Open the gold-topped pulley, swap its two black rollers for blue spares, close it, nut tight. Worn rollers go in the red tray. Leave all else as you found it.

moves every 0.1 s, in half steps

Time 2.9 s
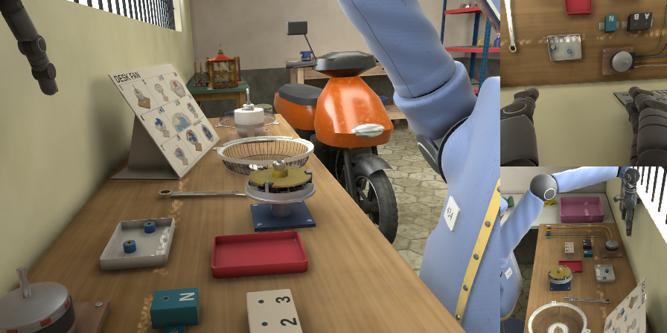C518 R425509383500600499496499400152t500408677i515590678m485590678e528443429

R502498498
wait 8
R504498498t500501500i500499500m500499500
R506500500t500509500i500491500m500491500
R510500502t500512500i500488500m500488500
R518502506t500511499i500489499m500489499e508490526
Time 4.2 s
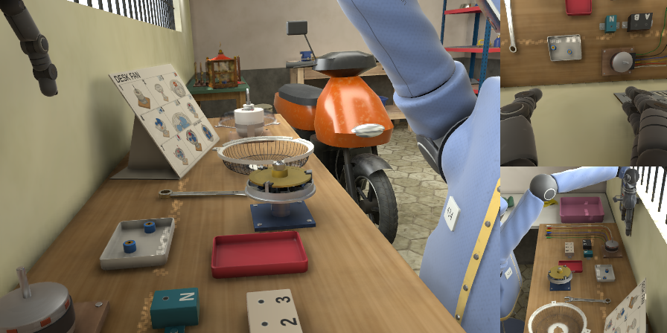C518 R425510384500600499496499400143t500417677i515581679m485581679e528443431

R526504510t500508499i500490499m500490499e513484538
R534504514t500506500i500489500m500489500e515480552
R540504517t500506500i500488500m500488500e519478560
R546508517t500506500i500488500m500488500e517480566
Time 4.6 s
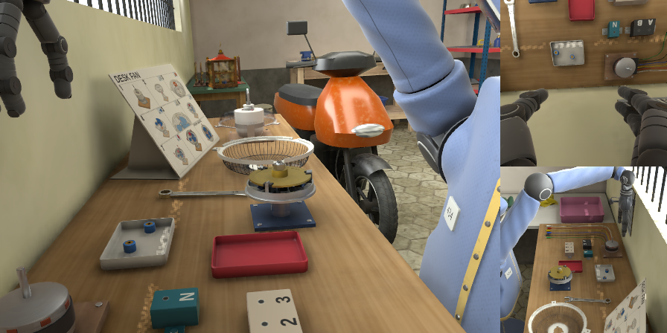C518 R431511387500600500496500400120t500426677i515568678m485568678e533438442

R550510519t500507500i500488500m500488500
R552510521t500508500i500488500m500488500
R552510521t500509500i500488500m500488500
R552510521t500509500i500488498m500488498
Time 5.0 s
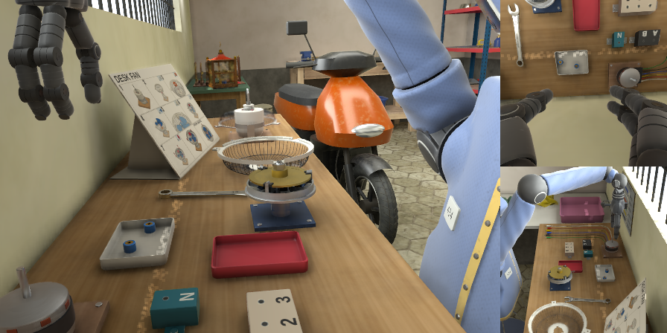C518 R442514392499600500496499400095t500435677i515553678m485553678e536435458

R552510521t500509500i500488492m500488492
R552510521t500509500i500488487m500488487
R552510521t500510500i500488485m500488485
R552510521t500510498i500489490m500489490e517498550
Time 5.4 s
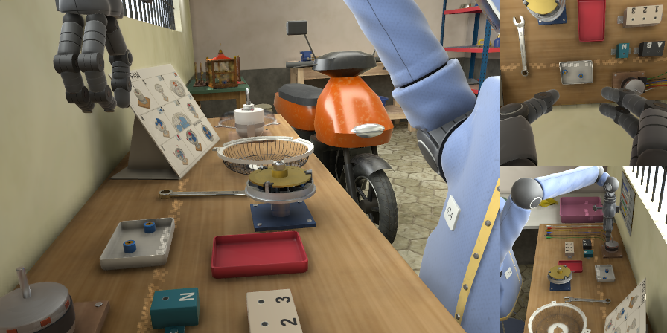C518 R452516397499600500496500400067t500447677i515536665m485536665e539434472

R552510521t500512491i500490495m500490495
R552510519t500512485i500492498m500492498
R552508521t500511484
R552510521t500510490
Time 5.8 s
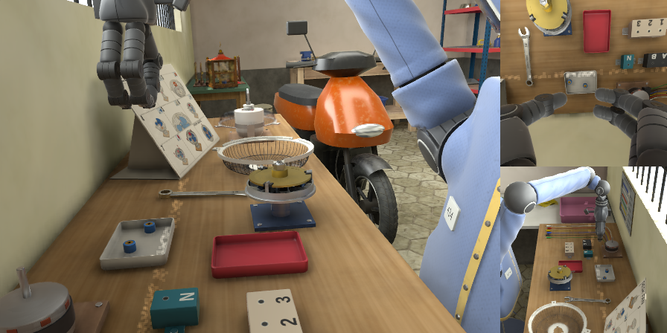C518 R463519402499600500496499400041t500463663i515526660m485526660e543434483

R552510521t500508496i500499500m500499500
R550510521500500498500t500507499e517502544
R552510519t500505500
R552510519t500501500i500496499m500496499
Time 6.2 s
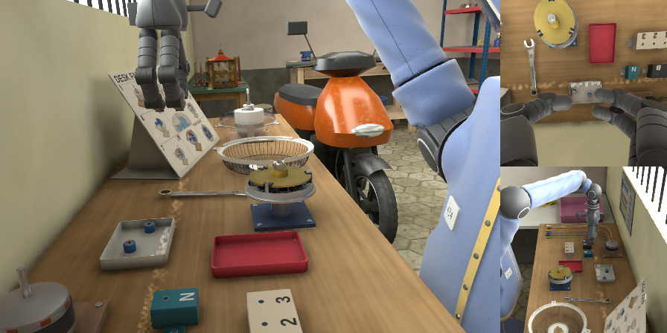C518 R473521407499600499496499400031t500472658i515525660m485525660e547434494

R552510521t500502500i500499500m500499500
R552508521
R552508521i500502500m500502500e521506544
R552510521e523506542
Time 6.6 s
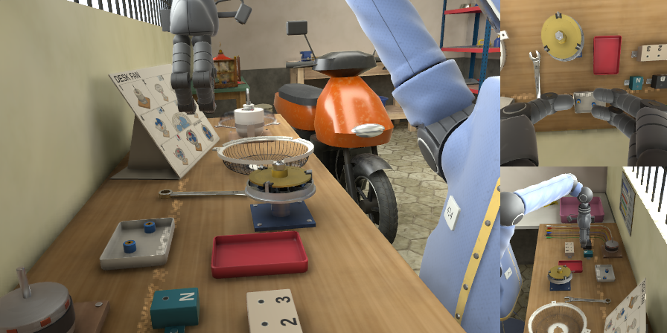C518 R484524412499600499496499400028t500473658i515524660m485524660e551436504

R552510521i500501500m500501500
R550510521
R550512521
R550514519
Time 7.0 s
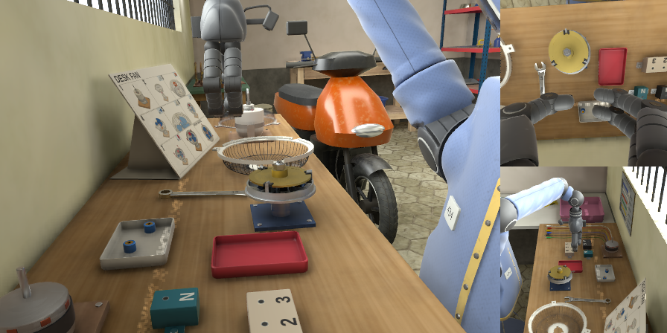C518 R494527417499600499496499400029t500474658i515525660m485525660e555438513

R550516519e517512538
R542514517e518510534
R538514513e514512530
R530512510
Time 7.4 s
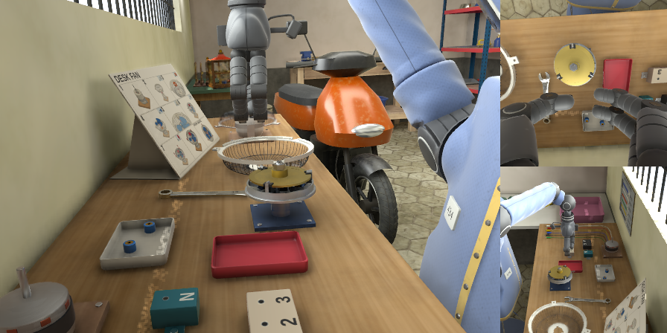C518 R503531422499600499496499400029t500474658i515525660m485525660e559440520

R524510508
R516506504
R508502500
hold
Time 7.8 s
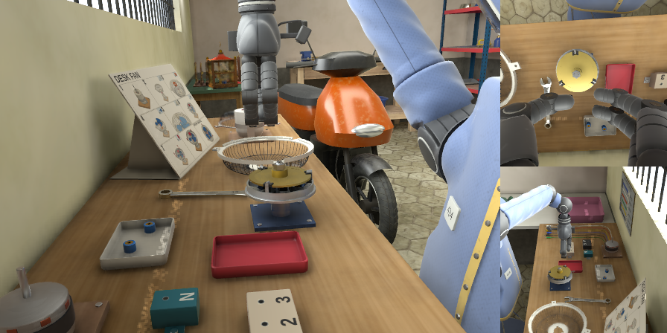C518 R506532423500600499496499400029t500474658i515525660m485525660e559441523

hold
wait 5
R504496496
hold
hold
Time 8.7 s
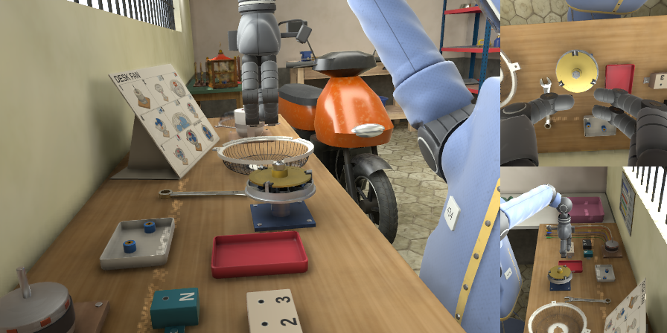C518 R506532423500600500496499400029t500474658i515525660m485525660e559441523

hold
R504502498500508500500
R506506500500518500500
R512514504500532500500
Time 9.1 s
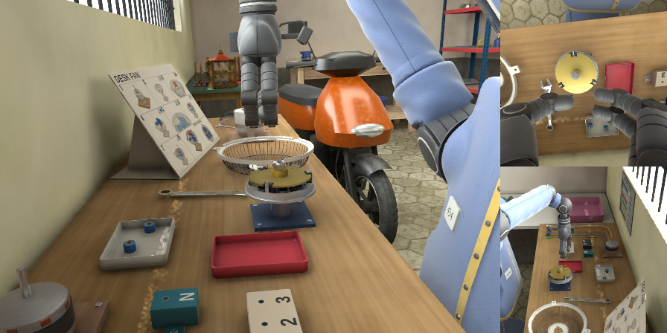C518 R507533423500600499490499401029t500474658i515525660m485525660e559442523

R516520506500546500500e494516520
R520528510502560500500e492518524
R522532510502568500500e488522528
R522534510500570500500e486526530
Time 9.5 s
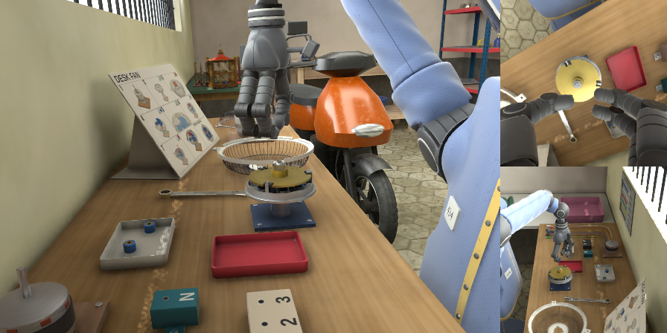C518 R510539426500600500451500413029t500474658i515525660m485525660e557445527

R520530510500566500500e490524528
R518524508500554500500e492520522
R514518506500540500500e494516516
R508510502500526500500
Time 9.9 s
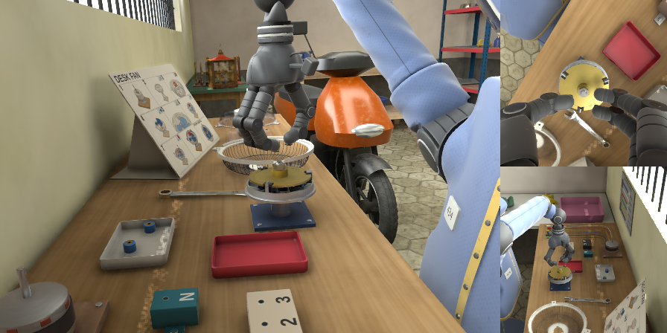C518 R513545428500600500421500439029t500474658i515525660m485525660e555449531

R506502500500512500500
R504498498
hold
hold
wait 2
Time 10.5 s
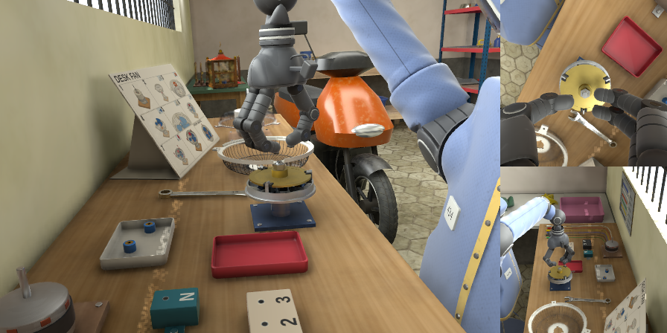C518 R514545428500600500417500444029t500474658i515525660m485525660e555449532

R502506498t500501500
R500514498t500503499i500498499m500498499
R500520498500498500500t500501500i500499500m500499500
R500524498t500503499i500497499m500497499
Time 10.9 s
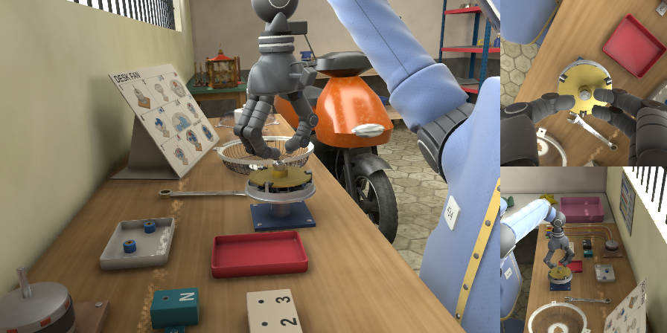C518 R514549428500600500418500443026t500475658i515524659m485524659e553450532

R502524498t500505498i500496499m500496499
R502520498t500500501i500499501m500499501
R502514498t500500501i500499500m500499500
R502510498t500500502i500498501m500498501
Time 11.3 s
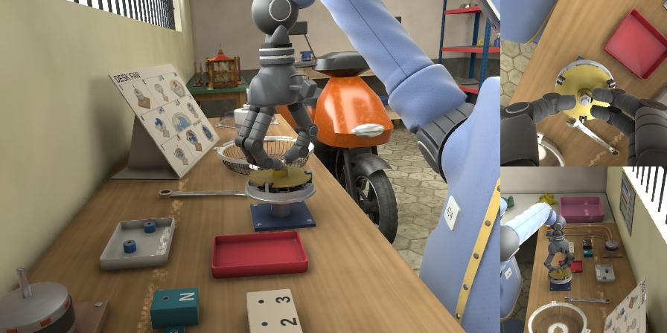C518 R514553428500600500418500443022t500477658i515522659m485522659e550452533

R502506498t500504501i500496501m500496501e500502502
Ri500496501m500496501
Rt500504500i500495500m500495500
Rt500504500i500495500m500495500
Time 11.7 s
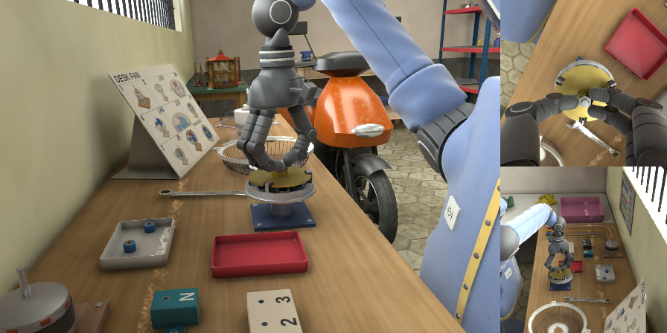C518 R514554428500600500418500443013t500482659i515517660m485517660e550452533

Ri500495500m500495500
Rt500504500i500495500m500495500
Rt500498500i500495500m500495500
Ri500495500m500494499
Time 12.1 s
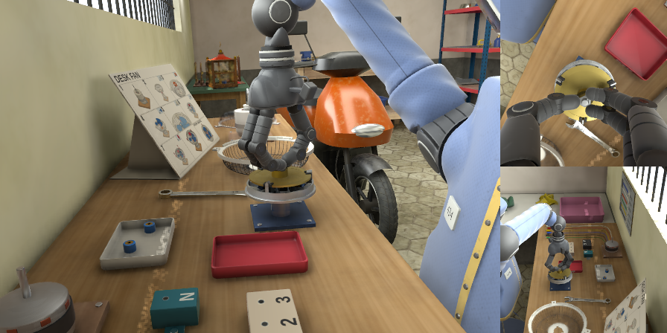C518 R514554428500600500418500443008t500482659i515512661m485514661e550452533

Rt500498499i500494500m500493499
Rt500501499i500499499m500498498
Rt500505498i500498498m500497497
Rt500507497i500496496m500495496
Rt500508496i500494496m500492496
Ri500493496
hold
Rt500506497
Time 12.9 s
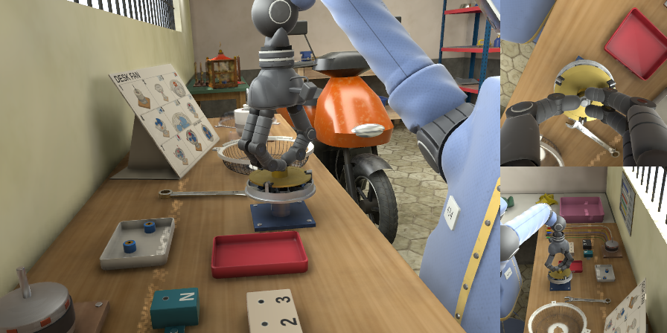C518 R514554428500600500418500443006t500484658i515511660m485513661e550452533

R504498498500498500500
R502498498500496500500
R502498498502494500500
R504500498502490500500
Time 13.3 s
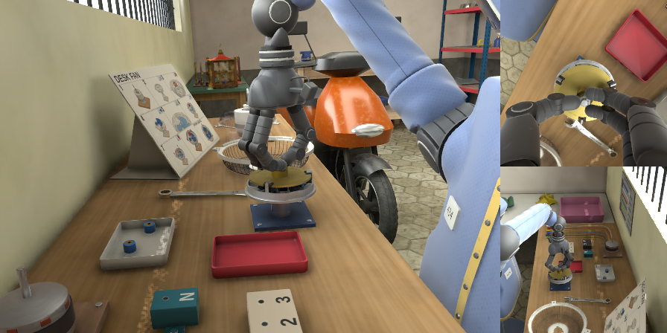C518 R513554428500600500420500440006t500484658i515511660m485513661e550452532

R504500498500482500500t500506498
R502502498500474500500t500506497
R502502498500460500500e502502504
R502502498500444498500
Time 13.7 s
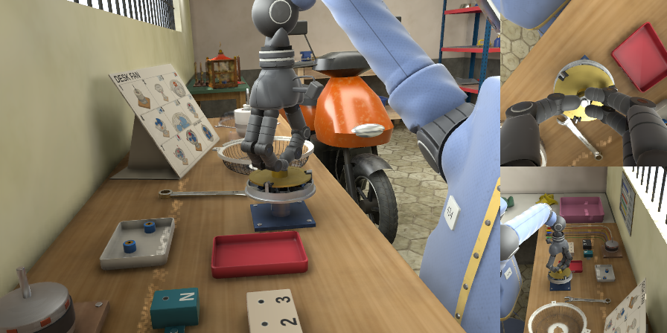C518 R513554428499600500436500423006t500484658i515511660m485513661e550452532

R502502498500424498500e504500502
R502502498500410500500
R502502498500404500500e506498502
R502502498500402500500
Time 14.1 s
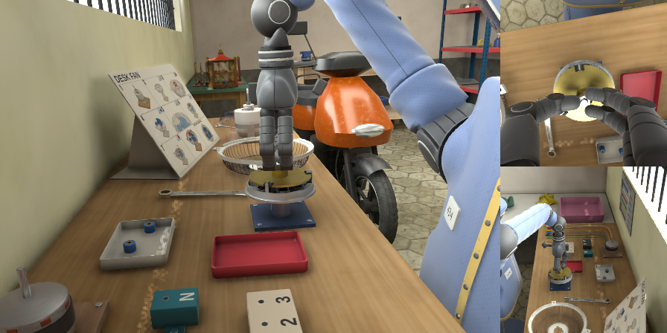C518 R513554428500600500495500400006t500483658i515511660m485513661e551451532

R502502498500402500500e506498502
R502502496500400500500
R502502496500402500500e504496500
R502502496500400500500
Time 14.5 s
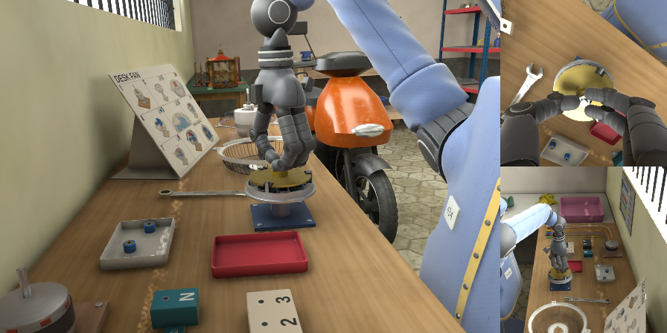C518 R513554428500600500562500421006t500483658i515510660m485512661e552450532

R502502496500402500500e506498500
R502502496500402500500
R504502496500402500500e506496498
R504502496500400500500
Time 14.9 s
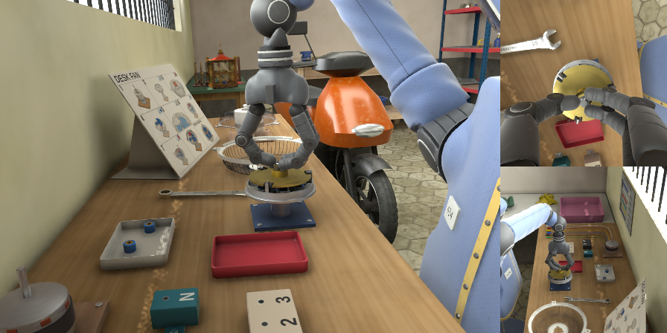C518 R513554428500600500598500480006t500483658i515510660m485512661e554449531

R504502496500400500500e506496498
R504502496500400500500
R504502494500402500500e506496498
R504502494500400500500
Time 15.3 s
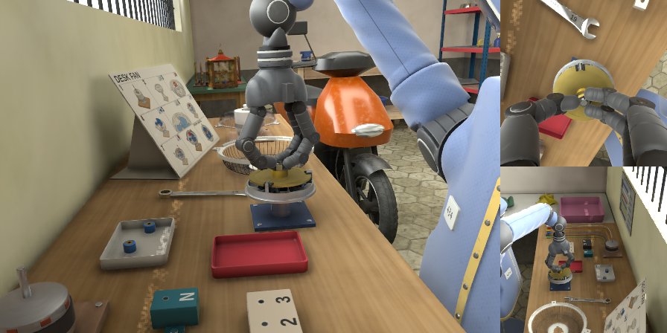C518 R513554428500600500587500550006t500483658i515510660m485512661e555448530

R506502494500402500500e506496498
R506502496500400500500
R506502496500400500500e506498500
R506502496500402500500
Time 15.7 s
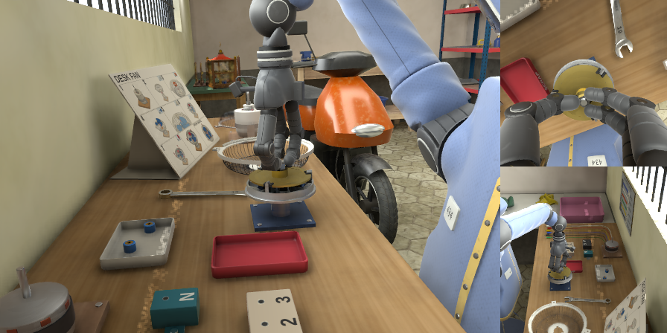C518 R513554428500600500533500595006t500483658i515510660m485512661e557446529

R506502496500400500500e508496500
R508502496500402500500
R508502498500402500500e508498502
R508502498498402498500e508498504
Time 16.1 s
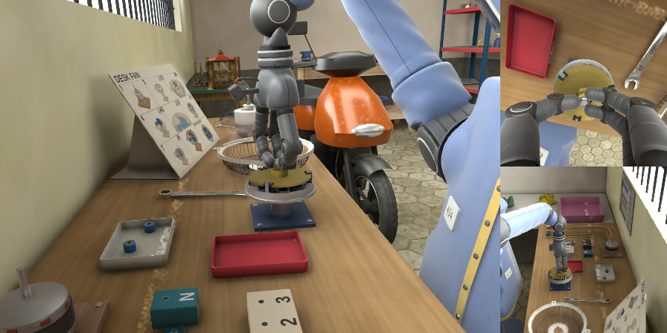C518 R513554428500600500462500593006t500483658i515511660m485512661e558445528

R508502498498402498500e508498502
R506502500500402500500e508498502
R506502500500400500500
R506502500500402500500e506500504
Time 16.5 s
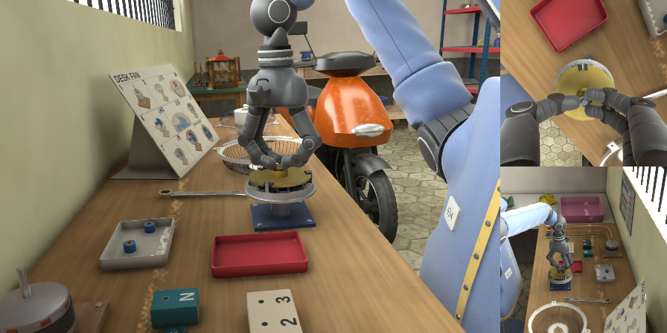C518 R513554428500600500411500546006t500483658i515511660m485513661e560444528

R506502500500410500500t500503499i500496499m500495498e496506510
R506502500500426500500t500501500i500499500m500499500e478520518
R504502500500448500500t500498500i500501500m500501500
R504502500500474500500t500497500i500502500m500502500
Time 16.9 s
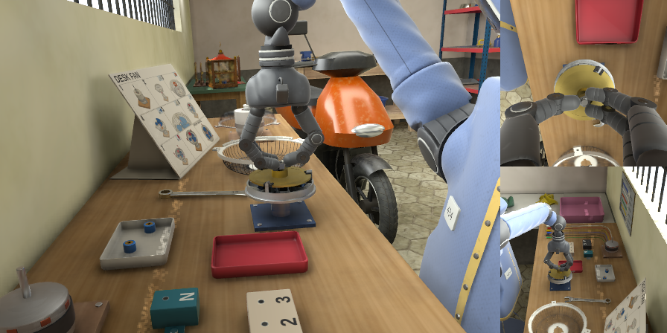C518 R514554428500600500400500500008t500482658i515512660m485513661e558446529

R504502500t500495500i500504500m500504500
Rt500493500i500510499m500509499
Rt500495500i500511499m500510499
Ri500510499m500507499
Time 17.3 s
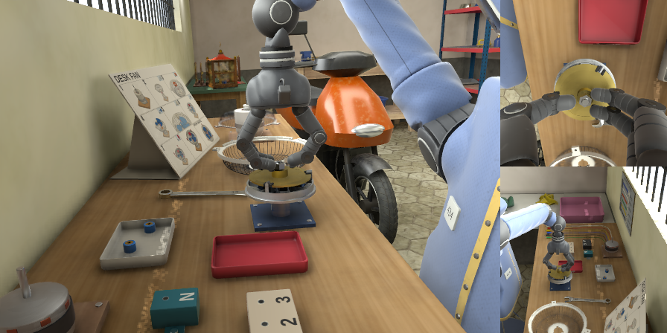C518 R514554428500600500400500499024t500476658i515522660m485522660e558446529

Ri500503500m500502500
R502498496500508500500
R502496496500524500500t500500501i500498501
R502496498500546500500
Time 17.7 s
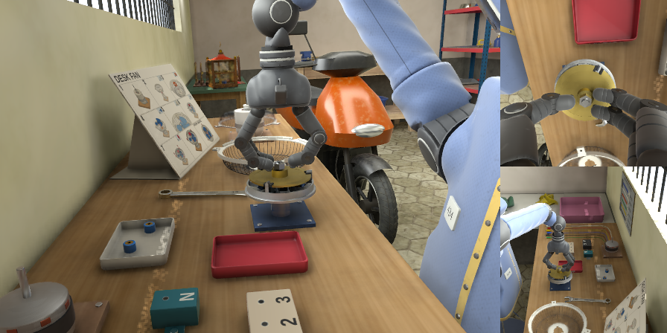C518 R514554428500600500401500511025t500475658i515523660m485523660e557446529

R500498498500572500500
R500498498500590500500e492508506
R502498496502596500500
R504498496502596500500e494506504
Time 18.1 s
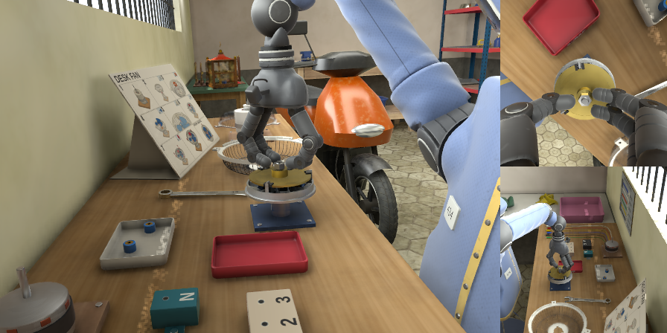C518 R514554428500600500428500569025t500476659i515523660m485523660e555447530

R502498496500596500500
R500498498500596500500e494508508
R500498498502596500500
R500498498502598500500e494506504
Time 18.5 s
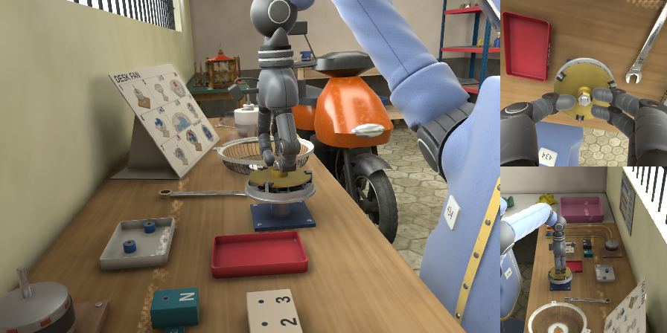C518 R514554428501600500490500600025t500476659i515523660m485523660e554448531

R500498498502598502500
R502498498500596502500e496510508
R502498496500596500500
R502498498500596500500e494508506
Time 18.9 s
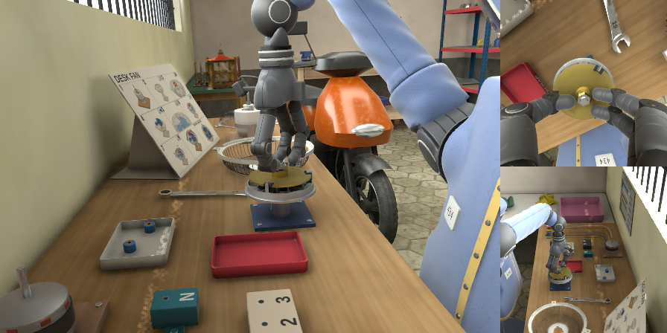C518 R513554428500600499558500582025t500476659i515523660m485523660e552450532

R500498498502598500500
R502498498502596500500e494508506
R502498498500596500500
R502498500500596500500e496510508
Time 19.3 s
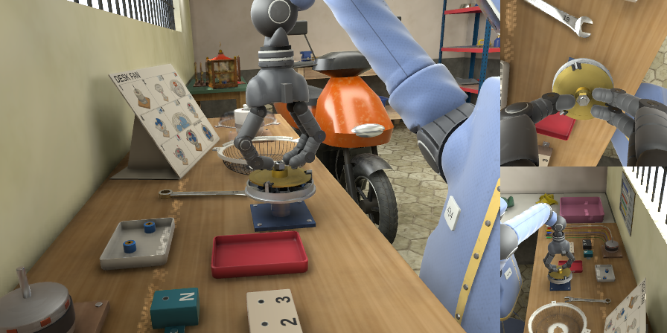C518 R513554428500600499597500524025t500476659i515523660m485523660e551451532

R500498500502596500500
R502498498502596500500e496506504
R502498498502598500500
R502498500500598500500e496508508
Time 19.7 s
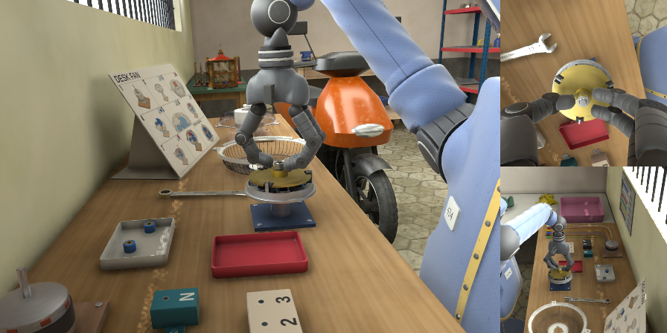C518 R513554428500600500593500463025t500476659i515523660m485523660e550452532

R502498498500596500500
R502498498502596500500e496506506
R502498498502596500500
R502498498502598500500e496508506
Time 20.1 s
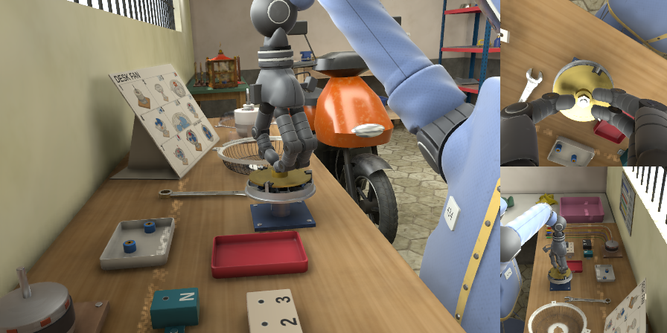C518 R513554428500600500539500408025t500476659i515523660m485523660e548453533

R502498498500598502500
R502498498500596502500e496506508
R504498498500594500500t500502500i500497500m500498500
R504498498502584500500t500505500i500495500m500495500e496506504
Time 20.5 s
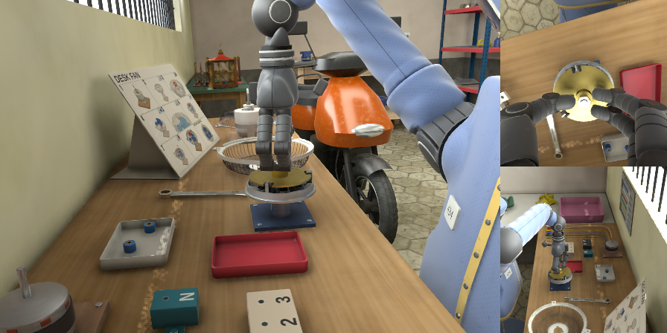C518 R514554428500600500470500405023t500477659i515521660m485522660e547454533

R502500498502564500500i500495500m500495500
R502498498500542500500t500504500i500495500m500495500
R502498498500524500500t500503500i500495500m500495500
R502498498500512500500t500503500i500495500m500495500e504500504
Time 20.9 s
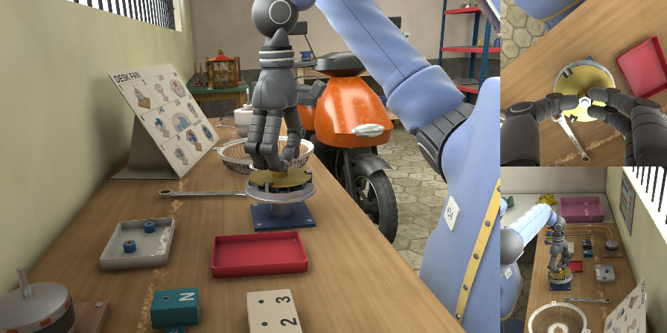C518 R514554428500600500445500417012t500481659i515515660m485516660e546455533

Rt500504500i500495500m500498500
Rt500499500i500495500m500501500
R502498498500498500500i500495499
R502498498500496500500t500501499i500500499m500499499
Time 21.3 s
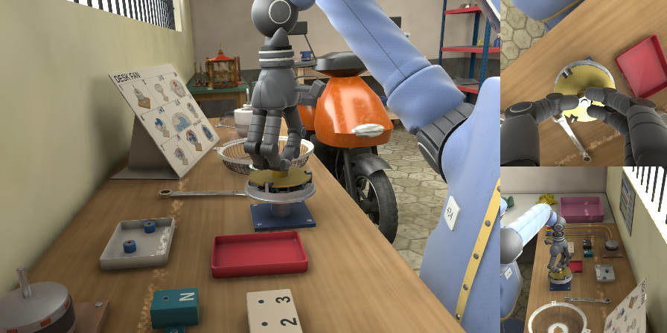C518 R514554428500600500444500417010t500481659i515510660m485516660e547454533

R502498498500492500500t500504498i500499499m500497499
R502498498500476500500t500505498i500498499m500496499
R502498498500458500500i500497499
R500500498500434500500e504498502
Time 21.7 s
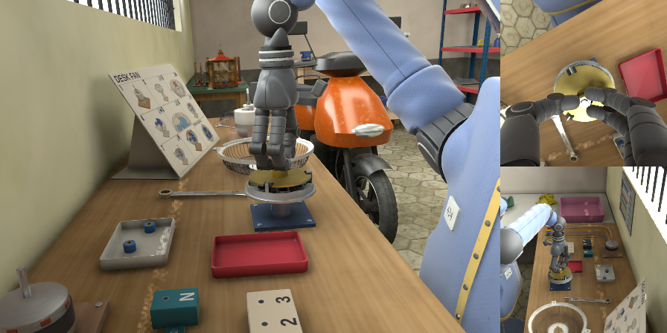C518 R514554428500600500464500407008t500483659i515510660m485515660e547455533

R500500498500416500500t500504498i500497498m500496498
R502498498500406500500m500496498e506498502
R500498496500402500500t500505497i500497498
R502498496500404500500e508496502
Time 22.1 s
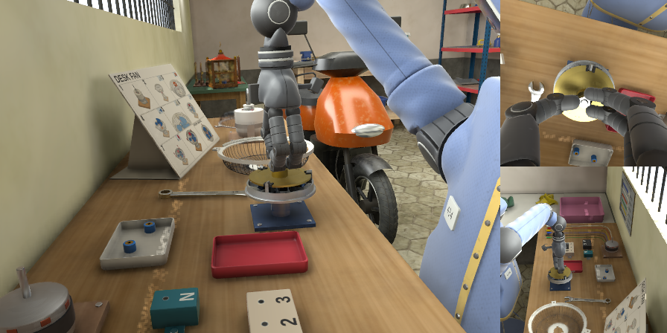C518 R513554428500600500532500405007t500483658i515510659m485514660e548454533

R502498496500404500500
R502498496500404500500e508496502
R502498496500404500500
R502498494500404500500e506498502
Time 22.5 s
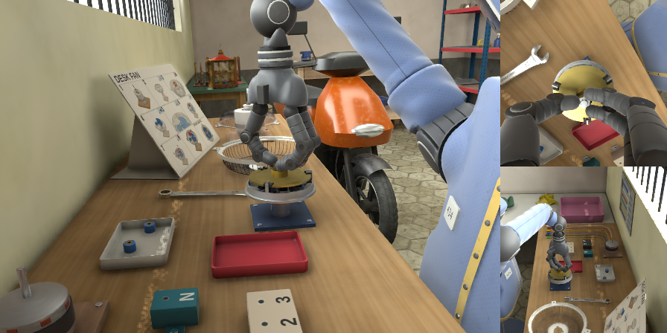C518 R513554428500600500585500448007t500482658i515510659m485514660e549453533

R502498494500402500500
R504498494500402500500e508496502
R504498494500404500500
R504498494500404500500e508494502
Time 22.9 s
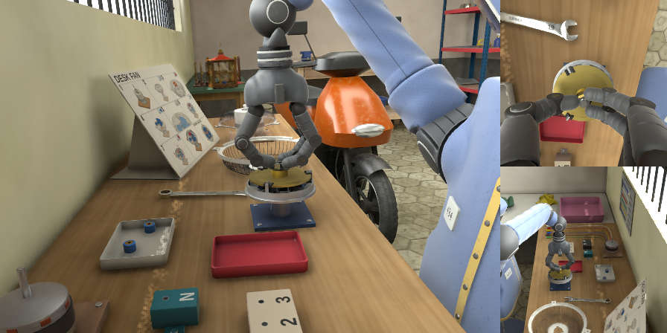C518 R513554428500600500599500516007t500482658i515510659m485513659e550452532

R504498494500404500500
R506498494500402500500e508496502
R506498494498404500500
R506498494498404500500e508496502
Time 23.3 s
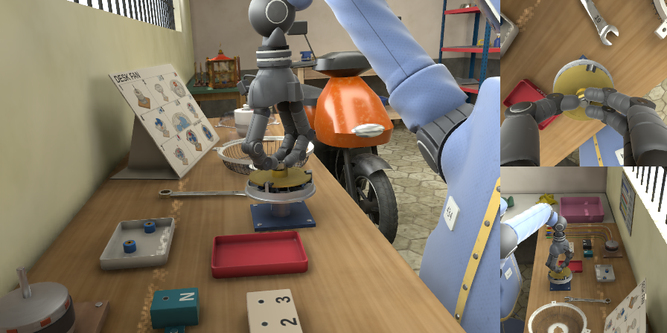C518 R513554428501600499564500577007t500482658i515510659m485513659e552451532

R506498494500404500500
R508498496500404502500e508496500
R508500496500404500500e510498502
R508500498500404500500e510498502
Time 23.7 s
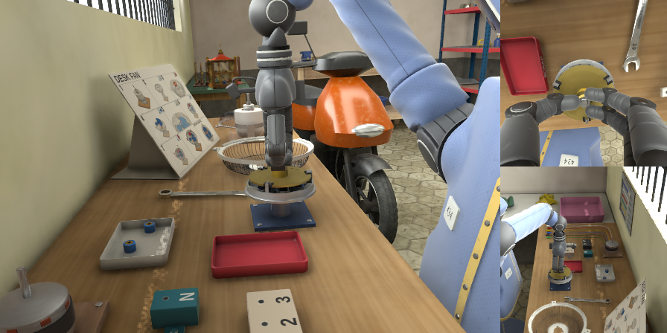C518 R513554428501600500499500600007t500483658i515511659m485514660e553449531

R508498498500402500500e508498504
R508498498498404500500e508498504
R508500500498404500500e508498504
R508500500500404500500e508498504
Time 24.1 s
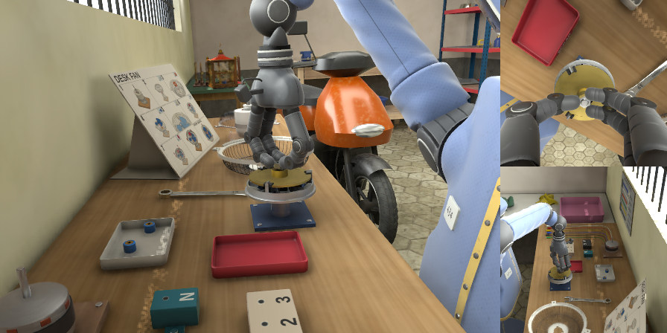C518 R513554427500600500434500575007t500483658i515511660m485514660e555448530

R506500500500404500500e508498502
R506500502500404500500
R506500502500408500500t500503499i500498500m500497499
R504500502500424500500t500501500i500499500m500499500e508500504
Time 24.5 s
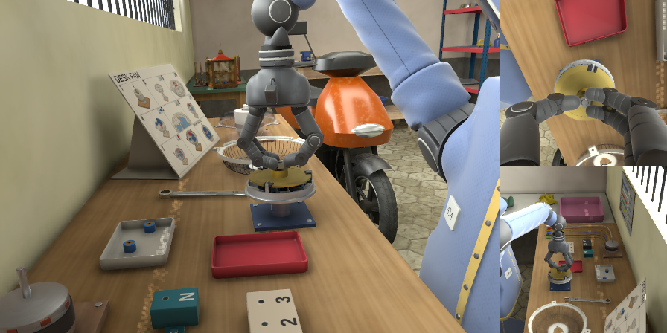C518 R514554428500600500402500518007t500483658i515511660m485515660e556447530

R504500502500444500500t500499500i500501500m500501500
R504500500500472500500t500497500i500503500m500503500
R502500500t500496500i500504500m500504500
Rt500494500i500507500m500506500
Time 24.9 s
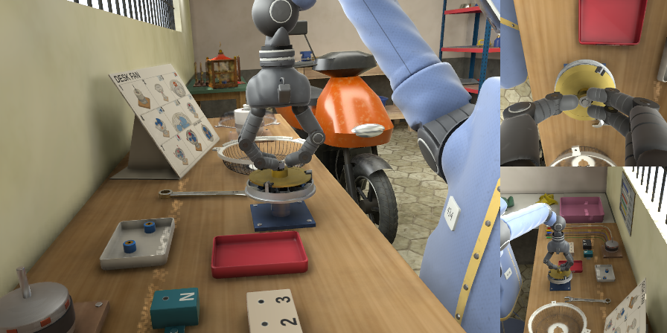C518 R514554428500600500400500499014t500480659i515515660m485518660e557446530

Ri500510500m500507500
R502498498500500500500i500509500m500504500
Ri500504500
R502498498500504500500
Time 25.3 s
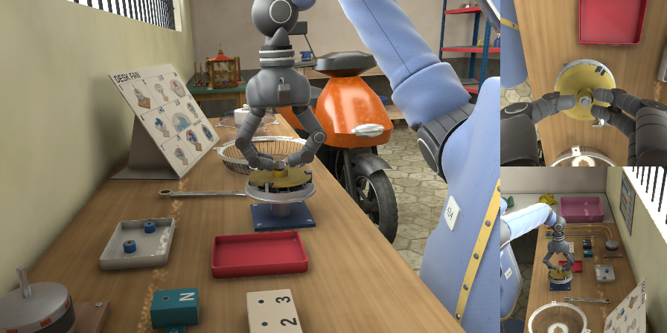C518 R514554428500600500400500499024t500476658i515523660m485523660e557447530

R502498498500520500500
R502498498502542500500e498502502
R500498498502568500500
R502498496502586500500e494504506
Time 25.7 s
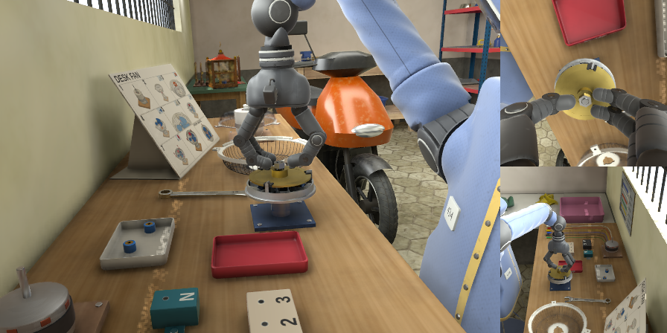C518 R514554428500600500407500536024t500476658i515523660m485523660e556447530

R502498496500594500500
R502496496500598502500e496508508
R500498498500596502500
R502498498502596500500e494506506
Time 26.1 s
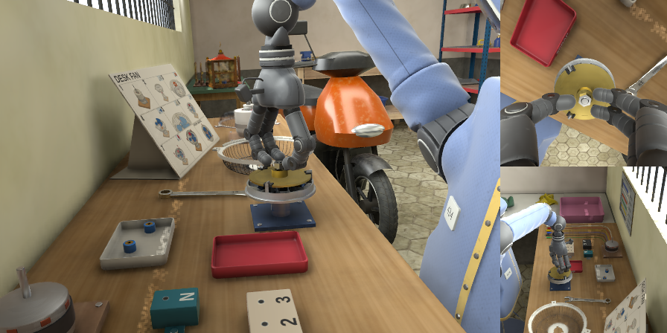C518 R514554428500600500452500588024t500476658i515523660m485523660e555448531

R502498498502596500500
R500498496502596500500e494506506
R500498496500596500500
R502498498500596500500e494508508
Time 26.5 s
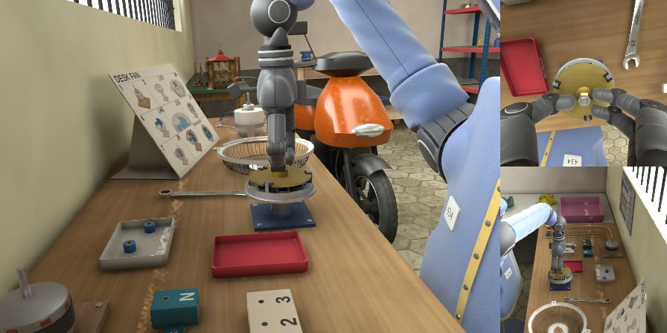C518 R514554428500600500522500598024t500476658i515523660m485523660e553449531

R502498498502598500500
R502498498502596500500e494506506
R500498498500596500500
R500498498500596502500e496510508
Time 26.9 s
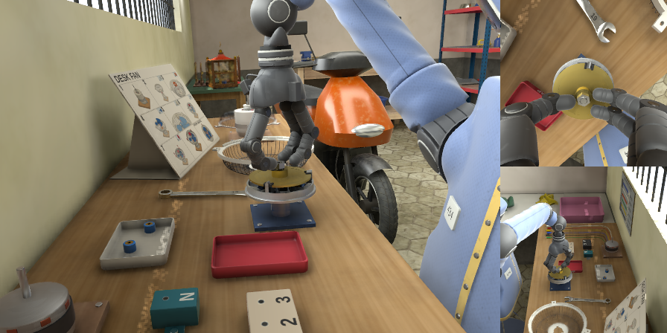C518 R513554428500600499580500560024t500476658i515523660m485523660e552450532

R500498498502596500500
R502498498502598500500e496506504
R502498498502598500500
R502498500500596500500e498508508
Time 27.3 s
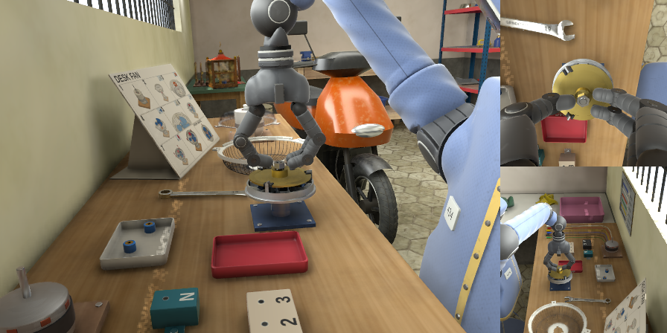C518 R513554428500600500600500493024t500476658i515523660m485523660e550451532

R502498500500596500500
R502498500502596500500e496506506
R502498498502596500500
R502498498502596500500e494508506
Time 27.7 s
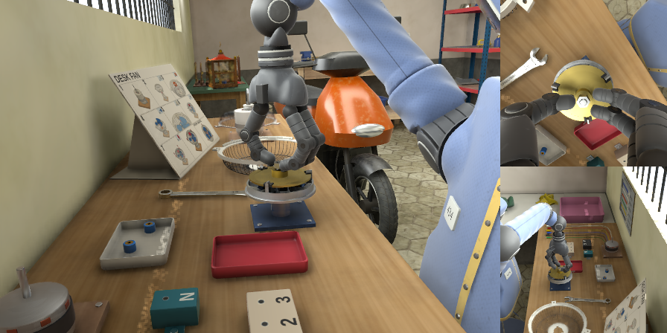C518 R513554428500600500571500430024t500476658i515523660m485523660e549452532

R502498498500598500500
R502498498500596502500e496508508
R502498498502596500500
R504498498502596500500e496504504
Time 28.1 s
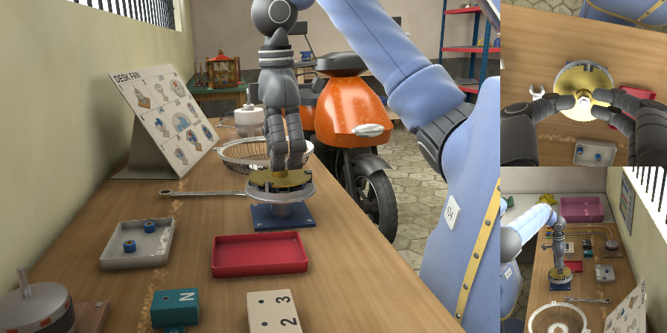C518 R513554428500600500509500400024t500476658i515523660m485523660e548454533

R502498498500596500500t500502500m500499500
R502498498500586500500t500506500i500495500m500495500e498508508
R502498498500568500500
R504498498502548500500i500495500m500495500
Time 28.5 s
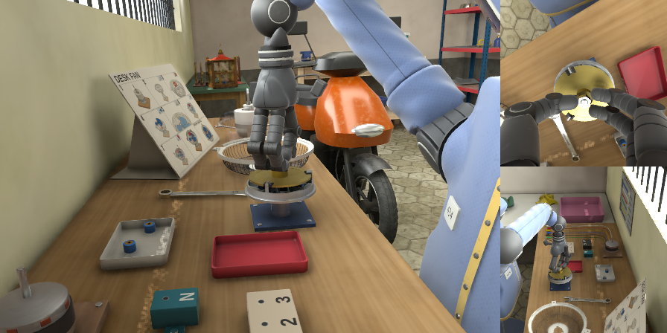C518 R514554428500600500453500412015t500481658i515519660m485519660e547454533

R502498498500528500500t500503500i500495500m500495500
R502498498500514500500t500497500i500495500m500495500
R502498498i500495500m500501500
Ri500495500m500502500
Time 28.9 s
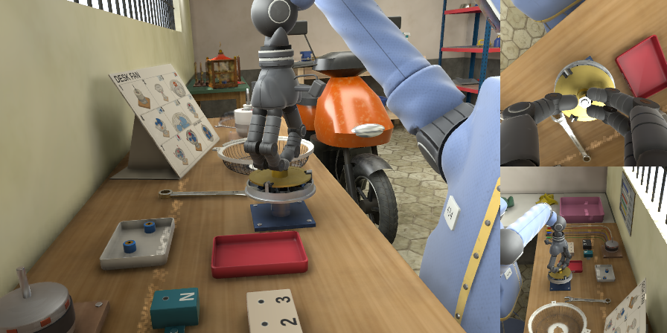C518 R514554428500600500444500417013t500479659i515514660m485516660e546455534

Ri500495500
R502498498500496500500i500495500
R502498498500494500500i500499500
R502498498500480500500t500503499i500500499m500498499e506498502
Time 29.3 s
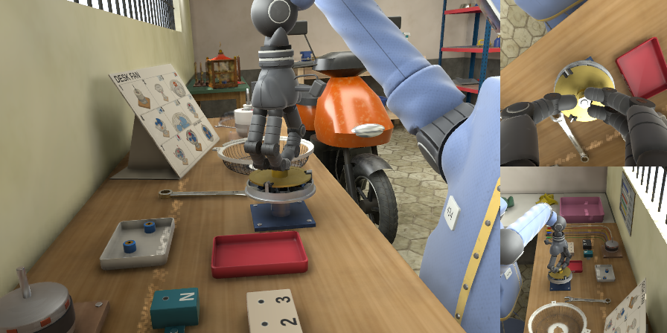C518 R514554428500600500448500415013t500478658i515510660m485517660e546455534

R502498498500462500500t500505498i500499498m500497498
R502498498500438500500t500506498i500497498m500496498
R500498498500418500500e506500504
R500496498500408500500t500504499m500496499
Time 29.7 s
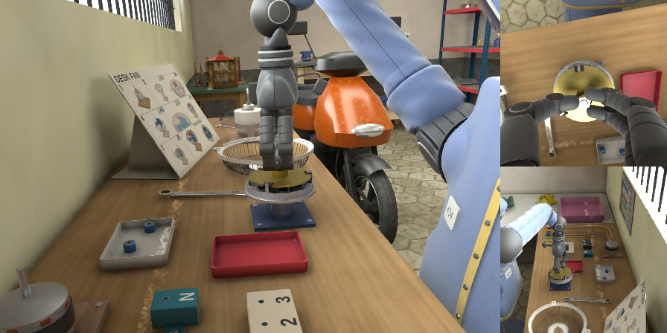C518 R514554428500600500494500400009t500482657i515510659m485516659e547454533

R500496498500406502500i500497499e508498504
R500498498498404500500i500496499e508496504
R500498496498404500500m500496499
R500498496500404500500e506498502
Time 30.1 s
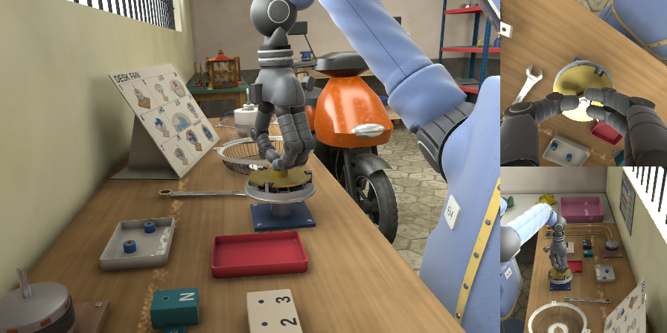C518 R513554428500600500560499420008t500482658i515509660m485515660e549453533

R500498496500402500500
R502498494500402500500e506496500
R502498494500404500500
R502498494500404502500e508496500
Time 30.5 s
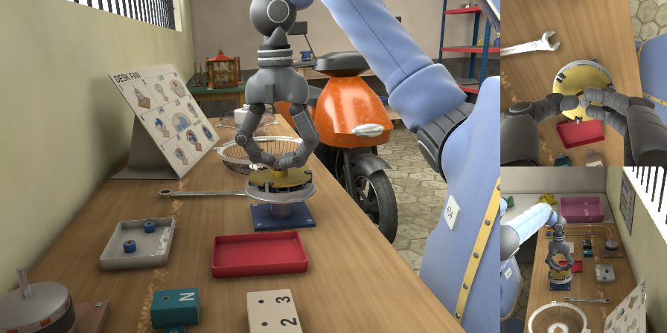C518 R513554428500600500597500478008t500482658i515509660m485514660e550452532

R502498494500404500500
R502498494500402500500e508498502
R504500494500406500500
R504500494498404500500e508496502
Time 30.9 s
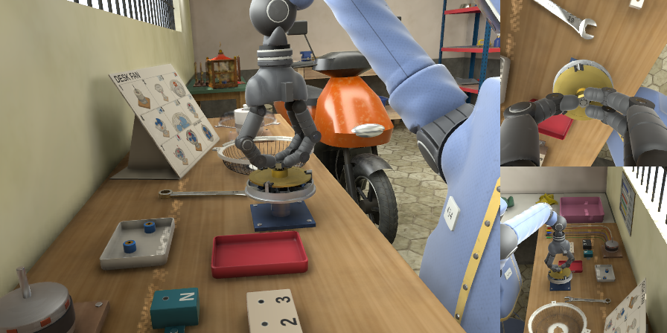C518 R513554428500600500589500546008t500481658i515509660m485513660e551451532

R504500494498404500500
R506498494500402500500e508496500
R506500494500404500500
R506500494500402500500e508496500
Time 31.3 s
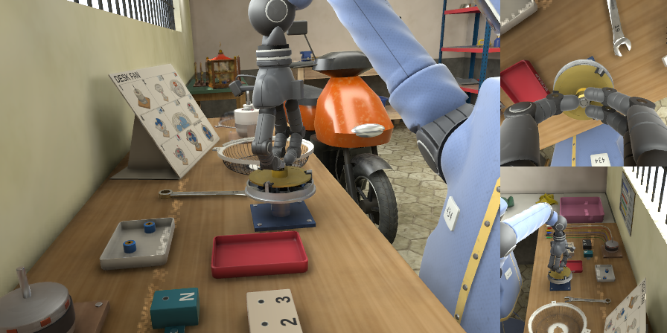C518 R513553428501600500537500593007t500482658i515510660m485514660e553450531

R508500496500404500500
R508500496500402502500e508496502
R508500496498404500500e508498504
R508498498498404500500e508498504
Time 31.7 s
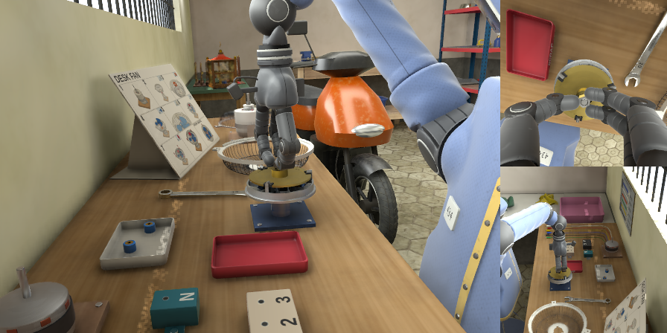C518 R513553428500600500468500595007t500482658i515511660m485514660e554448530

R508500498500404500500e508498502
R508500500500402500500e508498502
R508500500500404500500e508498502
R506500500500404500500e506498502
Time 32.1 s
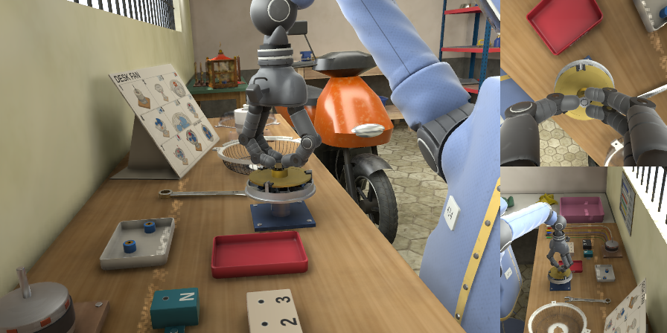C518 R513553427500600500414500551007t500483658i515511660m485514660e556447530

R506500500500408500500i500496498m500499499
R506500500500422500500t500501500i500499500m500499500e506500504
R504500502500440500500t500499500i500501500m500501500
R504500502500466500500t500497500i500502500m500502500
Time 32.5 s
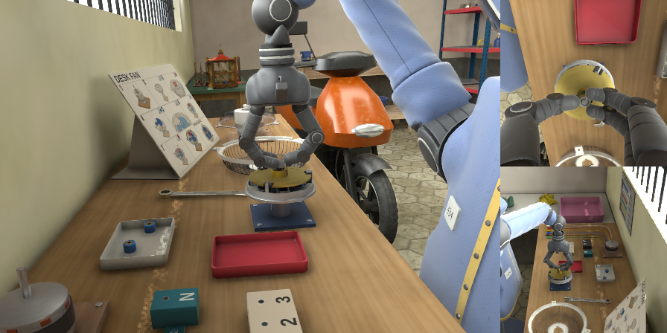C518 R514553428500600500400500501009t500482658i515512661m485515660e557446530

Rt500496500i500503500m500503500
Rt500495500i500504500m500504500
Rt500495500i500511499m500508500
Rt500497500i500511499m500505500
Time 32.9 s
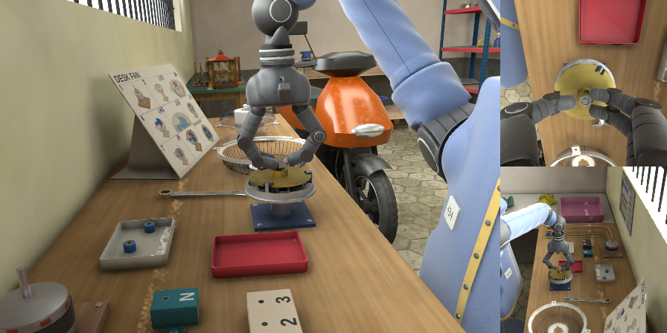C518 R514554428500600500400500499022t500476658i515520660m485521660e557446530

Ri500507499
R502498496500502500500i500501500
R502498496500516500500
R502498498502536500500e500502502
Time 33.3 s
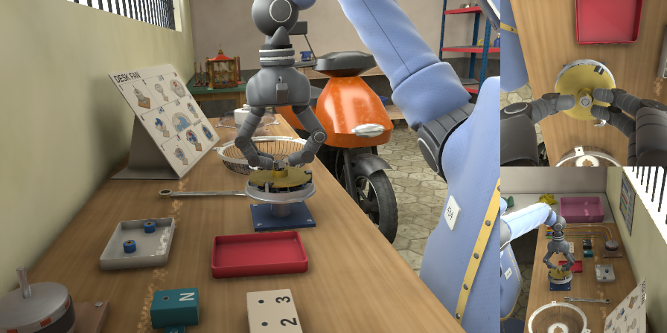C518 R514554428500600500400500507025t500476658i515523660m485522660e557447530

R500498498502564500500
R502498496500588500500e494506506
R502498496500596500500
R502496498500598500500e494508508
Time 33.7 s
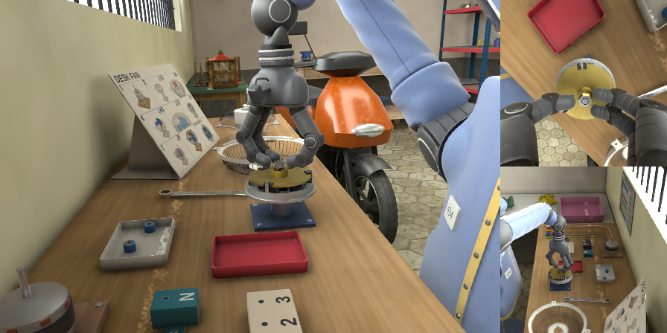C518 R514554428500600500423500564025t500476658i515523660m485522660e556447530

R500498498502600500500
R500498498502600500500e494508506
R502498496502598502500
R502498496502598502500e494508508
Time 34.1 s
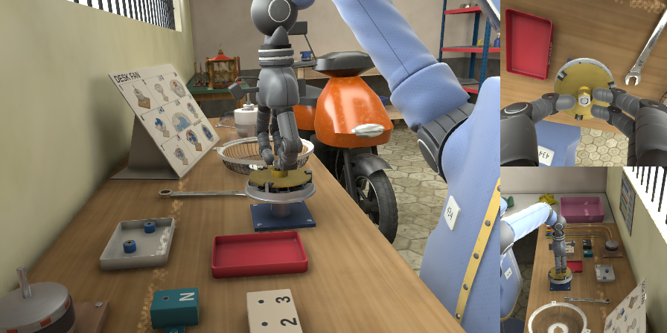C518 R514553428500600500486500599025t500476658i515523660m485522660e554448531

R502498498500600500500
R500498498500600500500e494508508
R500498498502600500500
R502498496502600500500e494506504
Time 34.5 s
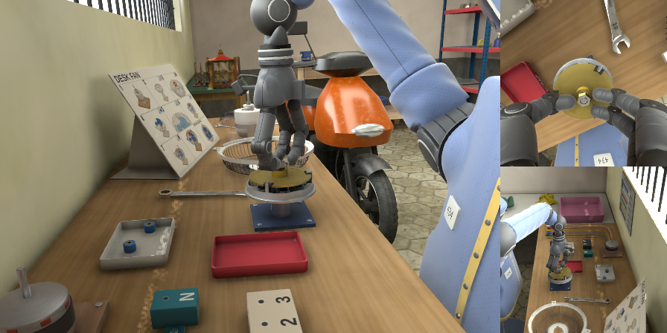C518 R513553428500600500556500583025t500476658i515523660m485522660e552449531

R502498498500600500500
R502498500500600500500e496510508
R500498500502598500500
R500498498502598500500e494506504
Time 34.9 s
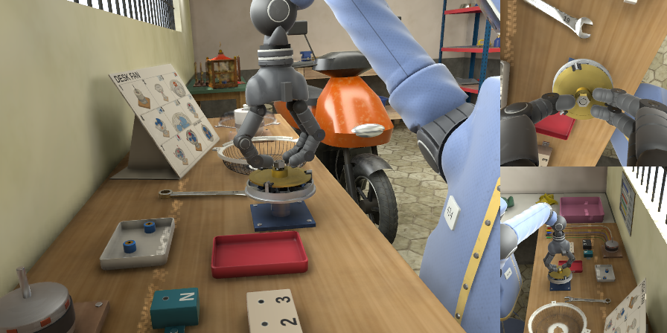C518 R513553428500600500597500524025t500476658i515523660m485522660e551451532

R502498498502600500500
R502498498502600500500e496508508
R502498498500598502500
R502498498502598502500e496508508
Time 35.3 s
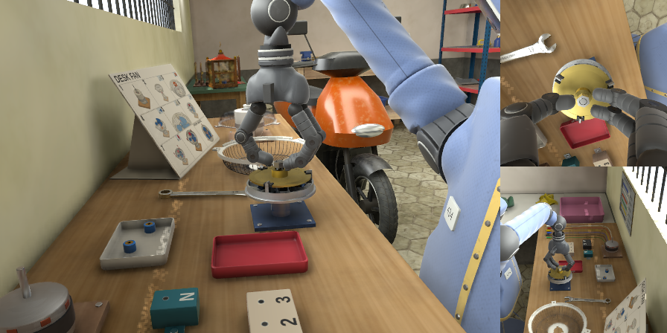C518 R513553428499600500588500453025t500476658i515523660m485522660e550452533

R502498500502600500500e496506506
R502498498500600500500
R502498498500598500500e494508508
R502498500500600500500
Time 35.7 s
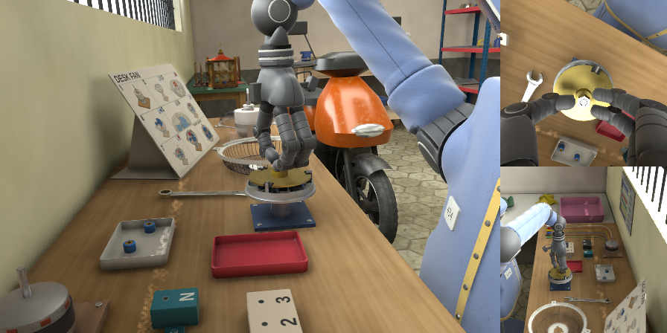C518 R513553428500600500535500406025t500476658i515523660m485522660e549453533

R504498498502600500500e496506506
R504498498502600500500
R502498498500600500500t500502500i500499500m500498500e496506506
R502498498500586500500t500505500i500495500m500495500
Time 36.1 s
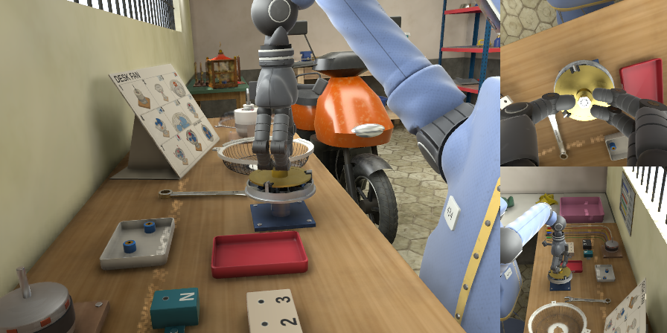C518 R513553428500600500464500407023t500477658i515522660m485522660e547454533

R502498498500566500500
R502498496500546500500t500504500i500495500m500495500
R502498498500526500500t500503500i500495500m500495500
R502498498500512500500t500503500i500495500m500495500
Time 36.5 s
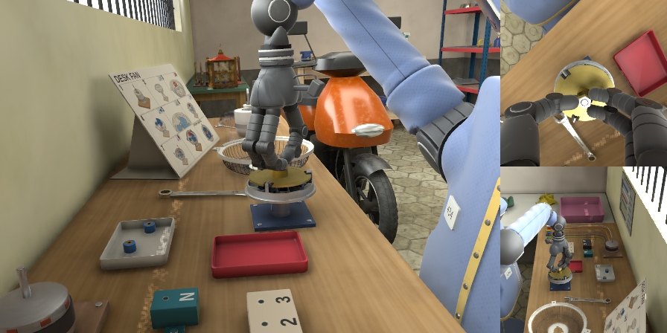C518 R514553428500600500438500421012t500481658i515516660m485516660e546455534

R502498498500506500500t500498500i500495500m500495500e506500502
Ri500495500m500500499
R502498498502498500500i500495500
R502498498500494500500i500495500m500502499
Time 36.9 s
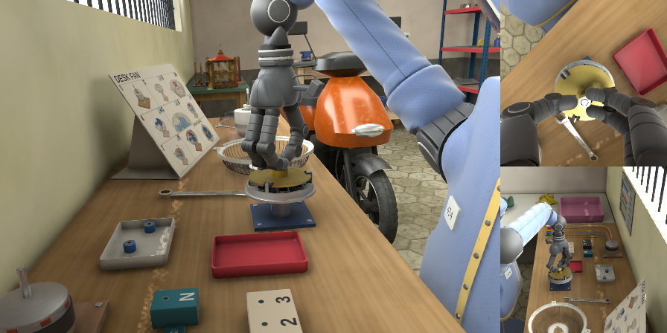C518 R513553428500600500438500422011t500479658i515511660m485515660e547454533

R502498498500492500500t500501500i500498500m500499500
R502498498500480500500t500503499i500499499m500498500
R502498498500460500500t500505498i500498498m500496499
R502498498500436500500t500505498e506500504
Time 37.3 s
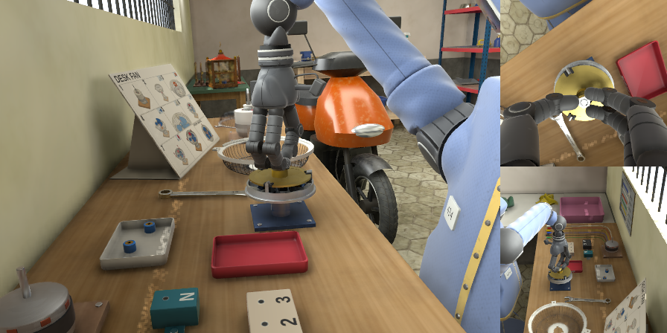C518 R513553428500600500456500410008t500482658i515510660m485514660e547455533

R502498500500414500500i500497498
R502498498500404500500m500497498e508498504
R502498498498402500500t500504499i500496498m500495498
R502498498498402500500e508498504
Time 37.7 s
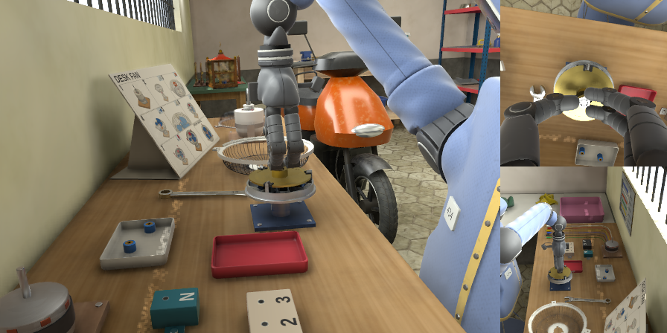C518 R513553428500600500524499403007t500482658i515510660m485514660e548454533

R502498498500402500500
R502498496500400502500e508494500
R502498496500400500500
R502498496500400500500e508498502
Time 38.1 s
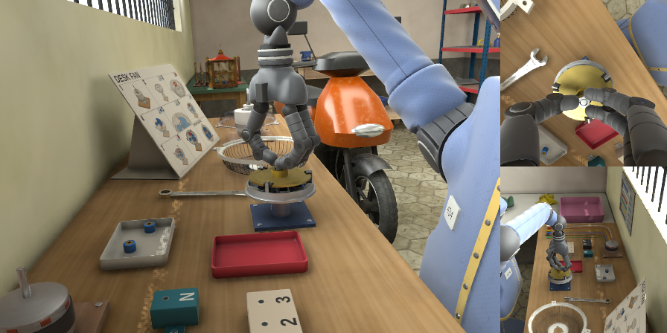C518 R513553428500600500582500443007t500482658i515510660m485513660e549452533

R502498496500400500500
R502498496498402500500e508498502
R502498494498400500500
R504498494500400502500e506496500
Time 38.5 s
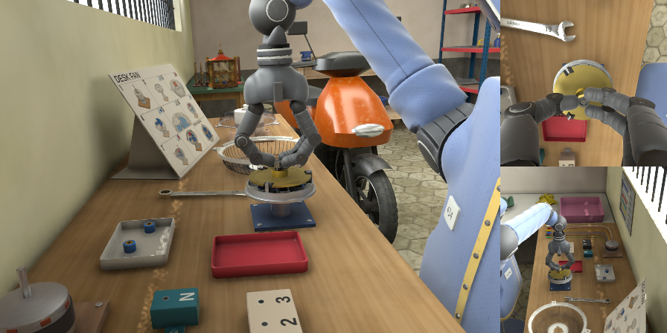C518 R513553428500600499599500512007t500482658i515510660m485513660e551451532

R504498494500400502500e508496500
R504498494500400500500
R504498494500402500500e506498500
R506500494500400500500
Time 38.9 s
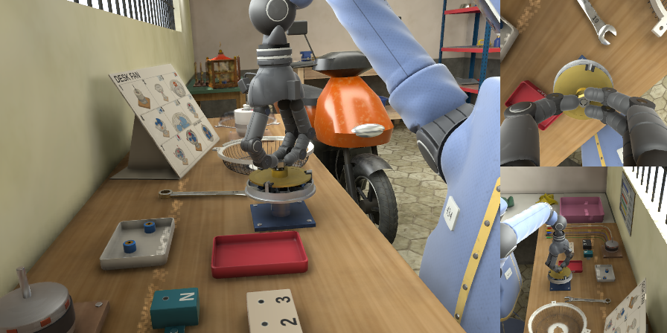C518 R513553428500600500566500575007t500482658i515510660m485512660e552450531

R506498494500400500500e508496502
R506498494498400500500e508496502
R506500496500402500500
R508500496500400500500e508496502
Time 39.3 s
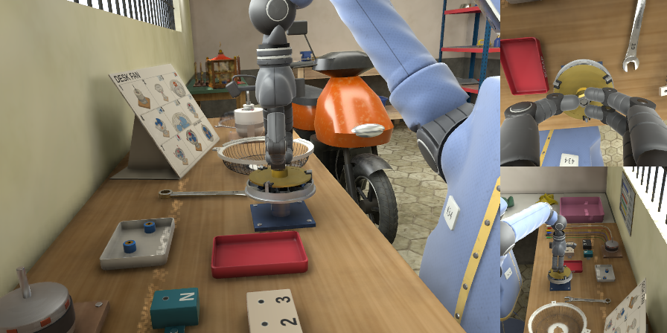C518 R513553428500600500499500600007t500482658i515511660m485513660e553449531

R508500496500400500500e510496502
R508500498498400500500e510498504
R508500498500400500500e508498504
R506500500500402500500e508500502
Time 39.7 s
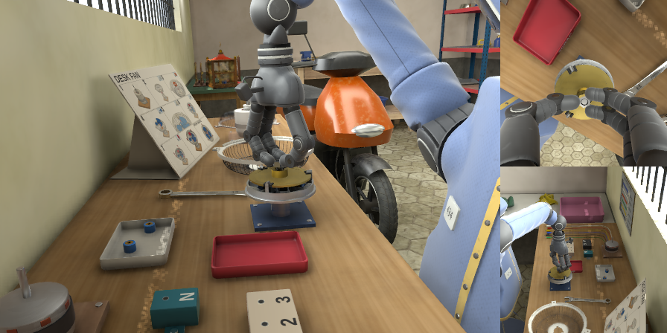C518 R513553428500600500433500574007t500483658i515511660m485513660e556447530

R506500500500402500500
R506500500500402500500e508498504
R506500500500408500500t500502498i500498499m500498499
R506500500500426500500t500501500i500499500m500499500
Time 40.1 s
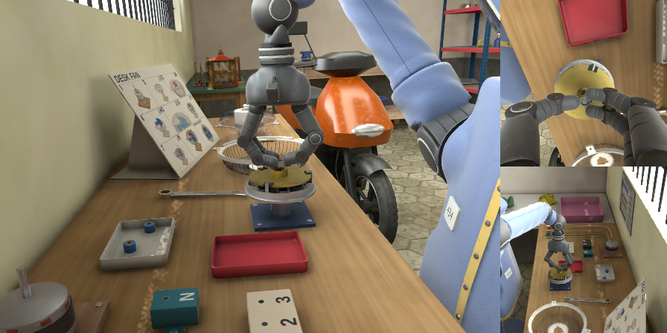C518 R514553428500600500401500516008t500483658i515512660m485514660e557446529

R504500500500450498500t500498500i500501500m500501500e504500506
R502500500500476498500t500496501i500502500m500502500
R502500500500494500500t500495500i500504500m500504500
Rt500493500i500510500m500508500
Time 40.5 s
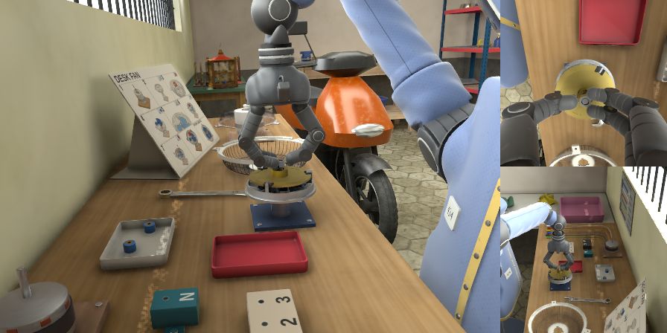C518 R514553428500600500400500499015t500479658i515515660m485517660e558446529

Rt500496500i500511500m500508500
Rm500505500
Ri500502500
R502498498500508500500
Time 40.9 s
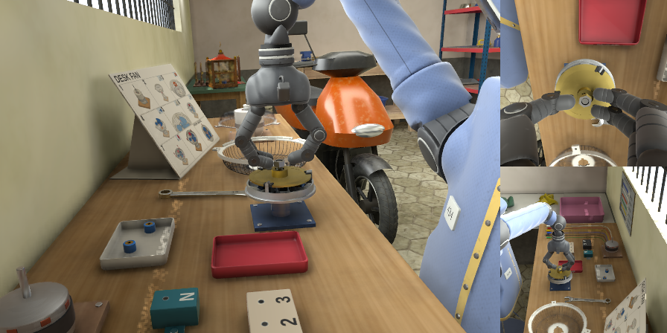C518 R514553428500600500400500500025t500475658i515524660m485523660e558446529

R504498498500524500500
R504498496500546500500
R502498496502572500500e496504504
R502498496502590500500
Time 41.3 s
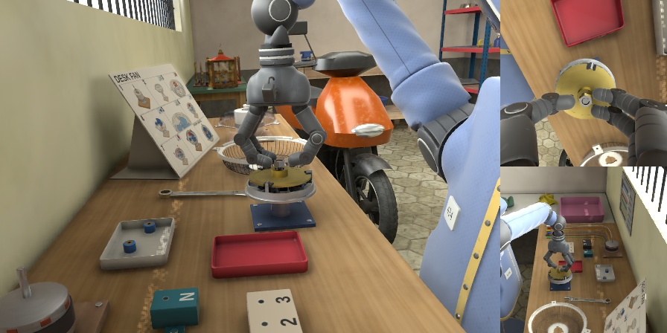C518 R514553428501600500408500539025t500475659i515523660m485523660e557447530

R502498496502596502500e494506506
R500498496500596502500
R500498496500598500500e494506506
R500498496500598500500
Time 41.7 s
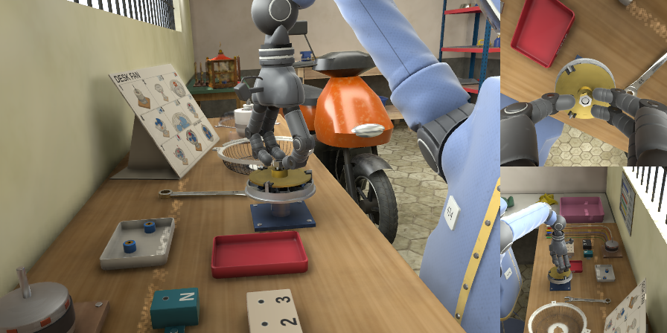C518 R514553427500600500456500590025t500475659i515523660m485523660e555448530

R500498496502598500500
R500498498502598500500e492510506
R500498498500596500500
R502496498500598500500e496508506
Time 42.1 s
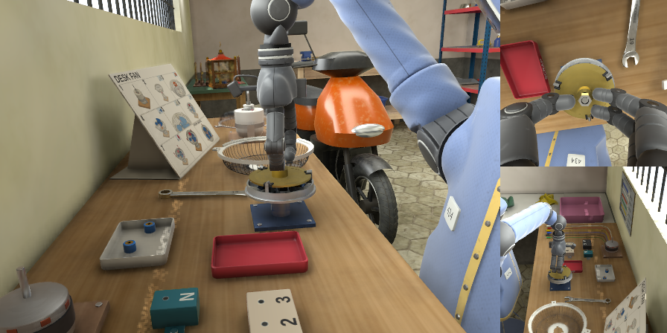C518 R513553427500600499525501597025t500475659i515523660m485523660e553449531

R500498498502598500500
R500498498502596500500e494504504
R500500500502596500500
R500498500502596502500e496508508
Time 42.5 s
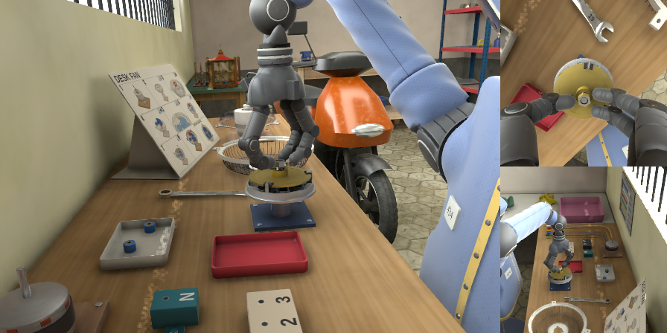C518 R513553428500600500583500556025t500475659i515523660m485523660e552450531

R500498500500598502500
R502496498500596500500e496508508
R502498500500598500500
R502498500502596500500e496506506
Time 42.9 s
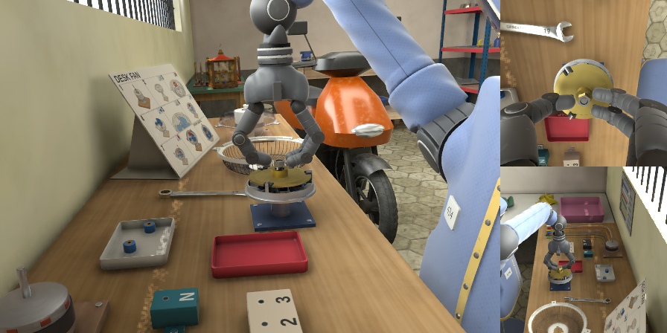C518 R513553428500600499599500489025t500475659i515523660m485523660e551451532

R502498500502596500500
R502498498502596500500e496506506
R502498498500598500500
R504498500500598500500e496510510
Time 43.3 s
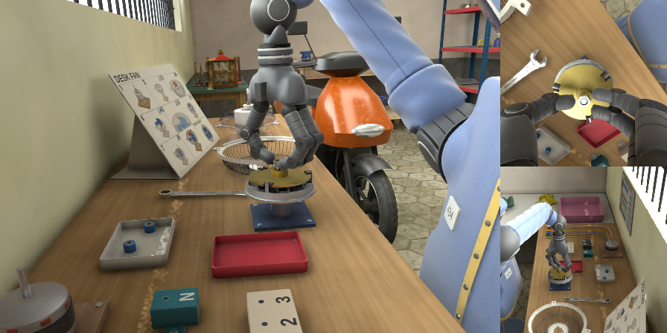C518 R513553428500600500568500426025t500475659i515523660m485523660e549453533

R504498500500596500500
R504498498502596500500e496506506
R504498498502594500500
R502498498500578500500e498506504
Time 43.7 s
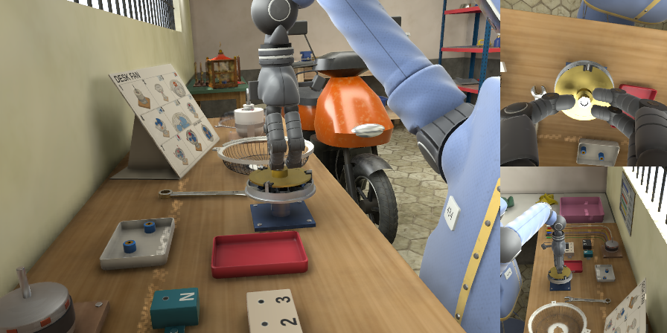C518 R513553428500600500506500400025t500475659i515523660m485523660e548454533

R502498498500560500500t500506500i500495500m500495500
R502498498500536500500
R502498498500520500500i500495500m500495500
R502498498500508500500t500503500i500495500m500495500
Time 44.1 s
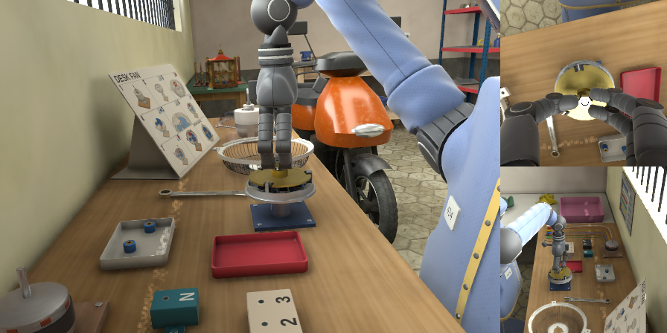C518 R513553429500600500481500402015t500481659i515518660m485518660e548454534

R502498498500504500500t500498500i500495500m500495500
Rt500497500i500495500m500495500
R502498498500498500500i500495500m500501500
Ri500498500
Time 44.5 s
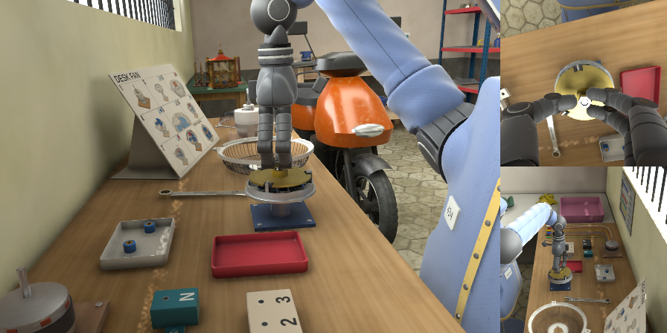C518 R513553428500600500481500402014t500478659i515513661m485516661e547454534

R502498498500496500500t500503499i500499499m500498499
R502498498500492500500t500505498i500498498m500495498
R502498498500486500500t500506498i500496498m500494498
R502498498500470500500i500497498m500496498e506498502
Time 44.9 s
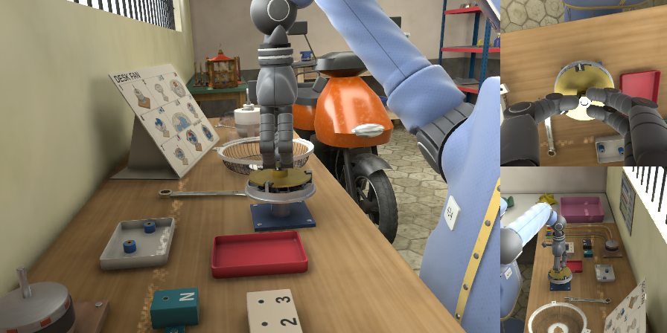C518 R513553428500600500489500401010t500481658i515513660m485515660e547454534

R502498498500450500500m500496498
R502498498500428502500
R500498498500412502500t500504498i500497499m500494498e508498502
R500498498500406500500
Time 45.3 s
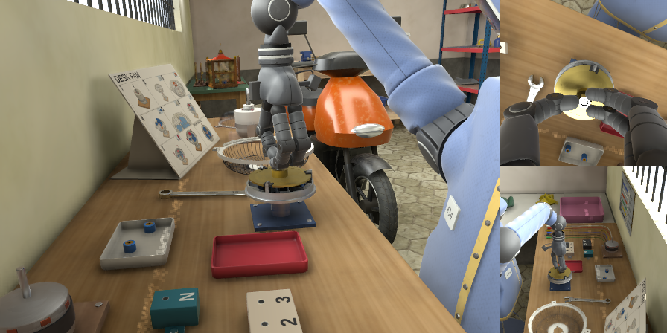C518 R513553428500600500543500410009t500481658i515512659m485515660e549453533

R500498496500404500500e506496500
R500498496500404500500
R500498496500404500500e506496500
R500498496500404500500
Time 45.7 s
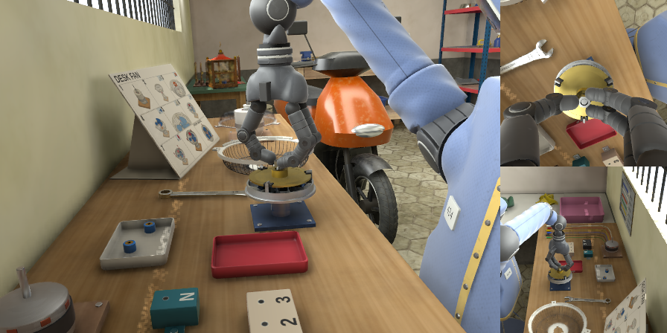C518 R513553428500600500591500459009t500481658i515512660m485514661e550452533

R502498494500404500500e508496500
R502498494500402500500
R502498494500402500500e508494500
R502498494500400500500
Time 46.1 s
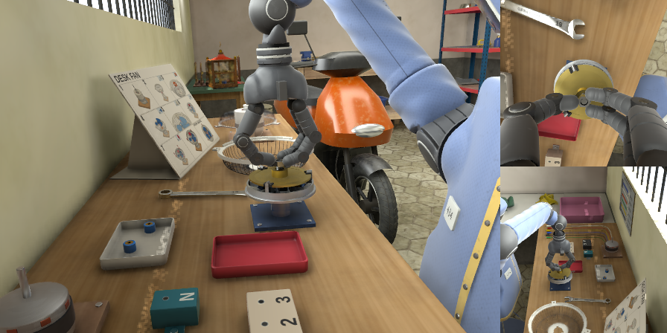C518 R513553428500600500596500528009t500481658i515512660m485514660e551451532

R504498494500398500500e508494500
R504498494500398500500
R504498494498398500500e508496500
R506500494498398500500
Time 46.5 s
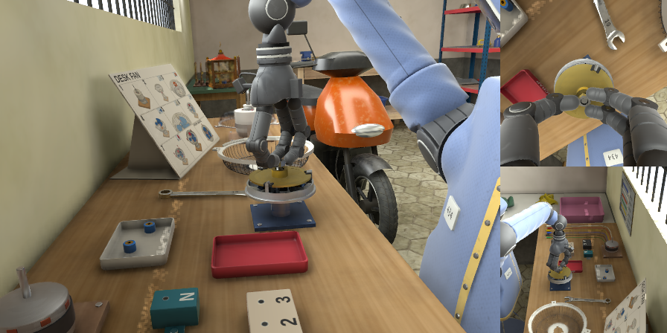C518 R513553428501600500551500586008t500482657i515513660m485512660e552450531

R506500496500400502500e510496500
R504500496500402502500
R504498496500402500500t500504499i500493497e508496500
R504498496500404500500
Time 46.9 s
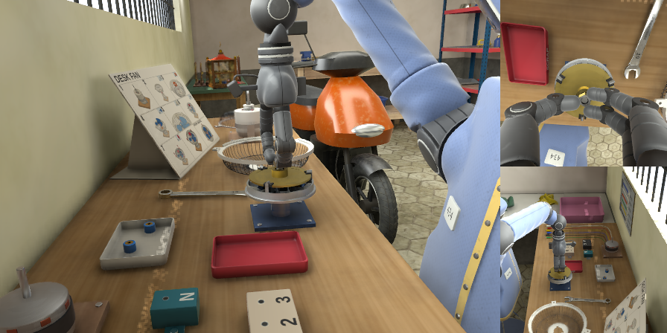C518 R513553428500600500482500598007t500483657i515514661m485511659e554448530

R506498496500404500500e510496502
R506498498500404500500i500493497
R504496498500404500500e510496502
R504496498500406500500e492510510
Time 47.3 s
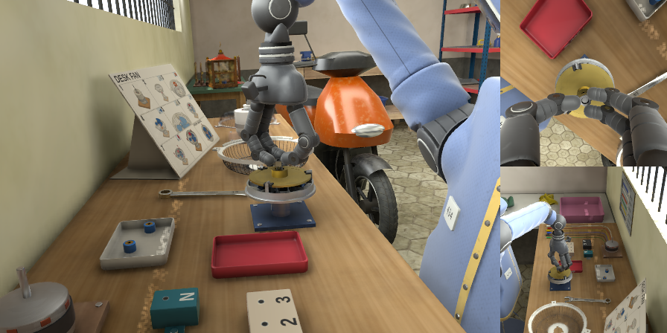C518 R514552428500600500422500563006t500484657i515514661m485511659e556447530

R504496498500412500500i500491496e478522516
R504498498500422498500i500492496m500497498
R504498498500432498500t500502500
R504494498500452500500m500497499
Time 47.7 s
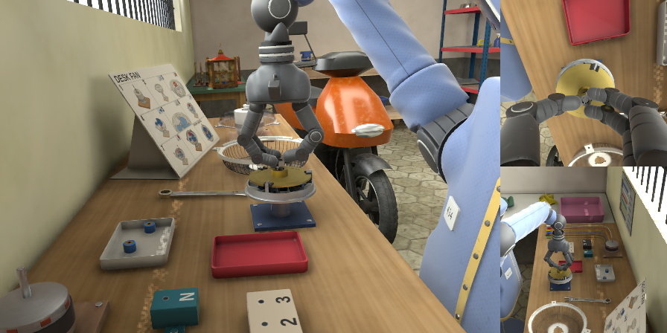C518 R514552428500600500401500514006t500484657i515514662m485512660e553449531

R504490498500476500500
R504484498500494500500e512494502
R502476496i500490495
R504472496i500493496
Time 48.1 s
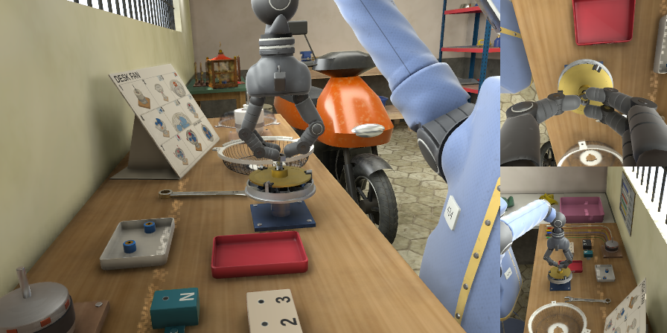C518 R514548428500600500400500508006t500483659i515511661m485511660e555448531

R502474498t500504498i500492496m500496498
R500478498t500506497i500495498
hold
R502496498
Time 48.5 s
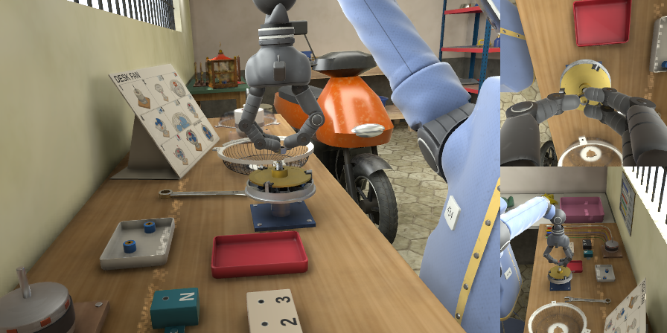C518 R514545428500600500400500508005t500483659i515510660m485511660e557447531

hold
hold
R492498494500504500500
R478500490500510500500
R460504481500520500500
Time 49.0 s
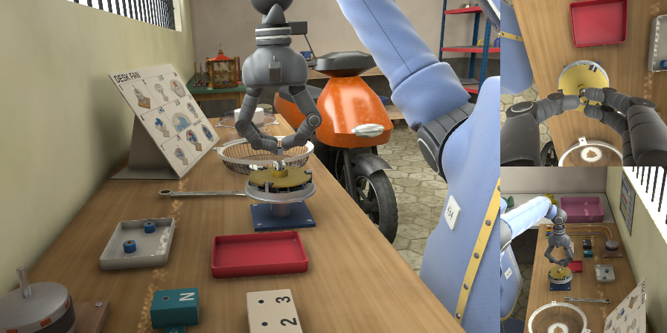C518 R512545427500600500401500512005t500483659i515510660m485511660e555447530

R444506475500528502500e462498467
R428510469502534502500e453498457
R422516465502536502500e443504455
R428534469500532502500e438516465
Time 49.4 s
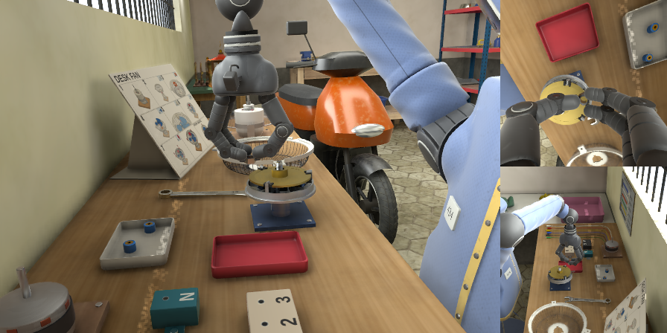C518 R498548421501600501406501534005t500483659i515510660m485511660e545447520

R442550475500528502500e440522477
R462568483500518502500e442532489
R478582488500512502500e444538497
R490582492e450538503
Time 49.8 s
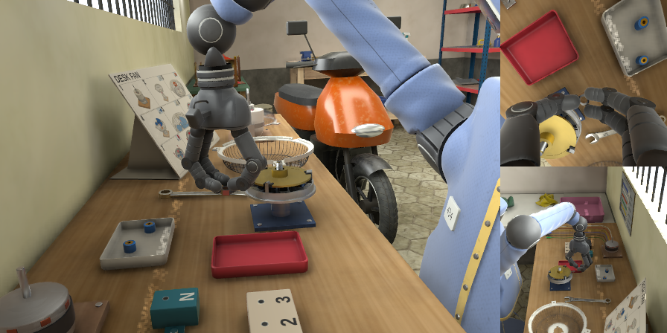C518 R488562417501600501412500548005t500483659i515510660m485511660e533452515

R496570494498504502500e460534505
R500554498
R502538498
R502526498
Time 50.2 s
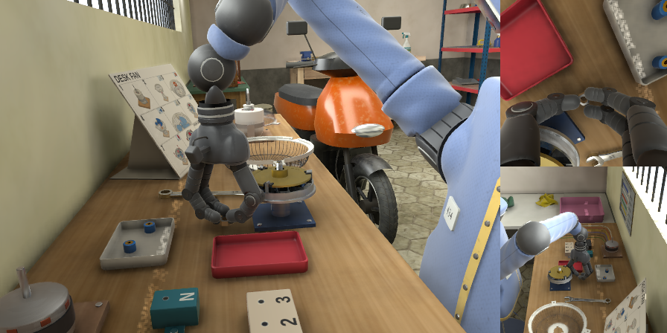C518 R487574416500600500413500550005t500483659i515510660m485511660e526458515

R502520498t500504497i500497498m500497499
R502514498t500502499i500499499m500499499
R502510498t500499500i500501500m500501500
Rt500497501i500502500m500502500
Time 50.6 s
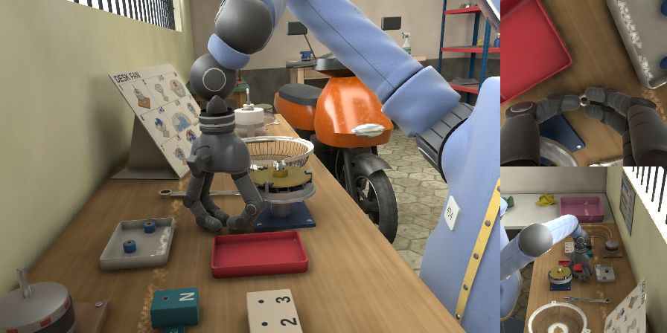C518 R487578416500600500413500550006t500483658i515512660m485512660e524459515

Rt500495502i500503500m500503500
R500500500t500495501i500504500m500504500
R502496500t500489501i500515500m500514500
R502490498t500490500m500512500
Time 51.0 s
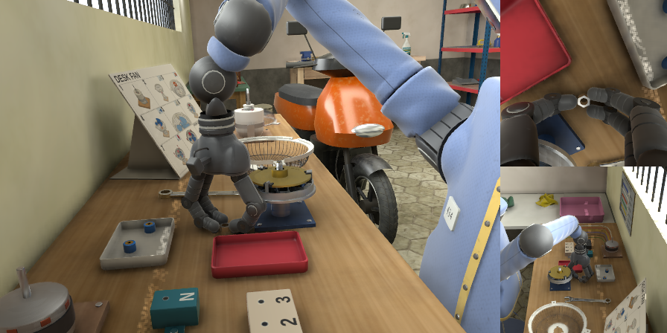C518 R487578417500600500413500550019t500476659i515517660m485518660e524460516

R502482498t500496499i500509500m500508500
R502468498m500502500
R502458498
R502454498t500501500
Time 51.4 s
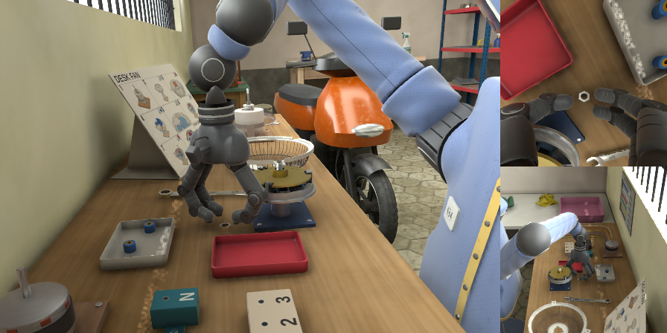C518 R487573417500600500413500550031t500472658i515526660m485526660e527457516

R502460496e520480496
R500468496i500499500e516484494
R500476498
R502488498
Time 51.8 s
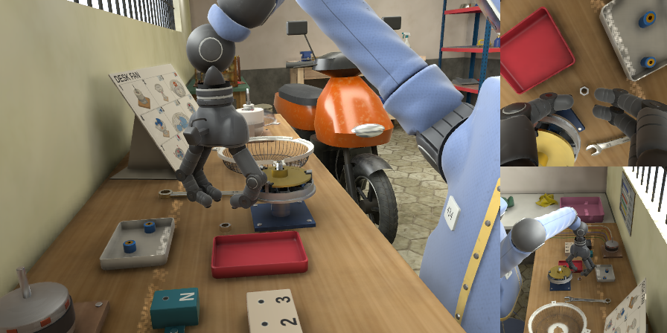C518 R487566416500600500413500550031t500473658i515526660m485526660e530454516

hold
R502496498
hold
hold
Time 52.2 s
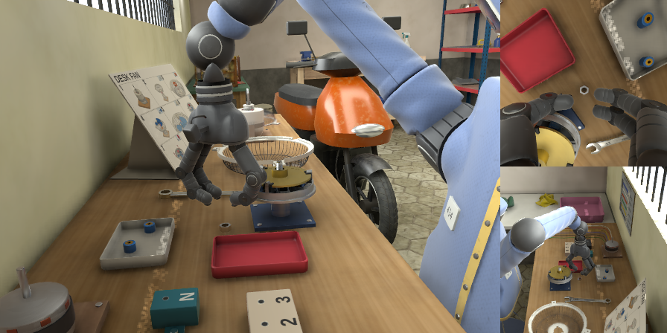C518 R487565416500600500413500550030t500473658i515525660m485526660e531454516

hold
Rt500498503i500503503m500502503
Rt500485513i500516513m500516513
Rt500462520i500540519m500539519
Rt500449515i500550515m500549515
Rt500454505i500543505m500542505
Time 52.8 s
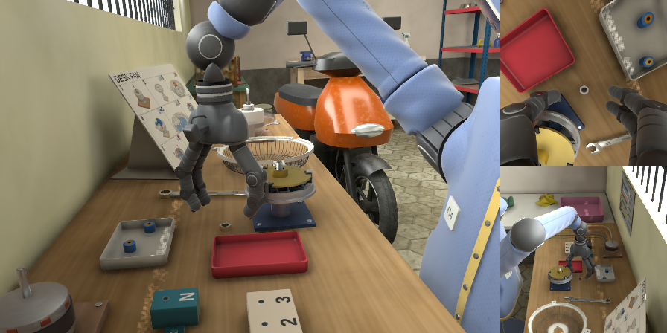C518 R487565416500600500413500550102t500437679i515562680m485562680e531454516

hold
Rt500487497i500514497m500515497
hold
Ri500505499m500505499
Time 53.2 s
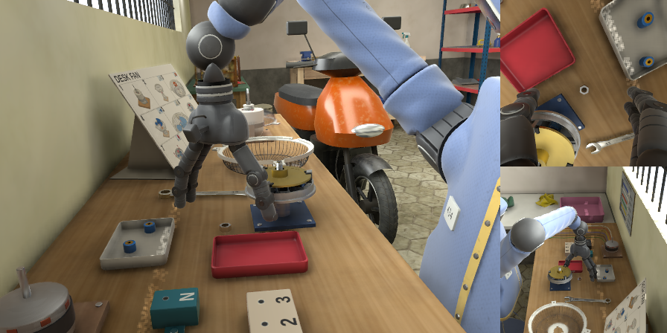C518 R487565416500600500413500550152t500409677i515589678m485589678e531454516

R502496498502502500500t500508500i500491500m500490500
R504494500502504500500t500513500i500487500m500487500
R508488500500510500500t500512500i500488500m500488500
R512482502500516500500t500509500i500489500m500489500
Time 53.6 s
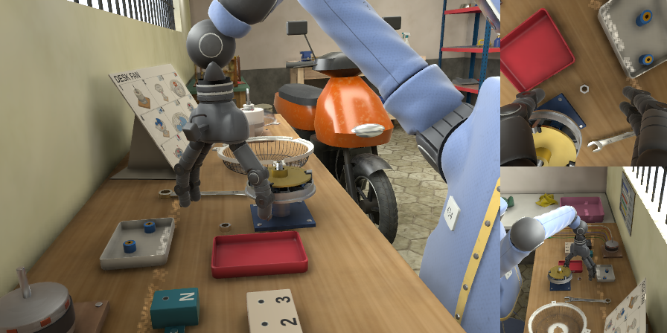C518 R488564417500600500415500553134t500421677i515577678m485577678e531453516

R516478504500522500500t500506500i500489500m500488500
R520476504500526500500t500505500i500489500m500488500
R522476504500530500500t500506500i500489500m500489500
R520476506500530500500t500507500i500489500m500488500
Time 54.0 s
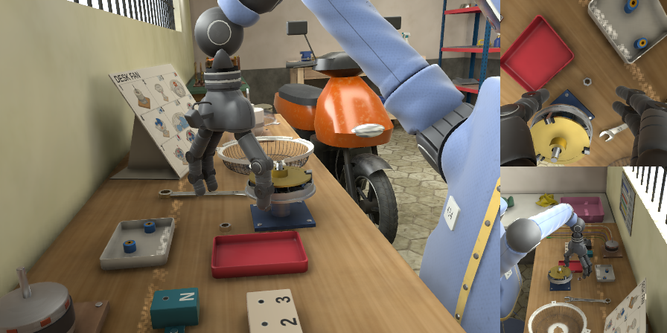C518 R492560418500600500426500567113t500428677i515565678m485563678e534453519

R520476506500530500500t500508500i500488500m500488500
R520474506502530500500t500509500i500488500m500488500e520492510
R522474504502530500500t500509500i500488500m500488500e522490508
R522474504500528500500t500509500i500488500m500488500
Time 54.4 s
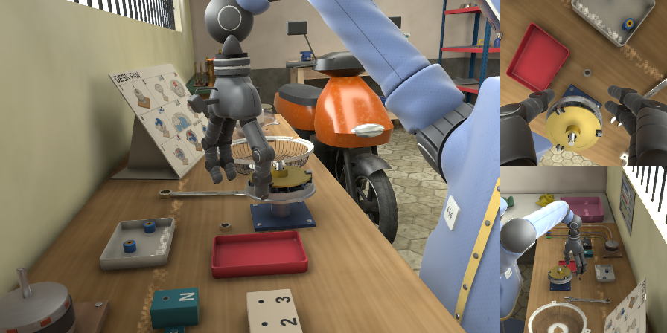C518 R496555420500600500443500582088t500439677i515550678m485549678e539451521

R522476506500528498500t500509500i500488500m500488500
R520476506500530498500t500509500i500488500m500488500
R520478504502530500500t500509500i500488500m500488500
R522478504502530500500t500511500i500488500m500488500
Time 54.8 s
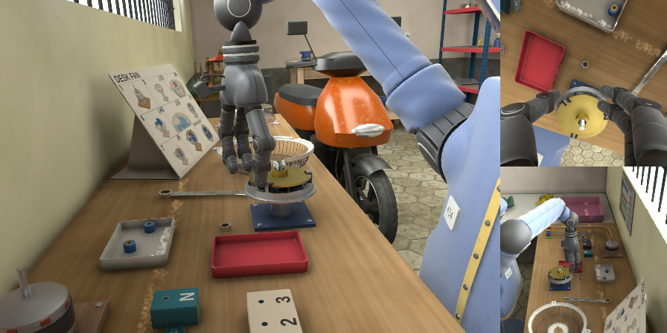C518 R500551422500600500462500593063t500450677i515536678m485535678e542451524

R522480504500528500500t500512500i500494500m500494500
R520484506500528500500t500512500i500494500m500496500e518500514
R520488506500530500500t500513500m500498500e516498512
R522488504500530500500t500502499i500498499
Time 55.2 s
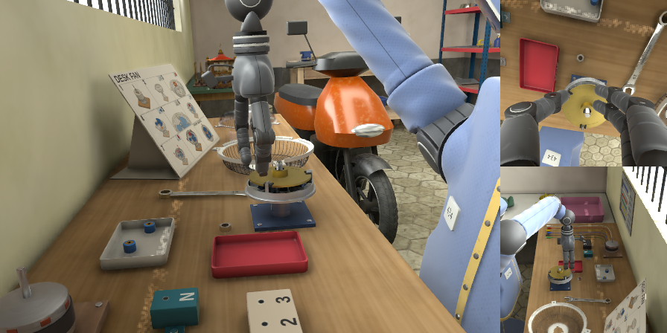C518 R504547423500600500483500599041t500464677i515527678m485527678e545450526

R522490506500530500500t500504498i500496499m500496499
R520492506502530500500t500505500i500499500m500499500
R520490506502530498500t500504500i500499500m500499500
R522490504500528498500t500505499i500498499m500497499
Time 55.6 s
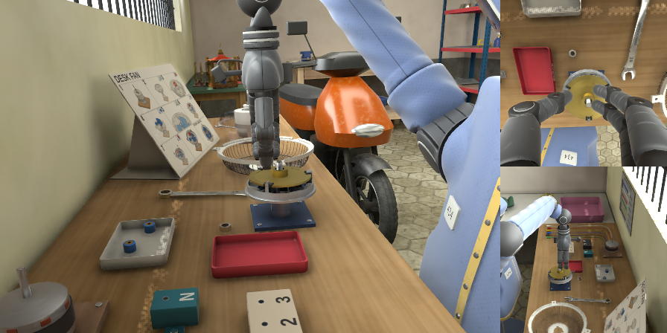C518 R508546425500600500505500600033t500470677i515525678m485525678e547451529

R522490504500528500500t500502500i500501500m500501500
R522492506500528500500e516502514
R520498504500528500500
R516506502500522500500
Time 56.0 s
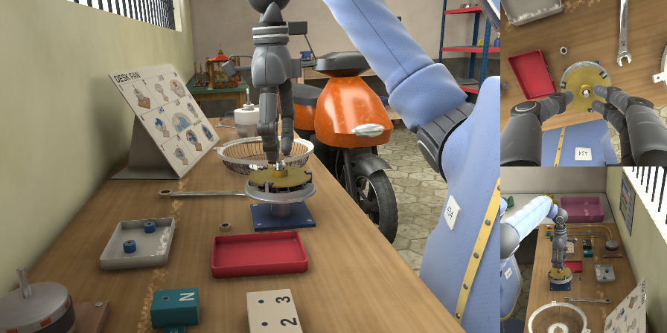C518 R512545427500600499526501597032t500472676i515526678m485526678e550451532

R510516502502516500500
R508526500502510500500
R506528498
R504524498
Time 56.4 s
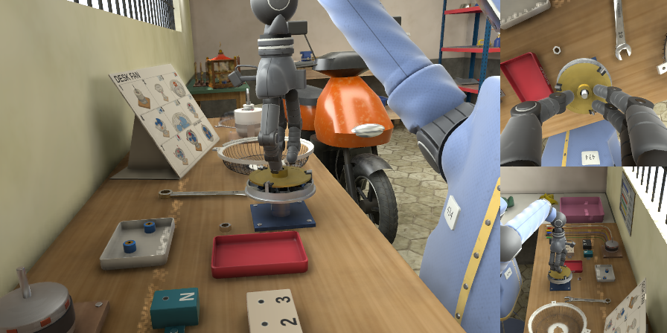C518 R513550427500600500534500594032t500472676i515526678m485526678e548453532

R502518500
R502512498
R502506498
hold
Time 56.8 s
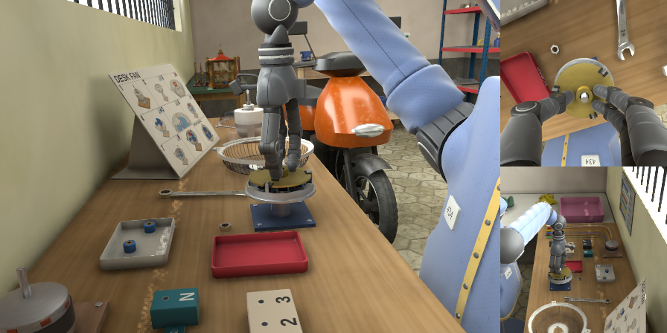C518 R513553428500600500534500594032t500472676i515526678m485526678e546455533

hold
Rt500504500i500496500m500495500
R500498498
Rt500505500i500496500
R502498498t500504500i500496500m500495500
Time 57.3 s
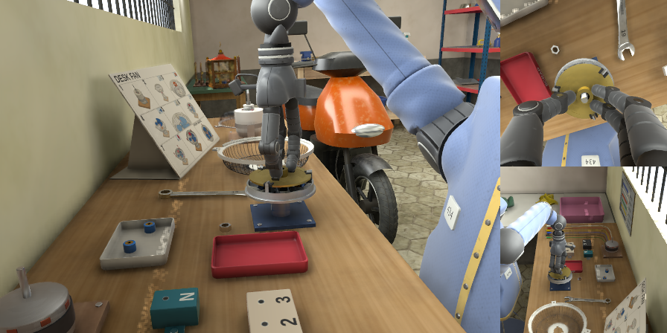C518 R513553427500600500534500594024t500475676i515523678m485522678e546455533

Rt500504500i500496500m500495500
Rt500504500i500501500m500495500
Rt500499500i500501500m500495500
R502498498t500502499i500498499m500499499
Rt500506498i500493498m500496498
R502494498i500495499m500497498
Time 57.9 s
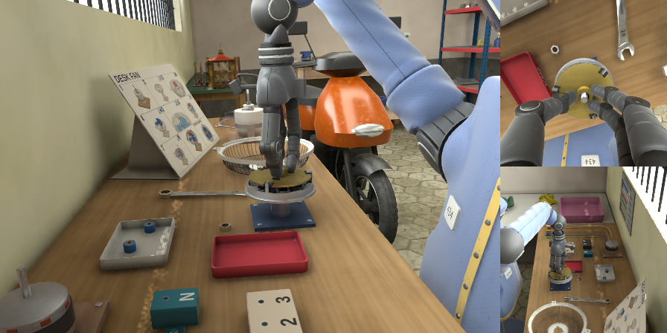C518 R513553428500600500534500594019t500478676i515521678m485518678e546455533

R502490498t500507498m500496499
R502478498t500508498i500495499m500495499
R502466498t500508497i500494498m500494498e522490502
R502458498m500496499e524488500
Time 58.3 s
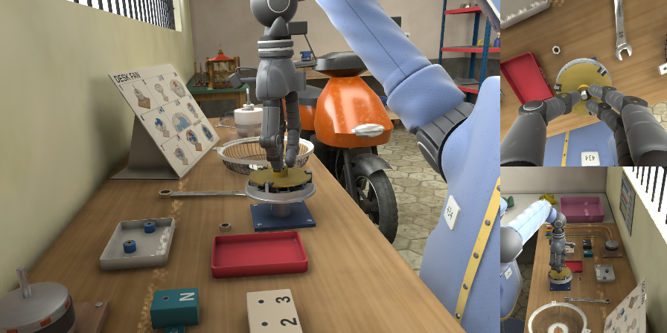C518 R513549428500600500534500594008t500484675i515517677m485513677e548453533

R502458494500502500500t500503499i500496499m500497499e520488498
R506464482500506500500t500503500i500497500m500497500e510486490
R514474468500512500500t500497503i500501502m500501502e500486480
R523480446500518500500t500499503i500500502m500499502e488484468
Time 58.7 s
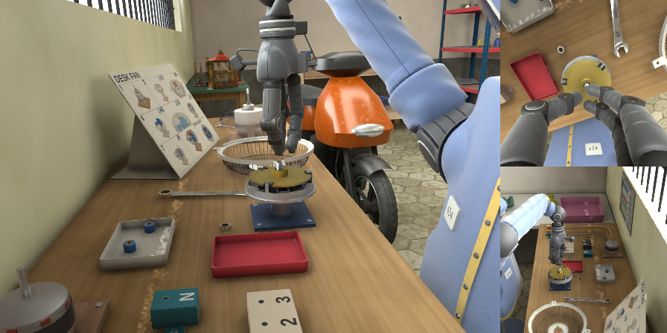C518 R515542425500600500538500593003t500487674i515514677m485511677e551450530

R525488438500522500500t500500502i500498501m500498501e483484462
R517494460t500504500i500496500m500496500
R508498486t500505500i500495500m500496500
Rt500504500i500496500
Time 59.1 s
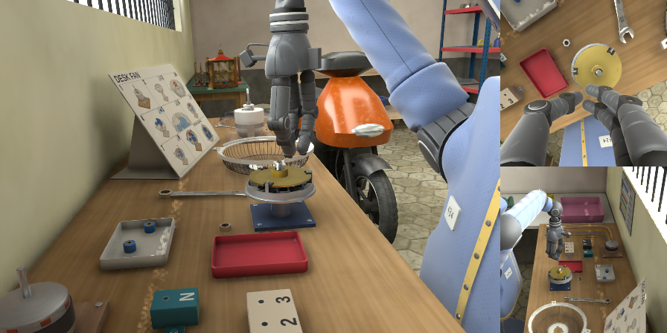C518 R518540417500600500547500588000t500489676i515511678m485508678e549447524

R502498500t500503500i500496500
Rt500503499i500498499m500497499
Rt500504498i500497499m500496499
R500500500t500498499i500503499m500502499
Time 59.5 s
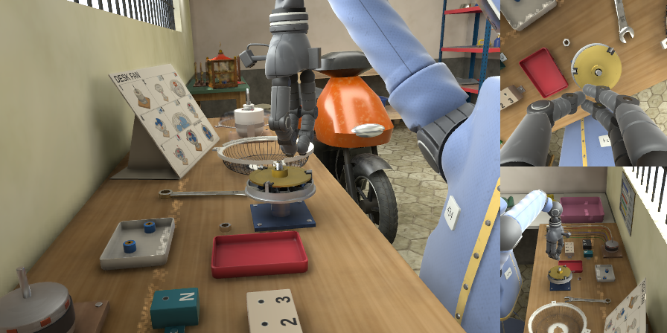C518 R518540417500600500547500589000t500492676i515507677m485506678e549447525

R498502504t500488501i500512501m500513501
R496504512t500481501i500518501m500518500
R494504518t500484501i500516501m500517501
R490506524m500511500
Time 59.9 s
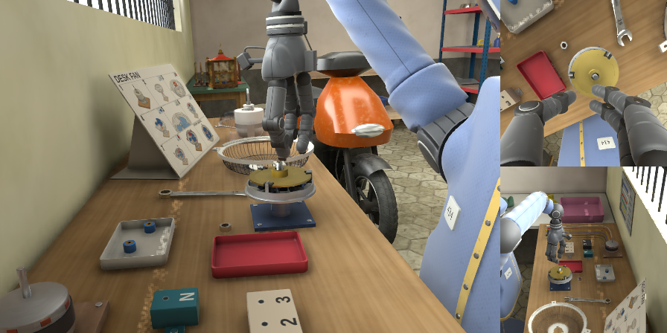C518 R517542420500600499546501589027t500474677i515524678m485523678e549449527

R488508526t500496500i500504500
R488510526502500500500
R490508524
R492506520
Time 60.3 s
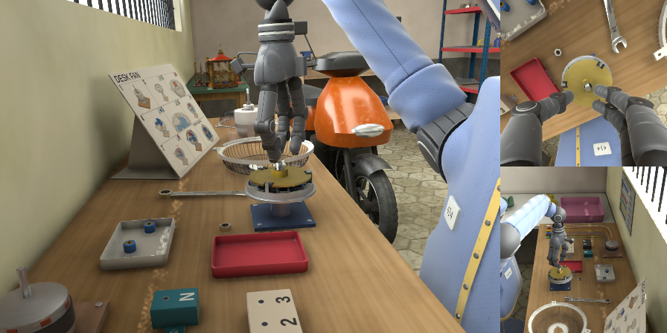C518 R514544426500600500546500589032t500472677i515526678m485527678e549451531

R494504516
R498502508
R500500502
hold
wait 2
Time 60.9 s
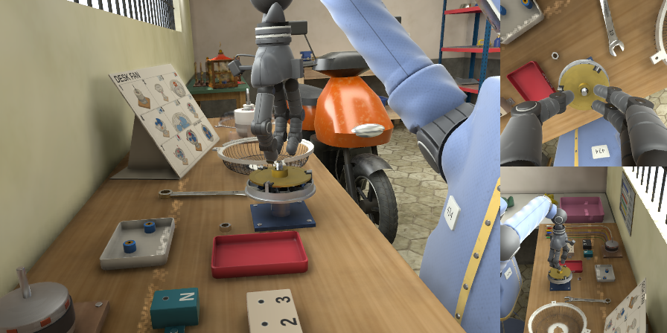C518 R513545428500600500547500589032t500472677i515526678m485527678e549452532

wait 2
R502504498
R502512496e498504504
R502522496
R502528498
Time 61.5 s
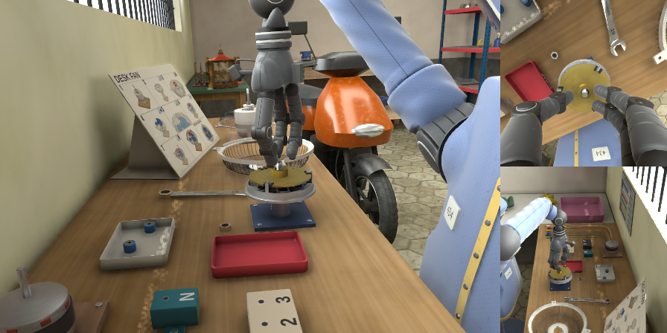C518 R513547427500600500547500589032t500472677i515526678m485527678e548452532

R502528498
R502520498
R502514498
R502510498
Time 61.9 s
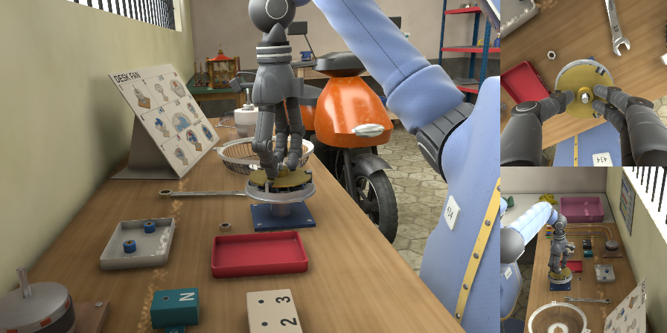C518 R513553427500600500547500589032t500472677i515526678m485527678e546455533

hold
hold
hold
Rt500504500i500496500m500496500
R502500498m500495500
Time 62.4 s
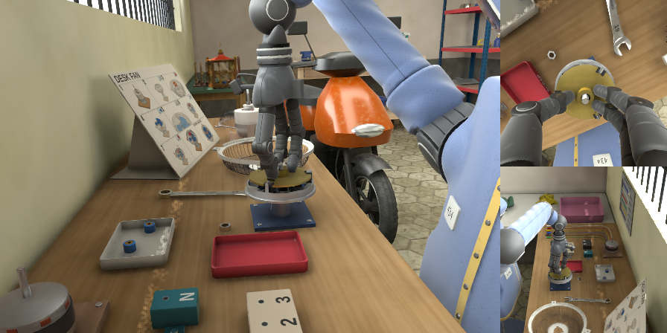C518 R513553427500600500546500589029t500473676i515525678m485525678e545455533

Rt500504500i500495500
R502498500t500505500i500495500m500495500
Ri500499500m500495500
Rt500505500i500501500m500499500
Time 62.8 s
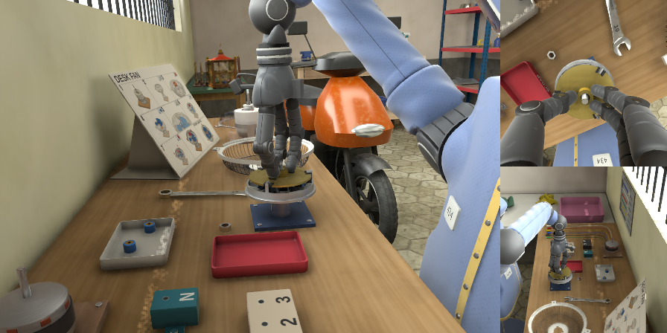C518 R513553428500600500547500589021t500478677i515522678m485521678e545455533

Rt500501500i500499500m500499500
Rt500504498i500495499m500496498
Rt500508497i500492498m500492497
R502498498t500511496i500491497m500490496
R502494498
R502492498m500490497
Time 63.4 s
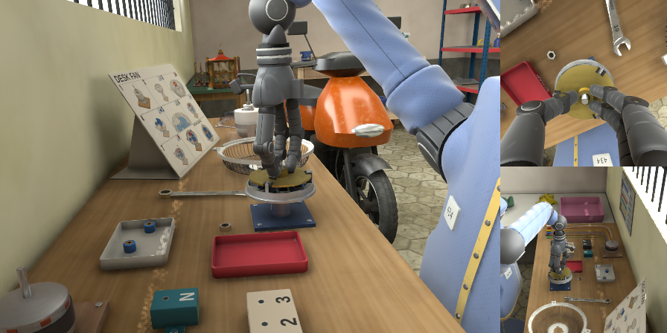C518 R513553428500600500546500589018t500479676i515519678m485520678e545455533

R502490498
R502488496t500511496
R502488496
R502486498
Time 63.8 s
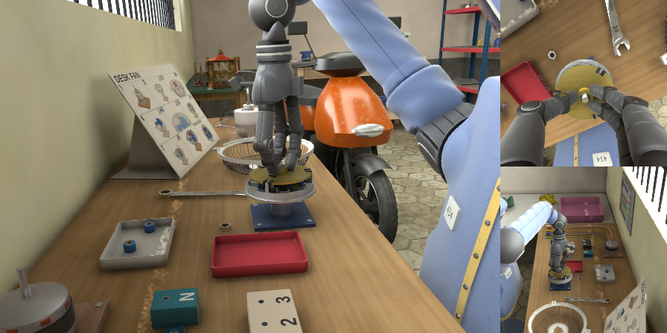C518 R513552427500600500546500589018t500479676i515519678m485520678e546455533

R502486498
R502482498
R500482498e512494500
R500484498
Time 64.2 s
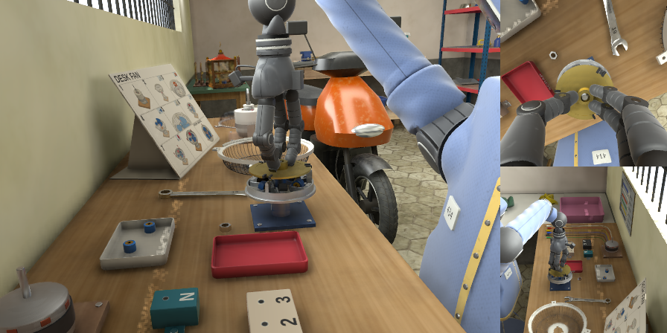C518 R513549428500600500546500589018t500479676i515519677m485520678e547453533

R502488496
hold
R502494498
hold
hold
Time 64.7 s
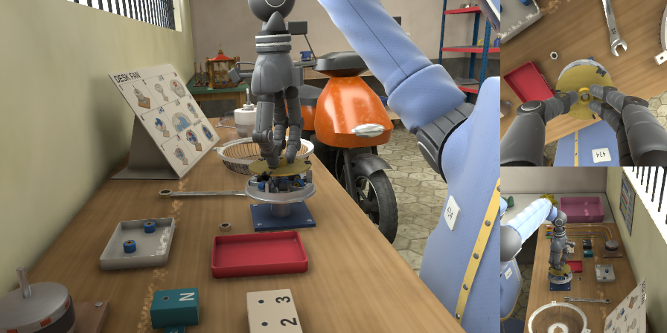C518 R513548427500600500547500589017t500479676i515519677m485520678e548453532

R502492498
R502488498
R502480498
R502474496
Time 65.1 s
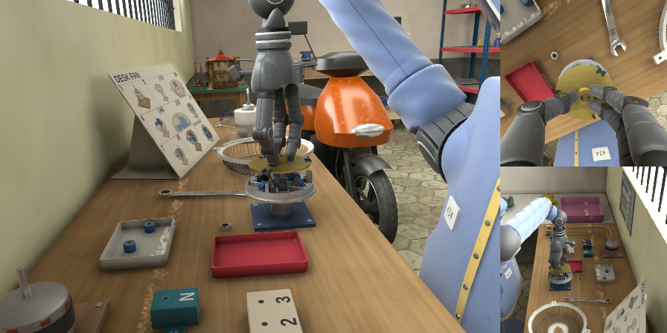C518 R513546428500600500547500588017t500479676i515519677m485520678e549452532

R506470488500504500500
R510472476500506500500
R519478456502512500500
R527486438502518500500e487480460
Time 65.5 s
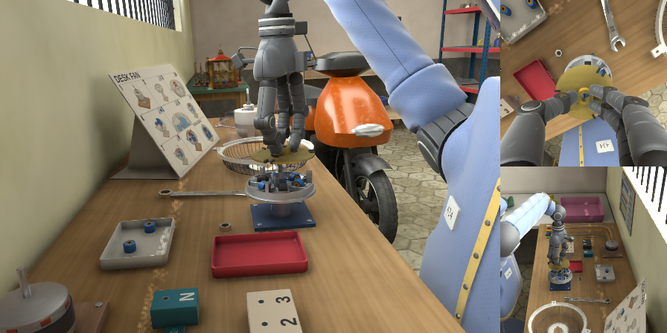C518 R514542424500600500549500587017t500480676i515519677m485520678e549450528

R535498420500524500500e475482452
R539510411500526500500e463486445
R541528409500528500500e449494439
R541540409498528500500e441502437
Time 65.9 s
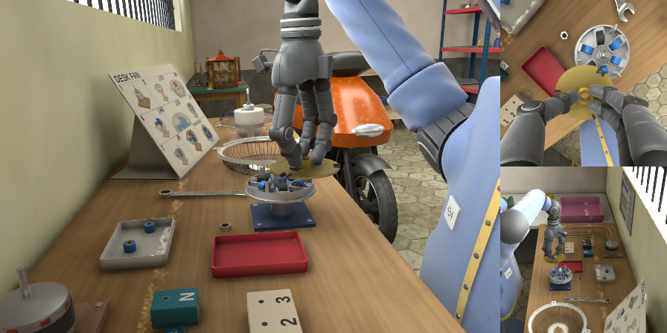C518 R523544406500600501566499575017t500480676i515519677m485520678e542445515

R541548409498528500500e437506431
R541550411498526500500e437506423
R539554415498524500500e437510421
R537556419498524500500e439514419
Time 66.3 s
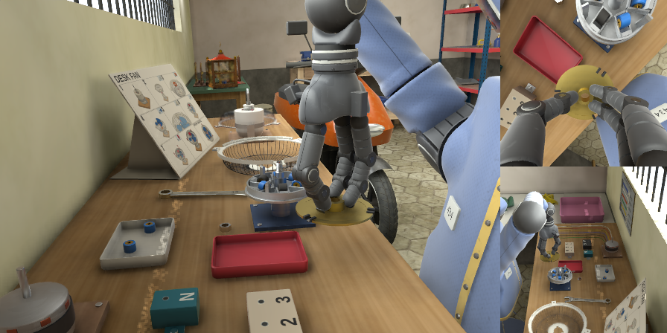C518 R531555388499600501579500561017t500480676i515519677m485520678e530445496

R531556432498522498500e445518427
R525552446498516498500e453520441
R516546464498510500500e463518457
R510538478498506500500e470518476
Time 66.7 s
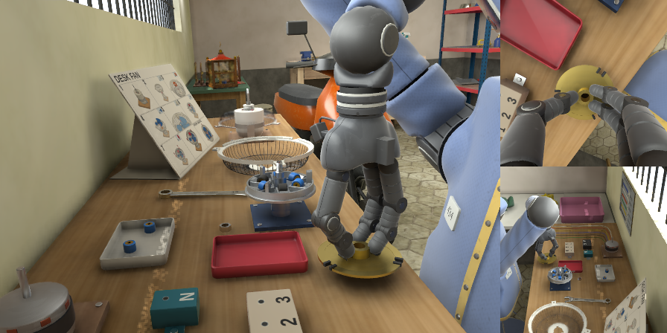C518 R536567376500600501586500551017t500480676i515519677m485520678e521448481

R506526490e478516490
R502518498e484512498
R500512498e490508500
R502510498t500508497i500495498m500493497
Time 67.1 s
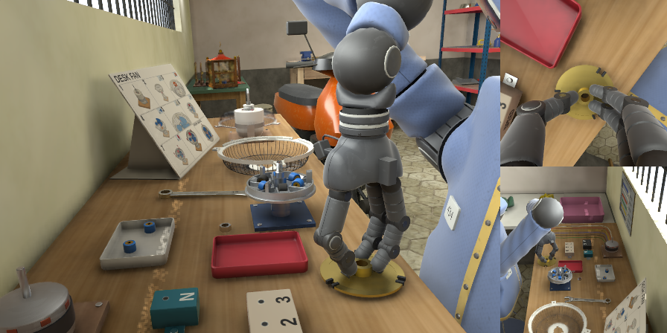C518 R537572375500600500587500550017t500480676i515519677m485520678e517450479

Rt500503499i500498499m500497499
R502496498t500499500i500501500m500501500
Rt500498500i500502500m500502500
Rt500497500i500504500m500503500
Rt500496500i500505500m500504500
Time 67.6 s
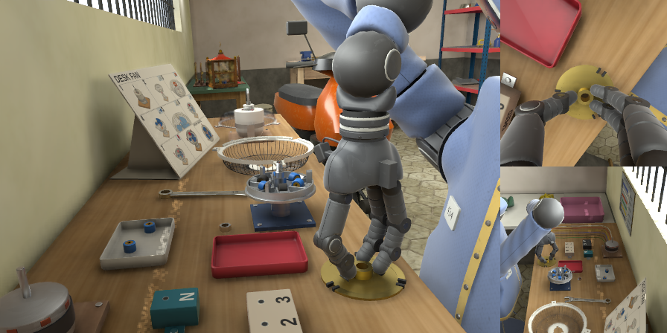C518 R537573375500600500587500550022t500477676i515521677m485522678e517451478

Rt500496500i500505500m500505500
Rt500497500
Rt500498500i500502501m500502500
R502496500
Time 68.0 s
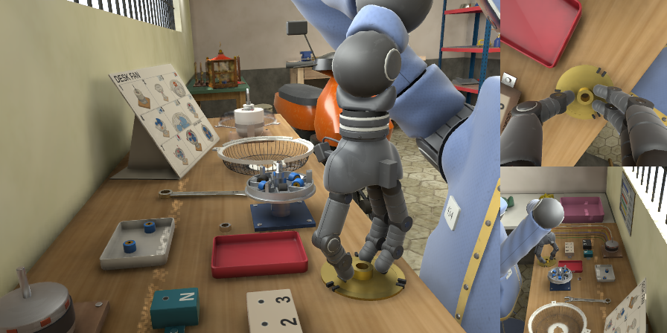C518 R537573375500600500587500550031t500473676i515526678m485527678e517450478

R502492500
R502486498
R502482498
R500480498
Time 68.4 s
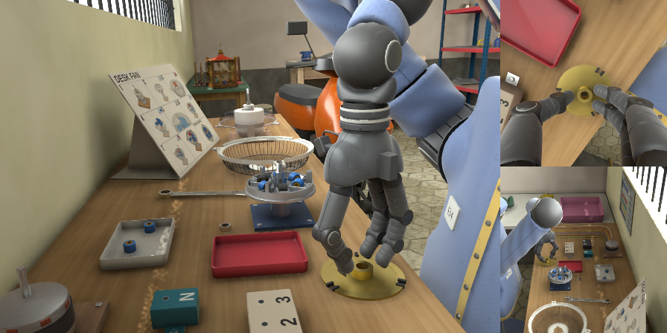C518 R537570375500600500587500550032t500472676i515527678m485527678e518450479

R500478500500502500500
R496476508500506498500
R490474518498512498500t500504500i500495500m500496500
R484474532498520496500i500494500m500495500
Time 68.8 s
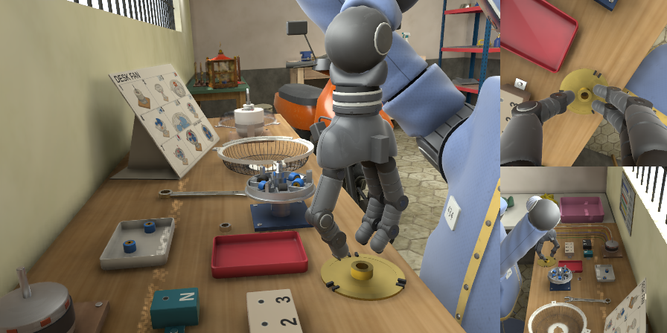C518 R535565378501600499590499545028t500474676i515525678m485525678e520449485

R477472546496528492500t500504500i500494500m500495500e513518580
R469468560494536490500t500504500i500496500m500495500
R463462571492542490500t500503499i500497499m500498499
R463460577492544490500t500502500i500499500m500498500
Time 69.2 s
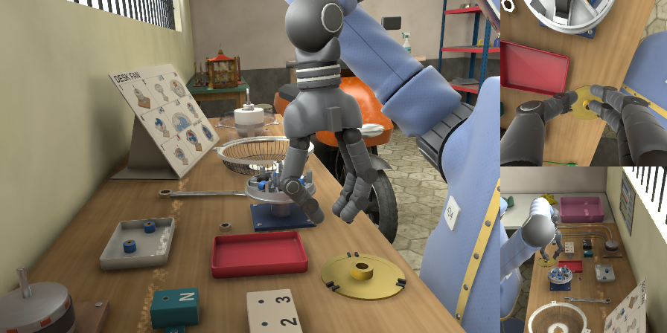C518 R528558392508599492598494519019t500479676i515519678m485520678e523455506

R461460577492546492500t500503499i500496499m500497499e540540623
R461460577492546492500t500501501i500499500m500499501e548538617
R461462577490546494500t500503499i500497499m500498499
R465472570490540496500t500499501i500501501m500500501
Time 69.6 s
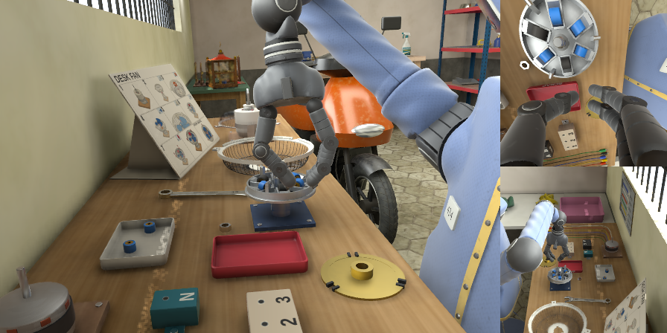C518 R519550408509598481598488486014t500481676i515517678m485518678e531464531

R469480560492536496500i500501500
R477490546494528496500
R486498532496520498500i500501500
R492500518498512500500
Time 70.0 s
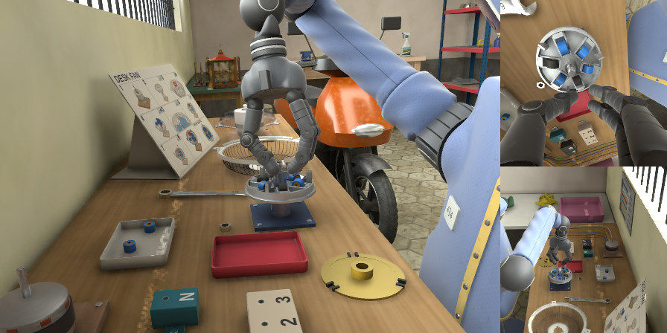C518 R514549417508596475594484469017t500479677i515518678m485519679e537473546

R496498508
Re510498506
hold
hold
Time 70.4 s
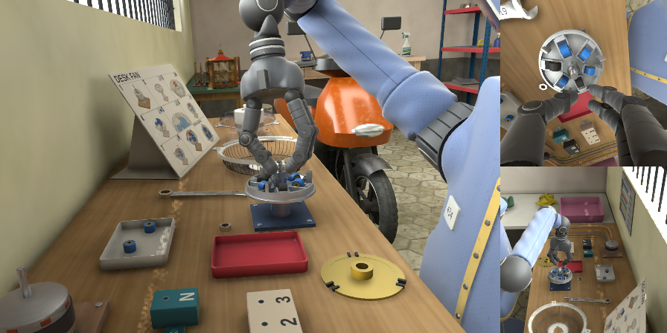C518 R514549418508596475593484468017t500479677i515519678m485519679e539473547

hold
hold
R502504498
R502510498
R500518498
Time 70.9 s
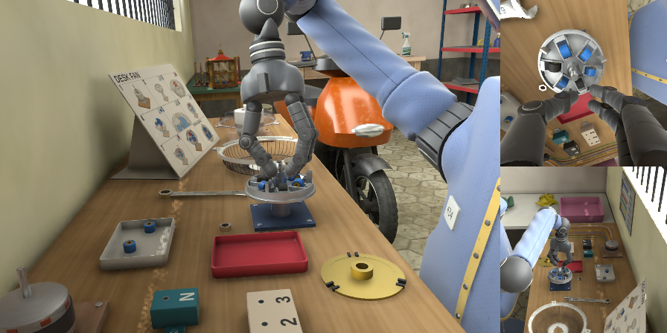C518 R513551418508596475593484468017t500479677i515519678m485519679e538473547

R500524498
R500524498
R500522498
R502518498
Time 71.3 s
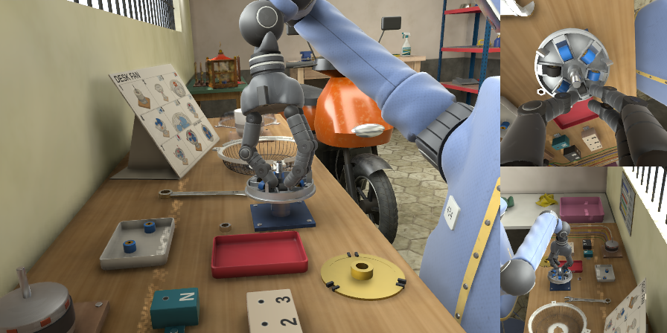C518 R513556418508596475593484468016t500480676i515519678m485519679e536476547

R502512498
hold
R500502498500502500500
Rt500498501i500496500m500495500
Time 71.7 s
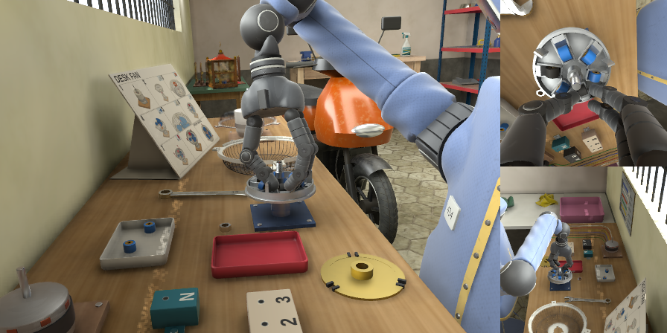C518 R513557418507596475593485468014t500482676i515519678m485519679e535476547

Ri500495500m500494500
Rt500498501i500495500m500494500
Ri500495500m500494499
Ri500498500m500493499
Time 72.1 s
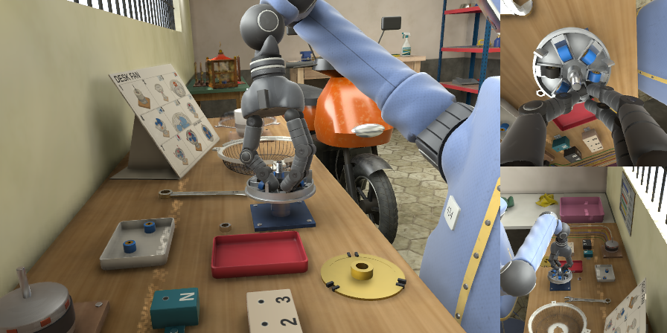C518 R513557418507596475593485467009t500482676i515514678m485512679e535476548

Rt500499500m500499499
Rt500502500i500497499m500497499
Rt500504499i500496498m500496498
hold
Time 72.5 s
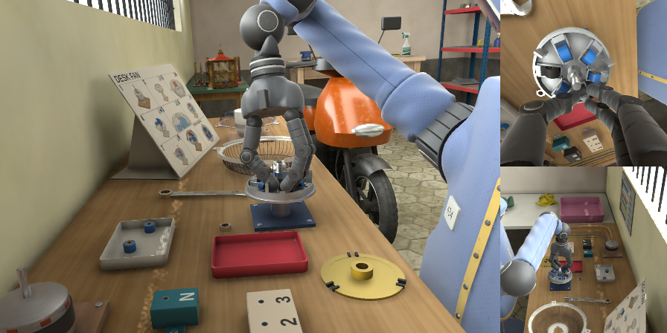C518 R513557418507596474593484467008t500483676i515513678m485512678e535476548

Ri500496498m500495498
hold
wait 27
R502498500
R502494498
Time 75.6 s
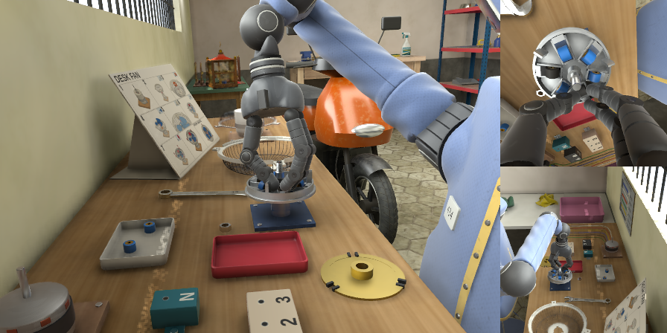C518 R513557418507596474593484467006t500483676i515513678m485510677e535477548

R502486498i500497499
R502478498t500504499
R502472498t500502499m500501500
R502472496i500498500e514488500
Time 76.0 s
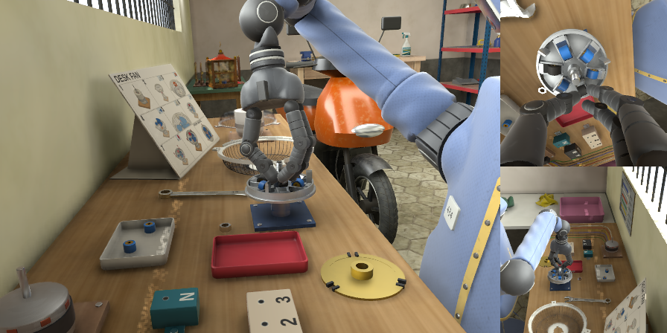C518 R513552418507596474593484467005t500483676i515514678m485508677e537475548

R500474494500508500500i500497499
R500478490500516500500
R498482484500528500500
R498486478500542502500
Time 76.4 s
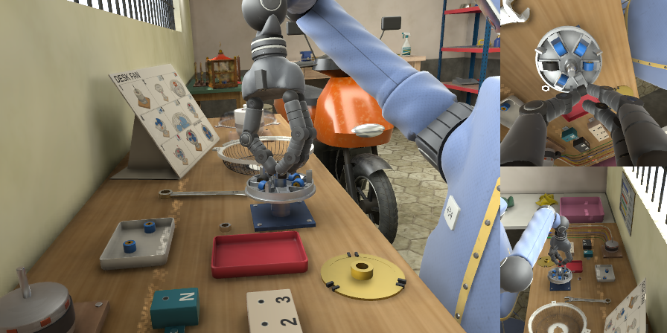C518 R513548416503596473587484453006t500483676i515514678m485509677e538473547

R496490472500556502500e500488490
R496494466500566500500m500499500e498482482
R496502464498572500500t500502499i500496499e492478472
R497510462498576502500t500503499e487474462
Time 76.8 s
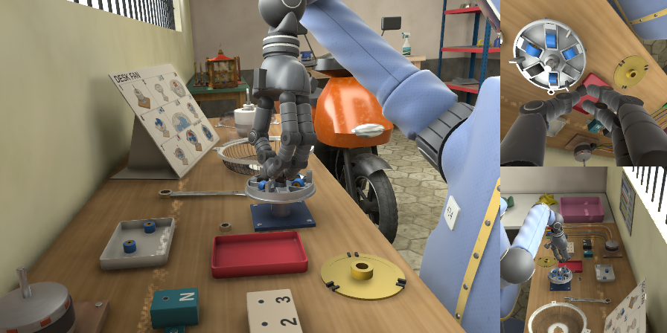C518 R511548409490596475554484418005t500483676i515514678m485508677e537468541

R495518462500576502500m500499500e481468450
R495526462500576502500e475464436
R495528460500578504500i500495498e471460422
R497530460500576504500e471456410
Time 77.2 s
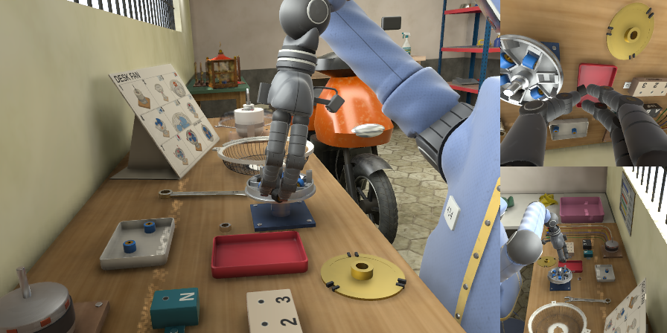C518 R509554401476596484502484401005t500484675i515514679m485507677e532460526

R497532460500578504500e469456398
R495532462500576504500e469460394
R494530464500570502500e471468396
R494526468500562502500e491462400
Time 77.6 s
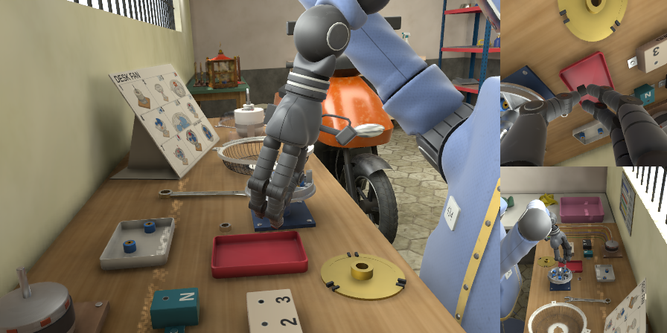C518 R508561394470596498452484414005t500484676i515514678m485507677e526451503

R496520472500550502500e515454414
R498514478500538502500e513468434
R500508488500524502500e500488464
R498504494500512502500
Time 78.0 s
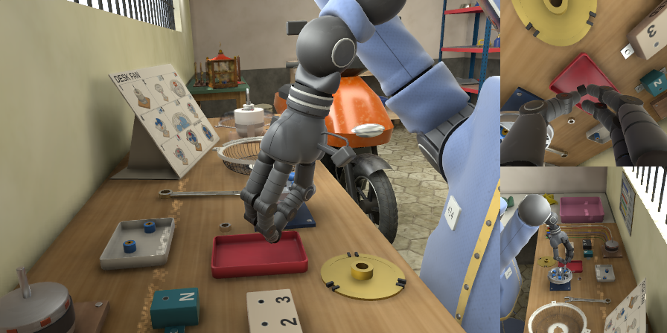C518 R507564391470595506432483428005t500484676i515514678m485507677e528444488

R500500498
hold
hold
hold
hold
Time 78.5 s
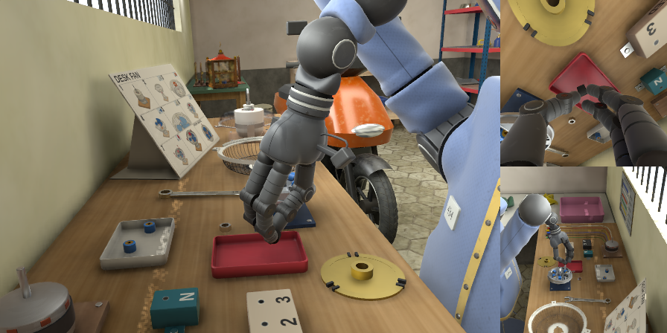C518 R507565391469595506432483429005t500484676i515514678m485507677e528443487

R502506498
R502514500
R500522500
R500524500
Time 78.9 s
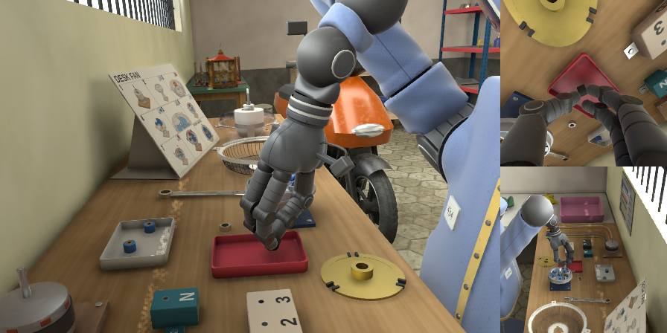C518 R507568391469595506432483429005t500484676i515514678m485507677e526445486

R502520500
R502514498t500502500i500496499
R502506498t500501500i500499500
Rt500499500i500501500m500501500
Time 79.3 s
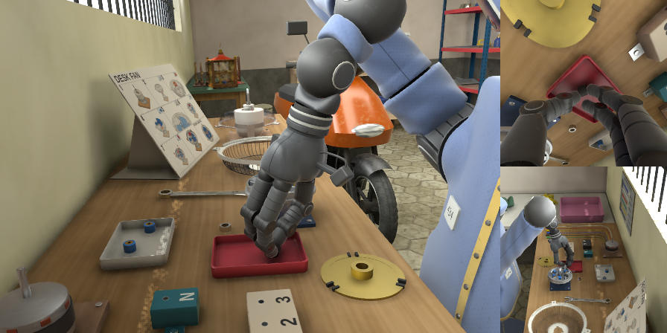C518 R507571391469595506432483429005t500483676i515514679m485507677e524446485

Rt500498500i500502500m500503500
Rt500496500i500503500m500504500
Ri500503500
Rt500498500i500504500m500505501
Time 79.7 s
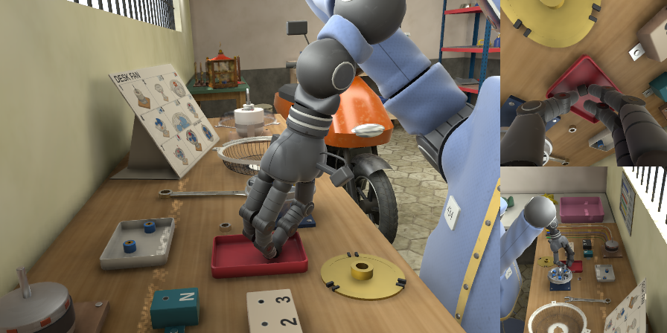C518 R507571391469595506432483429012t500480676i515517679m485511677e524446485

Rt500501500m500507501
Rt500501501m500507501
Rt500500501
Ri500500499
hold
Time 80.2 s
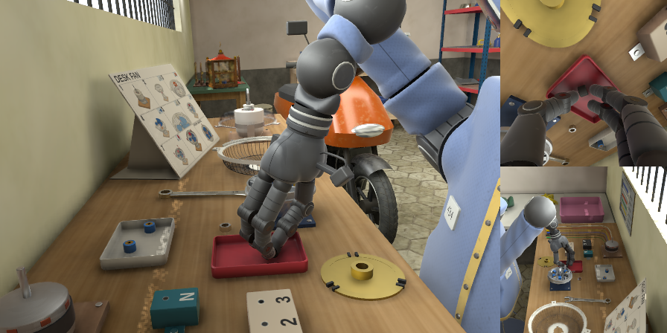C518 R507571391469595506432483429017t500480677i515519678m485518678e524446485

hold
R502496498
R502492498
R502486498
R500482498
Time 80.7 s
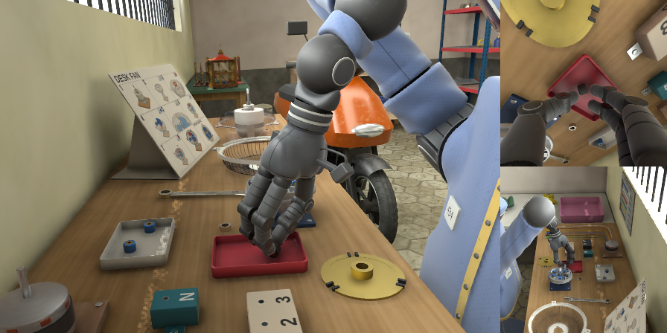C518 R507569391469595506432483429017t500480677i515519678m485518678e525446486

R498478498
R494478498e512496512
R480482500500500498500e506500514
R462486499t500496500i500504500m500505500e496508516
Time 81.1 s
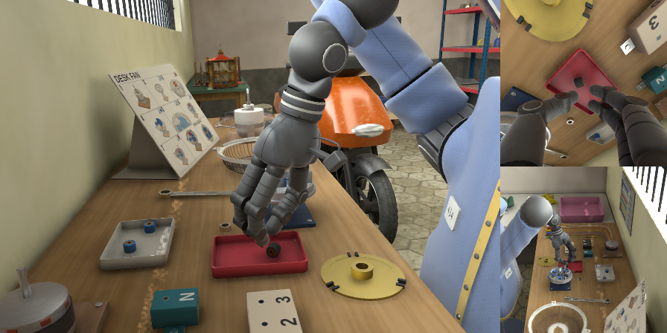C518 R504565391470595506432483429017t500480677i515519678m485519678e527445487

R440488501500498498500t500487500i500512500m500513500e488514518
R424490503498498498500t500480500i500520500m500520500e482520520
R408488503498498498500t500475499i500525500m500525500e478522520
R400488503498498500500t500480499i500521500m500521500e476524514
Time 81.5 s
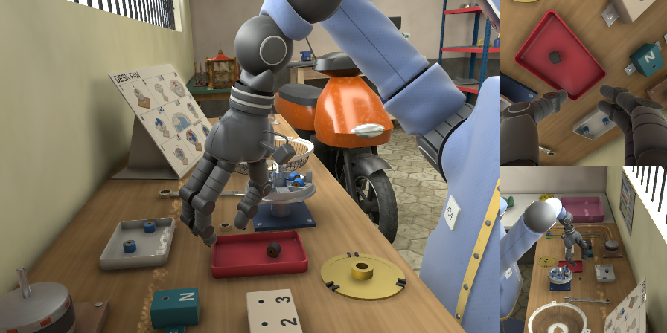C518 R486563391473596504432484428063t500456677i515542678m485541678e523448491

R396488503498496500500t500488500e476524510
R396488505498496500500e474524506
R396492505498496498500e472524500
R396496503e472522492
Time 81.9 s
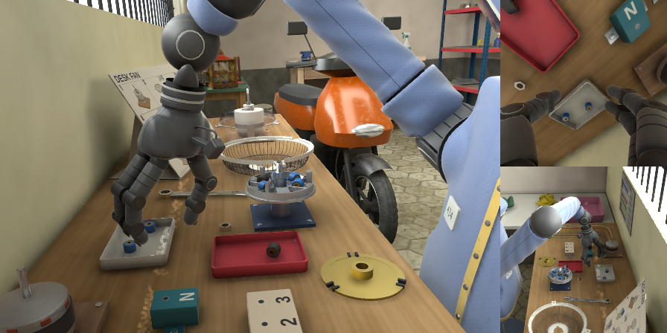C518 R464561392475597502434485427079t500448677i515550678m485550678e518453491

R402498501498498500500e472522488
R412498501498498500500e472522488
R430498501e476518490
R446500501500498502500e482514490
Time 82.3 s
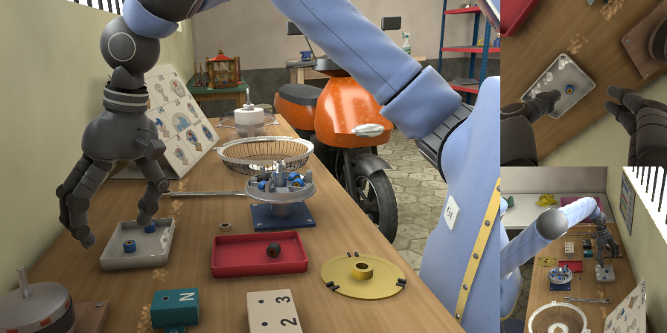C518 R446562392477597501434485426080t500448677i515550678m485550678e513457489

R468500500
R488498498
hold
R502498498500500500500
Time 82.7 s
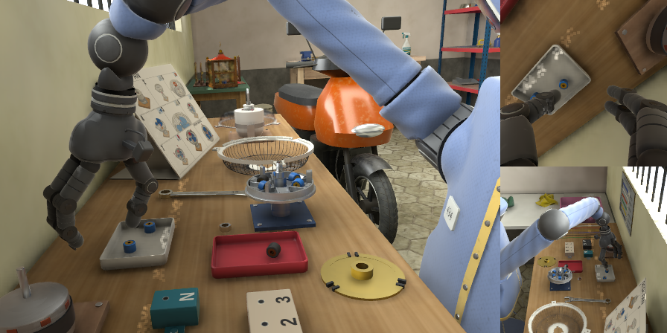C518 R443562392476597501435484426080t500448677i515550678m485550678e512458487

hold
hold
hold
R500508494500500502500
R498520492
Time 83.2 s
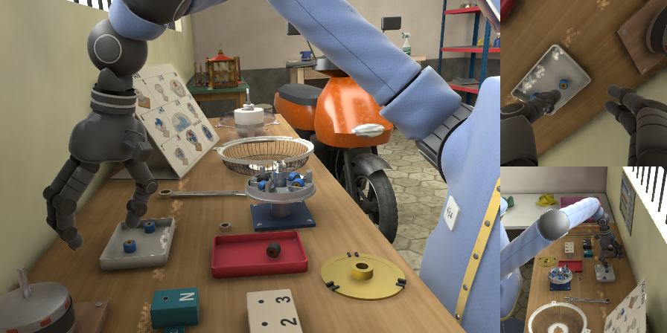C518 R443562392476597501435484426080t500448677i515550678m485550678e511458487

R498524494
R500520498
R502514498
R502508498
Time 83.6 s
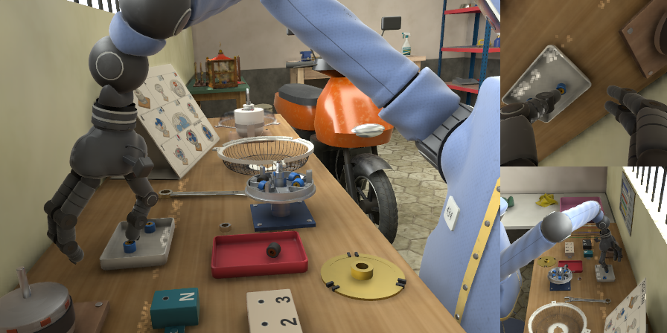C518 R442567392476597501435484426079t500448677i515550678m485550678e509461487

R502504498
R502504500t500499500
R506504504
R508504508
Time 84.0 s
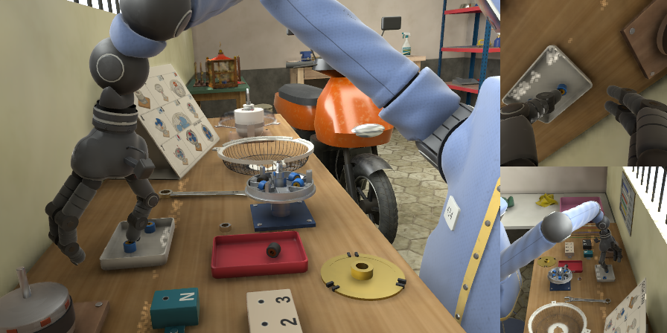C518 R443568392476597501435485425079t500449676i515550678m485550678e509461487

R510506510t500498500
R510506512
R512506512t500499500e506502518
R510506512
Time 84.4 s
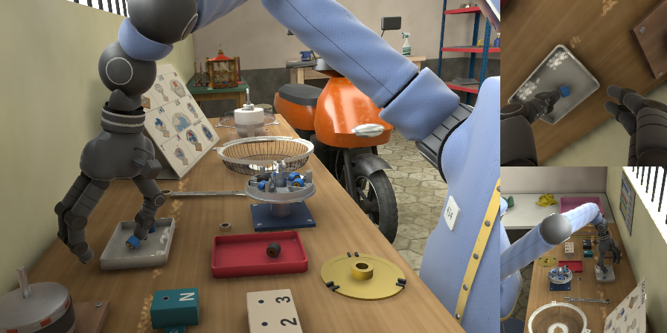C518 R445569395476597501435485425081t500447676i515550678m485550678e510461491

R512498512
R512496512t500501500
R510496508
hold
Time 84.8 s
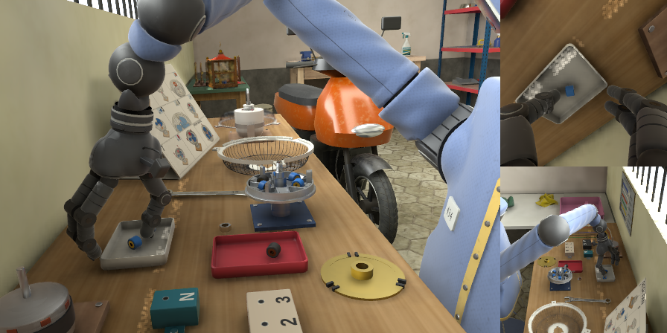C518 R446569398475597500435484426080t500448676i515550678m485550678e511461494

hold
hold
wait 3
R502490502500502500500t500502500i500499500m500499500
R504484504500506500500t500505500i500497500m500497500
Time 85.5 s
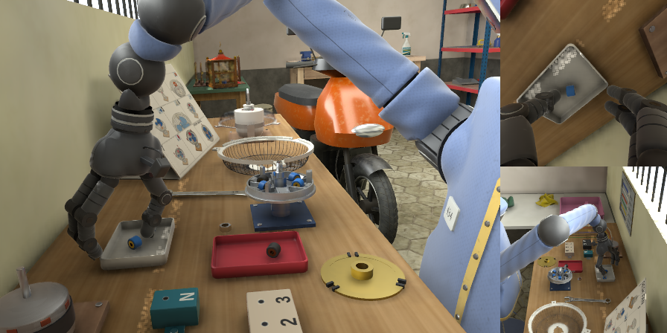C518 R447569398476597501435484426080t500448676i515550678m485550678e511461494

R504484504502508502500t500505500i500495500m500495500
R504490504502508502500t500505500i500495500m500495500
R504496504502506500500t500505500i500495500m500495500
R504498504502506500500t500505500i500495500m500495500
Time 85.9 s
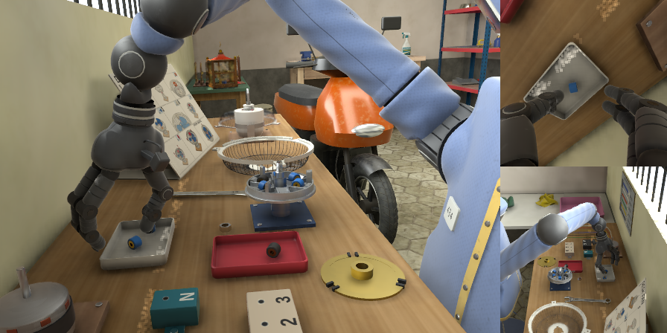C518 R447567400475597503431484429068t500454676i515545678m485545678e512460494

R504498502502508500500t500505500i500495500m500495500
R504498502500508500500t500505500i500495500m500495500
R506500502500508500500t500505500i500495500m500495500
R506500504502506502500t500505500i500495500m500495500
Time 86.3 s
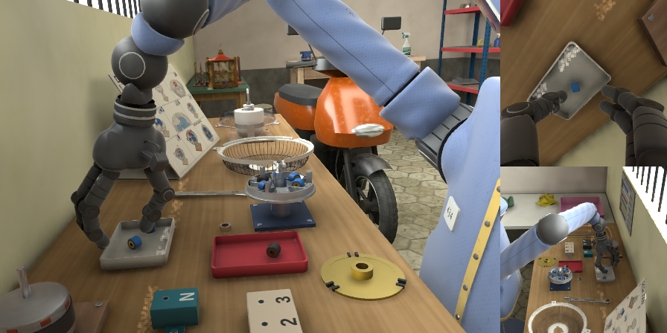C518 R448567401475597504427484433057t500460676i515539678m485539678e512460493

R506500502502506502500t500505500i500495500m500495500
R506498502502508500500t500505500i500495500m500495500
R506498504500508500500t500505500i500495500m500495500
R504500502500506500500t500505500i500492500m500495500e502496498
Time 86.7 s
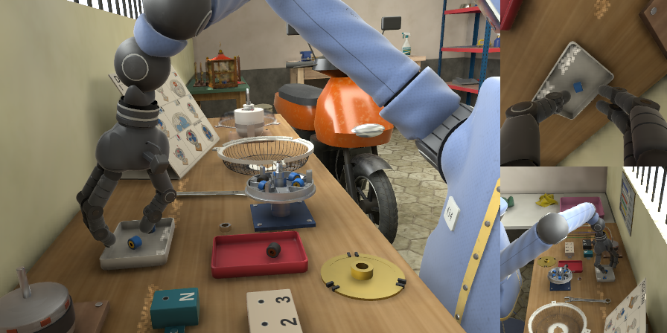C518 R448568402475597506424484437045t500466676i515534678m485534678e512460493

R506500502502506500500t500505500i500495500m500495500e506488492
R506498502502508500500t500505500i500495500m500495500e508486488
R506498502502508500500t500505500i500495500m500495500e506492492
R506498502500508500500t500505500m500495500e502498496
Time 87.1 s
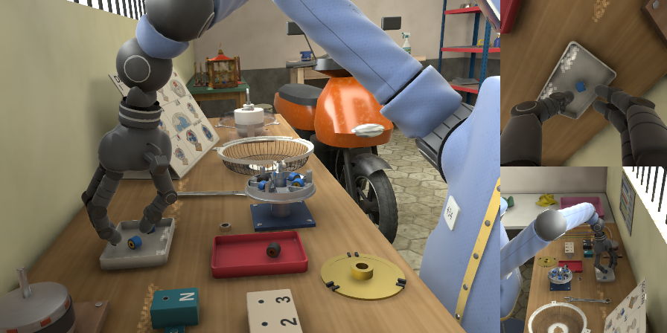C518 R449568403475597508421485441032t500473676i515527678m485528678e514457491

R506500502500508500500t500505500i500495500m500495500
R506500502500506502500t500505500i500495500m500495500
R504504500t500504500i500495500m500495500
R502508498502502500500t500501500i500499500m500498500
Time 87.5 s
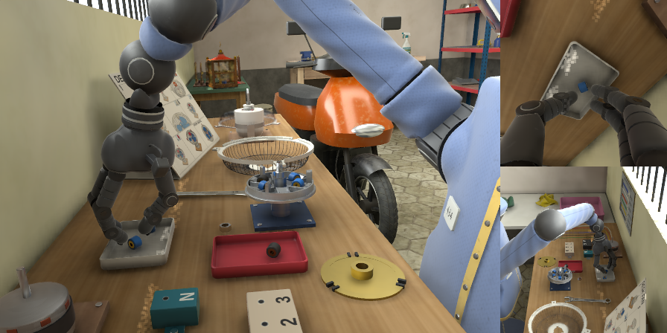C518 R450569403475596509418484444021t500479676i515521678m485522678e514457491

R502510498t500504499i500497499m500496499
R502508498500500500500t500501500i500499500m500499500
R502504498t500504499i500497499m500497499
R502502498t500499501i500499501m500500501
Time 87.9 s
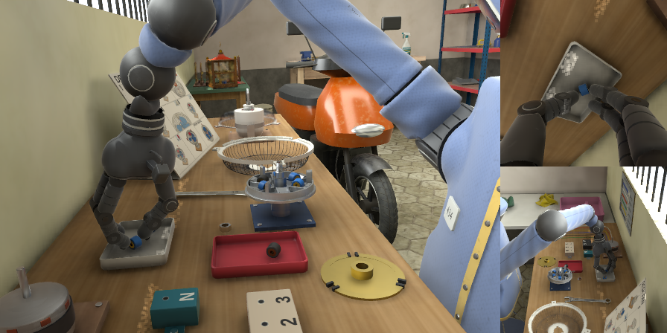C518 R450571403475596510418485445016t500481676i515519678m485519678e513458491

R502500498
hold
Rt500505500i500495500m500494500
Ri500494500
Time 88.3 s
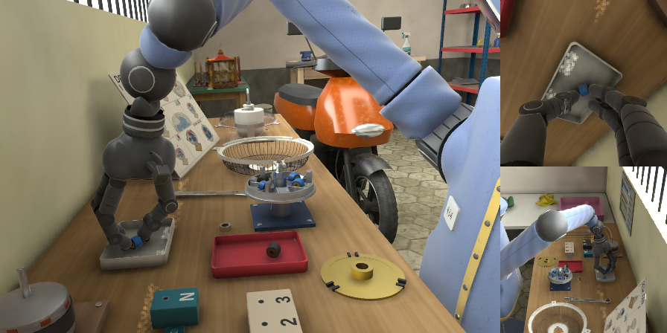C518 R450571403475596509418485445012t500483677i515517678m485517679e513458491

Rt500506500i500494500m500493500
Rt500501500i500499500m500494500
Rm500494499
Rt500502499i500497499m500498499
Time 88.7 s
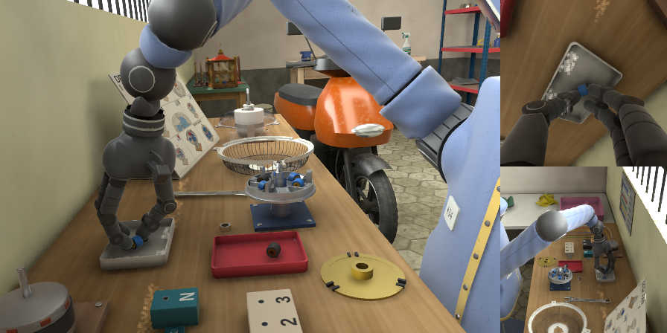C518 R450571403475596509418485445006t500484677i515516679m485510678e513458491

Rt500506498i500494498m500498499
Rt500507498i500493498m500498499
hold
hold
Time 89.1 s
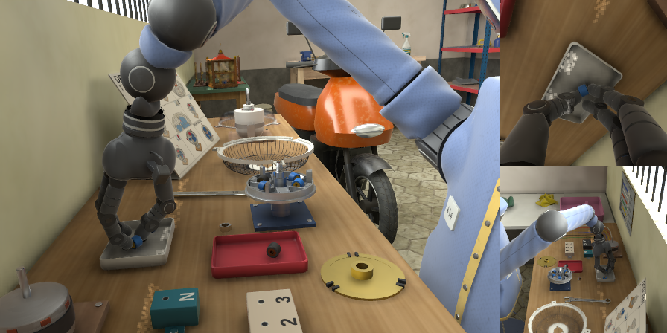C518 R450571403475596509418485445003t500486677i515516679m485508677e513458491

hold
Rt500504498i500492497
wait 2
R502496498
R502492498
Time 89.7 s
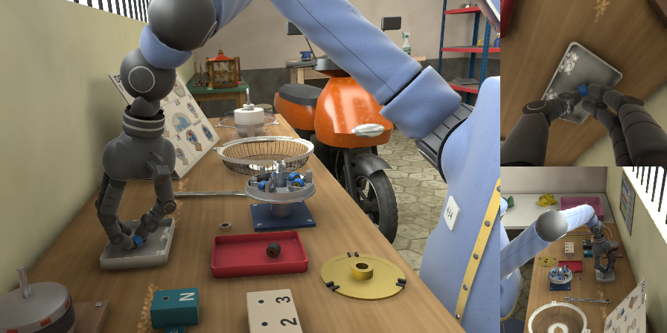C518 R450571403475596509418485445003t500486677i515515679m485508677e513458491

R502486498
R502480498
R502476498
R506476500500496500500
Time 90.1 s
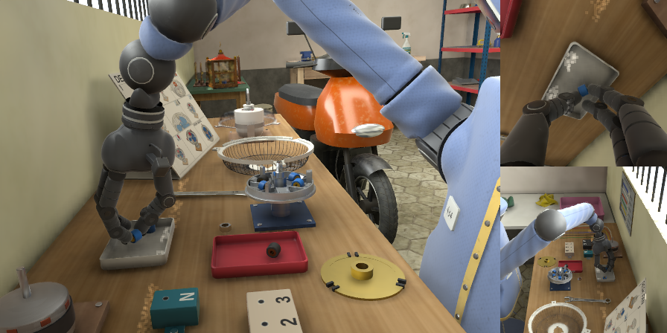C518 R450568403475596509418485445003t500486677i515515679m485508677e514456491

R516476502500486500500
R528476504500474500500e526488530
R544474507500460500500e535486546
R556472511500446500500e541492567
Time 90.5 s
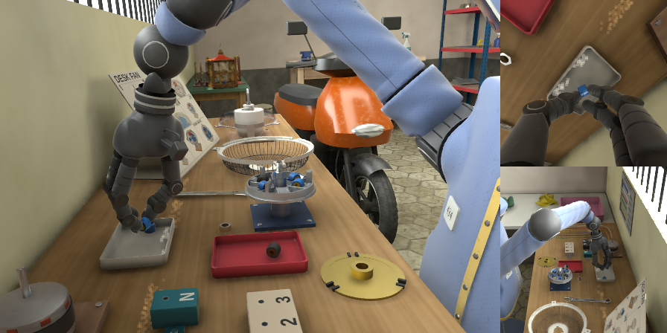C518 R455563405474596505429484431003t500486677i515515679m485508677e520454497

R570468515500434498500e551498585
R578466517500424498500e557504595
R582464517500420498500e559510597
R582464517498420498500e559514595
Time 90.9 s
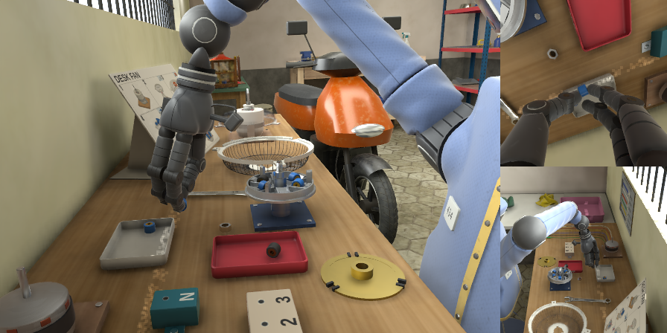C518 R471556408474596492474485405003t500486677i515515679m485508677e532453516

R580464515498422498500e557518589
R580464515500420498500e553520581
R580464515500420498500e551522573
R580466515500422496500e547520565
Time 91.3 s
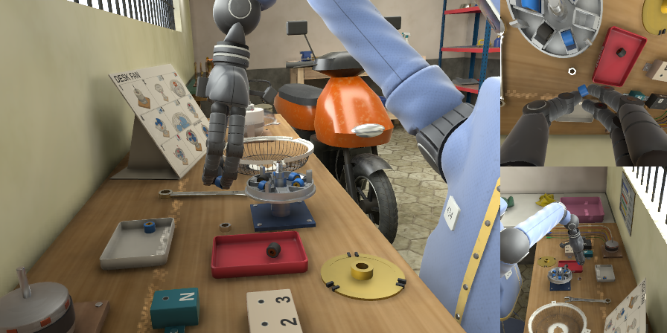C518 R488549412483596479531485406003t500486677i515515679m485508677e543456532

R580472515500420496500e541520559
R578480515500422498500e533520548
R572496513500428498500e523522540
R564508511500436498500e514520530
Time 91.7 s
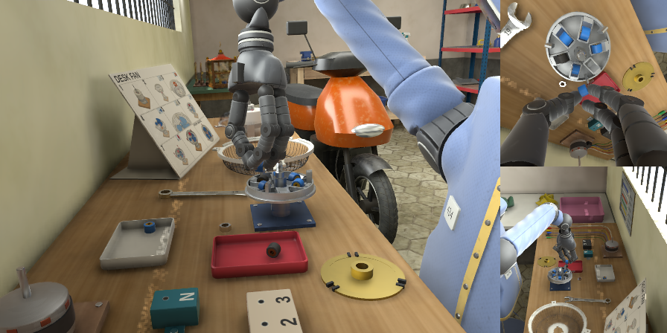C518 R504546416496596474576486437003t500486677i515515679m485508677e551460543

R550518507500448496500e506516522
R538520505500462496500
R524516502500478498500
R512508500500488500500
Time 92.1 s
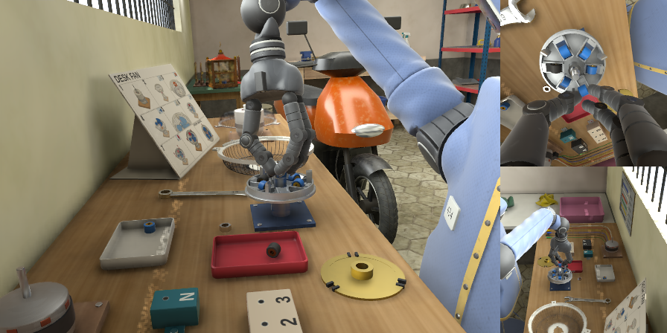C518 R513550418505596474591485461003t500486677i515515679m485508677e552462545

R506502500
hold
hold
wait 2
R500502496500502500500
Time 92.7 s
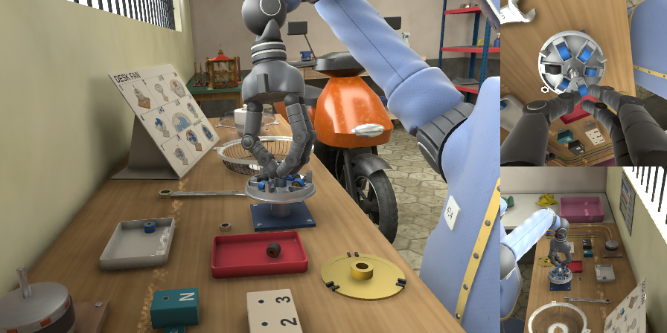C518 R513551418506596474592485463003t500486677i515515679m485508677e552462546

R500506494
R500510494500502500500
R500512496
R500516498
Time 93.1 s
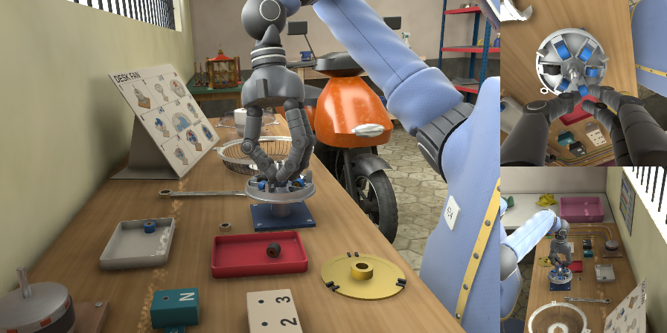C518 R513553418505596474591485462003t500486677i515515679m485508677e550463545

R502516498
R502514498
R502512496t500502500i500494498m500501500
hold
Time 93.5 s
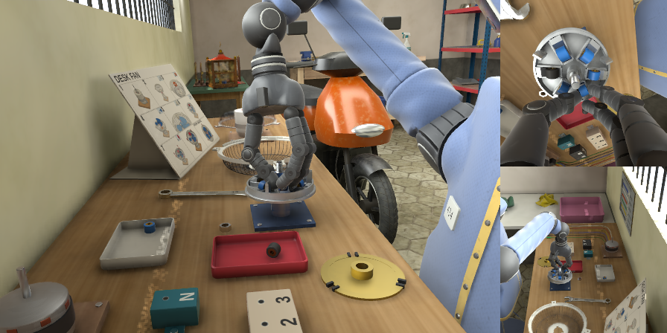C518 R513556418505596474591485462003t500486676i515515679m485508677e548464546

hold
hold
Rt500501500i500497499
Rt500500499i500499500
Rt500499500i500502500m500501500
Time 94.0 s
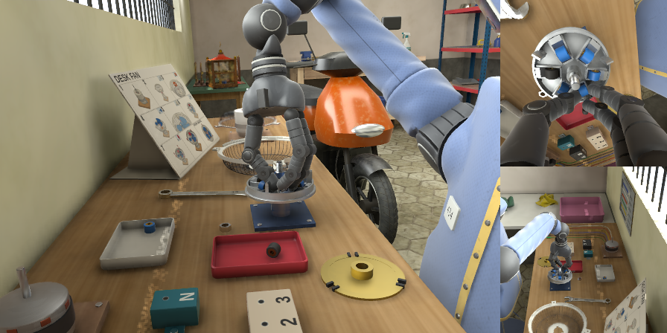C518 R513556418505596474591485462004t500485677i515516679m485509677e548464546

Rt500497500i500503500m500503500
Rt500495500i500504499m500505500
hold
Rt500495501i500502500
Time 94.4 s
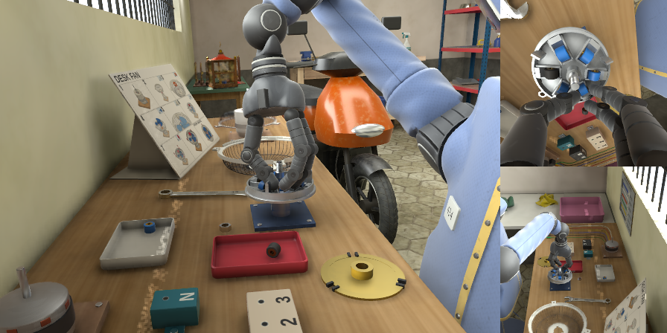C518 R513557418505596474591485462011t500483676i515519679m485513677e548464546

Rt500496501
Rt500495501
hold
Rt500495501i500499500
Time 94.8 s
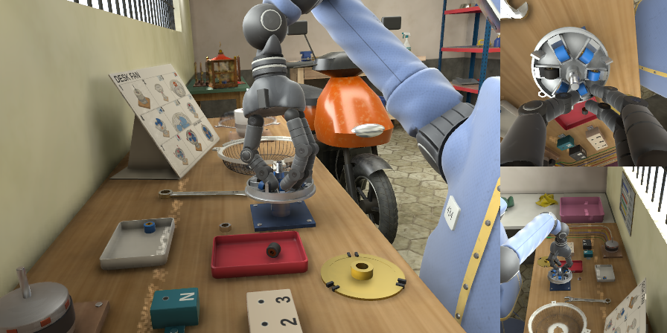C518 R513557418505596474591485462013t500482676i515521679m485514677e548464546

hold
Rt500495502
Rt500494502
R500496500
R500490500
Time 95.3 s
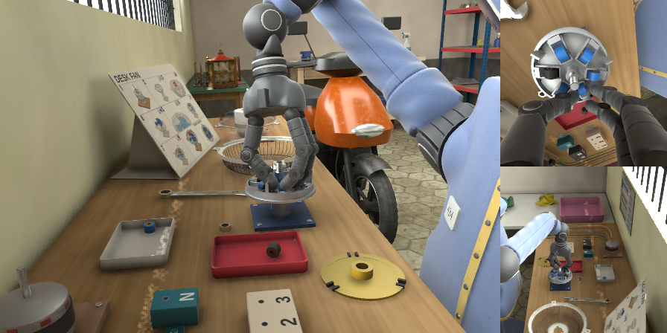C518 R513556418505596474591485462013t500481676i515520679m485514677e548464546

R500484498t500494502
R500480498e512492500
R500476498500502500500
R500474498500506500500t500499500
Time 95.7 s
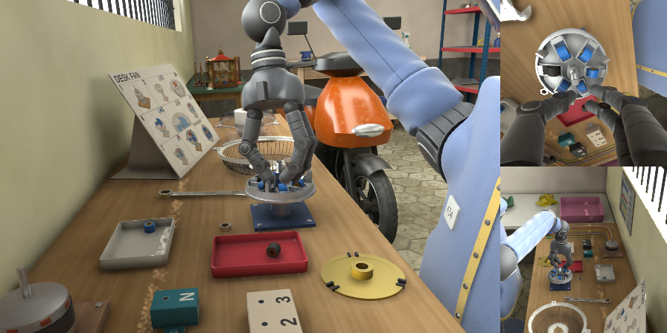C518 R513553418505596474591485462019t500476678i515520679m485514677e550462545

R500476500500514500500t500501500
R498478504502526500500t500503499m500504501
R498480508502540500500t500504499m500505501
R496480512500552500500i500500499e530500516
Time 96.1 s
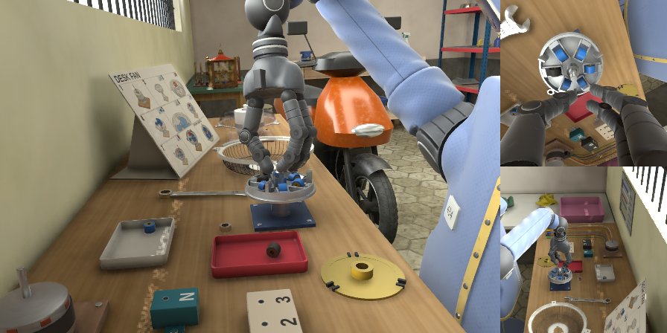C518 R512548419501596474582485445018t500478677i515520679m485516678e553462547

R496478516500564500500e534496514
R496480516502570500500i500500499e532492508
R494484516502574500500m500501500e524488500
R492490514502574500500e520484494
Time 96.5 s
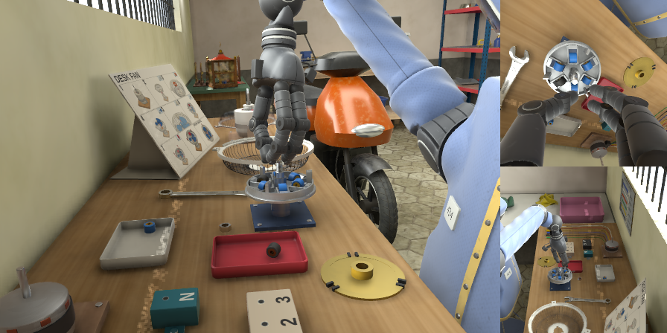C518 R510545423488596476546484413017t500479677i515519678m485518678e559460548

R492496516502576500500e500492492
R494502516502576500500e480502490
R494506516502576500500e480492482
R492508514502576502500e490478472
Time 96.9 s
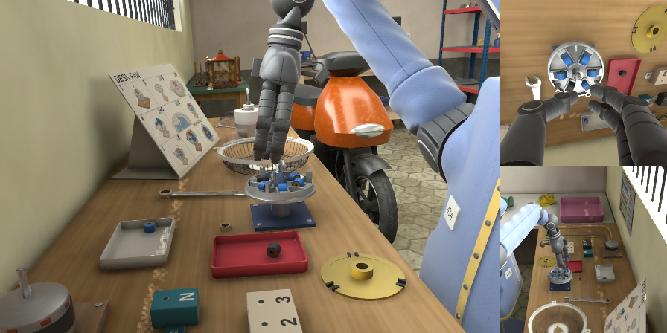C518 R508545427478597486492484402018t500479677i515519678m485519678e557458544

R494508514502576502500e494470464
R494508514502572500500e492472464
R494508514502568500500e503466460
R494508510502558500500e506468464
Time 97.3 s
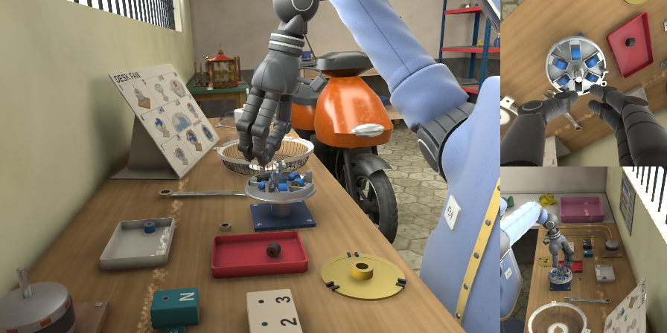C518 R506548431474597499444484419018t500479677i515519678m485519678e557451536

R496506508500546500500e500480472
R496506506500530500500
R498502504500516502500
hold
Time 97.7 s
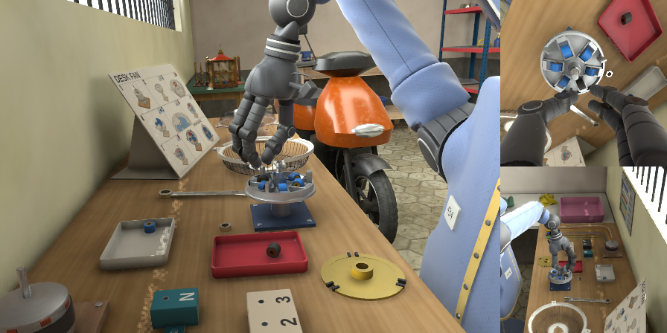C518 R504549433475597505425484435018t500479677i515519678m485519678e557448531

R504498496502502500500
R502498496
hold
hold
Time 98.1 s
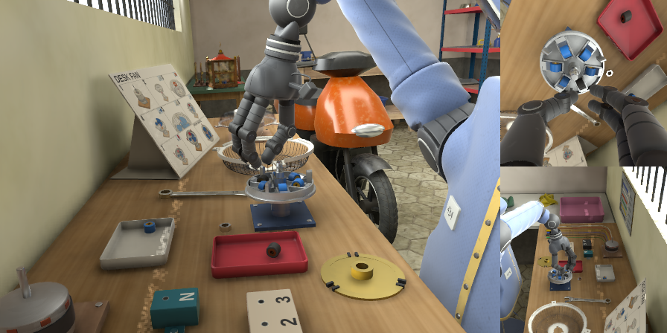C518 R504549432475597506425485436018t500479677i515519678m485519678e556447530

hold
R502502498
R502508498
R502518498
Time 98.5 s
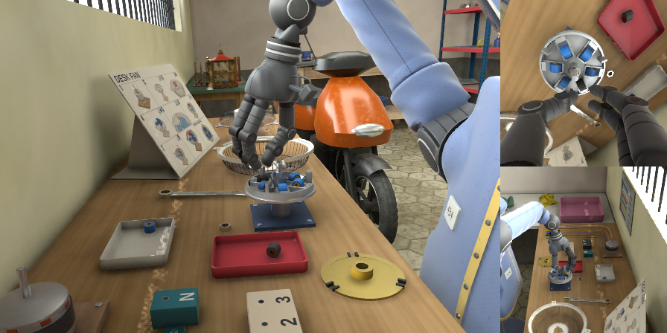C518 R504550433475597506425485436018t500479677i515519678m485519678e556447530

R502524500
R502524500
R502520498
R502516498
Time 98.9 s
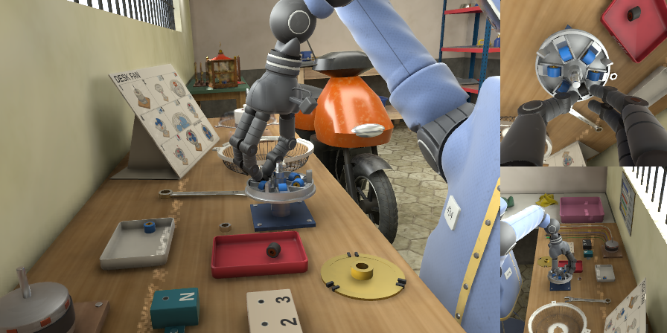C518 R504556433475597506425485436017t500480677i515519678m485519678e553449530

R500512498e498506506
Rt500499500e502504506
hold
Rt500497500
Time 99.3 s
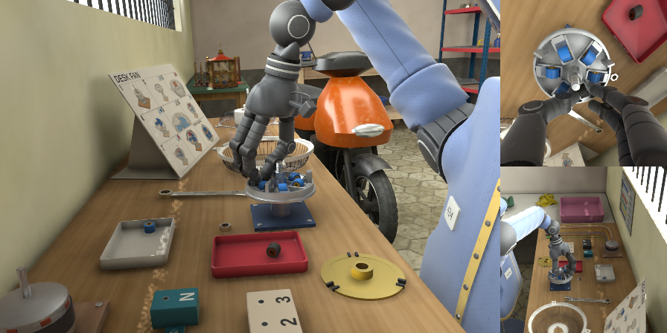C518 R504557433475597506425485436015t500482676i515519678m485519678e552449530

Rt500499500i500496500m500495500
hold
Rt500498501i500496500m500495500
Ri500496500m500495500
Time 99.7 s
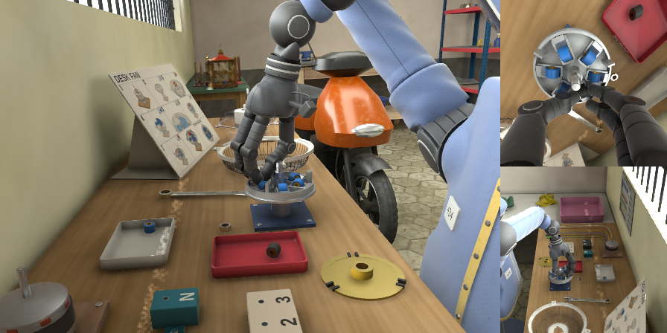C518 R504557433475597506425485436011t500482676i515516678m485514678e552449530

Ri500496500m500495500
Ri500496500m500495500
Rt500499501i500499500m500498500
Rt500502499i500499499m500499499
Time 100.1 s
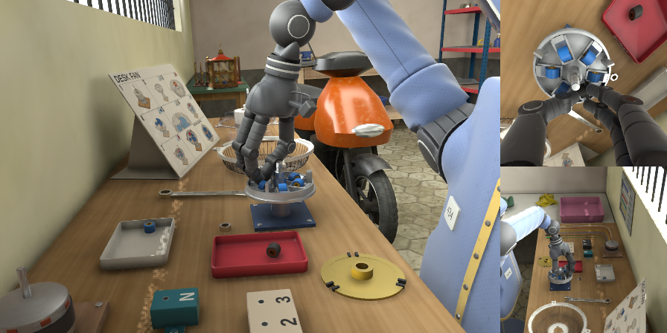C518 R504557433475597506425485436008t500481676i515514678m485510678e552449530

Rt500504499i500497499m500498499
Rm500498499
R502500498m500498499
Rt500501500
hold
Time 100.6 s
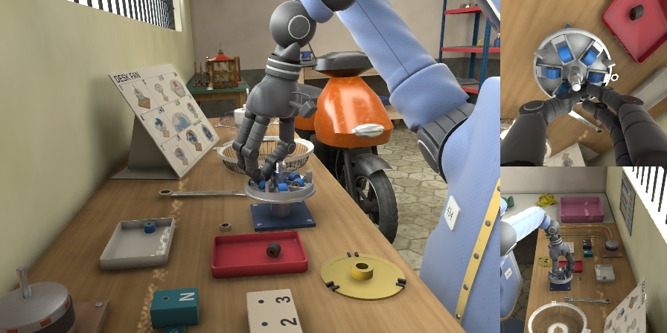C518 R504557433475597506425485436005t500483676i515514678m485508677e552449530

hold
R502496498t500502499
R502492498t500503499i500496498m500499500
R502484498t500502499
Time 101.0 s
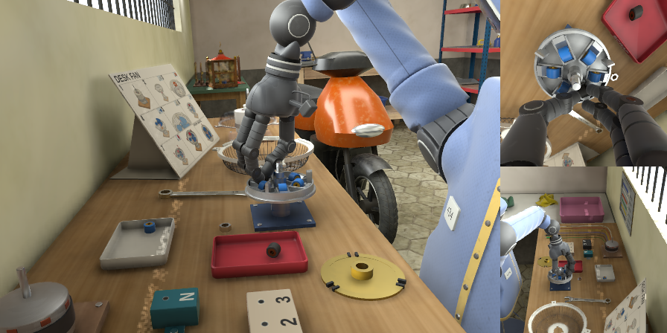C518 R504556433475597506425485436005t500483676i515513678m485507677e552449530

R502476498t500501500i500497499m500500501
R502470498
R500468494m500501500
R498470482500496502500t500502499
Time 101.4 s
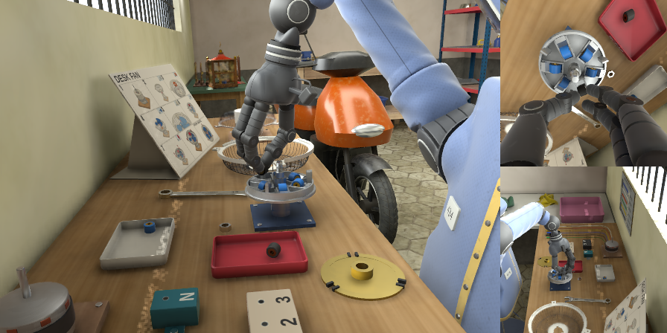C518 R504550432475597506425484436006t500482676i515513678m485508677e555448531

R496474468500492502500e502486482
R493478450502488502500e492480468
R489484434502484502500e481480456
R487498422502482502500e467484446
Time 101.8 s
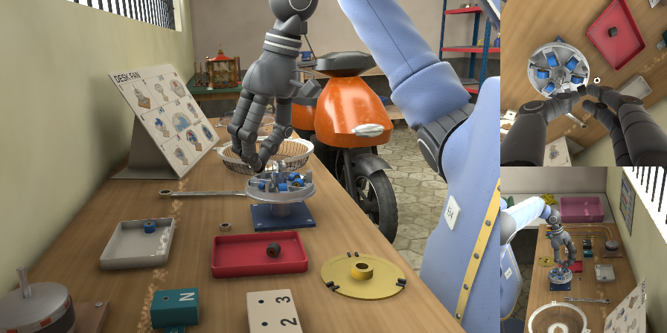C518 R502547421473596505432484428006t500483676i515513678m485508677e553444523

R487512414500480504500e457488441
R487532412500478504500e445496439
R487548414500478504500e437502437
R487556422500480504500t500503500i500496499m500499500e437510441
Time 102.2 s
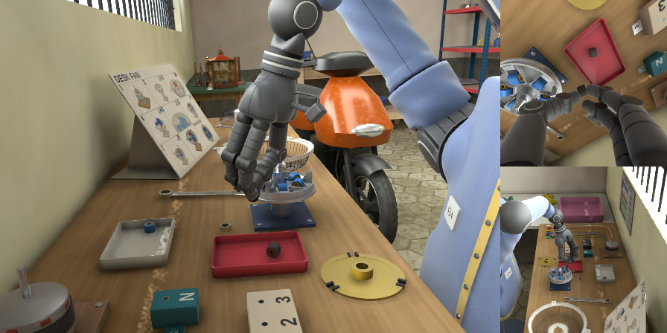C518 R500555403470595501444484419006t500483676i515513678m485508677e543441507

R491554428498482504500t500503499e441512445
R493546442498486502500m500498500e451514455
R495536454498488502500t500504498i500495498e460512465
R498520474t500504499
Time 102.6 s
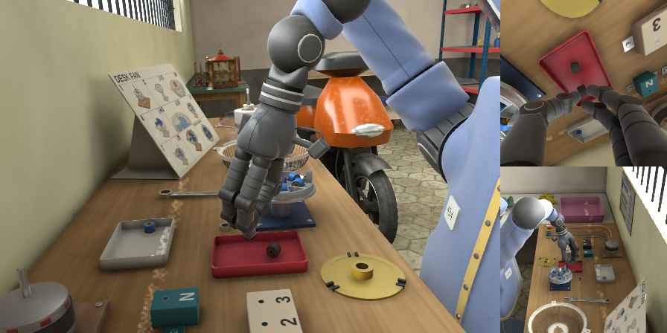C518 R498564391469595498452483414004t500484676i515514678m485506677e533443495

R500508486t500503499
Rt500501500i500496499m500501500
R502498498500498500500
hold
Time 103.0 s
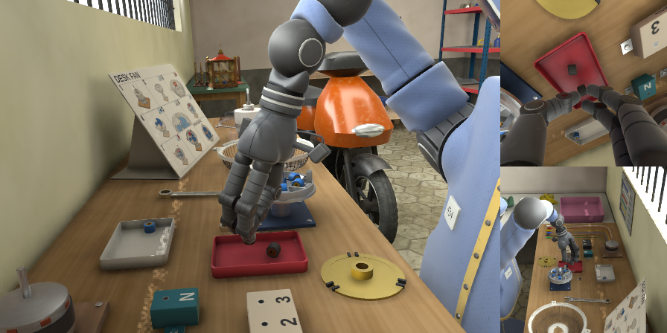C518 R498564391469595498453482413005t500483676i515513679m485507677e531443494

R502498498
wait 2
R502506498
R502514498
R502522498
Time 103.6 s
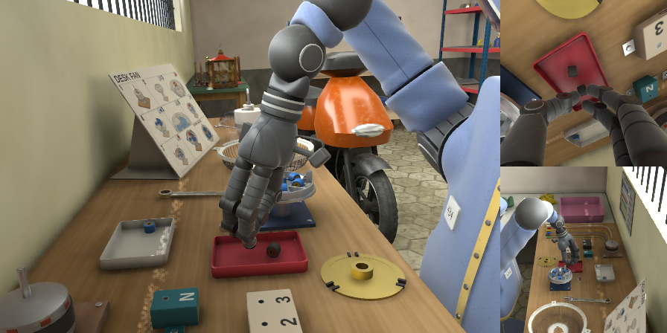C518 R498567390469595498453482413005t500483676i515513679m485507677e530444493

R502524500
R504520500
R502514498i500497499
R502506498t500501500i500499500
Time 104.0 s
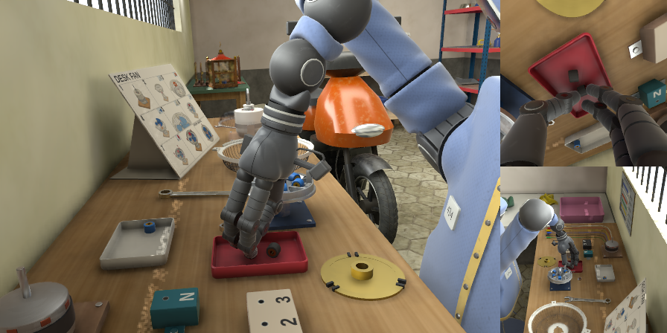C518 R498571391469595498453482413005t500483676i515513679m485507677e527446492

Rt500499500i500501500m500501500
Rt500498500i500502500m500503500
Rt500496500i500503500m500504500
Rt500496500i500504500m500505500
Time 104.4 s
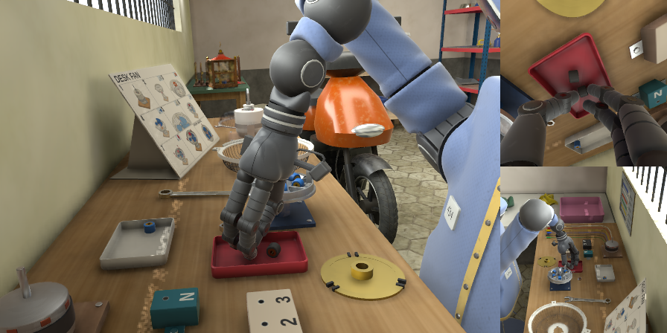C518 R498571391469595498453482413011t500480676i515516679m485510677e527446492

Ri500505500m500506500
Rt500501500i500503500m500507501
Rt500501500i500501499m500506501
hold
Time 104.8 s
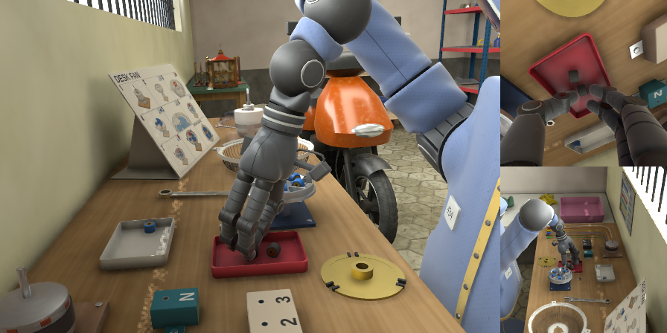C518 R498571391469595498453482413017t500479676i515519678m485518678e527446492

hold
R500496498
R500492498m500501500
R502486498
R502482498e514494508
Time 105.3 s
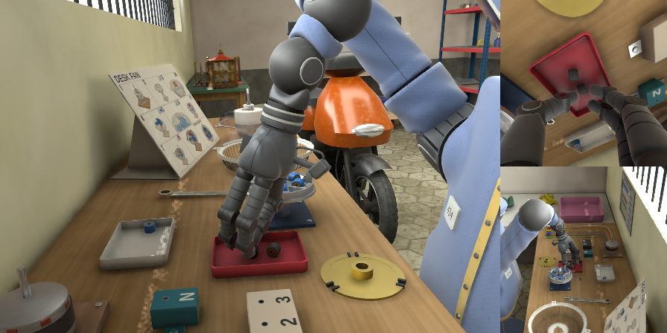C518 R498570391469595498453483413017t500479676i515519678m485519678e528446493

R502480498
R500480500500496500500
R494482506500486500500
R488484510500474500500t500496500i500505500m500505500
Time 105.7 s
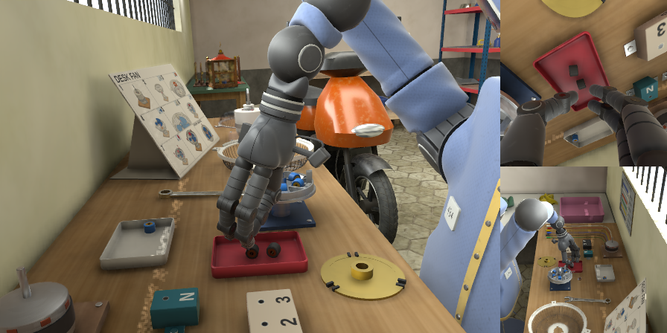C518 R497566391469595496457482411017t500479676i515519678m485519678e530445496

R482488518500462498500t500487500i500513500m500513500
R476492524500448498500t500480500i500521500m500521500e501536582
R468494528500436498500t500475500i500525500m500525500e503544594
R464492532500428498500t500480500i500520500m500520500e501552596
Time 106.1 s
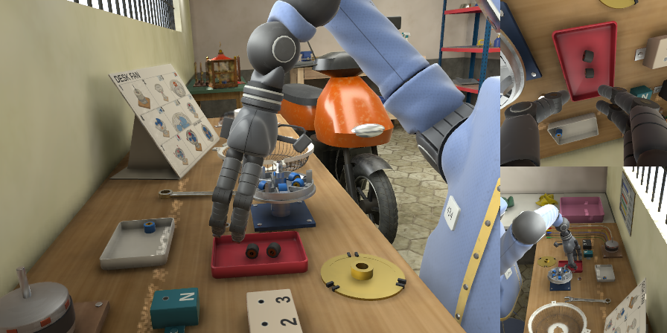C518 R492564396473595486491483402056t500460677i515538678m485538678e531452511

R462492533500424496500t500488500e499556592
R462494533500422498500e499552576
R460496531500422498500e499544558
R462496531502422498500e497534540
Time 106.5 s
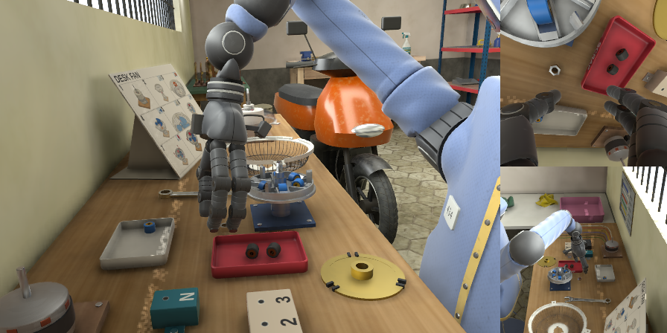C518 R484563403487596474545483412079t500448677i515550678m485550678e530462527

R460496533502422498500m500501500e496524524
R460494531502424500500e494510506
R462494529502424500500e492498490
R462496529502422500500e490486472
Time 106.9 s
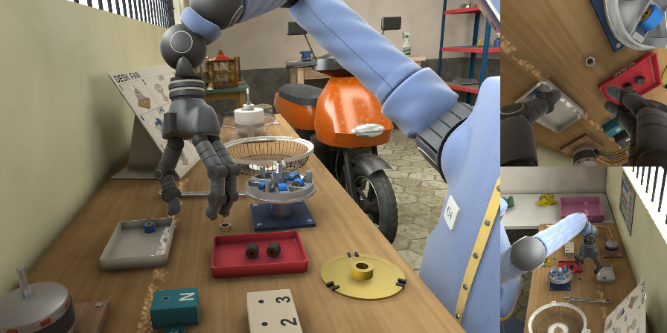C518 R475563410504596473585483450080t500448677i515550678m485550678e529464529

R462496529504424500500e489476456
R462494529504424502500e491466444
R464494528504428502500e493460434
R468496526502436502500e495460430
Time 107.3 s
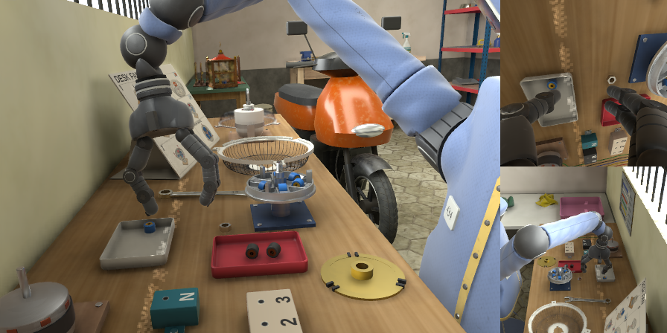C518 R467562416517597480599483502080t500448677i515550678m485550678e528457518

R476496520502448502500e497466436
R482496516502460502500e497474448
R490496508502476502500e492490470
R496496502502488502500e488504488
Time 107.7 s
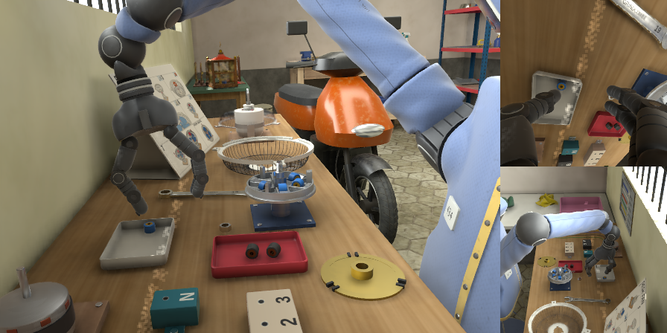C518 R462562420521597486594484531080t500448677i515550678m485550678e528452508

hold
hold
hold
hold
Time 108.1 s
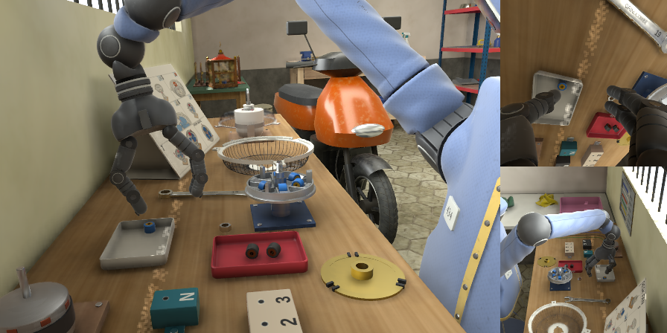C518 R462562420521597487593484533080t500448677i515550678m485550678e527452508

hold
R504510496
R504522492
R504526494
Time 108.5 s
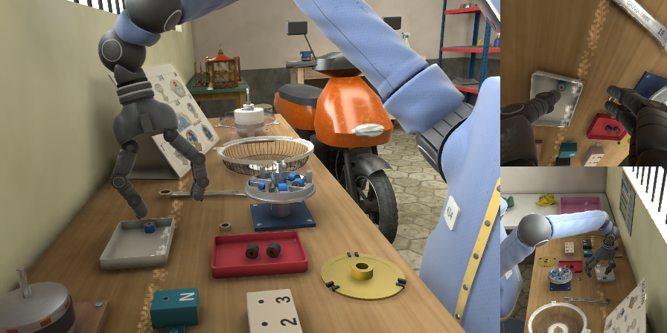C518 R463564420521597487593484533080t500448677i515550678m485550678e526454508

R502520496
R502512498
R502508498
hold
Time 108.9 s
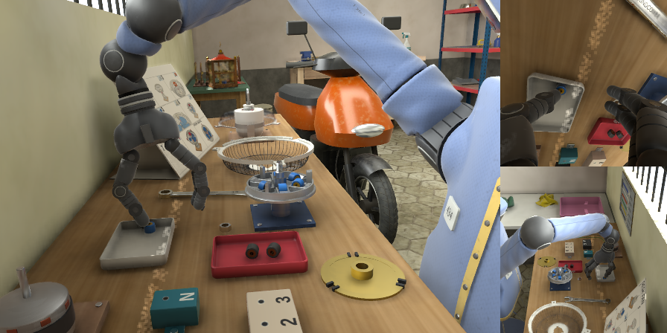C518 R463568419521597487593485533079t500448677i515550678m485550678e524455509

R500504498
R496504496
R490504492502500498500
R488506492
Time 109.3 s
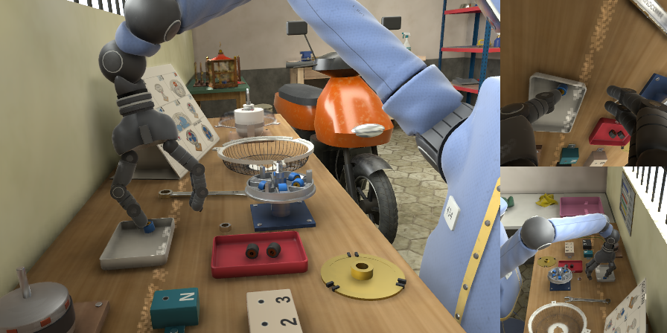C518 R461568419520597487593485533079t500449676i515550678m485550678e523456508

R486506492
R488506492t500499500
R488506492
R486502490
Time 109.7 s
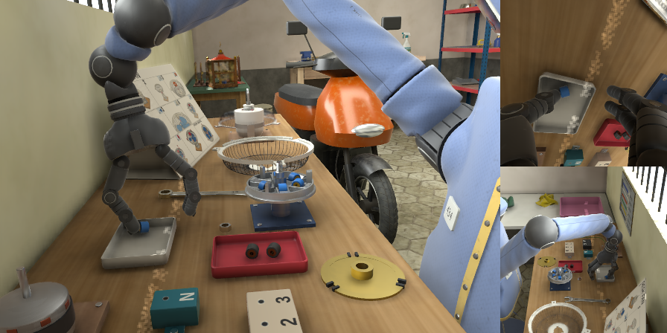C518 R458570417521597488593484533080t500448677i515550678m485550678e521457505

R486496490
R492496492
R496496496
hold
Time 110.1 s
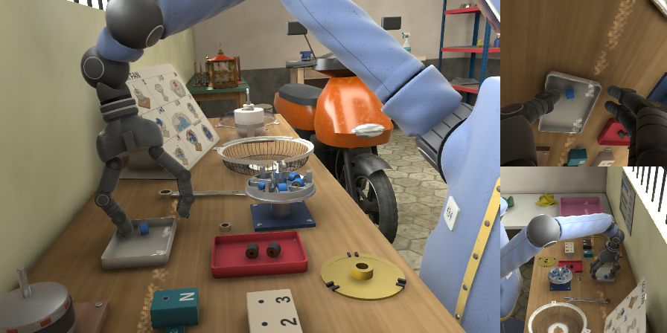C518 R456569416521597488593484532080t500448677i515550678m485550678e519457503

hold
R502498498
hold
hold
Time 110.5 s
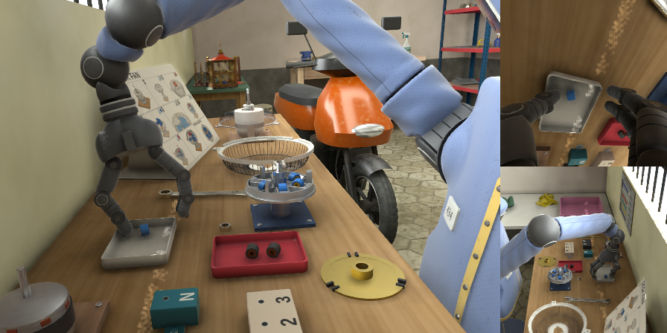C518 R456569416521597488593484532080t500448677i515550678m485550678e519457503

R500492496500504500500t500502500i500499500m500499500
R498486494500506500500t500505500i500497500m500497500
R498486492498506500500t500505500i500495500m500495500
R498490492498506500500t500505500i500495500m500495500
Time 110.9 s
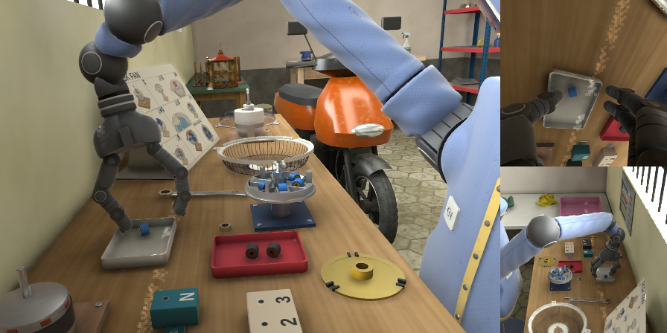C518 R455567415521597486594484529073t500452677i515547678m485547678e519457503

R498494494500508500500t500505500i500495500m500495500
R498498494500508500500t500505500i500495500m500495500
R498500492500508500500t500505500i500495500m500495500
R498500492498506500500t500505500i500495500m500495500
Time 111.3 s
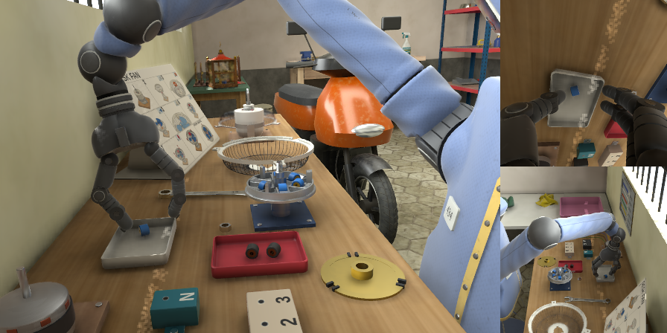C518 R454567414520597485596484523061t500458677i515541678m485542678e518458504

R498498494498506502500t500505500i500495500m500495500
R498498494500508502500t500505500i500495500m500495500
R498500494500508500500t500505500i500495500m500495500
R496500492500506500500t500505500i500495500m500495500
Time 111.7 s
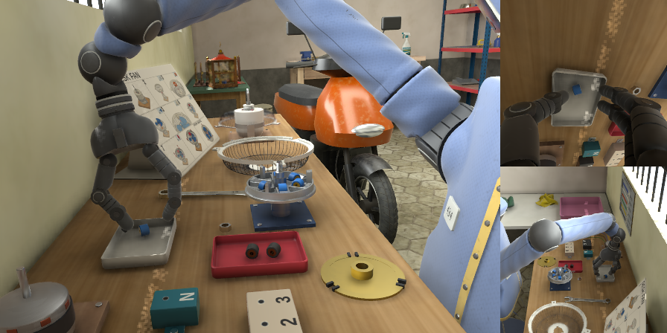C518 R454568413519597483597484519050t500464677i515536678m485536678e518460506

R496500494500506500500t500505500i500495500m500495500
R498498494500506500500t500505500i500495500m500495500
R498498496498508500500t500505500i500495500m500495500
R496500496498508500500t500505500i500495500m500495500e498506508
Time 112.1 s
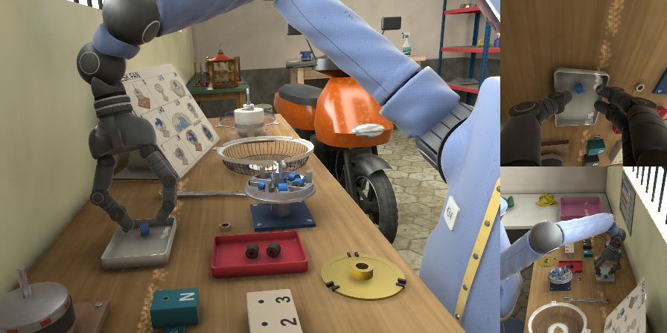C518 R452568412518597481598484514038t500470677i515530678m485530678e517461507

R496500496498506500500t500505500i500495500m500495500e498504504
R498498494500506502500t500505500i500495500m500491500e494508504
R498498494500508502500t500505500i500495500m500495500e494512508
R498500496500508500500t500505500i500495500m500495500e494510508
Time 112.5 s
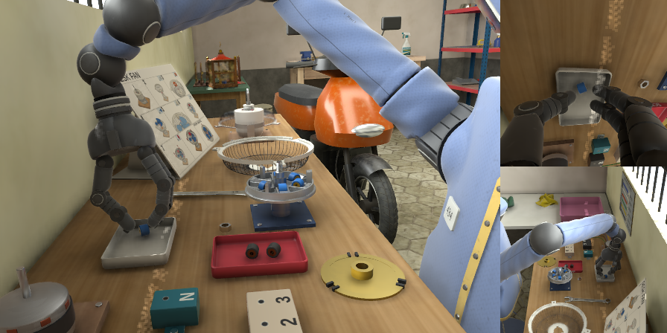C518 R452568411517597480598485509025t500476677i515524678m485523678e517462508

R498504498t500504500i500495500m500496500
R500510498t500501500i500499500m500498500
R502512498t500504499i500497499m500496499
R502508498t500501500i500499500m500499500
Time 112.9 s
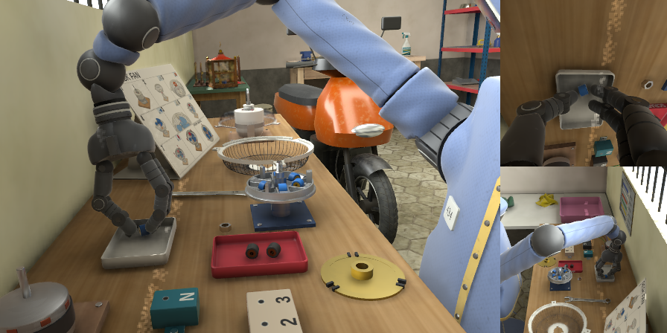C518 R451571411517596480598484508017t500480676i515520678m485519678e515463508

R502504498t500504499i500497499m500497499
Rt500499500i500499500m500501500
hold
Rt500503501i500497501m500497501
R502498498
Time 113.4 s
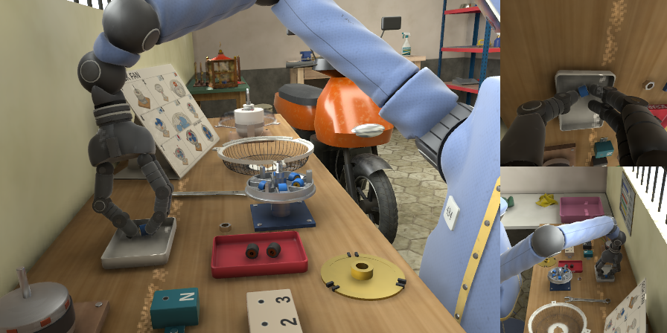C518 R451571411517596480598484508016t500480676i515519678m485519678e515464509

Rt500504500i500496500m500495500
Rt500505500i500495500m500494500
Rt500502500i500498500m500494500
Rt500500499i500500499m500495500
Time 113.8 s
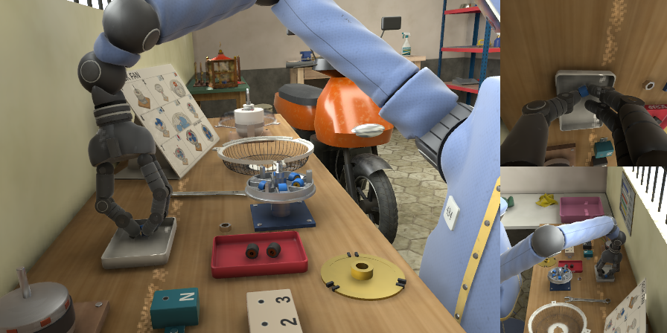C518 R451571411517596480598484508007t500485677i515516679m485512678e515464509

Rt500502499i500498499
Rt500505499i500495499m500498499
Rt500507498i500494498m500498498
Ri500494498
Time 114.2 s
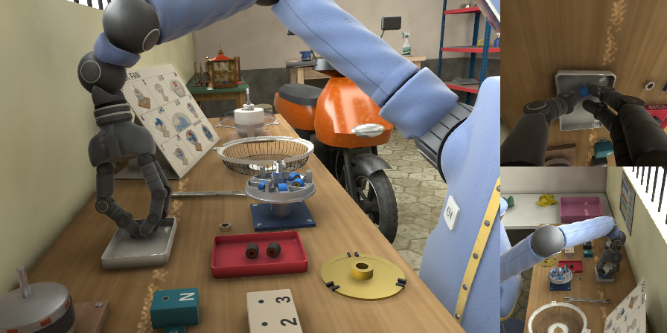C518 R451571411517596480598484508004t500486677i515516679m485508677e515464509

Ri500493498m500499499
hold
hold
R502496498
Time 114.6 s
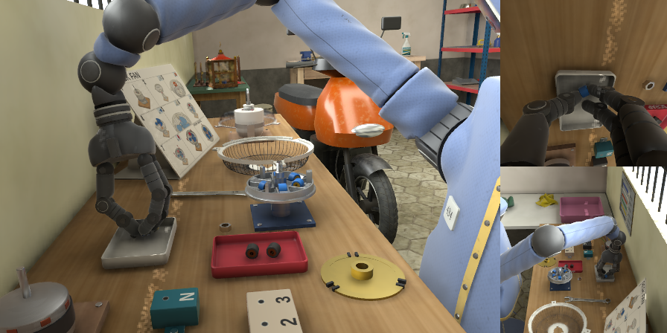C518 R451571411517596480598484508003t500486676i515516679m485507676e515464509

R502492498
R500484498
R502478498
R504476498500502500500
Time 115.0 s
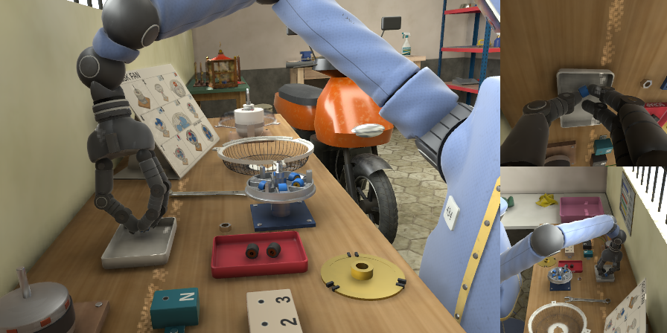C518 R451569411517596480598484508003t500486676i515516679m485507676e516463508

R506476500500506500500
R512478504500516500500
R522480506500528500500
R536482510500542500500e525514560
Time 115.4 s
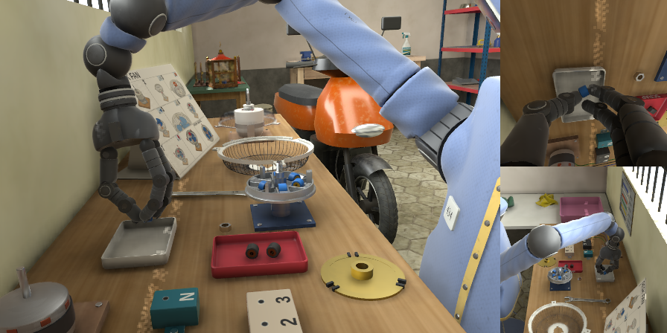C518 R454565412514596478599484496003t500486676i515516679m485507676e519463513

R546480515500556500500e535518572
R556476517500568500500e541522581
R560476519500576500500e545522579
R562474521500580500500e547516569
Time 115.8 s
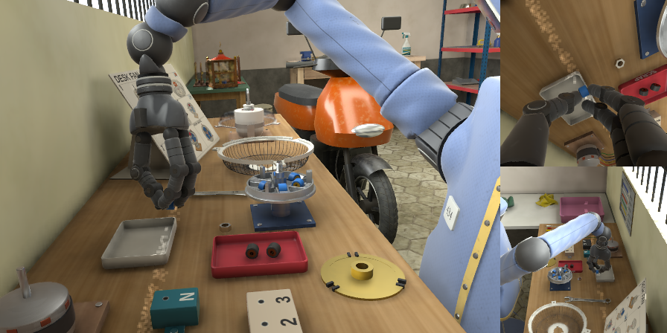C518 R464560416502596474586485452003t500486676i515516679m485507676e527466530

R562474521502582498500e547508557
R564474519500582498500e547500545
R564474519500580498500e546494533
R564472519502582500500e546484521
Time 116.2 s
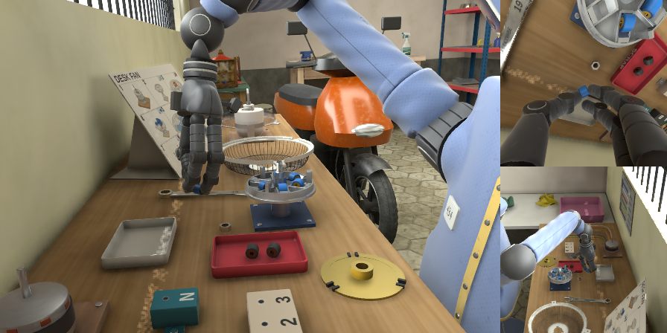C518 R476555421487596476544484411003t500486676i515516679m485507676e538466540

R562474519502580498500e542476507
R560476517500580498500e540470497
R562476517500582498500e538466489
R562480519502582498500e532462480
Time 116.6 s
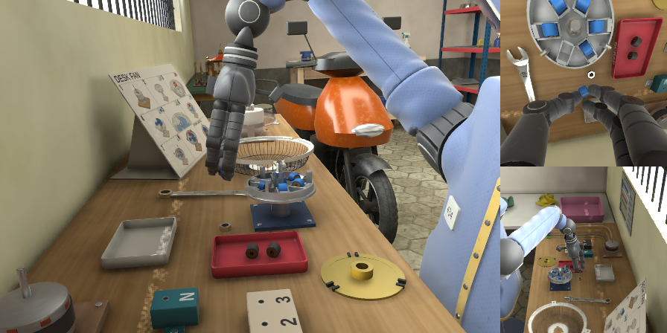C518 R489551426476596487486484402003t500486676i515516679m485507676e547459539

R560484519502580498500e528462474
R556490515502574500500e520464472
R552498513502568498500e514470472
R542504511502556498500e508478476
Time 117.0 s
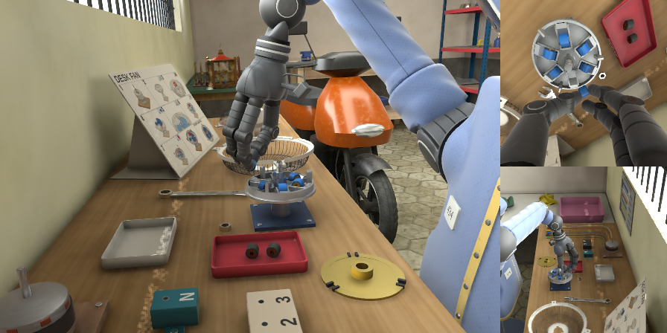C518 R501549431473596502437484424003t500486676i515516679m485507676e552451534

R532506508502544498500e504486482
R520504504500526498500e500494492
R510502500500512500500
hold
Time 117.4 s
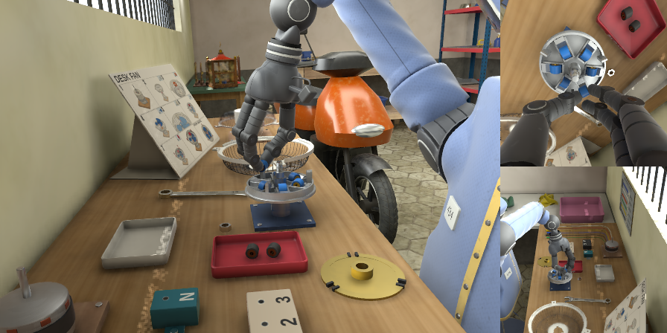C518 R505551433475596507422484439003t500486676i515516679m485507676e553449531

hold
hold
hold
Rt500504499i500492497
hold
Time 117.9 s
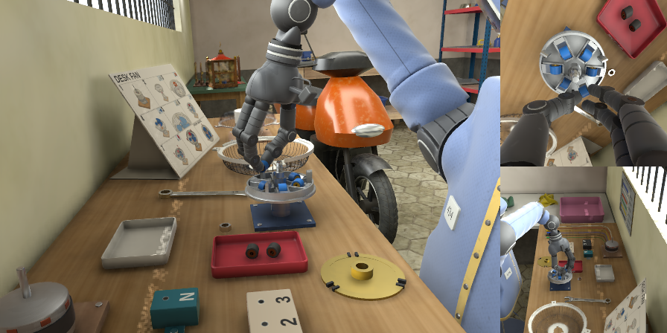C518 R505551433475596508422484440003t500486676i515516679m485507676e553449530

hold
R500502498
R500506498500502500500
R502510498500504500500
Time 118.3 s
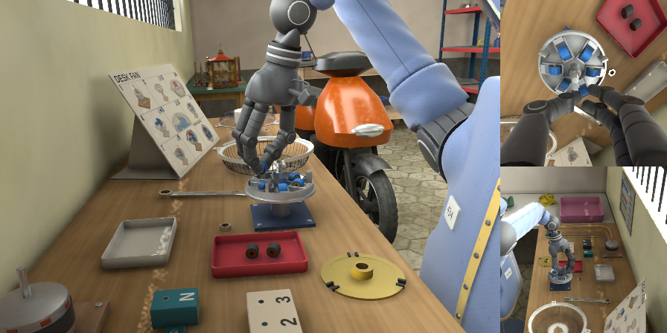C518 R505552433475597508421485440003t500486677i515516679m485507676e552449530

R502512498
R502514498
R502516498
R502514498
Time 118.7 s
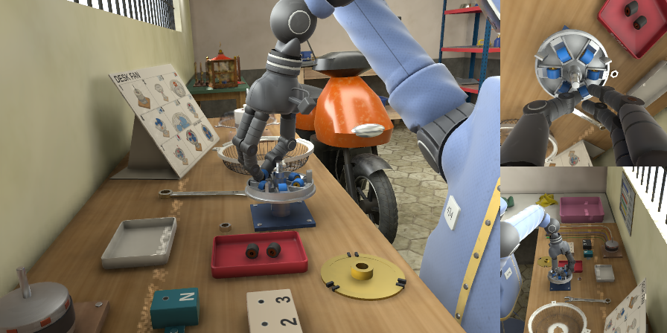C518 R505555433475597508421485441003t500486677i515516679m485507676e550450530

R502510498
hold
R502500498
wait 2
Rt500502499i500496499
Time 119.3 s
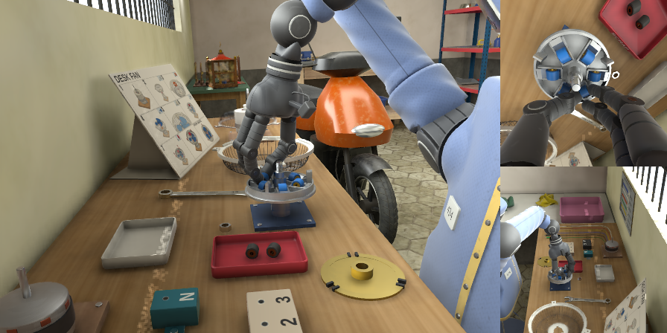C518 R505557433475597508421485441003t500486677i515516679m485507676e549451530

Rt500501500i500499500
Rt500498500i500502500m500502500
Rt500497500i500503500m500503500
Rt500496500i500504499m500505500
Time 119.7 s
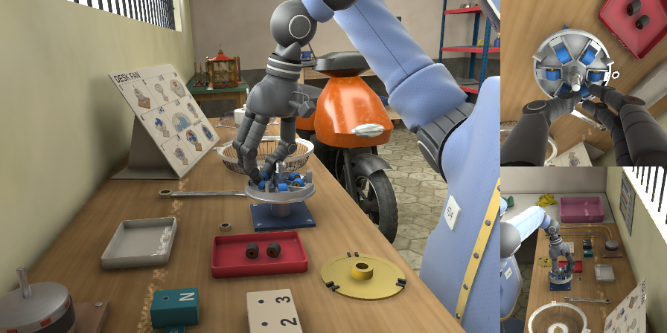C518 R505557433475597508421485441006t500485677i515518679m485509676e549451530

Rt500495500
hold
Rt500495501i500499500
Rt500494501
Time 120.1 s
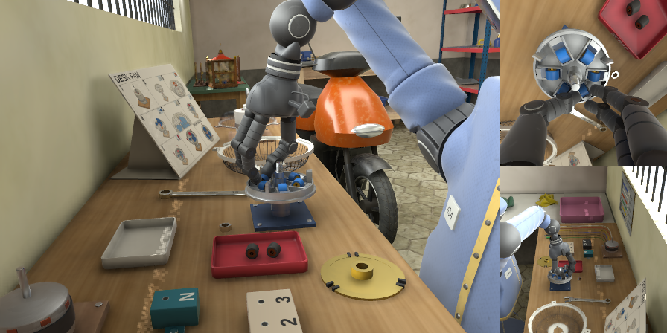C518 R505556433475597508421485441011t500483676i515520678m485512676e549451530

R502500498
Rt500494502
Rt500494502
Rt500493502
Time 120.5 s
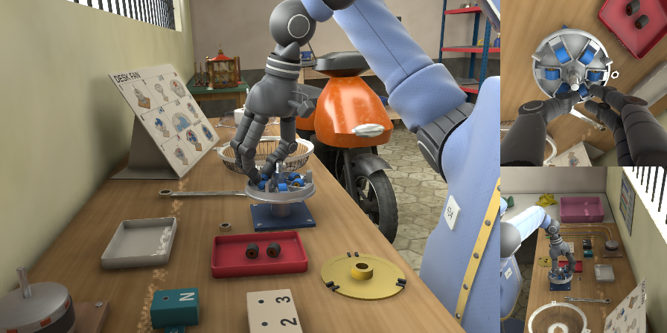C518 R504556433475597508421485441011t500482676i515519678m485513676e549451530

R504498498t500493502
R504496498
R504492498
R504486500t500494502
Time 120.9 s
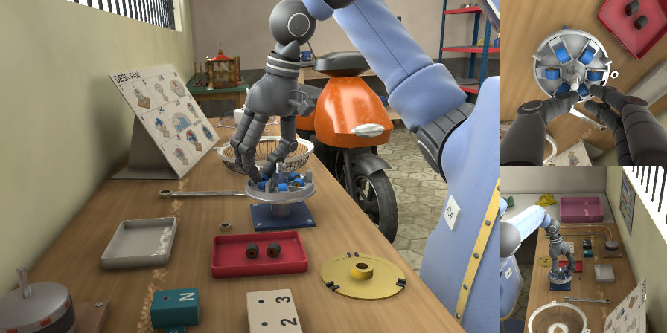C518 R504556433475597508421485441013t500480676i515519678m485513676e549451530

R504480500t500494502
R502476498t500496502e516492502
R504470494t500498501e518490498
R506464488500498500500t500503499m500503500e518490498
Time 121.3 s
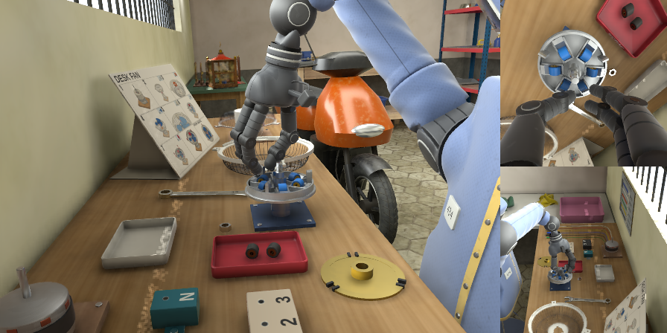C518 R505551433475597508421485441018t500475679i515519678m485513676e552449530

R510462478500492498500t500496498i500508500m500513501
R516460468500486496500t500496499
R523464456498482494500t500496499m500510501
R531472444498478492500
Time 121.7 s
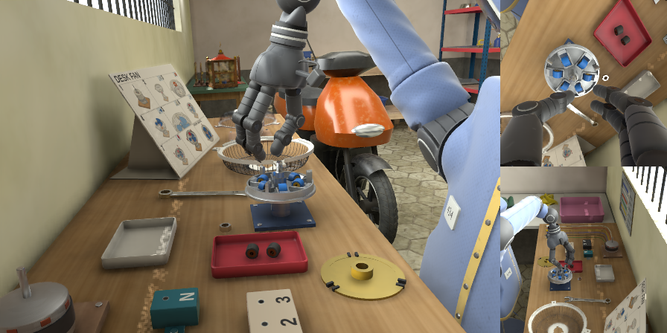C518 R508543427477597505426486434031t500472677i515526678m485524677e555446527

R537488435498472490500e490490476
R539506425498468490500e478492470
R541522421498466490500e462500465
R543536419498464488500e449504459
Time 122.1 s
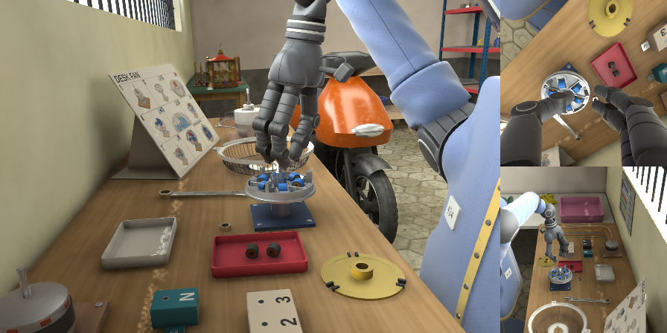C518 R517544412483598501442491419032t500472676i515527678m485526678e550443519

R543542419498464488500e443506453
R543544419500466488500e441506445
R545546419500466488500e441506437
R545544417500464488500e441506431
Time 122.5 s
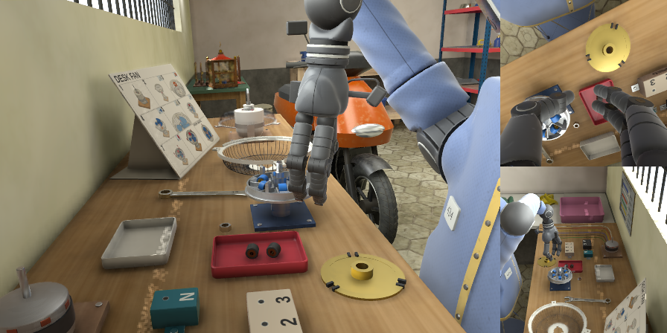C518 R526553395491600499463496407032t500472676i515527678m485526678e539443505

R543544421500464490500e441508427
R539540427502468490500e449508427
R533534438502474492500e459508435
R527526450500478494500e467508448
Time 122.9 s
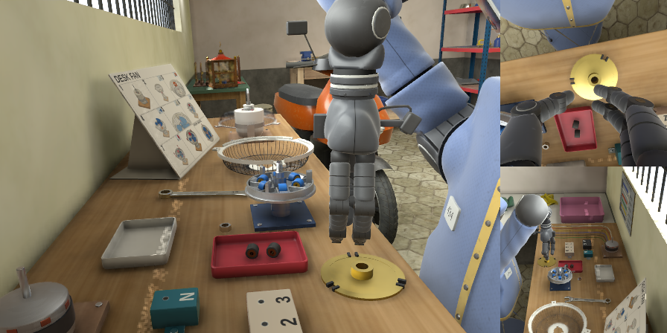C518 R534562380498600500486500401032t500472676i515527678m485526678e530443488

R518516466500486496500e476508468
R512508480500492496500e484506484
R506504490
hold
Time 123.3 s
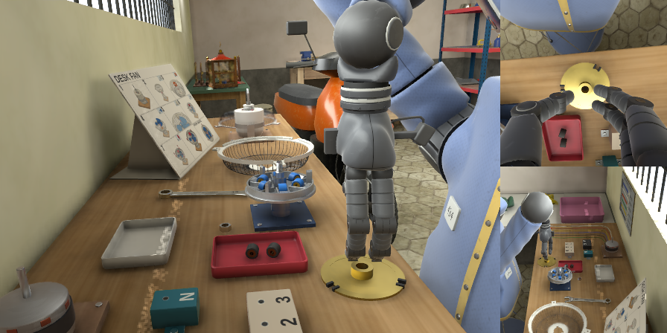C518 R537564376500600501493501400032t500472676i515527678m485526678e527443482

hold
hold
hold
hold
R502504498
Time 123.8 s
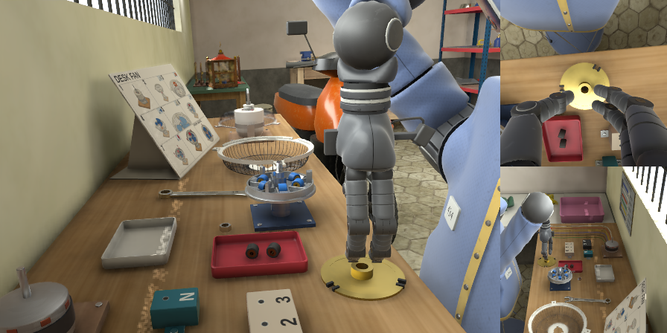C518 R537565376500600500493500400032t500472676i515527678m485526678e527443482

R504512498
R504524500
R504530500
R504528498
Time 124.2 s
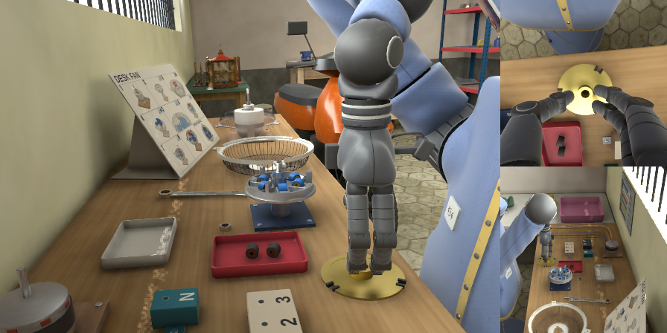C518 R538570376500600501493501400032t500472676i515527678m485526678e524445480

R504522498
R502516498
R502510498
R502504498
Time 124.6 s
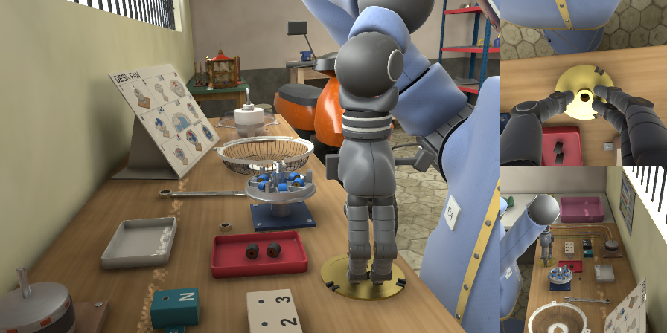C518 R538573376500600500493500400032t500472676i515526678m485526678e521447479

hold
hold
R502502500500502500500t500505500i500495500m500496500
R502500500e504498504
hold
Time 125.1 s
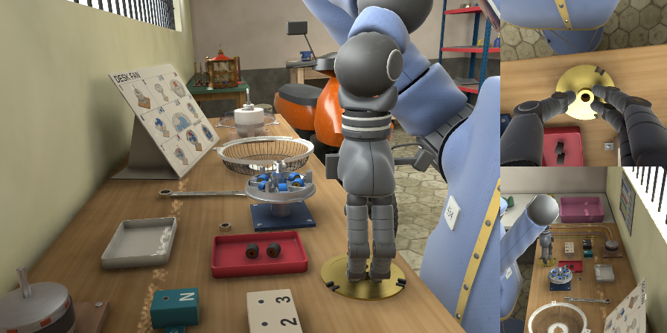C518 R538573376500600500492500400025t500476676i515523678m485523678e522447479

Rt500505500i500495500m500496500
Ri500496500m500501500
Rt500505500i500495500
Rt500502500i500499500m500499500
R502500498t500506498i500496498m500495499
Rt500510496i500492497m500491498
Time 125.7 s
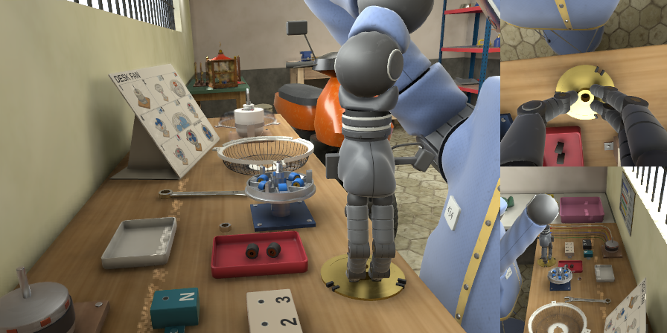C518 R538573376500600500492500400020t500479677i515520678m485522678e522446479

R502498498t500511495i500491496
R500494498t500511496i500491497m500491498
R500488498
R502482498
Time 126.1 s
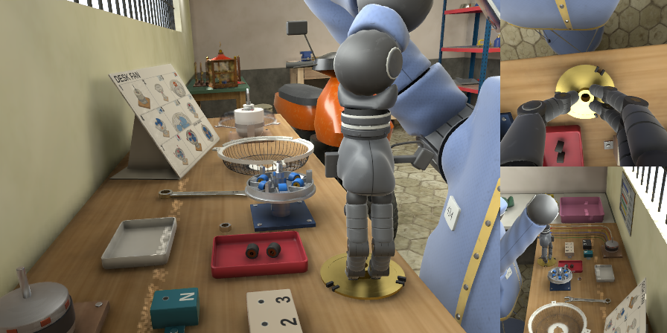C518 R538572376500600500492500400017t500480676i515519678m485521678e522446479

R502478498m500492497
R500476502500498502500
R496466508500496502500
R494460518500494500500
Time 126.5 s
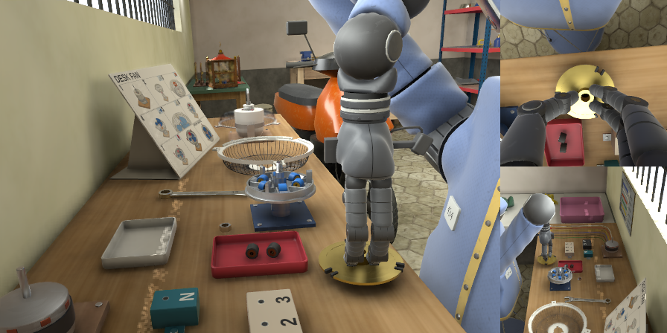C518 R537567377499600500494500400017t500480676i515519678m485520678e525445482

R488452530500490500500
R481448542500486500500e539492565
R477444554500482500500e549490573
R473440564500478500500e553494579
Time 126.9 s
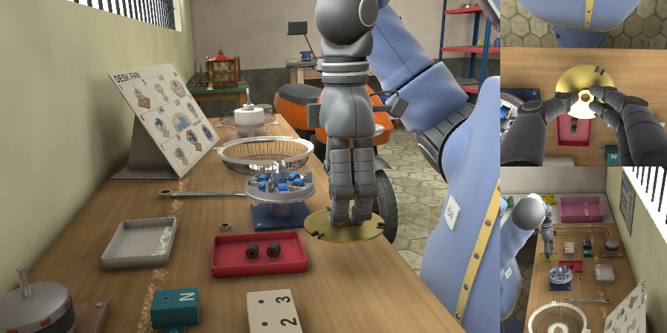C518 R532556388500600499505499400017t500480676i515519678m485520678e533443496

R469442572502476500500e557498581
R467444576502474500500e559500577
R467448576502474500500e557500571
R465452578502474500500e557502567
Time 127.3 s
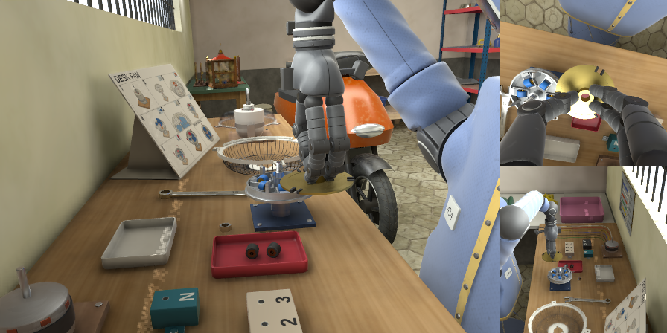C518 R525545404500600499524499403017t500480676i515519678m485520678e544443513

R465462580502474500500e553506561
R465472580502474502500e547508557
R469486574502476502500e537510549
R471496566502478502500e527512540
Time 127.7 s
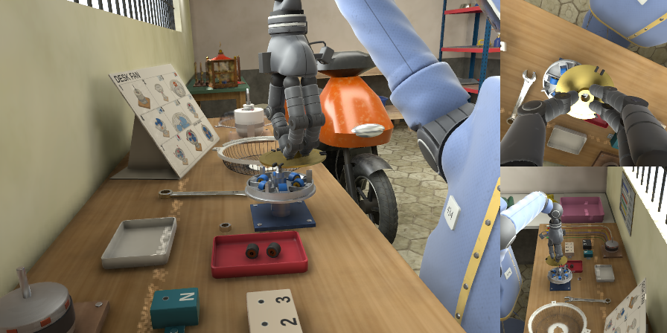C518 R517541420500600498541498409017t500480676i515519678m485520678e553446526

R475504554502480502500e520514532
R483508542502486502500e512512524
R492506524504492500500e506508514
R496500510502496500500e502502506
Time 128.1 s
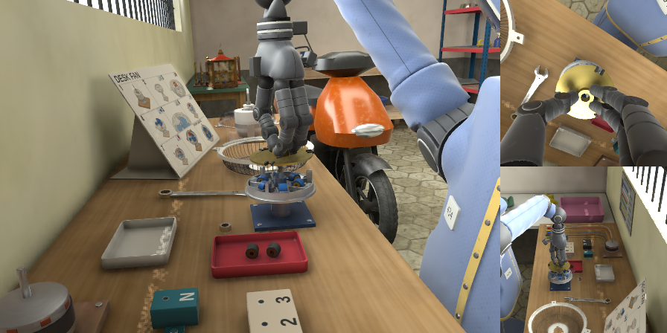C518 R513543428500600499550499413017t500480676i515519678m485520678e556448532

Re502500502
R500496498502500502500
hold
hold
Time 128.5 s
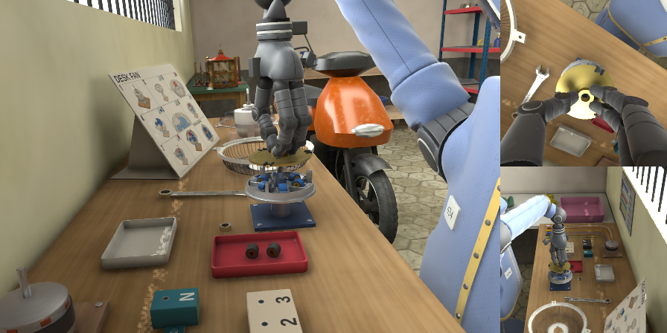C518 R513543428500600500550500413017t500480676i515519678m485520678e556448531

hold
R502498498
R502502498500502500500
R504506498
R504508498
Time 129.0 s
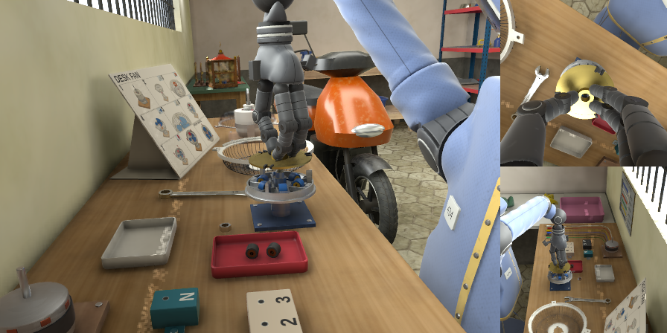C518 R513545429500600500549500413017t500480676i515519678m485520678e556448532

R502514498
R502518498
R502518498
R502514498
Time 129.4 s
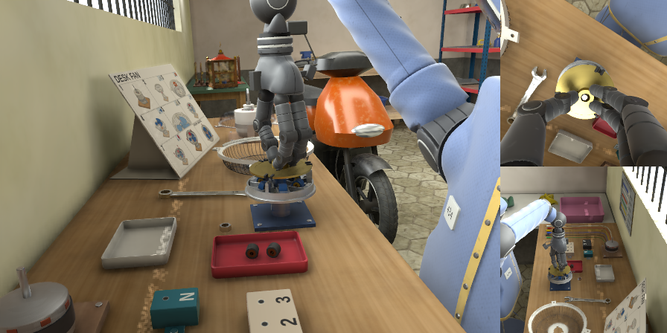C518 R513549429500600500549500413017t500480676i515519678m485520678e553450532

R502512498
R502514498t500508497i500494498m500494498
R502514498t500503499i500498499m500498499
R502512496t500499500i500501500m500501500
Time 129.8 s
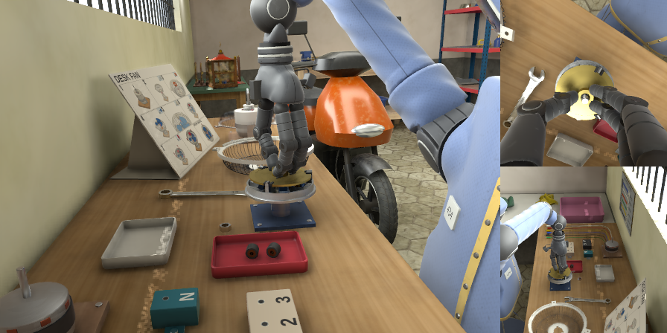C518 R513553429500600500549500413018t500479676i515519678m485521678e551451533

Rt500498500i500502500m500502500e502504506
Rt500497500i500504500m500504500
R502498498t500496500i500505500m500505500
R502494500t500493500i500506500m500505500
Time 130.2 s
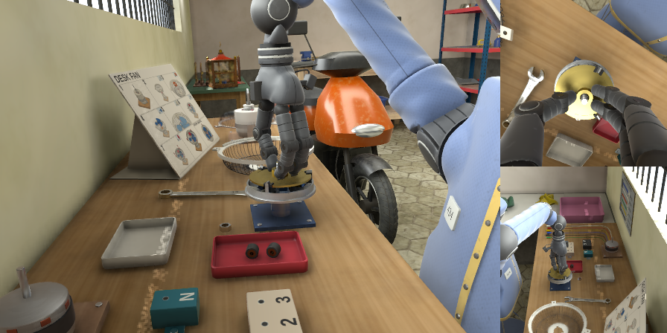C518 R513553428500600500549500413027t500475677i515523678m485525678e551451532

R502488498
R502478498t500497500
R502464498
R502454498e524486500
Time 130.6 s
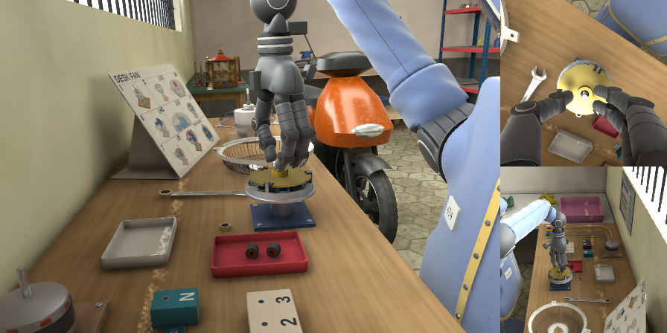C518 R513547429500600500549500413034t500471677i515527678m485527678e553450533

R502456498i500501500e524486498
R500464498500502500500e520490498
R502480498
hold
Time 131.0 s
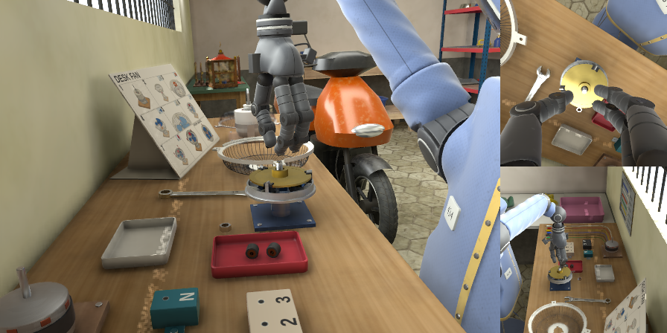C518 R513541429500600499549500413034t500471677i515527678m485527678e557448532

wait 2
Rt500497501i500503501m500503501
Rt500482505i500518505m500518505
Rt500465506i500540505m500538505
Rt500450501i500548501m500553500
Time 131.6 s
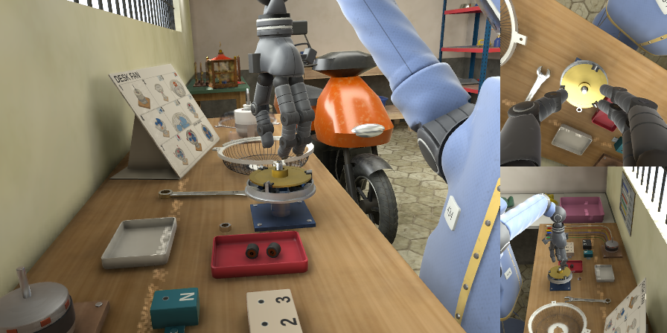C518 R513542429500600500548500413070t500453682i515546683m485545683e557448532

Rt500457496i500544495m500541496
Rt500474495i500527495m500527495
Rt500485495
Rm500506498
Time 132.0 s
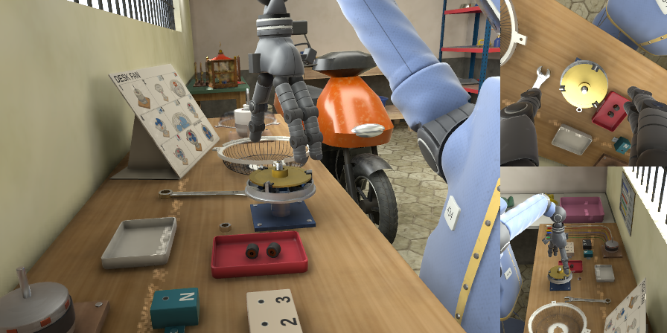C518 R513542429500600500548500413152t500411678i515589679m485589679e557448532

Rt500496498
R500498496500496500500t500509500i500492500m500492500
R498498496500490500500t500513500i500488500m500488500
R496498496500480500500t500512500i500490499m500489500
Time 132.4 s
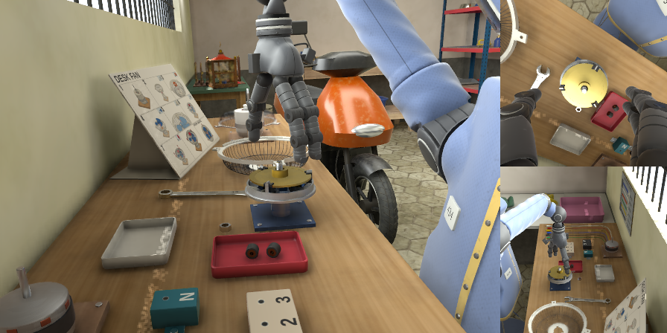C518 R513542428500600499551500414144t500416677i515582679m485582679e557448531

R494500496500468500500t500509499i500491499m500490499
R490500494500454500500t500507500i500490500m500490500
R488500492500440500500t500506500i500489500m500489500e498494490
R486500490500430500500t500506500i500489500m500489500e500490488
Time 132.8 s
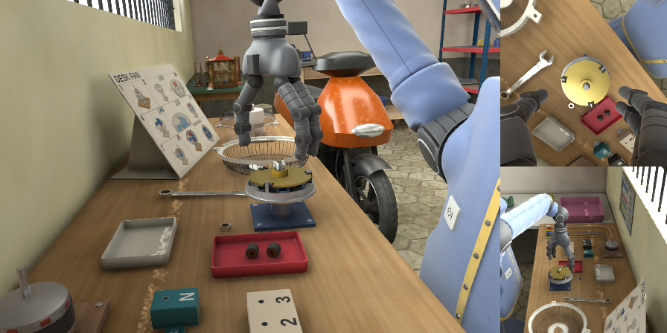C518 R511542428501600500576499435121t500426677i515570678m485569678e556447530

R484500488500426502500t500507500i500489500m500489500e498492488
R482502490500424502500t500507500i500489500m500489500e496494490
R482502490500424500500t500508500i500489500m500489500e496496488
R484500490500424500500t500508500i500489500m500489500e496494488
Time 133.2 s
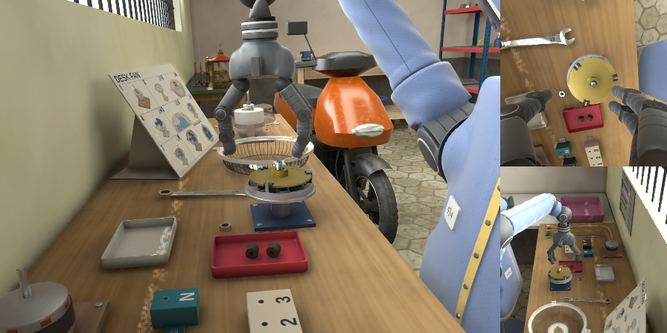C518 R507543425501600500599499486099t500434677i515556678m485556678e555445526

R484500490500424500500t500509500i500488497m500488496e498494490
R482500490498422502500t500509500i500488492m500488491e498492490
R482502490500424502500t500509500i500488487m500488485e498494488
R484502490500426500500t500509500i500488485m500488486e496494486
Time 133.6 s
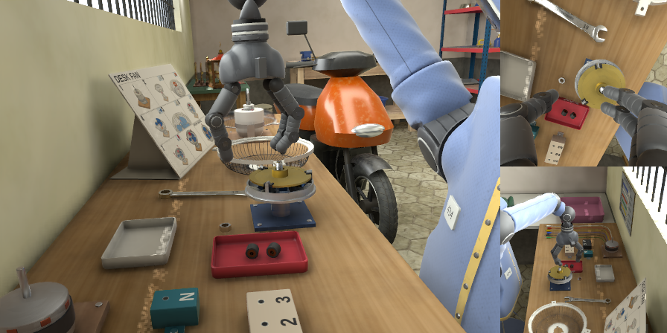C518 R503543424500600500591500540072t500445677i515540670m485539669e555443522

R484502490500424500500t500511493i500489490m500489491e496494486
R484502490500424500500t500512488i500490495m500490496e488500494
R484506490500424500500t500512485i500491499e468516502
R482510490500424500500t500512488m500495500
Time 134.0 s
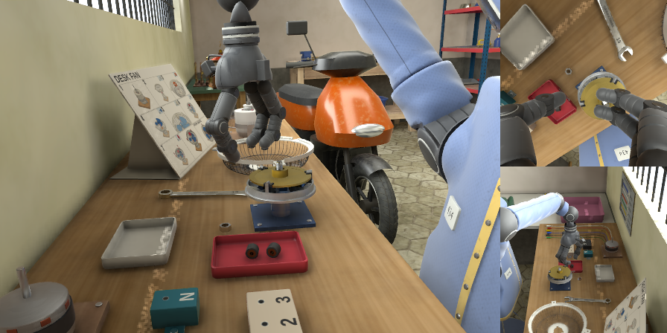C518 R499544422501600500556499583044t500461666i515527661m485527660e551443520

R482512492498424500500t500509493m500497500
R484514490498422502500t500507497
R484518490500424502500t500505500e490498488
R484528490500424500500t500505500e486498484
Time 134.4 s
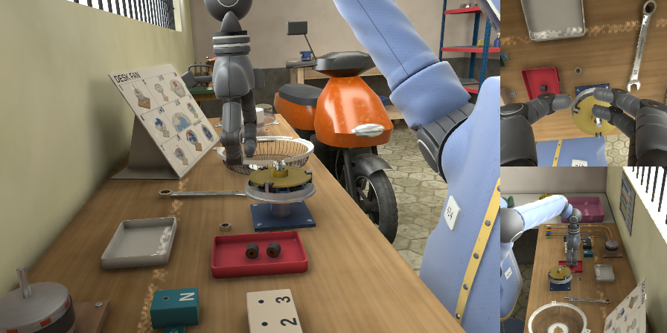C518 R495548420500600500503500600031t500471658i515524661m485524660e548443517

R482538490500424500500e482504488
R482546492500424500500e476508492
R484554490498422502500e470512492
R486556490498426502500e470512492
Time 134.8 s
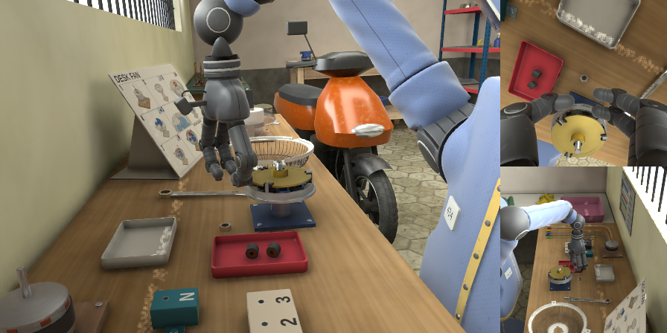C518 R491558418500600500449500586028t500474658i515524661m485524660e543444513

R486552492500432500500
R488544492500442500500
R490536494498454500500
R494524496498468502500
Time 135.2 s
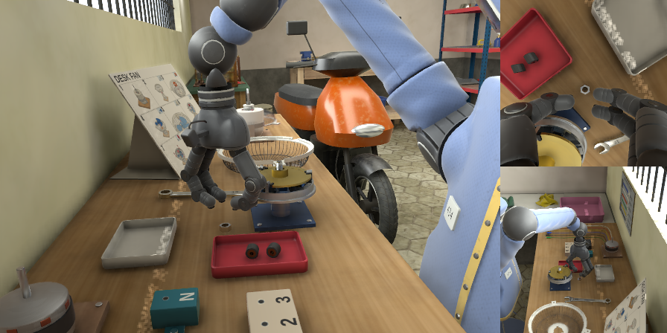C518 R488568417501600500417500556028t500474658i515524661m485524660e537446510

R498510498500484502500
hold
hold
R502498498500500500500
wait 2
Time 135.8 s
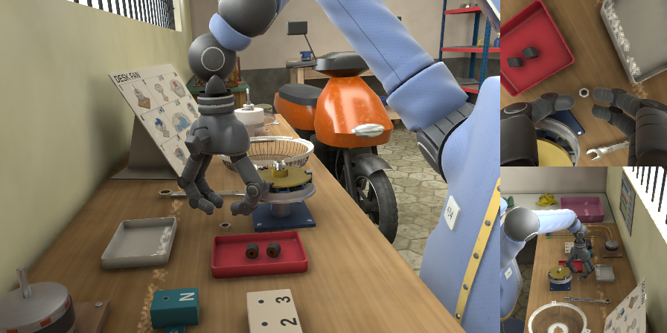C518 R488570417500600500413500550028t500474658i515524661m485524660e537447510

hold
R502506498
R502514496500498500500
R502520496500496500500e488508498
R502522496500496500500e488506498
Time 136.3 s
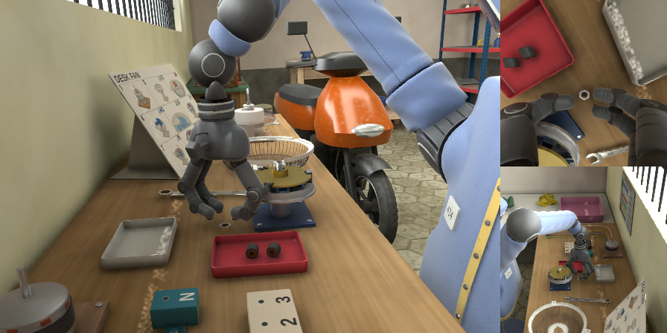C518 R487573416500600500413500549028t500474658i515524661m485524660e535447510

R502520498
R502516498
R502514498
R502514498
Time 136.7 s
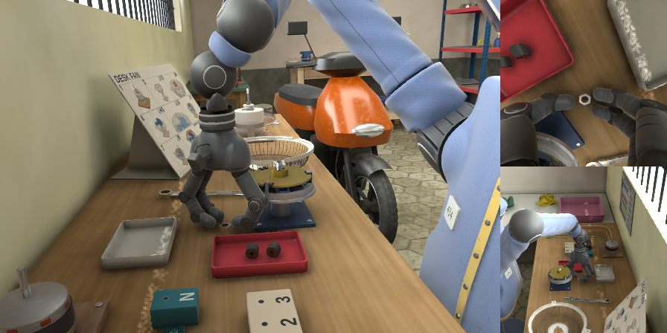C518 R488577416500600500412500548028t500474658i515524661m485524660e533449509

R500512498
R500510498
hold
R502504498500498500500
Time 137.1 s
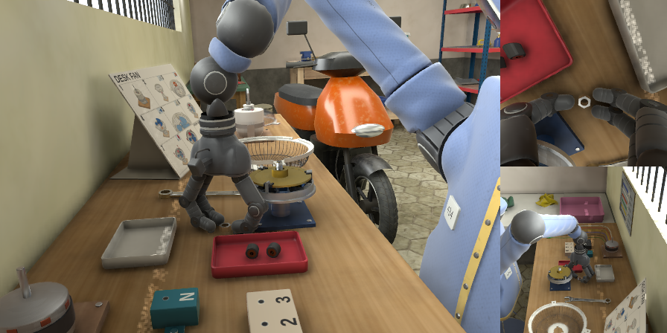C518 R487579416500600500412500548027t500474658i515523660m485524660e531450509

Ri500501501
hold
Rt500503501i500497501m500497501
R502500498t500504501i500496501m500496501
R502498498t500504501m500496501
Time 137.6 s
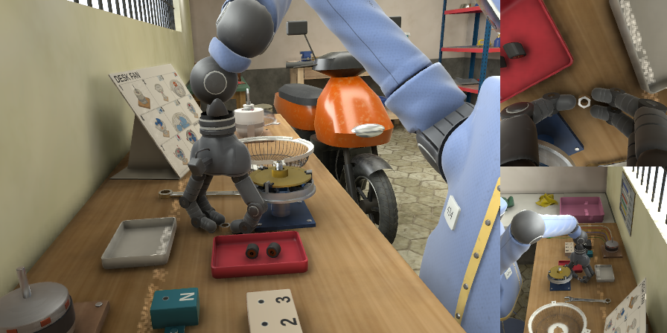C518 R487579416500600500412500547021t500477659i515521660m485521660e531450509

Rt500504500i500495500m500495500
Rt500503500i500495500m500495500
Rt500503500i500495500m500495500
Rt500503500i500495500m500495500
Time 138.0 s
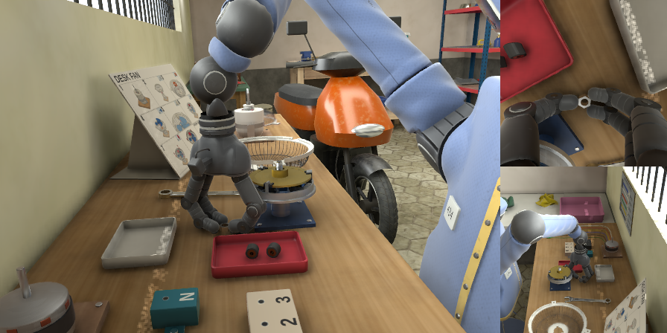C518 R487579416500600500412500547012t500481659i515515660m485516660e531450509

Rt500504500i500495500m500495500
Rt500501500i500495500m500495500
Rt500499500i500495500m500501500
Ri500495500
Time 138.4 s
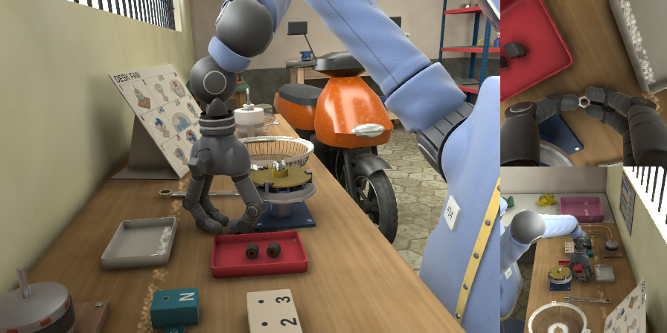C518 R487578416500600500412500547009t500481659i515511660m485513660e532450509

Rt500502499i500500499m500499499
R504496498t500504499i500499499m500496499
R504492498t500506497i500498498m500495498
R502486498
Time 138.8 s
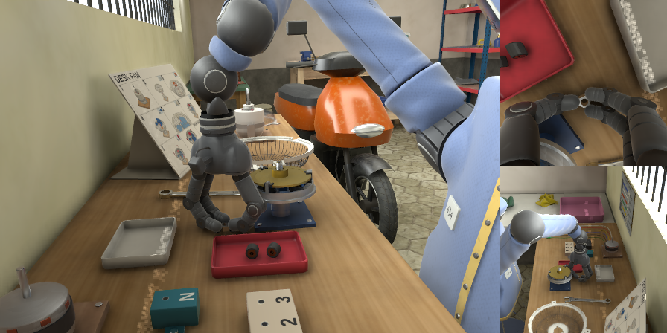C518 R488578416500600500412500547007t500482658i515511660m485513660e532449509

R500482498t500505498i500496498m500496498
R500478498m500495498
R502474498
R504462498e524486502
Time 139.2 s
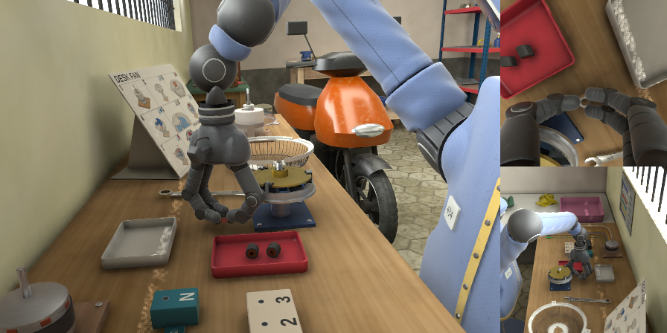C518 R488573416500600500412500547006t500483658i515511660m485513660e534448510

R504452500e532482502
R508434500500498500500e540478507
R512422502500496500500e546476509
R522416506500492500500e556474511
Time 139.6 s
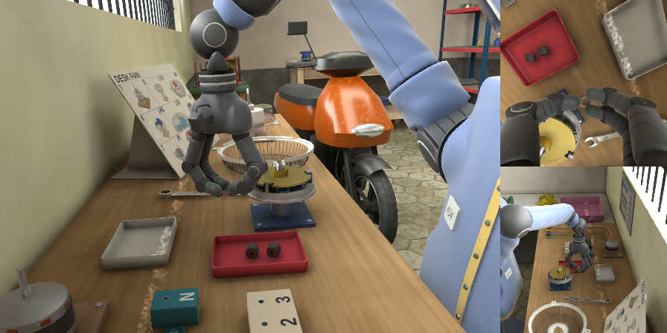C518 R489559417500600499411500545006t500483658i515511660m485513660e543443511

R536420512502486500500e558478519
R552432519502480500500e539500541
R564448523500476498500e537508553
R572466529500472498500e547506553
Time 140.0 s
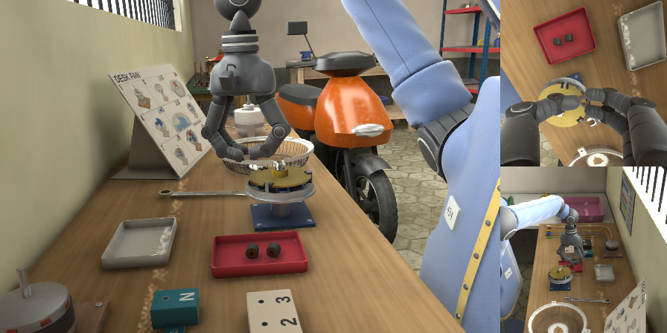C518 R500546422499600499405500531006t500483658i515511660m485513660e553441519

R576478529502472498500e539514553
R568486523502474498500e517526554
R554492519500478498500e511524544
R532496510
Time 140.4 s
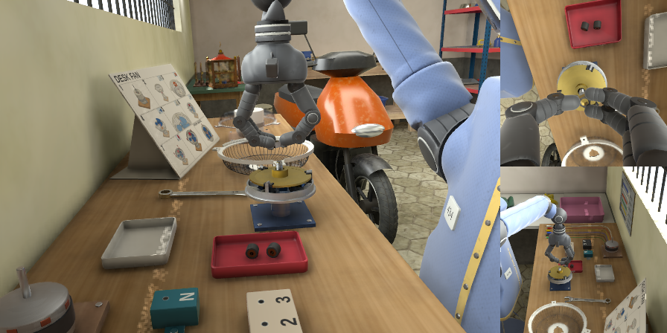C518 R513544428499600499401499514006t500483658i515511660m485513660e560445529

R514498502502496498500
hold
hold
R500504498
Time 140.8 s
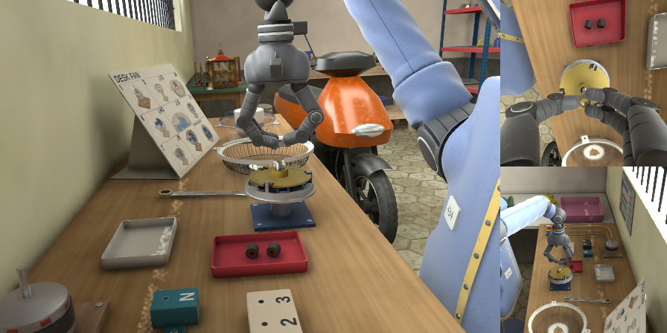C518 R514544428500600500401500513006t500483658i515511660m485513660e560445529

R500510498
R500516498t500503499
R502520498
R502520498i500497498
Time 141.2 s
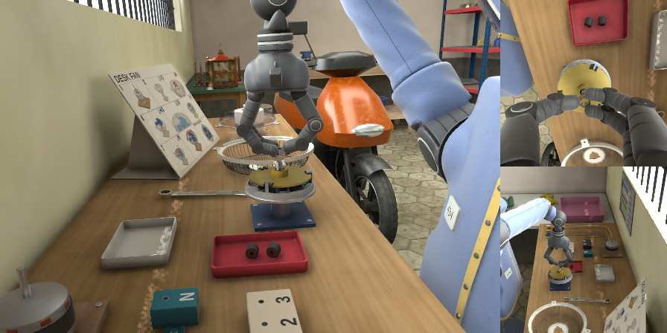C518 R513548428500600500401500513007t500483658i515511660m485513660e558446530

R502518498t500503499
R502514498m500496498
R502512498
R502510498
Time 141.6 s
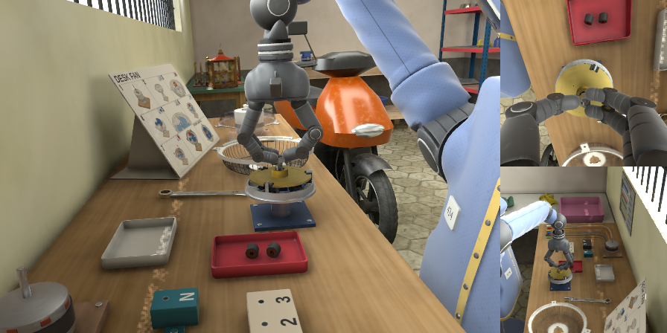C518 R513552428500600500401500513007t500483659i515511660m485513660e556447530

R502508498
R502506498
R502504498
R502502498500504500500
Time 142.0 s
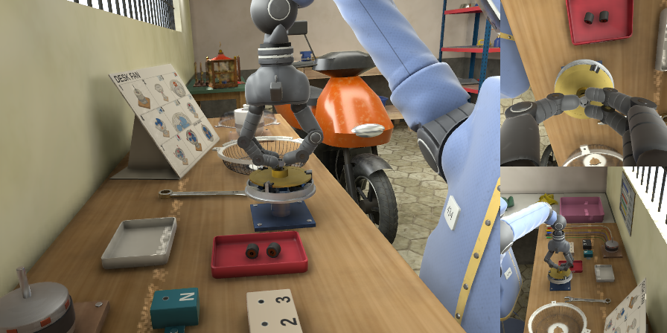C518 R513553428500600500401500514007t500482659i515511660m485512660e555448530

R502502498500510500500
R502502498500526500500e502504506
R502500498500548500500
R502500498500572500500e496508508
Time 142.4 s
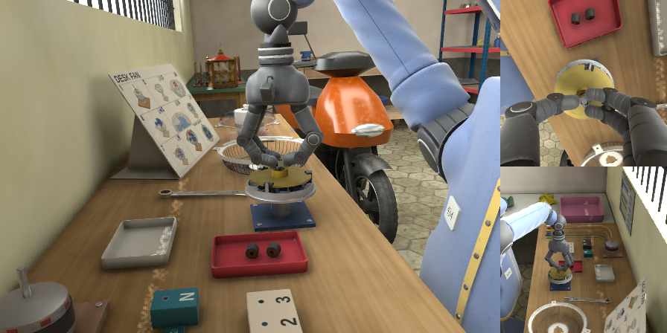C518 R513553428500600500408500538007t500482659i515511660m485513660e555448531

R502502498500588500500
R502502498500598500500e492510508
R502500498500600500500
R502500498502602500500e492508506
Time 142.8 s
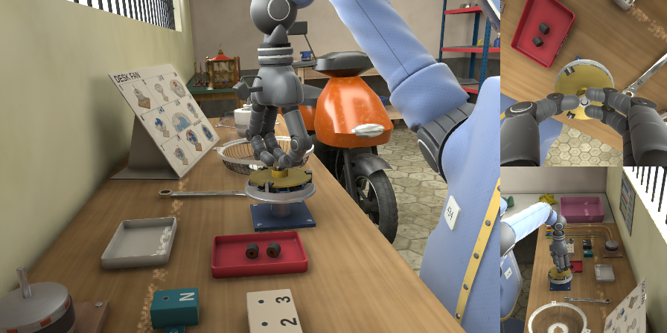C518 R513553428500600499454500589007t500482659i515511660m485513660e553449531

R502502498502598500500
R502500498500600500500e492510506
R502500500500600500500
R502502500500600500500e494508508
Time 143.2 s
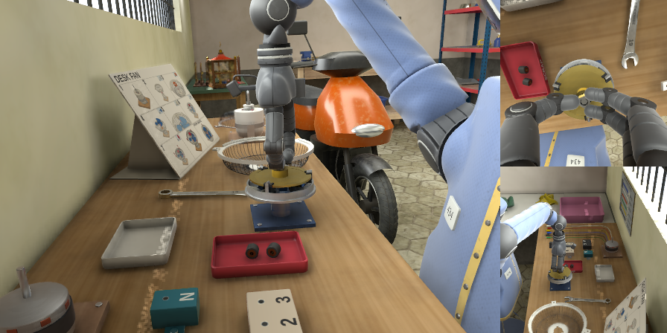C518 R513553428500600500525500597007t500482659i515511659m485512660e551451532

R502500498502600500500i500498499
R504500498502600500500e494508506
R504500498500600500500
R504500498500600502500e494510508
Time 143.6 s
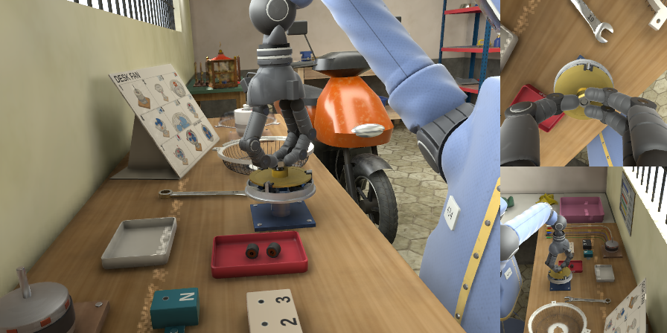C518 R513553428500600499583500556007t500482659i515511659m485512660e550452532

R504500498502600500500
R504500498502598500500e494508504
R502500498500600500500
R504500498500598500500e496508506
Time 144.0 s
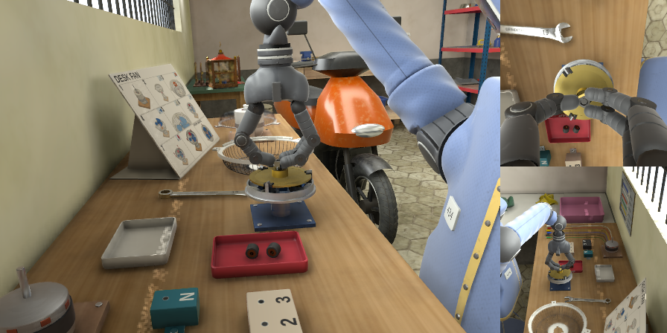C518 R513553428500600499599500486007t500482659i515511659m485512660e549453533

R502500498502598500500
R504500498502598500500e494506502
R504500498502600500500
R504500498502600500500e494508506
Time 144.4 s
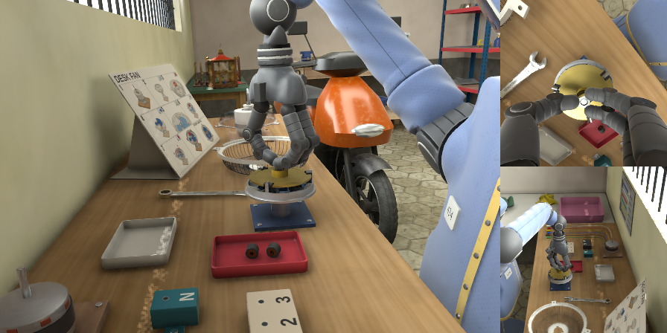C518 R513553428500600500566500425007t500482659i515511660m485512660e547454533

R504500498502600500500
R504500498502600500500e494508506
R504500498500600500500
R504500498500600500500e496508506
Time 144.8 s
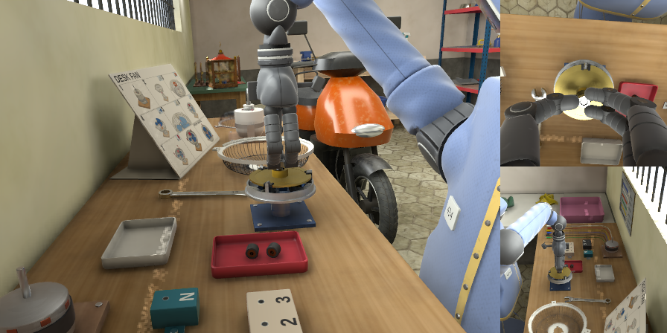C518 R513553428500600500498500400007t500482659i515511660m485512660e546455534

R504500498502598500500
R504502498502598500500e494506502
R504502498502598500500
R504500498502600500500i500499500e494510506
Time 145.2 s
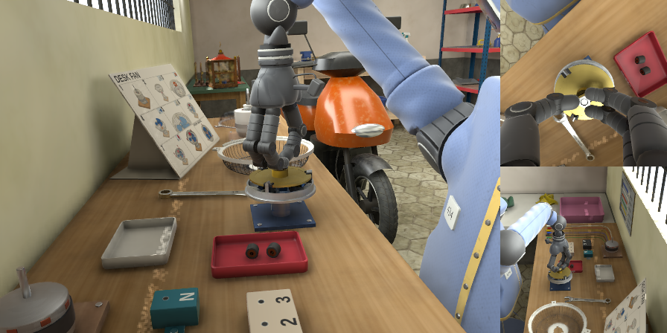C518 R513553428500600500433500426007t500482659i515511660m485513660e545456534

R502500496500590500500t500502499i500499500m500498499
R502502496500572500500t500499500i500499500m500499500
R502502498500544500500t500498500i500502500m500501500e496504504
R502500498502518500500t500497500i500503500m500503500
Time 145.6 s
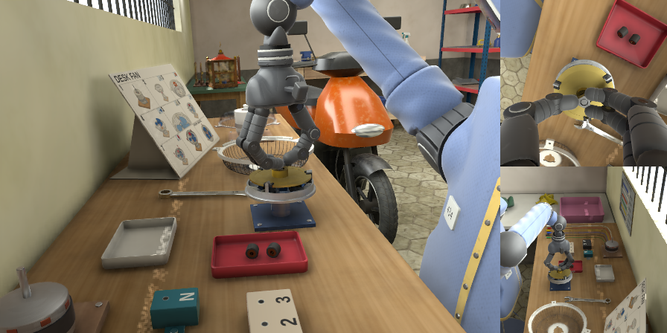C518 R513553428500600500408500461009t500480659i515511659m485513660e544457534

Rt500496500i500505500m500505500
Rt500493500i500511500m500510500
Rt500497500i500510500m500509500
R502498498i500507500m500505500
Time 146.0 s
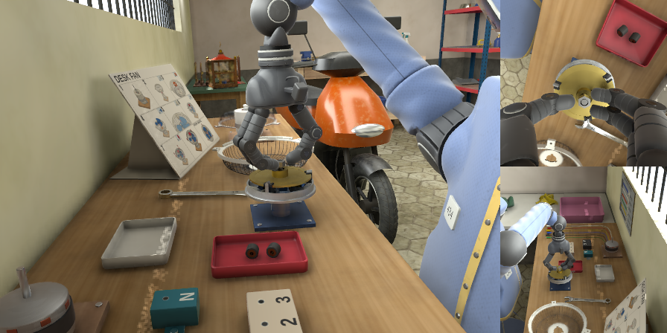C518 R513554428500600500408500462024t500475659i515522659m485522660e544456534

Ri500502501
R502498498500490500500
R502498498500474500500
R502498498500448500500
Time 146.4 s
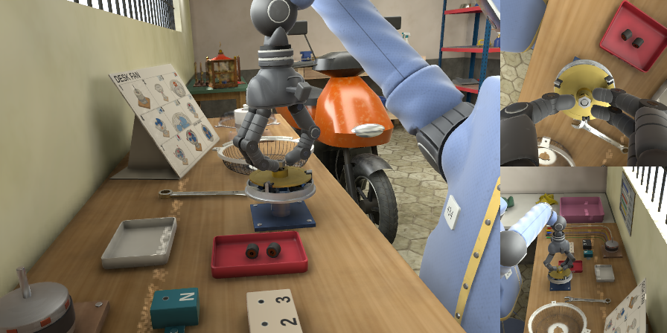C518 R513554428500600500413500450025t500476659i515523660m485523660e544456534

R502498498500424500500e508500506
R500498498498408500500
R500498498498404500500e510498504
R500498498500404500500
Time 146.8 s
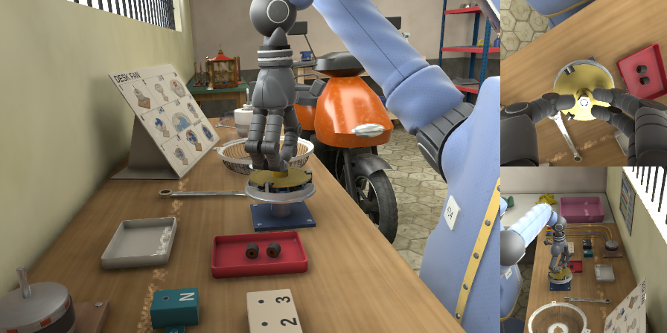C518 R513554428500600500462500407025t500476659i515523660m485523660e545456534

R502496498500402500500
R502498498500404500500e508498502
R500498498500404500500
R502498498500404500500e508496500
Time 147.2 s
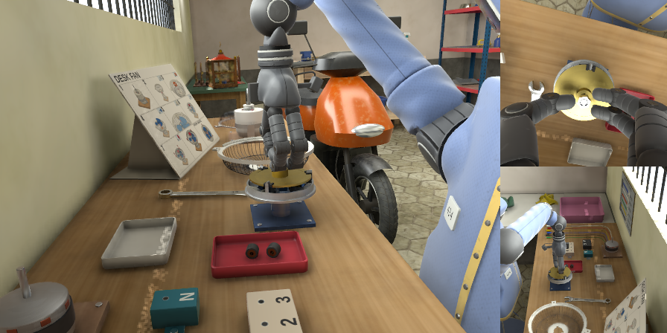C518 R513554428500600500532500405025t500476659i515523660m485523660e546455533

R500498498500404500500
R502498498500404500500e508498504
R502498496500402500500
R502498496500404500500e508496504
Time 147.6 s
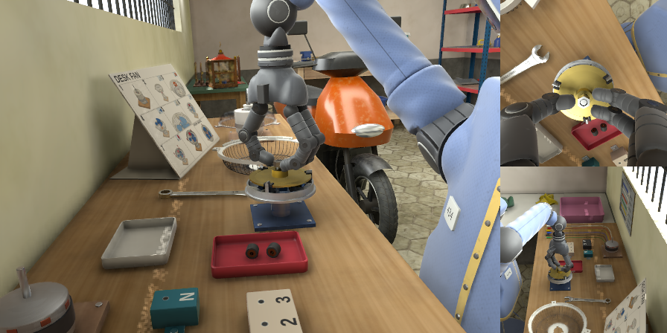C518 R513554428500600500586500449025t500476659i515523660m485523660e547454533

R500498498498402500500
R502496498498404500500e508498504
R502498498500404500500
R502498496500404500500e508496500
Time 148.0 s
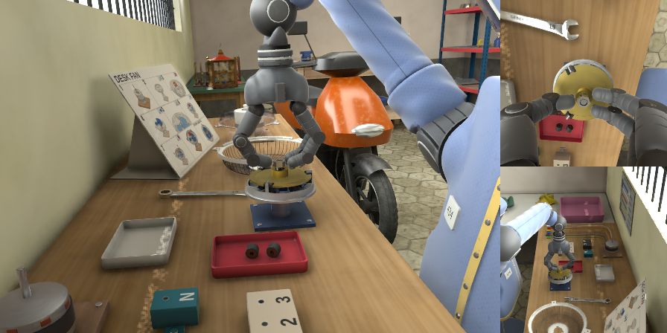C518 R513554428500600500598500518025t500476659i515523660m485523660e549453533

R502498496500404500500
R502496498500404500500e508498504
R502498498498404500500
R502498498498404500500e508498504
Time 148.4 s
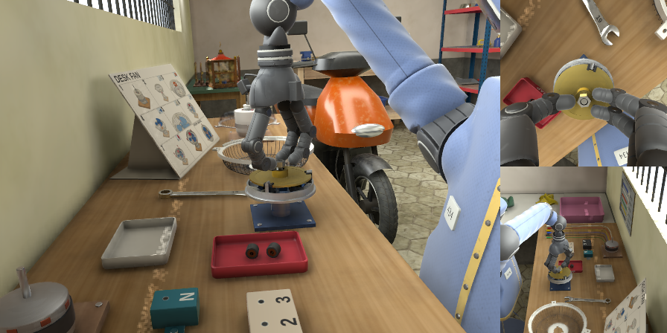C518 R513554428500600499563500578025t500476659i515522660m485523660e550452532

R502498498500404500500
R504498498500404500500e510496500
R504498498500404500500
R502498498498404500500e510498504
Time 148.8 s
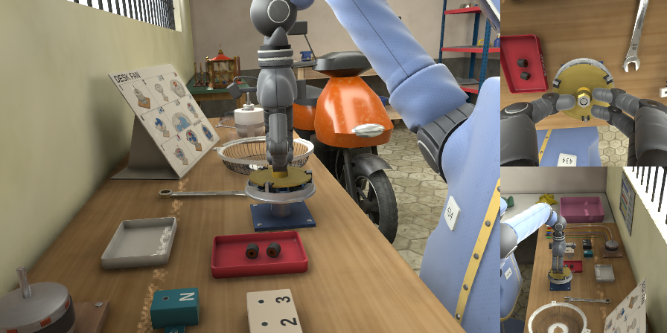C518 R513554428500600500497500600025t500476659i515522660m485523660e552451532

R502498498498402500500
R502498498500404500500
R502498498500406500500t500505500i500495500m500496500e508496502
R502498498500420500500t500506500m500495500
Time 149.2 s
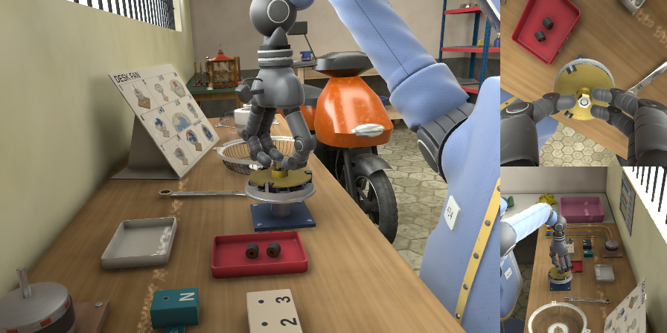C518 R513554428501600500434500575020t500478659i515520660m485521660e553449531

R502498498500440500500i500495500
R502498498500462500500t500503500i500495500m500495501
R502498498500478500500t500498500i500495500m500495501
R502496498500490500500i500495500m500495500
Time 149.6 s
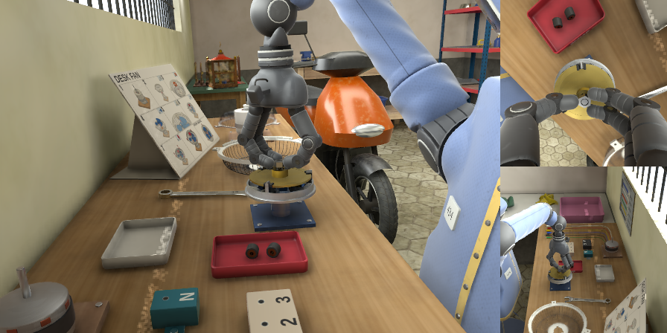C518 R514554428501600500417500556012t500480659i515515661m485515661e553449531

Ri500494499m500494499
R502498498i500494499m500494499
Ri500494500m500495500
R502498498500504502500t500502499i500499499m500500499
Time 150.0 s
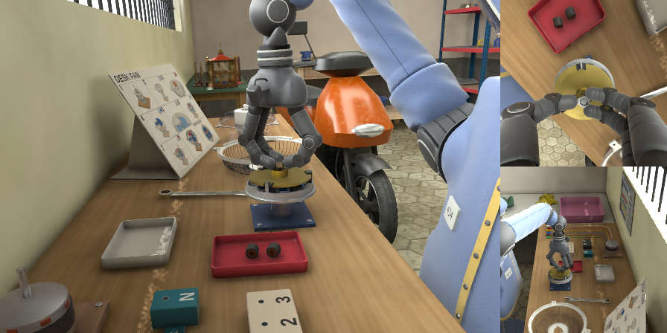C518 R513554428501600500417500556010t500479659i515511661m485510661e553449531

R504498498500510502500t500504499i500498498m500499499
R504498496500528500500t500506498i500497497m500498498e502502506
R502498498500548500500t500505498i500496497m500496498
R502498498500570500500
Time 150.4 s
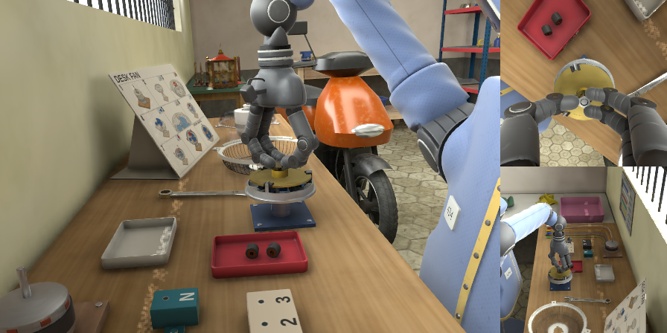C518 R513554428500600500434500575007t500482658i515512660m485511660e553449531

R502498498500586500500t500505498i500494498m500495498e496508506
R502498498502596500500
R502498498502598500500e496506504
R502498498502596500500
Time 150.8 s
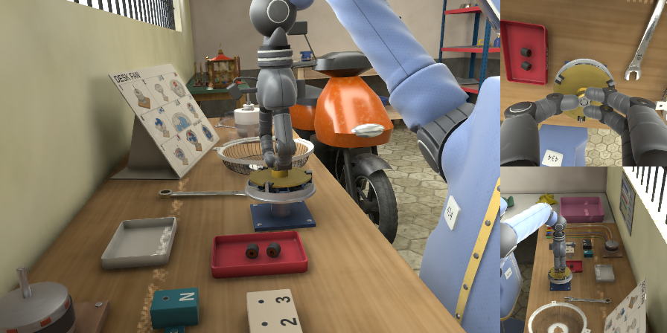C518 R513554428500600500497500600006t500482659i515511661m485510660e552450532

R502498498500596502500e494508506
R502498498500596502500
R502498498500596500500e494508506
R502498498502596500500
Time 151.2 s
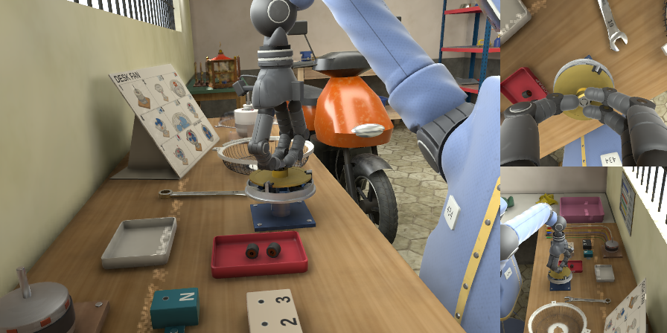C518 R513554428500600499563500578006t500482659i515511661m485510660e550451532

R502498498502596500500e494506504
R502498498500596500500
R502498498500596500500e496510506
R502498498502596500500
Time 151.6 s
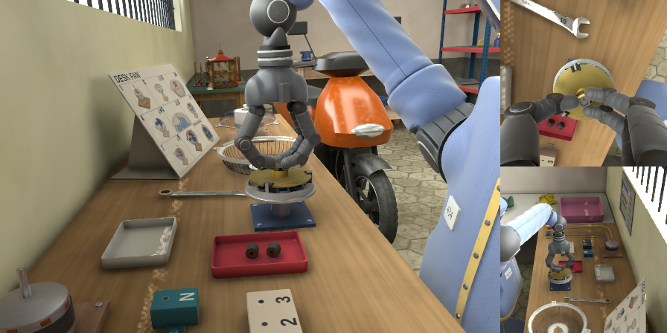C518 R513554428500600500598500519006t500482659i515511661m485510660e549453533

R502498498502596500500e494506504
R502498498500596500500
R502498500500596500500e496508508
R502498500502596500500
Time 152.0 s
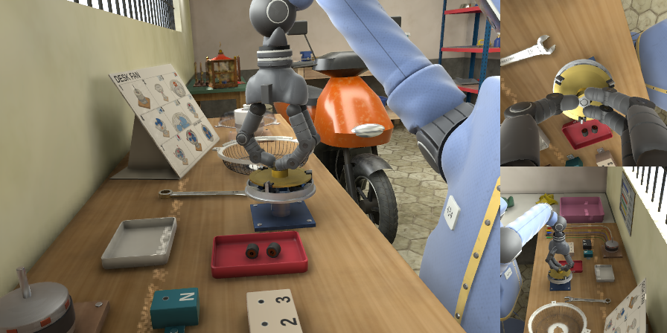C518 R513554428500600500587500451006t500482659i515510661m485510660e548454533

R502498498502596500500e496506504
R502498498502598500500
R504498500502596502500e496508508
R504498498500596500500
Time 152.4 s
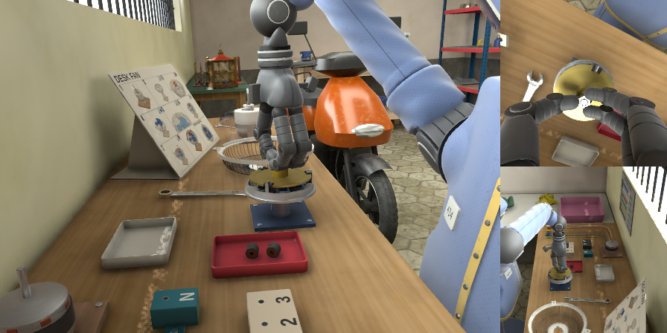C518 R513554428500600500534501406006t500482659i515510661m485510660e546454533

R504498498500594500500e496508508
R502498500500596500500
R504498498502598500500e496506504
R504498498502596500500
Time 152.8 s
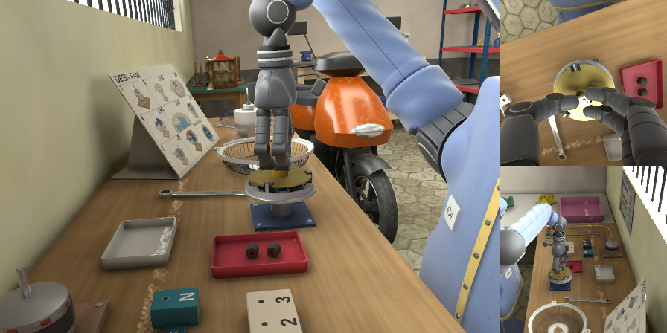C518 R513554428501600500464500407006t500482659i515510661m485510660e545456534

R504498498502594500500e496508506
R504498498500594502500
R504498498500590502500t500503498i500498498m500498499e498508508
R504498498500572500500t500501500i500499500m500499500
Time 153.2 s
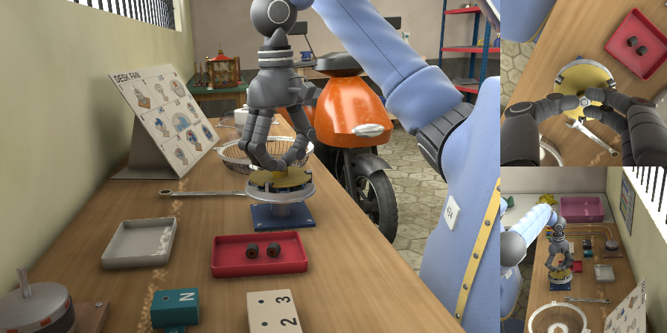C518 R513554428500600500415500448006t500482659i515511661m485510660e544457534

R504498498500550500500t500498500i500501500m500501500
R502500498500524500500t500497500i500502500m500502500
Rt500496499i500503499m500503499
Rt500493500i500510500m500510500
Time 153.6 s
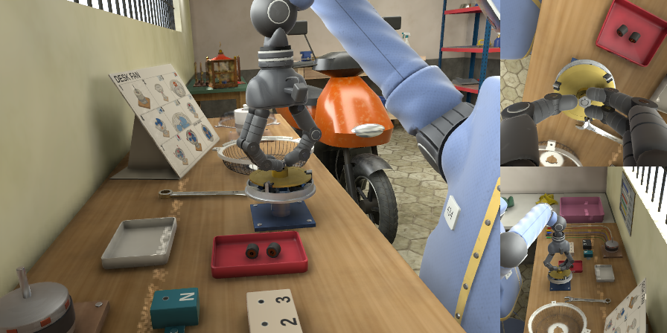C518 R513554428500600500407500463013t500478658i515514660m485513660e543457534

Rt500495500i500513499m500513500
Rt500499500i500512499
Rt500501500i500504499m500504500
R502496498500492500500i500499500m500499500
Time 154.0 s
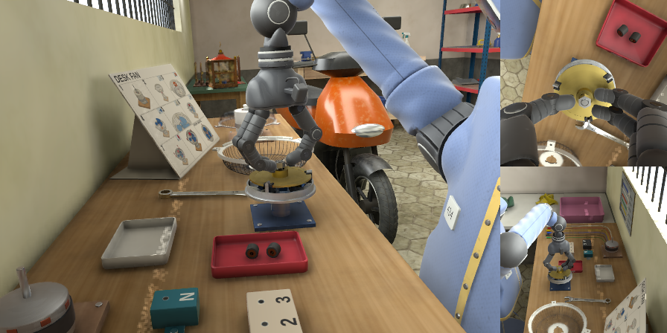C518 R513554428500600500408500462027t500476658i515525660m485524660e543457534

R502496498500476500500e506498500
R502498498500454500500m500499500
R502498498500428500500e506498500
R500498498500412500500
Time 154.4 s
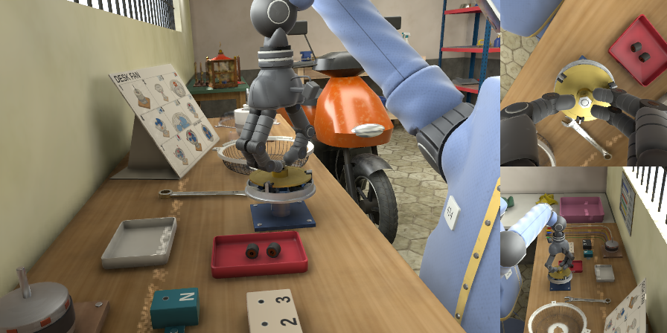C518 R513554428500600500430500429025t500476659i515523660m485523660e544457534

R500498498500404500500e506496500
R500498498500402500500
R502498498500402500500e508496502
R502498498498402500500
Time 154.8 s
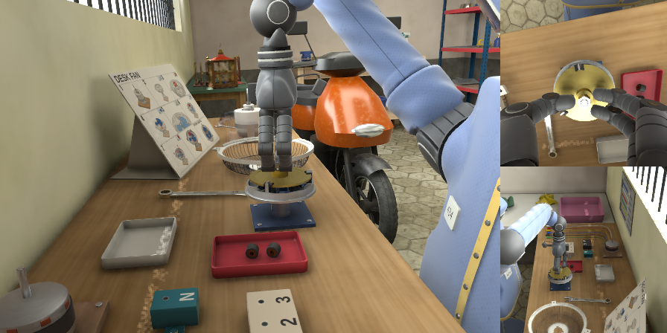C518 R513554428500600500494500400025t500476659i515523660m485523660e545455533

R502498498498404500500e508498504
R500498498500402500500
R500496496500404500500e506496498
R500498496500402500500
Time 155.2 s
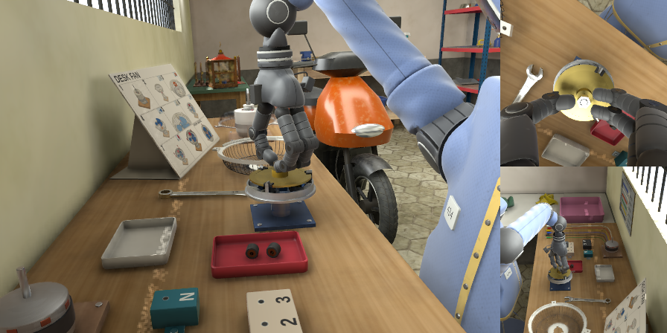C518 R513554428500600500560500420025t500476659i515523660m485523660e546454533

R502498498500402500500e508498502
R502498498500402500500
R502498496498404500500e508498504
R502498496498404500500
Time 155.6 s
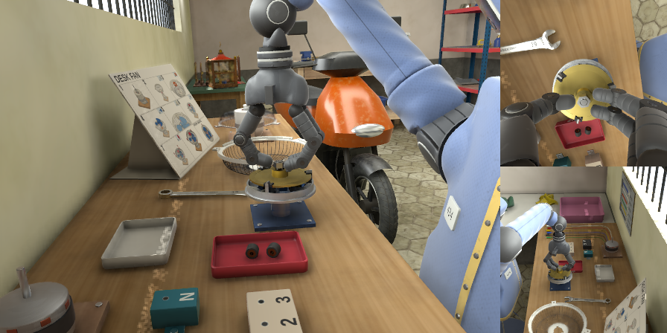C518 R513554428500600500598500479025t500476659i515523660m485523660e548453533

R502498498500404500500e508496502
R502498498500402500500
R502496496500402500500e508496502
R502498498498404500500
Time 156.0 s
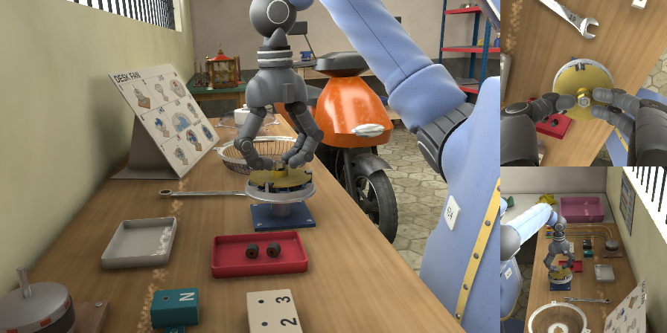C518 R513554428500600500587500549025t500476659i515523660m485523660e549452532

R502498498498404500500e508498504
R502498498500404500500
R504498498500406502500e508496502
R502498498500406500500
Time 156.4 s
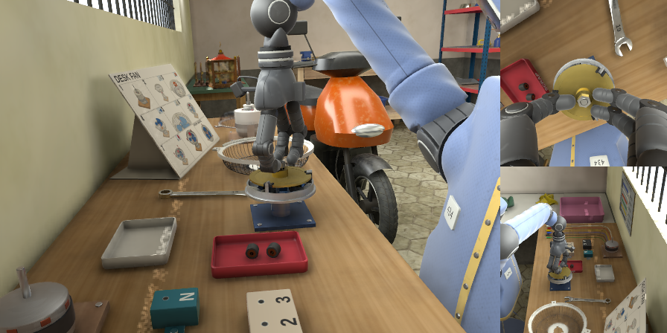C518 R513554428500600500535500594025t500476659i515523660m485523660e550451532

R502498498498402500500e510500504
R502498498498404500500
R504496498500404500500e510498502
R502496498500404500500
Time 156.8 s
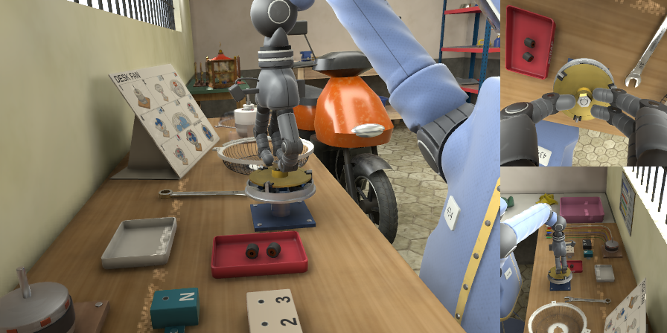C518 R513554428500600500465500594025t500476659i515523660m485523660e552450532

R502498498500404500500t500502500i500498500m500498500e508496502
R502500500500418500500t500504500i500495500m500495500
R502498498500436500500t500504500
R502498498500456500500t500504500i500495500m500495500
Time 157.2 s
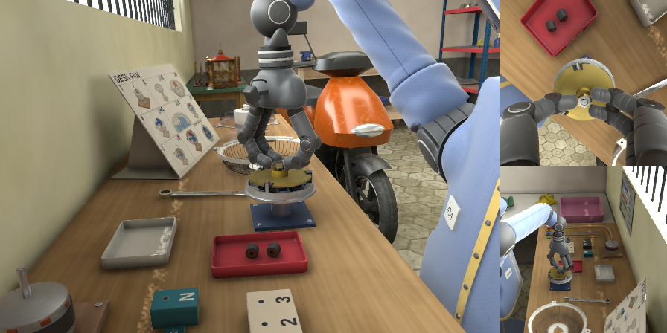C518 R513554428500600500421500561017t500480659i515519660m485518660e553449531

R502498498500474500500t500503500i500495500m500495500e506500504
R502498498500488500500t500503500i500495500m500495500
Rt500498500i500495500m500495500
Ri500499500m500495500
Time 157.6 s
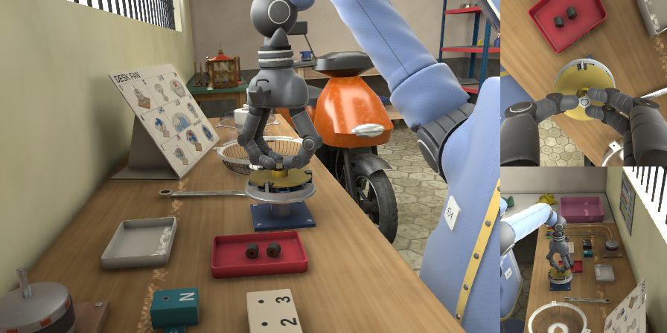C518 R513554428500600500416500555011t500480659i515514660m485513660e553449531

R502498498500502500500i500501500m500495500
R502498498500504500500m500495500
R502498498500508500500t500502499i500499499m500499499
R502498496500524500500t500505498i500497499m500499498
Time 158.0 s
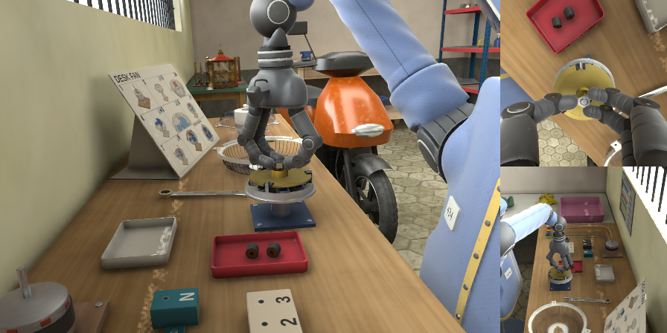C518 R513554428501600500419501559010t500480658i515515660m485510660e553449531

R502498496500544502500t500506498i500495499m500498498
R502498496500566502500t500503499i500497499e498504506
R502498498502584500500t500503499i500497499
R502498498502594500500e494506504
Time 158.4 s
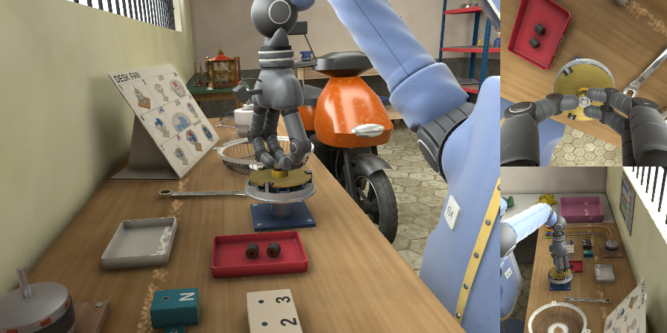C518 R513554428500600500451500587008t500482658i515513660m485511660e552450531

R500498498500596500500t500504498i500496498m500496498
R502498498500596500500e496508508
R502498498500596500500t500505498i500495498m500495498
R502496498502596500500m500496498e496506504
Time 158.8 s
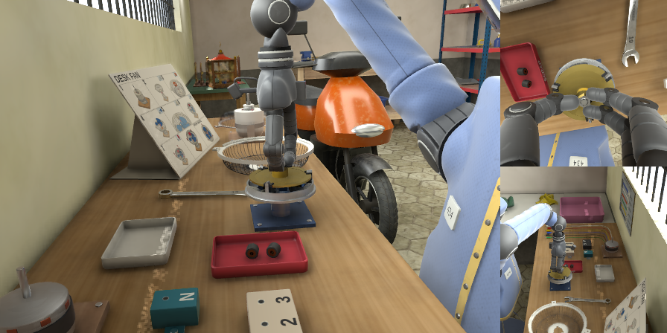C518 R513554428500600499528501596007t500482658i515513660m485510660e551451532

R500498498502596500500
R502498498502596500500e496506504
R502498498500596500500
R502498498502596502500e496506506
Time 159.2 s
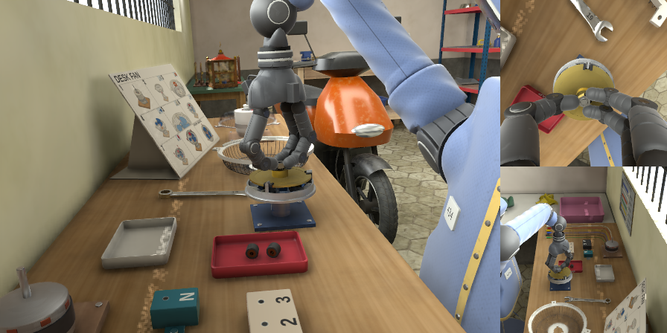C518 R513554428500600499584500555007t500482658i515512660m485509660e549452532

R502498500502596500500
R502498498502596500500e494506506
R502498500500596500500
R502498500500596502500e496508508
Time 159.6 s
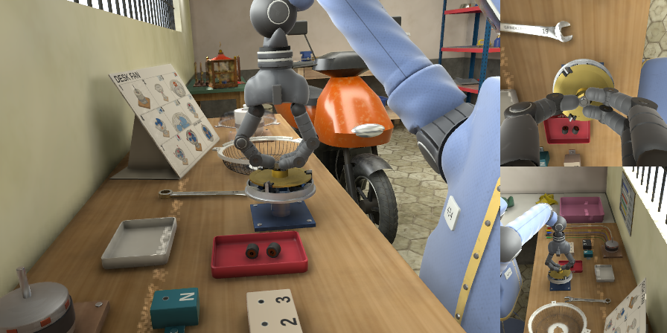C518 R513554428500600500599500487007t500482658i515512660m485509660e548453533

R502498500502596500500
R504498498502596500500e496504504
R502498500500596500500
R504498500500596500500e498508508
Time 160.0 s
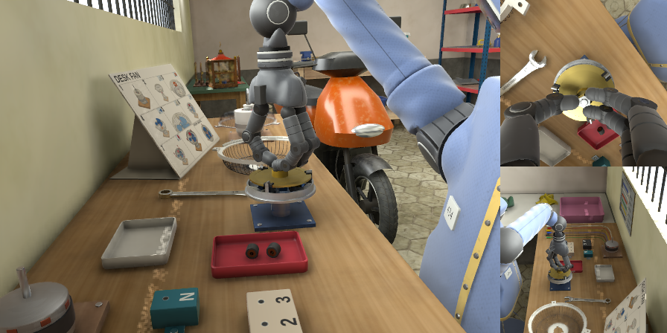C518 R513554428500600500567500426006t500482658i515512660m485510660e547454533

R504498498500596500500
R504498498502596500500e496508506
R504498498502596500500
R504498498502596500500e496508506
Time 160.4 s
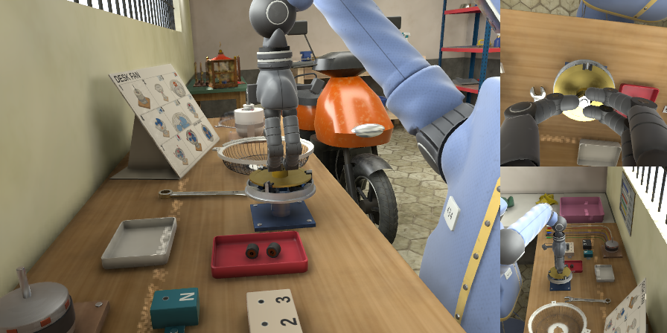C518 R513554428500600500503500400006t500482658i515512660m485510660e546455533

R504498498500596502500
R504498498500596502500e496508508
R504498498500596500500
R504498496502596500500e496506506
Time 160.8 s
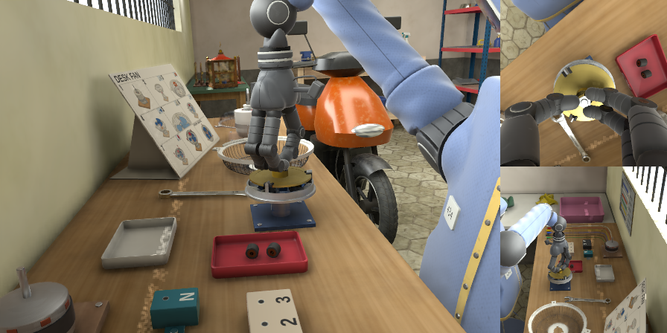C518 R513554428500600500438500422006t500482658i515512660m485510660e544456534

R504498496502592500500t500503498i500498498m500498499
R504498496502576500500t500501500i500499500m500499500
R502498498500554500500t500499500i500501500m500501500e498506508
R502498498500528502500t500497500i500502500m500502500
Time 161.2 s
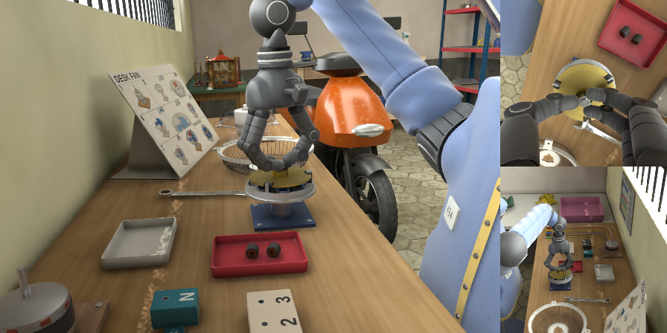C518 R513554428501600500408501461008t500481659i515513660m485511660e543457534

Rt500496500i500504500m500504500
R502498498500500500500t500495500i500507500m500507500
Rt500496500i500510500m500512500
Rt500498500i500509500m500511500
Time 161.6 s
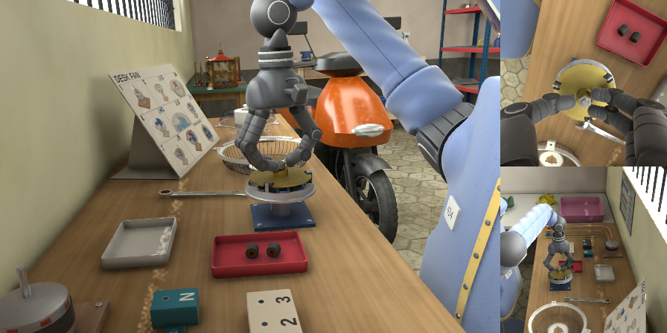C518 R513554428500600500407500462022t500476659i515521660m485520660e544457534

Ri500504500m500506500
R502498496500496500500m500501500
R502498496500480500500i500499500
R502498498500460500500
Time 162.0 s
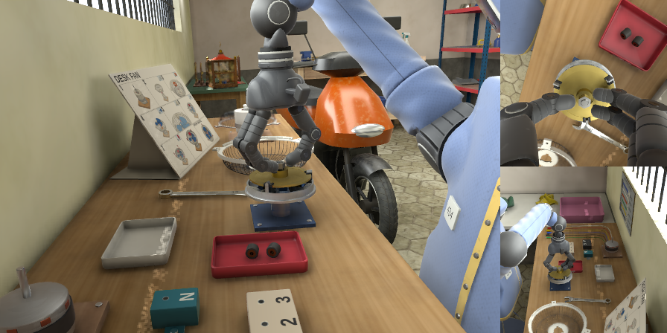C518 R513554428500600500412500453025t500476659i515523660m485523660e543457534

R500498500500434500500i500499500e506500504
R500498500500412500500
R502498498500404500500e508496502
R502498496500404500500
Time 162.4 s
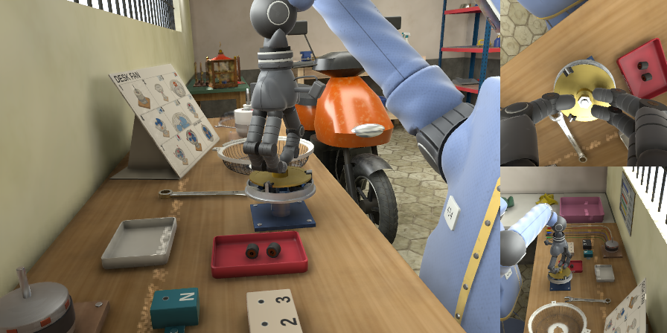C518 R513554428500600500456500410025t500476659i515523660m485523660e545456534

R502498498500404500500e508496502
R500498498498402500500
R500496498498402500500e508498504
R500498498500404500500
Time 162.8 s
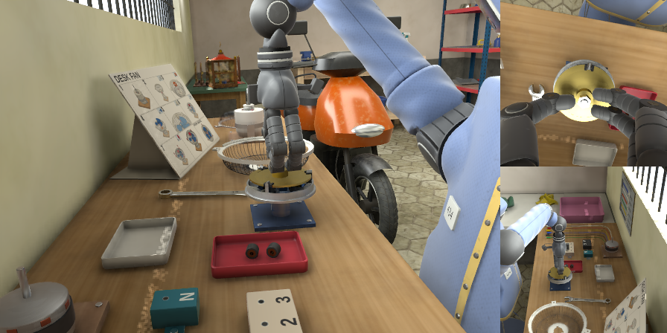C518 R513554428500600500525500403025t500476659i515523660m485523660e546455534

R502498496500404500500e508496500
R502498496500404500500
R502496498500404500500e508498502
R500498498500402500500
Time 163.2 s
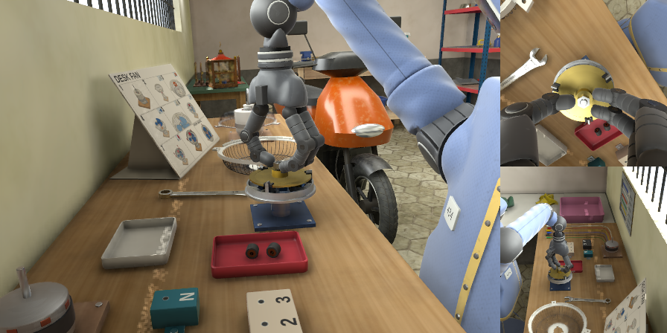C518 R513554428500600500583500444025t500476659i515523660m485523660e547454533

R500498498500402500500e506498504
R502498498498404500500
R504498496498404500500e510496504
R502498498500404500500
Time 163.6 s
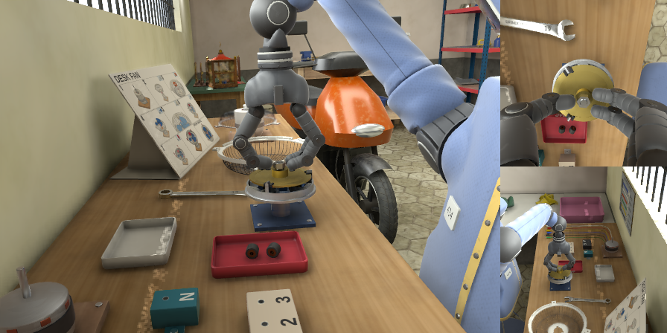C518 R513554428500600500599500511025t500476659i515523660m485523660e548453533

R502498496500404500500
R502498496500402500500e506500504
R502498498498402500500
R504496498498404500500e512496504
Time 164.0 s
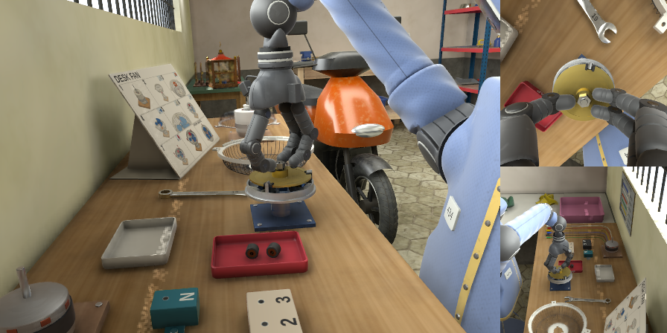C518 R513554428500600499568500574025t500476659i515523660m485523660e549452532

R502498498500404500500
R502498498500404502500
R502498498500404500500e508500504
R502498498500404500500
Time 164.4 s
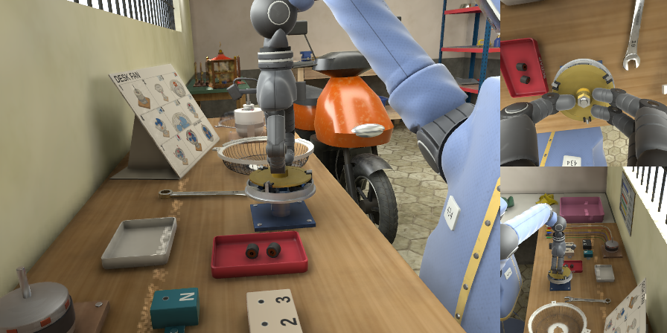C518 R513554428500600500504500600025t500476659i515523660m485523660e551451532

R504498498500404500500e510496502
R502498498498402500500
R502498498498404500500i500499500m500499500e508496504
R502498500500416500500t500505500i500495500m500495500
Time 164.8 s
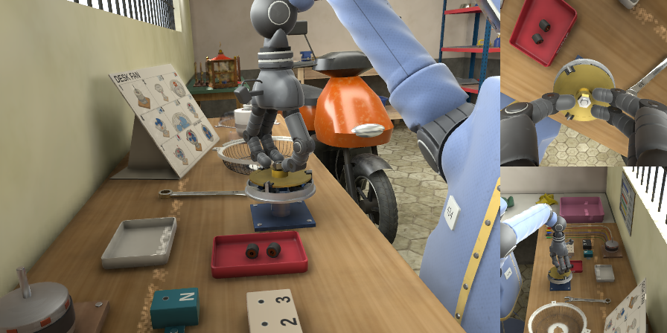C518 R513554428500600500438501578024t500476659i515522660m485523660e552450532

R502498498500432500500
R502498498500452500500i500495500m500495500
R502498498500472500500t500503500i500495500m500495500
R502498498500486500500t500503500i500495500m500495500e508500502
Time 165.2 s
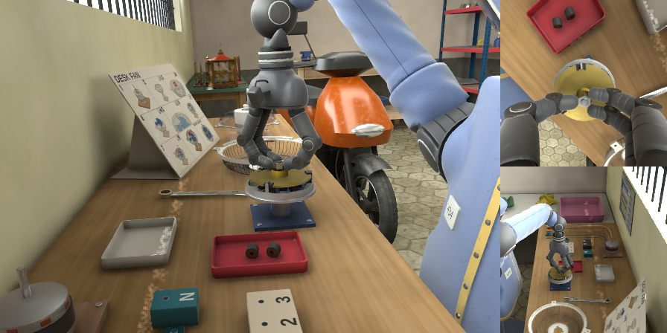C518 R513554428500600500417500555013t500481659i515516660m485516660e552450531

R502498498t500498500i500495500m500495500
Ri500495500m500495500
Ri500501500m500495500
R502498498500504500500i500501500m500495500
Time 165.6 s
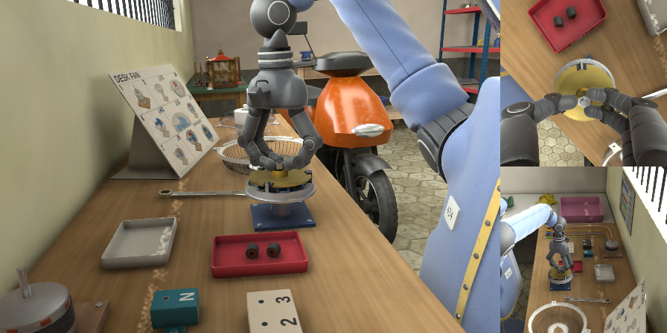C518 R513554428500600500416501555011t500479659i515514660m485511660e553449531

R502498498500506500500t500502499i500499499m500500499
R502498498500520500500t500504499i500496499m500499499
R502498496502538500500t500506498i500495498m500498498
R502498496502562500500t500505498i500495498m500496498e496504504
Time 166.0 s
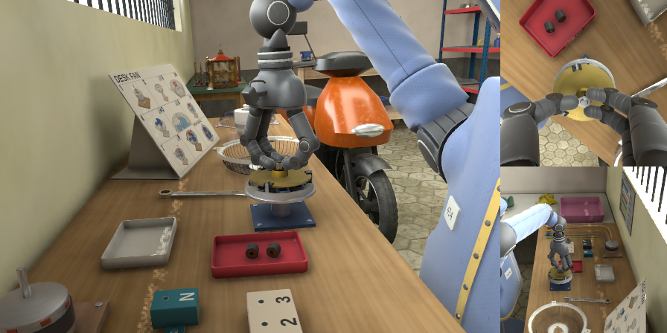C518 R513554428501600500429501571008t500481658i515513660m485511660e552450531

R502498496500582502500
R502498498500592502500t500504498i500495498m500495498e496508510
R502498498502596500500
R502498498502596500500t500505498i500495498e494506504
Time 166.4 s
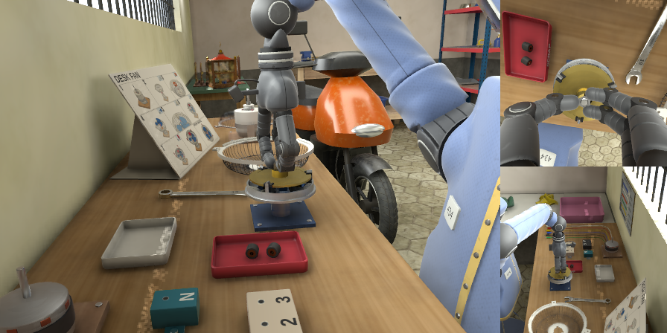C518 R513555428500600500489500599007t500482658i515512660m485510660e551450532

R502498498500596500500
R502496498500596500500e496508508
R500498498502596500500
R502498498502596500500e496506504
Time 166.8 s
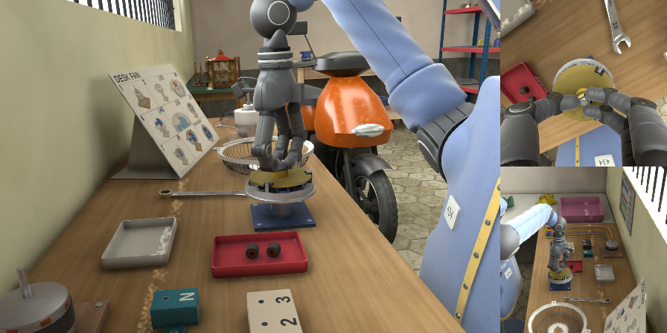C518 R513555428500600500556500583006t500482658i515512660m485510660e550452532

R502498498502596500500
R502498498502596502500e496506506
R502498498502596502500
R502498498500598500500e496508508
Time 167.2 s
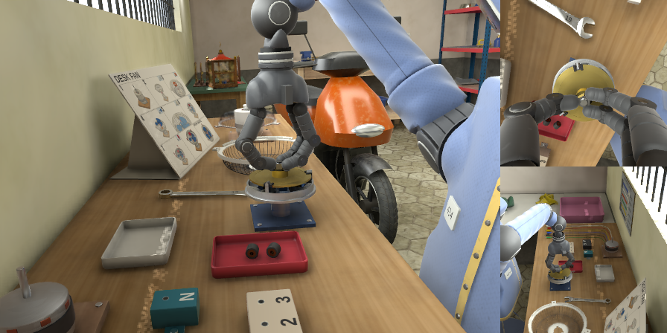C518 R513555428500600500596500527006t500482658i515512660m485509660e549452532

R502498500500598500500
R502498500500596500500e496508508
R502498498502594500500
R502498500502596500500e496508506
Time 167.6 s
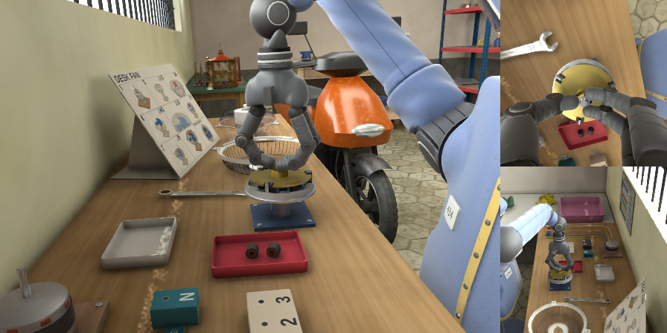C518 R513555428500600500591500458006t500482658i515511660m485509660e547453533

R502498500500596500500
R504498500500596502500e496510508
R504498498502596500500
R504498498502598500500e496506504
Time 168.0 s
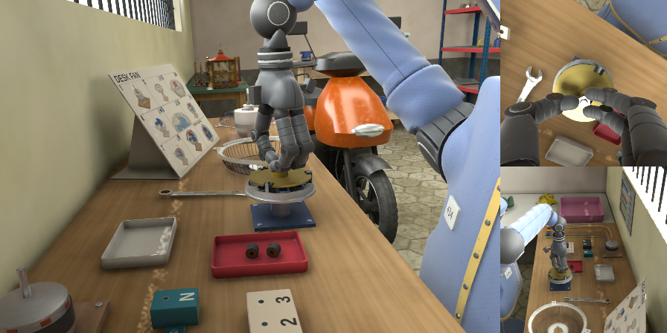C518 R513555428500600500540500409006t500482658i515511660m485509660e546455533

R504498498500596500500
R504498498500594502500e498508508
R504498498500596500500
R504498498502598500500e496506506
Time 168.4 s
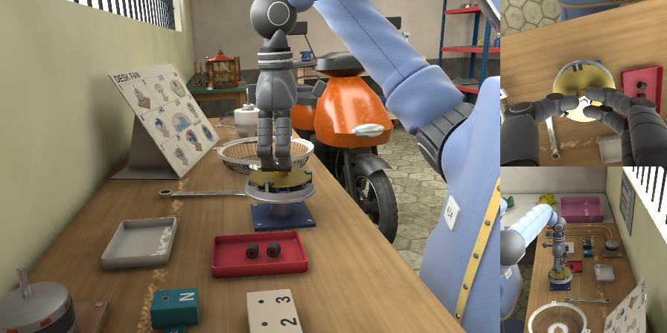C518 R513555428500600500472500404006t500482658i515511660m485510660e545456534

R504498498502598500500
R504498498502596500500e496506506
R504498498500594500500t500504498i500497498m500497498
R504498496500578502500t500501500i500499500m500499500
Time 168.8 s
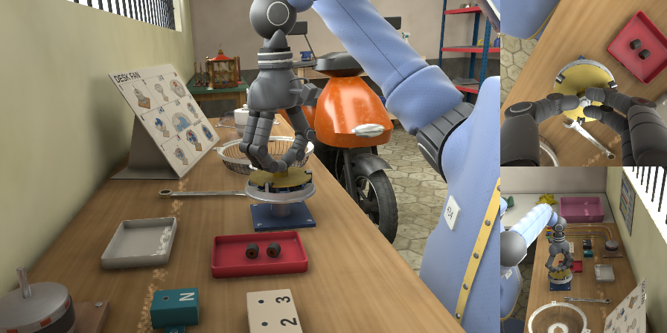C518 R513555428501600500417500444006t500482658i515511660m485510660e544457534

R502498496500560502500t500499500i500501500m500501500e498506506
R502498498500534500500t500497500i500502500m500502500
Rt500496500i500503500m500503500
R502500498t500496500i500504500m500504500
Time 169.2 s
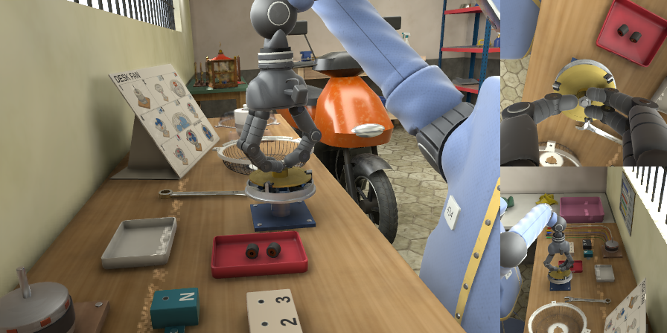C518 R513555428500600500407500462012t500479659i515513660m485513660e543457534

Rt500494500i500511500m500512500
Rt500498500i500512500m500513500
Ri500511500m500513500
Ri500506500m500505500
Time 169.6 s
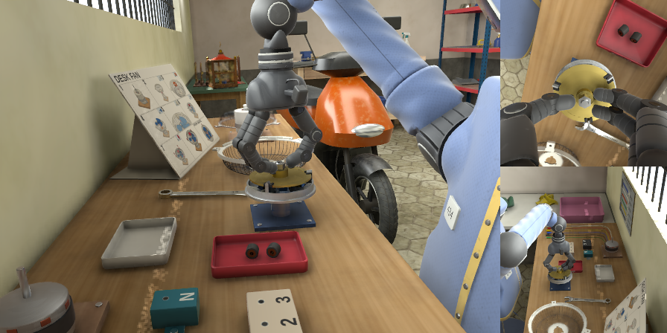C518 R513555428500600500407500462027t500476659i515525660m485526660e543457534

R502498498500498500500i500499500m500499500
R502496498500484500500i500497500m500496500
R502494498500464500500
R500494498500438500500i500498500e506496500
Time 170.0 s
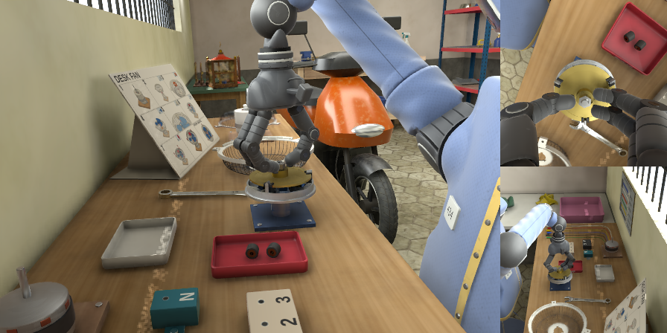C518 R513554428501600500416500446025t500476659i515523660m485523660e543457534

R500496498500416500500
R502498498500404500500e508496500
R502500498500402500500
R502498498500402500500e508498502
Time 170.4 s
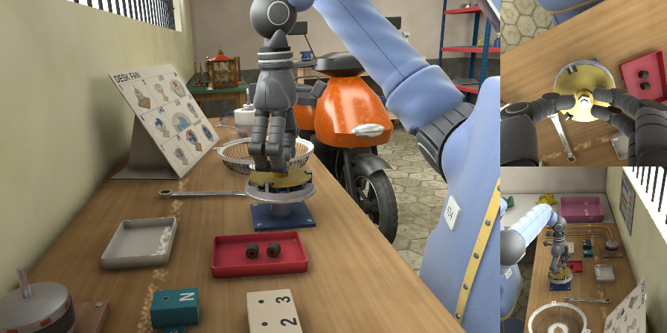C518 R513554428500600500470500404024t500476659i515523660m485523660e545456534

R500496498500402500500
R500496498500402500500e508496502
R500498498498402500500
R502498498498402500500e508498504
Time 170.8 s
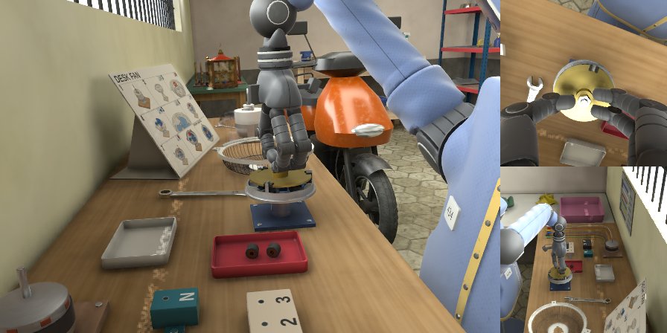C518 R513554428500600500541500409024t500476659i515523660m485523660e546455533

R502498498500402500500
R502498496500402500500e508494500
R500498496500402500500
R500498498500402500500e508498504
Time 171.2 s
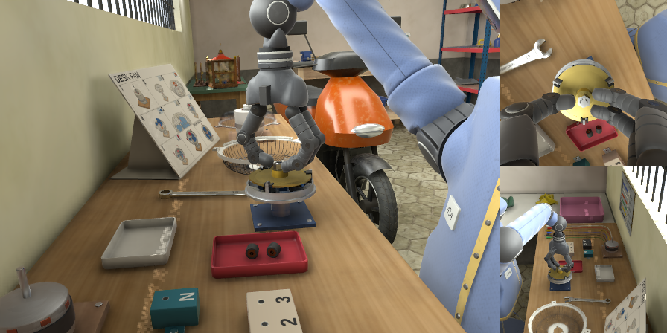C518 R513554428500600500591500458024t500476659i515523660m485523660e547454533

R502498498498402500500
R502498496498402500500e508498504
R502498496500402500500
R502498496500402502500
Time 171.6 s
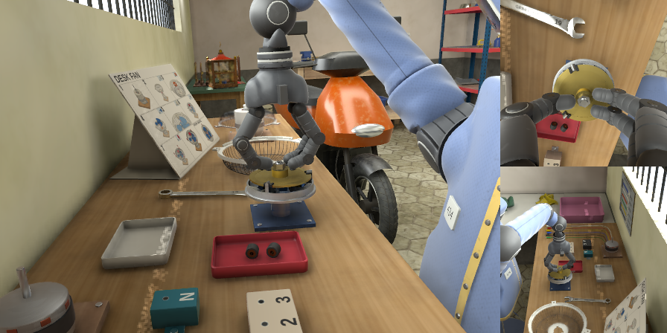C518 R513554428500600500596500529024t500476659i515523660m485523660e548453532

R502498498500402500500e508500504
R502498498500404500500
R504496498498402500500e510496502
R504498498498402500500
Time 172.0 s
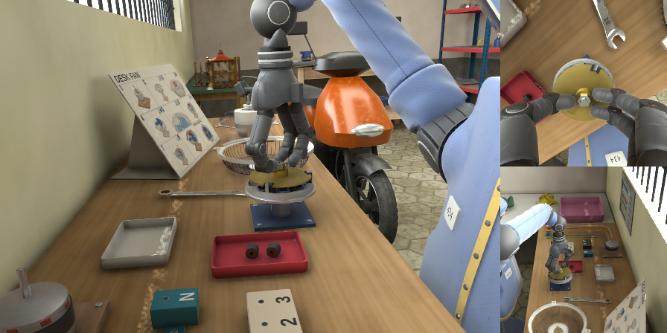C518 R513554428500600500553500585024t500476659i515523660m485523660e550452532

R502498498500400500500e508498504
R502498498500402500500
R502496498500402500500e510496502
R502498498498402500500
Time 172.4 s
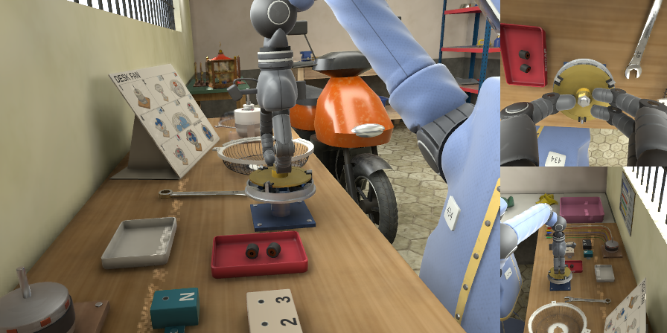C518 R513554428500600500483500599024t500476659i515523660m485523660e551451532

R504498498500402500500e508496502
R502498498500402500500t500501500i500499500m500499500
R502498498500414500500t500504500i500495500m500495500e508496502
R502498498500432500500
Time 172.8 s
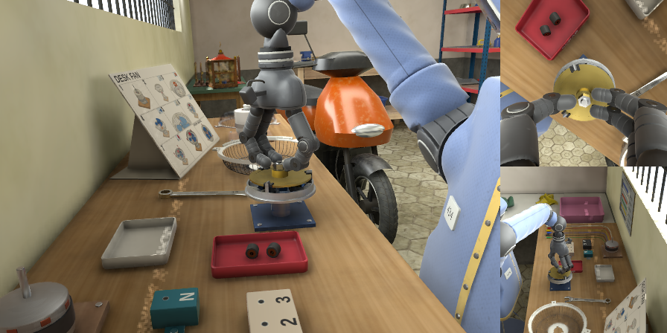C518 R513554428500600500427500568020t500478659i515520660m485520660e553450531

R502498498500454500500t500504500i500495500m500495500
R502498498500474500500t500503500i500495500m500495500
R502498498500488500500t500503500i500495500m500495500
Rt500500499i500495500m500495500
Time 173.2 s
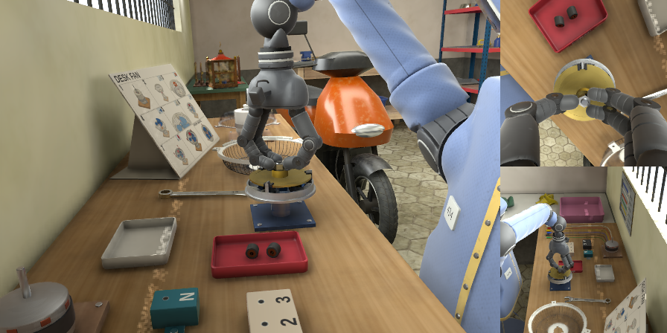C518 R514554428500600500415500553011t500481659i515515660m485514660e553449531

Rt500498499i500495500m500495500
Rt500498500i500501500m500495500
R502498498500502500500m500495500
R502498498500506500500t500501500i500499499m500499499
R502500498500508500500t500505498i500495498m500498498
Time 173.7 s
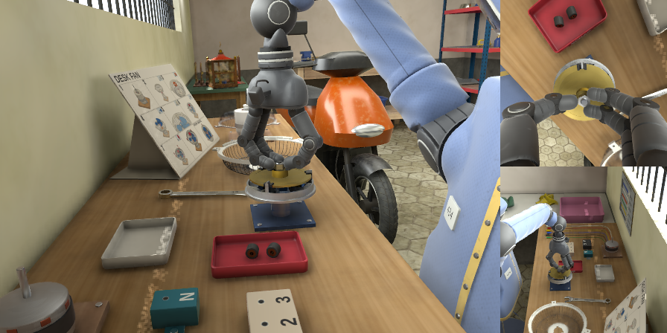C518 R513554428500600500417500555010t500480659i515514660m485511661e553450531

R502500498500510500500t500507497i500493498m500496497
R502500498500522500500t500507497m500495497e504500504
R502500498500542500500i500493497
R502500496502564500500i500494497m500495497
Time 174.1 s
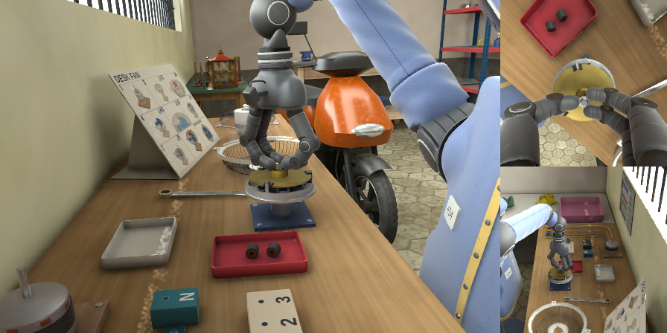C518 R513555428500600499427501569007t500482658i515513660m485511660e553449531

R502500496502584500500t500507497i500493497m500494497e494508506
R502500496502596500500
R502500498500598502500e494510508
R502500498500598502500
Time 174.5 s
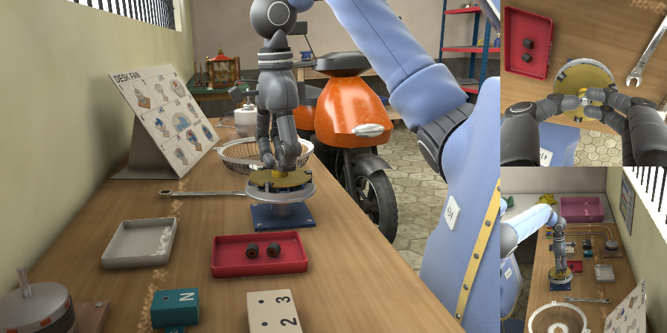C518 R513555428500600500484500599006t500483658i515512660m485511660e551451532

R502498498500598500500e494508508
R500500498502598500500
R502500498502600500500e496508504
R502500498500600502500
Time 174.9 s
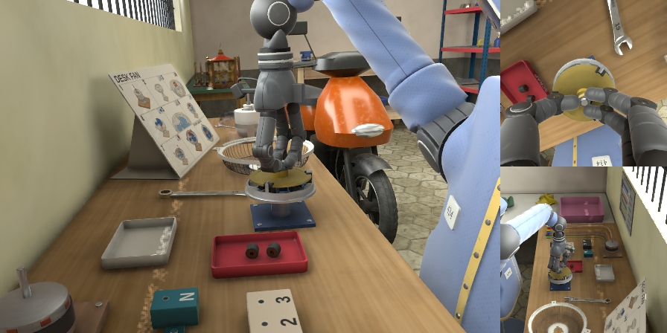C518 R513555428500600500554500584006t500483658i515512660m485510660e550452532

R502498500500596502500e496510508
R502500500502598500500
R502500500502598500500e494506504
R502498500502598500500
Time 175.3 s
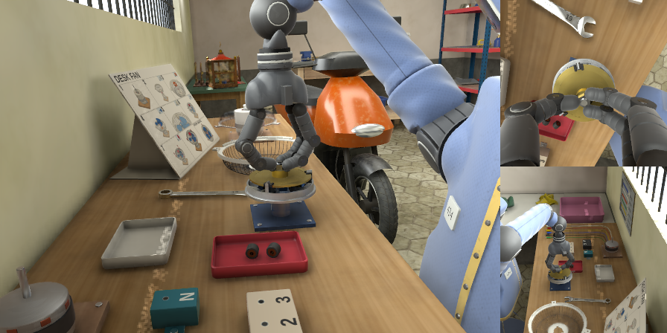C518 R513555428500600500596500527006t500482658i515511660m485510660e548453532

R502498500502596500500e496506506
R502500500500598500500
R504500500502598502500e498506508
R504498500502598502500
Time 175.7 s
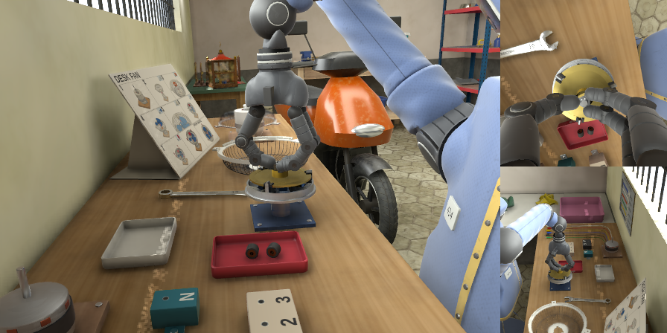C518 R513555428500600500591500458006t500482658i515511660m485510660e547454533

R504500500502598500500e496506504
R504500500500598500500
R504500500502598500500e494508506
R504500500502598500500
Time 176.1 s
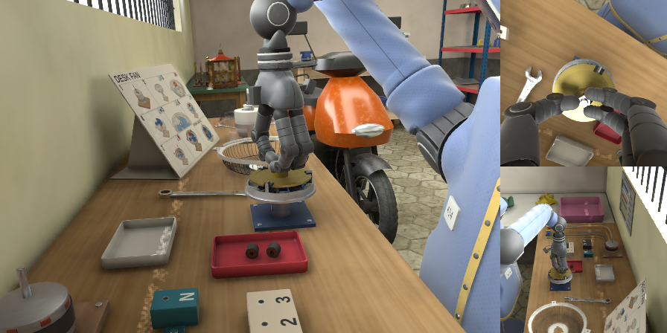C518 R513555428500600500540500408006t500482658i515511660m485511660e546455533

R504500498502592500500e496506506
R504500498500588500500
R504500498500576500500
R504500498500564500500e498506506
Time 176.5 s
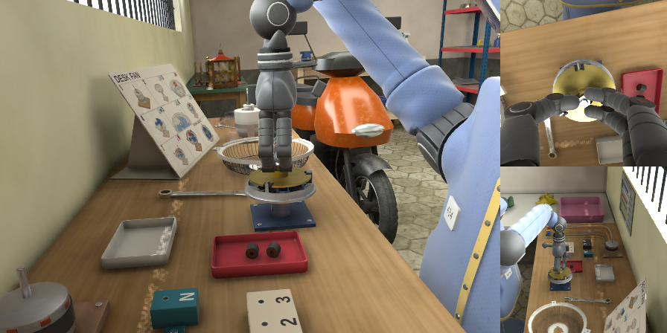C518 R513555428500600500479500402006t500482658i515510660m485512660e545456534

R504500498502552500500
R504500498502542500500
R502500498500526500500
hold
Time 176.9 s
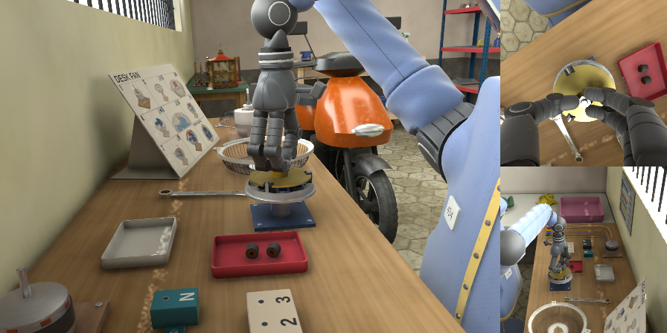C518 R513555428500600500452500412007t500482658i515509660m485514660e545456534

hold
Rt500506497m500492497
Rt500503499i500498499m500496499
Rt500499500i500501500m500501500
Rt500498500i500502500m500502500
Rt500497500i500503500m500503500
Rt500496500i500505500m500504501
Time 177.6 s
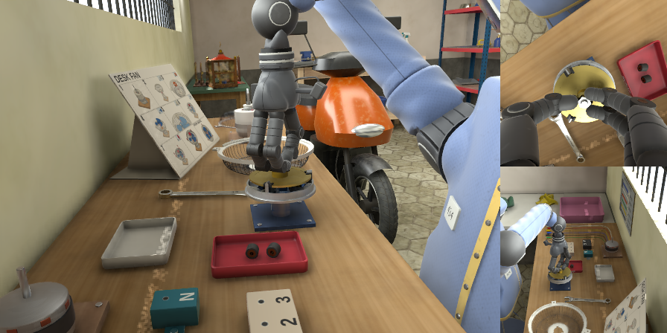C518 R514555428500600500451500413011t500479658i515511659m485515660e545456534

Rt500490502i500515500m500511501
Rt500492500i500518500m500514500
Rt500497500i500517500m500514501
Ri500510500m500506500
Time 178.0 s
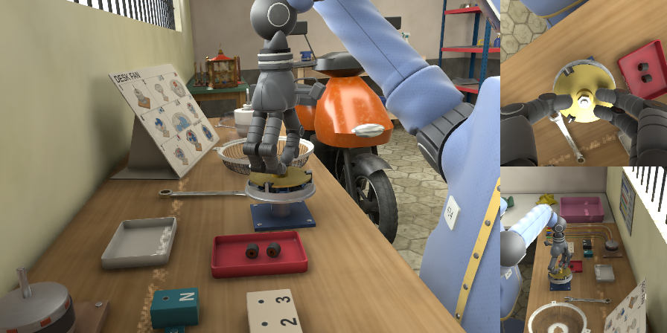C518 R513555428500600500451500413035t500472659i515529660m485529660e544457534

Ri500500501m500499500
Ri500496501
R502496498i500495500m500497500
R502494498i500497500
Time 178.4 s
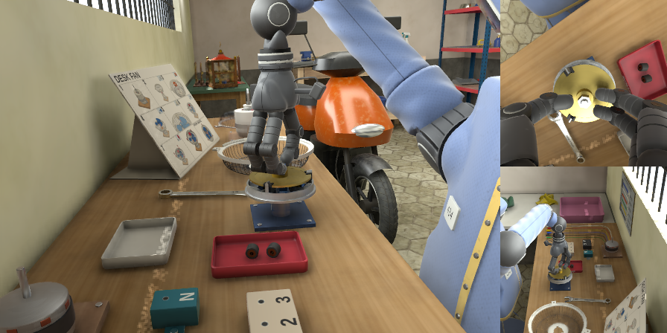C518 R513555428500600500451500413031t500473659i515527660m485526660e544456534

R502490498
R502480498
R502470498
R502452496e524482496
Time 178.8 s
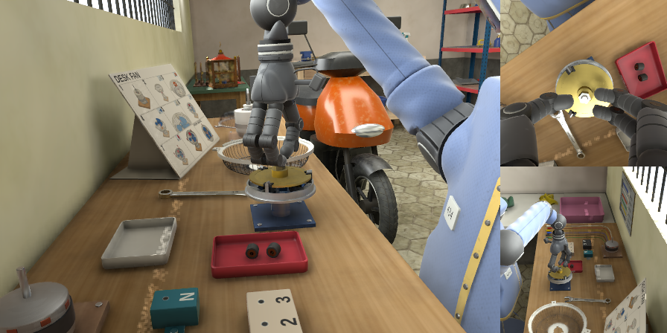C518 R513550428500600500451500413031t500473659i515526660m485526660e546455534

R502438496e532476492
R502422498e538472491
R500412498e542468487
R500412498e560456477
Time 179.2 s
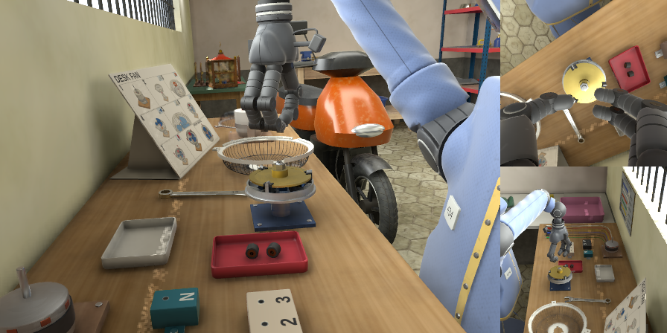C518 R513534428500600499451499413031t500473659i515526660m485526660e554449532

R500422498e570450471
R502440498e558458473
R502460498e540472481
R500480498e522486490
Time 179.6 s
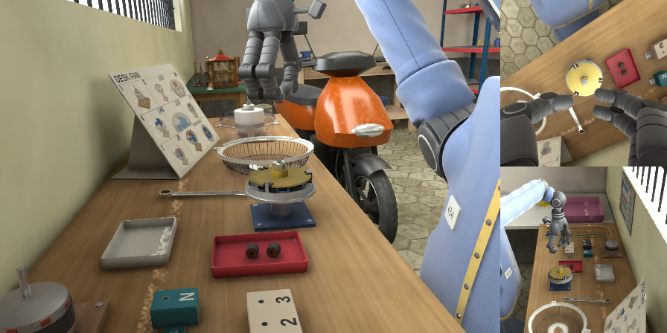C518 R513523428500600500451500413031t500473659i515526660m485526660e566440527

hold
hold
hold
hold
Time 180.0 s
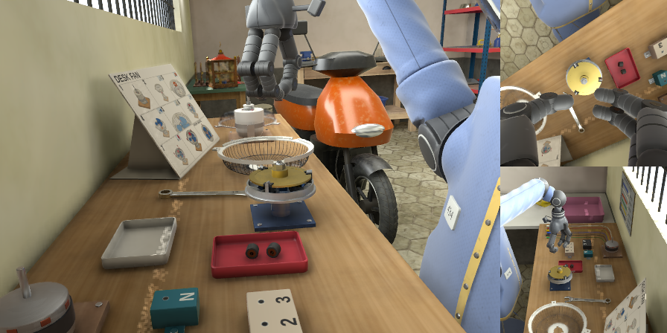C518 R513522428500600500451500413031t500473659i515526660m485526660e568439526

hold
hold
hold
hold
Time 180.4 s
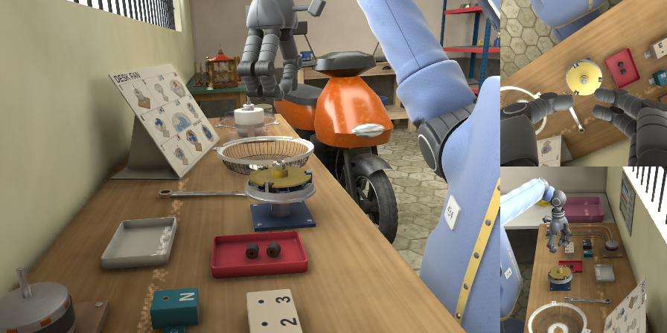C518 R513522428500600500451500413031t500473659i515526660m485526660e568439526

done
